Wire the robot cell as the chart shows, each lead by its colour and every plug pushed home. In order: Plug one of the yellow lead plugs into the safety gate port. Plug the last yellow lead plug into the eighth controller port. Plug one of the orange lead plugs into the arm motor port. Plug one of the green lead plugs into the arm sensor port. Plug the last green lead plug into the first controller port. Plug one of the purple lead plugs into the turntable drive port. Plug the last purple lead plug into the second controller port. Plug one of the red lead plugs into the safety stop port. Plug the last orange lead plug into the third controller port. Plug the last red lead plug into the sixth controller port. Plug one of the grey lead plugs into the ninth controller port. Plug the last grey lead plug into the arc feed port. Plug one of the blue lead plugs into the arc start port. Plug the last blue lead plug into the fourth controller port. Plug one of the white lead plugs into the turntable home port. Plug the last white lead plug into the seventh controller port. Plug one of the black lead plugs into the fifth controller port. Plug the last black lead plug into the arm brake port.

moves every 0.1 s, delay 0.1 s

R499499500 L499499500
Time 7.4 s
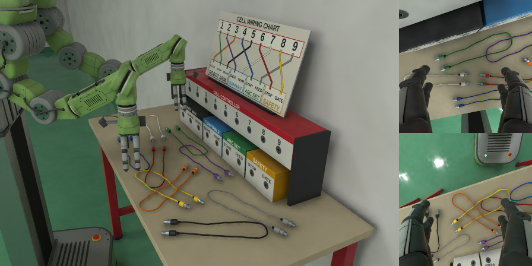C526 R444646505500600500484500599126t518426647i518574647m482574647r482426647e375611526 L477646627500600500515500401126t518574647i518426647m482426647r482574647e404611628

R499496500 L499496500
R499489501e501491500 L498489501e501490500
R498482501e501483500 L498481501e500483500
R498476500e501478500 L498476501e501478500
R498477500e501478500 L498477500e501478500
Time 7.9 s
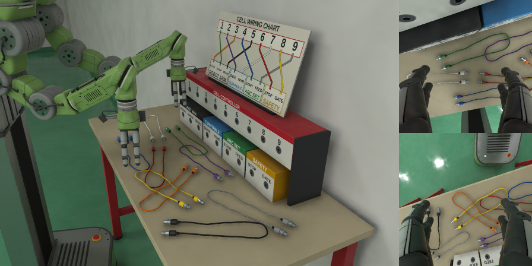C526 R444641505500600500484500599126t518426647i518574647m482574647r482426647e375607526 L477641628500600500515500401126t518574647i518426647m482426647r482574647e404607628

R499482500e501482500 L498481500e500480500
R499490501 L499490500
L499497501
R499500501
hold
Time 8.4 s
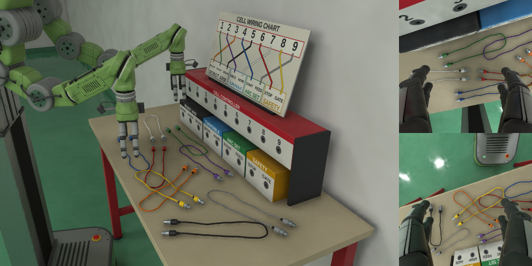C526 R444635505500600500484500599126t518426647i518574647m482574647r482426647e375600526 L477635628500600500515500401126t518574647i518426647m482426647r482574647e404600628

R499499500
R499499499 L497499501
R504499491500498500500 L491499509500494500500
R512500481500495500500 L483499519500487500500
R519500467500492499500 L473501532500478500500
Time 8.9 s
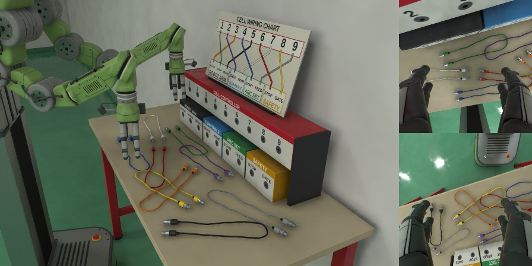C526 R446635501499600500481500598126t518426647i518574647m482574647r482426647e378599524 L473635631500600500524500403126t518574647i518426647m482426647r482574647e401600629

R523500456499490499500 L465501542500472500500
R520499448499488499500 L461501548500469500500
R513499445499487499500 L459501549500468501500
R498500444500486499500 L458501548500468501500
R483501444499485499500 L456501547500469501500
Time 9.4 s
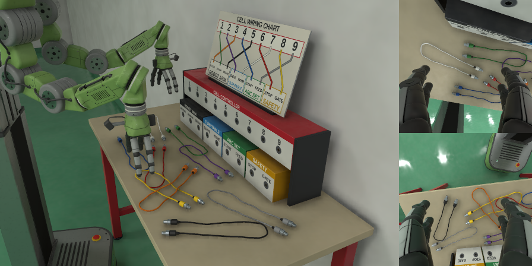C526 R454636475499600501460499592126t518426647i518574647m482574647r482426647e391596512 L454636655501600499571499429126t518574647i518426647m482426647r482574647e384602638

R474501445499484499500e497500489 L455501546500471501500e469494510
R471500447499483499500 L454501546500471501500
R467500452499483499500 L454501546501471501500
R461502460499483499500 L454503545501471502500
R453502475499484500500 L455502545500471501500
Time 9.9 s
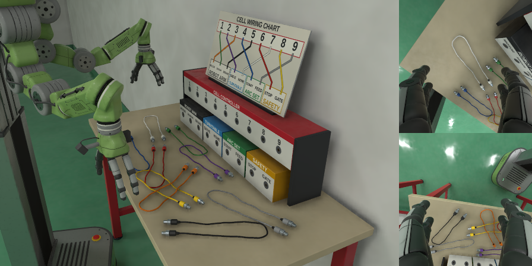C526 R438637449501600501435500576126t518426647i518574647m482574647r482426647e386594502 L431636678501600500597499475126t518574647i518426647m482426647r482574647e369601642

R448501491499485500500 L455502546500471501500
R453500501499488500500 L454501546500471501500
R464499505499491501500 L453501545500471501500
R480500505500495501500 L453502544501471501500
R493500502500498501500 L453502542501471501500
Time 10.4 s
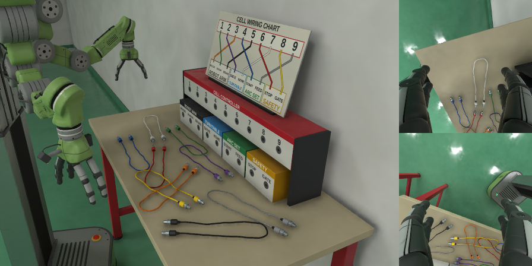C526 R418637448501600500422501562126t518426647i518574647m482574647r482426647e375595508 L408637701501600499596499526126t518574647i518426647m482426647r482574647e361602647

L451501540501471501500
L450500537500471501500
R499500500 L449501536500470501500
L449501536500470501500
L458501530501475501500
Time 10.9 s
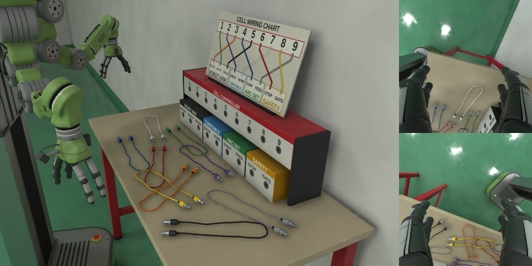C526 R418638447500600500421500562126t518426647i518574647m482574647r482426647e375595508 L383638720501600499570500572126t518574647i518426647m482426647r482574647e355602655

L469501522501482501500
L483500512501490501500
hold
hold
hold
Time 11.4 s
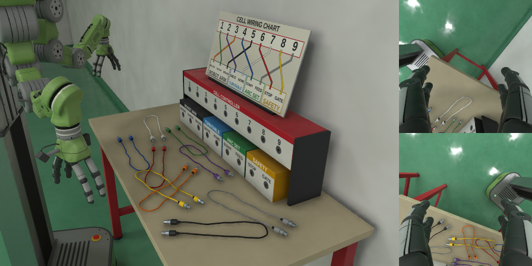C526 R418637448500600500421500562126t518426647i518574647m482574647r482426647e375595508 L374638727500600500556500583126t518574647i518426647m482426647r482574647e353603658

hold
hold
L498500500
R498499500
hold
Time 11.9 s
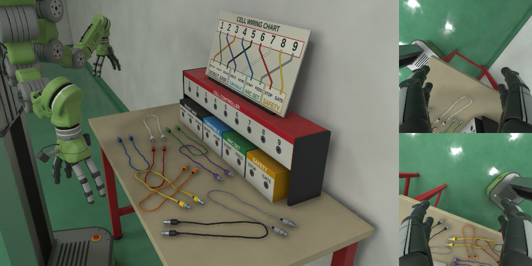C526 R418637448500600500421500562126t518426647i518574647m482574647r482426647e375595508 L374638727500600500556500583126t518574647i518426647m482426647r482574647e353603658

hold
hold
B501499501
B505493505
B511483512
B518473519
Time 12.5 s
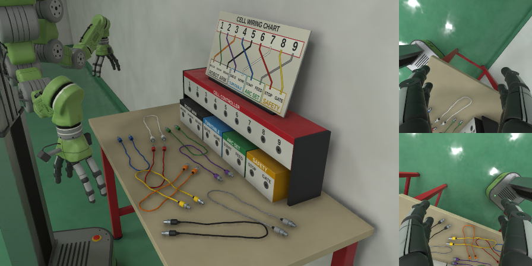C526 R422636447501600499420501561126t518426647i518574647m482574647r482426647e379595506 L373638726500600499555500584126t518574647i518426647m482426647r482574647e355603656

R503504495 B524464525
B530456530
L503498497 B534450534
B536447537
B538445540
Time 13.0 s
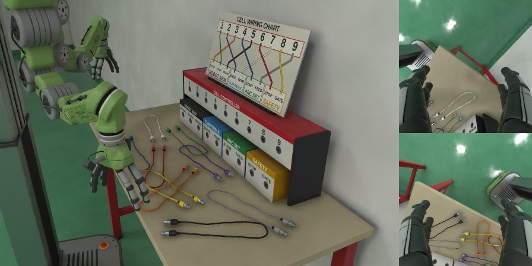C526 R456638437500600500414500551126t518426647i518574647m482574647r482426647e406595492 L377637708500600500545500589126t518574647i518426647m482426647r482574647e365603638

B539445540
B538446538
B535449536
B531455533
B526461528
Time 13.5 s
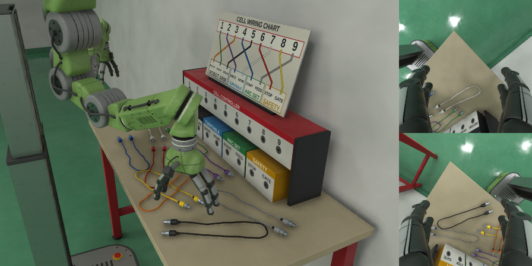C526 R498638432500600500408500539126t518426647i518574647m482574647r482426647e440595480 L383637690500600500533500595126t518574647i518426647m482426647r482574647e380603619

B520469521
B514478515
B508489508
hold
hold
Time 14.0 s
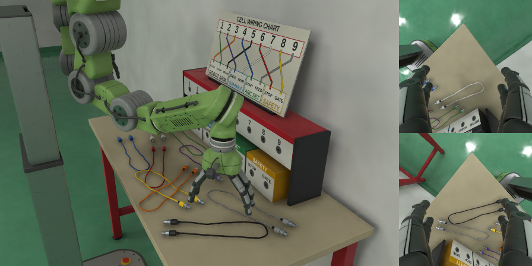C526 R512638431500600500406500535126t518426647i518574647m482574647r482426647e452595477 L385638683500600500528500596126t518574647i518426647m482426647r482574647e386603612

hold
hold
hold
R502502500500501500500 L501499498500501500500t500499500i500501500m500501500r500499500
R507504510500505500500t500506500i500494500m500494500r500506500 L501499498500507500500t500494500i500506500m500506500r500494500
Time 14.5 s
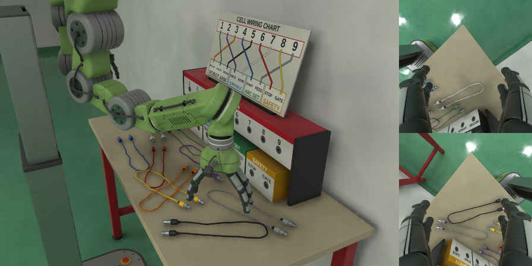C526 R512637432500600500406500535126t518426647i518574647m482574647r482426647e452595476 L385638684500600500529500596126t518574647i518426647m482426647r482574647e386603612

R513506523501511500500t500512500i500488500m500489500r500511500 L500499499500514500500t500488500i500512500m500512500r500488500e501495497
R519509538501518500500t500511500i500489500m500489500r500511500 L501499499500521500500t500489500i500512500m500512500r500488500
R523511548500522500500t500509499i500490499m500489499r500511499 L502499499500526500500t500491500i500511500m500511500r500489500
R522512555500524500500t500506500i500489500m500489500r500511500 L503499498500529500500t500494500i500510500m500510500r500490500
R518510557500525500500t500505500i500489500m500489500r500511500 L503499498500529500500t500495500i500504500m500504500r500496500
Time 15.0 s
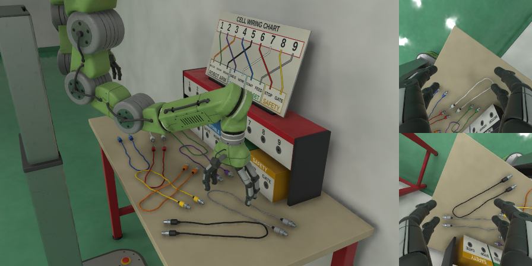C526 R522642452500600500422500563100t518441647i518557647m482557647r482443647e455601482 L386637683500600500563500578100t518559647i518443647m482443647r482557647e386600611

R507509559501526500500t500506500i500488500m500488500r500512500 L502499498500523500500t500495500i500504500m500504500r500496500
R497509560501525499500t500507500i500489500m500489500r500511500e486512518 L501499498500516500500t500501500i500506500m500506500r500494500
R491508561501525499500t500508500i500489500m500489500r500511500e483510517 L499498499501508499500t500490501i500524499m500524499r500476499
R489508561501525500500t500508500i500488500m500488500r500512500e484507515 Lt500499500i500501500m500501500r500499500
R489508561501526500500t500508500i500488500m500488500r500512500e487508513 L499500499500500500500t500498500
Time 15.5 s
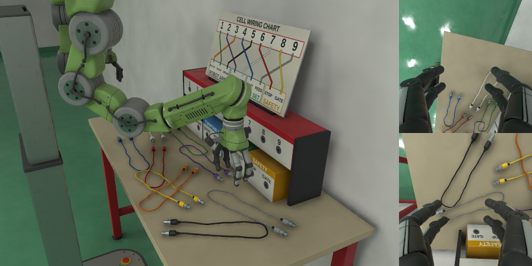C526 R522647484500600499458501591073t518452647i518540647m482540647r482459647e448607491 L387637683500600501580500559076t518551648i518459647m482459647r482541647e386599610

R490508560501525500500t500509500i500488500m500488500r500512500 Lt500502499i500488500m500488500r500512500
R489508560501525500500t500509500i500495500m500495500r500505500e493509510
R488508560501525500500t500511500i500495500m500495500r500505500e495508510 Le500483495
R486508560502526500500t500512500e497509510
R484507559502526500500t500503499i500492498m500492498r500508498
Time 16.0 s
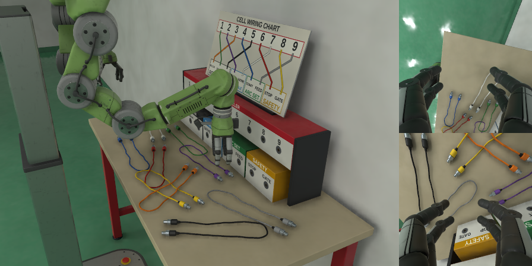C526 R516651516500600499503501600046t518467647i518530647m482530647r482470647e445611497 L387637683499600500581500559089t518552647i518447647m482447647r482553647e387595609

R479508557502525500500t500513496i500478493m500478493r500523493
R475507554501525500500t500501500i500499500m500499500r500501500
R467509550501525500500t500510499i500491498m500491498r500509498e491508506
R460509546502525500500t500497502i500511503m500512503r500488503
R455509540502525500500i500508502m500508502
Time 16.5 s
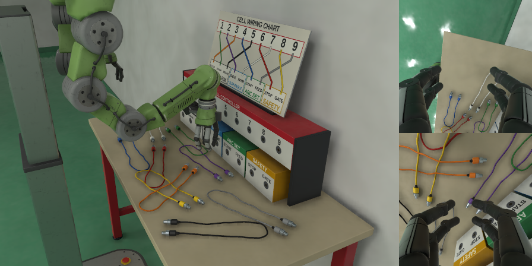C526 R502656544500600499547501588026t518476645i518519644m482519644r482481644e442616501 L387637683499600500580500559089t518552647i518447647m482447647r482553647e387595608

R455509535501524500500
R463509526501519501500
R473506518501513501500
R486503508501507501500
hold
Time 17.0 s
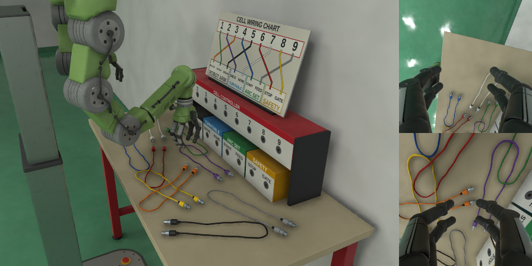C526 R485660557500600499571500570039t518472647i518527647m482527647r482472646e438620501 L387637683500600500580500559089t518552647i518447647m482447647r482553647e387595609

hold
R500499499
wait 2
L499499498
hold
L499498498
hold
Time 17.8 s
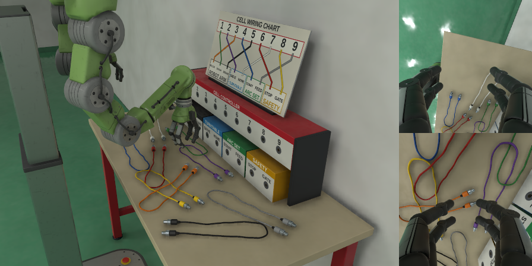C526 R485660557500600500571500570039t518472647i518527647m482527647r482472646e438621501 L387637683500600500580500559089t518552647i518447647m482447647r482553647e387595608

hold
hold
B499497500
B496488499
B492474499
B487460498
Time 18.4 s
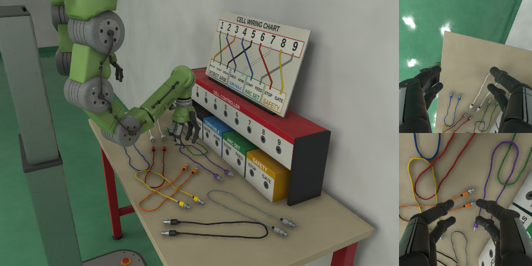C526 R486660555500600499571501570039t518472647i518527647m482527647r482472646e438621495 L387638681500600500581500559089t518553647i518447647m482447647r482553647e388595603

B484449498
B482442497
B482440497
B482441497
B483448497
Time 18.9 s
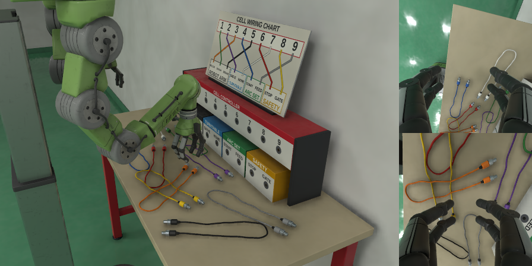C526 R491660522500600500572500570039t518472647i518527647m482527647r482472646e443621465 L394636649500600501581500559089t518553647i518447647m482447647r482553647e393595573

B486456498
R498500503 L498502503 B490468498
B494481499
hold
hold
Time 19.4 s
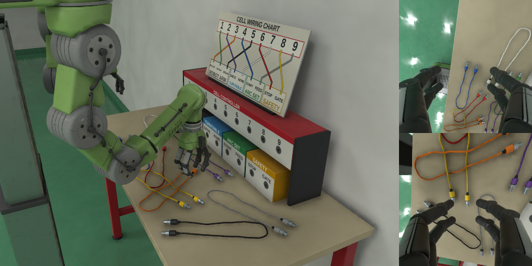C526 R494660504500600500572500569039t518472647i518527647m482527647r482472646e445621450 L397636631500600501581500558089t518553647i518447647m482447647r482553647e396595558

hold
hold
hold
hold
hold
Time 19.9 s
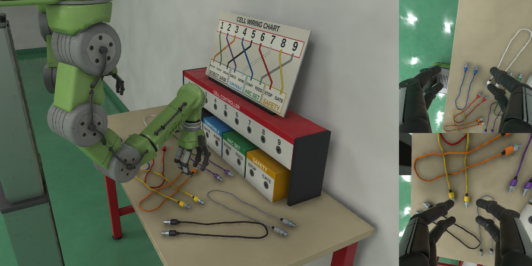C526 R493660506500600500572500569039t518472647i518527647m482527647r482472646e445621450 L397638633500600500581500558089t518553647i518447647m482447647r482553647e396595558

hold
hold
hold
R499506502
R499514503
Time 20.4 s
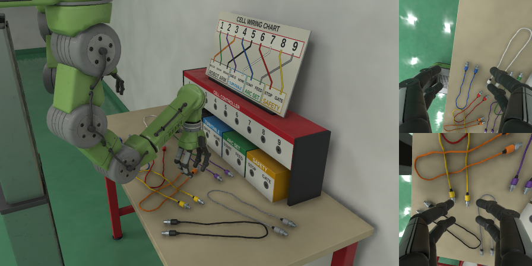C526 R494660505500600500572500569039t518472647i518527647m482527647r482472646e445621450 L397637633500600500581500558089t518553647i518447647m482447647r482553647e396595558

R499521504
R498525504
R498522504
R499515502
R500507500
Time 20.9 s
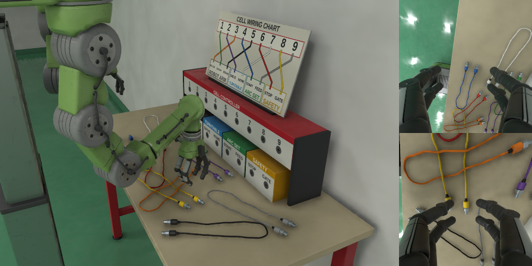C526 R493671508500600499572501569039t518472647i518527647m482527647r482472646e445624450 L397637633500600500581500558089t518553647i518447647m482447647r482553647e396595558

hold
R499500498
hold
R499501499t500503500i500497500m500497500r500502500
R500505499t500505500i500495500m500495500r500504500
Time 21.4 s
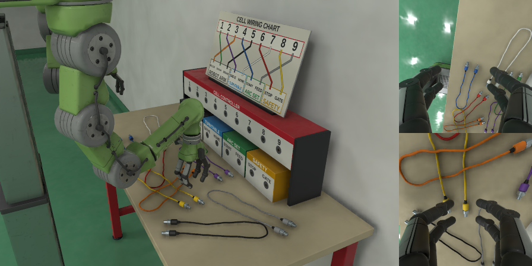C526 R493673508500600500572500569039t518472647i518527647m482527647r482472646e445624450 L397637633500600500581500558089t518553647i518447647m482447647r482553647e396595558

R500511498t500505500i500495500m500495500r500504500
R500518497t500504500i500496500m500496500r500504500
R499523497501500499500t500502499i500496499m500496499
R499525498t500510497i500486495m500486495r500514496
R499525498t500504500i500497500m500497500r500504500
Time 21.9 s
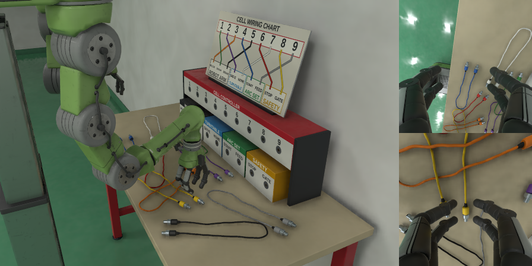C526 R493681508500600500572500569026t518479646i518521646m482521646r482478646e443626448 L397637633500600500581500558089t518553647i518447647m482447647r482553647e396595558

R500520499i500498501m500498501r500503501
R500514499t500501502i500500503m500500503r500500502
R500507499t500503501i500497501m500497501r500503501
Rt500504500i500496500m500496500r500504500
R499500498500500500500t500505500i500495500m500499500r500499500
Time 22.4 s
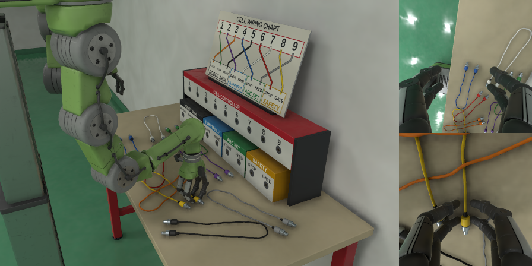C526 R493689508500600500572499569014t518485647i518515647m482515647r482483647e443627448 L397637633500600500581500558089t518553647i518447647m482447647r482553647e396595558

Rt500505500i500495500r500499500
Rt500505500i500495500r500499500
Rt500505500i500495500
Rt500505500i500495500
Rt500506500i500494500
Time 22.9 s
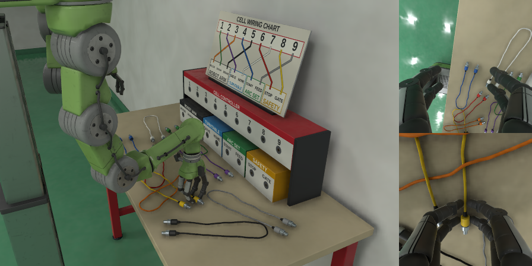C526 R493689508500600500572500569002t518491647i518509647m482515647r482483647e443627448 L397637633500600500581500558089t518553647i518447647m482447647r482553647e396595558

Rt500507499i500493499
Rt500509495i500487494m500489496r500511496
Rt500522488i500470483m500471486r500529487
Rt500532479i500457468m500459473r500541474
Rt500534477i500455465m500457470r500543471
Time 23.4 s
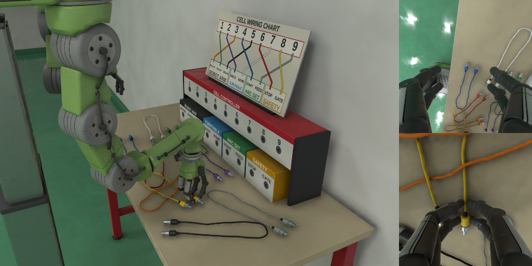C526 R493689508500600500572500569001t518492648i518509648m482513646r482485646e443627448 L397637633500600500581500558089t518553647i518447647m482447647r482553647e396595558

hold
Rr500542472
hold
R500495499
R500482499
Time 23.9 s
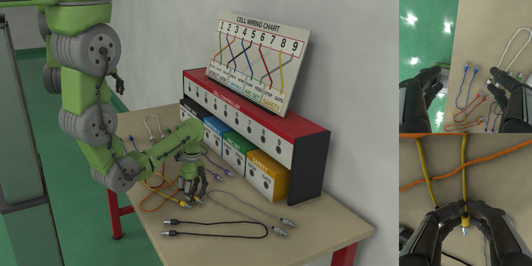C526 R493689508500600500572500569000t519493647i518508647m482513646r482486646e443627448 L397637633500600500581500558089t518553647i518447647m482447647r482553647e396595558

R500466499
R500453499
R505451497500494500500
R518457496500481500500
R530474494499471501500
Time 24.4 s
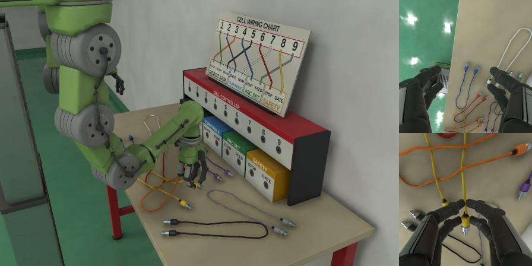C526 R495670507501600501568499574000t519493647i518508647m482513646r482486646e446623450 L397637633500600500581500558089t518553647i518447647m482447647r482553647e396595558

R539494492499465500500
R543509491499464500500
R544515491500463500500
R544515490500463499500
R542516490500463499500
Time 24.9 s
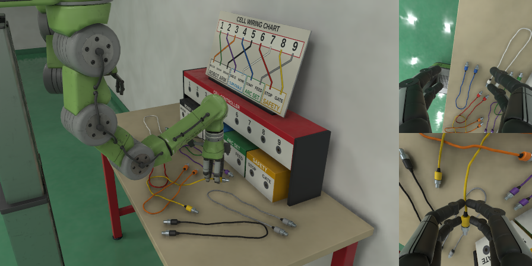C526 R516670503499600500511500599000t519493647i518508647m482513646r482486646e457620457 L397637633500600500581500558089t518553647i518447647m482447647r482553647e396595558

R542515492500464499500
R543515495500467499500
R540513498501475499500
R532509502501487499500
R521505504
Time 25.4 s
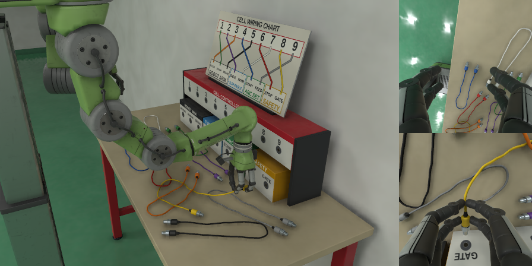C526 R537678501499600500458500591000t519493647i518508647m482513646r482486646e472615462 L397637633500600500581500558089t518553647i518447647m482447647r482553647e396595558

R510501503
hold
hold
hold
hold
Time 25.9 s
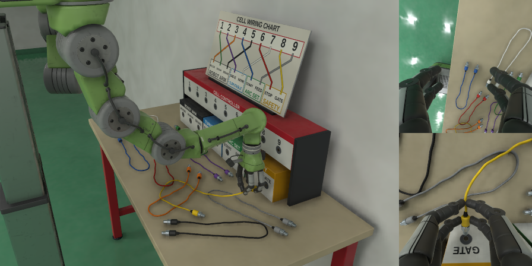C526 R541679502500600500457500590000t519493647i518508647m482513646r482486646e474614463 L397637633500600500581500558089t518553647i518447647m482447647r482553647e396595558

hold
R501500498
hold
R500500498
hold
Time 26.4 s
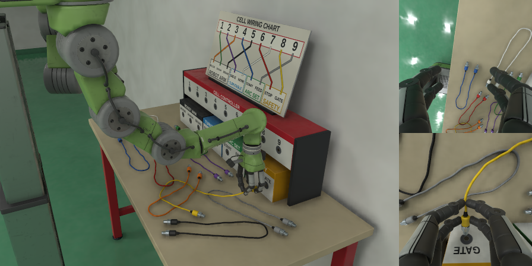C526 R541679502500600500457500590000t519493647i518508647m482513646r482486646e474614463 L397637633500600500581500558089t518553647i518447647m482447647r482553647e396595558

hold
hold
hold
R504499501500498500500
R509499504500496500500
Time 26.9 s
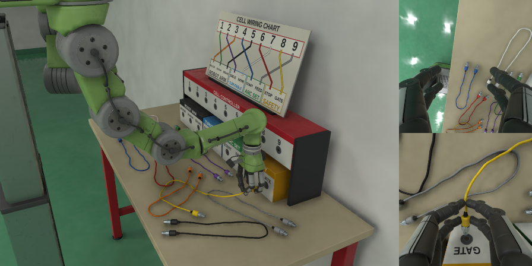C526 R542679502500600500457500590000t519493647i518508647m482513646r482486646e475614463 L397637633500600500581500558089t518553647i518447647m482447647r482553647e396595558

R512499506
R512500505
hold
R503498500
hold
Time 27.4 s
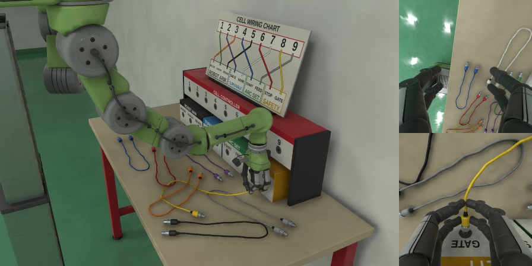C526 R546679504500600500454500589000t519493647i518508647m482513646r482486646e480611466 L397637633500600500581500558089t518553647i518447647m482447647r482553647e396595558

hold
hold
R504498501
R507497503
R510496504
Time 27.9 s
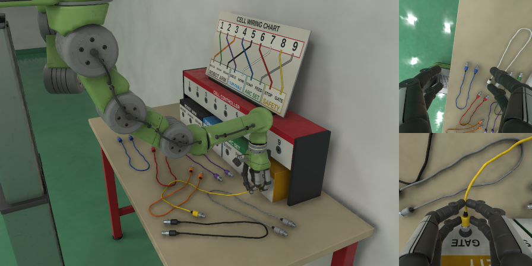C526 R547679505499600500454500589000t519493647i518508647m482513646r482486646e481610466 L397637633500600500581500558089t518553647i518447647m482447647r482553647e396595558

R512496504500499499500
R511496504
R508496503
R506497502
R504498501
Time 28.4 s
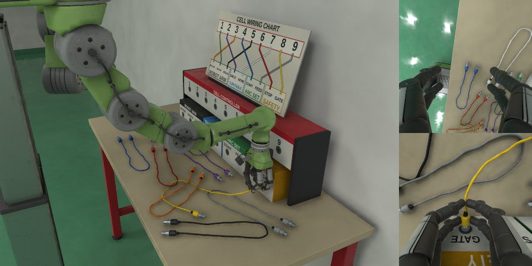C526 R548679505499600499453500588000t519493647i518508647m482513646r482486646e483609468 L397637632500600500581500558089t518553647i518447647m482447647r482553647e396595558

R503498501
hold
hold
hold
R502499500t500528481i500460471m500461474r500538476
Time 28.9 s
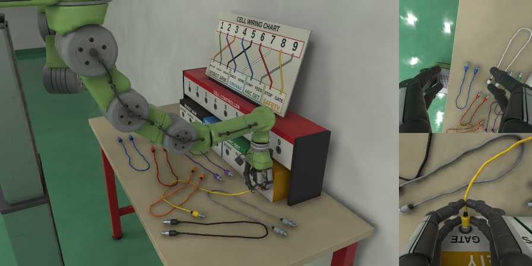C526 R548679505499600499453500588000t519493647i518508647m482513646r482486646e482609467 L397637632500600500581500558089t518553647i518447647m482447647r482553647e396595558

R500499499t500510492i500481488m500480489r500519490
Rt500488499i500509498m500505499r500495499
Rt500480500i500520500m500515500r500486501
Rt500479501i500523501m500517501r500485501
R498497498t500487501
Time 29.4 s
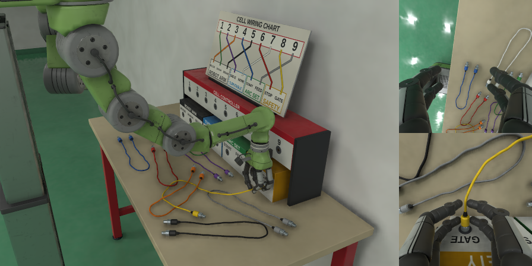C526 R548679506500600500453500588024t519479646i518518646m482521646r482479646e482610467 L397637633500600500581500558089t518553647i518447647m482447647r482553647e396595558

R493487496500501500500t500497500i500506500m500505500r500496500
R486477493500504500500
R470475488500514500500m500499500r500501500
R453481483500525501500i500499500
R442490481500531501500
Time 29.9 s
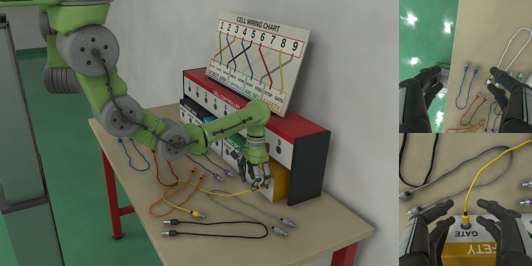C526 R540671502501600500465500594041t519472646i518529646m482529646r482472646e470615461 L397637633500600500581500558089t518553647i518447647m482447647r482553647e396595558

R438497480500532501500
R437502479500532501500
R438503479500533501500
R440504480499532501500
R442505481499530501500
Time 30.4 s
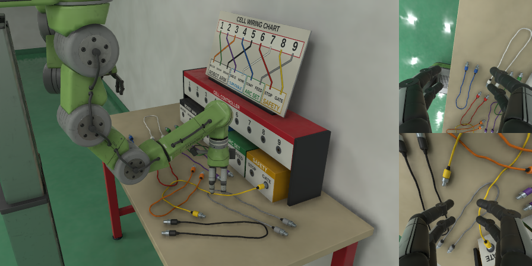C526 R511669493501600501516499599040t519472646i518528646m482528646r482472646e449622449 L397637633500600500581500558089t518553647i518447647m482447647r482553647e396595558

R455507485500523501500
R471509489500515502500
R485507494500508502500
hold
hold
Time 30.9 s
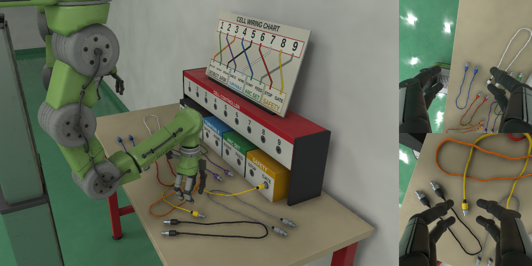C526 R491673487500600500550500586040t519472646i518528646m482528646r482472646e434624438 L397637633500600500581500558089t518553647i518447647m482447647r482553647e396595558

hold
R500506499500499500500t500502500i500498500m500498500r500502500
R499512498t500505500i500495500m500495500r500504500
R499519498500498500500r500504500
R500523498501498500500t500505500i500496500m500495500r500504500
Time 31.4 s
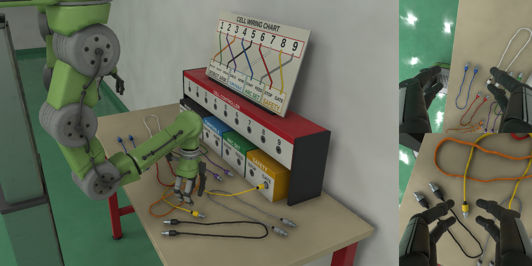C526 R491676487500600500549500587035t519475646i518526646m482526646r482474646e433625438 L397637633500600500581500558089t518553647i518447647m482447647r482553647e396595558

R500526498t500501500i500499500m500499500r500501500
R500524499501499499500t500507498i500490497m500490497r500510497
R499519499500499499500t500502500i500498500m500498500r500501500
R499513499t500504501i500497501m500497501r500503501
R499507498i500499502m500499502r500501502
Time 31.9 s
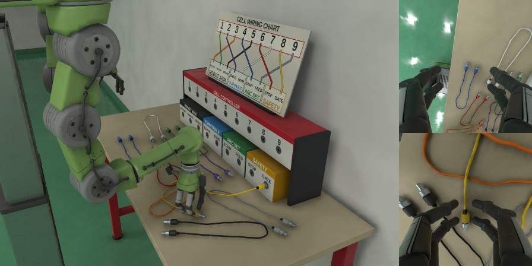C526 R492688487500600500547500588022t519481646i518519645m482519645r482480645e433626437 L397637633500600500581500558089t518553647i518447647m482447647r482553647e396595558

Rt500504501i500497501m500496501r500503501
Rt500506500i500495500m500495500r500505500
R500500499t500506500i500494500m500494500r500505500
Rt500506500i500494500m500494500r500505500
Rt500506500i500495500m500499500r500501500
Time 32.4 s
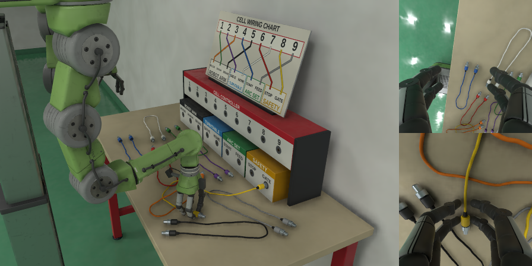C526 R492689487500600500547500588010t519488647i518514647m482515647r482483647e432626437 L397637633500600500581500558089t518553647i518447647m482447647r482553647e396595558

Rt500506499i500494499m500500499r500500499
Rt500506500i500494500
Rt500506500
Ri500494500
Rt500509496i500488495m500490497r500510497
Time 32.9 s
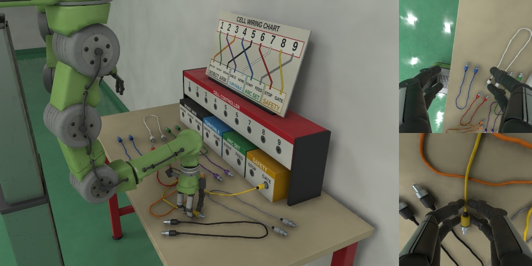C526 R492689487500600500547500588002t519492648i518511648m482515647r482483647e432626437 L397637633500600500581500558089t518553647i518447647m482447647r482553647e396595558

R500501499t500522488i500470484m500472487r500528488
Rt500532478i500457469m500459474r500541475
Rt500534476i500454465m500457470r500543471
hold
R500501499i500456466r500541472
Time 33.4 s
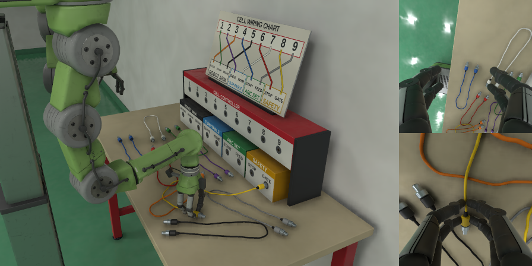C526 R492689487500600500547500588000t519494648i518509647m482513646r482487646e432626437 L397637633500600500581500558089t518553647i518447647m482447647r482553647e396595558

R500493499
R500479499
R500460499
R500445499
R503439503500495501500
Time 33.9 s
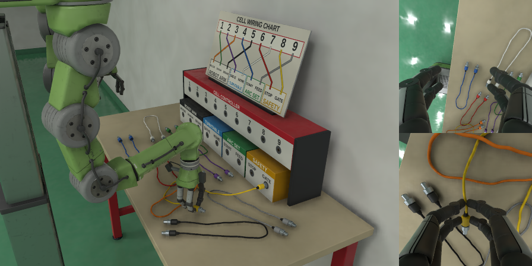C526 R492678486501600500547500588000t519494647i518509647m482513646r482487646e433625438 L397637633500600500581500558089t518553647i518447647m482447647r482553647e396595558

R509439509500487501500i500456467
R521449519500480500500
R535465530499476500500
R545479538499473501500
R549486541500472501500
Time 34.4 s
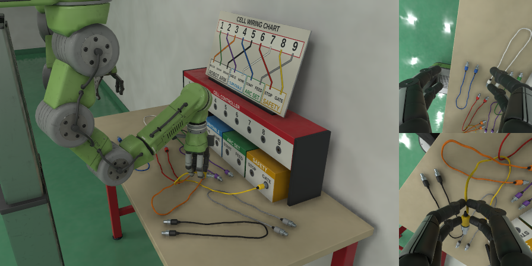C526 R502653496500600500519500598000t519494647i518509647m482513646r482487646e450615452 L397637632500600500581500558089t518553647i518447647m482447647r482553647e396595558

R549489542501472500500
R549489542501472499500
R548490540501473499500
R548490539501473499500
R542492533502479499500
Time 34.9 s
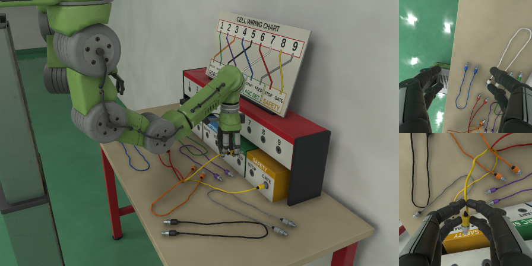C526 R526649516499600499474501597000t519494647i518509647m482513646r482487646e470607469 L397637633500600500581500558089t518553647i518447647m482447647r482553647e396595558

R534495523
R521498512
R509498504501500498500
hold
hold
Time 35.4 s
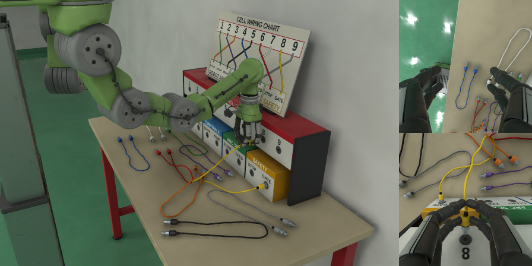C526 R541646527499600499456500590000t519494647i518508647m482513646r482487646e482598479 L397637633500600500581500558089t518553647i518447647m482447647r482553647e396595558

hold
hold
hold
hold
R505499500501496500500
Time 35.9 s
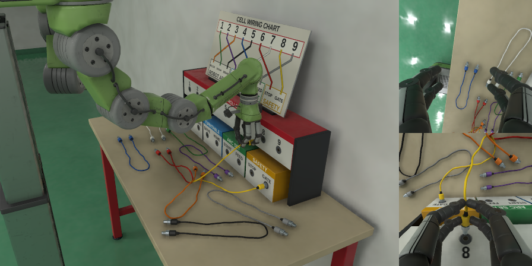C526 R541647527500600500457500590000t519494647i518508647m482513646r482487646e482599479 L397637633500600500581500558089t518553647i518447647m482447647r482553647e396595558

R510498501501493500500
R513498503
R512499503
R507499502
hold
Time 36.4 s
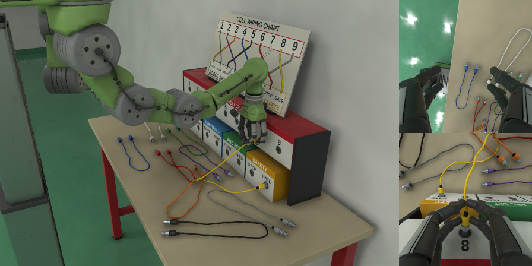C526 R546646529500600500451500587000t519494647i518508647m482513646r482487646e486595481 L397637633500600500581500558089t518553647i518447647m482447647r482553647e396595558

hold
R501499499
R502499500
R505499501
R508498502
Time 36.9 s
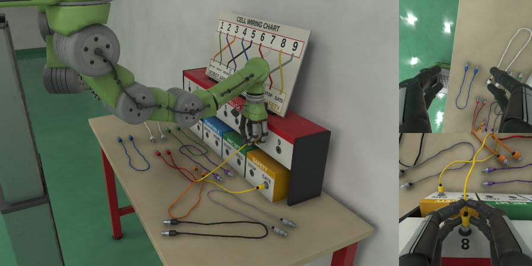C526 R546646529500600500451500587000t519494647i518509647m482513646r482487646e487595481 L397637633500600500581500558089t518553647i518447647m482447647r482553647e396595558

R510497504
R512497504
R510497503
hold
R506498502
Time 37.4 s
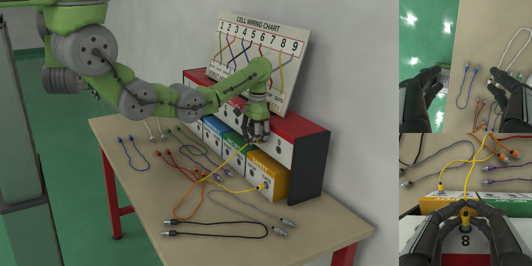C526 R547646530499600500451499587000t519494647i518508647m482513646r482487645e489592482 L396637632500600500581500558089t518553647i518447647m482447647r482553647e396595558

R504499501
hold
R504499501
hold
hold
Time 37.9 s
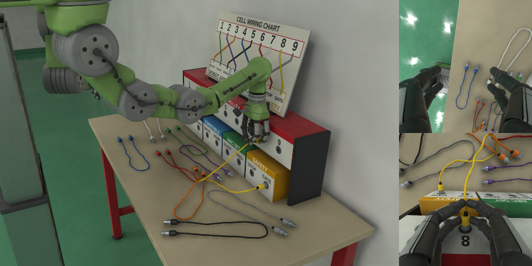C526 R547646530499600500451499587000t519494647i518508647m482513646r482487645e488593482 L397637632500600500581500558089t518553647i518447647m482447647r482553647e396595558

hold
hold
hold
hold
hold
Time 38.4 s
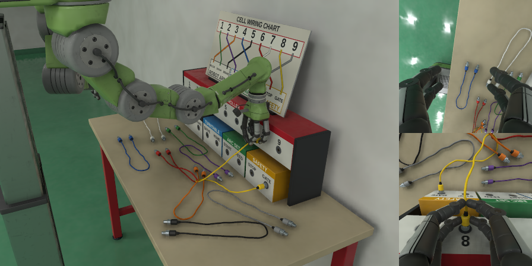C526 R547646530499600500451499587000t519494647i518508647m482513646r482487645e488593482 L397637632500600500581500558089t518553647i518447647m482447647r482553647e396595558

hold
hold
hold
R503500500t499528481i500461472m500461475r500537477 L515500497500495500500t500491500i500505500m500505500r500495500
R501500499t499509492i500481488m500480489r500519490 L530500493500489500500t500486500i500510500m500510500r500490500
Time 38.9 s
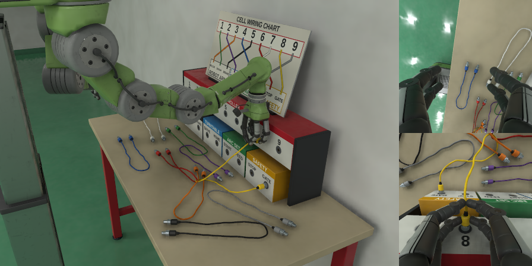C526 R547646530499600500451499587000t519494647i518509647m482513646r482487645e488593482 L397637632500600500581500559089t518552647i518447647m482447647r482553647e396596558

Rt499486499i500509499m500505499r500495500 L546500489500483500500i500511500m500511500r500489500e511503495
R501500499t500479500i500520500m500514501r500486501 L556500486500478500500i500511500m500511500r500489500e514501494
Rt500478500i500523501m500517501r500485501 L561500483500476500500i500512500m500512500r500488500e515501494
R499497498t500496500i500508501m500504501r500496501 L560500480500476499500t500498500i500512500m500512500r500488500e515501495
R495487494t499500500i500502500m500502500r500498500e500500500 L558500476500476499500t500493500i500511500m500511500r500489500e515499494
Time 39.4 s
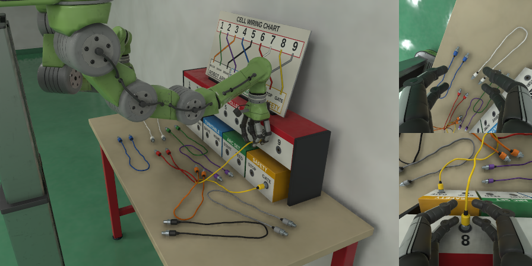C526 R548647530500600500451500587038t519472646i518526647m482526647r482474646e488594482 L424638626499600500556501583059t518539647i518463647m482463647r482537647e403597555

R492476486500498500500t500497500i500504500m500504500r500496500e499501499 L557499473500476499500t500490500i500505500m500505500r500495500e515500494
R491477467500493500500t500488500i500511500m500512500r500489500 L553499466500476499500t500496500i500505499m500505499r500495499
R491485448500487500500t500484500i500516500m500516500r500484500 L549499459500476499500t500487497i500521494m500521494r500479494
R493494437500484501500t500483500i500517500m500518500r500482500 L546500454500476499500t500499500i500502500m500502500r500498500
R494498434500484501500t500482500i500518500m500518500r500481500 L546499452500475499500t500489498i500511497m500511497r500489497
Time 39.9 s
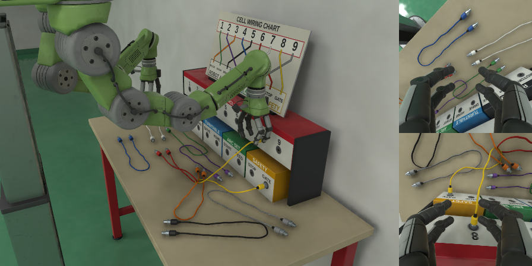C526 R545638515501600501441500580059t518462646i518537647m482537647r482463647e482598470 L452638610499600500516500599030t518526646i518480644m482480644r482520644e410599549

R494500434499484501500i500513500m500513500 L545500452500475499500t500503501i500490502m500490502r500510502
R493501435499484501500 L544500453500476499500
R492501435499484501500 L542500453499476499500i500491502m500491502r500509502
R490501435499484500500 L541500452499476499500
R489500435498484500500 L541500451499476499500
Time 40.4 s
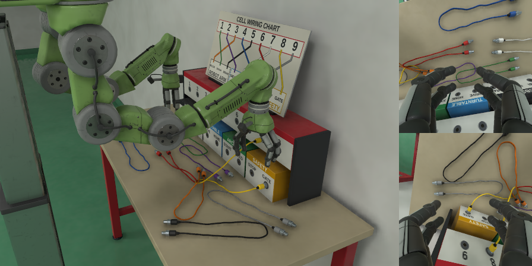C526 R541638481500600502420499560089t518447646i518552647m482552647r482447647e471601453 L475638585499600501472499596039t518527646i518473646m482473646r482527646e416603544

R489500435498483501500 L540500450500476499500
R489501436499483501500 L539500450500476499500
R489501436499484501500 L539500450499476499500
R489501436499484500500 L539499450499476499500
R489501435499484500500 L538499449499475499500
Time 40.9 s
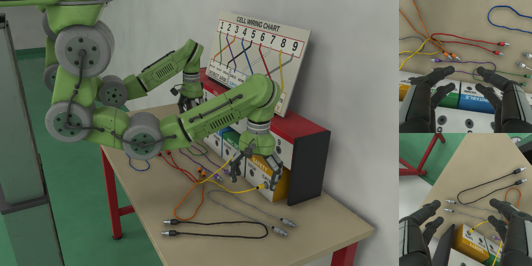C526 R536638448500600501406500535089t518447646i518552647m482553647r482447647e462599442 L496639559499600501434499575040t518528646i518472646m482472646r482528646e429603539

R488500435499484500500e489486486 L534500447500475499500
R487500436499484500500e493489487 L529499445500476498500
R485500437499483500500e496495487 L522499442500476498500
R483500438499483500500 L517500440499476499500
R482499438499484500500 L513499440499476499500
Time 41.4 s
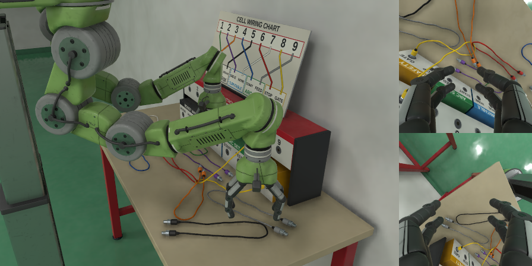C526 R530639415500600502400500506090t518447646i518552647m482553647r482447647e458595435 L512639529499600501408499539040t518528646i518472646m482472646r482528646e441604529

R480500438499484500500 L511499442499477499500
R480500440499484500500 L508499454499482499500
R481499443498485500500 L505499468499488499500
R484499455499488500500 L502499484499493499500
R488499469499492500500
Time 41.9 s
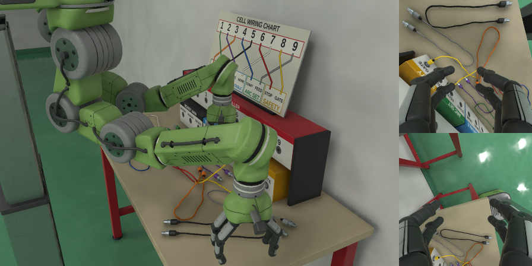C526 R521639384500600501402500478090t518447646i518553647m482553647r482447647e459591427 L517639505499600501400499508040t518528646i518472646m482472646r482528646e447604520

R493499484499496500500
hold
hold
hold
hold
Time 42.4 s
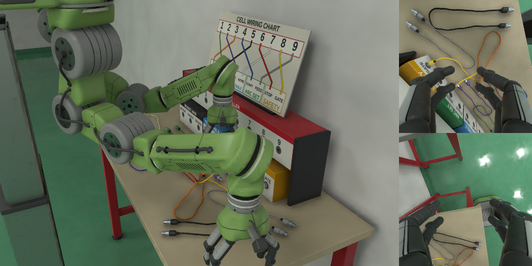C526 R519639378500600501404500473090t518447646i518553647m482553647r482447647e459591425 L517639505500600500400500507040t518528646i518472646m482472646r482528646e447604520

hold
L499499501
R498498502
hold
hold
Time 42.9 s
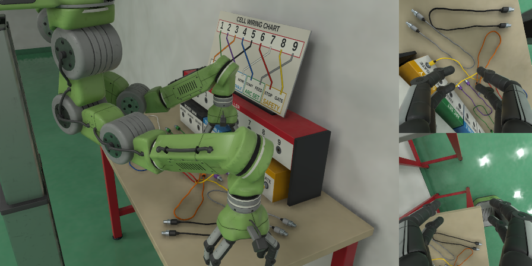C526 R519639379500600501404500473090t518447646i518553647m482553647r482447647e459590425 L517639505500600500400500507040t518528646i518472646m482472646r482528646e447604520

L498499501
hold
B500503500
B499513500
B498528500
B497543501
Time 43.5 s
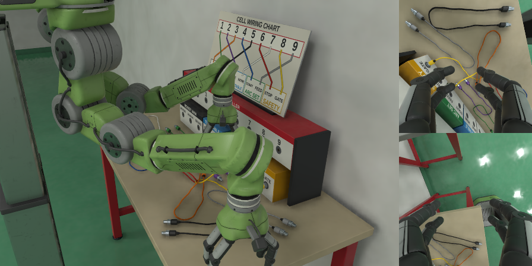C526 R518639380500600501404500473090t518447646i518553647m482553647r482447647e456590430 L516639506499600500400499507040t518528646i518472646m482472646r482528646e444604525

B496554501
B495560501
B495561501
B495559501
B496553500
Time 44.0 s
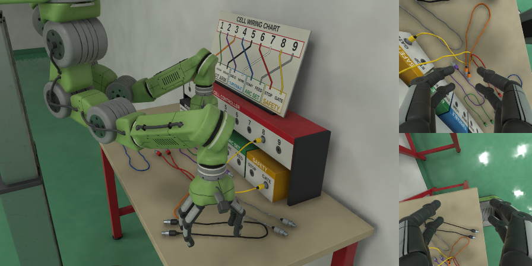C526 R502638408500600500404500473090t518447646i518553647m482553647r482447647e441590456 L500639535500600499400500507040t518528646i518472646m482472646r482528646e429604551

B497542500
B498528500
B499514501
hold
hold
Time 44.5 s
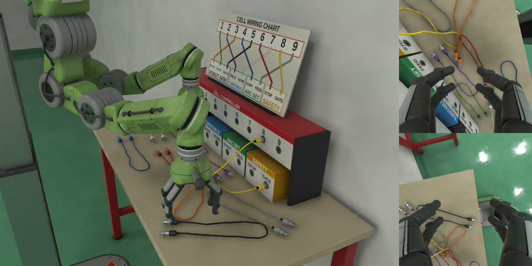C526 R494638422500600500404500472090t518447646i518553647m482553647r482447647e435591467 L492639549500600499400500507040t518528646i518472646m482472646r482528646e422604562

hold
hold
hold
hold
hold
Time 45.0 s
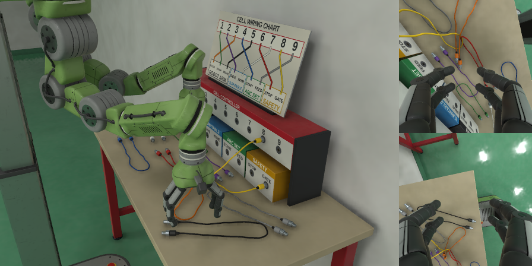C526 R495639421500600501404500472090t518447646i518553647m482553647r482447647e435590468 L493639547500600500400500507040t518528646i518472646m482472646r482528646e422604562

hold
hold
hold
L501511501500499500500
L504524502500498499500e500510500
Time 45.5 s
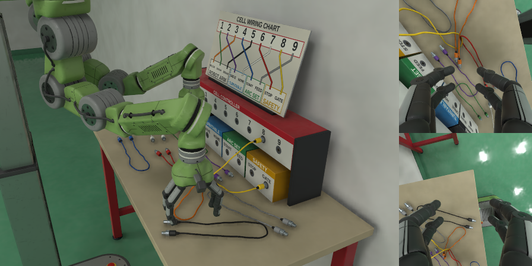C526 R495639421500600501404500472090t518447646i518553647m482553647r482447647e435590467 L493639547500600500400500507040t518528646i518472646m482472646r482528646e422605562

L507539502500497499500
L510548501500496499500
L511553500500495499500
L511551500500495499500
L507540500499496499500
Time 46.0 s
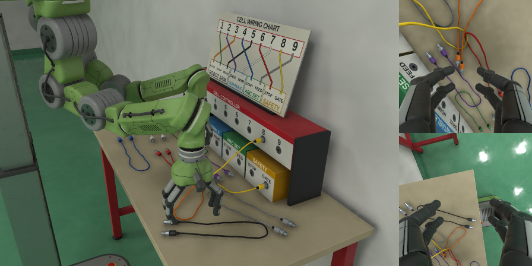C526 R495639421500600501404500472090t518447646i518553647m482553647r482447647e435591467 L498663548499600501400499500040t518528646i518472646m482472646r482528646e424609562

L503528500
L500514501
L499504501
hold
hold
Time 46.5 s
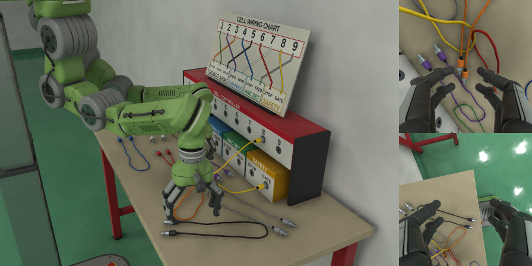C526 R495638421500600501404500472090t518447646i518553647m482553647r482447647e435591467 L500673548500600500400500497040t518528646i518472646m482472646r482528646e424610562

hold
hold
L499499501
hold
hold
L499499501
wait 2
L498502501t500496500i500505500m500505500r500495500
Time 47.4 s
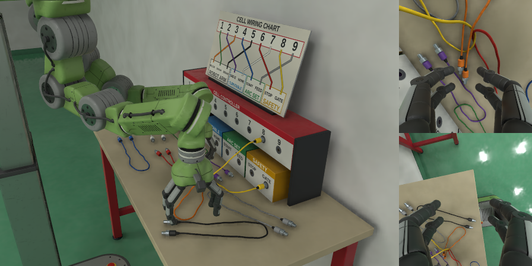C526 R495639421500600501404500472090t518447646i518553647m482553647r482447647e435591467 L500673548500600500400500497040t518528646i518472646m482472646r482528646e424610562

L498505502
L498509504t500496500
L499511504t500496500i500505500m500505500r500495500
L498512504t500496500i500505500m500505500r500495500
L498512504501501499500t500496500
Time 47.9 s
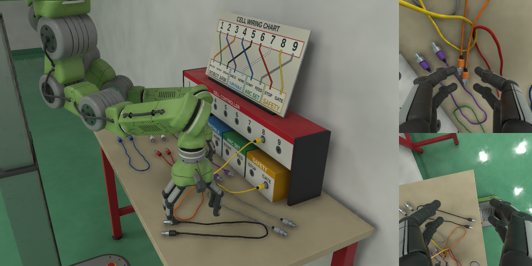C526 R495639421500600501404500472090t518447646i518553647m482553647r482447647e435591467 L500677549500600500400500497028t518522646i518478646m482478646r482522646e424610563

L498512503t500496500i500505500m500505500r500495500
L498513502t500496500i500505500m500505500r500495500
L498512502t500496500
L498511501t500496500i500505500m500505500r500495500
L499508501t500496500i500505500m500505500r500495500
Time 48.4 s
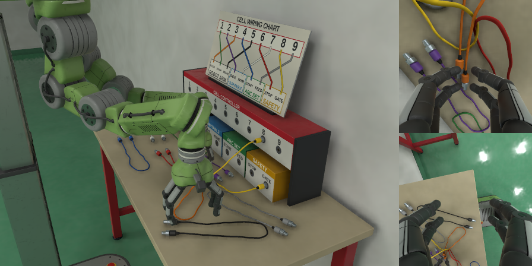C526 R495639421500600501404500472090t518447646i518553647m482553647r482447647e435591467 L500684550500600501400500498015t518516646i518485646m482485646r482515646e424610563

L499506501t500496500i500505500m500505500r500495500
L495505503500497500500t500496500i500503501m500505500r500495500
L491503505500494500500t500496500i500501502m500505500r500499500
L488501507500490500500t500496500i500502501m500502500r500501500
L487501509500487500500t500496501i500503501m500499500
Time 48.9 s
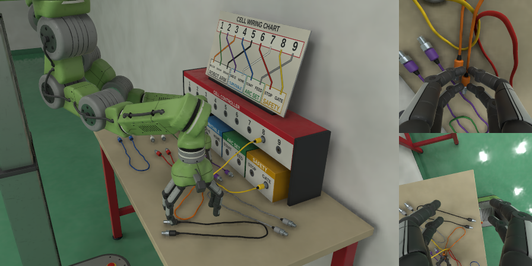C526 R495639421500600501404500472090t518447646i518553647m482553647r482447647e435591467 L498686551501600500400501492001t518510646i518492646m482491647r482511647e422612564

L486500510500486500500t500496500
L485500509500487500500t500500499i500501499m500502499r500498499
L488500507500489500500t500495497i500509495m500510496r500491496
L492499505500492501500t500498498i500505497m500506498r500495498
L495496504t500503500i500498500m500500499r500500499
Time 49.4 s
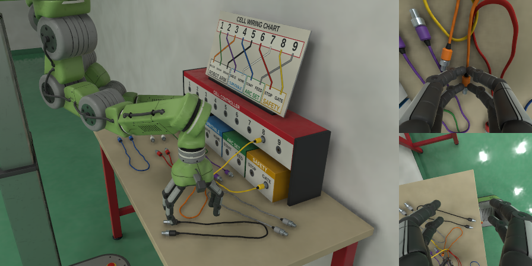C526 R495638421500600501404500472090t518447646i518553647m482553647r482447647e435591467 L492686555501600500404501471000t518507646i518495646m482492646r482511646e416617566

L497492502t500513501i500486501m500488501r500510501
L499486500t500519501i500478501m500480501r500517501
L499480500t500516500m500482501r500516501
L498478500i500488500m500489500r500510500
L499478500500499500500
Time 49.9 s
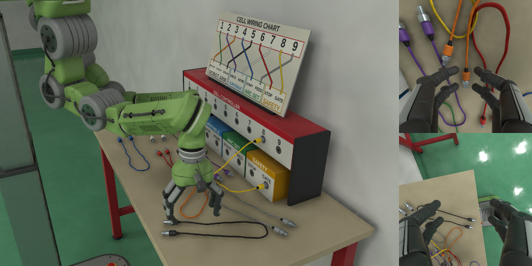C526 R495639421500600501404500472090t518447646i518553647m482553647r482447647e435591467 L492680556500600500405500469035t518526647i518475647m482475647r482525647e415617566

L499482500t500501500
L499486500500500500500
L499493501
hold
hold
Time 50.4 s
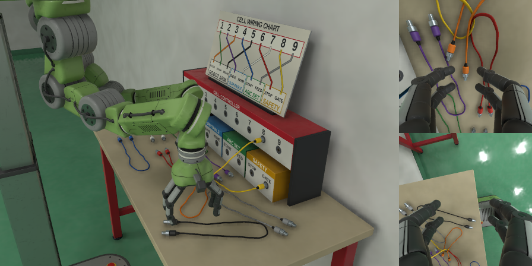C526 R495639421500600501404500472090t518447646i518553647m482553647r482447647e435591467 L492673556500600500405501469039t518528646i518472647m482472647r482528647e415616566

hold
R504499514t500508500i500495500m500495500r500506500e501507504 L492496512500506500500t500506500i500494500m500494500r500506500
R511500529499500500500t500514500i500489500m500489500r500511500e502514509 L484492526500514500500t500511500i500489500m500489500r500511500
R517501546i500488500m500489500r500512500 L476488541500521500500t500516500i500484500m500484500r500516500
R521501557i500488500m500488500r500512500 L471485551500527500500t500517500i500482500m500482500r500518500
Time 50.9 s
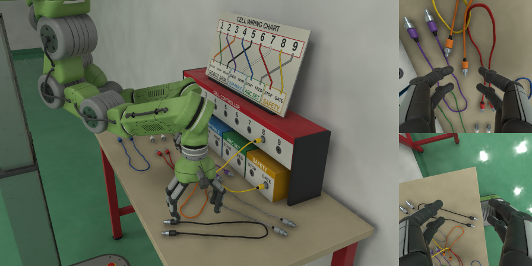C526 R498639429500600500404500473073t518457646i518546647m482546647r482454647e435594471 L488671563501600500402501481054t518535647i518466647m482466647r482534647e410618570

R521501563500499500500t500503500i500488500m500488500r500512500 L468485556500530501500t500515500i500484500m500484500r500516500e476511518
R520501564t500502500i500488500m500488500r500512500 L467486556500530501500e479509516
R514501565t500507500i500495500m500494500r500505500 L465486554500530501500
R508500565t500511500i500495500m500495500r500505500 L463486552501531501500
R502501566501499499500t500504500i500493499m500494499r500506499 L459487551501531501500
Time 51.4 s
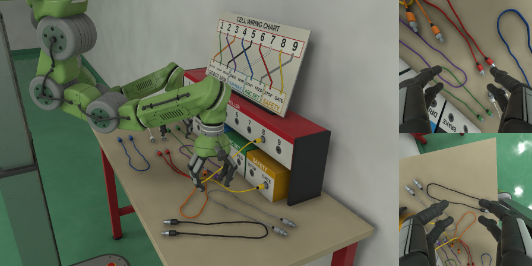C526 R508640461499600499404499472051t518465646i518532647m482532647r482469647e435597480 L471663591501600499406501533089t518553647i518448647m482448647r482552647e396622578

R499501567t500513497i500477494m500477494r500523494 L456488550501530501500
R497501568t500502500i500499500m500498500r500501500 L455489549501530501500
R497501568t500511498i500489497m500489497r500511497 L455489548501531501500
R497501568t500497502i500510503m500510503r500490503 L455488548501531501500
R497501567501499500500t500497501 L454488548501530501500
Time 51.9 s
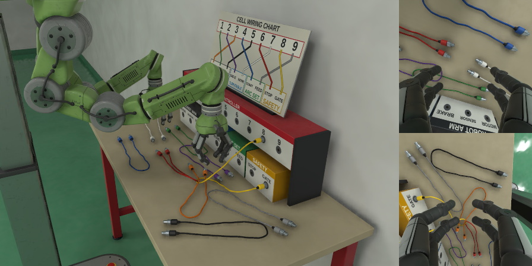C526 R508641497500600499404500471026t518477645i518519645m482519645r482481644e435600488 L449657616502600500437501578089t518553647i518447647m482447647r482553647e384620581

R496502567i500509502m500509502 L454489547501530501500
R494503567 L453489546501531502500
R491509564 L452489545501531501500
R488518561502499500500 L451488545501531501500
R483531552 L451488544501530501500
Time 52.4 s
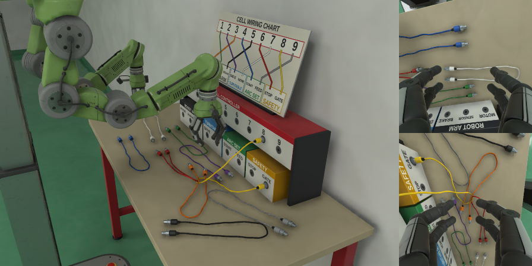C526 R505644531500600498405499470039t518472647i518528647m482528647r482473647e440604498 L426651640501600499487501599089t518553647i518447647m482447647r482553647e379612584

R478541544 L450488543501530501500
R476548536 L447488539501530501500
R476548531 L445487534501531501500
R481540520 L443486530501531501500
R487530510 L442485529501531501500
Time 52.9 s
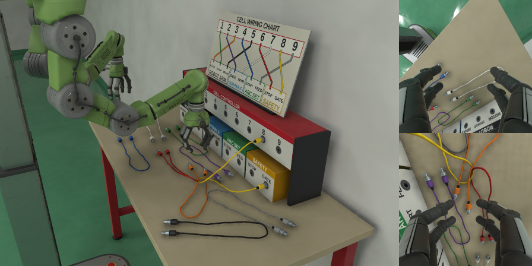C526 R494666552499600499405499469039t518472647i518528647m482528647r482472647e436614503 L399645661501600499541500591089t518553647i518447647m482447647r482553647e376603591

R494516503e496507498 L442485528501530500500e490475516
Re498502498 L445485526501528500500e494484509
L456487520501523501500
L469491514501516501500
R500499499500499500500 L484494507501508501500
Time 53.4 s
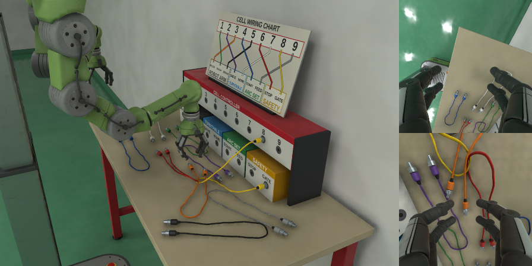C526 R492672554500600500405500469039t518472647i518528647m482528647r482472647e435616502 L373639674501600499578500562089t518553647i518447647m482447647r482553647e371594600

Re501501501 L494497502e499494501
hold
hold
R499500498
hold
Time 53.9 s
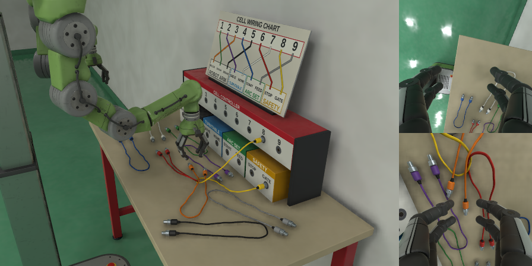C526 R492672554500600500405500468039t518472647i518528647m482528647r482472647e435616502 L371638675500600500581500559089t518553647i518447647m482447647r482553647e370593600

R499500498 L500500498
hold
R500500498
hold
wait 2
R500505498t500505500i500495500m500495500r500505500
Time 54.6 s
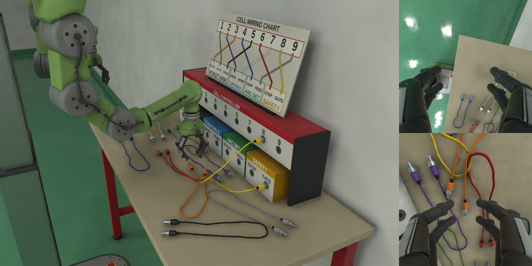C526 R492672553500600500405500468039t518472647i518528647m482528647r482472647e435616502 L371638675500600500581500559089t518553647i518447647m482447647r482553647e371593600

R500512498501501499500
R500519497t500505500i500495500m500495500r500505500
R500523497t500503500i500495499m500495499r500505499
R500525498t500511496i500483494m500483494r500517494
R500524498t500504500i500496500m500496500r500504500 L500499498
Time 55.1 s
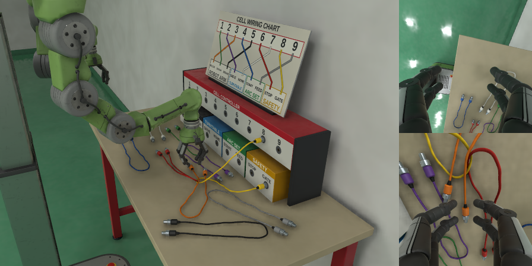C526 R492681553500600500405500469027t518478646i518521646m482521646r482479646e434618502 L371638675500600500581500559089t518553647i518447647m482447647r482553647e371593600

R500519499t500503501i500498501m500498501r500502501
R500513498t500500502i500501503m500501503r500499503
R500506499t500503501i500498501m500498501r500503501
Rt500505500i500496500m500496500r500504500
R499500499500500500500t500505500i500495500m500501500r500499500
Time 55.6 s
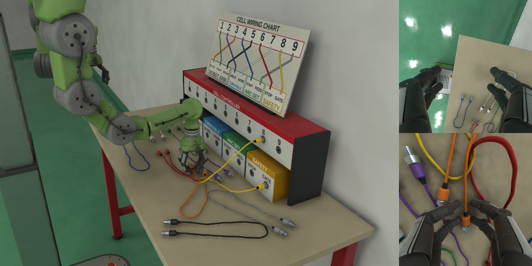C526 R493689553501600500405501469012t518486647i518514646m482516647r482485647e434620502 L371638675500600500581500559089t518553647i518447647m482447647r482553647e371593600

Rt500505500i500495500
Rt500505500i500495500m500501500
R500499499t500505500i500495500
Rt500505500i500495500
Rt500506500i500494500
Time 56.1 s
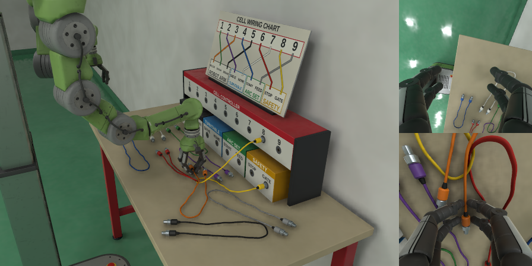C526 R492689553500600500405500469002t518491647i518510647m482517647r482483647e434619502 L371638675500600500581500559089t518553647i518447647m482447647r482553647e371593600

Rt500507499i500493499
Rt500509496i500488495m500490497r500510497
Rt500522488i500470483m500472487r500528487
Rt500532479i500457469m500459475r500541475
Rt500535476i500454464m500457471r500543471
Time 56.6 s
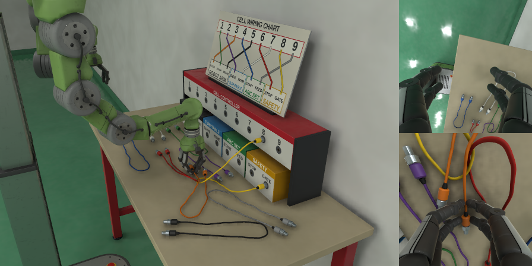C526 R492688553500600500405500469000t518492648i518508648m482514646r482487646e434619502 L371638675500600500581500559089t518553647i518447647m482447647r482553647e371593600

hold
Rt500533478i500458468m500461474r500539474
R500498498t500529482i500462474m500466479r500534479
R500487499t500525486i500467480m500471485r500529485
R500473500t500521489i500473485m500477489r500523489
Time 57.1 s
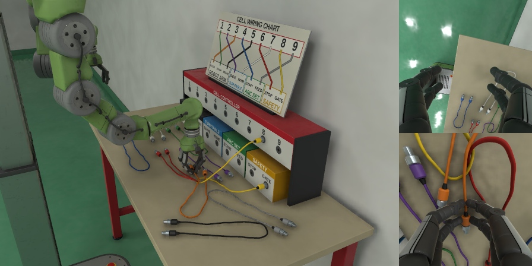C526 R493687553500600500405500469000t518492648i518508648m482514646r482487646e434619502 L371638675500600500581500559089t518553647i518447647m482447647r482553647e371593600

R496457502500502500500t500517492i500479490m500483493r500517493
R491447505500504500500t500512495i500485494m500489496r500511496
R479450517500505500500t500510496i500488495m500492497r500508497
R467462528500505501500m500491497
R458477537499505501500t500511495
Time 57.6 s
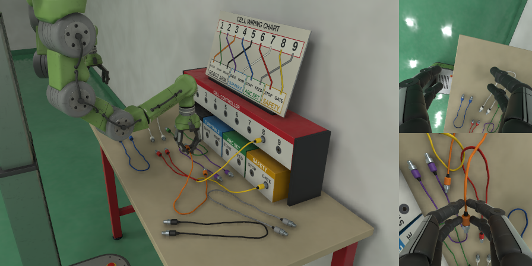C526 R485664559501600501403501476001t518492649i518509648m482515647r482486647e432615503 L371638675500600500581500559089t518553647i518447647m482447647r482553647e371593600

R454487542500506501500i500487494
R455494545500506501500
R458496547500506501500
R461497550500506501500
R464498552501506501500
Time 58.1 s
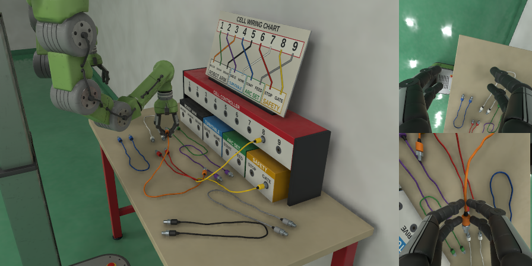C526 R463661584501600499401501486001t518492648i518509648m482515647r482486647e429613516 L371638675500600500581500559089t518553647i518447647m482447647r482553647e371593600

R466498553501505501500
R467499554501504500500
R466499554
R466499553502501500500
R463498551
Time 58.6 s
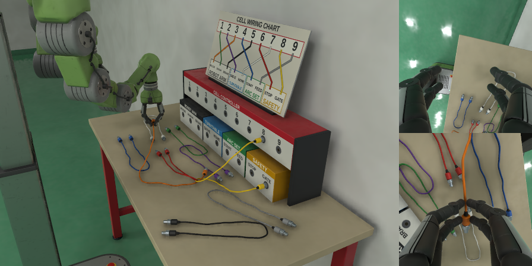C526 R446661612501600499400501492001t518492648i518509648m482515647r482486647e427604538 L371638675500600500581500559089t518553647i518447647m482447647r482553647e371593600

R459497547
R451496537
R444495526
R439494514
R436491507
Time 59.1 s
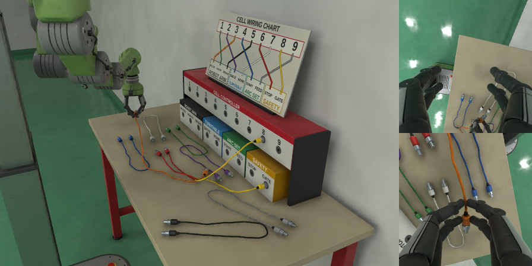C526 R420659630501600499400501492001t518492648i518509648m482515647r482486647e416592552 L371638675500600500581500559089t518553647i518447647m482447647r482553647e371593599

R438489502
R441487500
R453488499
R473491499
hold
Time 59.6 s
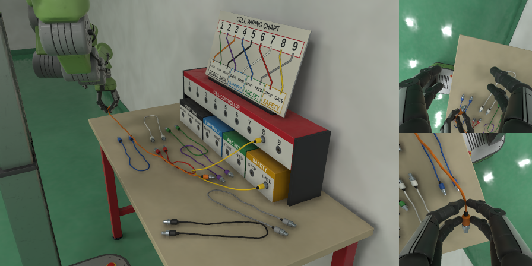C526 R394654631501600500400501492001t518492648i518509648m482515647r482486647e404589554 L371638675500600500581500559089t518553647i518447647m482447647r482553647e371593599

R499499498500500501500
hold
hold
hold
hold
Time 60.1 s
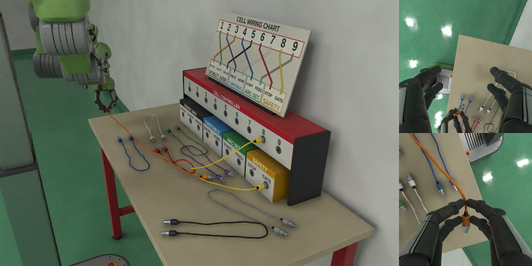C526 R394654631500600500400500492001t518492648i518509648m482515647r482486647e404589554 L371638675500600500581500559089t518553647i518447647m482447647r482553647e371593599

R499498499
hold
R500498498
hold
hold
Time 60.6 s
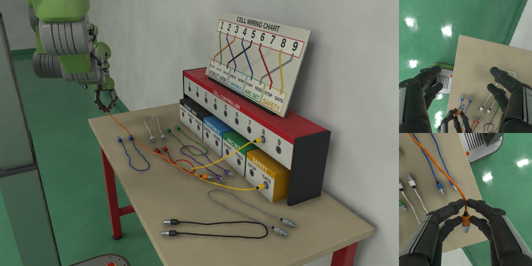C526 R394654631500600500400500492001t518492648i518509648m482515647r482486647e404589554 L371638675500600500581500559089t518553647i518447647m482447647r482553647e371593599

hold
hold
Le500505503
Re500501501 Le500512505
Re500498501 Le500517507
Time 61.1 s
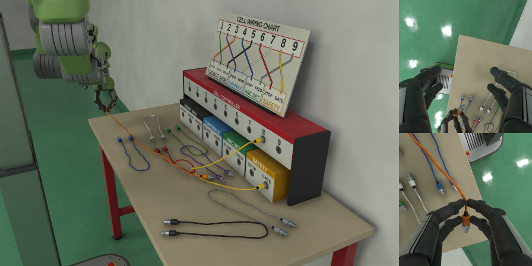C526 R394654631500600500400500492001t518492648i518509648m482515647r482486647e404590554 L371638675500600500581500559089t518553647i518447647m482447647r482553647e371596600

Re500495502 Le500517508
hold
hold
hold
hold
B500502500
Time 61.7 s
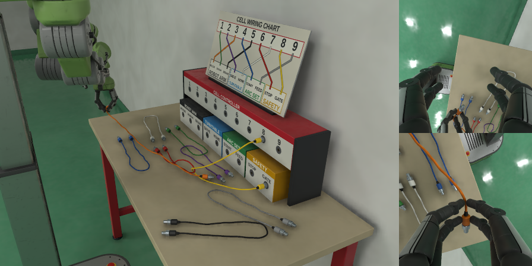C526 R394654631500600500400500492001t518492648i518509648m482515647r482486647e404589554 L371638675500600500581500559089t518553647i518447647m482447647r482553647e371600601

B502507500
B504515500
B507523500
B508531500
B510539499
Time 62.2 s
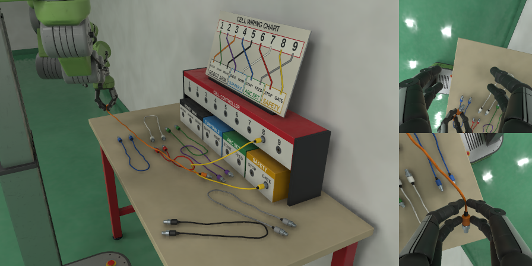C526 R393653635500600501400500492001t518492648i518509648m482515647r482486647e403589560 L370637680500600501581499559089t518553647i518447647m482447647r482553647e370600607

B512544499
B514549499
B514551500
B514553500
B514553499
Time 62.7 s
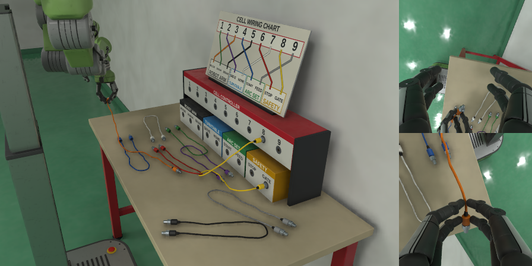C526 R388654663500600500400500492001t518492648i518509648m482515647r482486647e398589589 L365638707500600500581500559089t518553647i518447647m482447647r482553647e364600636

B514552499
L499499499 B513548499
B512545500
B511539500
B509533500
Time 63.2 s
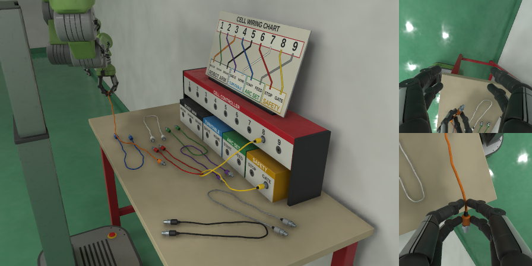C526 R383654689500600500400500493001t518492648i518509648m482515647r482486647e393589613 L360639734500600500581500559089t518553647i518447647m482447647r482553647e360600661

B507526499
B504517499
B502508500
hold
hold
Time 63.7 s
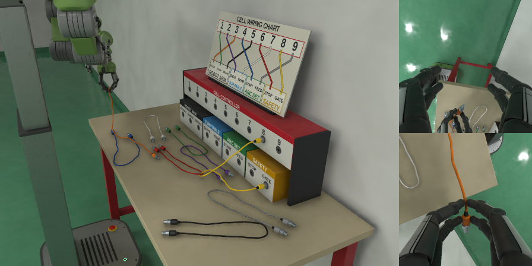C526 R381654699500600500400500493001t518492648i518509648m482515647r482486647e391590621 L358638744500600500581500559089t518553647i518447647m482447647r482553647e358600669

hold
hold
hold
hold
hold
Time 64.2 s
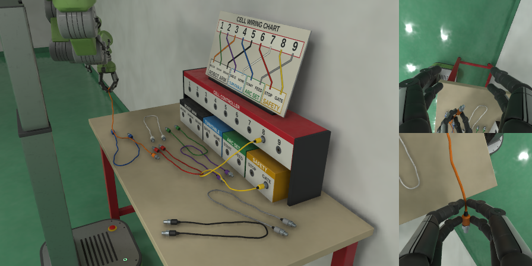C526 R382654699500600500400500493001t518492648i518509648m482515647r482486647e391589622 L359638743500600500581500559089t518553647i518447647m482447647r482553647e358600670

hold
hold
hold
hold
hold
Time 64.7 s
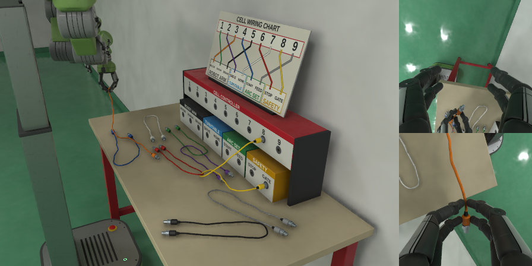C526 R382654699500600500400500493001t518492648i518509648m482515647r482486647e391589622 L359638743500600500581500559089t518553647i518447647m482447647r482553647e358600669

hold
hold
hold
hold
hold
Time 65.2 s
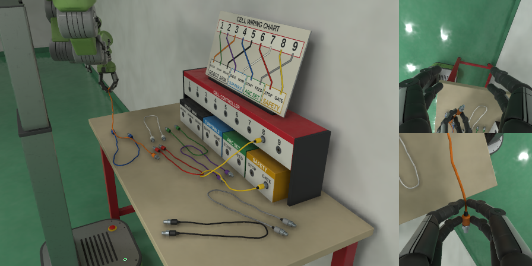C526 R381654699500600500400500493001t518492648i518509648m482515647r482486647e391589622 L359638743500600500581500559089t518553647i518447647m482447647r482553647e358600669

hold
hold
hold
hold
R506507493500502500500
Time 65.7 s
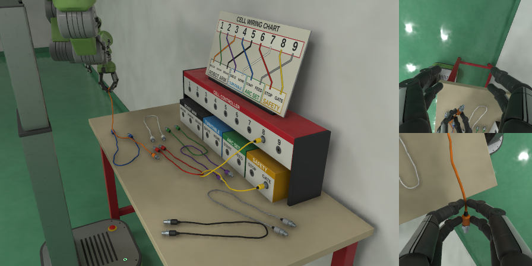C526 R381654699500600500400500493001t518492648i518509648m482515647r482486647e391589622 L359638743500600500581500559089t518553647i518447647m482447647r482553647e358600669

R514517488500503500500
R522529482500505500500
R527535479500506500500
R529539476500507500500
R530539477501507500500
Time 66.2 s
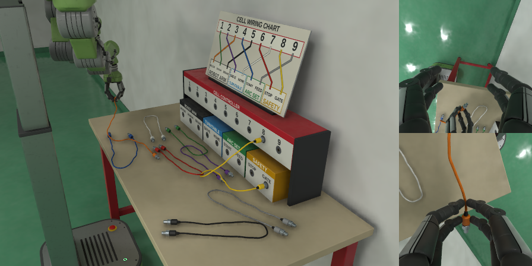C526 R393669690500600500400500502001t518492648i518509648m482515647r482486647e397601613 L359638743500600500581500559089t518553647i518447647m482447647r482553647e358600669

R528540478501507500500
R525539480500507500500
R517533486500505500500
R508524492500503500500i500487495
R503513497t500505497i500493497m500494498r500505498
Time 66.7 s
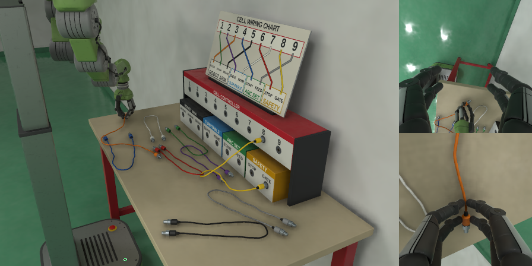C526 R404687682500600500401500512001t518492648i518509648m482515647r482486647e402609607 L359638743500600500581500559089t518553647i518447647m482447647r482553647e358600669

Rt500495498i500504498m500501499r500498499
Rt500488499i500511499m500506500r500493500
Rt500487499i500513499m500506500r500493500
Rt500491500i500510500m500505500
Rr500498500
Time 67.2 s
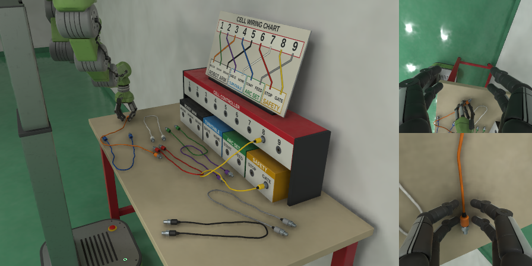C526 R404688682500600500401500512025t518479647i518520646m482520647r482479647e402609607 L359638743500600500581500559089t518553647i518447647m482447647r482553647e358600669

Ri500501500
hold
Rt500501500
hold
R499501499
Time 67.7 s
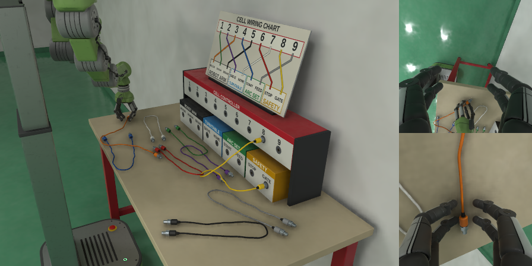C526 R404688682500600500401500512026t518479647i518521646m482521647r482479647e402609607 L359638743500600500581500559089t518553647i518447647m482447647r482553647e358600669

hold
hold
R500499498
hold
hold
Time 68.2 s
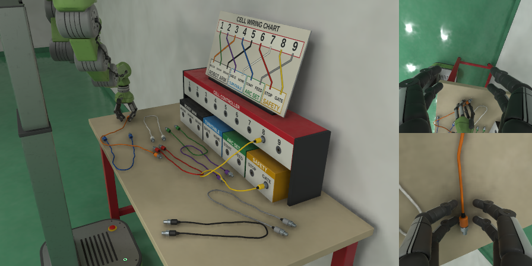C526 R404689682500600500401500512026t518479647i518521646m482521647r482479647e402609607 L359638743500600500581500559089t518553647i518447647m482447647r482553647e358600669

hold
hold
R500500499
hold
hold
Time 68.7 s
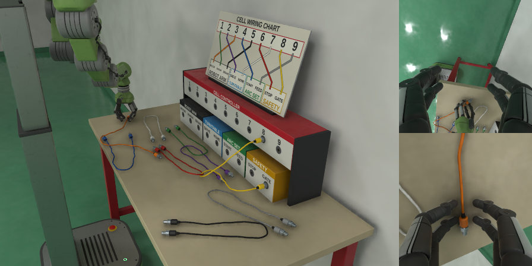C526 R404689682500600500401500512026t518479647i518521646m482521647r482479647e402609607 L359638743500600500581500559089t518553647i518447647m482447647r482553647e358600669

hold
Rt500505500i500496500m500495500r500505500
R500500499
Rt500506500i500496500m500495500r500505500
Rt500505500i500496500m500495500r500505500
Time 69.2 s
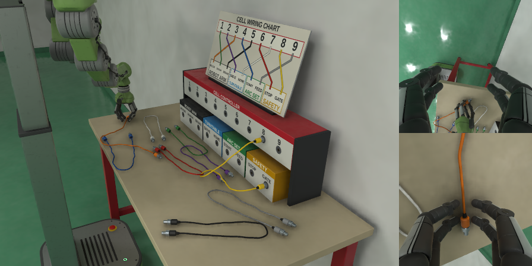C526 R404689683500600500401500512017t518484647i518518646m482517647r482483647e402608607 L359638743500600500581500559089t518553647i518447647m482447647r482553647e358600669

Rt500505500i500496500m500495500r500505500
Rt500505500i500496500m500499500r500501500
Rt500505499i500495500
Rt500506499i500496500m500500499r500500499
R499499498t500505500i500495500
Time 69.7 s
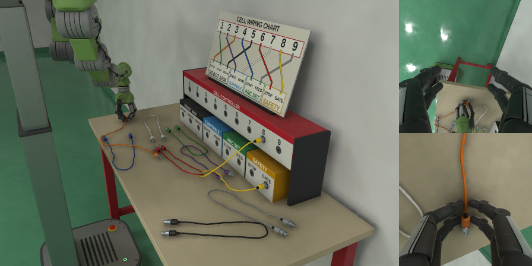C526 R404689683500600500401500512004t518492646i518512646m482516647r482484647e402608607 L359638743500600500581500559089t518553647i518447647m482447647r482553647e358600669

Rt500504500i500495500
Rt500505500i500495500
R500499499t500507499i500493499
Rt500503499i500496499r500501500
Rt500515492i500479490m500481493r500519493
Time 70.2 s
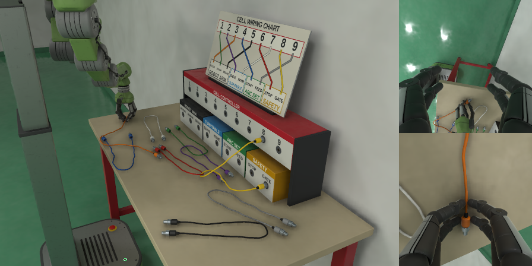C526 R404689683500600500401500512002t518493648i518511648m482516647r482484647e402608607 L359638743500600500581500559089t518553647i518447647m482447647r482553647e358600669

Rt500526483i500463476m500465481r500534481
Rt500534476i500454465m500457471r500543471
hold
R500499498i500455467
R500500497
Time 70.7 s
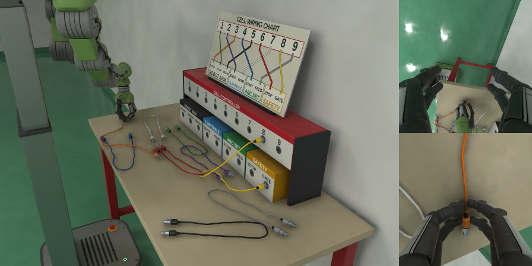C526 R404689682500600500401500512000t518494647i518510647m482514646r482487646e402609607 L359638743500600500581500559089t518553647i518447647m482447647r482553647e358600669

R500492497
R500477498
R500460499
R500446499
R506441497500505500500
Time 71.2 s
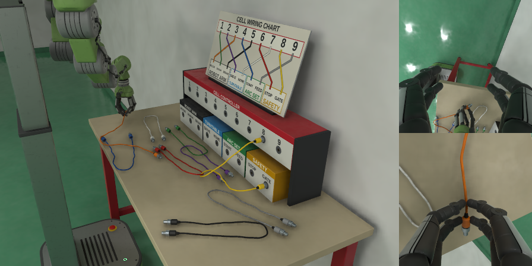C526 R404675682500600501401500512000t518494647i518510647m482514646r482487646e402609604 L359638743500600500581500559089t518553647i518447647m482447647r482553647e358600669

R518445492500514500500
R533466486499522500500
R547493481499527500500
R555515477499529500500
R557523476499530500500
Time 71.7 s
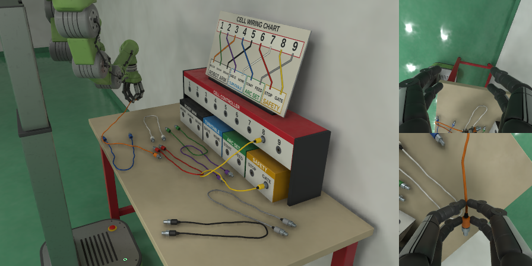C526 R422663675500600501412499548000t518494647i518510647m482514646r482487646e409610599 L359638743500600500581500559089t518553647i518447647m482447647r482553647e358600670

R557522477499530500500
R556523477499529499500
R556523479500529499500
R556522481500528499500
R549517488500520499500
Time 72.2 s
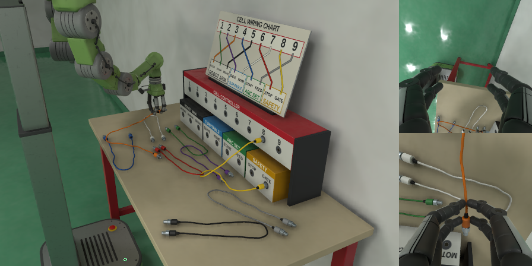C526 R452675664499600500449500586000t518494647i518510647m482514646r482487646e420614594 L358638743500600500581500559089t518553647i518447647m482447647r482553647e358600670

R537512497500510499500
R522505502
R509501501
hold
hold
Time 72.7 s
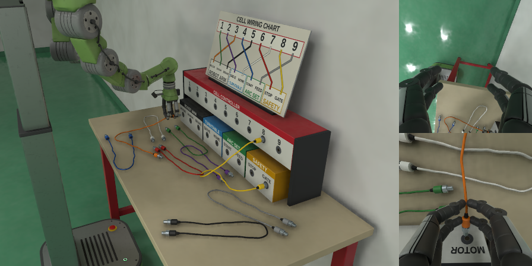C526 R463679664500600499457500590000t518494647i518510647m482514646r482487646e426611596 L359638743500600500581500559089t518553647i518447647m482447647r482553647e358600670

hold
R500499499501500500500
hold
R503500501501497500500
R507500503501495500500
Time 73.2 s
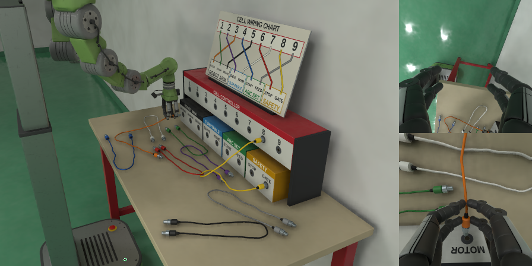C526 R464679664500600501455500590000t518494647i518510647m482514646r482487646e426611596 L359638743500600500581500559089t518553647i518447647m482447647r482553647e358600670

R510499504500496500500
R511499504
R507499503
hold
hold
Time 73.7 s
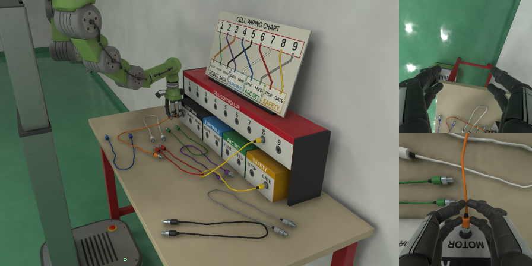C526 R467679666500600500452500588000t518494647i518510647m482514646r482487646e429608599 L358638743500600500581500559089t518553647i518447647m482447647r482553647e358600669

hold
hold
R504498501
R507497503
R510496504
R511496505
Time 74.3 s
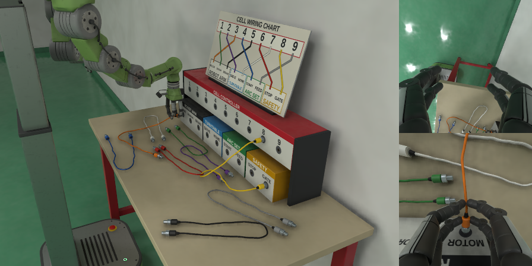C526 R468679666499600500452500588000t518494647i518510647m482514646r482487646e430607601 L358638743500600500581499559089t518553647i518447647m482447647r482553647e358600670

R511496505
R508496503
R506497502
R503498501
hold
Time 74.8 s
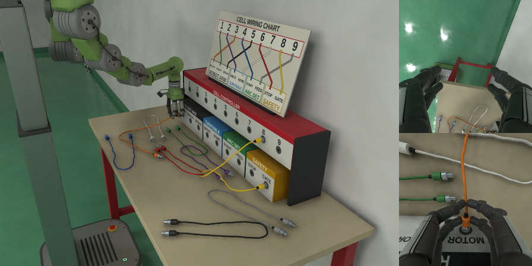C526 R469679667499600500452500588000t518494647i518510647m482514646r482487646e431606601 L358638743500600500581500559089t518553647i518447647m482447647r482553647e358600670

R503498501
hold
hold
R503498501501500499500
hold
hold
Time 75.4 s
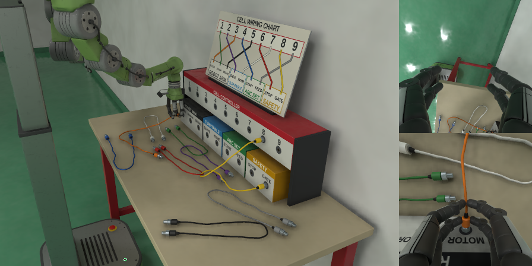C526 R469679667499600500452499588000t518494647i518510647m482514646r482487646e430606601 L358638743500600500581500559089t518553647i518447647m482447647r482553647e358600670

R502498500t501528481i500461473m500463477r500536477
R500498499t501508492i500483489m500483491r500516491
R499499499t501485499i500509499m500506500r500492500
Rt501479500i500518500m500514501r500485501
R499498499t500477501i500522501m500516501r500484501
Rt500491500i500511501m500508501r500492501
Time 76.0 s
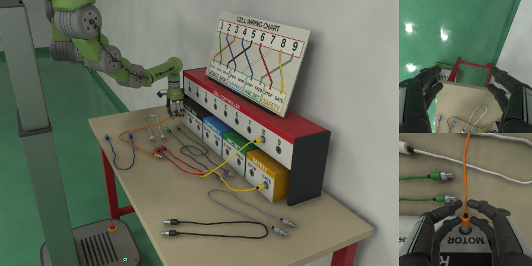C526 R469679667500600501452499588025t519478647i518519646m482522646r482478646e430607600 L359638743500600500581500559089t518553647i518447647m482447647r482553647e358600670

R496491497500499500500
R493481494500497500500t500498500i500504500m500503500r500496500
R489476491500487500500t500491500i500510500m500509500r500491500
R487480486500473500500m500510500r500490500
R486487482500463500500
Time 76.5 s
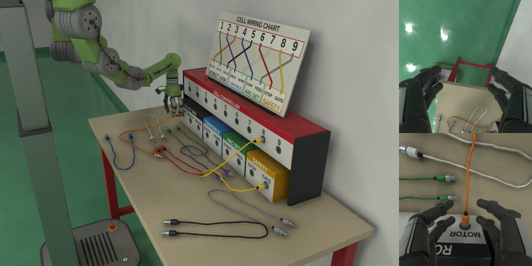C526 R466671665500600501442499581049t519467646i518532646m482532647r482468646e426610596 L359638743500600500581500559089t518553647i518447647m482447647r482553647e358600670

R485493478499459500500r500497500
R489497476499458500500
R496499474499458500500
R503501473500458500500
R508503475500459500500
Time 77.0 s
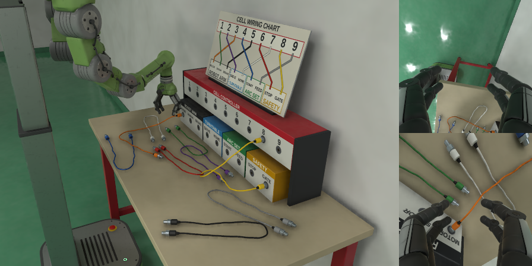C526 R461669653500600501402500521057t519464646i518537646m482537647r482463646e422614585 L358638743500600500581500559089t518553647i518447647m482447647r482553647e358600670

R514503479499460500500
R519503486499460500500
R518506492500466500500
R513508496500477499500
R506507497500487499500
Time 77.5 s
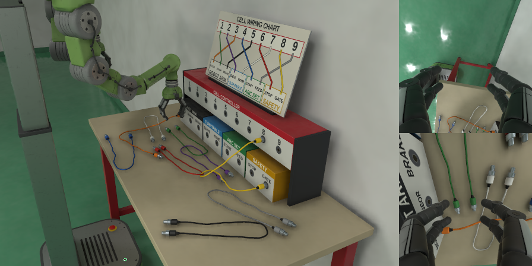C526 R469672646499600501410500456057t519464646i518537646m482537647r482463646e424614583 L359638743500600500581500559089t518553647i518447647m482447647r482553647e358600670

R502503498
hold
hold
R500500499m500499500
R502505500501502498500t500506500i500494500m500494500r500506500
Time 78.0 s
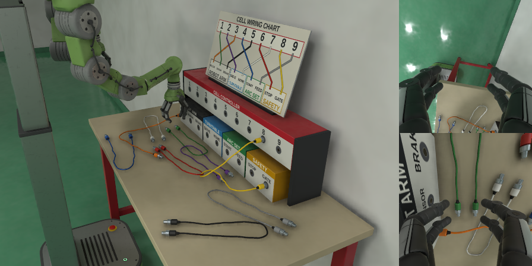C526 R470673645500600501414500449057t519464646i518537646m482537647r482463646e424614583 L358638743500600500581500559089t518553647i518447647m482447647r482553647e358600670

R503511501501504497500t500510500i500489500m500489500r500511500
R503514502501504497500t500508499i500488498m500488498r500512498
R504514502502504497500t500501500i500499500m500499500r500501500
R504514501502504497500t500502500i500498500m500498500r500502500
R503514500502504497500t500510498i500487497m500487497r500513497
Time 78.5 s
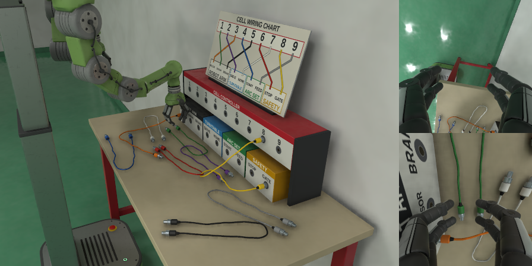C526 R473679647504600502411505454040t519471646i518528646m482528646r482472646e424616583 L359638743500600500581500559089t518553647i518447647m482447647r482553647e358600670

R501514500t500501501i500499501m500498501r500501501
R500514500t500504500i500494499m500494499r500506499
R500513499t500497502i500506502m500506502r500494502
R500510499501500499500
R499507498t500498500i500504501r500496501
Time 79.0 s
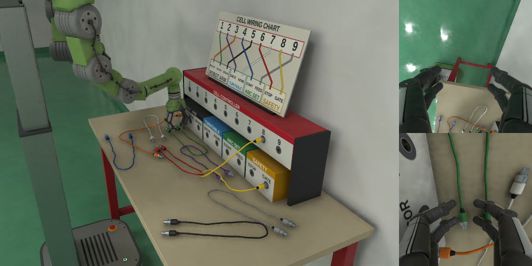C526 R473687647507600503410507457031t519476647i518523646m482523646r482477646e424617583 L359638743500600500581500559089t518553647i518447647m482447647r482553647e358600670

R499504499500500500500t500503500i500498500m500497500r500502500
R499503498498500504500t500506500i500495500m500495500r500505500
R499502498497500507500t500505500m500495500
R499501498498500505500t500505500i500495500m500495500r500505500
R499500499499500502500t500506500i500495500m500495500r500505500
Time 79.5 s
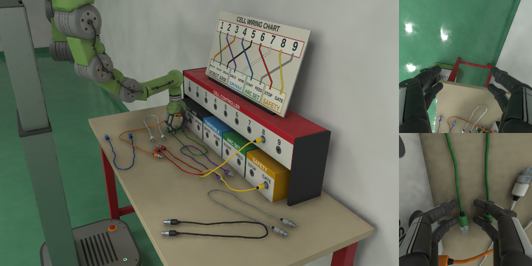C526 R473689647501600501410501457025t519480647i518521646m482521647r482479646e426615585 L358638743500600500581500559089t518553647i518447647m482447647r482553647e358600670

R499499499i500495500m500495500r500505500
Rt500505500i500495500m500495500r500505500
Rt500505500i500495500m500495500r500505500
Rt500505500i500495500m500498500r500505500
R500499499t500506500i500495500m500500499r500500499
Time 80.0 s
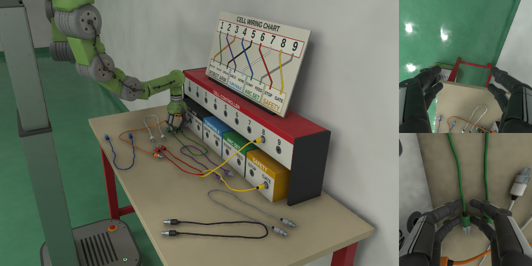C526 R473689647500600500410500457010t519488647i518514647m482515647r482484647e427615586 L358638743500600500581500559089t518553647i518447647m482447647r482553647e358600670

Rt500506499i500495500m500500499r500499499
Rt500506499i500495500
Rt500506500i500495500
Ri500494500
Rt500503499i500496499m500498500r500501500
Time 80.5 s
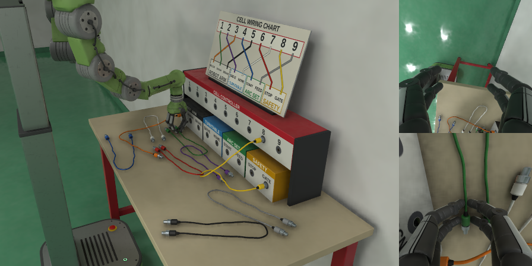C526 R473689647500600500410500457002t519493648i518511648m482516647r482483646e427615586 L359638743500600500581500559089t518553647i518447647m482447647r482553647e358600670

Rt500516491i500478489m500480492r500519492
Rt500527483i500463476m500465481r500535481
R500501499t500535476i500455465m500457470r500543471
R500497499i500456466m500458471r500542472
R500484499r500541473
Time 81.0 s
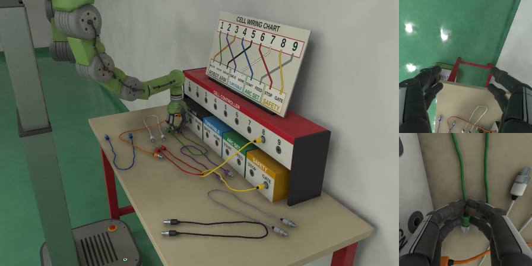C526 R473689647500600500410500457000t519494647i518508647m482513646r482487645e427615586 L359638743500600500581500559089t518553647i518447647m482447647r482553647e358600670

R500469499i500457467
R500454499
R499450498500505500500
R499463498500518500500
R498479497499530501500
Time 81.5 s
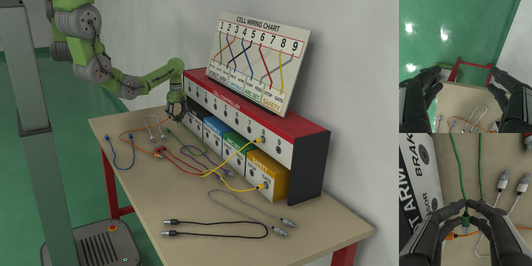C526 R473670647501600501408501462000t519494647i518508647m482513646r482487645e426613585 L358638743500600500581500559089t518553647i518447647m482447647r482553647e358600670

R497491496499536501500
R496495495500537500500
R495502493500537500500
R495506494500537500500
R495508495500537501500
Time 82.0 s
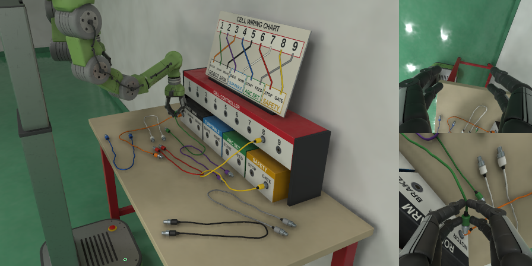C526 R471668645500600500403500526000t519494647i518508647m482513646r482487645e424615583 L359638743500600500581500559089t518553647i518447647m482447647r482553647e358600670

R496509495500537501500
R497509496500537500500
R497510496500536500500
R498511496500534500500
R501514496500529500500
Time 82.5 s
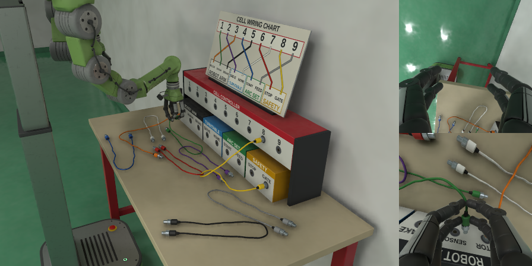C526 R469673643500600500439500580000t518494647i518509647m482513646r482487645e423618581 L359638743500600500581500559089t518553647i518447647m482447647r482553647e358600670

R508513500500516500500
R513511503
R509505503
hold
hold
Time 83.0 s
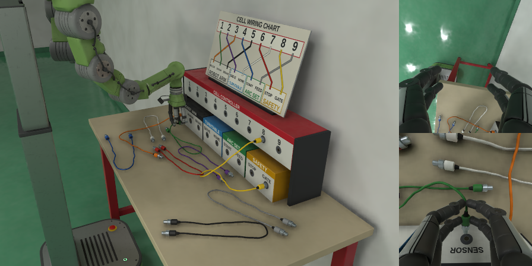C526 R473679644500600500457500590000t518494647i518509647m482513646r482487645e425617583 L359638743500600500581500559089t518553647i518447647m482447647r482553647e358600670

hold
hold
R505499501501498500500
R511498503501495499500
R513498504
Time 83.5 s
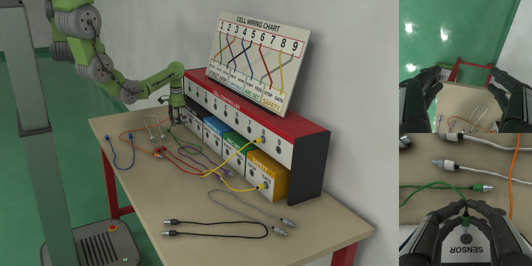C526 R474679644500600501455500589000t519494647i518509647m482513646r482487645e427617584 L358638743500600500581500559089t518553647i518447647m482447647r482553647e358600670

R511499504500498500500
R507498503
R503498500
hold
Rt500532478
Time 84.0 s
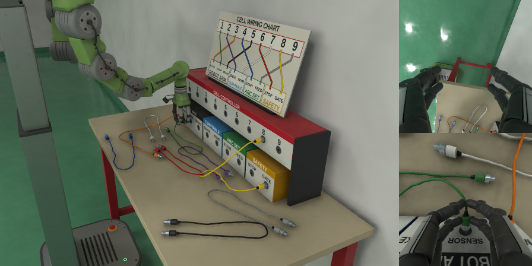C526 R478678646500600500452500588000t519494647i518509647m482514646r482487645e429615586 L358638743500600500581500559089t518553647i518447647m482447647r482553647e358600670

hold
R501499500
R504499501
R507499502
R510498504
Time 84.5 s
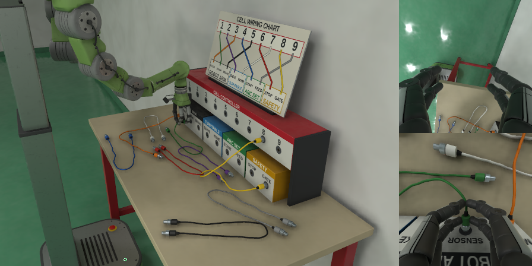C526 R479679646500600500452500588000t519494647i518508647m482514646r482487645e430614587 L358638743500600500581500559089t518553647i518447647m482447647r482553647e358600670

R512497504
R511496504
hold
R505497501
R503498500
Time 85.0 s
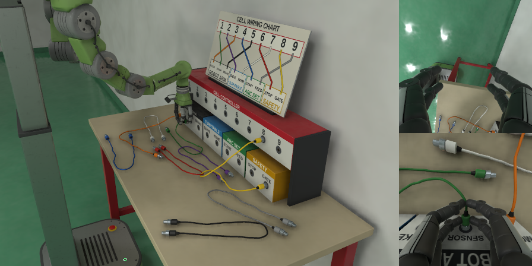C526 R480679647499600500452500588000t519494647i518508647m482514646r482487645e431613588 L358638743500600500581499559089t518553647i518447647m482447647r482553647e358600670

hold
hold
hold
hold
R502499499i500457468m500458472r500540474
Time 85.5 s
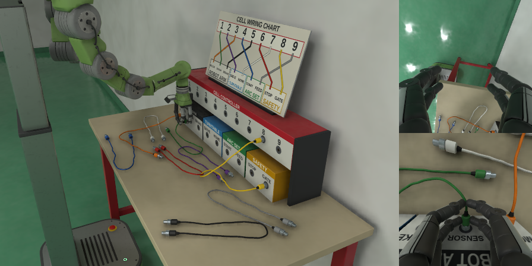C526 R480679647500600500452500588000t519494647i518508647m482514646r482487645e431614588 L358638743500600500581500559089t518553647i518447647m482447647r482553647e358600670

R500499499t500521486i500469479m500469482r500529483
Rt500497497i500496495m500493496r500505497
R500499499t500480499i500517499m500512500r500487501
Rt500478500i500521500m500515500r500485501
R499496498t500479501i500522502m500516501r500483502
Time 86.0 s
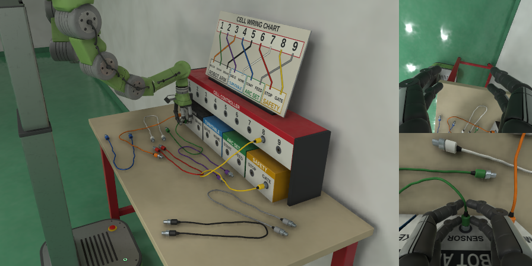C526 R480679647500600501452500588015t518483646i518514645m482518645r482482645e430614587 L359638743500600500581500559089t518553647i518447647m482447647r482553647e358600670

R494488496t500493501i500510501m500508501r500492501
R490480495500497500500i500502500r500498500
R488481494500484500500t500502500i500499500m500499500
R488487495499470500500
R487493495499463500500t500501500r500501500
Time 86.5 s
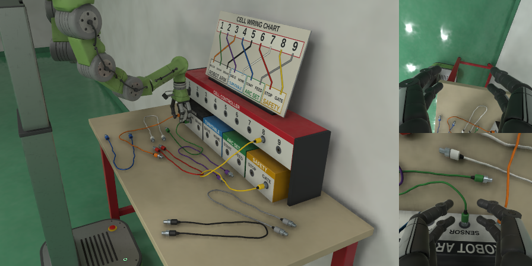C526 R476672645501600501439500579041t518471647i518529646m482529647r482471647e427615585 L359638743500600500581500559089t518553647i518447647m482447647r482553647e358600670

R487495495500463500500
R486497494500463500500
R486498495499462500500
R486500495499462500500
R486501495500462500500
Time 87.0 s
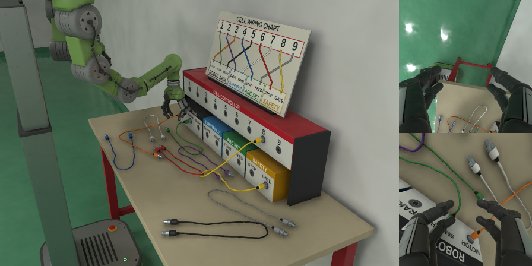C526 R469670643501600500403501523040t518472647i518529646m482528646r482472646e423616581 L359638743500600500581500559089t518553647i518447647m482447647r482553647e358600670

R486502495500463500500
R487503495500465500500
R490505496500473500500
R493506497500483500500
R497504498500492500500
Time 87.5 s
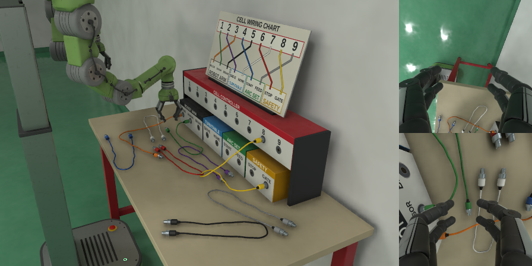C526 R463672642501600501406501466040t518472647i518529646m482528646r482472646e419617578 L358638743500600500581500559089t518553647i518447647m482447647r482553647e358600670

R499502498500497500500
hold
hold
R499504499t500503500i500498500m500498500r500503500
R499511499500501501500t500505500i500496500m500495500r500505500
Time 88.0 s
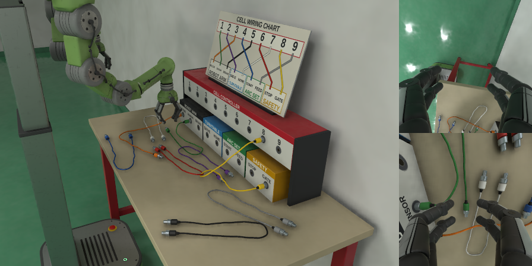C526 R463673641501600500408501462040t518472647i518528646m482528646r482472646e419617578 L359638743500600500581500559089t518553647i518447647m482447647r482553647e358600670

R499518499t500505500i500496500
R499523499500501500500t500504500i500496500m500496500r500505500
R499525498500501500500i500496500m500496500
R499524498t500506498i500492498m500492498r500508498
R499518499t500502500i500499500m500499500r500502500
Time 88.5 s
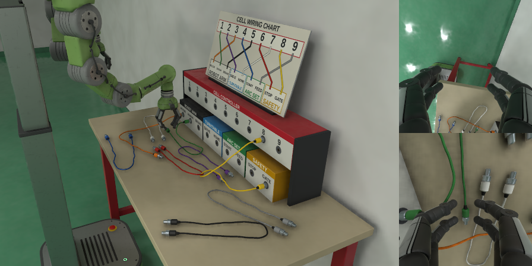C526 R463684641499600500407499463028t518478647i518523646m482522646r482478646e419619578 L359638743500600500581500559089t518553647i518447647m482447647r482553647e358600670

R499513499t500504500i500496500m500496500r500504500
Rt500503501i500498501m500498501r500503501
Rt500504501i500497501m500497501
R500500498t500505500i500496500m500496500r500504500
Rt500505500i500496500m500495500r500505500
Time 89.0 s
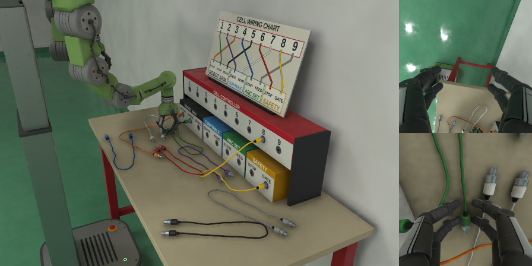C526 R462689642500600500407500463017t518484647i518518647m482517647r482484647e419620578 L359638743500600500581500559089t518553647i518447647m482447647r482553647e358600670

Rt500506500i500495500m500495500r500505500
Rt500505500i500496500m500501500r500499500
Rt500505500i500495500m500500499r500499499
Rt500506500i500495500m500500499
R499499499t500506500i500495500
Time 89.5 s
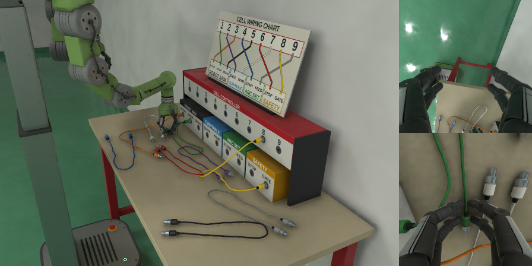C526 R463689641500600500407500463003t518492647i518512647m482517647r482484647e419620578 L359638743500600500581500559089t518553647i518447647m482447647r482553647e358600670

Rt500506499i500495500
Rt500506499i500493499
Rt500505498i500495498m500498500r500501500
Rt500517491i500478489m500480492r500519492
R500500499t500528482i500463476m500465481r500535481
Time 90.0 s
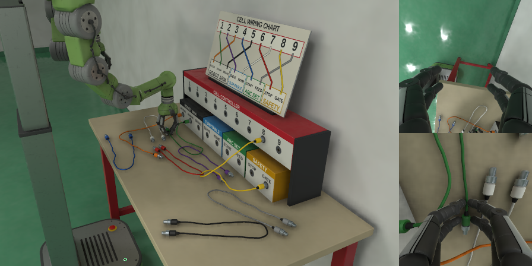C526 R462689641500600500407500463001t518494648i518512648m482516647r482484646e419620578 L359638743500600500581500559089t518553647i518447647m482447647r482553647e358600670

Rt500534476i500454466m500458472r500542472
R499500499
R499495499i500456467m500458472
R499481499i500459469r500539473
R500465499500501500500
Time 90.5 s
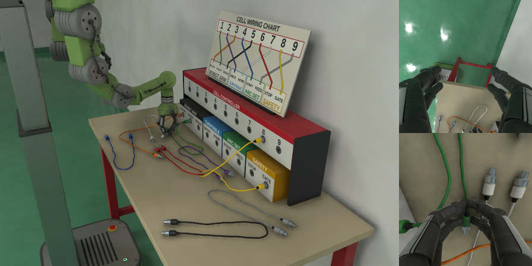C526 R462687641500600500407500463000t519497647i518507646m482515646r482488645e419620578 L359638743500600500581500559089t518553647i518447647m482447647r482553647e358600670

R500452500500504500500
R500448503500511500500
R501455507500524500500
R502465511499535500500
R503472516499540501500
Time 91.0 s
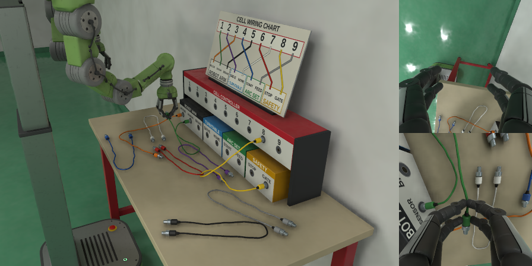C526 R463665643500600501401500486000t519497647i518508646m482515646r482488645e420615581 L358638743500600500581500559089t518553647i518447647m482447647r482553647e358600670

R503475520500541501500
R504478522500541500500
R504480523500541500500
R504482524500540500500
R505482525500540500500
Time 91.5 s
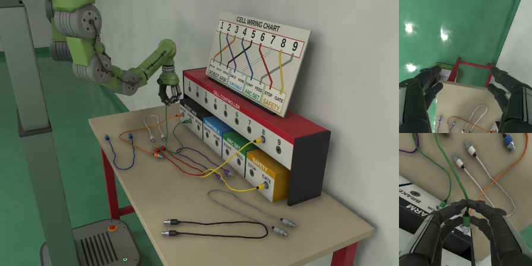C526 R465654655500600500418500557000t518497647i518508646m482515646r482488645e426609592 L359638743500600500581500559089t518553647i518447647m482447647r482553647e358600670

R508483525500539500500
R511485523501532500500
R515489520501518500500
R516493514
R510496506
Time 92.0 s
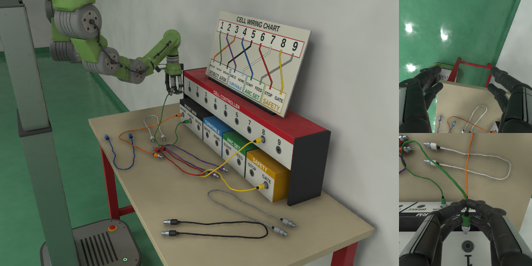C526 R471647668499600499457500590000t518497647i518507646m482515646r482488645e433600604 L359638743500600500581500559089t518553647i518447647m482447647r482553647e358600669

hold
hold
hold
hold
hold
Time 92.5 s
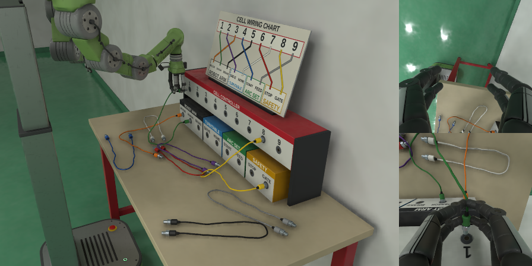C526 R472646668500600500457500590000t518497647i518507646m482515646r482488645e433600604 L358638743500600500581500559089t518553647i518447647m482447647r482553647e358600669

hold
R504499501500497500500
R509499502500493499500
R512499503
R512499503
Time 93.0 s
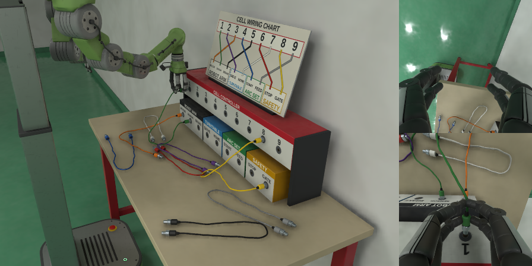C526 R475647669500600500451500587000t518497647i518507646m482515646r482488645e434599605 L359638743500600500581500559089t518553647i518447647m482447647r482553647e358600669

R508498503
hold
R501499499
hold
R501499499
R504498500
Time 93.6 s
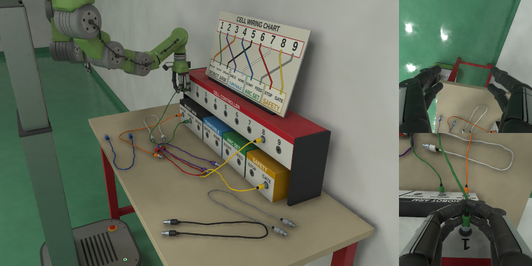C526 R477646671500600500451500587000t518497647i518507646m482515646r482488645e436596607 L358638743500600500581500559089t518553647i518447647m482447647r482553647e358600670

R507498502
R510497503
R512497504
R511497504
R509497503501499499500
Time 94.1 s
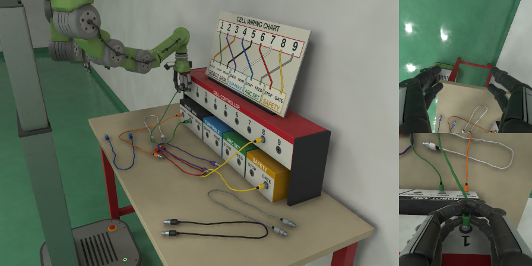C526 R479646672499600499451500587000t518497647i518507646m482514646r482488645e438593608 L358638743500600500581499559089t518553647i518447647m482447647r482553647e358600670

R507498501
R504499500
hold
hold
hold
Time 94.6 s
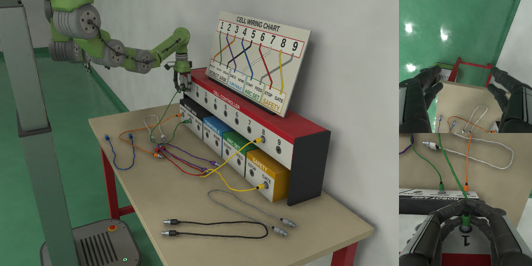C526 R479646671500600500450500587000t518497647i518507646m482514646r482488645e438594608 L358638743500600500581500559089t518553647i518447647m482447647r482553647e358600670

R501499500t500531478m500459473r500538474
R500499499t500519486i500471480m500469482r500528483
R500499499t500495497i500498496m500493496r500505497
Rt500481499i500518500m500511500r500487501
Rt500476501i500523502m500515501r500484502
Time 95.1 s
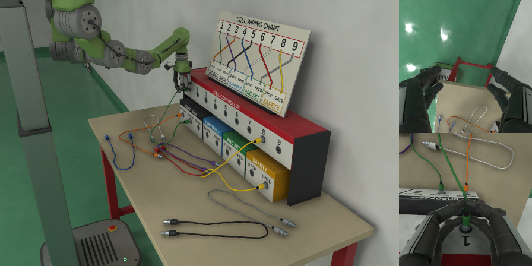C526 R479646671500600500450500587000t518492646i518507644m482515646r482486645e437595607 L359638743500600500581500559089t518553647i518447647m482447647r482553647e358600670

R499496498t500480501i500525502m500516501r500483501
R496487493500501500500t500491501i500511501m500508501r500491501
R495478484500503500500i500502500m500502500r500498500
R501479465500509500500t500501500m500499500
R509487447500516500500
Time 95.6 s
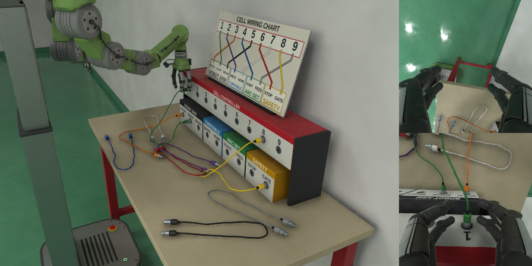C526 R478640668501600500453500588042t518471647i518530646m482529647r482471647e436597603 L359638743500600500581500559089t518553647i518447647m482447647r482553647e358600669

R515496438500520501500m500499500r500501500
R518501436499521501500
R518507436499521501500
R518512438499521501500
R517518439499521501500
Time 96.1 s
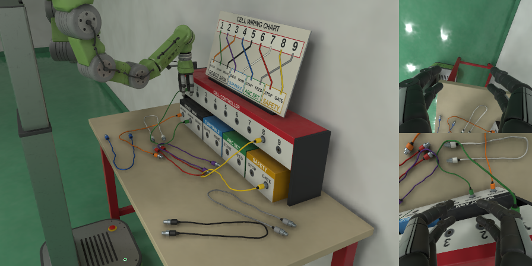C526 R486640636500600502487499599040t518472646i518529646m482528647r482472647e434606583 L359638743500600500581500559089t518553647i518447647m482447647r482553647e358600670

R517522440499521500500
R517526441499521500500
R517527441499521500500
R516527442499521500500
R516526442499521500500
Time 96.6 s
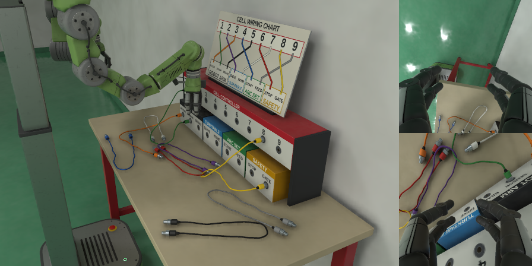C526 R496652606500600501524499597040t518472646i518529646m482528647r482472647e432617568 L359638743500600500581500559089t518553647i518447647m482447647r482553647e358600670

R517526442499521500500
R517526443499521500500
R516526444500520500500
R515526447500519499500
R511523459499515499500
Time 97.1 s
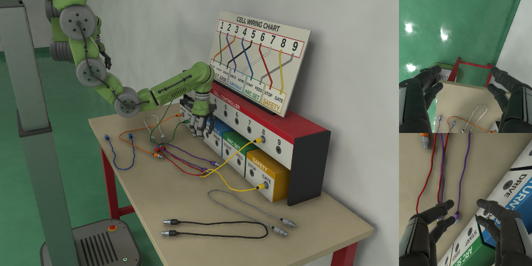C526 R504666577499600501558500581040t518472646i518529646m482528647r482472647e432622558 L359638743500600500581500559089t518553647i518447647m482447647r482553647e358600670

R506518474499509499500
R503510488500504499500
hold
hold
R499499500499500500500
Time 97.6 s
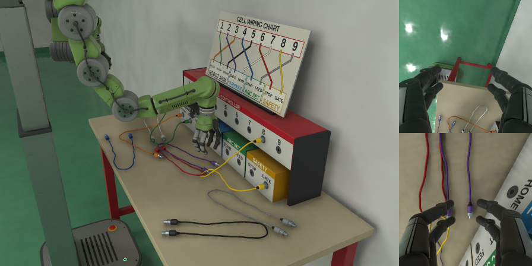C526 R507673567500600501568499574040t518472646i518529646m482528647r482472647e431623556 L359638743500600500581500559089t518553647i518447647m482447647r482553647e358600670

hold
hold
R501504499
R502508499t500504499i500494499m500494499r500506499
R503513498t500501500i500498500m500499500r500501500
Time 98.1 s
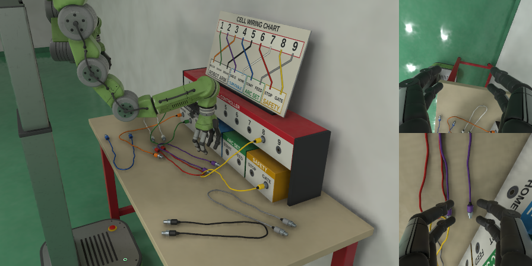C526 R507674567500600500568500574040t518472646i518528646m482528647r482472647e432623556 L359638743500600500581500559089t518553647i518447647m482447647r482553647e358600670

R504517498t500504499i500494499m500494499r500506499
R503519499t500499500i500502500m500502500r500498500
R502519499
R501519499t500498501i500503501
R499518499501499500500
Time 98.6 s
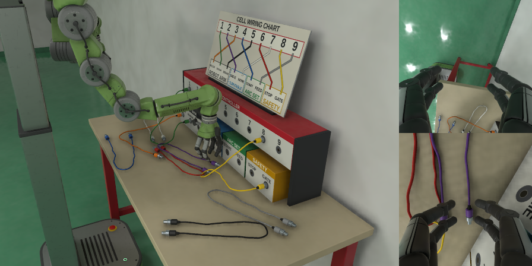C526 R509683567500600500568500574036t518474646i518526646m482526646r482474646e433623556 L359638743500600500581500559089t518553647i518447647m482447647r482553647e358600670

R499514499
R499510499t500502500i500497500m500498500r500502500
R498504498500500499500t500505500i500495500m500496501r500504501
R497501496t500505500i500495500
R496500495t500504500i500496500m500496500r500504500
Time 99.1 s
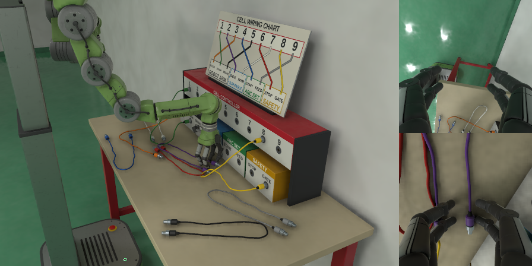C526 R509689567500600500567500574032t518476647i518524647m482525647r482475647e432624556 L359638743500600500581500559089t518553647i518447647m482447647r482553647e358600670

R496500495t500504499i500494499m500494499r500505499
R497500497t500509497i500486496m500486496r500513496
Rt501500500i500499500m500499500r500501500
Rt500497501i500504501
Ri500507502m500506502r500494502
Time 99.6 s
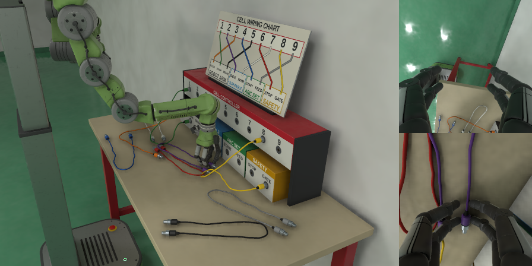C526 R508689565500600500567500574017t519482645i518516645m482517645r482483645e431624555 L359638743500600500581500559089t518553647i518447647m482447647r482553647e358600670

Rm500503501r500497501
hold
hold
R499500499
hold
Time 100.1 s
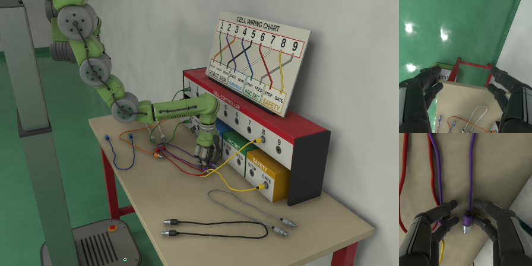C526 R508689565500600500567500574026t518479646i518521647m482521647r482479647e431624555 L359638743500600500581500559089t518553647i518447647m482447647r482553647e358600670

hold
hold
hold
R500500502500507500500t500501500i500499500m500499500r500501500
R501500504500513500500t500505500i500495500m500495500r500505500
R501500503500510500500m500495500
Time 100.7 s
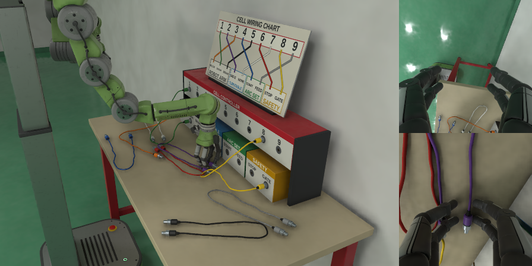C526 R508689566500600500572500570025t518479646i518520647m482521647r482479647e431624556 L359638743500600500581500559089t518553647i518447647m482447647r482553647e358600670

R500500501500504500500t500505500i500495500m500495500r500505500
Rt500505500i500495500m500495500r500505500
Rt500505500i500495500m500495500r500505500
Rt500505500i500495500m500499500r500501500
R499500499t500505500i500495500m500500499r500500499
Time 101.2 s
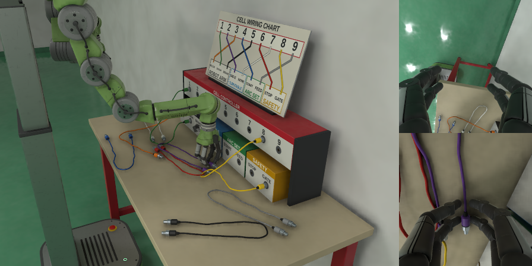C526 R508689567500600500576500565009t518488646i518513647m482516647r482485647e432624556 L359638743500600500581500559089t518553647i518447647m482447647r482553647e358600670

Rt500505500i500495500m500500499
Rt500505500i500495500
Rt500505500i500494500
Rt500506499i500493499
Rt500508496i500489495m500490497r500509497
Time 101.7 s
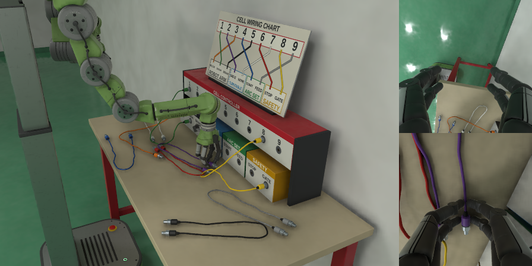C526 R508689567500600500576500565002t518492648i518509648m482517647r482484646e432624556 L359638743500600500581500559089t518553647i518447647m482447647r482553647e358600670

Rt500521488i500471483m500472487r500527487
Rt500531480i500458469m500459475r500540475
Rt500533478i500455466m500457471r500542472
Rt500533478i500456466
hold
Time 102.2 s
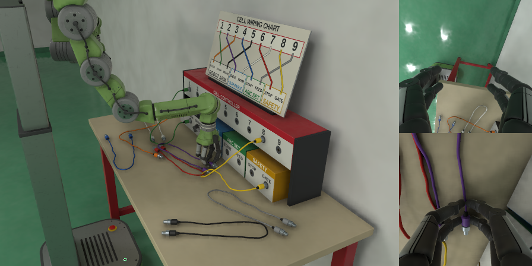C526 R508689567500600500576500565000t518493647i518508647m482514646r482487645e432624556 L359638743500600500581500559089t518553647i518447647m482447647r482553647e358600670

R500497499
R500485499
R499469500
R498456502500498500500
R495453506500492500500
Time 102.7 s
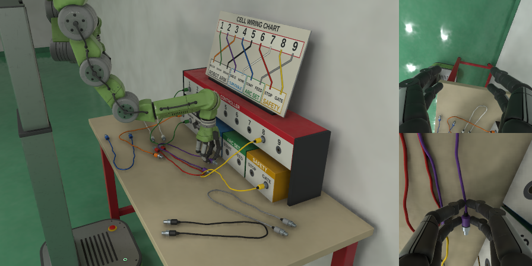C526 R508681567500600500576500565000t518493647i518508647m482514646r482487645e431623556 L359638743500600500581500559089t518553647i518447647m482447647r482553647e358600670

R490464515500480500500
R486480523500469501500
R482496528500464501500
R481505530500463501500
R480510530500463500500
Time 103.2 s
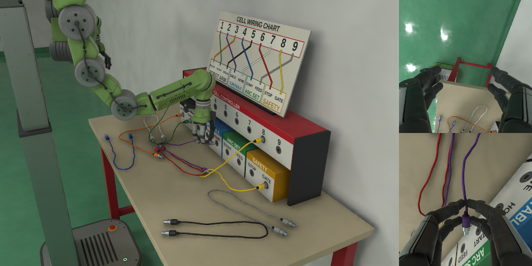C526 R501669577500600500539500592000t518493647i518508647m482514646r482487645e428623559 L359638743500600500581500559089t518553647i518447647m482447647r482553647e358600670

R480510530500463500500
R480511529500464500500
R481511530501465500500
R483513531501467501500
R489512531500473501500
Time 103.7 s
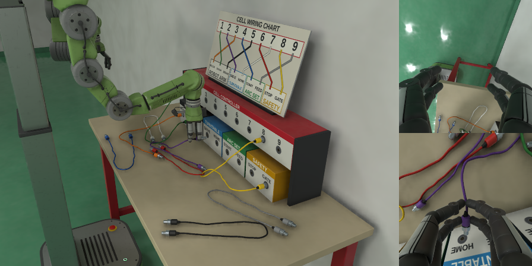C526 R492675594500600500475500597000t519493647i518508647m482514646r482487645e422624562 L359638743500600500581500559089t518553647i518447647m482447647r482553647e358600670

R501509525500485500500
R508506517501495500500
R507503507
hold
R500499498
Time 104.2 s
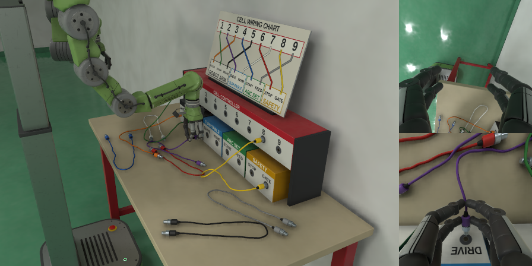C526 R492679604499600500456500590000t519493647i518508647m482514646r482487645e426623566 L359638743500600500581500559089t518553647i518447647m482447647r482553647e358600670

hold
hold
hold
R505500501500499499500
R510501503500498499500
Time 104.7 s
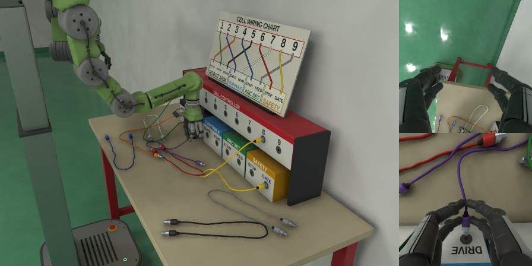C526 R493679604500600500456500590000t519493647i518508647m482514646r482487645e426623566 L359638743500600500581500559089t518553647i518447647m482447647r482553647e358600670

R513500504
R511500504
R507498502
R503498500501500499500
hold
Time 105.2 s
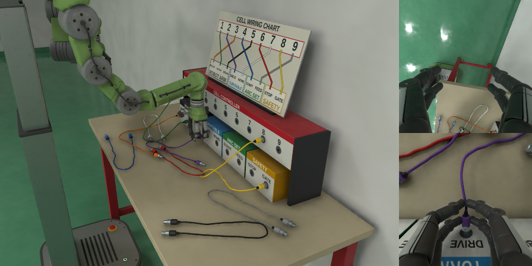C526 R498679606500600500455500589000t519493647i518508647m482514646r482487645e430622568 L359638743500600500581500559089t518553647i518447647m482447647r482553647e358600670

hold
hold
R504498501
R507497503
R510496504
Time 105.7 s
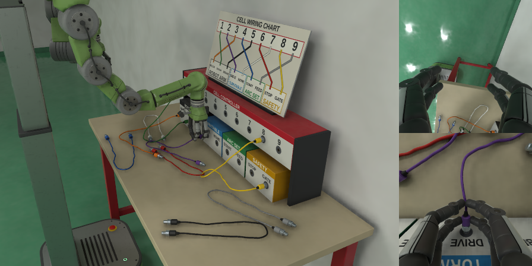C526 R498679606500600500455500589000t519493647i518508647m482514646r482487645e431621568 L358638743500600500581500559089t518553647i518447647m482447647r482553647e358600670

R512496504
R511495504
Ri500457467
R506497501
R504498500
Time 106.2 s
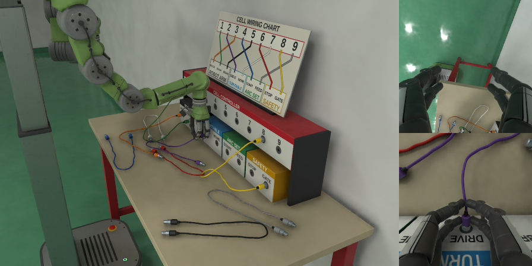C526 R499679607499600500455500589000t519493647i518508647m482514646r482487645e433620569 L358638743500600500581499559089t518553647i518447647m482447647r482553647e358600670

R503498500
hold
hold
hold
R502498500t500528482i500461472m500462476r500537477
R500499499t500510492i500482488m500480489r500518490
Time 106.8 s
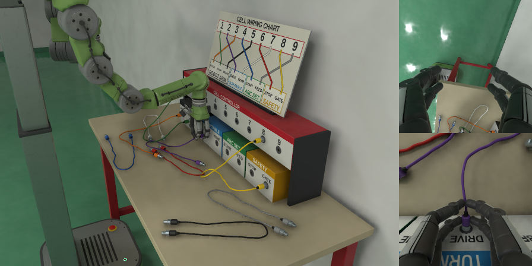C526 R499679606500600500455500589000t519493647i518508647m482514646r482487645e432621569 L358638743500600500581500559089t518553647i518447647m482447647r482553647e358600670

Rt500487499i500509499m500504499r500494500
R500498499t500480500i500520500m500514500r500485501
Rt500478501i500523501m500515501r500484501
R498497498t500488501i500517501m500513501r500487501
R495489496t500497500i500506500m500505500r500495500
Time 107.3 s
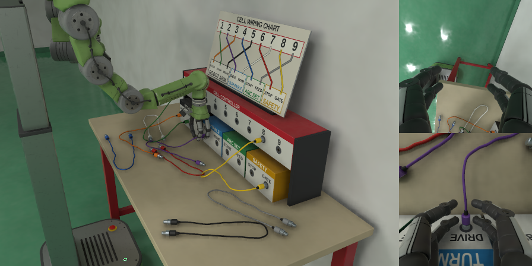C526 R500679607501600500455500589038t519472647i518526646m482526646r482474646e431621569 L359638743500600500581500559089t518553647i518447647m482447647r482553647e358600670

R493480492500503500500m500501500r500500501
R492477482500514500500i500499500m500499500r500501500
R492480471500526500500i500499500
R494489463500533501500i500499500
R496496459500535501500
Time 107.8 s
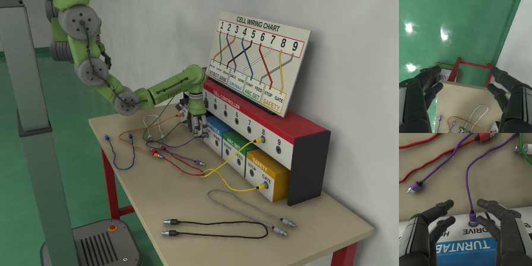C526 R496669598502600501478500598041t519472647i518529646m482529646r482472646e427622564 L358638743500600500581500559089t518553647i518447647m482447647r482553647e358600670

R497501456500535501500
R497502457500534501500
R496504458500533501500
R496505460500532500500
R497507469499524500500
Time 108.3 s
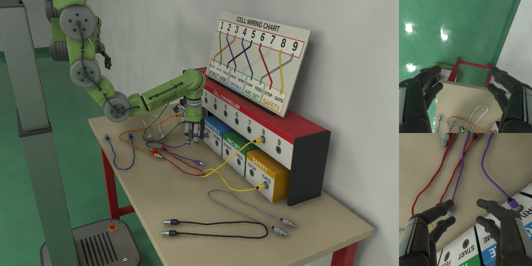C526 R494670576501600501539499592041t519472647i518528646m482529646r482472646e421625556 L359638743500600500581500559089t518553647i518447647m482447647r482553647e358600670

R498508480499515500500
R499506491499507500500
hold
R500500499500500500500
hold
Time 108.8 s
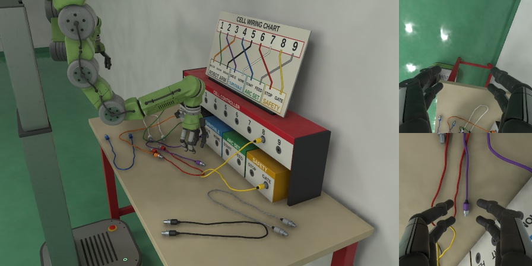C526 R494673569501600500557499582041t519472647i518528646m482528646r482472646e419626555 L359638743500600500581500559089t518553647i518447647m482447647r482553647e358600670

R499501499t500503500i500497500m500498500r500502500
R499505500500501501500t500505500i500495500m500496500r500505500
R500511500500503501500t500505500m500496500
R501518500500504501500t500505500i500495500m500496500r500504500
R501523500500505500500t500505500i500495500m500496500r500504500
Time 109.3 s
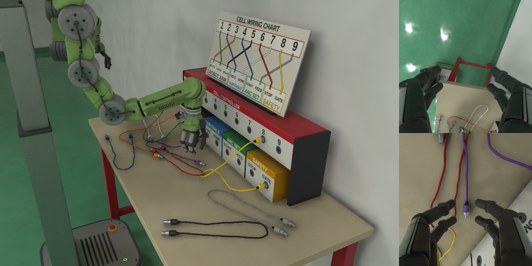C526 R494676569500600500559500581031t519477647i518524646m482525646r482476646e420626555 L359638743500600500581500559089t518553647i518447647m482447647r482553647e358600670

R500525500500504500500t500503500m500496500r500504500
R500524500t500504500i500495500m500496500r500504500
R500519499t500505500i500495500m500496500r500504500
R499513499i500495500m500496500r500504500
R499506499t500505500i500495500m500496500r500504500
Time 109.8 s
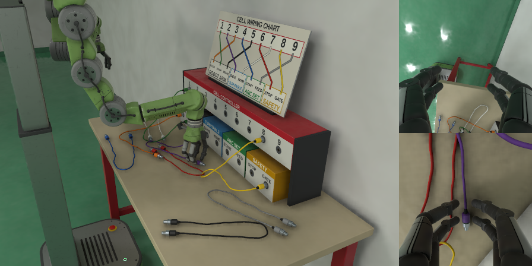C526 R494688570499600500562501578017t519484646i518517646m482519646r482481646e419627555 L359638743500600500581500559089t518553647i518447647m482447647r482553647e358600670

Rt500505500i500495500m500496500r500504500
Rt500505500i500495500m500496500r500504500
Rt500505500i500495500m500496500r500505500
Rt500505500i500495500m500501500r500499500
Rt500505500i500495500m500501500r500499500
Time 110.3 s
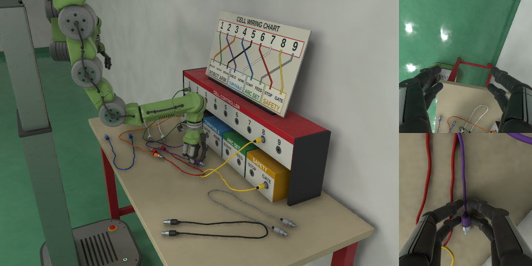C526 R494689570499600500562500578005t519490647i518511647m482516647r482485647e419627555 L359638743500600500581500559089t518553647i518447647m482447647r482553647e358600670

Rt500505500i500494500
Rt500506500
Rt500508497i500490496m500492497r500509497
Rt500521489i500472485m500474488r500527488
Rt500531479i500458470m500460476r500540475
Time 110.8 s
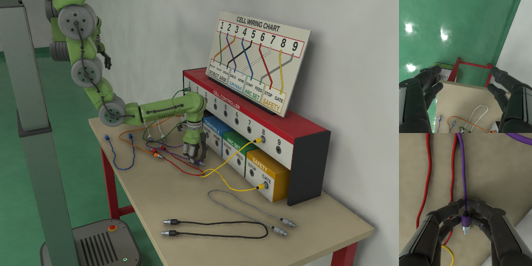C526 R494689570499600500562500578001t519492648i518510648m482516646r482486646e419627555 L358638743500600500581500559089t518553647i518447647m482447647r482553647e358600670

Rt500534476i500454464m500457471r500543470
Rr500542471
Rt500533477i500455466
hold
R499491499
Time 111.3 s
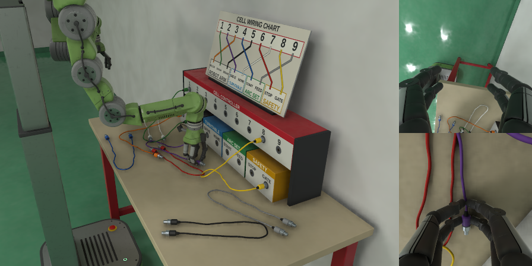C526 R494689570499600500562500578000t519494647i518508647m482514646r482488646e419627555 L359638743500600500581500559089t518553647i518447647m482447647r482553647e358600670

R499477499
R500459499
R500445499
R500439500500498500500
R499441501500495500500
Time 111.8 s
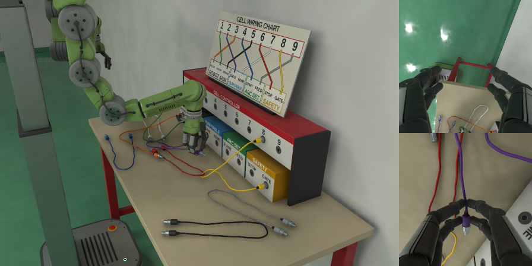C526 R494671570500600500562500579000t519494647i518508647m482514646r482488646e421625555 L359638743500600500581500559089t518553647i518447647m482447647r482553647e358600670

R498446508500491501500
R495453523500484501500
R491461539500479501500
R486474552500477501500
R485484560500476501500
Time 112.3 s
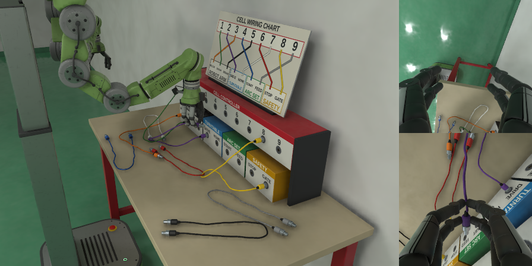C526 R492646581500600500540500592000t519494647i518508647m482514646r482488646e423611560 L359638743500600500581500559089t518553647i518447647m482447647r482553647e358600670

R485489563500475500500
R485490563501476500500
R484490563501476500500
R484490562501476500500
R484492562501476500500
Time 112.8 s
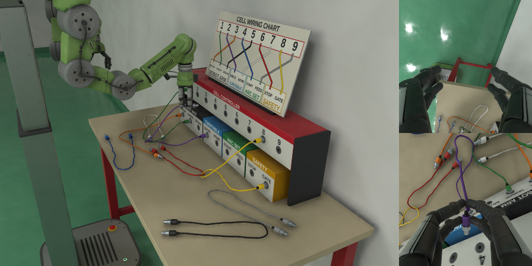C526 R485641611500600499501501600000t519494647i518508647m482514646r482488646e426606570 L359638743500600500581500559089t518553647i518447647m482447647r482553647e358600670

R485496562502476500500
R487509559502476500500
R493519551501479500500
R505517536501487500500
R514508521
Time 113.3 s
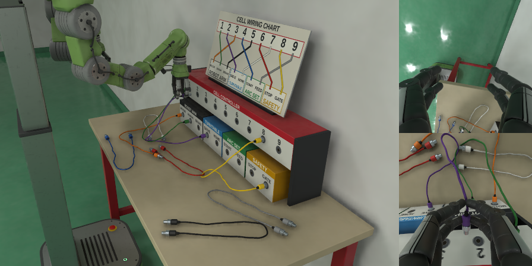C526 R478645645500600498458501591000t519494647i518508647m482514646r482488646e432605590 L359638743500600500581500559089t518553647i518447647m482447647r482553647e358600670

R511502507
R505500500
hold
hold
R500499499501500500500
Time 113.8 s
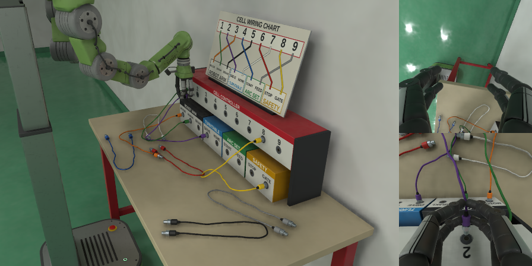C526 R482646648500600500457500590000t519494647i518508647m482514646r482488646e434604591 L359638743500600500581500559089t518553647i518447647m482447647r482553647e358600670

hold
R503500500501499500500
R508501501501498500500
R511501502500498500500
R513500504
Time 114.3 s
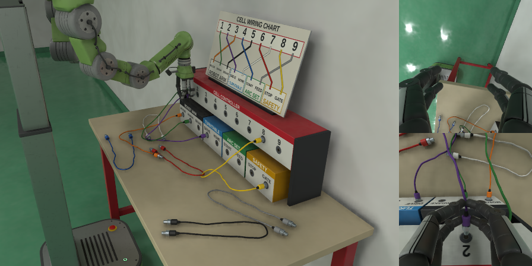C526 R484647649500600501455499589000t519494647i518508647m482514646r482488646e436604592 L359638743500600500581500559089t518553647i518447647m482447647r482553647e358600670

R509499504
hold
R502498499501500499500
R501499499i500456466
hold
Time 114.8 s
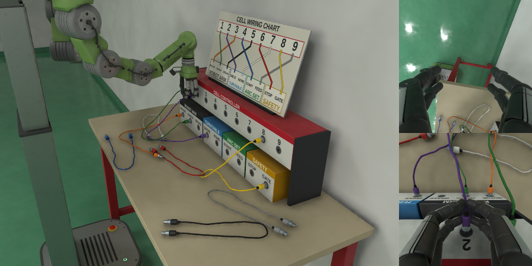C526 R487647650500600501454499589000t519494647i518508647m482514646r482488646e438602594 L358638743500600500581500559089t518553647i518447647m482447647r482553647e358600670

hold
hold
R504497501
R507497502
R510496503
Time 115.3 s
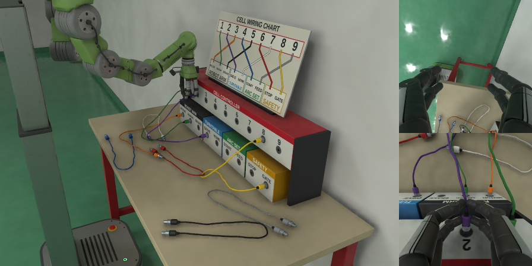C526 R488647651500600501455499589000t519494647i518508647m482514646r482488646e439602594 L358638743500600500581500559089t518553647i518447647m482447647r482553647e358600670

R512496504
R512496504
hold
R507497501
R504498500
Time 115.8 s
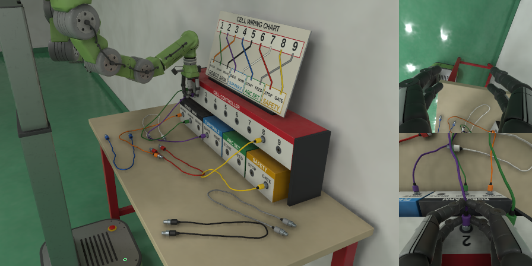C526 R489646651499600500455499589000t519494647i518508647m482514646r482488646e440600595 L358638743501600500581499559089t518553647i518447647m482447647r482553647e358600670

R504499500
hold
hold
hold
hold
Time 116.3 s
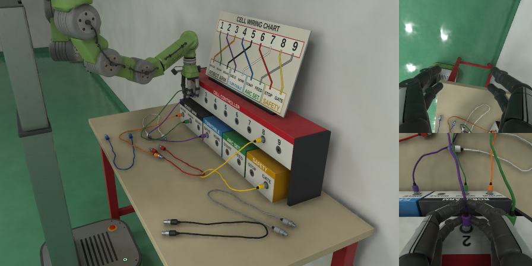C526 R489646651499600501454499589000t519494647i518508647m482514646r482488646e440601595 L358638743500600500581499559089t518553647i518447647m482447647r482553647e358600670

hold
hold
hold
hold
hold
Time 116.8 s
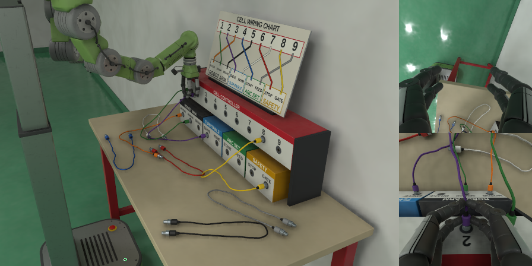C526 R489646651499600501455499589000t519494647i518508647m482514646r482488646e440601595 L358638743500600500581499559089t518553647i518447647m482447647r482553647e358600670

hold
R502499499t500531479i500458468m500459474r500540473
R500499499t500517488i500473482m500473485r500526485
R500499499t500493497i500502496m500498497r500501497
Rt500480500i500519500m500513501r500485501
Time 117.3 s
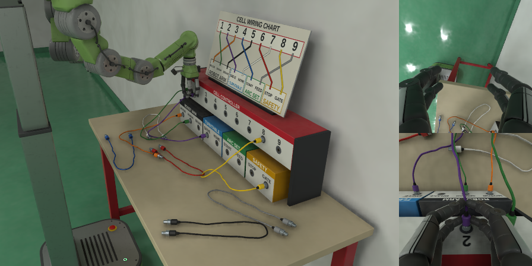C526 R489646651500600501454499589000t519492647i518508647m482514646r482487646e439601595 L359638743500600500581500559089t518553647i518447647m482447647r482553647e358600670

Rt500478500i500522501m500515501r500484501
R499496497i500521501m500516501r500484501
R494487493500499500500t500494500i500508500m500506500r500493500
R489479486500496500500t500501500i500501500m500501500r500499500
R482479470500486500500
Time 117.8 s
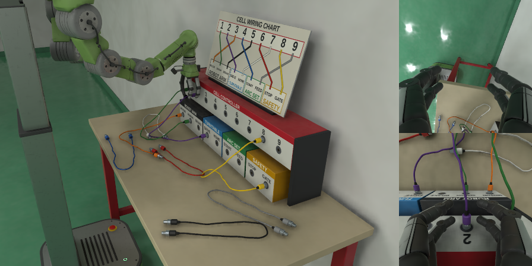C526 R488643650500600501453499588043t519470646i518530646m482530646r482470646e438601593 L359638743500600500581500559089t518553647i518447647m482447647r482553647e358600670

R477485453500475500500
R475493442499468500500
R475499438499466501500
R475502439499467501500
R476504440498467501500
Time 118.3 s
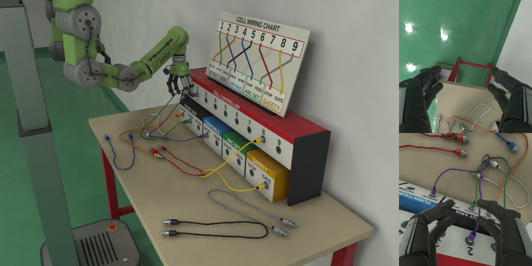C526 R476638625501600502418499557040t519472646i518528646m482529646r482472646e422603571 L358638743500600500581500559089t518553647i518447647m482447647r482553647e358600670

R477510442498467500500
R478519446498467500500
R482536457499467500500
R487550468499466501500
R491558478499467501500
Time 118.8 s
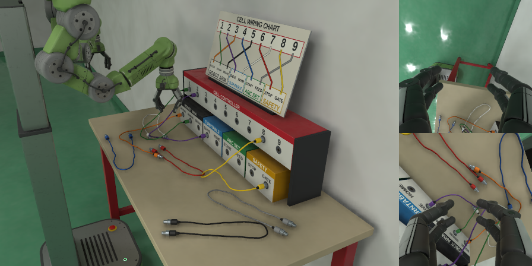C526 R466649599501600502400501501040t519472646i518528646m482529646r482472646e404609554 L358638743500600500581500559089t518553647i518447647m482447647r482553647e358600670

R494557484499470500500
R496546490500477499500
R497532494500485499500
R498516497500493499500
hold
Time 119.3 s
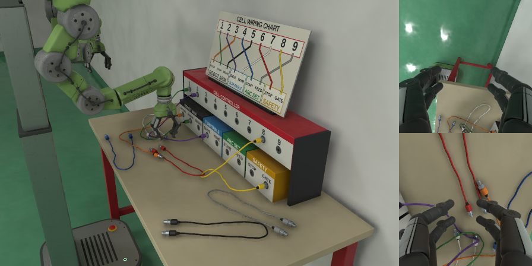C526 R463673593499600500408500460040t519472646i518528646m482529646r482472646e399615551 L359638743500600500581500559089t518553647i518447647m482447647r482553647e358600670

R499500498
hold
R500500499t500502500i500497500m500498500r500502500
R499503500500497500500t500504500i500495500m500496500r500505500
R498507501500493500500t500504500
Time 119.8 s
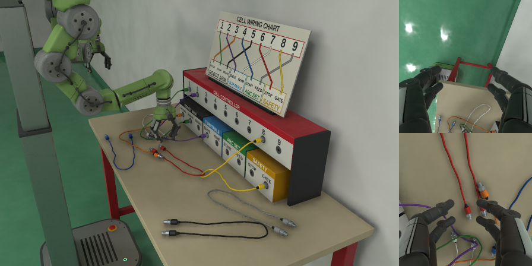C526 R463673593500600500409500460038t519473646i518527646m482528646r482473646e399615550 L359638743500600500581500559089t518553647i518447647m482447647r482553647e358600670

R498511503500490500500t500504500i500495500m500496500r500505500
R498514504500488500500t500504500i500495500m500496500r500505500
R497515503500486500500t500504500m500496500
R497516502500486500500m500496500
R498519502501491500500t500505499i500492498m500493498r500508498
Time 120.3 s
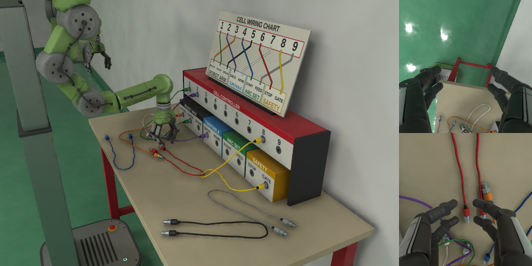C526 R462680595500600500419500441024t519480646i518520646m482522646r482480646e399617551 L359638743500600500581500559089t518553647i518447647m482447647r482553647e358600670

R498521501501496499500t500501500i500498500m500499500r500502500
R499518500t500504501i500496501m500497501r500504501
R499513499t500503501i500497501r500503501
R500506499t500504500i500496500m500497500
R499502499500500500500t500506500i500494500m500495500r500505500
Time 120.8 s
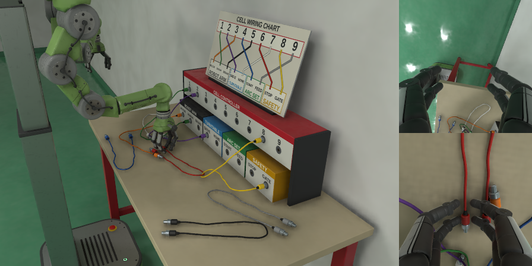C526 R462689596500600500423500437014t519485647i518515647m482518647r482485647e399619551 L359638743500600500581500559089t518553647i518447647m482447647r482553647e358600670

Ri500495500m500499500r500501500
Rt500505500i500495500
Rt500505500i500495500
Rt500505500i500494500
Rt500506500
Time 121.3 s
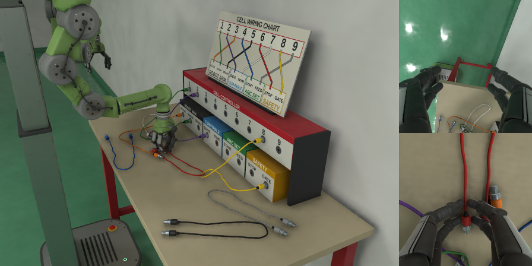C526 R462689596500600500423500437002t519491647i518509647m482517647r482485647e400619551 L359638743500600500581500559089t518553647i518447647m482447647r482553647e358600670

Rt500507499i500493499
Rt500511495i500486494m500488496r500513495
Rt500523487i500469482m500470486r500530485
Rt500533478i500456467m500457473r500542472
Rt500535476i500454464m500456470r500543469
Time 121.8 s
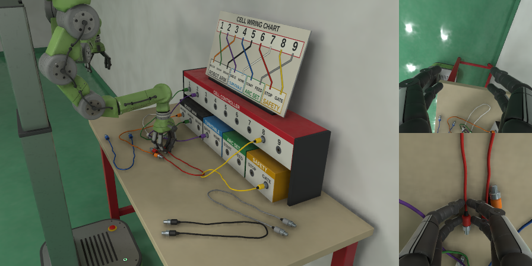C526 R462689596500600500423500437000t519492648i518509648m482515646r482488646e400619551 L359638743500600500581500559089t518553647i518447647m482447647r482553647e358600670

Rr500543470
Rm500457471
R501497499
R504485502
R509470506
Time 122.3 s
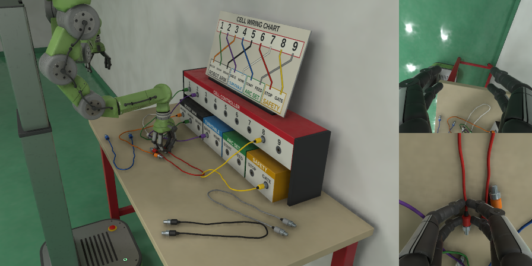C526 R462688596500600500423500436000t519493647i518508647m482515646r482488646e400618551 L359638743500600500581500559089t518553647i518447647m482447647r482553647e358600670

R514454509
R517444511
R518439512500502500500
R518438511500506501500
R519438506500513501500
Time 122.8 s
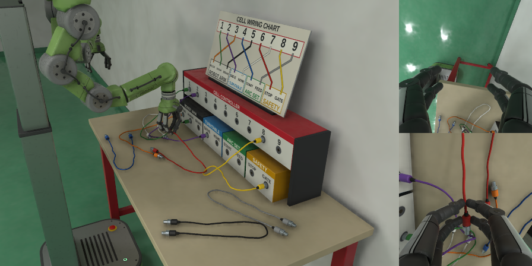C526 R470662602501600501421501438000t519493647i518508647m482515646r482488646e409610557 L359638743500600500581500559089t518553647i518447647m482447647r482553647e358600670

R523441498500519500500
R530456480500522500500
R537472463500522501500t499533477
R540487452500522501500
R540496448499522500500e522491494
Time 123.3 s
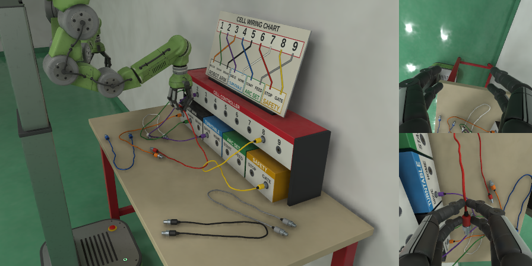C526 R485639593500600501405500469000t519493647i518508647m482515646r482488646e420600560 L358638743500600500581500559089t518553647i518447647m482447647r482553647e358600670

R539499447499522500500e521491492 Le500500500
R539500446499522499500e526494491
R538501446499522499500e528497489
R538500446499522499500
R538499446499522499500
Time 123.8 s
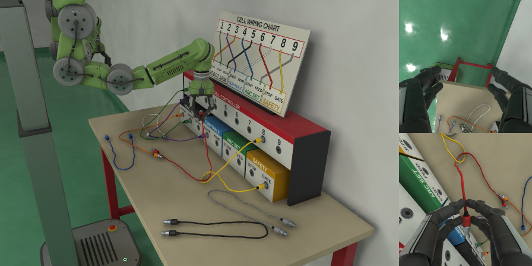C526 R506639566499600501400499509000t519493647i518508647m482515646r482488646e434597555 L359638743500600500581500559089t518553647i518447647m482447647r482553647e358600670

R538500445500522499500
R538500445500523499500
R538500445499523499500
R538500446499522499500
R536501446499522499500
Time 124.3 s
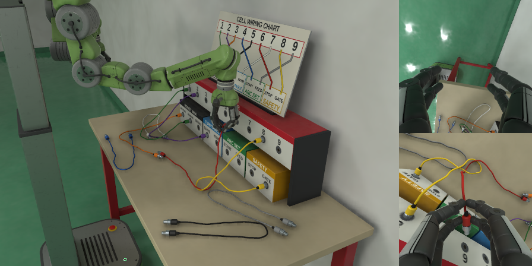C526 R526639537499600501412498547000t519494647i518508647m482515646r482488646e454592544 L359638743500600500581500559089t518553647i518447647m482447647r482553647e358600670

R531506445499522498500
R524516447499522498500
R512535460500522497500
R501553474501522496500
R491564486502523495500
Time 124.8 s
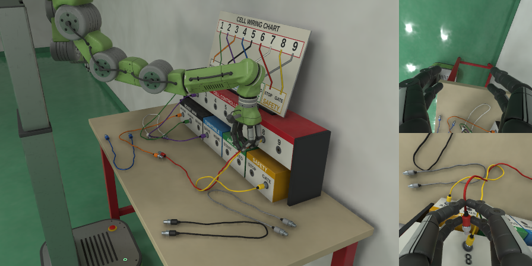C526 R538650512500600502437498578000t519493647i518508647m482515646r482488646e463592533 L359638743500600500581500559089t518553647i518447647m482447647r482553647e358600670

R487563497501521495500
R484556515501512495500
R484545529501504495500
R490530532501501495500
R497518525501500496500
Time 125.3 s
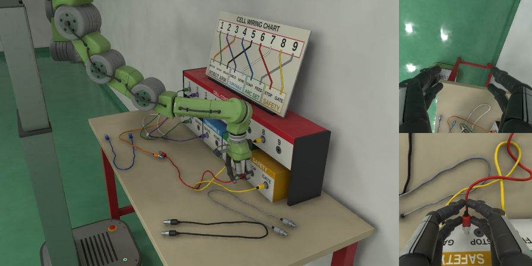C526 R532677517507600504457500590000t519493647i518508647m482515646r482488646e453607537 L359638743500600500581500559089t518553647i518447647m482447647r482553647e358600670

R500508514
hold
hold
hold
hold
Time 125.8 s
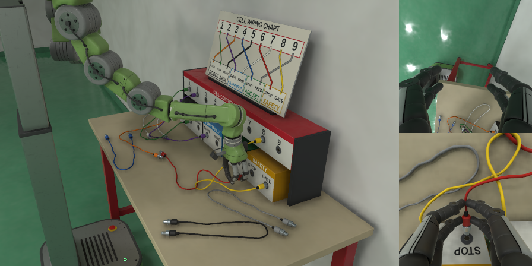C526 R532681522509599505457500590000t519493647i518508647m482515646r482488646e452609538 L359638743500600500581500559089t518553647i518447647m482447647r482553647e358600670

hold
R499499501
R499500502
R499500501
hold
hold
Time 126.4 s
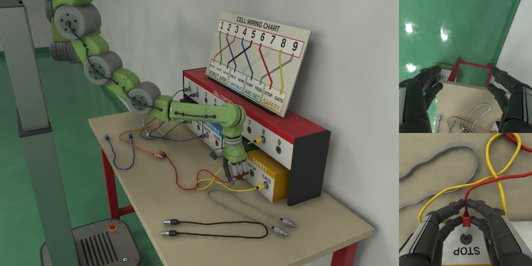C526 R532681522509599505457500590000t519493647i518508647m482515646r482488646e452609538 L359638743500600500581500559089t518553647i518447647m482447647r482553647e358600670

R504499501
R509498503500500499500
R512498505
R511499506
R507499504
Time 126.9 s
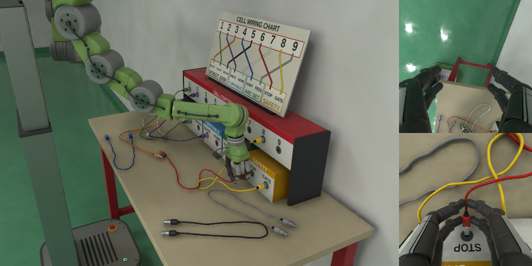C526 R536681524510599505457500590000t519493647i518508647m482515646r482488646e456606539 L359638743500600500581500559089t518553647i518447647m482447647r482553647e358600670

hold
hold
hold
hold
hold
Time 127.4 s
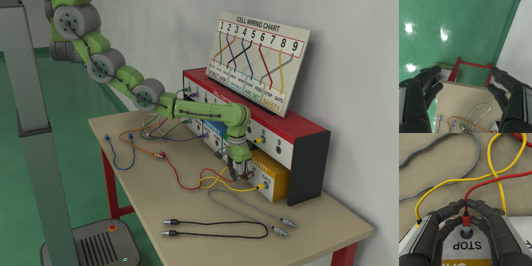C526 R536681524510599505457500590000t519493647i518508647m482515646r482488646e456606539 L359638743500600500581500559089t518553647i518447647m482447647r482553647e358600670

hold
R505494502
R508492504
R511492505
R512493506
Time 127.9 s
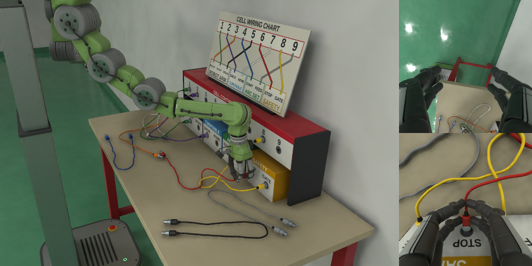C526 R537680525510599505457500590000t519493647i518508647m482515646r482488646e457605539 L358638743500600500581499559089t518553647i518447647m482447647r482553647e358600670

R513492506
R513492505
R510494504
R507495502
R506495502
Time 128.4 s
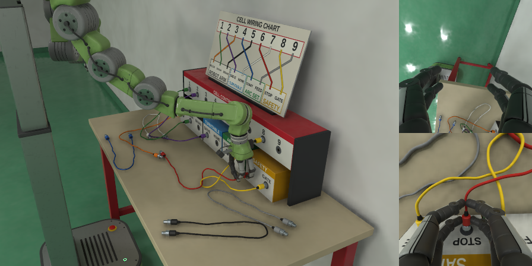C526 R538680525510599505457500590000t519494647i518508647m482515646r482488646e458605539 L358638742500600501581499559089t518553647i518447647m482447647r482553647e358600670

hold
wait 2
R506495503
R505495502
R509495504
R514494507
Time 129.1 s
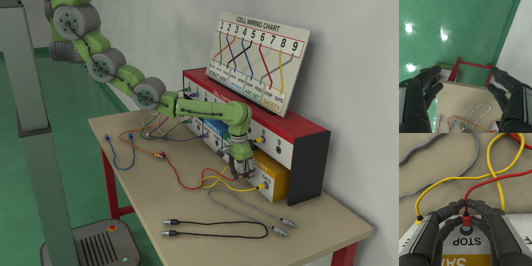C526 R537680525510599505457500590000t519493647i518508647m482515646r482488646e458605539 L358638743500600501581499559089t518553647i518447647m482447647r482553647e358600670

R515493507
hold
R512494505
R508496503
R506496503
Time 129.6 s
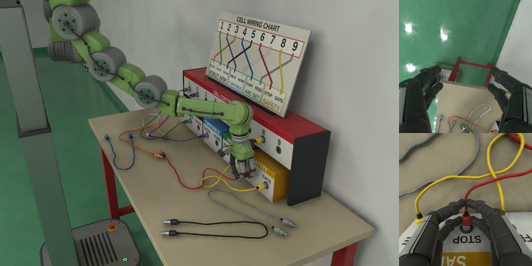C526 R538680525511599505457500590000t519493647i518508647m482515646r482488646e458604539 L358638742500600501581499559089t518553647i518447647m482447647r482553647e358600670

hold
hold
R503497502t500532478i500456466m500458472r500542471e507495501 L515502500t500493500i500502500m500502500r500498500e504497499
R500498501t500521486i500468478m500468482r500531481 L531504499499499501500t500488500i500507500m500508500r500492500
R500499500500500501500t500498496i500496494m500492495r500506495e501499500 L548506496499498501500t500486500i500511500m500511500r500488500e513497496
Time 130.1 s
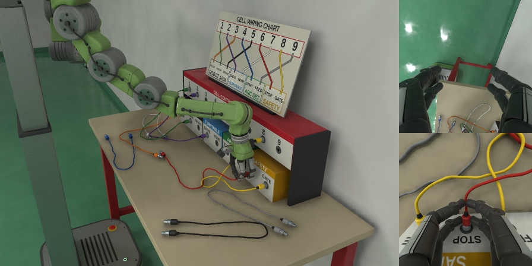C526 R538680525511599505457500590000t519493647i518508647m482515646r482488646e457605539 L362638742500600500581500559085t518549647i518448647m482448647r482552647e360599670

Rt500481499i500518499m500511500r500487500e502501500 L558506492500497500500t500492500i500511500m500511500r500488500e516500495
Rt500479500i500522500m500515500r500484500 L562505487i500511500m500512500r500488500e517501494
R500495499t500492502i500512502m500504502r500496501 L562504482500498499500t500499500i500512500m500512500r500488500e517503494
R498486495t500499501i500505501m500504502r500498501 L560503476500497499500t500494500i500512500m500512500r500489500e516505493
R496477488t500497500i500504500m500504500r500496500e502497499 L558503471500497499500t500489500i500505500m500505500r500495500e515506490
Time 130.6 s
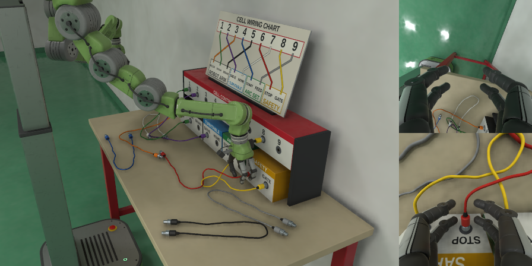C526 R538679525511599505457500590032t519476647i518524646m482524647r482477646e456606539 L393641736499600500578501562058t518539647i518465647m482466647r482534647e368600666

R495474472t500489500i500510500m500512500r500489500e502493488 L552503462500498499500t500495500i500505500m500505500r500496500e511505484
R494475459500499501500t500484500i500515500m500519499r500484500e504488481 L545503454500498499500t500495500
R490465465500496501500t500483500i500517500m500522499r500482500 L541502449500497499500t500497499i500507499m500506499r500494499
R484452480500491501500t500482500i500518500m500518499r500481500 L540502447500497499500t500491497i500514496m500514496r500486496
R480444489500481501500t500485500i500516500m500513500r500484500e496498497 L538502447499497499500t500499500i500500499m500499500r500499500e502499481
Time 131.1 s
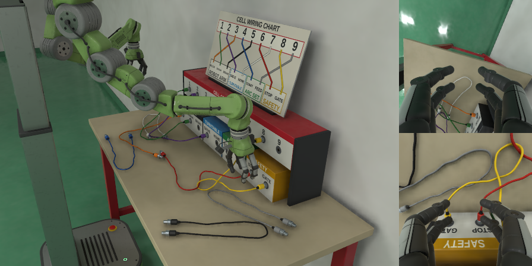C526 R535664511510599506453500588065t519459647i518540647m482544646r482460647e454603533 L419643714499600501575500566039t518529646i518473647m482474646r482527646e372603656

R476444491500471501500r500490500e500500496 L537502448499498499500t500501501i500496501m500496501r500504501e503497484
R469451488499466501500e501501495 L535503446499498499500e504500486
R461461485499465502500m500501500e498501495 L535502444499497499500e505501488
R453475481498466502500 L532502443499497499500
R447488478497466502500 L530502442499498499500
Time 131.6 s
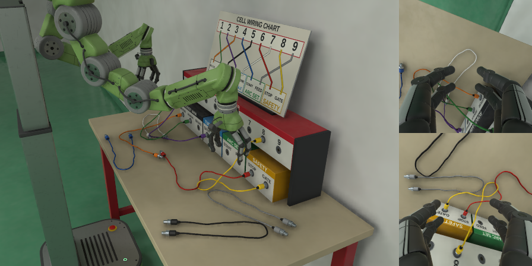C526 R519640504506600508415501553090t519447647i518553647m482553647r482447647e448605529 L438644685499600501572500570040t518528647i518472647m482472647r482528647e374603649

R442496478495465503500 L528502441499498499500
R442497478495465503500 L527501440499497499500
R443498479495466502500 L525502440499497499500
R447499480496468501500e479497505 L524502440499498499500e516499488
R457499484498474501500 L523502439499498499500e518498487
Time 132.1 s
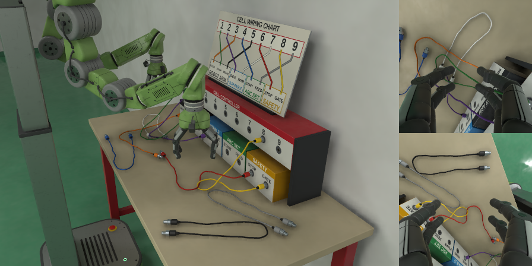C526 R491638492502600501400502495090t519447647i518553647m482553647r482447647e429603532 L453646654499600501569500573040t518528647i518472647m482472647r482528647e381605643

R470500488499482501500 L522502438499497499500
R483500493500490501500 L522503437499497499500
L521502437499498499500
L518502437499498499500
L512502438499497499500
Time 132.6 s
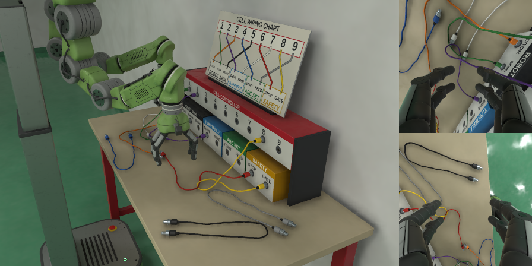C526 R480638488501600501404501472090t519447647i518553647m482553647r482447647e424603533 L464647621499600501566500576040t518528647i518472647m482472647r482528647e393605633

L501503437499497499500
L491505437499498499500
L482516444499498499500
L476528455498497499500
L471542475
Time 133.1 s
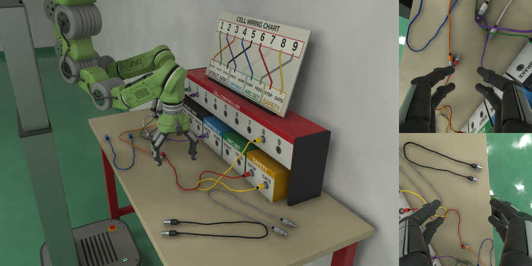C526 R480638488501600501404501472090t519447647i518553647m482553647r482447647e424603533 L462653589499600501562499579040t518528647i518472647m482472647r482528647e394609622

L470548493499498499500
L474542503499498500500
L481529506
L490515504
hold
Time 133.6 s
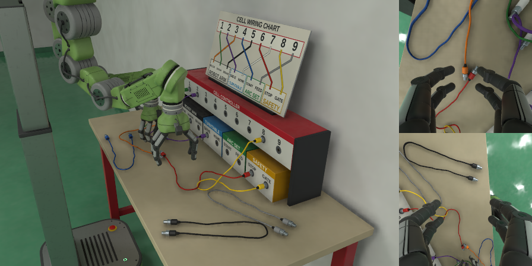C526 R480638488501600501404501472090t519447647i518553647m482553647r482447647e424603533 L450673586499600500559500580040t518528647i518472647m482472647r482528647e384618625

hold
hold
hold
hold
L499499502
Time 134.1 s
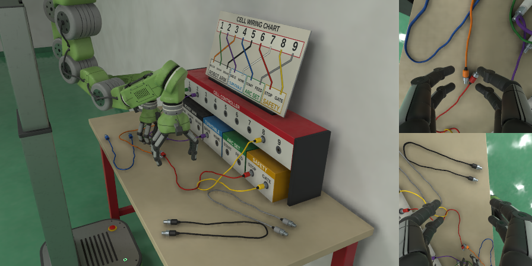C526 R480638488500600501404501472090t519447647i518553647m482553647r482447647e424603533 L450673586499600500560501580040t518528647i518472647m482472647r482528647e384618625

R497499501 L499499503
R498499501
hold
hold
hold
L496504501t500494500i500506500m500506500r500494500
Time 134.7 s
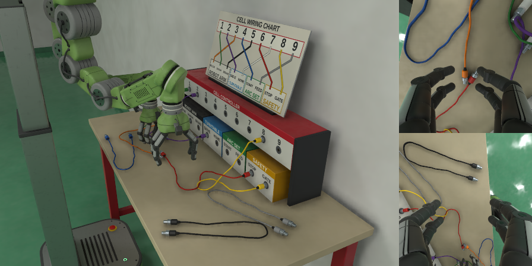C526 R480638488501600501404501472090t519447647i518553647m482553647r482447647e424603533 L450673587500600500560500580040t518528647i518472647m482472647r482528647e383618626

L494508502500499499500t500489500i500512500m500511500r500489500
L492513504t500493500i500506500m500506500r500494500
L492516505t500491497i500514496m500513496r500487496
L492518505t500498500i500503500m500502500r500498500
L493519504t500496499i500506498m500506498r500494498
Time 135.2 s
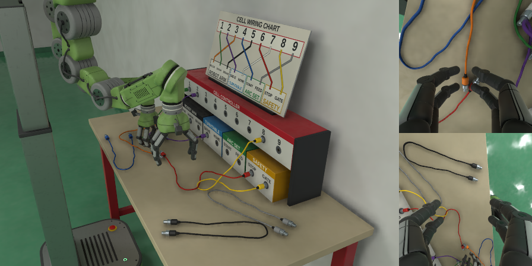C526 R480638488501600501404501472090t519447647i518553647m482553647r482447647e424603533 L447680589500600500559500581014t518516645i518486645m482485645r482515645e380620628

L495519502t500486495i500519492m500520492r500481492
L497518501t500501500i500500501m500499500r500501500
L499514501t500493497i500512496m500511496r500489496
L499510501t500509503i500487504m500488504r500511504
L499505501t500511503i500484503m500486504r500514504
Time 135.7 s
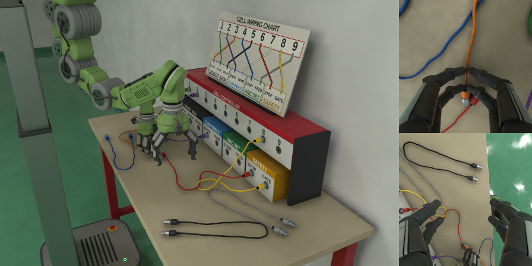C526 R480638488501600501404501472090t519447647i518553647m482553647r482447647e424603533 L446689589500600500559500581000t518510644i518494643m482493643r482507643e379622628

Lm500482504r500517504
L499500500t500507501m500490502
Lm500497500r500503500
Lm500499500
L499500500
L501500499
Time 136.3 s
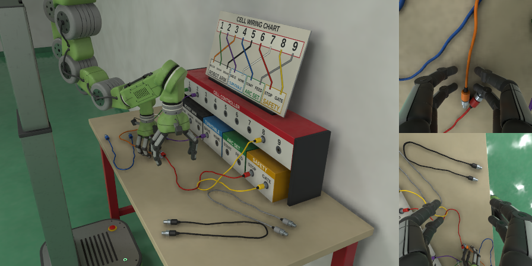C526 R480638488501600501404501472090t519447647i518553647m482553647r482447647e424603533 L446689589500600500559500581029t518523647i518478647m482477646r482523646e379622628

L503500497m500499500
L505500496
L506499495
L505500496
L505500496i500498500
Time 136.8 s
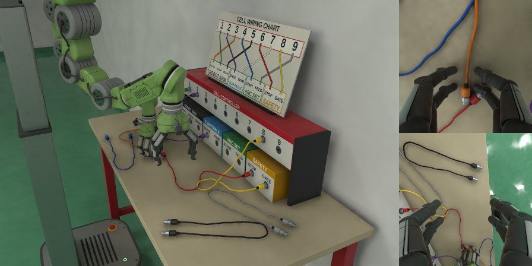C526 R480638488501600501404501472090t519447647i518553647m482553647r482447647e424603533 L448689587500600500559500581030t518523647i518477647m482477646r482523646e382621626

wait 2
Lm500501500
hold
Lt500497500i500502500m500502500r500498500
L499499501501502500500t500495500i500504500m500504500r500496500
L500499501501503500500t500495500m500504500r500496500
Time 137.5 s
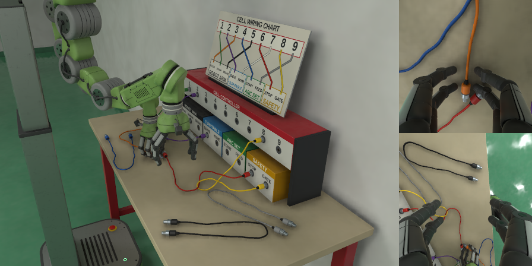C526 R480638488501600501404501472090t519447647i518553647m482553647r482447647e424603533 L449689586500600500560500580027t518520647i518478646m482479646r482522646e383621626

Lt500495500i500504500m500504500r500496500
Lt500495500i500504500m500504500r500496500
Lt500495500i500504500m500504500r500496500
Lt500495500i500504500m500504500r500496500
Lt500495500i500504500m500504500r500495500
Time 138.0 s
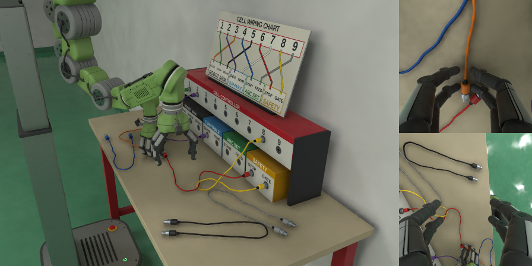C526 R480638488501600501404501472090t519447647i518553647m482553647r482447647e424603533 L450689586500600501561499579013t518513647i518484646m482484646r482516647e383621625

Lt500495500i500504500m500499500r500500501
Lt500495500i500504500m500499500r500501500
Lt500495500i500504500
Lt500495500i500505500
Lt500495500i500505500
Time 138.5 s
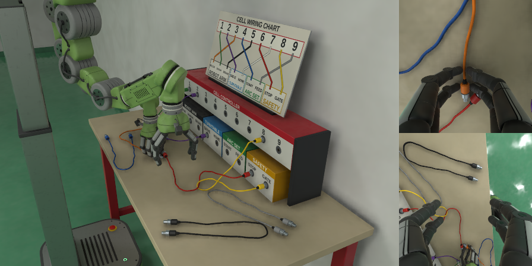C526 R480638488501600501404501472090t519447647i518553647m482553647r482447647e424603533 L450689586500600501561499579003t518506647i518488647m482483647r482516647e383621626

Lt500494500i500506500
Lt500494499i500507499
Lt500490495i500513494m500511496r500489496
Lt500477487i500531483m500528487r500471487
Lt500468477i500544469m500541474r500459474
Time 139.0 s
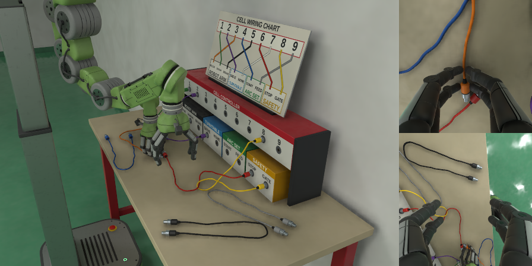C526 R480638488501600501404501472090t519447647i518553647m482553647r482447647e424603533 L450689587500600501561499579001t518505648i518488648m482485646r482514646e383621625

Lt500466476i500546466m500542472r500458472
L498496500
L498483500
L499466500
L499452501
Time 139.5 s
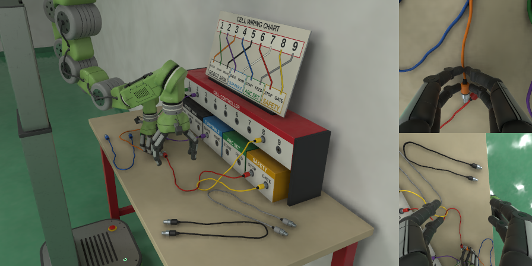C526 R480638488500600501404501472090t519447647i518553647m482553647r482447647e424603533 L449682586500600500561499579000t518504647i518489647m482486646r482513646e383620626

L500443501500496500500
L501439502500489500500
L505440506500482501500
L512443514500477501500
L520450522500474501500
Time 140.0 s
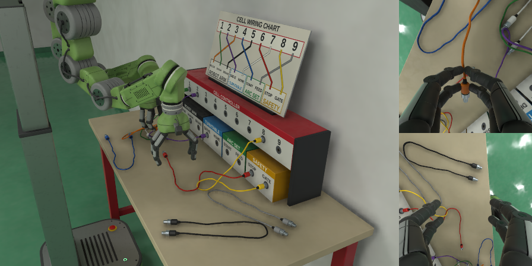C526 R480638488500600501404501472090t519447647i518553647m482553647r482447647e424603533 L452653589501600500542500591000t518504647i518489647m482486646r482513646e387612625

L527458530500472500500
L533469537501472501500
L537482542501473501500
L539493544500473500500
L540500545500473499500
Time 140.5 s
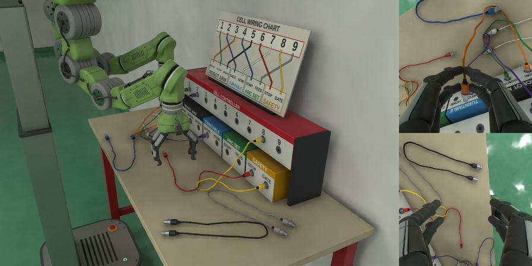C526 R480638488501600501404501472090t519447647i518553647m482553647r482447647e424603533 L470639608500600500493500600000t518504647i518489647m482486646r482513646e400603628

L539506543501474499500
L537515540501475499500
L533519533500479499500
L527513524500488499500
L519505514500496498500
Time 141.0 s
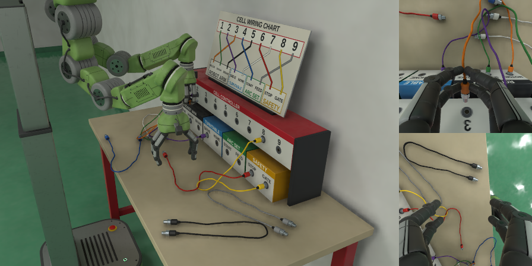C526 R480638488501600501404501472090t519447647i518553647m482553647r482447647e424603533 L489646627499600500456499590000t518504647i518490647m482486646r482513646e415602634

L508500506
L501499501
hold
hold
hold
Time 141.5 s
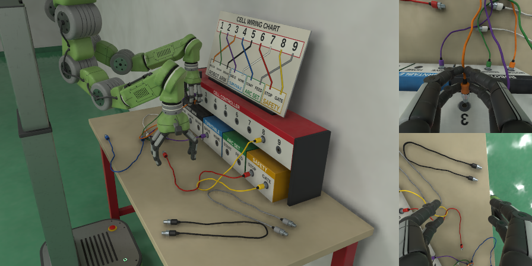C526 R480638488501600501404501472090t519447647i518553647m482553647r482447647e424603533 L491646628500600500456500590000t518504647i518490647m482486646r482513646e416602635

R499499501
L499500500
hold
hold
hold
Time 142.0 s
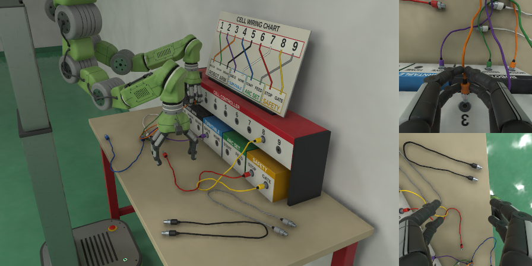C526 R480638488501600501404501472090t519447647i518553647m482553647r482447647e424603533 L492646628500600500456500590000t518504647i518490647m482486646r482513646e416602635

hold
L504499504500503500500
L508500507500506500500
L511499508
L510500507
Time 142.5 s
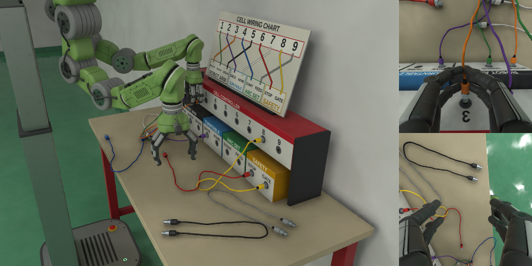C526 R480638488501600501404501472090t519447647i518553647m482553647r482447647e424603533 L495647630500600500461500592000t518504647i518490647m482486646r482513646e419600636

L506498504
L501498502500500500500
hold
hold
hold
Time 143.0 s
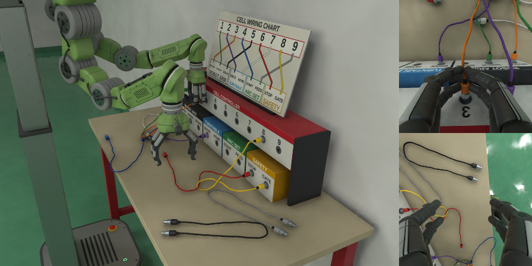C526 R480638488501600501404501472090t519447647i518553647m482553647r482447647e424603533 L497647631499600500461500592000t518504647i518490647m482486646r482513646e421598636

L503498502
L506497504
L508496506
L510496507
L510497506
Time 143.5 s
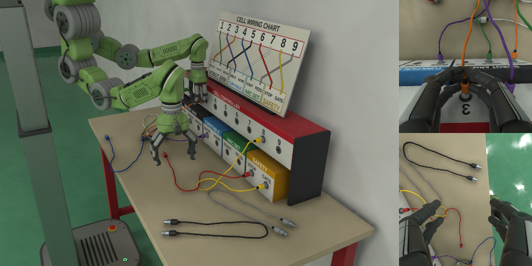C526 R480638488501600501404501472090t519447647i518553647m482553647r482447647e424603533 L498646631499600500461500592000t518504647i518490647m482486646r482513646e423596637

hold
L505497504
L503498503
L502499503
hold
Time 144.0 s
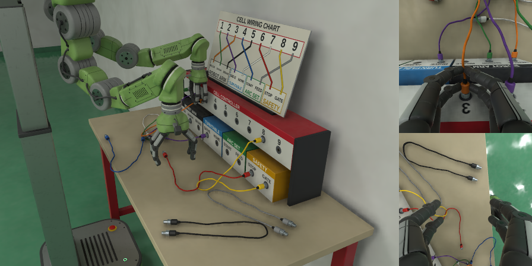C526 R480638488501600501404501472090t519447647i518553647m482553647r482447647e424603533 L498646631499600500461500592000t518504647i518490647m482487646r482513646e423596637

hold
hold
L503498503
hold
hold
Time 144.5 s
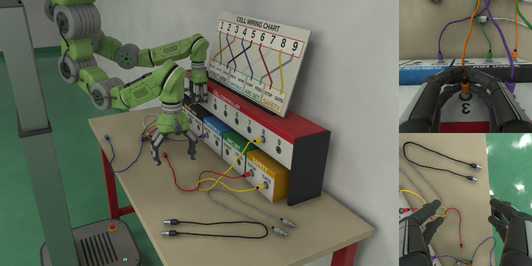C526 R480638488501600501404501472090t519447647i518553647m482553647r482447647e424603533 L498646631499600500461500592000t518504647i518490647m482487646r482513646e423596637

hold
hold
hold
hold
hold
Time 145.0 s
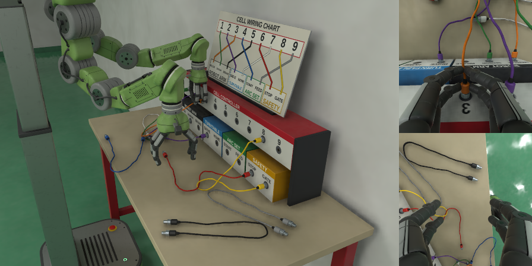C526 R480638488501600501404501472090t519447647i518553647m482553647r482447647e424603533 L498646631499600500461500592000t518504647i518490647m482487646r482513646e423596637

L501499502i500544468
L499499501t500479486i500532480m500530483r500470483
Lt500504496i500506494m500506496r500494496
L499499501t500521499i500485500m500488501r500512501
Lt500523499i500481500m500485501r500515501
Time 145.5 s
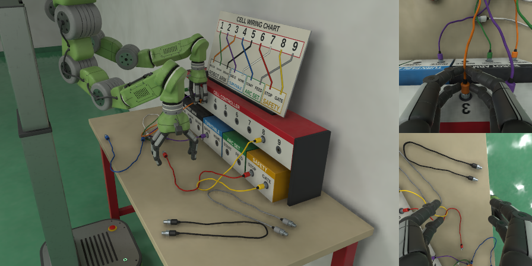C526 R480638488500600501404501472090t519447647i518553647m482553647r482447647e424603533 L498646632499600500461500592005t518511645i518489645m482484645r482516645e422597636

L498496501t500506501i500497502m500496501r500504501
L492487500t500496501i500503501m500498501r500501501
L484479503t500496500i500505500m500499500r500500501
L470479515t500495500i500506500m500498500r500502500
L458485529t500494500i500506500
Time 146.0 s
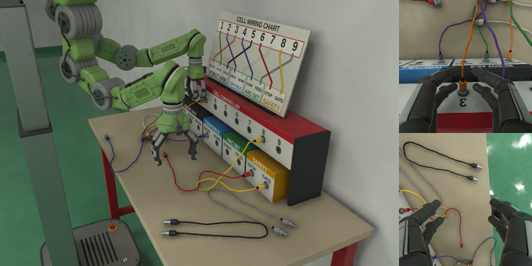C526 R480638488500600501404501472090t519447647i518553647m482553647r482447647e424603533 L493640634500600500461500592019t518519647i518483647m482476647r482523647e418599638

L452492538500499501500t500495500
L451498542500499501500t500495500i500506500
L451501542t500495500i500506500
L452502542500499501500t500495500i500506500
L452502542t500495500i500506499
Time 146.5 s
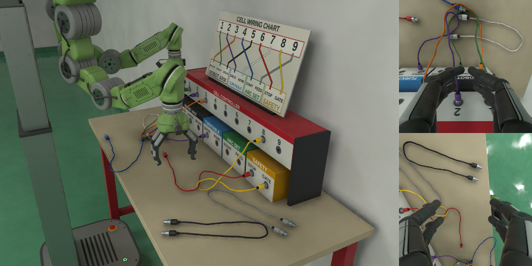C526 R480638488500600501404501472090t519447647i518553647m482553647r482447647e424603533 L468638655502600500460501592001t518509647i518492647m482476646r482524647e396604646

L452502543501499502500t500495500
L451502542501499502500t500494497i500510495m500509497r500490497
L452504541t500490495i500517492m500517495r500483495
L457516537500499501500t500497500i500502500m500503501r500496501
L465530531m500500502r500500502
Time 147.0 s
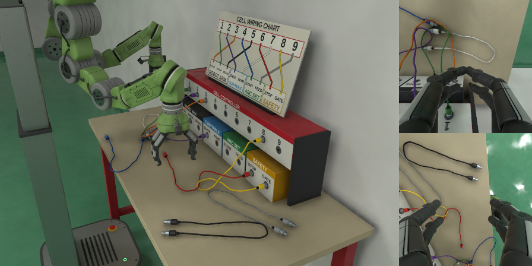C526 R480638488501600501404501472090t519447647i518553647m482553647r482447647e424603533 L445641675501600500459501591000t518507647i518495647m482487644r482513644e378606649

L475545522t500498500i500501500m500499503r500501503
L483555516501499501500i500502499m500503501r500497501
L487559511i500502499m500504500r500495500
L488556509m500505500r500494500
L490544506m500505500r500494500
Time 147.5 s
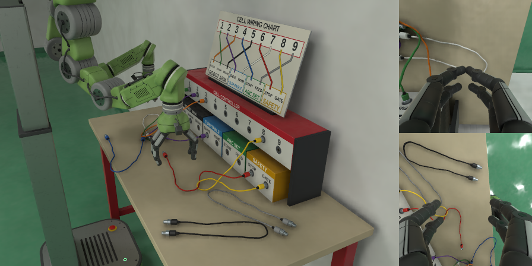C526 R480638488500600501404501472090t519447647i518553647m482553647r482447647e424603533 L436668684499600500458500591000t518507647i518493648m482487646r482512647e370621647

L493531504500499499500t500497499i500503499m500505500r500495500
L496516502m500505500r500494500
L498506501m500505500
L499500500501500500500i500504498m500501499r500499499
Lt500494497i500508496m500505497r500495497
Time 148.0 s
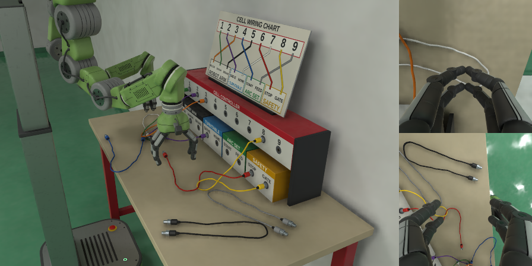C526 R480638488501600501404501472090t519447647i518553647m482553647r482447647e424603533 L434677685500600500457500590000t518506647i518493648m482492647r482506647e368624647

Lt500494498i500508497m500505498
L500501501i500508497m500505498r500495498
L500509505t500495498i500507497
L501517508
L500522506t500496497i500507497
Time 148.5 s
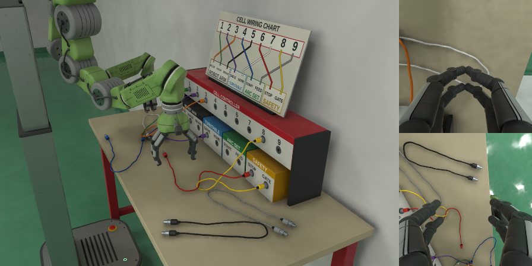C526 R480638488501600501404501472090t519447647i518553647m482553647r482447647e424603533 L435680686499600500457500590000t518505647i518494647m482493646r482506646e369624647

L500522503
L498519500i500506497
L498513501t500496498
L495507507m500504498
L492503514
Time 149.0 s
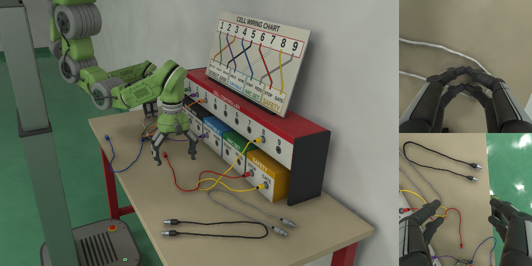C526 R480638488501600501404501472090t519447647i518553647m482553647r482447647e424603533 L435689688500600500457500590000t518506647i518494647m482493646r482506646e369625648

L487501521
L484500526t500497498
L482499529t500491496i500513494m500511496r500488495
L481499530t500479488i500529482m500527484r500473483
L480499529t500470480i500541468m500539471r500461470
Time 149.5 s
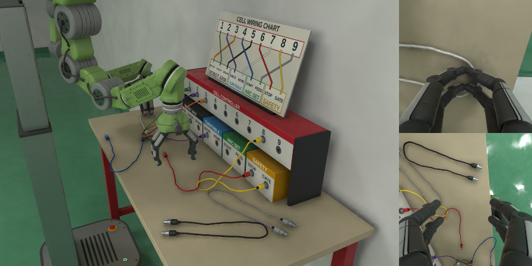C526 R480638488501600501404501472090t519447647i518553647m482553647r482447647e424603533 L427689701500600500457500590000t518505646i518494647m482494646r482504646e369625650

L478500527t500470479i500542466m500539469r500460468
L474500523m500539470r500461469
L472500520t500471480i500543466
L470500517t500470480
L469500516
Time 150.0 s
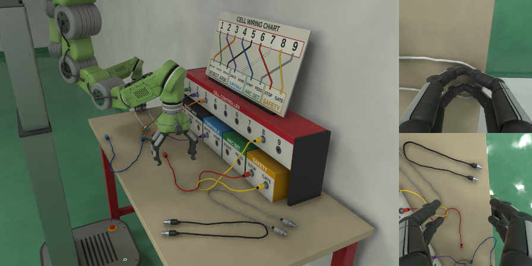C526 R480638488501600501404501472090t519447647i518553647m482553647r482447647e424603533 L414689713500600500457500590000t518503645i518494646m482495645r482504645e367625652

L468500515
L468500514
L469500514
L470499514
L476499511
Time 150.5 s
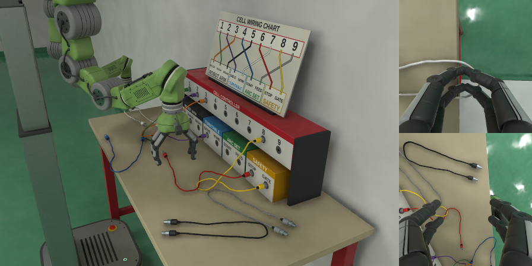C526 R480638488501600501404501472090t519447647i518553647m482553647r482447647e424603533 L398689721500600500457500590000t518503645i518494646m482495645r482504645e363625652

L484499507
L497499500
L508496495t500471480i500543467m500538471r500462470
L509485495t500487491i500526483m500522486r500478485
L502472499500502500500t500522502i500486500m500484501r500516501
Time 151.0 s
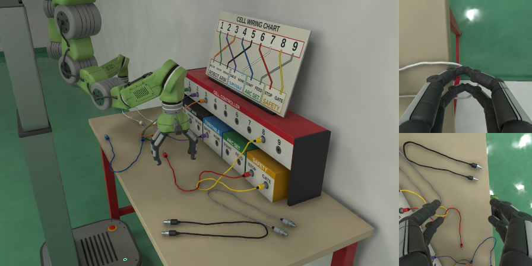C526 R480638488501600501404501472090t519447647i518553647m482553647r482447647e424603533 L397686721500600500457499590000t518504646i518494646m482495645r482504645e363624652

L494459503499511500500t500544502i500457501m500455502r500544502
L487451507499521500500t500542502i500451501m500453502r500546502
L476453513499530500500t500531499i500462500m500464500r500537500
L467458519499536500500
L461462522499538500500i500494499
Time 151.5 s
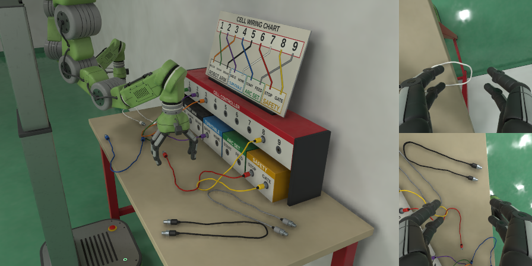C526 R480638488501600501404501472090t519447647i518553647m482553647r482447647e424603533 L388664726500600500496500600087t518552647i518448647m482448647r482551647e363618655

L459464523500538500500i500499500m500499500
L458465523500538501500
L458465522500538501500
L459465522500537501500
L461467521500535500500
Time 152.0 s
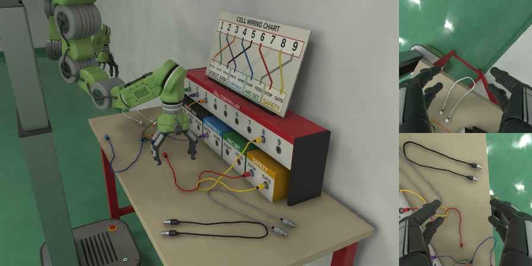C526 R480638488501600501404501472090t519447647i518553647m482553647r482447647e424603533 L367646738500600500559500580090t518553647i518447647m482447647r482553646e360605664

L469473517500529500500
L478482511500520501500
L488491506500511501500
hold
L499499500
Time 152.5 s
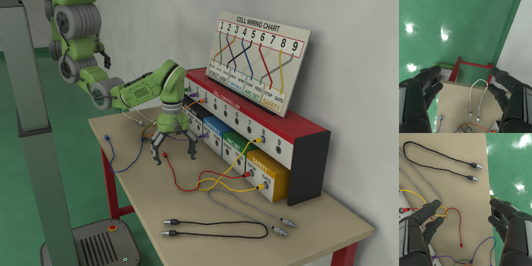C526 R480638488501600501404501472090t519447647i518553647m482553647r482447647e424603533 L358637743500600500582500558090t518553647i518447647m482447647r482553646e358597670

hold
R500500501t500504500i500498500m500497500r500502500
R507500512499500501500t500510500i500492500m500492500r500508500
R515501525499499501500t500512500i500488500m500488500r500511500e503496510 Le500501500
R524502540i500488500m500488500r500512500
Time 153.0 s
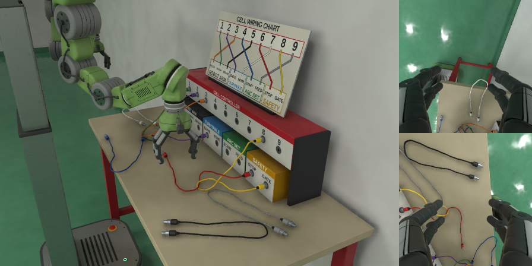C526 R483638493500600500404499472075t519455647i518547647m482547647r482453647e425602535 L358637743500600500582500558090t518553647i518447647m482447647r482553646e358597670

R529502552500498500500t500505500i500488500m500488500r500512500
R529502559t500503500i500488500m500488500r500512500
R526502561501498499500t500504500i500488500m500488500r500512500
R521502563t500509500i500495500m500495500r500505500
R516501564501499499500m500499500
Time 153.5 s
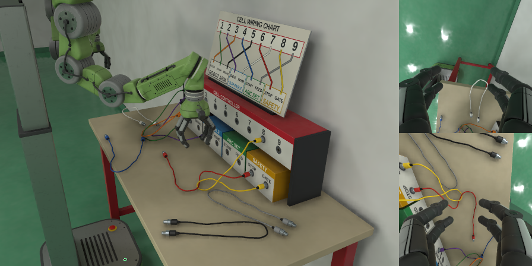C526 R498639523499600499405499469051t519464647i518530647m482530647r482470647e429604544 L358637743500600500582500558090t518553647i518447647m482447647r482553646e358597670

R505500565501498500500t500509498i500487497m500487497r500513497
R494501566501498500500t500502500i500497500m500498500r500503500
R487501565501498500500t500505499i500494499m500494499r500506499
R485500565t500501501i500504501m500504501r500496501
R483500565501499500500
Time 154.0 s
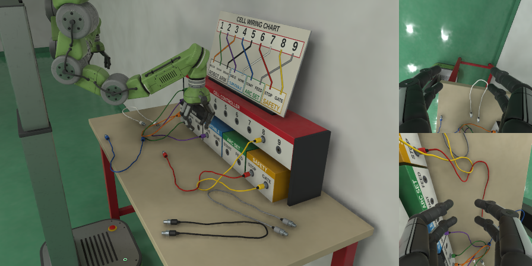C526 R496640558500600499406499466036t519472646i518524646m482525646r482475646e424605553 L358637743500600500582500558090t518553647i518447647m482447647r482553646e358597670

R481501564501498500500
R480501563
R478501562502498500500
R476501563
R474501562501498500500
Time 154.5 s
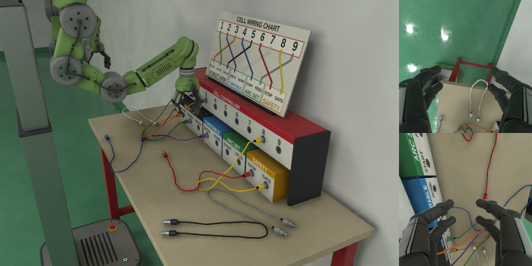C526 R485641591500600499407500464040t519472647i518527646m482527646r482473647e420606561 L358638743500600500582500558090t518553647i518447647m482447647r482553646e358597670

R472501561
R471501559501498501500
R470501558
R468501558502498500500
R467500558
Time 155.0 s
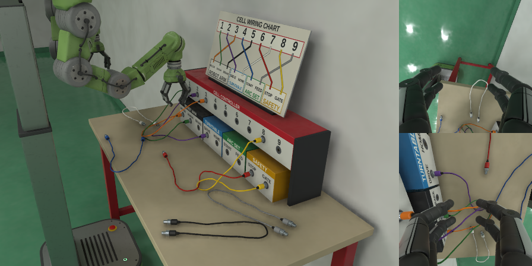C526 R470642623500600499408500461040t519472647i518527646m482528646r482473647e420606572 L358638744500600500582500558090t518553647i518447647m482447647r482553646e358597670

R466500557501498500500
R466500558
R465500557501498501500
R462500554
R459500550502498500500
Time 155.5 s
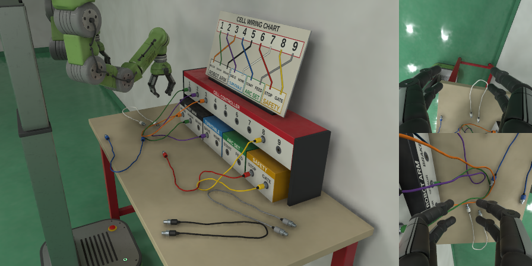C526 R452642654500600498409499458040t519472647i518527646m482528646r482472647e420606590 L358638744500600500582500558090t518553647i518447647m482447647r482553646e358597670

R452500542
R445500535502498500500
R441501528
R442501524501499501500
R453501517501499501500
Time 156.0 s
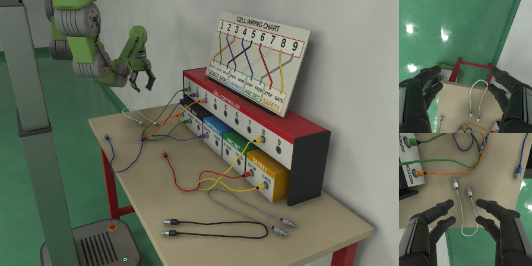C526 R424644672500600499410500456040t519472647i518527646m482528646r482472647e410606601 L357638743500600500582500558090t518553647i518447647m482447647r482553646e358597669

R467501511
R483500504
hold
hold
hold
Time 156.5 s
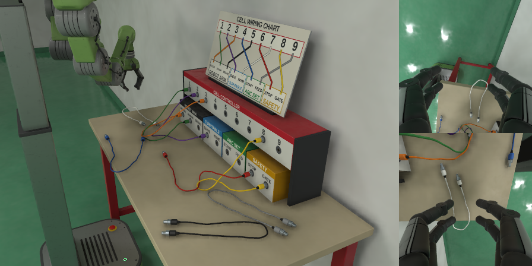C526 R416644675500600500411500455040t519472647i518527646m482528646r482472647e407606603 L358638744500600500582500558090t518553647i518447647m482447647r482553646e358597669

hold
hold
R500500498
R501500497
hold
hold
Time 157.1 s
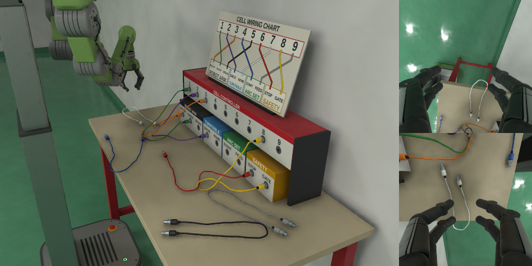C526 R416644675500600500411499455040t519472647i518527646m482528646r482472647e407607603 L358638744500600500582500558090t518553647i518447647m482447647r482553646e358597669

hold
hold
B500496500
B500489500
B500479500
B500469500
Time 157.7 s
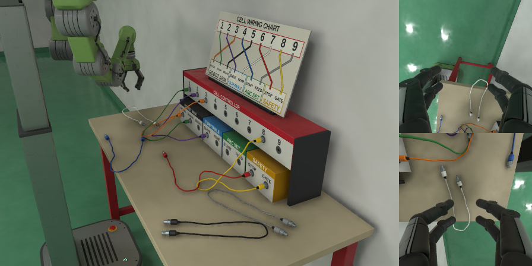C526 R417644673500600499411500455040t519472647i518527646m482528646r482472647e409607599 L358638742500600499582500558090t518553647i518447647m482447647r482553646e360597665

B501459500
B501451500
B501444500
B500439500
B500434501
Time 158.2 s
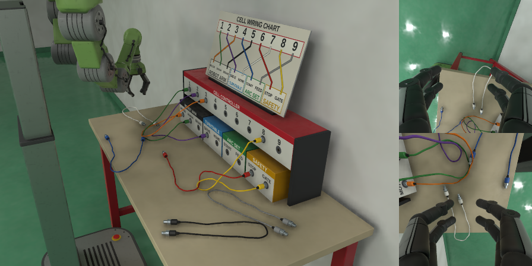C526 R428644651500600500411499455040t519472647i518527646m482528646r482472647e421607575 L370637719500600500582500558090t518553647i518447647m482447647r482553646e371597642

B501430501
B501428500
B501428500
B500429500
B501432500
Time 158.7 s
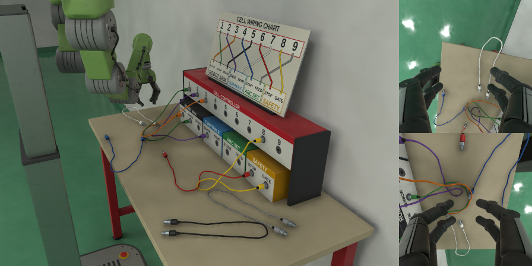C526 R444644618500600500411499455040t519472647i518527646m482528646r482472647e437607542 L386637686500600500581500558090t518553647i518447647m482447647r482553646e388597609

B500437500
B500442500
B500448500
B501456500
B501464500
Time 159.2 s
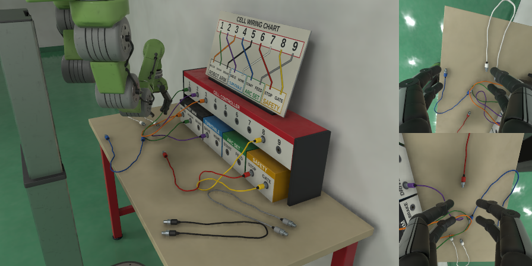C526 R458644590500600500411500455040t519472647i518527646m482528646r482472647e450607516 L399637658500600500581500558090t518553647i518447647m482447647r482553646e400597583

B500473500
B500482500
hold
hold
hold
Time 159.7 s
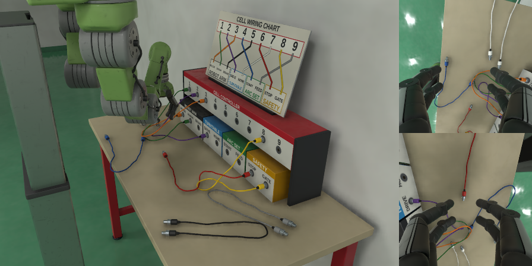C526 R463644580499600500411499455040t519472647i518527646m482528646r482472647e453607509 L404637649500600500581500558090t518553647i518447647m482447647r482553646e404597576

hold
hold
hold
R501509495501502500500
R501521496501503500500
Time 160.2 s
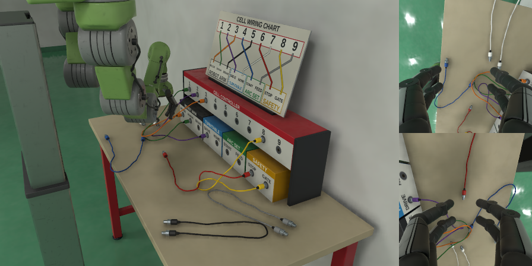C526 R462644581500600500411500455040t519472647i518527646m482528646r482472647e453608508 L404637650500600500581500558090t518553647i518447647m482447647r482553646e404597576

R502533497500505500500
R503540497500506500500
R503545495500507500500 L499500500
R503543494501507500500
R502534494501505500500
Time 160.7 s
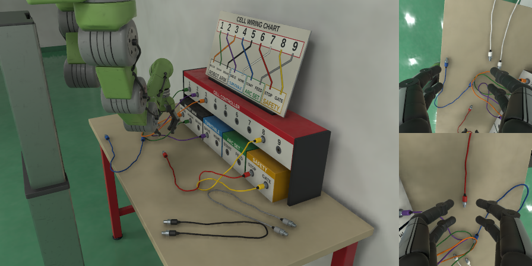C526 R464664580500600499407499464040t519472647i518527646m482528646r482472647e454614504 L404638650500600500581500558090t518553647i518447647m482447647r482553646e404597576

R501524495501503500500
R500513497
hold
hold
hold
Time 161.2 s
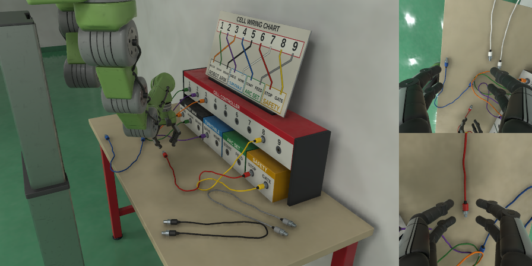C526 R464673579499600500405499468040t519472647i518527646m482528646r482472647e453616503 L404638650500600500581500558090t518553647i518447647m482447647r482553646e404597576

R500505499500500499500t500503500i500498500m500498500r500503500
R499511499t500506500i500495500m500496500r500505500
R499518500501501499500m500496500
R499522501t500505500i500495500m500496500r500504500
R499525500t500503499i500497499m500497499r500504499
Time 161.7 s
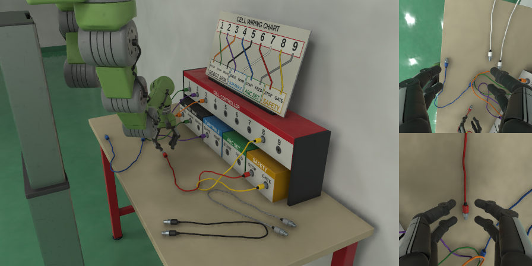C526 R464679579501600500405501469030t519477647i518523646m482524646r482477646e453616503 L404638650500600500581500558090t518553647i518447647m482447647r482553646e404597576

R499524499500500500500t500510497i500487496m500487496r500513496
R500519498t500505500i500496500m500496500r500504500
R500513499i500498501r500502501
R500507498t500502501i500500502m500500502r500500502
R500501499t500504500i500497501m500498501r500503501
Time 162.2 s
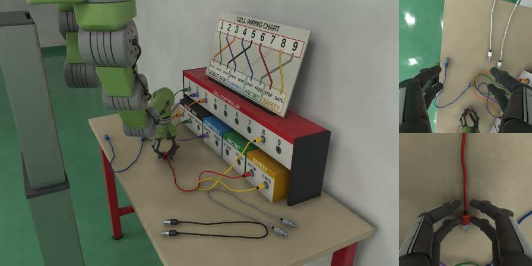C526 R464689580501600500405500469017t519484646i518517646m482518646r482483646e453616504 L404638650500600500581500558090t518553647i518447647m482447647r482553646e404597576

Rt500505500m500497500r500504500
Rt500504500i500495500m500496500r500505500
Rt500504500i500495500m500501500r500500499
Rt500504500i500495500r500499500
Rt500504500i500495500
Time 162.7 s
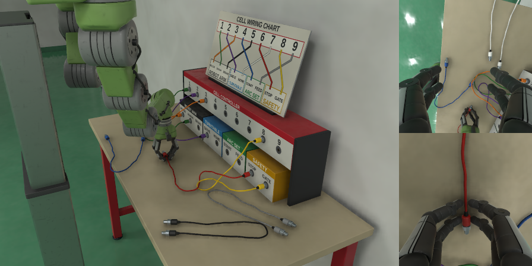C526 R464689580501600500405501469004t519491646i518511647m482517647r482485647e453616503 L404638650500600500581500558090t518553647i518447647m482447647r482553646e404597576

Rt500504500i500495500
Rt500505500i500494500
Rt500506499i500493499
Rt500505498i500493497m500495499r500505498
Rt500518491i500475487m500477491r500523490
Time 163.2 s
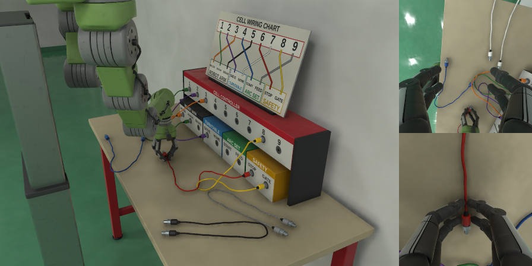C526 R464689580501600500405501469002t519492648i518510648m482518647r482484647e453616504 L404638650500600500581500558090t518553647i518447647m482447647r482553646e404597576

Rt500529482i500461473m500463479r500537478
Rt500534477i500454465m500458472r500542471
R500498499i500455465
R500486499
R500470499i500456466
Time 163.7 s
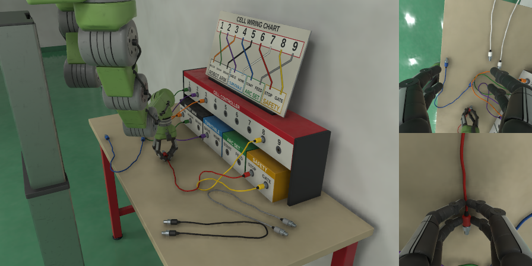C526 R464688580501600500405501469000t519494647i518508647m482515646r482488645e453616503 L404638650500600500581500558090t518553647i518447647m482447647r482553646e404597576

R499454499
R499444499500502500500
R501438499500511500500
R505438497499521500500
R512439496499529501500t500532478
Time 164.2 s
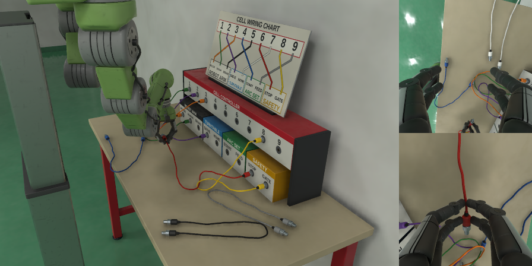C526 R465662579501600501402501478000t519494647i518508647m482515646r482488645e454614504 L404638650500600500581500558090t518553647i518447647m482447647r482553646e404597576

R519443494499534501500
R530455490499535500500
R541468487499535500500
R551487484499536500500
R556501482500536500500
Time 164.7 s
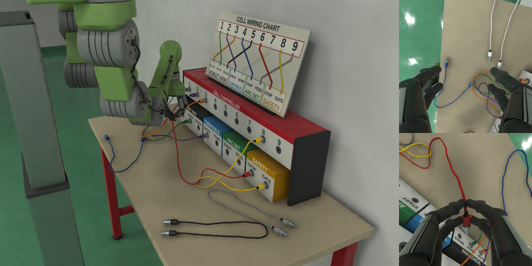C526 R480639575501600501407500537000t519494647i518508647m482515646r482488645e461606505 L404638650500600500581500558090t518553647i518447647m482447647r482553646e404597576

R558509482500535500500
R558511482500534500500t500532478
R557511485500533500500
R554509488500531499500
R543505495500519499500
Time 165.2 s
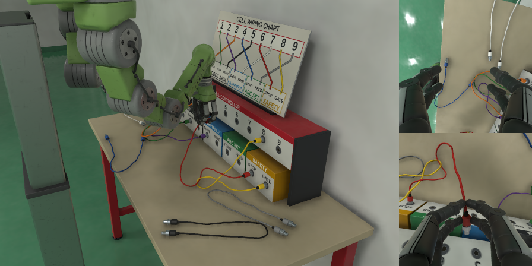C526 R510645567500600500447500585000t518494647i518508647m482515646r482488645e475608504 L404638650500600500581500558090t518553647i518447647m482447647r482553646e404597576

R530502501501507499500
R515500502
Re501487500
Re498488499
Re499488499
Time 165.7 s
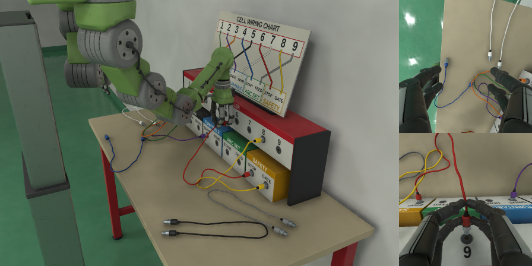C526 R521646567500600500457500590000t518493647i518508647m482515646r482488645e479606505 L404638650500600500581500558090t518553647i518447647m482447647r482553646e404597576

Re498488500
Re500487499
R500499499
hold
R502499500
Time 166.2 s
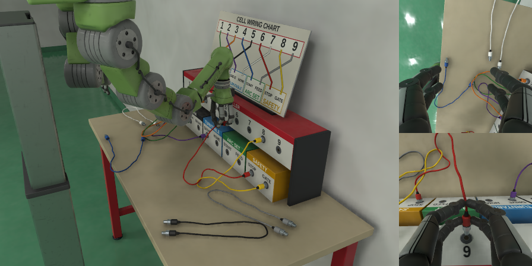C526 R521646567501600501457500590000t518493647i518508647m482515646r482488645e479606505 L404638650500600500581500558090t518553647i518447647m482447647r482553646e404597576

R507501502499500501500
R512501504
R514500504
R510499503
R504499501
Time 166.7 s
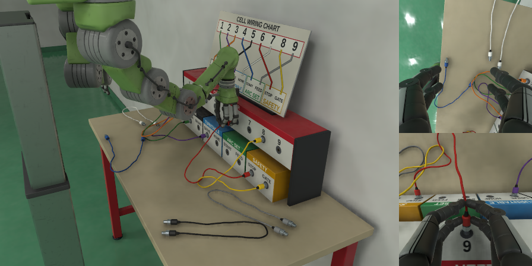C526 R526647569499600499457500590000t518493647i518508647m482515646r482488645e483602508 L404638650500600500581500558090t518553647i518447647m482447647r482553646e404597576

hold
hold
hold
R504498501
R507497502
R510496503
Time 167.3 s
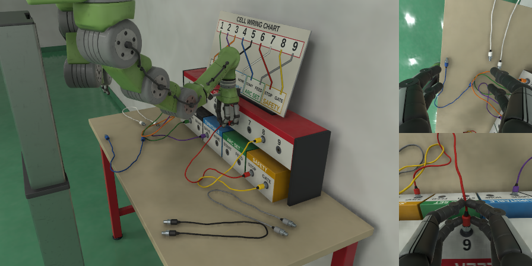C526 R527647570499600499457500590000t518493647i518508647m482515646r482488645e484601509 L403638650500600500581500558090t518553647i518447647m482447647r482553646e404597576

R512496504
R511496504
hold
R506497502
R504498501
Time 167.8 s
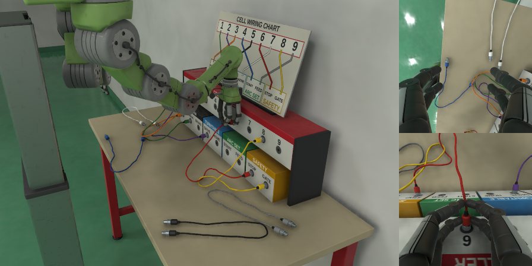C526 R528646570499600499457500590000t518493647i518508647m482515646r482488645e485599510 L403637649500600500581500558090t518553647i518447647m482447647r482553646e404597576

R504499500
hold
R504498501
R504498501
Rt500532478i500457467m500459473r500540472
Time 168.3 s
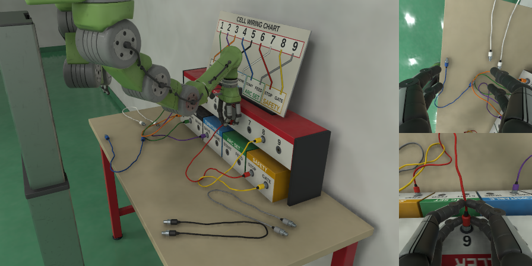C526 R528646570499600499457500590000t518493647i518508647m482515646r482488645e485600510 L403637650500600500581500558090t518553647i518447647m482447647r482553646e404597576

R502499500t500521486i500469479m500470483r500529483
R500499499t500498496i500496495m500493496r500505496
Rt500481500i500518500m500511501r500486501
R500499499t500479500i500522500m500514501r500484501
Rt500481501i500524501m500516501r500483501
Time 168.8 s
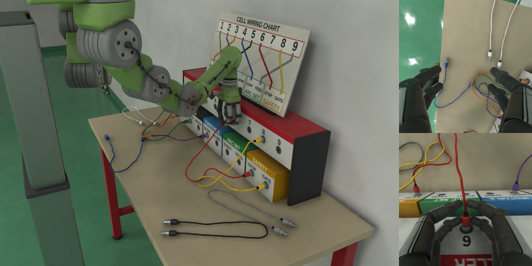C526 R528646571500600500457500590025t518478646i518519646m482522646r482479646e484600509 L404638650500600500581500558090t518553647i518447647m482447647r482553646e404597576

R497497497t500493500i500510501m500508501r500492501
R493486493500501500500i500502500m500502500r500498500
R490477488500502500500t500502500
R489480479500505500500t500501500i500498500
R489489471500507500500m500499500r500501500
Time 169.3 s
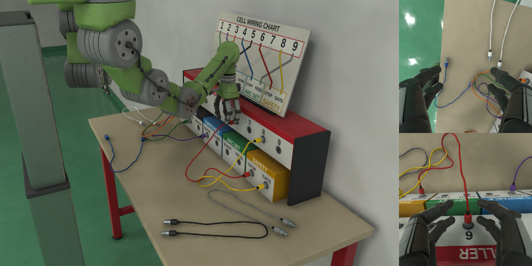C526 R525640566500600500460500592041t518472646i518529646m482529646r482471646e482602507 L404638650500600500581500558090t518553647i518447647m482447647r482553646e404597576

R489494467500509501500
R488495464499510501500
R487497453499513500500
R488499442499516500500
R495500434499518501500
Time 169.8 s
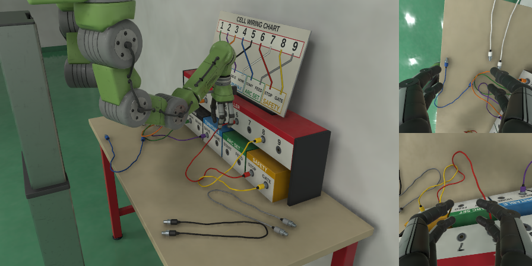C526 R519638545501600501480499598040t518472646i518528646m482528647r482472646e473604489 L404638650500600500581500558090t518553647i518447647m482447647r482553646e404597576

R505500432499518501500
R516501434499518501500
R523502436498519501500
R527502436498519500500
R528502436499518500500
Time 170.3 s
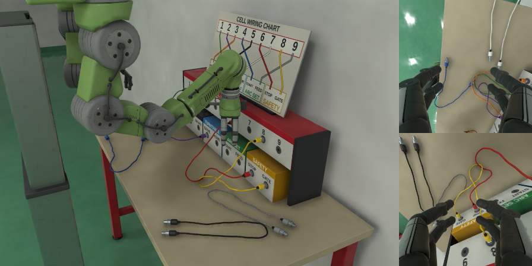C526 R527638511500600500512500599040t518472646i518528646m482528647r482472646e467604471 L404638650500600500581500558090t518553647i518447647m482447647r482553646e404597576

R529501438499518500500
R532502441499519500500
R540510451499519500500
R546521461499519500500
R544537472499518499500
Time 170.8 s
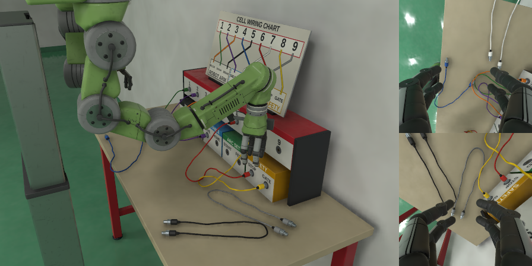C526 R546643485499600501544500590040t518472646i518528646m482528647r482472646e477607466 L403638650500600500581500558090t518553647i518447647m482447647r482553646e404597576

R539549480499518499500
R533554484499518499500
R529552485500517498500
R520543489500513497500
R512531493500509498500
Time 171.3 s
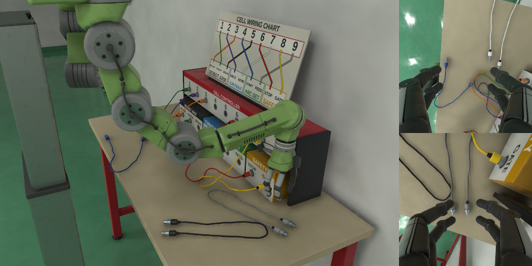C526 R563668477498600500568501573040t518472646i518528646m482528647r482472646e488616465 L404638650500600500581500558090t518553647i518447647m482447647r482553646e404597576

R505516496500505498500
R501505498
hold
hold
hold
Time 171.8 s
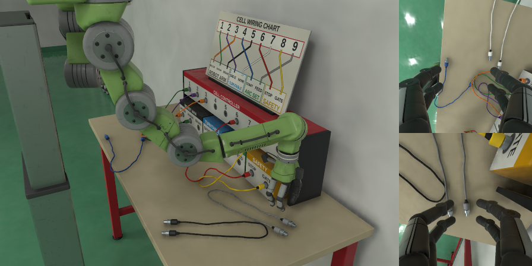C526 R564672476500600500571500570040t518472646i518528646m482528647r482472646e488616464 L404638650500600500581500558090t518553647i518447647m482447647r482553646e404597576

Re501485501
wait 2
R500505499501499500500t500505500i500495500m500495500r500505500
R499512499501498500500
R499519499500496500500t500505500i500495500m500495500
R499524500500496500500t500501500i500499500m500499500r500501500
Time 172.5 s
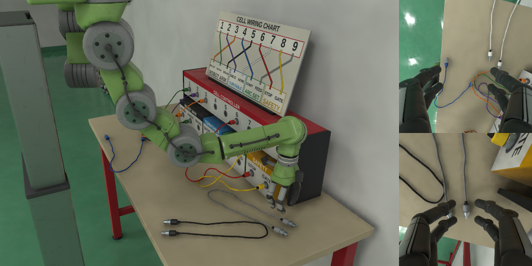C526 R564677476499600500569500572031t518477646i518523646m482524646r482476646e488617464 L404638650500600500581500558090t518553647i518447647m482447647r482553646e404597576

R500525500500497500500t500508498i500489497m500489497r500511497
R499525499t500502500i500498500m500498500r500502500
R499520499t500504501i500496501m500496501r500503501
R499513499t500502501i500498501m500498501r500501501
R499506499t500504501r500503501
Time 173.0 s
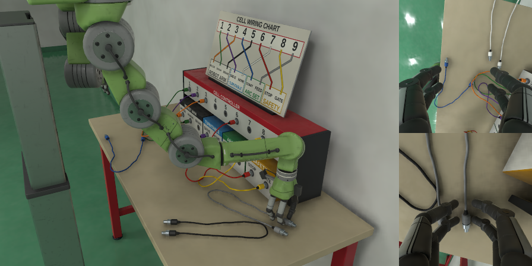C526 R564689476499600500567501574020t518482647i518518647m482519647r482481646e489617464 L404638650500600500581500558090t518553647i518447647m482447647r482553646e404597576

Rt500505500i500495500m500495500r500505500
Rt500505500i500495500m500495500r500505500
Rt500506500r500505500
Rt500505500i500495500m500501500r500500499
Rt500505500i500495500m500501500r500500499
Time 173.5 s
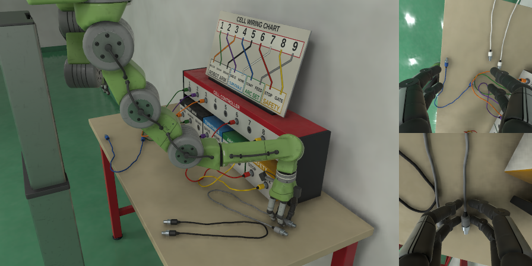C526 R564689476499600500567500574006t518490647i518512647m482515647r482484647e488617464 L404638650500600500581500558090t518553647i518447647m482447647r482553646e404597576

Rt500506499i500495500
Rt500506500i500495500
Rt500506499i500494499
Rt500503499i500497499m500498499
Rt500515492i500479490m500479492r500519493
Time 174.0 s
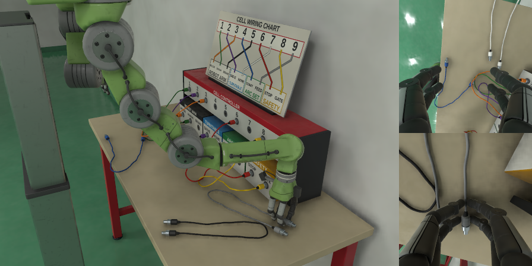C526 R564689476499600500567500574002t518492648i518510648m482516647r482484646e488617464 L404638650500600500581500558090t518553647i518447647m482447647r482553646e404597576

Rt500526484i500464477m500464480r500534482
Rt500534477i500455466m500457471r500543472
hold
Ri500457467
R499496499t500532478r500540473
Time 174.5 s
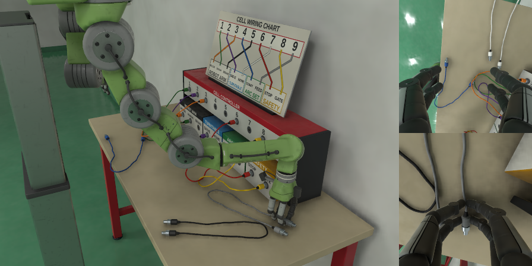C526 R564689476499600500567501574000t518493647i518508647m482514646r482487646e488617464 L404638650500600500581500558090t518553647i518447647m482447647r482553646e404597576

R499483499
R499467499500498499500
R496451499500495500500
R490443499500489500500
R479441500500480500500
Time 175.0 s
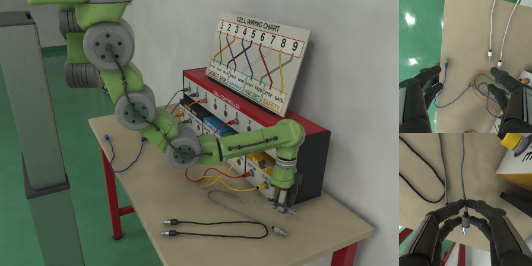C526 R562671476501600500561500579000t518493647i518508646m482514646r482487645e486617464 L404638650500600500581500558090t518553647i518447647m482447647r482553646e404597576

R469446501500472501500
R463449502500469502500
R462451506500469501500i500458468
R466454516500469501500
R472462528499469502500
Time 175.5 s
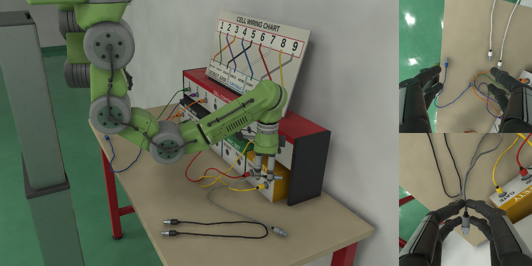C526 R545645479501600501513499599000t518493647i518508646m482514646r482487645e474610464 L404638650500600500581500558090t518553647i518447647m482447647r482553646e404597576

R480478542499468502500
R492497550500469501500
R511515548500470501500
R524522540501474501500
R527517527501485500500
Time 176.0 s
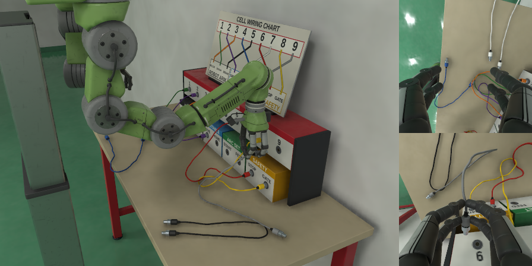C526 R544644502499600499461500592000t518493647i518507646m482514646r482487645e479606472 L404638650500600500581500558090t518553647i518447647m482447647r482553646e404597576

R522507516
R511500506501499499500
hold
hold
R499500498
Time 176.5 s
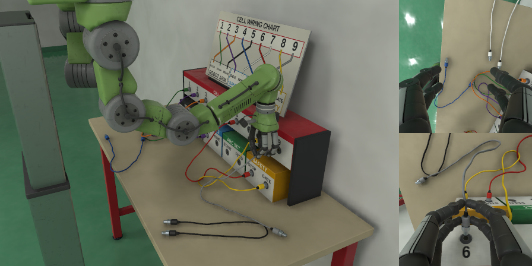C526 R550646507499600500456500590000t518493647i518507646m482514646r482487645e484606475 L404638650500600500581500558090t518553647i518447647m482447647r482553646e404597576

hold
hold
R505500501501499499500
R509501502501497499500
R512500503
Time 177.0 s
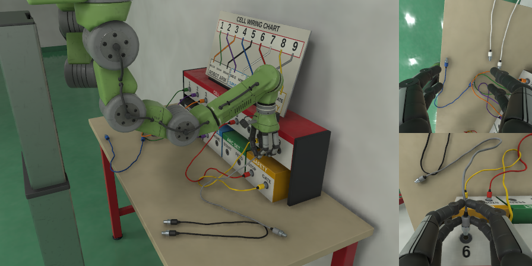C526 R552647507500600501454500589000t518493647i518507646m482514646r482487645e485606476 L404638650500600500581500558090t518553647i518447647m482447647r482553646e404597576

R512499504
R507499502
R503499500
hold
hold
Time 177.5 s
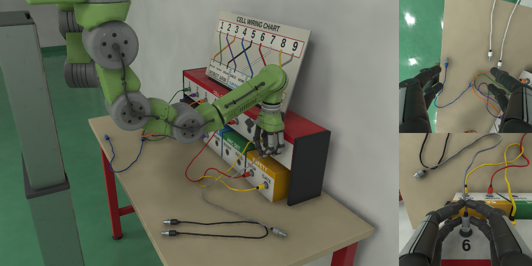C526 R556647509500600501454500589000t518493647i518507646m482514646r482487645e488605477 L403638650500600500581500558090t518553647i518447647m482447647r482553646e404597576

R504498501
R507497502
R509497503
R511497504
R510497503
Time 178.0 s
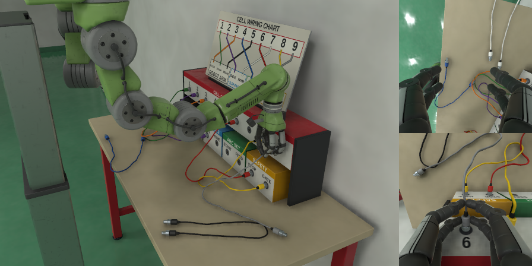C526 R557647510499600501454499589000t518493647i518507646m482514646r482487645e491604478 L403637650500600500581500558090t518553647i518447647m482447647r482553646e404597576

R508496502
R506498501
R504499500
R503499500500500499500
hold
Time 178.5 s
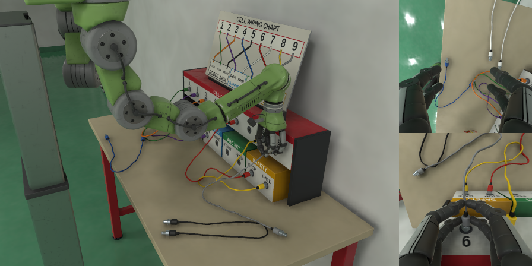C526 R557646509500600500454500589000t518493647i518507646m482514646r482487645e490604478 L403637650500600500581500558090t518553647i518447647m482447647r482553646e404597576

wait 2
R502500499
R500500499t500526483i500465476m500464478r500534479
R500500499t500505494i500489492m500485492r500513493
Rt500484499i500514500m500508500r500491500
Rt500480500i500521501m500514501r500485501
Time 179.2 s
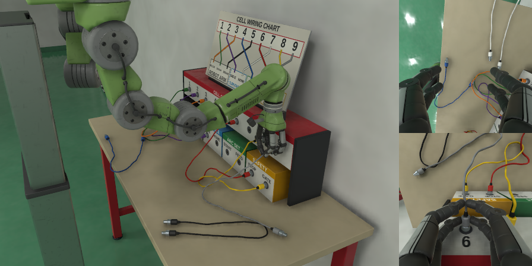C526 R557647509500600500454500589001t518491646i518508645m482514646r482486645e490605478 L404638650500600500581500558090t518553647i518447647m482447647r482553646e404597576

R500497498t500478501i500524502m500516501r500484502
R495487494500501500500t500490501i500514501m500511501r500489502
R491478487500505500500t500498500i500504500m500504500r500497500
R491482468500517500500
R494494450500529500500m500499500
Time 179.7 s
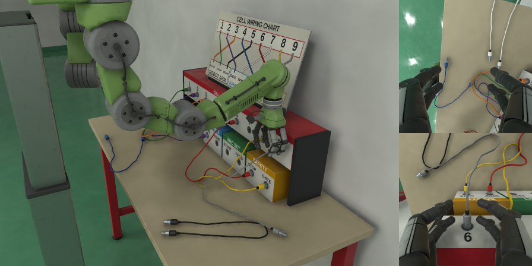C526 R555641506501600500459500591042t518471647i518529647m482529647r482471647e487603475 L404638650500600500581500558090t518553647i518447647m482447647r482553646e404597576

R496514444500535501500
R499531447500537501500
R500543452500537501500
R500546456500537500500
R498547459499537500500
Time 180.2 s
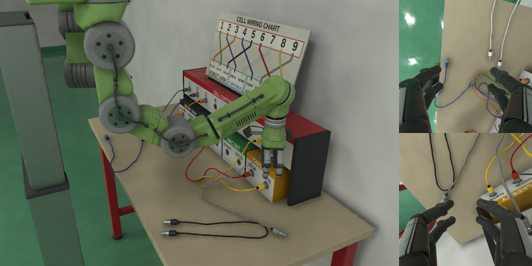C526 R554653480500600501521499598041t518472647i518529647m482528647r482472646e481615464 L404638650500600500581500558090t518553647i518447647m482447647r482553646e404597576

R498545462499535500500
R498537471500526500500
R499527482500517499500
R499514492
R499505498
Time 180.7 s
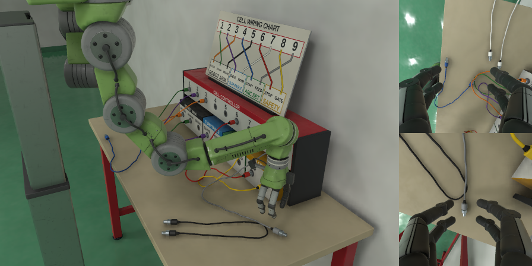C526 R554673465500600501563500577041t518472647i518529647m482528647r482472646e478621460 L404637650500600500581500558090t518553647i518447647m482447647r482553646e404597576

R499500500500500500500
Re498489500
hold
R500501498t500503500i500497500m500497500r500502500
R502505496t500505500i500495500m500495500r500504500
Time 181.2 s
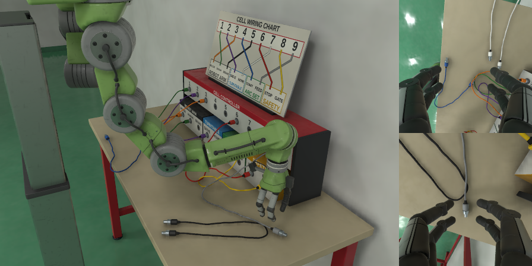C526 R554673465500600500564500577040t518472647i518528647m482528647r482472646e478621460 L404638650500600500581500558090t518553647i518447647m482447647r482553646e404597576

R505510494t500505500i500495500m500495500r500504500
R509516492499499499500t500505500i500495500m500495500r500504500
R511520490t500505500i500495500m500495500r500504500
R508524492t500503500r500504500
R505524494t500503499i500496499m500496499r500504499
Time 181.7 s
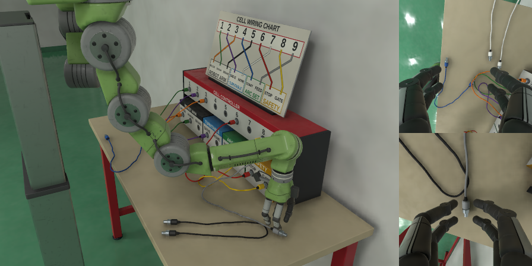C526 R558682462500600500563500578024t518480646i518521647m482520647r482478646e481621459 L404638650500600500581500558090t518553647i518447647m482447647r482553646e404597576

R502520497t500508497i500488496m500487496r500512496
R500514499t500498500i500501500m500502500r500500501
R497507501
R493503504t500494502i500507502r500494502
R490500506t500498501
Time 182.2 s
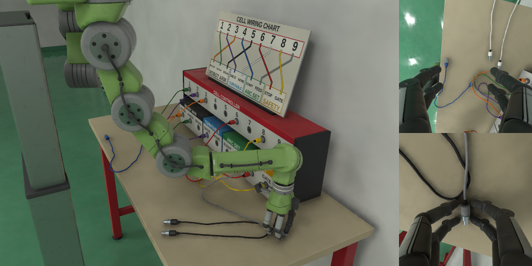C526 R558689462501600499563500578024t518480646i518520646m482520646r482480647e481621459 L404638650500600500581500558090t518553647i518447647m482447647r482553646e404597576

R489500508
R490500507
R493500505
R496500502
hold
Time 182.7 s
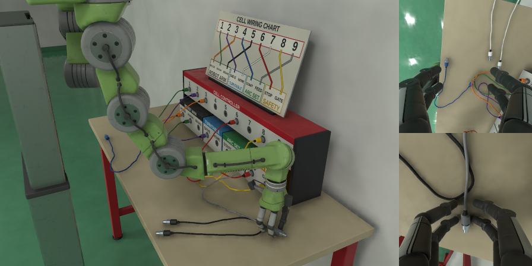C526 R554689465501600499563500578026t518479647i518521646m482521646r482479646e477623460 L404638650500600500581500558090t518553647i518447647m482447647r482553646e404597576

R499500499
hold
hold
Rt501499500
R499500500
hold
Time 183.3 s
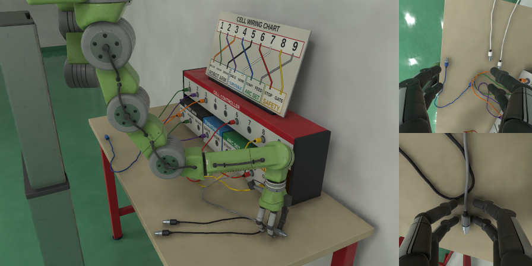C526 R554689465501600500563500578026t519479647i518521646m482521646r482479646e477623460 L404638650500600500581500558090t518553647i518447647m482447647r482553646e404597576

hold
hold
R499500500t499504500i500496500m500496500r500505500
R498500500t499505500
Ri500496500m500495500
Rt500505500i500496500m500495500r500505500
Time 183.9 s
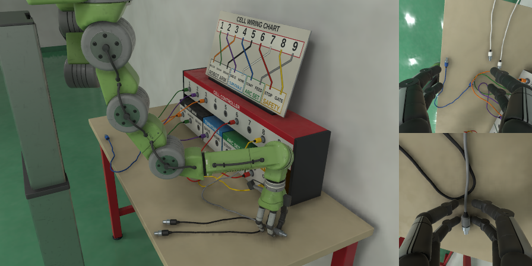C526 R554689465500600500563500578019t518482647i518518646m482518646r482483646e476623460 L404638650500600500581500558090t518553647i518447647m482447647r482553646e404597576

Rt500505500i500496500m500495500r500505500
Rt500505500i500496500m500498500r500505500
Rt500505500i500495500m500501500r500499500
R499500499t500505500i500496500r500499499
Rt500505500i500495500
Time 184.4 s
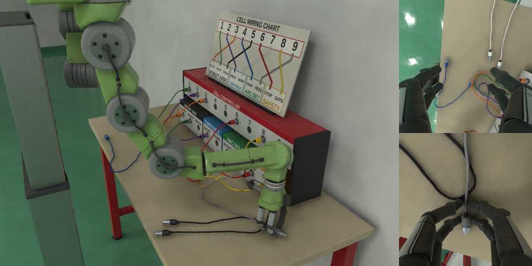C526 R554689465501600499563500578006t518490647i518512646m482517647r482484647e476623460 L404638650500600500581500558090t518553647i518447647m482447647r482553646e404597576

Rt500505500i500495500
Rt500505500i500495500
Rt500506500i500494500
Rt500507499i500493499
Rt500509496i500489495m500491497r500508498
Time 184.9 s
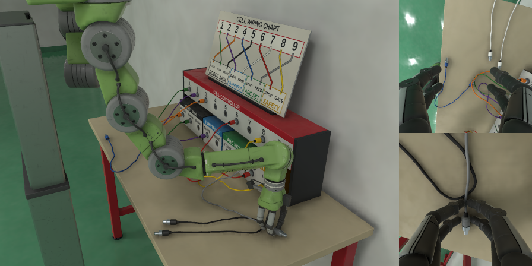C526 R553689465501600500563500578002t518492649i518510648m482517647r482484646e476623460 L404638650500600500581500558090t518553647i518447647m482447647r482553646e404597576

Rt500521488i500471484m500473488r500526489
Rt500532479i500458470m500460476r500539477
Rt500535476i500455465m500457471r500541472
hold
R499499499
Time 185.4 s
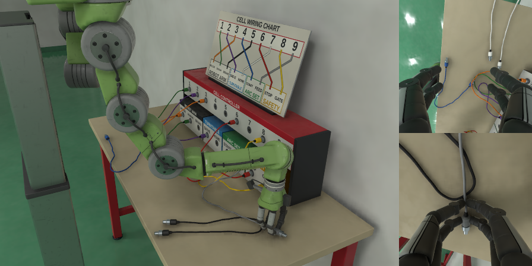C526 R554689465501600499563500578000t518493648i518509647m482514646r482487645e476623460 L404638650500600500581500558090t518553647i518447647m482447647r482553646e404597576

R499487499
R500471499i500456466
R500453499
R499443500
R499437500500499501500
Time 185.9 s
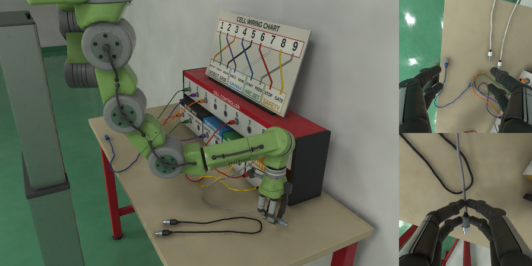C526 R553672465501600500563499578000t518493648i518508647m482513646r482487645e476621460 L404638650500600500581500558090t518553647i518447647m482447647r482553646e404597576

R498438501500497501500
R496444508500492501500
R493451515500488501500
R487461526500486501500
R479470539500484501500
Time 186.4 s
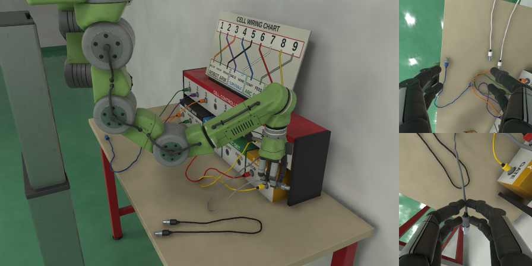C526 R550645471501600500550499586000t518494647i518508647m482513646r482487645e479611462 L404638650500600500581500558090t518553647i518447647m482447647r482553646e404597576

R473480550500483501500
R472489554500483501500
R472495555500483501500
R472498556501483501500
R472500556501483501500
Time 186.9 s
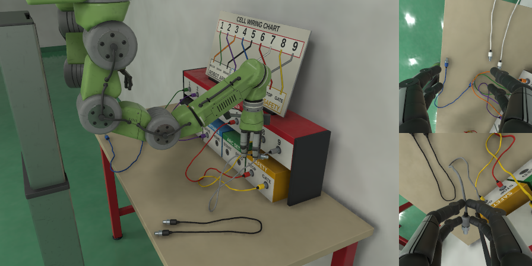C526 R536639499501600499522501598000t518494647i518508647m482513646r482487645e471605469 L404638650500600500581500558090t518553647i518447647m482447647r482553646e404597576

R471500555501483501500
R471502555501483500500
R471504554501483500500
R474515549501482501500
R480532540501483501500t500533477
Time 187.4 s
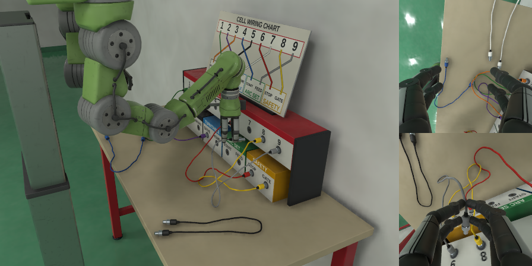C526 R522642528501600499491501600000t518494647i518508647m482513646r482487645e469607479 L404638650500600500581500558090t518553647i518447647m482447647r482553646e404597576

R486548528501483500500
R490557518501483500500
R495560512502483500500
R499559511502484500500
R505548511502488499500
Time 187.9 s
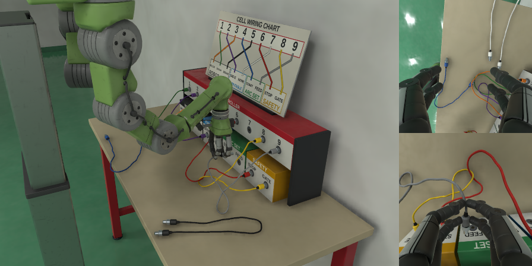C526 R518670539500600499461501592000t518494647i518508647m482513646r482487645e468619482 L404638650500600500581500558090t518553647i518447647m482447647r482553646e404597576

R512531511
R513514508
R508505503
Re502485501
hold
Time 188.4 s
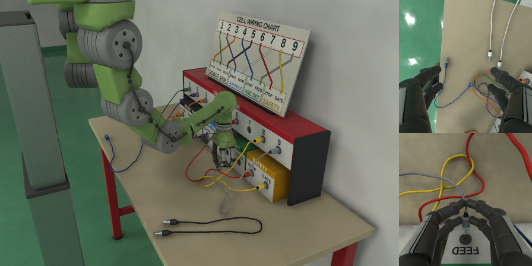C526 R522679543500600500457501590000t519494647i518508647m482513646r482487645e471619485 L404638650500600500581500558090t518553647i518447647m482447647r482553646e404597576

Re501484501
Re502484501
hold
hold
hold
hold
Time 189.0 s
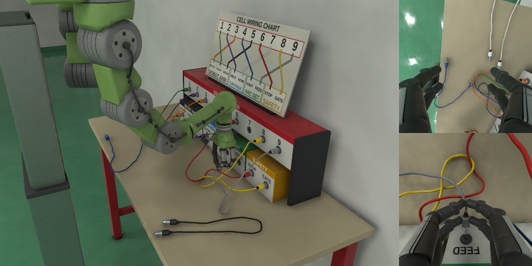C526 R522679543501600500457500590000t519494647i518508647m482513646r482487645e471619485 L404638650500600500581500558090t518553647i518447647m482447647r482553646e404597576

R505497500500498501500
R509496501500496501500
R512497503
R512499504
R507499503
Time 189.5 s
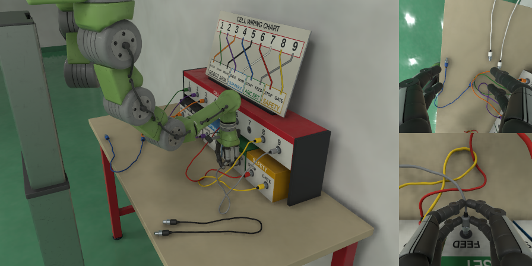C526 R526679544499600500454500589000t518496646i518506646m482513646r482487645e474617488 L404638650500600500581500558090t518553647i518447647m482447647r482553646e404597576

Ri500459469
Rt500530479i500459468
hold
R501499500
R504499501
R507499503
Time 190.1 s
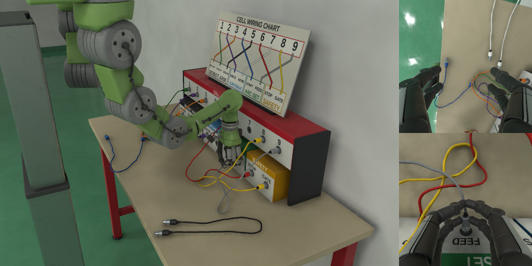C526 R527678545500600500454500589000t518496646i518506646m482513646r482487645e475616488 L404638650500600500581500558090t518553647i518447647m482447647r482553646e404597576

R510498504
R512497505m500459472
R511497504
R509497503
R507498502
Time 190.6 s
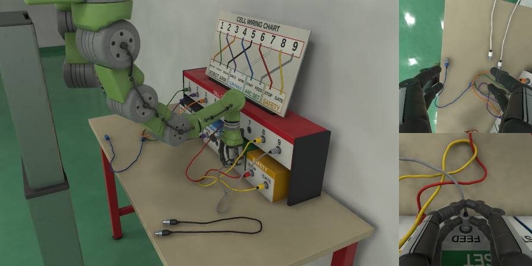C526 R528678546498600499454500589000t518496646i518506646m482513646r482487645e477615490 L403637650500600500581500558090t518553647i518447647m482447647r482553646e404597576

R505499501
R504499500
hold
hold
hold
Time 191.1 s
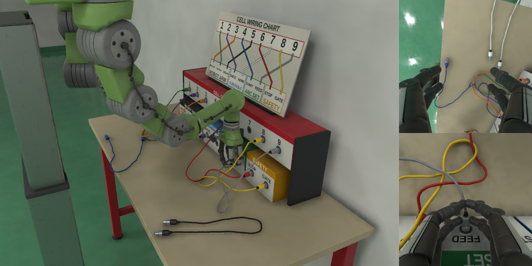C526 R528679546499600500454500589000t518496646i518506646m482513646r482487645e477615489 L403638650500600500581500558090t518553647i518447647m482447647r482553646e404597576

R503499500i500459469m500459473r500540474 Lt500496500i500502500m500502500r500497500
R501499499t500519487i500471480m500470482r500529483 Lt500490500i500508500m500508500r500491500
Rt500495497i500498496m500494496r500506496 Lt500487500i500511500m500512500r500488500
Rt500480500i500519500m500512500r500487500 Li500511500m500512500r500488500
R501499499t500476501i500524501m500516501r500485501 Li500512500m500512500r500488500
R500496499t500488503i500511502m500504502r500496502 L499499498500498500500t500497500i500512500m500512500r500488500
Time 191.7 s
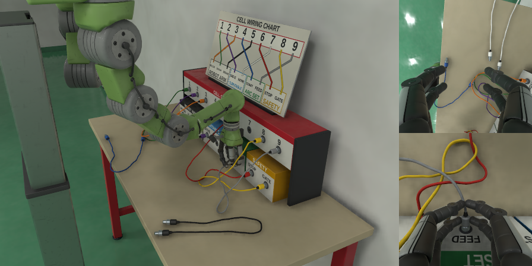C526 R528679546499600500454500589011t518487644i518513645m482518645r482482645e476615489 L404638650500600500581500558066t518540647i518458647m482459647r482541646e404597576

R500485499t500491501i500505501m500502501r500498501e500499500 L498502495500491500500t500496500i500512500m500512500r500489500e500500497
R500472500500499500500t500496500i500504500m500503500r500497500e502496503 L497506492500482500500t500491500i500505500m500505500r500495500e500503493
R504455499500494500500t500490500i500511500m500511500r500489500e506490505 L495511489500471500500t500493500r500499500
R508444496500489500500t500487500i500515500m500516500r500484500 L494513487501463500500t500491499i500513497m500513497r500487497
R512438493500486500500t500484500i500518500m500518500r500482500 L494516485500459500500t500498500i500503500m500502500r500498500
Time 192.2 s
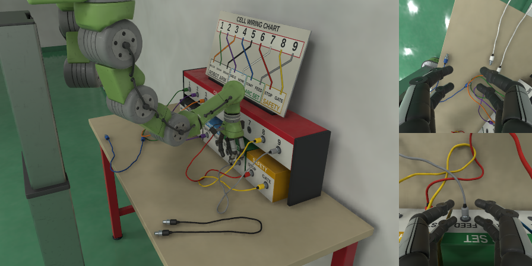C526 R530665546500600500449500586044t518469647i518529646m482529647r482471647e478612490 L402641647500600500559500581046t518532647i518469647m482470647r482530647e404600572

R515441486499486501500t500483500i500519500m500519500r500482500 L495516485500459500500t500495499i500506499m500506499r500494499
R517450472499486501500t500485500i500516500m500516500r500484500 L495515486500459500500t500499500i500496501m500496501r500504501
R516463457499486501500t500491500 L494515486500458501500r500503501
R512479444499486501500 L494515485500458501500
R507491437499486500500 L494515485500458500500
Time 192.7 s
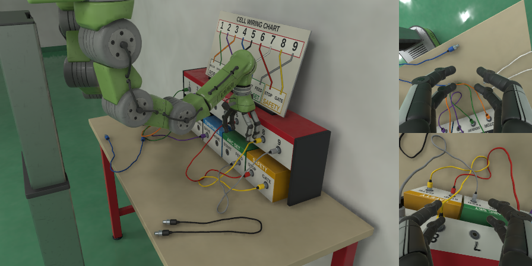C526 R538640532500600500429500570088t518448647i518552647m482552647r482448647e481603484 L400650640500600500488500599039t518528646i518473646m482473646r482527646e403610565

R505498434499486500500 L494516485500458500500
R504500434499485501500 L494516486500459500500
R504500435499485501500 L494516486500459500500
R504500435499486500500 L494515486500458500500
R504500434499486500500 L494515486500458500500
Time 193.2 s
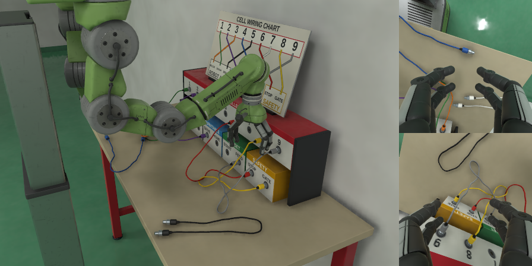C526 R540638499500600501413499550089t518447647i518553647m482553647r482447647e473602468 L397658633500600500423500564039t518528646i518472647m482473646r482528647e403618559

R503500433499486500500 L494516486500458500500
R502500434499486500500 L494516486500458500500
R502500434499486500500 L494516487500459501500
R501500434498486501500 L495516488500459500500
R500500434499486500500e496484486 L495517488500461500500
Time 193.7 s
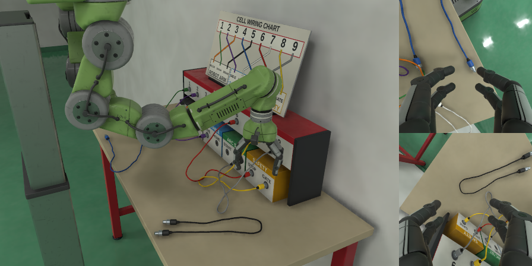C526 R542638466500600501404500527089t518447647i518553647m482553647r482447647e469599459 L394667626500600500400500494039t518528646i518472647m482473646r482528647e403624552

R498500434499486500500e497487486 L496515491500470500500
R495499434499486500500e500493486 L497512494500481500500
R490499436499485500500e500498486 L499507497500490500500e500504498
R486499436499485500500e498500486 L499502499e500497498
R483499437499486500500e498500486
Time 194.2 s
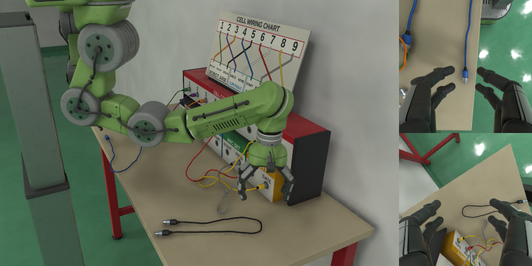C526 R539638433500600501400500501089t518447647i518553647m482553647r482447647e468595451 L393673623500600500410500456039t518528646i518472647m482473646r482528647e404626549

R480499438499486500500
R479500439499486500500e500498484
R480499441499487500500e502499483
R483500454499490500500
R488499467499493500500
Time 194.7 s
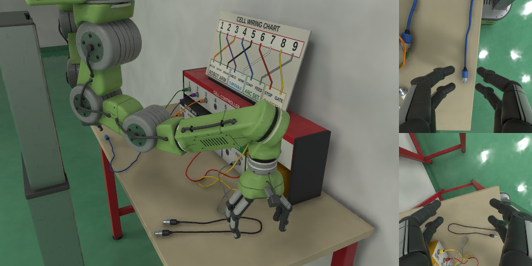C526 R530638402500600501403500477089t518447647i518553647m482553647r482447647e468594443 L393673623500600500410500456039t518528646i518472647m482473646r482528647e404626549

R493500483499496500500
hold
hold
hold
hold
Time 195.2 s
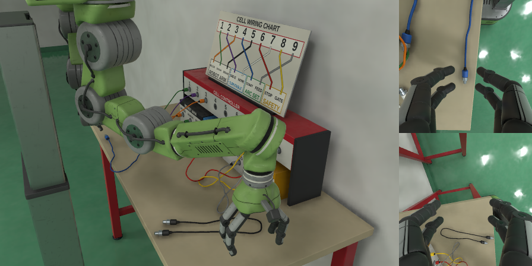C526 R527638396500600500404500472089t518447647i518553647m482553647r482447647e468594441 L393673623500600500410500456039t518528646i518472647m482473646r482528647e404626549

L499505500t500498501i500503500m500503500r500497500
L499512500t500496501i500505500m500505500r500495500
L499519500t500496500r500495500
L499524501500499500500i500502500m500501500r500498500
L499526500t500491498i500511497m500511497r500489497
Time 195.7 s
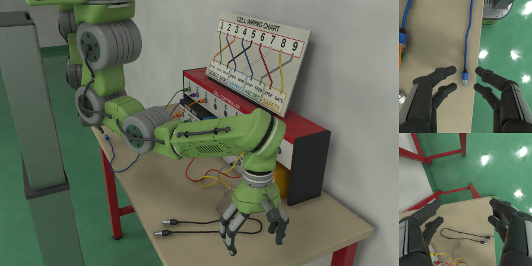C526 R527638396500600500404500472089t518447647i518553647m482553647r482447647e468594441 L392678623500600500410500456031t518524647i518476647m482477646r482523647e404627548

L500525500t500498500i500502500m500502500r500498500
L500520500t500496500i500504500m500504500r500496500
L500514500t500497501i500502501m500502501r500498501
L499506500m500503501r500496501
Lt500496500i500504500m500504500r500496500
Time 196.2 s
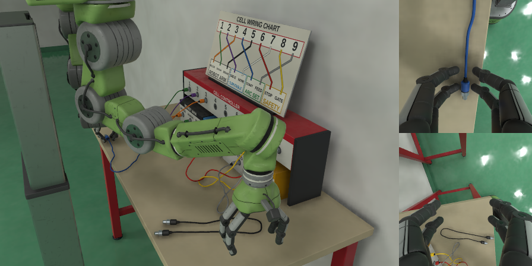C526 R527638396500600500404500472089t518447647i518553647m482553647r482447647e468594441 L393689623500600500411500455019t518517646i518482646m482482646r482517646e404628548

Lt500495500i500504500m500504500r500495500
Lt500495500i500504500m500505500r500494500
Lt500495500i500504500m500499500r500499500
Lt500495500i500504500m500500499r500500499
Lt500495500i500504500m500500499
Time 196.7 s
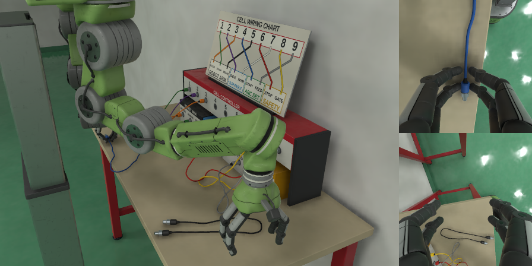C526 R527638396500600500404500472089t518447647i518553647m482553647r482447647e468594441 L392689623500600500411500455007t518510647i518488646m482483647r482515648e404628547

Lt500495500i500504500
Lt500495500i500505500
Lt500494500i500505500
Lt500493499i500506499
Lt500492496i500510495m500508497r500492497
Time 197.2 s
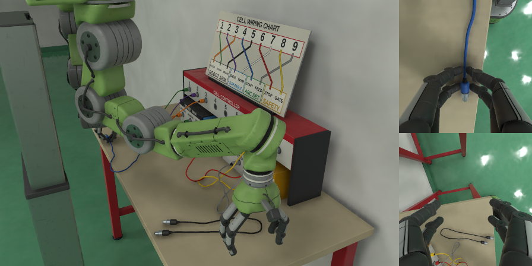C526 R527638396500600500404500472089t518447647i518553647m482553647r482447647e468594441 L392689623500600500411500455002t518507648i518489648m482483647r482516647e404628547

Lt500479488i500528484m500526488r500474488
Lt500469479i500542471m500539476r500461476
L500501500t500466476i500546465m500543471r500458471
L499497502i500546466m500542472r500459472
L498485509
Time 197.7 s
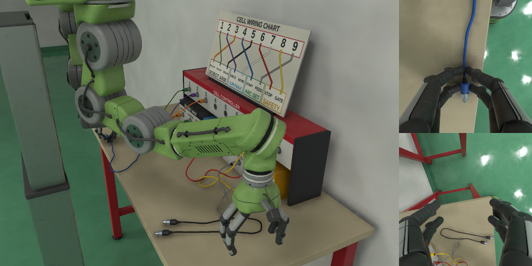C526 R527638396500600500404500472089t518447647i518553647m482553647r482447647e468594441 L393689623500600500411500455000t518506648i518490647m482486646r482513645e404628548

L496470519
L495456528
L495447533500501500500
L495442536500503500500
L497441535499505499500
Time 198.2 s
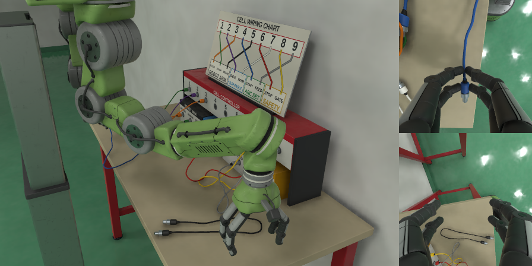C526 R527638396500600500404500472089t518447647i518553647m482553647r482447647e468594441 L391669635500600500410500456000t518506648i518490647m482486646r482513645e402623563

L505441532500510499500
L518447524500514500500
L538462511500516500500
L555478498500517500500
L563489486500517500500
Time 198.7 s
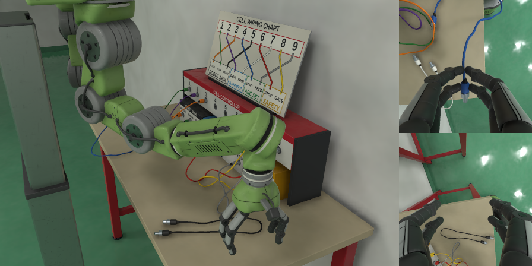C526 R527637396500600500404500472089t518447647i518553647m482553647r482447647e468594441 L401644647500600500403500476000t518506648i518490647m482486646r482513645e404609575

L564494479500516500500
L563497475500516499500
L562498475499516499500
L561498474499516499500
L561498472500516499500
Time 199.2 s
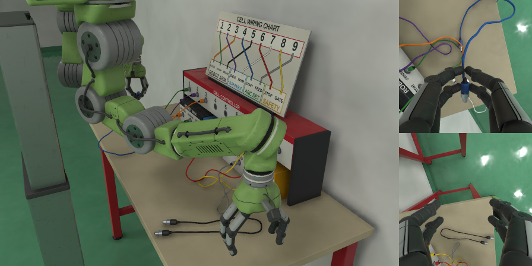C526 R527638396500600500404500472089t518447647i518553647m482553647r482447647e468594441 L435642636499600500400499506000t518506648i518491647m482486646r482513645e412606568

L560497470500516499500
L560497469499517499500
L559497468499517499500
L558497467500516498500
L557497466500516498500
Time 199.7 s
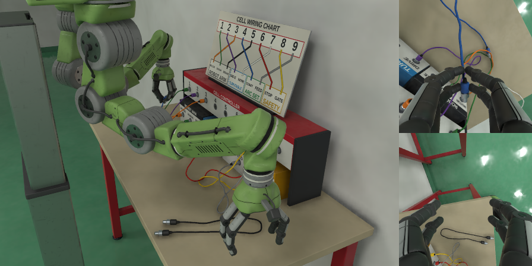C526 R528638396500600500404500472089t518447647i518553647m482553647r482447647e468594441 L467640620499600500406499535000t518506648i518491647m482486646r482513645e421605565

L557497465500516499500
L557497464499516499500i500544467
R499499500 L555498463499516499500
L553498460500516499500
L549500457500516498500
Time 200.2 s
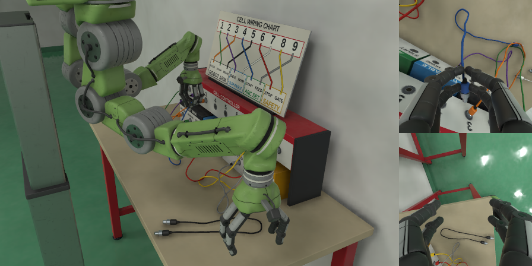C526 R528638396500600500404500472089t518447647i518553647m482553647r482447647e468594441 L496639601499600500421499561000t518506648i518491647m482486646r482513645e436603564

L542506452499517498500
L530517451499517498500
L512537458501516497500
L496554468502516496500
L483562477501517496500
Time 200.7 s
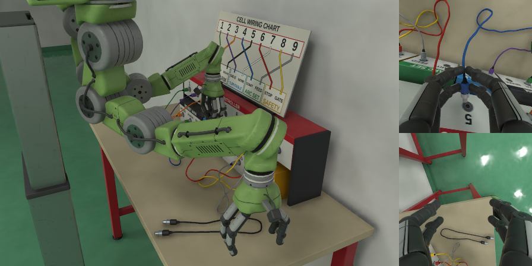C526 R528638395500600500404500472089t518447647i518553647m482553647r482447647e468594441 L512650577500600502442499582000t519506648i518491647m482486646r482513645e439613556

L480560480501515496500
L488555477501509495500
L501545474501503495500
L512530478501500495500
L515517485501499496500
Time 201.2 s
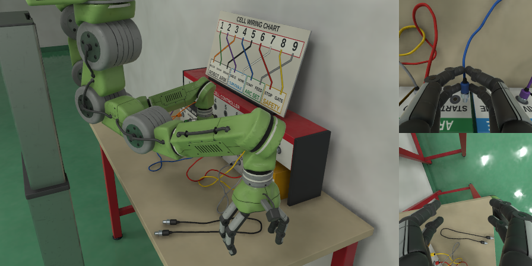C526 R527638396500600500404500472089t518447647i518553647m482553647r482447647e468594441 L508677565507600503457500591000t519506648i518492646m482486646r482513645e429623551

L510507493501499497500
hold
hold
hold
hold
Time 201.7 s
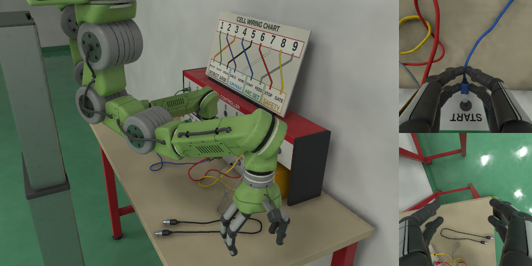C526 R528638396500600500404500472089t518447647i518553647m482553647r482447647e468594441 L512680562510599505457500590000t519505647i518492646m482486646r482513645e429623550

hold
L504501504500502500500t500467477
L508501508500503500500
L511500510
L510500508
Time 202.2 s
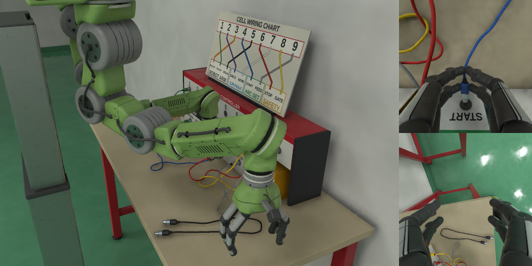C526 R528638395500600500404500472089t518447647i518553647m482553647r482447647e468594441 L514681564510599504459500591000t519505647i518492646m482486646r482513645e433622551

L506499504
L502498502
hold
hold
L505495504
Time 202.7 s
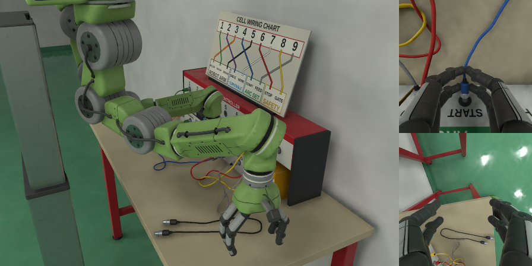C526 R527638395500600500404500472089t518447647i518553647m482553647r482447647e468594441 L516681565510599505459500591000t519505647i518492646m482486646r482512645e434622551

L508493505
L510492506
L512493507
L512493507
L512493507
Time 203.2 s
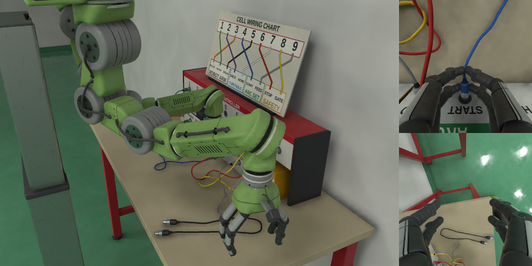C526 R527637395500600500404500472089t518447647i518553647m482553647r482447647e468594441 L517680566509600505459499591000t519505647i518493646m482486646r482513645e436621552

L510494506
R502500502 L506496505
hold
L506496504
hold
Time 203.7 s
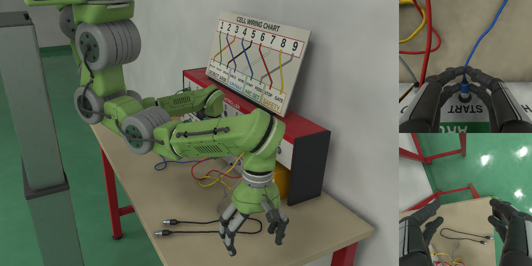C526 R527638395500600500404500472089t518447647i518553647m482553647r482447647e468594441 L518680566509599505459499591000t519505647i518493646m482486646r482513645e436621552

hold
L505496504
L504496504
L508496506
L513495508
L514494508
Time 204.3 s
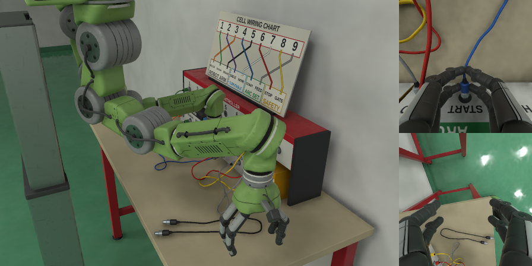C526 R527638395500600500404500472089t518447647i518553647m482553647r482447647e468594441 L518680566509600505459499591000t519505647i518493646m482486646r482513645e437621552

hold
L511495507
L509496506
hold
hold
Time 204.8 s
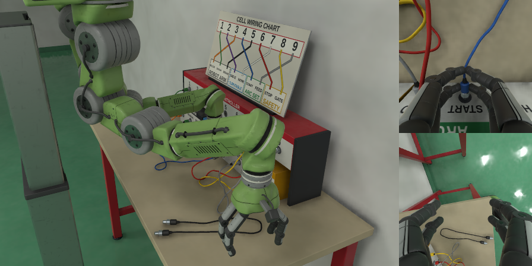C526 R527637395500600500404500472089t518447647i518553647m482553647r482447647e468594441 L518680566509599505459499591000t519505647i518493646m482486646r482513645e437621552

hold
L505495504
L501495502
L501495502
hold
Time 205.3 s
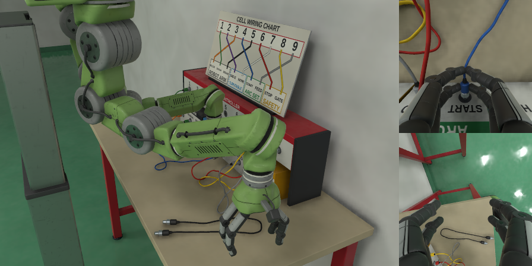C526 R528638396500600500404500472089t518447647i518553647m482553647r482447647e469594441 L518680566509599505459500591000t519505647i518493646m482486646r482513645e435621552

hold
hold
L502495502498500502500
L503494502497500504500
L505494504498500503500
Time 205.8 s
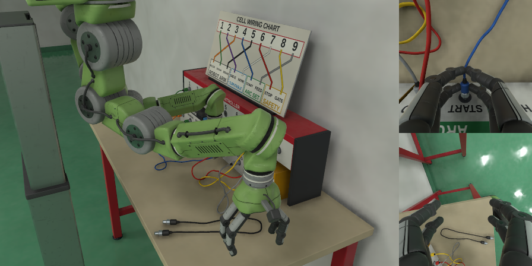C526 R527638395500600500404500472089t518447647i518553647m482553647r482447647e468594441 L518680566507600504459500591000t519505647i518493646m482486646r482513646e436621552

L508493505
L511493506
L512493508
L512493508
hold
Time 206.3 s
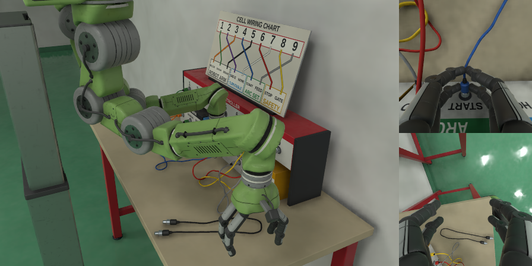C526 R527637395500600500404500472089t518447647i518553647m482553647r482447647e468594441 L519679566506600504460499591000t519505647i518493646m482486646r482513646e440619552

L506496504
L502497502
L501497502
hold
hold
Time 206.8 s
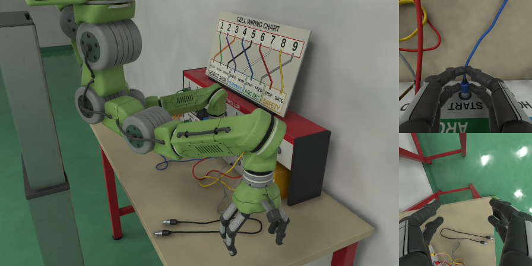C526 R528638395500600500404500472089t518447647i518553647m482553647r482447647e468594441 L519679566507600504460499591000t519505647i518493646m482486646r482513646e438620552

hold
hold
L501498502498500500500t500469479i500539471m500539474r500461474
L499499501499500498500t500485489i500522486m500524487r500476487
L499499501t500510497i500494498m500500498r500502498
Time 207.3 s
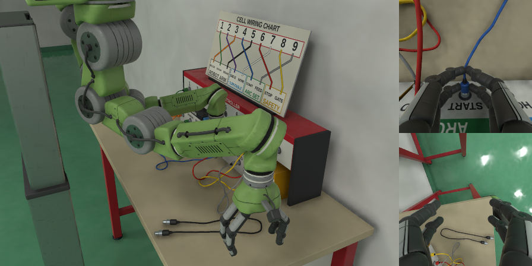C526 R528638395500600500404500472089t518447647i518553647m482553647r482447647e468594441 L519680566509600505460499592000t519506647i518493646m482486646r482513646e437621552

Lt500522500i500480501m500487501r500515501
Lt500523501i500476502m500485501r500516501
L498496501t500516501i500475502m500485501r500515501
L494488503t500504500i500491501m500494501r500506501
L488478506i500499500m500499500r500501500
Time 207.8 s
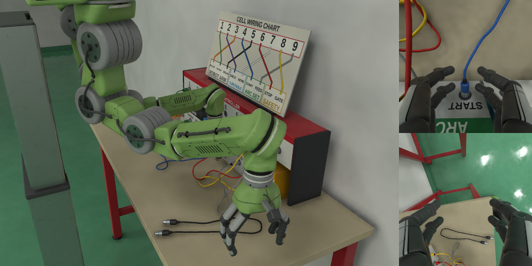C526 R528638395500600500404500472089t518447647i518553647m482553647r482447647e468594441 L518678567509599505460499592045t519530647i518469646m482470647r482530646e436621552

L475475515i500503500
L465474523i500503500m500502500
L477462519499497501500m500501500r500499500
L496448511500492501500
L506441512500485501500
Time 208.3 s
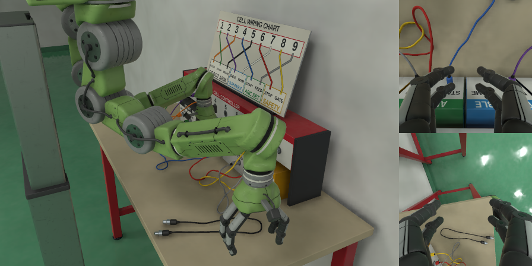C526 R527637396500600500404500472089t518447647i518553647m482553647r482447647e468594441 L508660575509600504455500590040t519528647i518472647m482472647r482528647e431619554

L504443519500480501500
L490455530499477501500
L474468538498476502500
L459483542498476502500
L452493541497476503500
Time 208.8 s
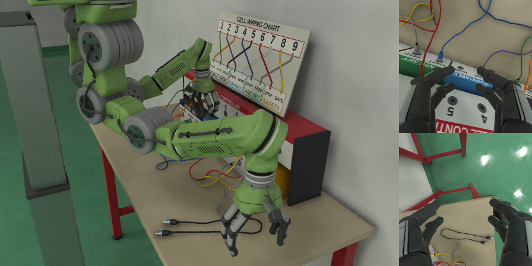C526 R528638396500600500404500472089t518447647i518553647m482553647r482447647e468594441 L501639590505600505424501566040t519528647i518472647m482472647r482528647e433610559

L449498540497476503500
L450499539497476503500
L450501538497476503500
L450504538497476502500
L449507538499476501500
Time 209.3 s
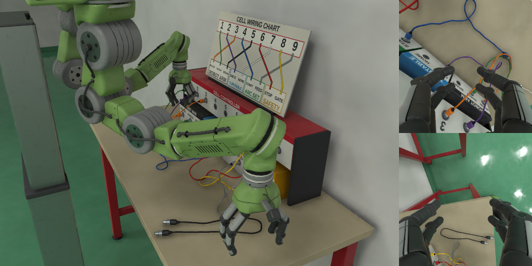C526 R528638395500600500404500472089t518447647i518553647m482553647r482447647e468594441 L475640610501600500404501528040t519528647i518472647m482472647r482528647e421605563

L449511536500477501500
L448517531500477501500
L447523525501476501500
L452533513501476501500
L457542502501476501500
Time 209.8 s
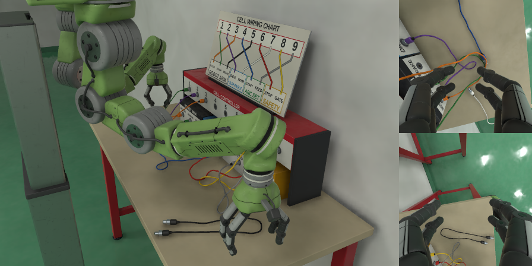C526 R527638396500600500404500472089t518447647i518553647m482553647r482447647e468594441 L450650624501600500401501486040t519528647i518472647m482472647r482528647e413614562

L464548493500477501500
L471549488500478501500
L480540488500483501500
L487528490501489500500
L493514494
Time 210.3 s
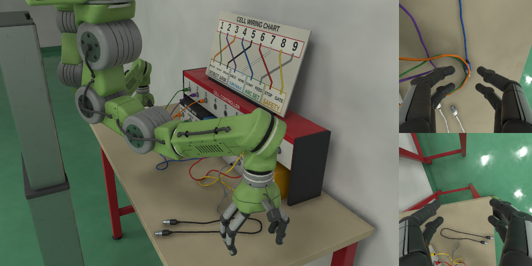C526 R527638396500600500404500472089t518447647i518553647m482553647r482447647e469594441 L437672620500600500411500455040t519528647i518472647m482472647r482528647e406626552

hold
L499500500500500500500
hold
L500500499t500497500i500503500m500503500r500497500
L503499494500499500500t500495500i500505500m500505500r500495500
L507499488500498500500t500495500i500505500m500505500
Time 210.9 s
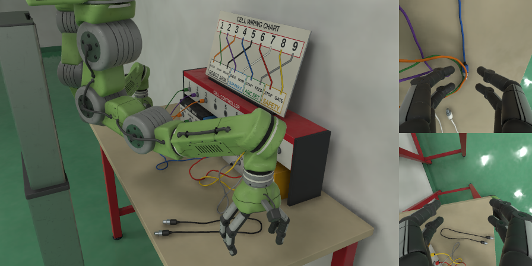C526 R528638396500600500404500472089t518447647i518553647m482553647r482447647e468594441 L436673619500600500412500453037t519527647i518473647m482473647r482527647e405626550

L512500481500497500500t500495500i500505500m500505500r500495500
L516500476500496500500t500496500i500505500m500505500r500495500
L517502474500496500500t500492498i500511497m500511497r500489497
L517505475500496500500t500498500i500502500m500502500r500498500
L513514480499496500500
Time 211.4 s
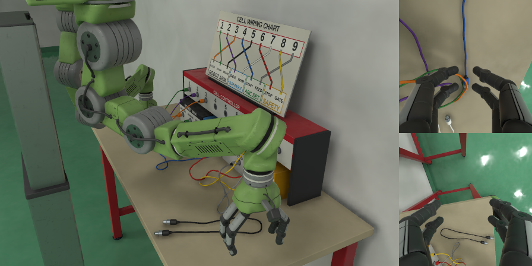C526 R527638396500600500404500472089t518447647i518553647m482553647r482447647e468594441 L443673609499600500414500449022t519519646i518481646m482481646r482519646e403626545

L509522486499496499500
L504528493500497499500
L501529498
L499524500
L498516501t500503500i500497500m500498500r500502500
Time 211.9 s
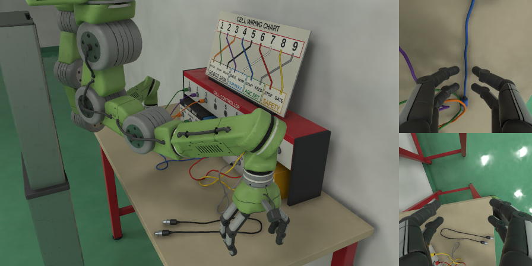C526 R527638396500600500404500472089t518447647i518553647m482553647r482447647e469594441 L448686603499600500417499444022t519519647i518481646m482481647r482519646e401628543

L496508504
L493502508i500498500m500498500
L489500513
L487500517
L486500520
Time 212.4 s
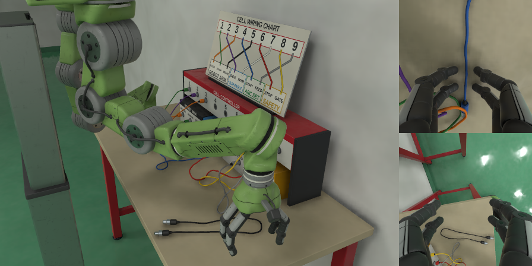C526 R527638395500600500404500472089t518447647i518553647m482553647r482447647e468594441 L445689607500600500417500444027t519522647i518479646m482479646r482521646e402628544

L486500520
L488500517
L490500513
L493500509
L495500505
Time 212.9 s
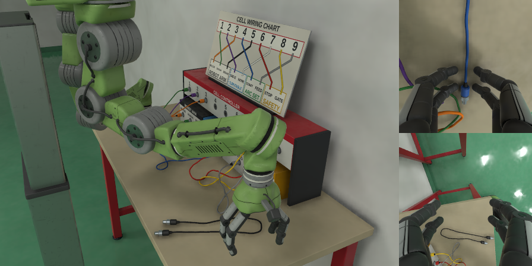C526 R527638396500600500404500472089t518447647i518553647m482553647r482447647e469594441 L439689615500600500417500444027t519522647i518479646m482479646r482521646e404628547

Lm500499500
hold
hold
L500500500500501500500t500495500i500504500m500504500r500495500
L500500499500503500500
Lt500495500i500504500m500505500
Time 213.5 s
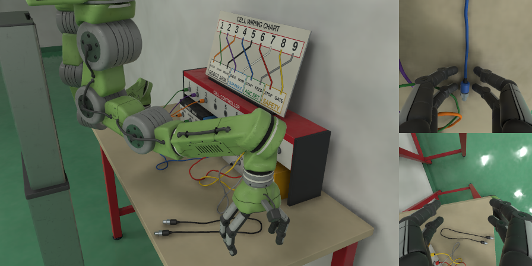C526 R527638396500600500404500472089t518447647i518553647m482553647r482447647e469594441 L439689616500600500417500445023t519519647i518480646m482480646r482519646e404628547

Lt500495500i500504500m500505500r500495500
Lt500495500i500504500m500505500r500495500
Lt500495500i500504500m500505500
Lt500495500i500504500m500499500r500501500
L499500500t500495500i500504500m500500499
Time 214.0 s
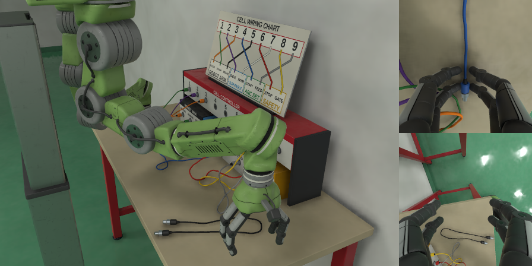C526 R527638396500600500404500472089t518447647i518553647m482553647r482447647e468594441 L439689616500600500416500446010t519512647i518486646m482484647r482515647e404628547

Lt500495500i500505500r500500499
Lt500495500i500505500
L499499501t500495500i500505500
Lt500494499i500506499m500499500
Lt500493499i500507499
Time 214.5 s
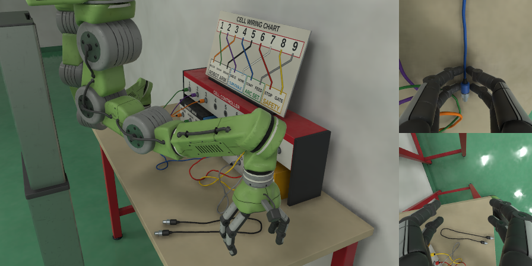C526 R527638396500600500404500472089t518447647i518553647m482553647r482447647e468594441 L439689616500600500416500446002t519507648i518489648m482483646r482516646e404628547

Lt500491496i500512495m500509497r500491497
Lt500479488i500529484m500527488r500474488
Lt500469479i500543470m500540476r500461476
Lt500466476i500545465m500542472r500458471
L499501500i500545466m500541473r500459472
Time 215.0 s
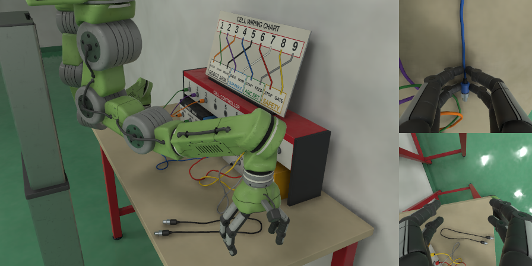C526 R527638396500600500404500472089t518447647i518553647m482553647r482447647e468594441 L439689616500600500416500446000t519506648i518490647m482486645r482513646e404628547

L500500499
L506494496
L514485492500501500500
L527480487500509500500
L538478485499519500500
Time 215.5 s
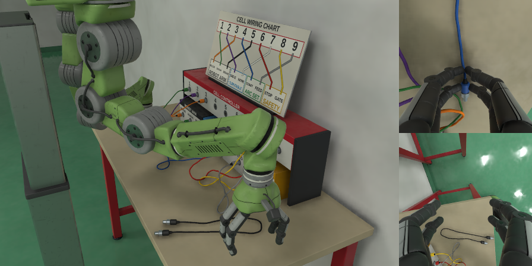C526 R527638396500600500404500472089t518447647i518553647m482553647r482447647e469594441 L443685614499600500415500447000t519505647i518490647m482486645r482513646e405628548

L539468494499529500500
L533457506499534499500
L527450513499536499500
L523447515499537499500
L520445512499537500500
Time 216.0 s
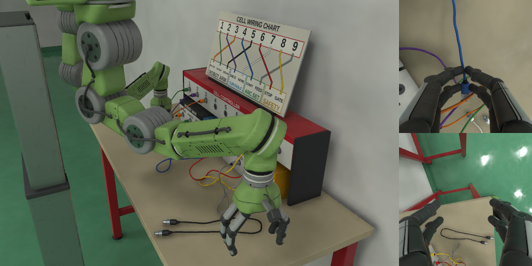C526 R528638396500600500404500472089t518447647i518553647m482553647r482447647e469594441 L459668613500600500400500493000t519505647i518490647m482486645r482513646e412624556

L519445507500536500500i500544467
L526451501500536500500
L536459497500537500500
L546474494499537500500
L553488491499536499500
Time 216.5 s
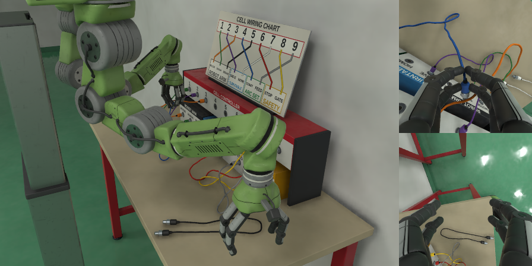C526 R527638395500600500404500472089t518447647i518553647m482553647r482447647e468594441 L475641615499600500421499562000t519505647i518490647m482487645r482513646e426605567

L553503487500532499500
L549512483500527499500
L537516485500517499500
L525515489
L512509494
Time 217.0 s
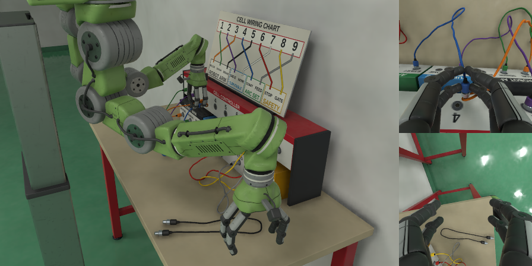C526 R528638396500600500404500472089t518447647i518553647m482553647r482447647e468594441 L500645609498600500456500590000t519505647i518490647m482487645r482514646e439605569

L503503498
L499499500500500498500
Le495479498
Le496478498
L499500501
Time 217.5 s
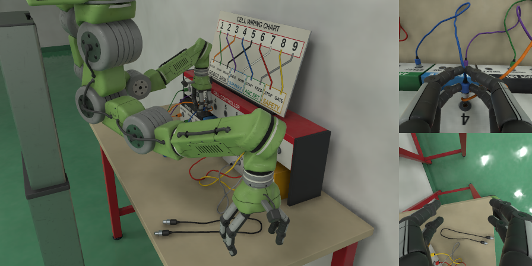C526 R527638395500600500404500472089t518447647i518553647m482553647r482447647e468594441 L502646608500600500456500590000t519505647i518490647m482487645r482513646e439607569

hold
hold
L503499502500502500500
L508499505500503500500
L511499507500503500500
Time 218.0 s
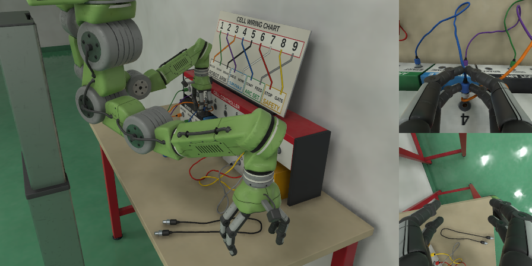C526 R527638395500600500404500472089t518447647i518553647m482553647r482447647e468594441 L503646609500600500458500591000t519505647i518490647m482487645r482513646e441606570

L511499506
L507499504
hold
hold
hold
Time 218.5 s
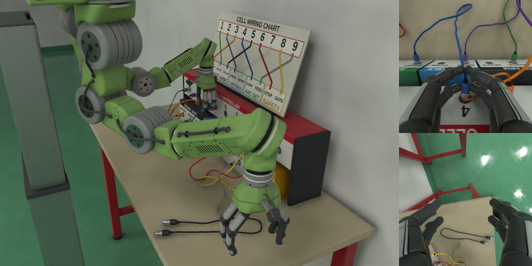C526 R527638396500600500404500472089t518447647i518553647m482553647r482447647e468594441 L507646611500600500460500591000t519505647i518490647m482487645r482513646e444605572

L503499502
L506498503
L509497505
L511497506
L511496506501500499500
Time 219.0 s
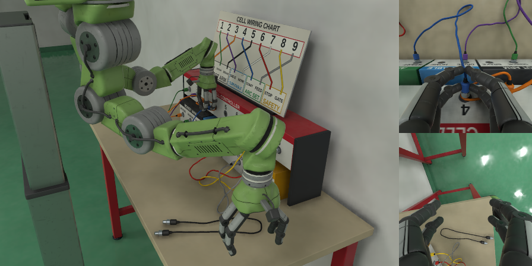C526 R527637395500600500404500472089t518447647i518553647m482553647r482447647e468594441 L507646611499600499459500591000t519505647i518490647m482487645r482513646e446604573

hold
L508498505
L506499504
L506499503
L506498503
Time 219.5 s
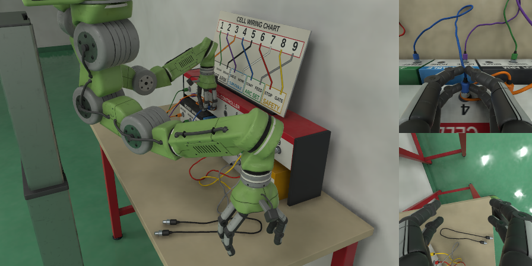C526 R527637395500600500404500472089t518447647i518553647m482553647r482447647e468594441 L507646611499600500459500591000t519505647i518490647m482487645r482514646e446604572

hold
hold
L505498503
hold
L509498505
L513497507
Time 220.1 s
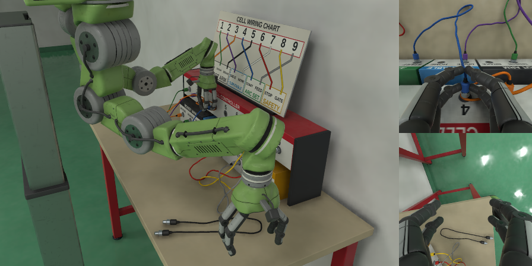C526 R527637395500600500404500472089t518447647i518553647m482553647r482447647e469594441 L507647611499600500459500591000t519505647i518490647m482487645r482514646e446604572

L514496507
L514496507
L511497506
L509498505
L508498504
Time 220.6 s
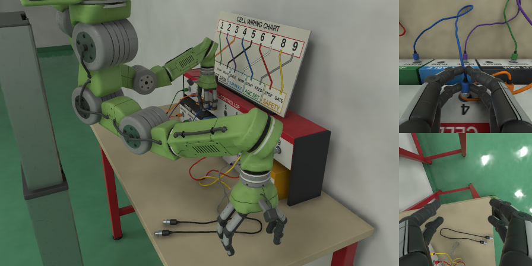C526 R526637395500600500404500472089t518447647i518553647m482553647r482447647e469594441 L507647611499600499459500591000t519505647i518490647m482487645r482514646e446604573

hold
hold
L505498503
L501498500501500498500
L494498497
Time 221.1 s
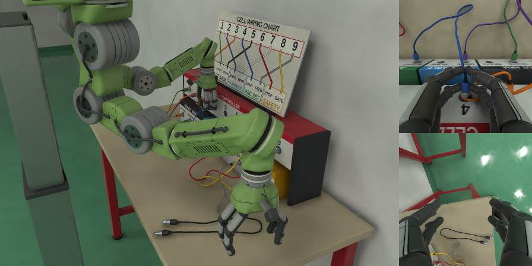C526 R527637395500600500404500472089t518447647i518553647m482553647r482447647e468594441 L507646611500600500459500591000t519505647i518490647m482487645r482513646e446604572

L488499494
L482500491
L479499490
L481498492
L487499495
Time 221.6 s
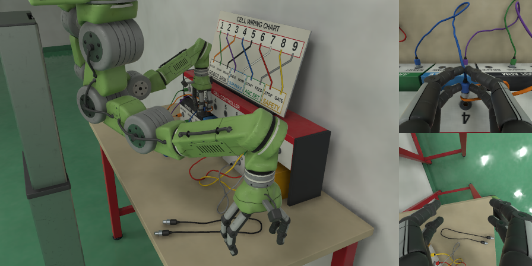C526 R527638395500600500404500472089t518447647i518553647m482553647r482447647e468593441 L500646607501600501459500591000t519505647i518490647m482487645r482513646e437608568

hold
L499501500
hold
hold
hold
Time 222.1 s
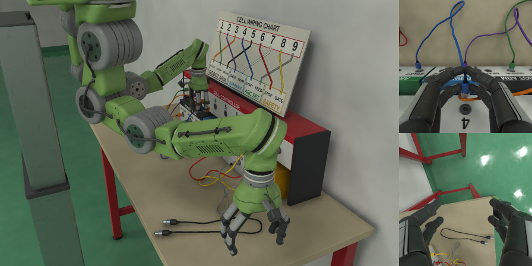C526 R528638396500600500404500472089t518447647i518553647m482553647r482447647e468594441 L499646607501600500459500591000t519505647i518490647m482487645r482513646e436608567

hold
L497498500
L497498500
hold
hold
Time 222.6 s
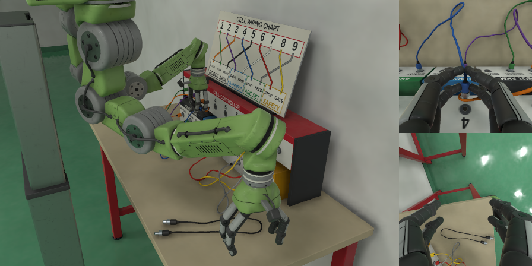C526 R527638396500600500404500472089t518447647i518553647m482553647r482447647e468594441 L498646607501600500459500591000t519505647i518490647m482487645r482513646e436608567

hold
hold
L496500500
L491501499500498500500
L481504495500489500500
L471507492500479500500
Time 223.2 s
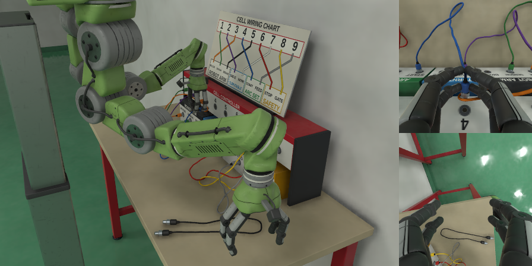C526 R528638396500600500404500472089t518447647i518553647m482553647r482447647e468594441 L496646606501600501457500590000t519505647i518490647m482487645r482513646e433609566

L467510488500471500500
L468511487500468500500
L471513484499467500500
L474515481499467500500
L481514476499468500500
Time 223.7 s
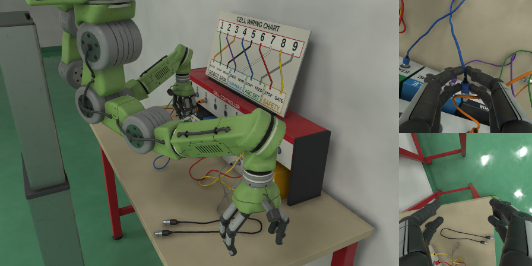C526 R527638395500600500404500472089t518447647i518553647m482553647r482447647e468594441 L481652599501600501417501555000t519505647i518490647m482487645r482513646e419618557

L487511472499471500500
L494506475500480501500
L497503482500490501500
L499501491
hold
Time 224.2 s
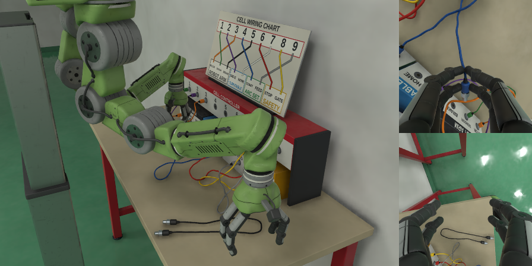C526 R528638395500600500404500472089t518447647i518553647m482553647r482447647e468594441 L476656588500600501402500522000t519505647i518490647m482487645r482513646e413621552

hold
hold
hold
L499500500
L500500500
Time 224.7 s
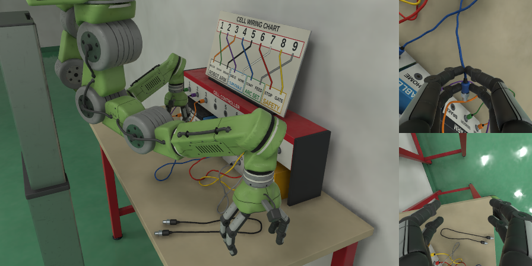C526 R528638396500600500404500472089t518447647i518553647m482553647r482447647e468594441 L476656588500600501402500522000t519505647i518490647m482487645r482513646e413621552

hold
L500500501
hold
hold
hold
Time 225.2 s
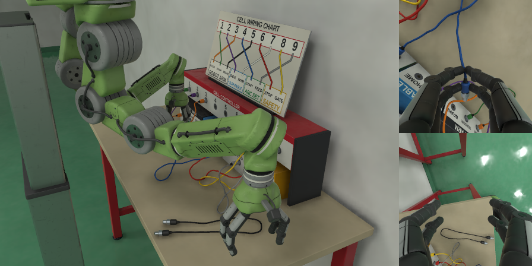C526 R528638396500600500404500472089t518447647i518553647m482553647r482447647e468594441 L477657588500600501402500522000t519505647i518490647m482487645r482513646e414621552

hold
L505489504499500500500
L512477508499501500500
L518465511499506500500
L520462513500512500500
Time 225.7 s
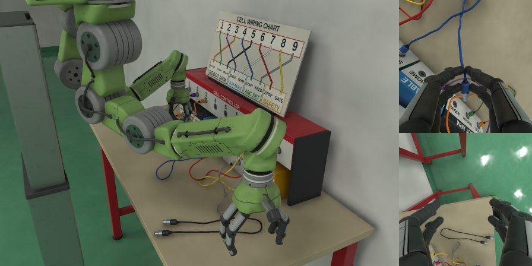C526 R528638396500600500404500472089t518447647i518553647m482553647r482447647e468594441 L480651590500600500403500523000t519505647i518490647m482487645r482513646e419614555

L520465516500523499500
L519473519500532499500
L521487522500537499500
L523500524500538499500
L523510524501537499500
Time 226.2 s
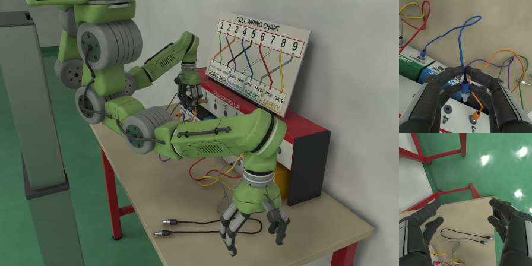C526 R527638395500600500404500472089t518447647i518553647m482553647r482447647e468594441 L492638599500600499426501567000t519505647i518491647m482487645r482513646e431601563

L521516522501532499500
L516518516501520499500
L511517511
L505510505
L501503501
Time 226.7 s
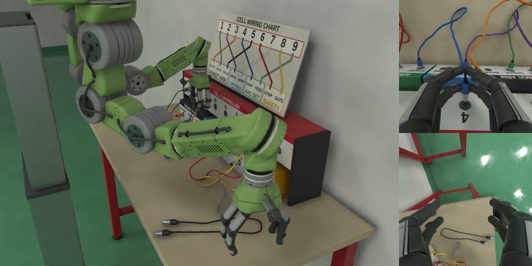C526 R528638396500600500404500472089t518447647i518553647m482553647r482447647e468594441 L501646608500600499457500590000t519505647i518491647m482487645r482513646e438603568

Le497479498
hold
Le497478499
L500500501
L505500503500501500500
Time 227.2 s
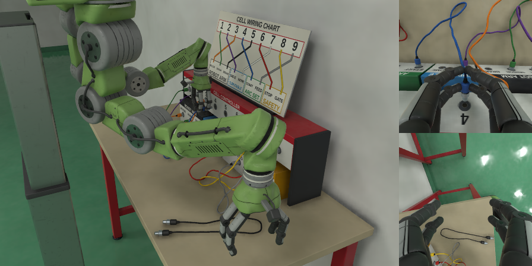C526 R527638396500600500404500472089t518447647i518553647m482553647r482447647e468594441 L502646608501600500456500590000t519505647i518491647m482487645r482513646e438603568

L510500505500502500500
L512500507
L511500506
L506499504500500500500
hold
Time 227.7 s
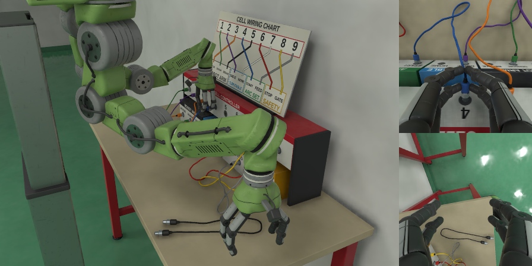C526 R528638396500600500404500472089t518447647i518553647m482553647r482447647e468594441 L507647610500600500458500591000t519505647i518491647m482487645r482513646e443601571

hold
hold
L503499502
L507499504
L509498505
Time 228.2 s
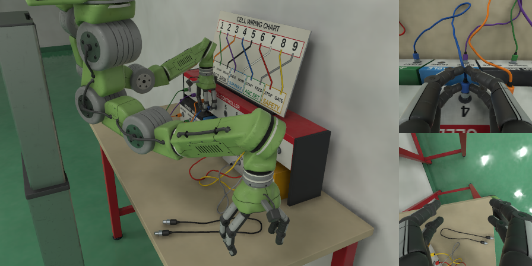C526 R527638395500600500404500472089t518447647i518553647m482553647r482447647e468594441 L507647611500600500458500591000t519505647i518491647m482487645r482513646e444601572

L511497506
L509498505
L508498505
L506499504
L503500503
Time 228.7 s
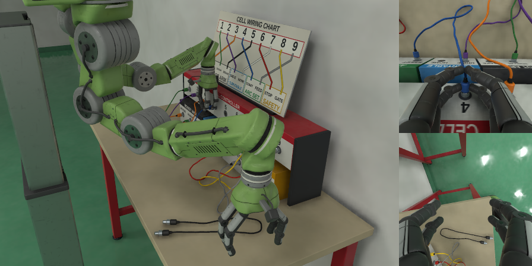C526 R527637395500600500404500472089t518447647i518553647m482553647r482447647e468594441 L508646611499600499458500591000t519505647i518491647m482487645r482513646e446600573

L503500502
hold
hold
hold
L501500501t499472480i500540472m500536477r500462476
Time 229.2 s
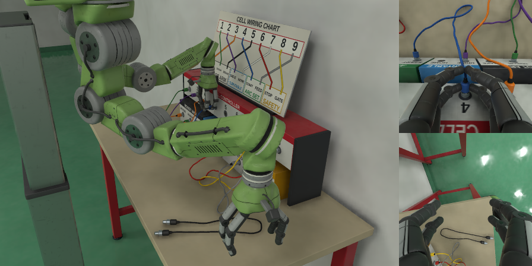C526 R527637395500600500404500472089t518447647i518553647m482553647r482447647e469594441 L508646611500600500458500591000t519505647i518491647m482487645r482514646e445600572

L499500500t499491492i500519488m500518491r500481490
Lt499514499i500492499m500494500r500505500
L499500500t499522500i500481500m500485501r500514501
Lt499523500i500478501m500483501r500516501
L497497500t500513500i500484501m500487501
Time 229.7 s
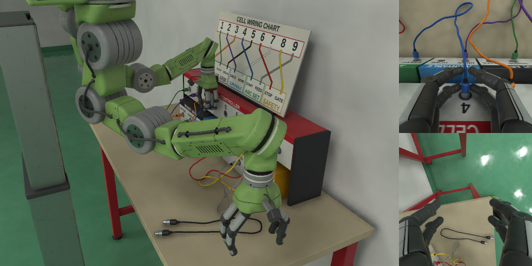C526 R528638396500600500404500472089t518447647i518553647m482553647r482447647e468594441 L509646611500600500458500591024t518522647i518481646m482479646r482521646e444601572

L491487500t500503500i500494501m500496501r500505501
L483478503500502500500i500500501r500500501
L468479514500509500500i500501500r500498500
L454486527499515500500t500499500m500501500
L446493536499519500500
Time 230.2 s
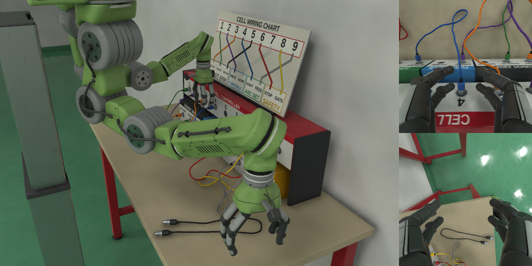C526 R528638395500600500404500472089t518447647i518553647m482553647r482447647e468594441 L499639615501600500466500594041t518529647i518472647m482471647r482528647e437598572

L445498540500519501500
L445501541500520501500
L446502540500520501500
L446502540500519501500
L446501540500519501500
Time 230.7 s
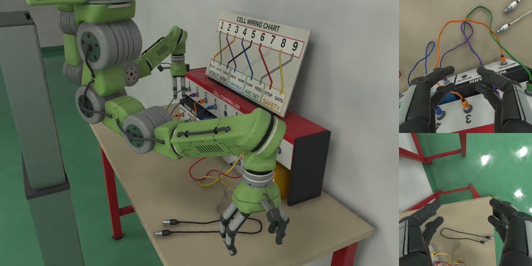C526 R527638396500600500404500472089t518447647i518553647m482553647r482447647e468594441 L472639635501600499500501600040t518528646i518472646m482472647r482528647e425595577

L446500539501519500500
L446501539501519500500
L445501540501519501500
L446502539501519501500
L448504538501519500500
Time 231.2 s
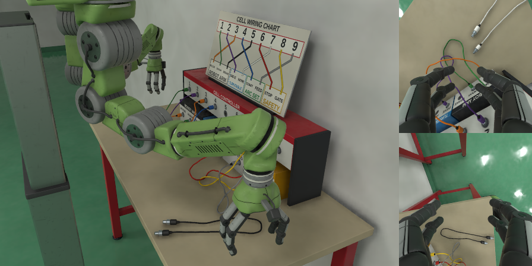C526 R527638396500600500404500472089t518447647i518553647m482553647r482447647e468594441 L444639656500600499534501594040t518528646i518472646m482472647r482528647e417591587

L451511536501520500500
L463531527501520500500
L476551516501519501500e493513510
L484561510501518501500
L488559508501518500500
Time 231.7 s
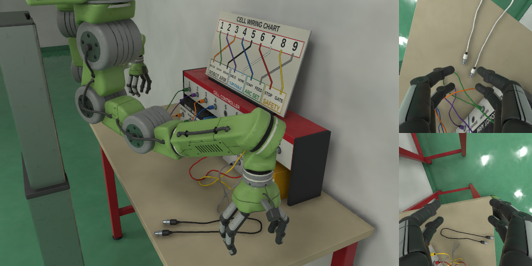C526 R527637396500600500404500472089t518447647i518553647m482553647r482447647e469594441 L425655670500600498564501577040t518528646i518472646m482472647r482528647e412594596

L492548505501514499500
L494533503502509500500
L497517501
hold
hold
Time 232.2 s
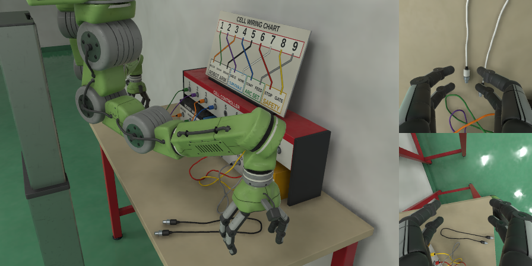C526 R527637396500600500404500472089t518447647i518553647m482553647r482447647e468594441 L421673673500600499577501564040t518528646i518472646m482472647r482528647e411598598

hold
hold
hold
L500500499
hold
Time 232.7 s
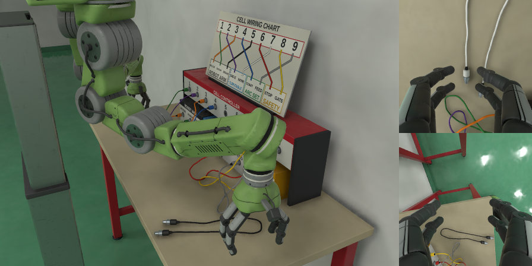C526 R527637396500600500404500472089t518447647i518553647m482553647r482447647e468594441 L422673673500600500577500564040t518528646i518472646m482472647r482528647e411599597

L500499499
hold
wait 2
L499505500500500499500t500495500i500505500m500505500r500495500
L499511500
L499518500500499499500t500495500m500505500r500495500
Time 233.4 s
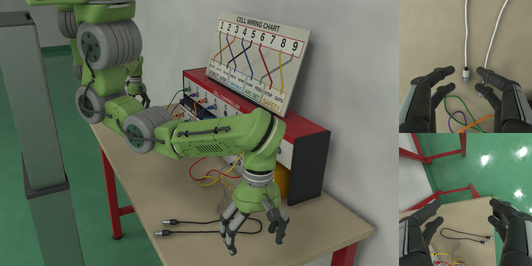C526 R527638396500600500404500472089t518447647i518553647m482553647r482447647e468594441 L422676673500600500577500564033t518524646i518475646m482475647r482525647e411599598

L499523501500499500500t500499500i500501500m500501500r500499500
L499525501t500493498i500510497m500511497r500489497
L499523500t500498500i500502500m500503500r500498500
L499518499t500496500i500504500m500504500r500496500
L499512499t500498501i500502501m500502501r500498501
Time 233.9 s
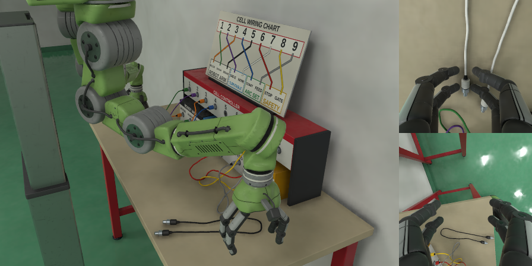C526 R527637396500600500404500472089t518447647i518553647m482553647r482447647e468594441 L422688673500600499576501565023t518519646i518480646m482481646r482519646e412601601

L500505500t500496501i500503501m500504501r500496501
L500501499t500496500i500504500m500504500r500496500
Lt500495500i500504500m500505500r500495500
Lt500495500i500505500m500501500r500499500
Lt500495500i500504500
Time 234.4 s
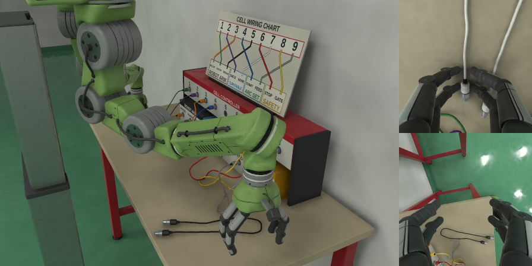C526 R527637396500600500404500472089t518447647i518553647m482553647r482447647e468594441 L422689673500600500576500565011t518513647i518486646m482484647r482515647e412602601

Lt500495500i500504500
Lt500495500i500505500
Lt500495500
Lt500495500i500505500
Lt500494499i500506499
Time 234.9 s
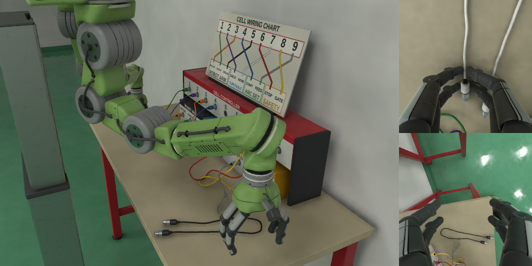C526 R527637396500600500404500472089t518447647i518553647m482553647r482447647e468594441 L422689673500600500576500565002t518507648i518489647m482484647r482516647e412602601

Lt500493499i500507499
Lt500491496i500511495m500511496r500490496
Lt500479488i500528484m500528486r500472486
Lt500469479i500542470m500541474r500459474
Lt500466476i500545466m500544470r500456470
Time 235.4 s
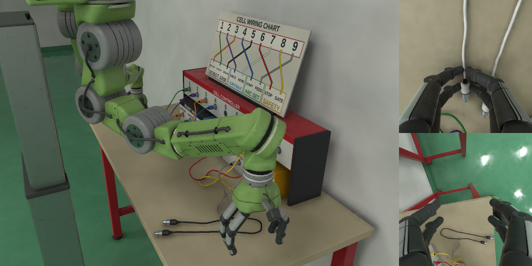C526 R527638396500600500404500472089t518447647i518553647m482553647r482447647e468594441 L422689673500600500576500565000t518506648i518490647m482486646r482514646e412602601

Lt500467477
L500500499
L500490500
L500475502
L500456504500497500500
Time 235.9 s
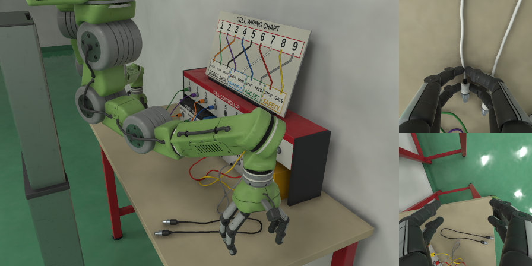C526 R527637396500600500404500472089t518447647i518553647m482553647r482447647e468594441 L422685674500600500576500565000t518505647i518490647m482487646r482513646e412601600

L499444502500492500500
L498439492500489500500
L496443476499487500500
L494455459499485500500
L493468447499485500500
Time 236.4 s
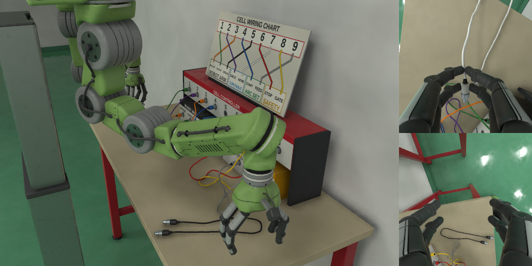C526 R527637396500600500404500472089t518447647i518553647m482553647r482447647e468594441 L421657666501600501562499578000t518505647i518490647m482487646r482513646e410597589

Re500501500 L502477441498485500500e496500449
L516480442498485501500
L533483452498486501500
L547486464498486500500
L556487473498485500500
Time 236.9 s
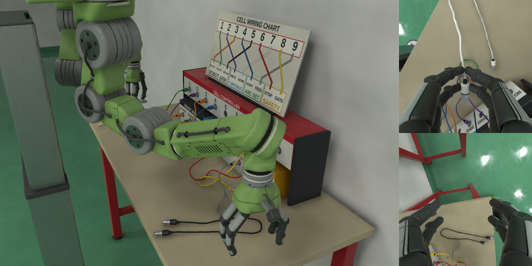C526 R527638395500600500404500472089t518447647i518553647m482553647r482447647e469594441 L432647639500600501540499592000t518505647i518490647m482487646r482513646e410598567

L559487476499485500500
L559488474499485500500
L558488471499485499500
L555489467499485499500
L553489463499486499500
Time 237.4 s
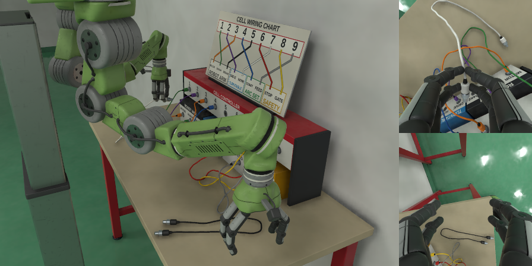C526 R528638396500600500404500472089t518447647i518553647m482553647r482447647e469594441 L462641625500600500514500599000t518505647i518490647m482487646r482513646e418598565

L552493461500486499500
L551496460500485499500
L550500459499485499500
L548505458499486499500
L544515458499486499500
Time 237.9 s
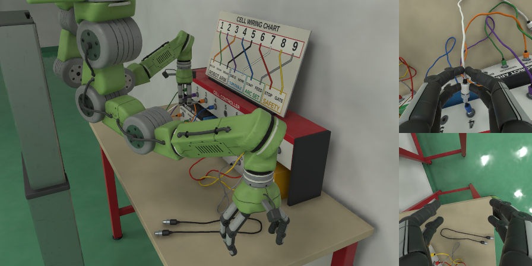C526 R528638396500600500404500472089t518447647i518553647m482553647r482447647e468594441 L489640604500600500488500599000t518505647i518490647m482487646r482513646e428600563

L539525459500485499500
L527539463500485499500
L513550469499485499500
L503558477499487499500
L500560483500488499500
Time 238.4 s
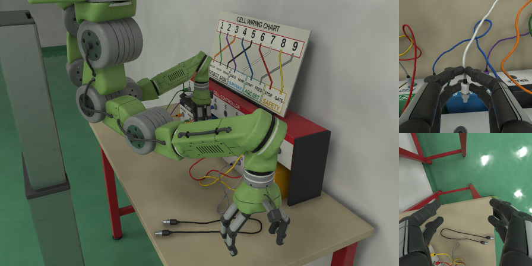C526 R528638395500600500404500472089t518447647i518553647m482553647r482447647e468594441 L502661586499600500464500593000t518505647i518491647m482487646r482513646e432613558

L500551489500492499500
L501538493
L502522497500499498500
L500509499
hold
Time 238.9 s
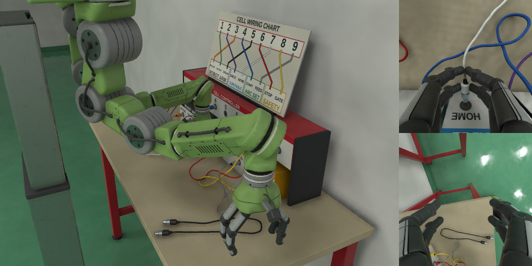C526 R528638396500600500404500472089t518447647i518553647m482553647r482447647e468594441 L503678583500600500457500590000t518505647i518491647m482487646r482513646e430619556

hold
hold
hold
L499500501
L498500501
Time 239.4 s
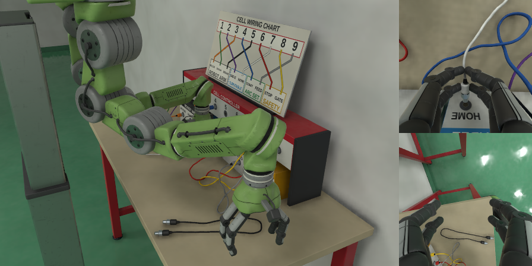C526 R528638395500600500404500472089t518447647i518553647m482553647r482447647e468594441 L502678583500600500457500590000t518505647i518491647m482487646r482513646e430619556

L498500501
hold
hold
L504501504500502500500
L509503507500503500500
L512502508
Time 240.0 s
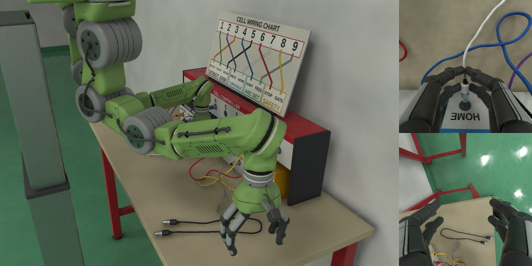C526 R527638395500600500404500472089t518447647i518553647m482553647r482447647e468594441 L503679584500600500458500591000t518505647i518491647m482487646r482513646e432618557

L511500507500501500500
L507499504
hold
hold
hold
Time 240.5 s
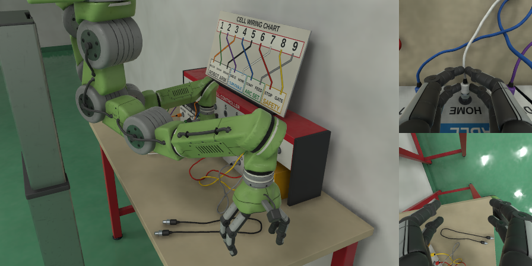C526 R527638395500600500404500472089t518447647i518553647m482553647r482447647e468594441 L507679586500600500460500591000t518505647i518491647m482486646r482513646e435617559

L503498503
L507497504
L510496506
L511496506
L510496506
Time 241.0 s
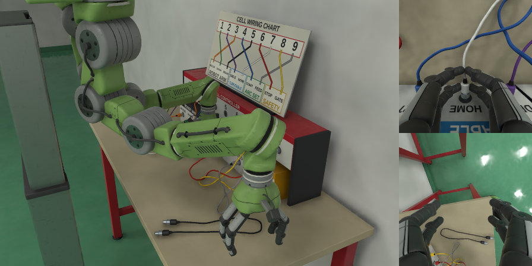C526 R527638395500600500404500472089t518447647i518553647m482553647r482447647e469594441 L509679587499600499459500591000t518505647i518491647m482486646r482513646e438616560

L508496505
L505497504
L503498503
L503499503
hold
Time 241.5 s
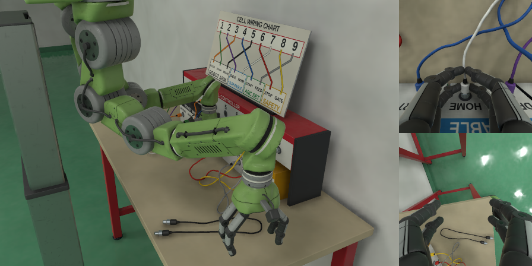C526 R527638395500600500404500472089t518447647i518553647m482553647r482447647e469594441 L509679587499600499459500591000t518505647i518491647m482486646r482513646e438616560

hold
hold
hold
hold
L501499502t500469478i500542469m500541472r500459472
L499499501t500484489i500527483m500527485r500473485
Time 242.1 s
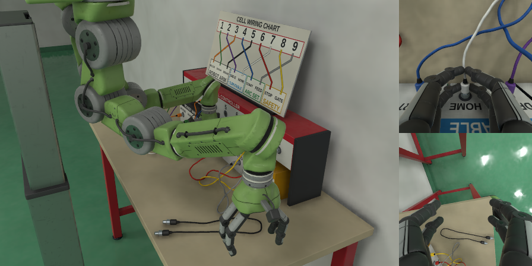C526 R527638395500600500404500472089t518447647i518553647m482553647r482447647e469594441 L509679587499600499459500591000t518505647i518491647m482486646r482513646e437616560

Lt500508497i500499496m500502497r500499497
Lt500521499i500482500m500487500r500514500
Lt500522501i500479501m500485501r500516501
L499497500t500517501i500480502m500484501r500516501
L495487499t500506501i500492501m500493501r500507501
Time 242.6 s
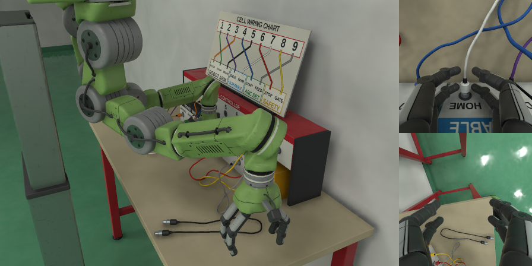C526 R528638396500600500404500472089t518447647i518553647m482553647r482447647e469594441 L509679587500600500459500591035t518526646i518475646m482475646r482525646e437616559

L491473498500499500500i500499500m500499500r500501500
L488457501500496500500t500499500
L487446505500493501500
L488440509500491501500r500499500
L487442514499490501500
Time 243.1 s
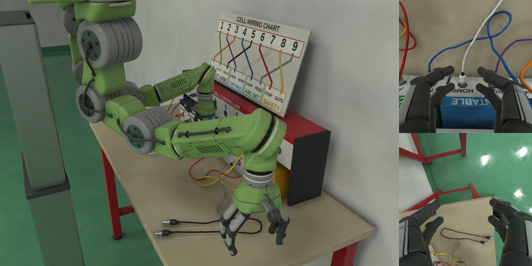C526 R527638395500600500404500472089t518447647i518553647m482553647r482447647e468594441 L504659588501600500453500589041t518528647i518472647m482471647r482529646e434612559

L481449523499490501500
L473459533500490501500
L466476542500490501500
L461490547499490501500
L459498549499490501500
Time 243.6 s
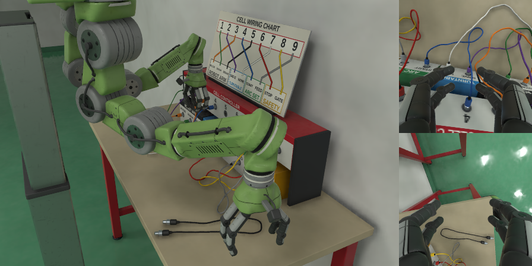C526 R528638395500600500404500472089t518447647i518553647m482553647r482447647e468594441 L492639603501600500439500579041t518528646i518472646m482472647r482528646e430603565

L459499549500491501500
L459501549501491501500
L460500549501490500500
L460499549501490500500
L459499549501491501500
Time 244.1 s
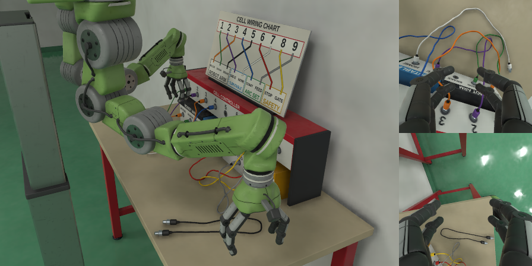C526 R528638396500600500404500472089t518447647i518553647m482553647r482447647e469594441 L472639629501600499426501567041t518528646i518472646m482472647r482528646e425602574

L459500549500491501500
L460501548501490500500
L461508547501490500500
L464518543501491501500
L472534534501491501500
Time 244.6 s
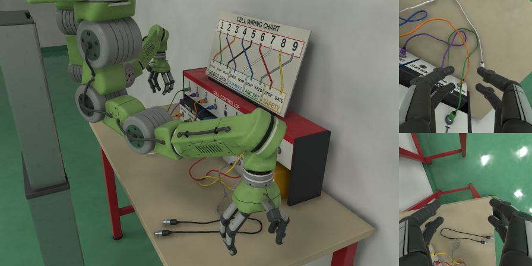C526 R527638396500600500404500472089t518447647i518553647m482553647r482447647e469594441 L451642654500600499415501553041t518528646i518472646m482472647r482528646e421601588

L480547523501490500500
L487555515501490500500
L490555511502491500500
L494545506502493500500
L497532503502496499500
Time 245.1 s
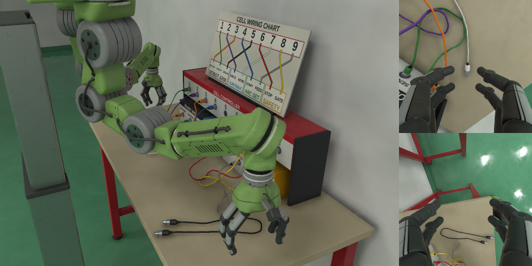C526 R527637396500600500404500472089t518447647i518553647m482553647r482447647e468594441 L443667665499600498408500539041t518528646i518472646m482472647r482528646e419609593

L499517501502498499500
hold
hold
hold
hold
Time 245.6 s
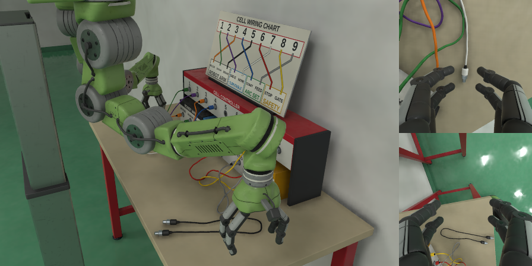C526 R527637396500600500404500472089t518447647i518553647m482553647r482447647e468594441 L442673665500600500407500536041t518528646i518472646m482472647r482528646e419610592

hold
L499499499
L499499498
Le501485501
hold
hold
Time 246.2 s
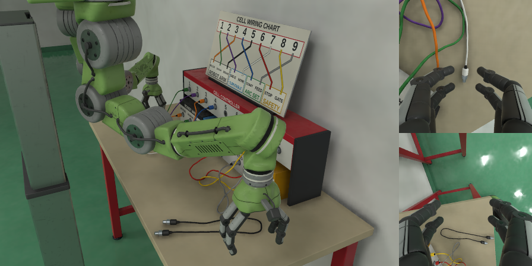C526 R527637396500600500404500472089t518447647i518553647m482553647r482447647e468594441 L442673665500600500407500536041t518528646i518472646m482472647r482528646e419611592

L499505499500501500500t500495500i500505500m500505500r500495500
L498512498500503500500
L498519497500504500500i500505500m500505500
L498522497500505500500t500499500i500501500m500501500r500499500
L498524497t500492498i500512497m500512497r500489497
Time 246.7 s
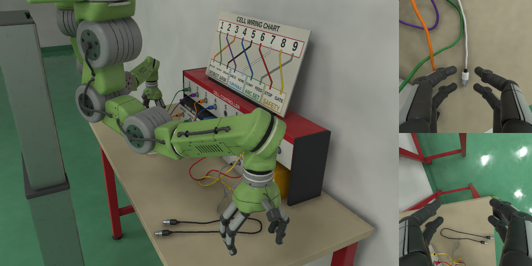C526 R527637396500600500404500472089t518447647i518553647m482553647r482447647e468594441 L442680664500600500409500541031t518524646i518477646m482477647r482524646e418612591

L498524498500502500500t500498500i500502500m500502500r500498500
L499519498t500496501i500504501m500504501r500497501
L499513499t500498501i500502501m500502501r500499501
L499506499t500496501r500497501
Lt500495500i500505500m500505500r500495500
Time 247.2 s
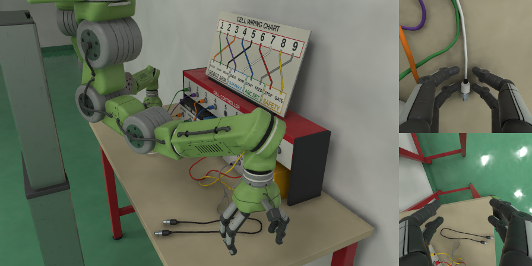C526 R527637396500600500404500472089t518447647i518553647m482553647r482447647e468594441 L442689664500600499410500543018t518517647i518483646m482483646r482518646e419612592

Lt500495500i500505500m500505500r500495500
Lt500494500m500505500r500495500
Lt500495500i500505500m500500499r500500499
Lt500495500i500505500m500499499r500500499
Lt500494499i500505500
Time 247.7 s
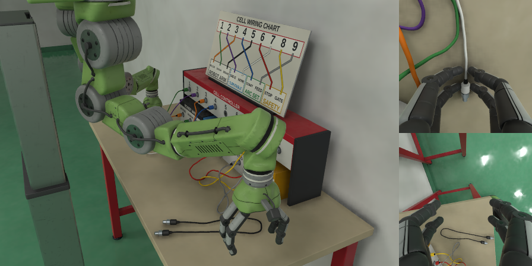C526 R527638396500600500404500472089t518447647i518553647m482553647r482447647e468594441 L442689664500600499410500543004t518509647i518490647m482484647r482516647e419613592

Lt500494500i500505500
Lt500494499i500506499
Lt500495499i500507499
Lt500490495i500513494m500511496r500489496
Lt500478488i500530483m500527487r500473487
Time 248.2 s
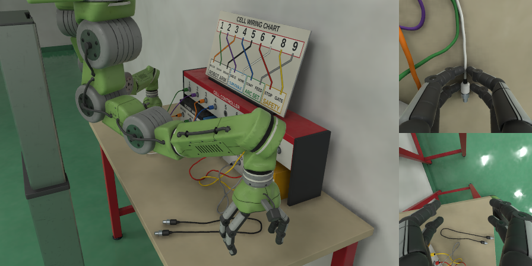C526 R527638396500600500404500472089t518447647i518553647m482553647r482447647e468594441 L442689664500600499410500543001t518508648i518491648m482485646r482515646e419612592

Lt500468479i500542469m500540475r500460475
Lt500466477i500544466m500541473r500459473
L499500499
L500495499
L500480499
L500462500
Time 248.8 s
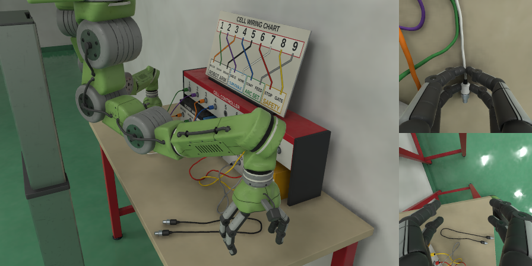C526 R527637396500600500404500472089t518447647i518553647m482553647r482447647e468594441 L442688663500600499410500543000t518507647i518492647m482487645r482514645e418613591

L499446500
L499437500
L500432500500501500500
L503432497499503500500
L508436488499506500500
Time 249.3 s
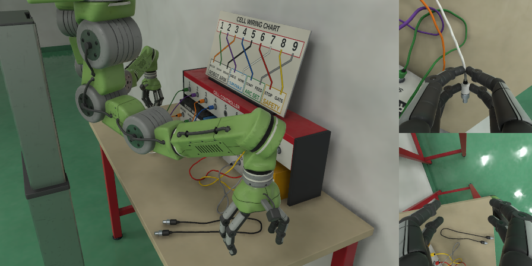C526 R527637396500600500404500472089t518447647i518553647m482553647r482447647e468594441 L442658663500600501410500544000t518507647i518492647m482487645r482514645e419607591

L517447476499507500500
L528466461499508501500
L535483450499508501500
L538493444499509500500
L539497444499509500500
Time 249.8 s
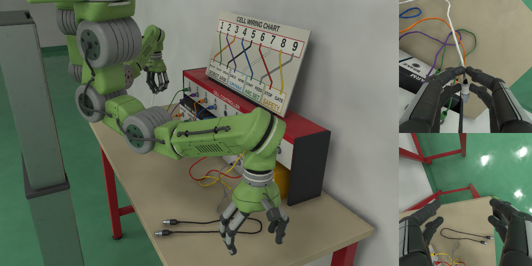C526 R527637396500600500404500472089t518447647i518553647m482553647r482447647e468594441 L452639649500600501416499554000t518507647i518492647m482487645r482514645e421603583

L539500444498509500500
L538500445498508500500
L538500445499508500500
L538500444499508500500
L539500444499509499500
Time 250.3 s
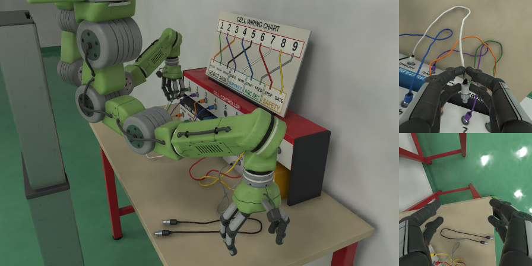C526 R527638396500600500404500472089t518447647i518553647m482553647r482447647e468594441 L474639617499600501426499567000t518507647i518492647m482487645r482514645e424604565

L539499444499509499500
L538499444499508499500
L538499444499508500500
L539499444499509499500
L538499445499509499500
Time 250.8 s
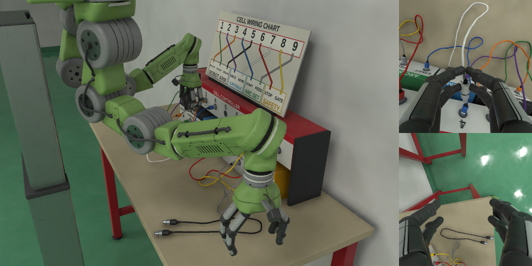C526 R528638396500600500404500472089t518447647i518553647m482553647r482447647e468594441 L495639588499600501437499578000t518507647i518492647m482487645r482514645e431604558

L538500444499508499500
L538500444499508499500
L538501444499509499500
L538505446499509499500
L537514450499508499500
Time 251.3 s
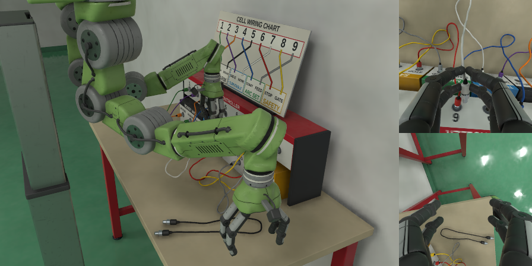C526 R528638395500600500404500472089t518447647i518553647m482553647r482447647e468594441 L515640559499600501450499587000t518507647i518492647m482487645r482514645e446604550

L534518461499507499500
L530513481
L524505497
L512501503
hold
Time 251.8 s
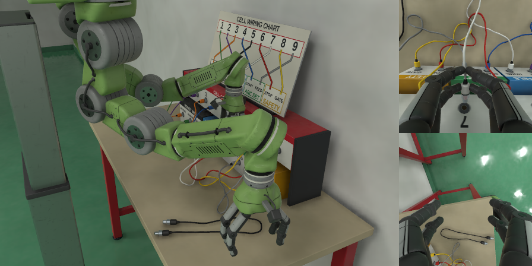C526 R528638395500600500404500472089t518447647i518553647m482553647r482447647e468594441 L530646547498600500457499590000t518507647i518492647m482487645r482514645e457604547

hold
hold
hold
hold
hold
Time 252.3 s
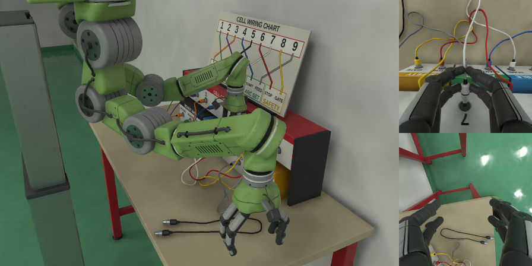C526 R527638395500600500404500472089t518447647i518553647m482553647r482447647e468594441 L531646547500600500457500590000t518507647i518492647m482487645r482514645e457605547

L504501503500501499500
L508502505
L510501506
L510500506
L506499504
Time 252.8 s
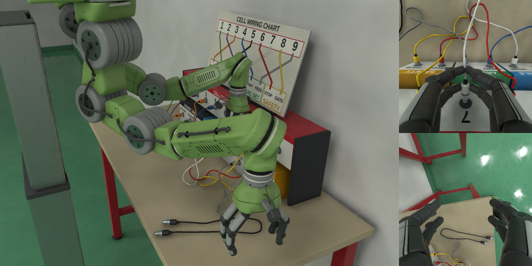C526 R528638396500600500404500472089t518447647i518553647m482553647r482447647e468594441 L535647549500600500457500590000t518507647i518492647m482487645r482514645e460603548

hold
L500499501
hold
L501499501
L503498503
L507496504
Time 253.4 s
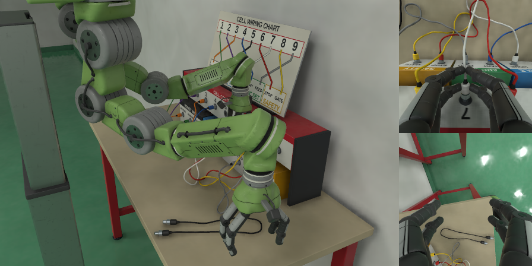C526 R527638395500600500404500472089t518447647i518553647m482553647r482447647e468594441 L536647549500600500457500590000t518507647i518492647m482487645r482514645e461602548

L510496506
L512496507
L510497506
L508496505
L506497504
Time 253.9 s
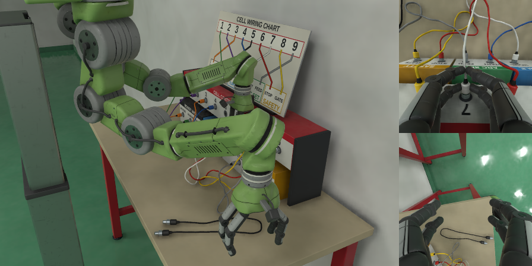C526 R527637395500600500404500472089t518447647i518553647m482553647r482447647e468594441 L538647550499600499457500590000t518506647i518492647m482487645r482514645e464600549

L503499503
hold
hold
hold
Rt500506500i500497500m500498500r500503500 L502499501t500468478i500542468m500539474r500460474
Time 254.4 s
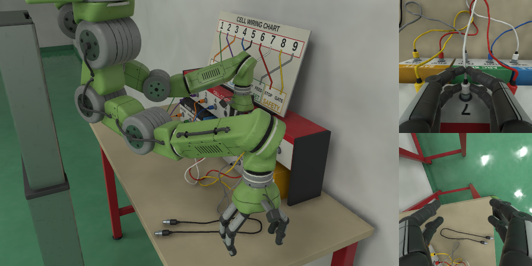C526 R527638395500600500404500472089t518447647i518553647m482553647r482447647e469594441 L537647550500600499457500590000t518507647i518492647m482487645r482514645e463601548

Rt500512500i500492500m500492500r500508500 L500499500t500479486i500530479m500529483r500470483
Rt500514500i500488500m500488500r500512500 Lt500502496i500504495m500505496r500494496
Rt500508500i500488500m500488500r500512500 L500499500t500519499i500483500m500487501r500512501
Ri500488500m500488500r500512500 Lt500521500i500479501m500484502r500514501
Rt500501500i500488500m500488500r500512500 L499497500t500508501i500489502m500494502r500503502
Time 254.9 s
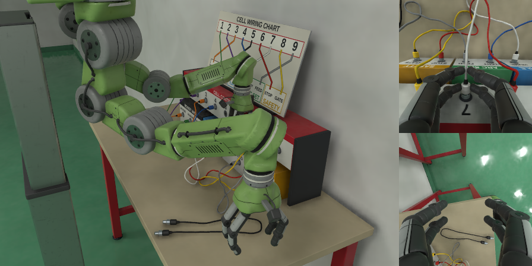C526 R528638396500600500404500472064t518461647i518541647m482541647r482459647e469594441 L538647550500600500457500590015t518517646i518486645m482483645r482519645e462601548

Rt500506500i500489500m500489500r500511500 L495487501t500502501i500495501m500497501r500502501
Rt500511500i500495500m500495500r500505500 L490476505500502500500t500504500i500495500m500496500r500504500
Rt500503500 L478477522500507500500t500512500i500489500m500489500r500511500
Rt500508498i500486497m500485497r500514497 L466485539500512500500t500516500i500484500m500484500r500516500
R498499501499500500500t500503500i500498500m500497500r500503500 L460493549500514500500t500517500i500482500m500482500r500518500
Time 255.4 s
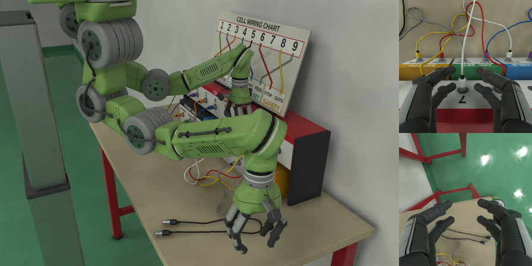C526 R528638395500600500404500472046t518468647i518530647m482530647r482470647e468594441 L532639555501600500463500593045t518531646i518470647m482470647r482530647e457601552

Rt500509498i500490497m500490497r500510497 L458497552500515501500t500517500i500481500m500482500r500519500
R499499501t500500501i500505501m500505501r500495501 L456500551500516501500t500514500i500485500m500485500r500515500
R500500500500498500500 L455501549501516501500
R499504499500492500500 L453501546501515501500
R498509498500483500500 L450500544500515502500
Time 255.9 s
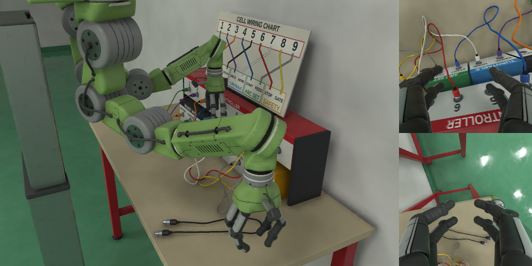C526 R528638396499600500405499470038t518472647i518526646m482526646r482473646e468594441 L511638581502600500490500599088t518553647i518448647m482448647r482552647e439603559

R497515498500474500500 L448500543500516501500
R498519497500467500500 L448500543501516501500
R498521496500463499500 L448501543501515501500
R498520496500462499500 L448501542500515501500
R497522496500462500500 L448501542500516501500
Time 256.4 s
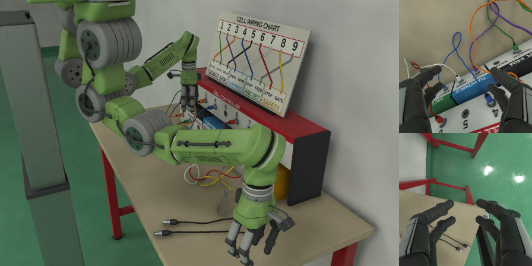C526 R527646394500600500428500430040t518472647i518528646m482527647r482472646e468595441 L487638601501600500515500599089t518553647i518448647m482447647r482552647e426601561

R498521496500462500500 L448500541501516501500
R498521496500463499500 L447500541501515501500
R498519497500465499500 L446500540501515501500
R498516498500472500500 L445500539501516501500
R498510498499480500500 L445500538501516501500
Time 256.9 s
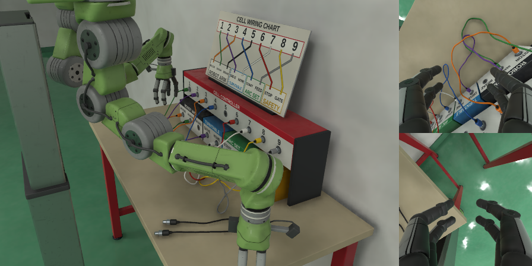C526 R527658392500600500493500400040t518472647i518528646m482528647r482472646e468597441 L458638624501600500544500590089t518553647i518448647m482447647r482552647e415598564

R498505499499489499500 L442500534501516501500
R499501500 L439500529501515501500
R499500500500500500500 L437501525500515501500
L437500523500515501500
Re501493500 L439499522501516500500e488498511
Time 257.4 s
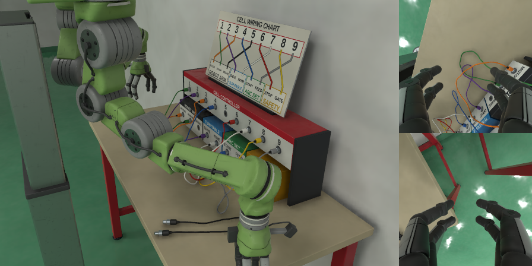C526 R526660392500600499507500400040t518472647i518528646m482528647r482472646e467596441 L428638640501600499567500574089t518553647i518448647m482447647r482552647e409594569

Re500494500 L441500520501515501500e487498512
R499499500 L452500516501512501500
L465501511500508501500
L481500505500504501500
hold
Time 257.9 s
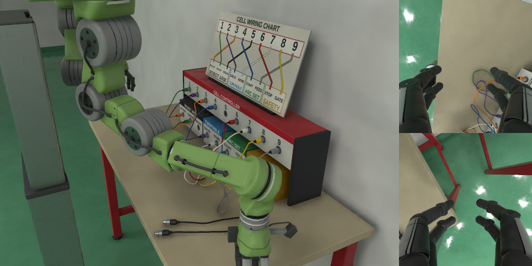C526 R526660392500600499507500400040t518472647i518528646m482528647r482472646e467595441 L405638648501600499581500559089t518553647i518448647m482447647r482552647e404592574

hold
hold
L499500500 B500502500
B499509500
B497518500
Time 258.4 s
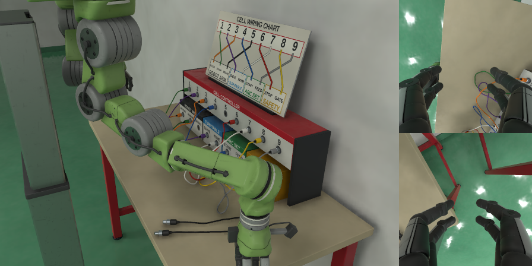C526 R526661392500600500507500400040t518472647i518528646m482528647r482472646e467595442 L404638649500600500581500559089t518553647i518448647m482447647r482552647e403592575

B495528500
B494537500
B493546500
B492552500
B491557500
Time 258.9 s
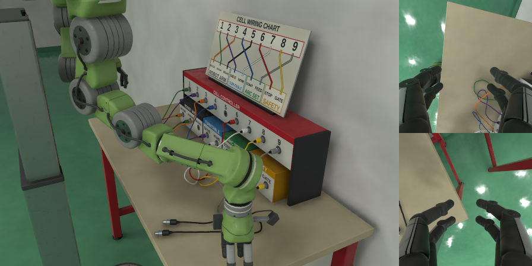C526 R516660407500600500507500400040t518472647i518528646m482528647r482472646e455595459 L393638664500600500581500559089t518553647i518448647m482447647r482552647e392592592

B491561500
B491564500
B491564500
B490564500
B490561500
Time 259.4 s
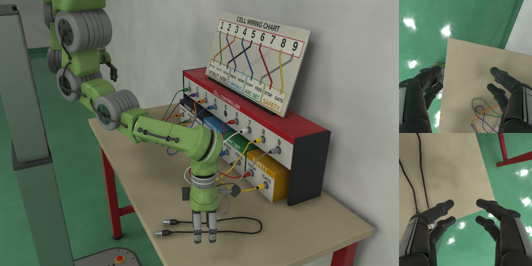C526 R497660434500600499507500400040t518472647i518528646m482528647r482472646e436595486 L375638691500600500581500559089t518553647i518448647m482447647r482552647e373592619

B491558500
B492552500
B493546500
B494538500
B496529500
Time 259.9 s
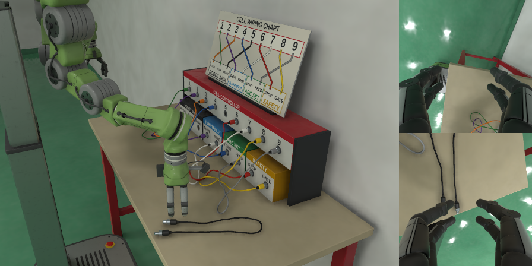C526 R481660458500600499507499400040t518472647i518528646m482528647r482472646e421595508 L359639715500600499581500559089t518553647i518448647m482447647r482552647e358592641

B497519500
B499510500
hold
hold
hold
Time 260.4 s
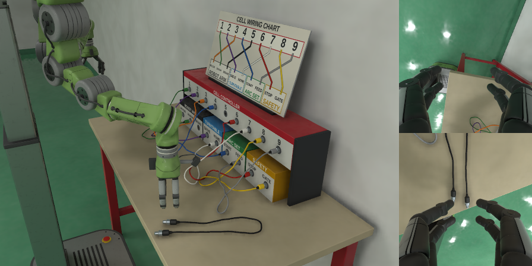C526 R477660463500600499507499400040t518472647i518528646m482528647r482472646e419595512 L355638720500600500581500559089t518553647i518448647m482447647r482552647e355592645

hold
hold
R498505501
R498513499500499499500
R498521497
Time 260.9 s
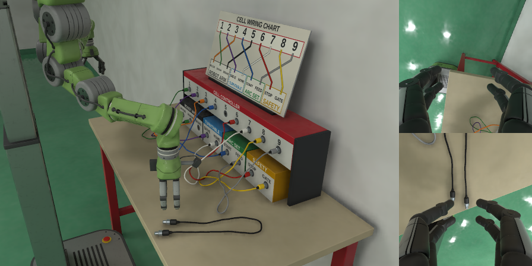C526 R477662463500600500507500400040t518472647i518528646m482528647r482472646e418596512 L355639720500600500581500559089t518553647i518448647m482447647r482552647e355592645

R498525497501498500500
R498523498
R499516499
R499508500
hold
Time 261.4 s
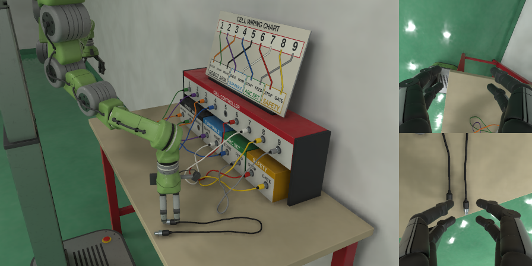C526 R477673462500600501509501400040t518472647i518528646m482528647r482472646e419599512 L355638720500600500581500559089t518553647i518448647m482447647r482552647e355592645

hold
hold
R499505499t500503500i500498500m500497500r500502500
R500512499499499499500t500505500i500495500m500495500r500505500
R500520499t500505500
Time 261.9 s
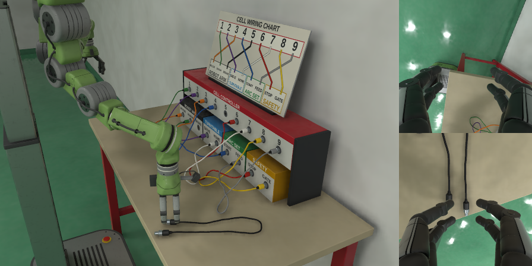C526 R477674462500600500509500400038t518473647i518527646m482526647r482473646e419600512 L355638720500600500581500559089t518553647i518448647m482447647r482552647e355592645

R501524499t500505500i500496500m500496500r500505500
R500526499t500504499i500496499m500495499r500504499
R500524499t500511496i500485495m500485495r500515495
R499520499t500504500i500496500m500496500r500504500
R499513500t500502501i500498501m500498501r500502501
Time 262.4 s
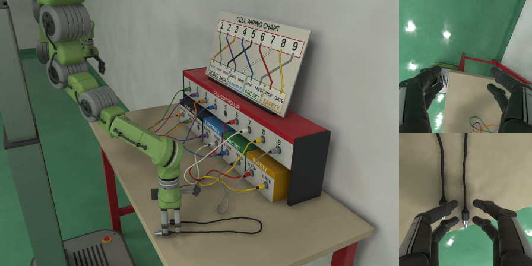C526 R477686462500600500510500400016t518484645i518516644m482515644r482484644e421604510 L355638720500600500581500559089t518553647i518448647m482447647r482552647e355592645

R499506500t500500502i500501503m500501503r500499503
Rt500503501i500498501m500498501r500497501
Rt500504500i500496500m500496500
Rt500505500i500495500m500495500
Rt500505500i500496500m500495500
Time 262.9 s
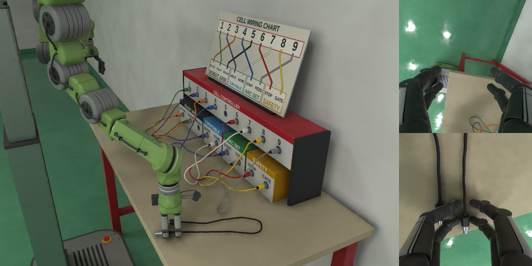C526 R477689462501600499510499400011t518487647i518514646m482514647r482481646e421605510 L355638720500600500581500559089t518553647i518448647m482447647r482552647e355592645

Rt500505500i500496500m500499500
Rt500505500i500495500m500501500
Rt500505500
Rt500506500i500495500
Rt500507499i500494499
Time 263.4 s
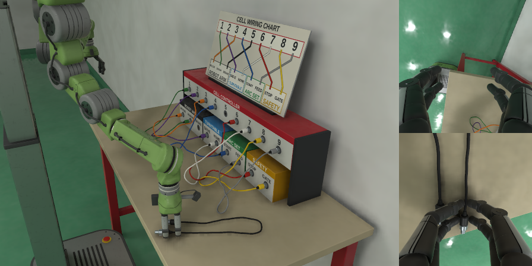C526 R477689462501600499510499400002t518492648i518510647m482514647r482480646e420605510 L355638720500600500581500559089t518553647i518448647m482447647r482552647e355592645

Rt500506499i500493499
Rt500512494i500485493m500486494r500512496
Rt500524486i500468481m500470484r500529487
Rt500534477i500456467m500458471r500542475
Rt500535476i500455465m500458470r500542473
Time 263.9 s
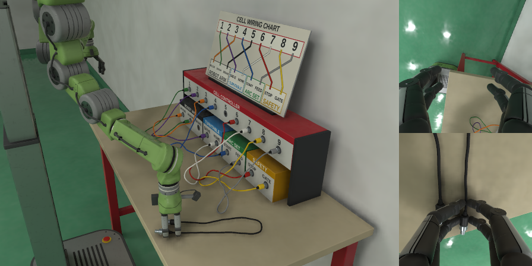C526 R477689462501600499510499400000t518494648i518509648m482511646r482483646e420605510 L355638720500600500581500559089t518553647i518448647m482447647r482552647e355592645

Rt500534476
R500501499i500458468r500541474
R500493499t500532477
R499479500
R500461500500504500500
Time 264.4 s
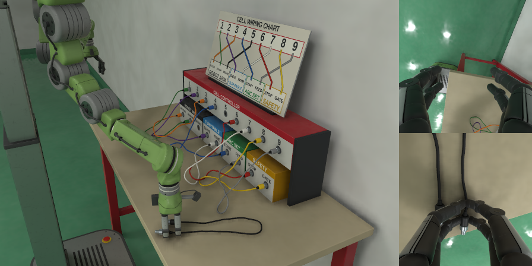C526 R477687462501600499510499401000t518496647i518506646m482511646r482484645e420604511 L355638720500600500581500559089t518553647i518448647m482447647r482552647e355592645

R500446501500515500500
R506438503501524500500
R515438508501530501500
R526442514501533501500
R538450520501534501500
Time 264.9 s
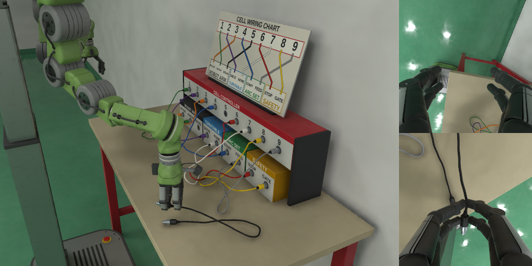C526 R482659464501600499475499403000t518496647i518506646m482511646r482484645e421596512 L355638720500600500581500559089t518553647i518448647m482447647r482552647e355592645

R544458526501534500500
R543463533501534500500
R537465542501534500500
R529468549500533500500
R522471555500533499500
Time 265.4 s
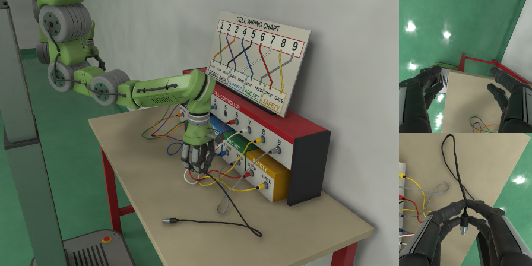C526 R503638482500600499424500436000t518496647i518506646m482511646r482484645e434589514 L356638720500600500581500559089t518553647i518448647m482447647r482552647e355592645

R517474558501533499500
R513478560501533500500i500460469
R510485562501533500500
R506494565501533500500e502500523
R499504565501533500500e497504523
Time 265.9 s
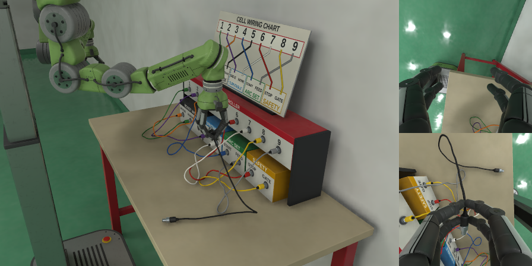C526 R511627513501600499401501490000t517493648i518505646m482511646r482484645e437588525 L355638720500600500581500559089t518553647i518448647m482447647r482552647e355592645

R495509564501533500500e494507522
R493513564501534500500e495513522 Le500500501
R493512564501533499500
R493514564501533500500e499512522
R493514563501534500500
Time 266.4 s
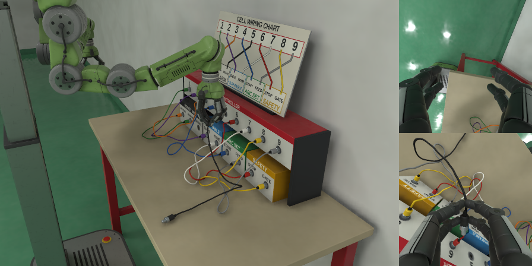C526 R509632544501600499409501542000t517493648i518505646m482511646r482484645e436592535 L355638720500600500581500559089t518553647i518448647m482447647r482552647e355592645

R493515563501534500500
R496518562501532499500
R501522558501529499500
R506522550501522499500
R510516536502511499500
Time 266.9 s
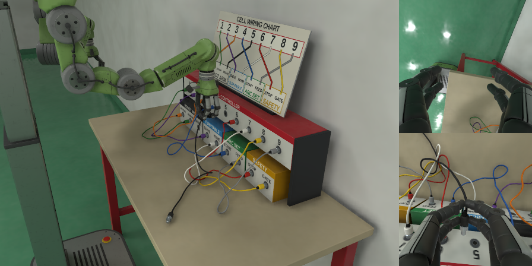C526 R507643580500600498451502587000t517493648i518505645m482511646r482484645e441600550 L355638720500600500581500559089t518553647i518448647m482447647r482552647e355592645

R510509521
R506504507
hold
L499499498
hold
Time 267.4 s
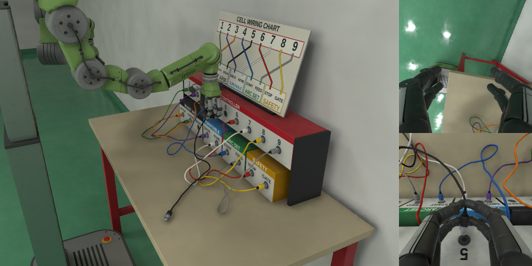C526 R511647588501600500456501590000t517493648i518505645m482511646r482484645e443601553 L355638720500600500581500559089t518553647i518448647m482447647r482552647e355592645

R500499499
hold
R501499498
hold
hold
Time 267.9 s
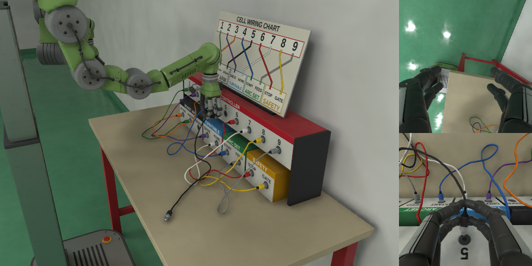C526 R511647588501600500456501590000t517493648i518505645m482511646r482484645e443601553 L355639720500600499581500559089t518553647i518448647m482447647r482552647e355592645

hold
hold
R504499501500496501500
R509499503500493501500
R512499504500494501500
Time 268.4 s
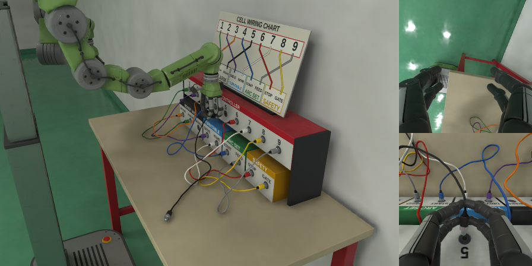C526 R513647589500600500451500587000t517493648i518505645m482511646r482484645e446599554 L355639720500600500581500559089t518553647i518448647m482447647r482552647e355592645

R512500504
R507499503
R502499500
hold
hold
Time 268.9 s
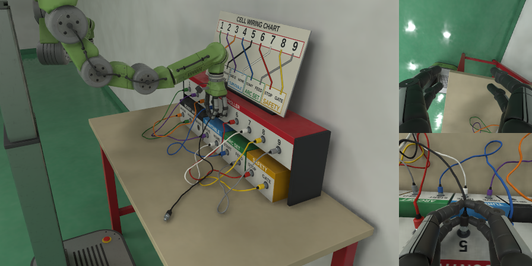C526 R516647590499600500450500586000t517493648i518505645m482511646r482484645e449597555 L355638720500600500581500559089t518553647i518448647m482447647r482552647e355592645

hold
R503498501
R507497502
R509496503
R510496504
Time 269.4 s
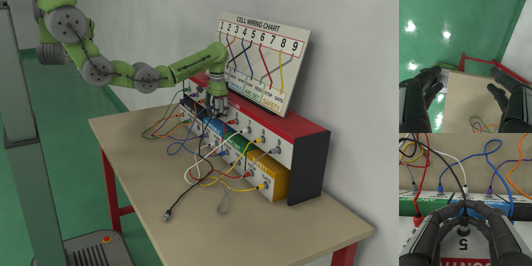C526 R517647591498600499450500587000t517493648i518505645m482511646r482484645e451596556 L355638720500600500581500559089t518553647i518448647m482447647r482552647e355592645

R510496504
hold
R504497500
R502498499
hold
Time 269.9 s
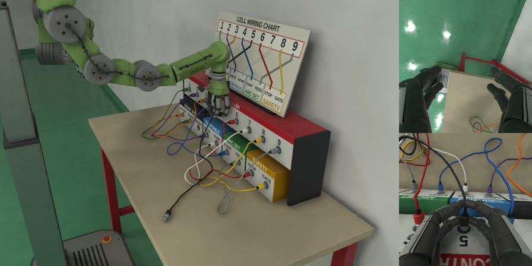C526 R518646591498600499450500586000t517493648i518505645m482511646r482484645e451595557 L355638720500600500581500559089t518553647i518448647m482447647r482552647e355592645

R502499500
hold
R502498500
hold
hold
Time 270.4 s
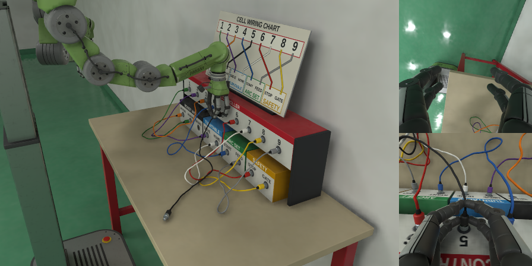C526 R518646591499600499450500586000t517493648i518505645m482511646r482484645e451595557 L355638720500600500581500559089t518553647i518448647m482447647r482552647e355592645

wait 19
R501499499r500540474
R499499499t501525484i500470480m500468480r500532483
Rt501501494i500496495m500492494r500510495
Rt501482498i500519501m500513500r500491501
Rt501479499i500524502m500518501r500488501
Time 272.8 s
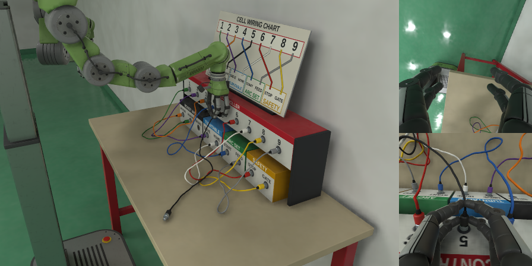C526 R518646591499600499450500586000t518491646i518506644m482512645r482483645e451596556 L355639720500600500581500559089t518553647i518448647m482447647r482552647e355592645

R499497498t501479501i500527502m500519501r500486501
R495489494500501500500t500492501i500513501m500510501r500492501
R490479487500504500500t500499500i500503500m500503500r500498500
R484478471500516500500t500502500i500498500m500499500
R479484454500528500500
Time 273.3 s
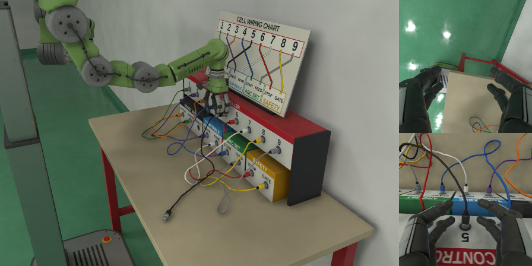C526 R516642589500600500452500587044t518471647i518530646m482530646r482471647e449595555 L355639720500600499581500559089t518553647i518448647m482447647r482552647e355592645

R477493444500534500500e475509471
R477499441499536501500
R477502441499536501500
R477503441499536501500
R477502442500536501500
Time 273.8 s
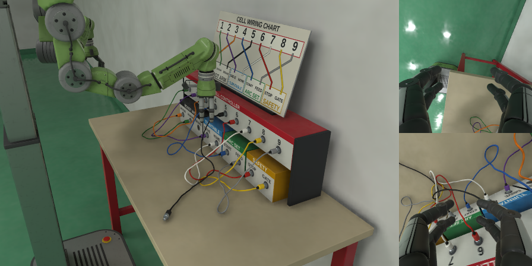C526 R504638560501600500513500599040t518472646i518529646m482529646r482472646e432602538 L355639720500600499581500559089t518553647i518448647m482447647r482552647e355591645

R477503442500536501500
R477507442499536501500
R477511442499536501500
R477516443499536501500
R477520444499536501500
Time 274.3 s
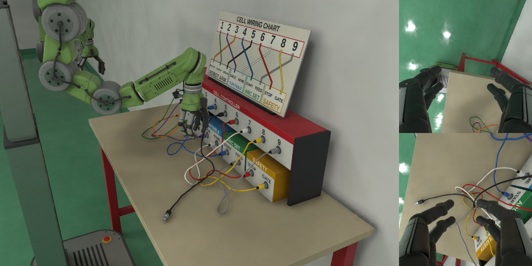C526 R492642530501600501570499572040t518472646i518529646m482529646r482472646e419608529 L355638720500600500581500559089t518553647i518448647m482447647r482552647e355591645

R478525447499536501500
R478529449499536501500
R478533451499536501500
R478535453499535500500
R479537456499535500500
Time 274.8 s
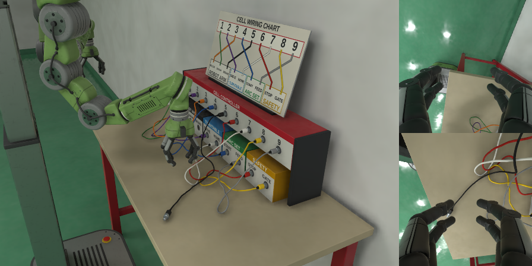C526 R481656504500600500599500515040t518472646i518529646m482529646r482472646e411620525 L355639720500600500581500559089t518553647i518448647m482447647r482552647e355591645

R480536460499533500500
R485531471499525500500
R491524483499516500500
R496514493499508500500
Re495489503
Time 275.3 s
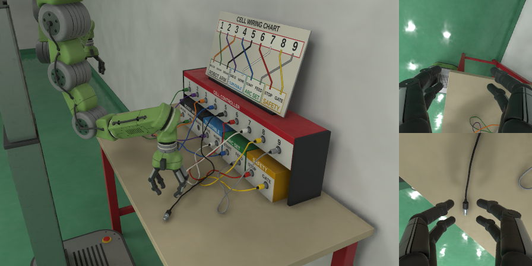C526 R474672489499600500596501471040t518472646i518529646m482529646r482472646e408625524 L355638720500600500581500559089t518553647i518448647m482447647r482552647e355591645

hold
Re496489502
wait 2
R499500499
R498500500
hold
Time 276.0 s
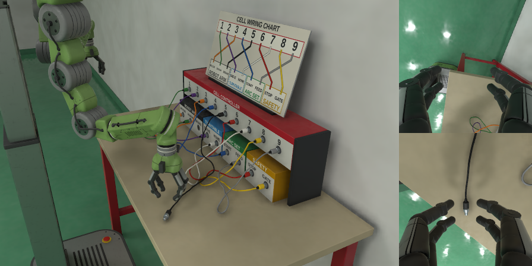C526 R474672489499600499595500470040t518472646i518529646m482529646r482472646e407625525 L355638720500600500581500559089t518553647i518448647m482447647r482552647e355591645

hold
hold
R500506499501500499500t500505500i500495500m500495500r500505500
R500512499
R500519500t500505500
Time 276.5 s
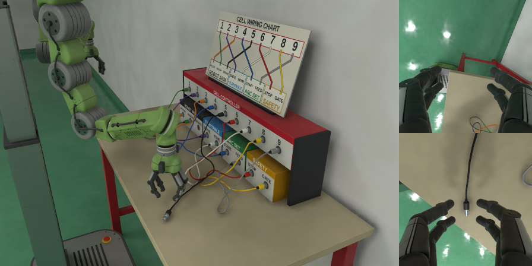C526 R474674489500600500595500470036t518475646i518526646m482527646r482474646e407625525 L355638720500600500581500559089t518553647i518448647m482447647r482552647e355591645

R500524500t500503500i500496500m500496500r500504500
R500526500t500507498i500489497m500489497r500511497
R500525500500499499500t500501500i500499500m500499500r500501500
R500520500t500504501i500497501m500497501r500503501
R499514500i500499502m500499502r500501502
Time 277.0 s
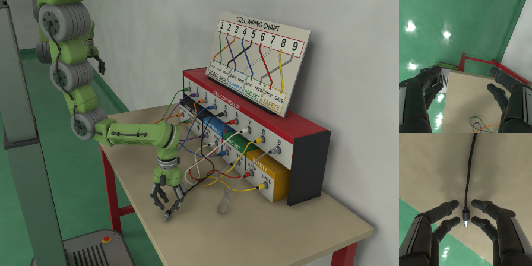C526 R474687489500600501596500471022t518481646i518519645m482519645r482481645e406626525 L355638720500600500581500559089t518553647i518448647m482447647r482552647e355591645

Rt500504501i500497501m500497501r500503501
R499502500t500506500i500495500m500495500r500505500
Rt500506500i500494500m500494500r500506500
Rt500506500i500494500m500494500r500506500
Rt500506500i500494500m500499500r500501500
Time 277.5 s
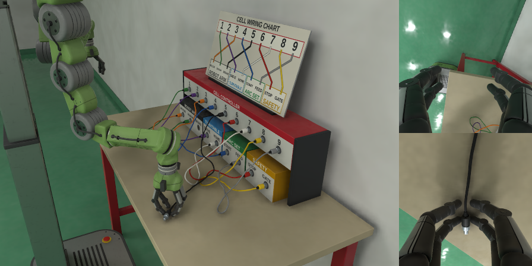C526 R474689489500600500596500471010t518488647i518514647m482516647r482484647e406626525 L355638720500600500581500559089t518553647i518448647m482447647r482552647e355591645

R499500499t500506500i500494500m500500499r500500499
Rt500506500i500494500
Rt500507499i500493499
Rt500508499i500492499
Rt500510495i500487494m500489496r500511496
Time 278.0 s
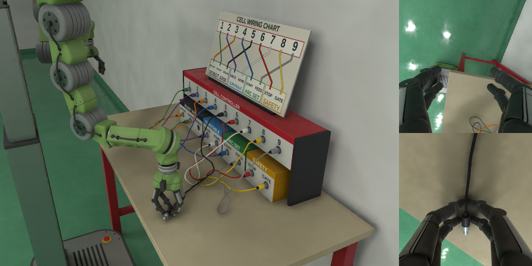C526 R474689489500600500596500471002t518493649i518510648m482516647r482484647e406626525 L355638720500600500581500559089t518553647i518448647m482447647r482552647e355591645

Rt500523487i500469482m500471486r500528486
Rt500533478i500456468m500458474r500541474
Rt500535476i500454464m500456470r500543471
hold
hold
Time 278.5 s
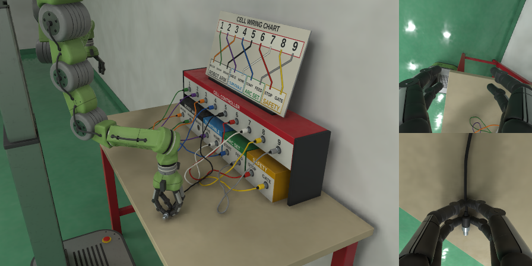C526 R474689489500600500596500471000t518494648i518509647m482514646r482487646e406626525 L355638720500600500581500559089t518553647i518448647m482447647r482552647e355591645

R500486499i500455465
R500470499500498500500
R500452500500488500500
R500443505500477501500
R506443518500469500500i500459468
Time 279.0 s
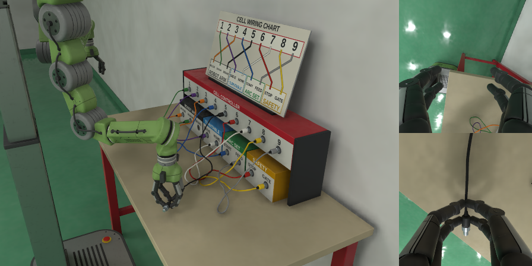C526 R474678489501600500597499478000t517494648i518505646m482514646r482487646e406626525 L355638720500600500581500559089t518553647i518448647m482447647r482552647e355591645

R511451533500464500500
R515464546500462501500
R517475555501462501500
R517481559501462501500
R514483560501462500500
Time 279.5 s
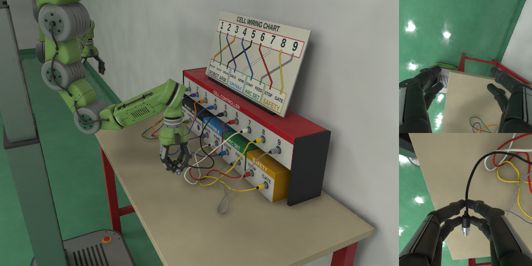C526 R481655511500600500589500545000t517494648i518505646m482514646r482487646e411619527 L355638720500600500581500559089t518553647i518448647m482447647r482552647e355591645

R506484561501463500500
R498486563501462500500
R492488563501462500500
R488490562501462500500
R485490562501462500500
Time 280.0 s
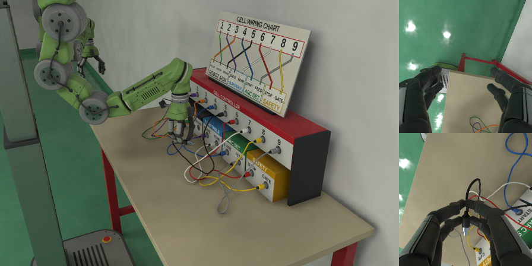C526 R482648543500600499542501591000t518494648i518505646m482514646r482487646e411613532 L355638720500600500581500559089t518553647i518448647m482447647r482552647e355591645

R483491562501462500500
R482492561501463500500
R480492561501463500500
R480492561501466500500
R482492560502472501500
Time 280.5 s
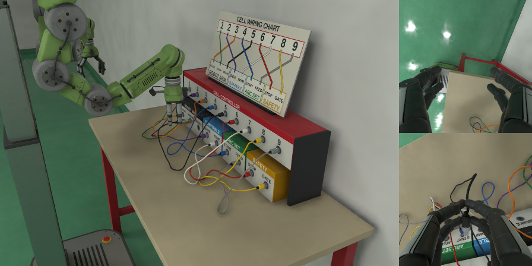C526 R473644575501600499476501597000t518494648i518505646m482514646r482487646e412608539 L355639720500600500581500559089t518553647i518448647m482447647r482552647e355591645

R489493562502483501500
R497495562
R505497563
R510500562
R512514555502500499500
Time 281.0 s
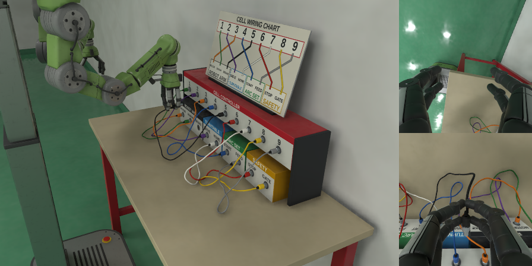C526 R471642608500600499456501590000t518494648i518505646m482514646r482487646e424605558 L355639720500600500581500559089t518553647i518448647m482447647r482552647e355591645

R512531544502500497500
R510548527503500497500
R508557511503501497500
R507561500504501497500
R509558497
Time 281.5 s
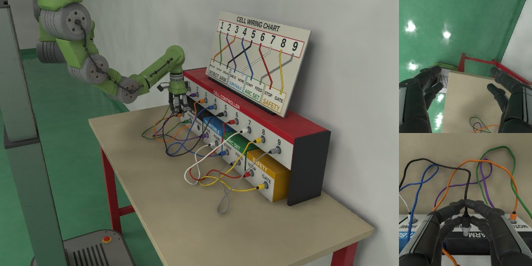C526 R476663625502600499456502590000t518494648i518505646m482514646r482487646e427612565 L355639721500600500581500559089t518553647i518448647m482447647r482552647e355591645

R514543495503501497500
R517526495503501497500
R513512496
hold
R501499498501500499500
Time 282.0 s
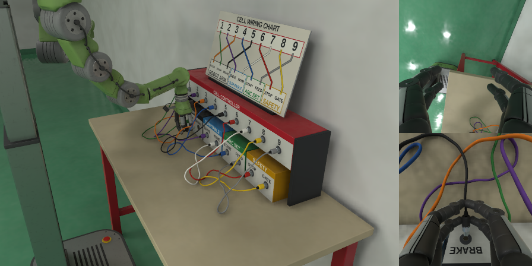C526 R483680624505600503457500590000t518494648i518505646m482514646r482487646e428613564 L355639720500600499581500559089t518553647i518448647m482447647r482552647e355591645

hold
hold
hold
R505502501500499499500
R511504503500498499500
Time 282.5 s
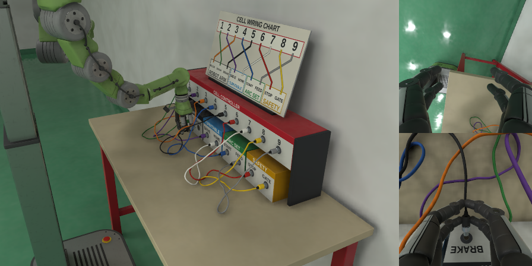C526 R483680624506600503456500590000t518494648i518505646m482514646r482487646e429613564 L355639720500600500581500559089t518553647i518448647m482447647r482552647e355591645

R513503505
R512500504
R507499502
hold
hold
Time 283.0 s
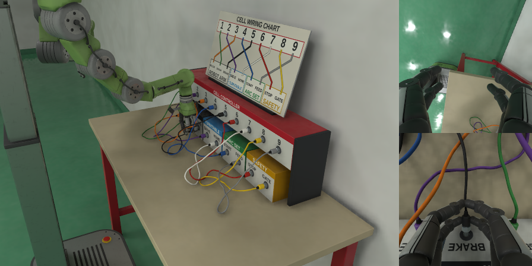C526 R487681626506600503455500589000t518494648i518505646m482514646r482487646e432610567 L355639720500600500581500559089t518553647i518448647m482447647r482552647e355591645

hold
hold
R499498498
R495499496
hold
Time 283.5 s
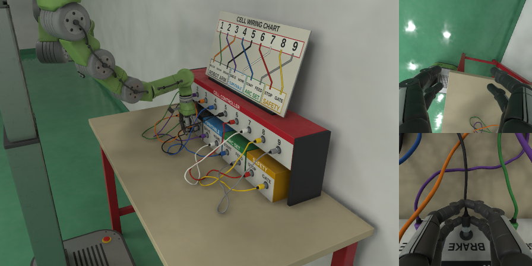C526 R487681625507600503455500589000t518494648i518505646m482514646r482487646e431611566 L355639720500600499581500559089t518553647i518448647m482447647r482552647e355591645

R498500498500501500500
R504498502
R508499503
R508499502
Rm500457471
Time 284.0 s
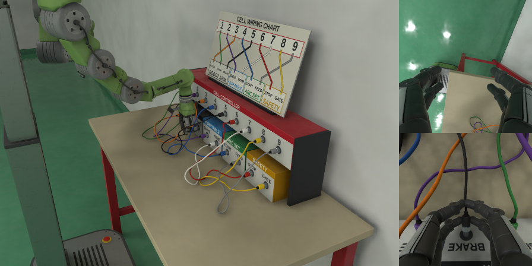C526 R487682626506600503455500590000t518494648i518505646m482514646r482487646e433610567 L355639720500600500581500559089t518553647i518448647m482447647r482552647e355591645

hold
hold
R500498499500500500500
R495497496500500501500
R495496496498500505500
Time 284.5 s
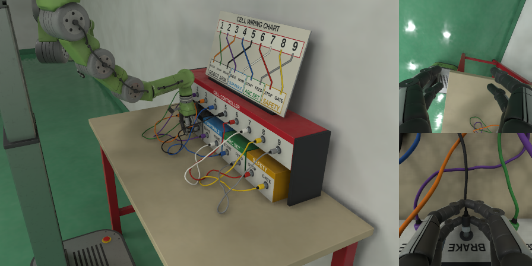C526 R487681626506600503455500589000t518494648i518505646m482514646r482487646e432610567 L355639720500600500581500559089t518553647i518448647m482447647r482552647e355591645

R497496497496500508500
R501496500
R502498500499500502500
R505498502
R509498504
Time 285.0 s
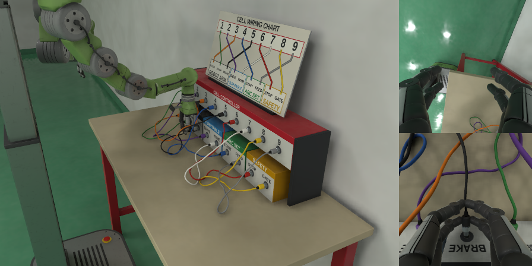C526 R487680625499600499455500590000t518494648i518505646m482514646r482487646e436607570 L355639720500600500581500559089t518553647i518448647m482447647r482552647e355591645

R508498503
hold
hold
hold
R505496501
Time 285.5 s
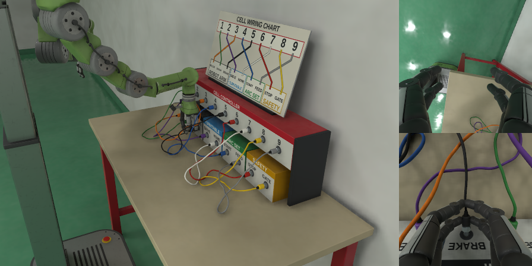C526 R488680626499600500455500590000t518494648i518505646m482514646r482488646e436606570 L355638720500600500581500559089t518553647i518448647m482447647r482552647e355591645

R505495501499500500500
R507494502500500499500
R509494503
R509495503
R510495504500500499500
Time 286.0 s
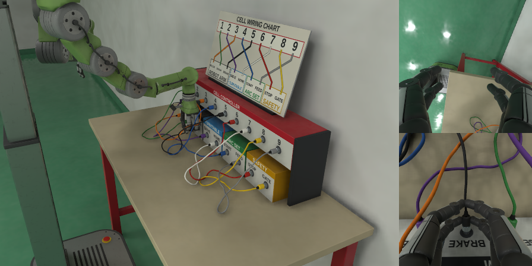C526 R488680626500600501456499590000t518494648i518505646m482514646r482488646e436606570 L355638720500600500581500559089t518553647i518448647m482447647r482552647e355591645

hold
hold
hold
R507493502499500500500
R506492502499500501500
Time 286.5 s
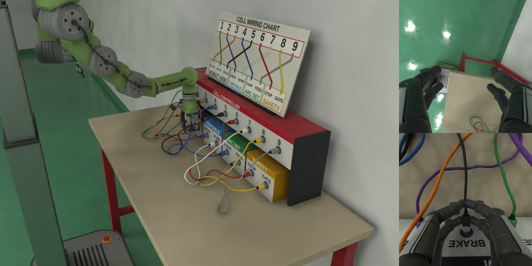C526 R488680626500600501456499590000t518494648i518505646m482514646r482488646e436606570 L355638720500600500581500559089t518553647i518448647m482447647r482552647e355591645

R508493503
R510493504
R512493505500499499500
R514493506500499498500
R513493506499500498500
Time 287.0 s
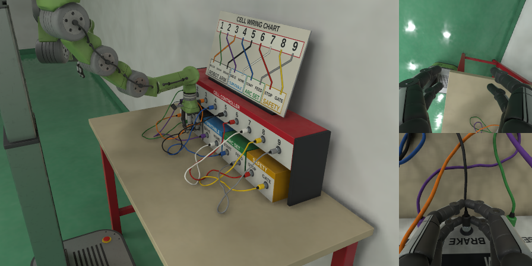C526 R489679626500600502455499589000t518494648i518505646m482514646r482488646e437605570 L355638720500600500581500559089t518553647i518448647m482447647r482552647e355591645

R511493505
R508495503499500499500
R504497501
R504497501499500499500
hold
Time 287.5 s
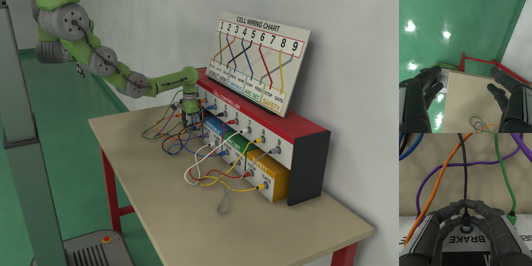C526 R490679627502600502455499590000t518494648i518505646m482514646r482488646e436607569 L355638720500600500581500559089t518553647i518448647m482447647r482552647e355591645

hold
hold
R502498500501500496500t501530480i500463473m500460475r500537476 L500488508
R500499499502500493500t501511491i500484489m500479489r500519490 L501475518
R500498498t501487497i500512499m500504498r500494499 L505461528501497500500
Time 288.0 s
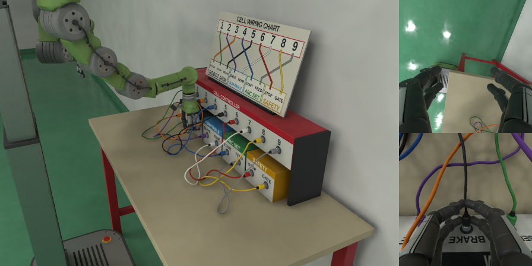C526 R489679627505600503455499590000t518494648i518505646m482515646r482488646e435608568 L355637721500600499581500559089t518553647i518448647m482447647r482552647e355591646

R500498499501500498500t501479499i500523501m500513500r500485501 L513454531501494500500
R501498499t500478500i500526502m500515500r500483501 L532461525501490500500
R499497498t500487501 L551475515500488500500
R494486497t500497500i500507500m500505500r500495500 L562488506500487500500
R488474496i500499500e496503498 L566494500501486500500e527495509
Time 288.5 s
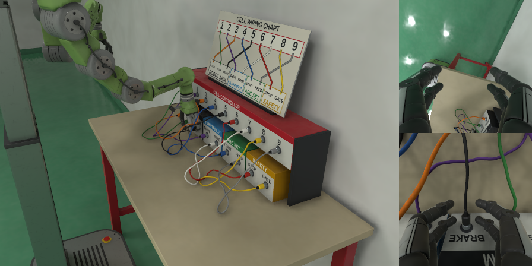C526 R489679626509600504456500590043t518471646i518530647m482529646r482471647e431611566 L371619735500600499571501570089t518553647i518448647m482447647r482552647e363578663

R477462497m500499500r500501500e487507495 L565498493501486500500e527495503
R470453497e485506496 L563498486501486499500e526498499
R474445496e492503498 L560498476501486499500e524500492
R485439496t500497500i500504500m500503500r500497500e499497503 L558498469501487499500e522501487
R492437494t500491500i500509500m500509500r500491500 L557499463500487499500
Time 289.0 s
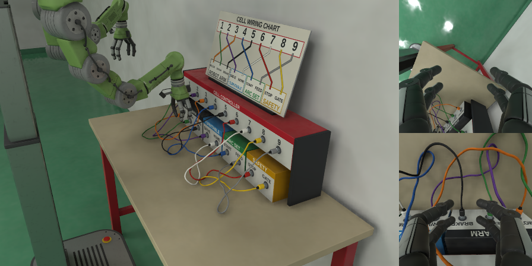C526 R479656625510599506455500590040t519472646i518528646m482528646r482472646e426613564 L404618729499600500551500586089t518553647i518448647m482447647r482552647e375577660

R499439490t500486500i500515500m500514500r500486500e507488508 L557499462500486499500e521502486
R511451476t500483500i500517500m500517500r500483500 L555499461500486500500
R523465463t500483500i500517500m500517500r500483500 L554498461500486499500
R531476449t500489500i500512500r500488500 L554497459500486499500
R534484446m500507500 L553498458500487499500
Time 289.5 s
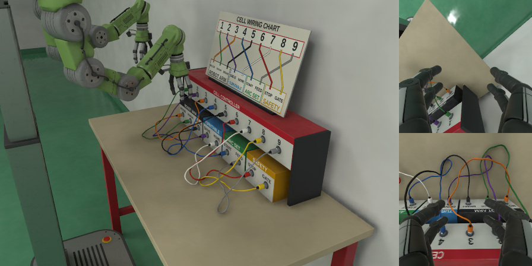C526 R484631613509599505455499590082t519450647i518549647m482549646r482452647e430603560 L434618710500600500528500596089t518553647i518448647m482447647r482552647e387578653

R534489446499501500500 L552498458500487499500
R535489447 L551499458500487499500
R535489447500500497500 L551499458499486495500e521496486
R534489447502500495500 L550499457499486491500
R533489447503500492500 L549498456500486489500
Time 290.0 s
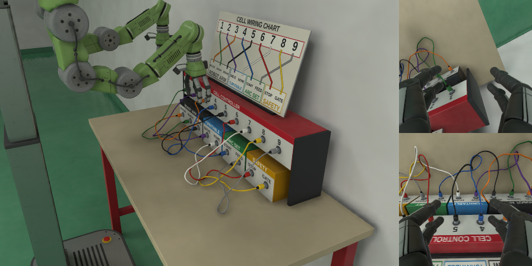C526 R502625586511599506456500590089t519447647i518553647m482553646r482448647e436599548 L462618688503600500504500600089t518553647i518448647m482447647r482552647e399579646

R532489446504501491500 L547498454501486489500
R533488447504501491500 L541498450501487489500
R534488447504500491500 L534499445501487489500
R533489448503500490500 L525499440502487489500
R530490451504501490500 L517499437502486489500
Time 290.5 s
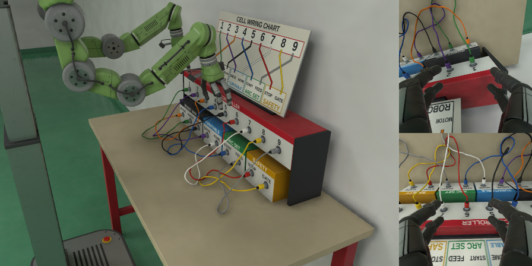C526 R521619558526596514456499590089t519447647i518553647m482553646r482448647e442602537 L484617662520598505479499598089t518553647i518448647m482447647r482552647e405589634

R523491461504501490500 L510499436503486490500
R515493472504500491500 L506499438503487490500
R506496487502500494500 L502498450503490490500
R501498497 L499499466503493491500
L498500484
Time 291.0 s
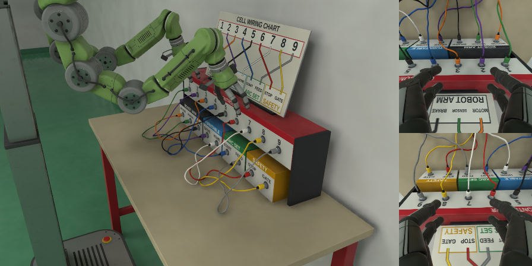C526 R531616543538590519456499590089t519447647i518553647m482553646r482448647e444605530 L490616631535592517458499591089t518553647i518448647m482447647r482552647e400598619

L499500496500499498500
hold
hold
hold
hold
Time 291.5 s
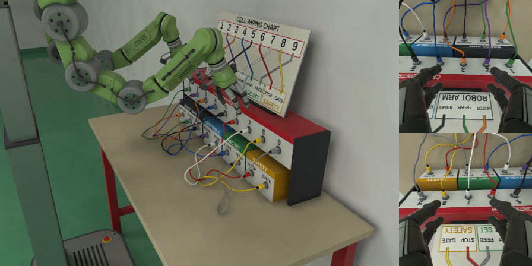C526 R531616544538591519456500590089t519447647i518553647m482553646r482448647e444605530 L490617629537591518456500590089t518553647i518448647m482447647r482552647e400599618

R497499500
hold
hold
R498498501
L498499500
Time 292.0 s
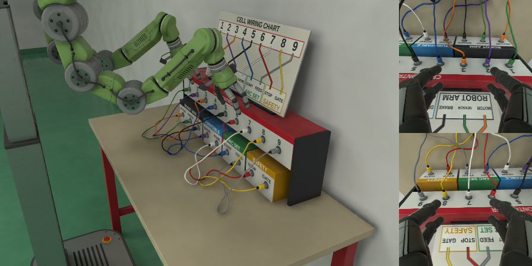C526 R530616543538590519456500590089t519447647i518553647m482553646r482448647e444605530 L490616629537591518456500590089t518553647i518448647m482447647r482552647e400599618

hold
B497500500
B487500500
B472500500
B458500500
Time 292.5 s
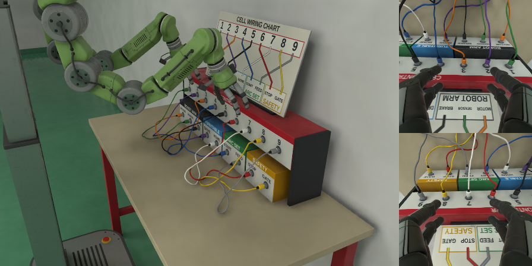C526 R529617543538591518456500590089t519447647i518553647m482553646r482448647e439605528 L488617628537591518456500590089t518553647i518448647m482447647r482552647e394599616

B447500500
B440500500
B437500500
B439500500
B445500500
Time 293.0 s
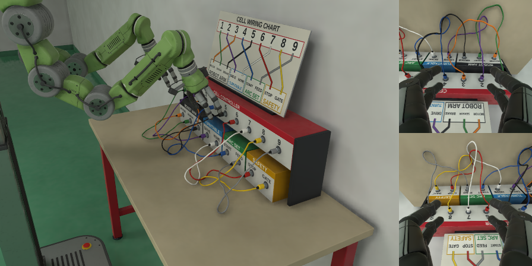C526 R500615529539590519456500590089t519447647i518553647m482553646r482448647e411605515 L459616614538591518456500590089t518553647i518448647m482447647r482552647e367599602

B454500500
B466500500
B481500500
hold
hold
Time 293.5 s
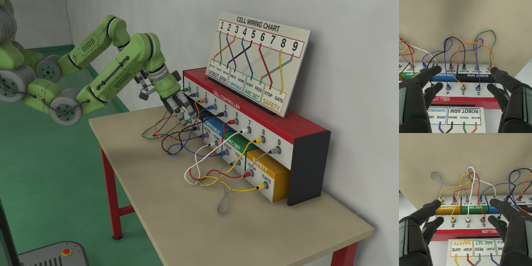C526 R483615521539590519456500590089t519447647i518553647m482553646r482448647e398605508 L443616606538591518456500590089t518553647i518448647m482447647r482552647e354599596

hold
hold
hold
hold
hold
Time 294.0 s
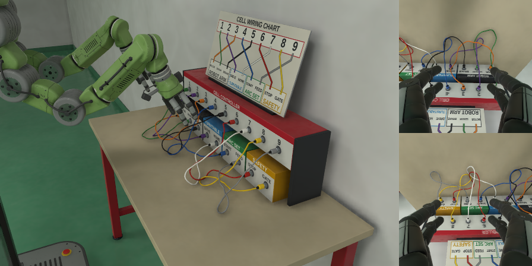C526 R485616522538591519456500590089t519447647i518553647m482553646r482448647e398605508 L444617607537591518456500590089t518553647i518448647m482447647r482552647e354599596

hold
hold
hold
hold
hold
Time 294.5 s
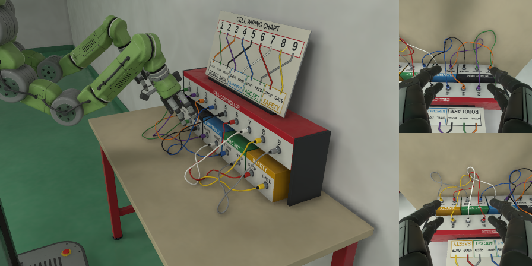C526 R485616521538591519456500590089t519447647i518553647m482553646r482448647e398605508 L444617607537591518456500590089t518553647i518448647m482447647r482552647e354599596

hold
hold
hold
hold
hold
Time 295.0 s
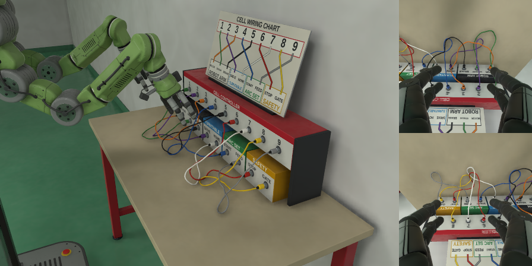C526 R485616521538590519456500590089t519447647i518553647m482553646r482448647e398605508 L444616607537591518456500590089t518553647i518448647m482447647r482552647e354599596

hold
hold
hold
hold
hold
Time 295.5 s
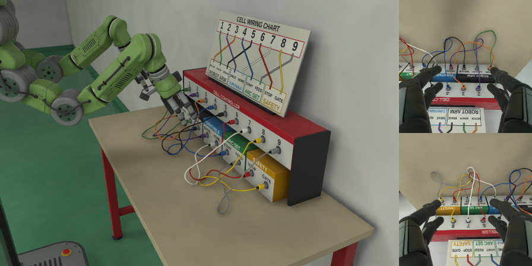C526 R485616521538590519456500590089t519447647i518553647m482553646r482448647e398605508 L444616607537591518456500590089t518553647i518448647m482447647r482552647e354599596

done
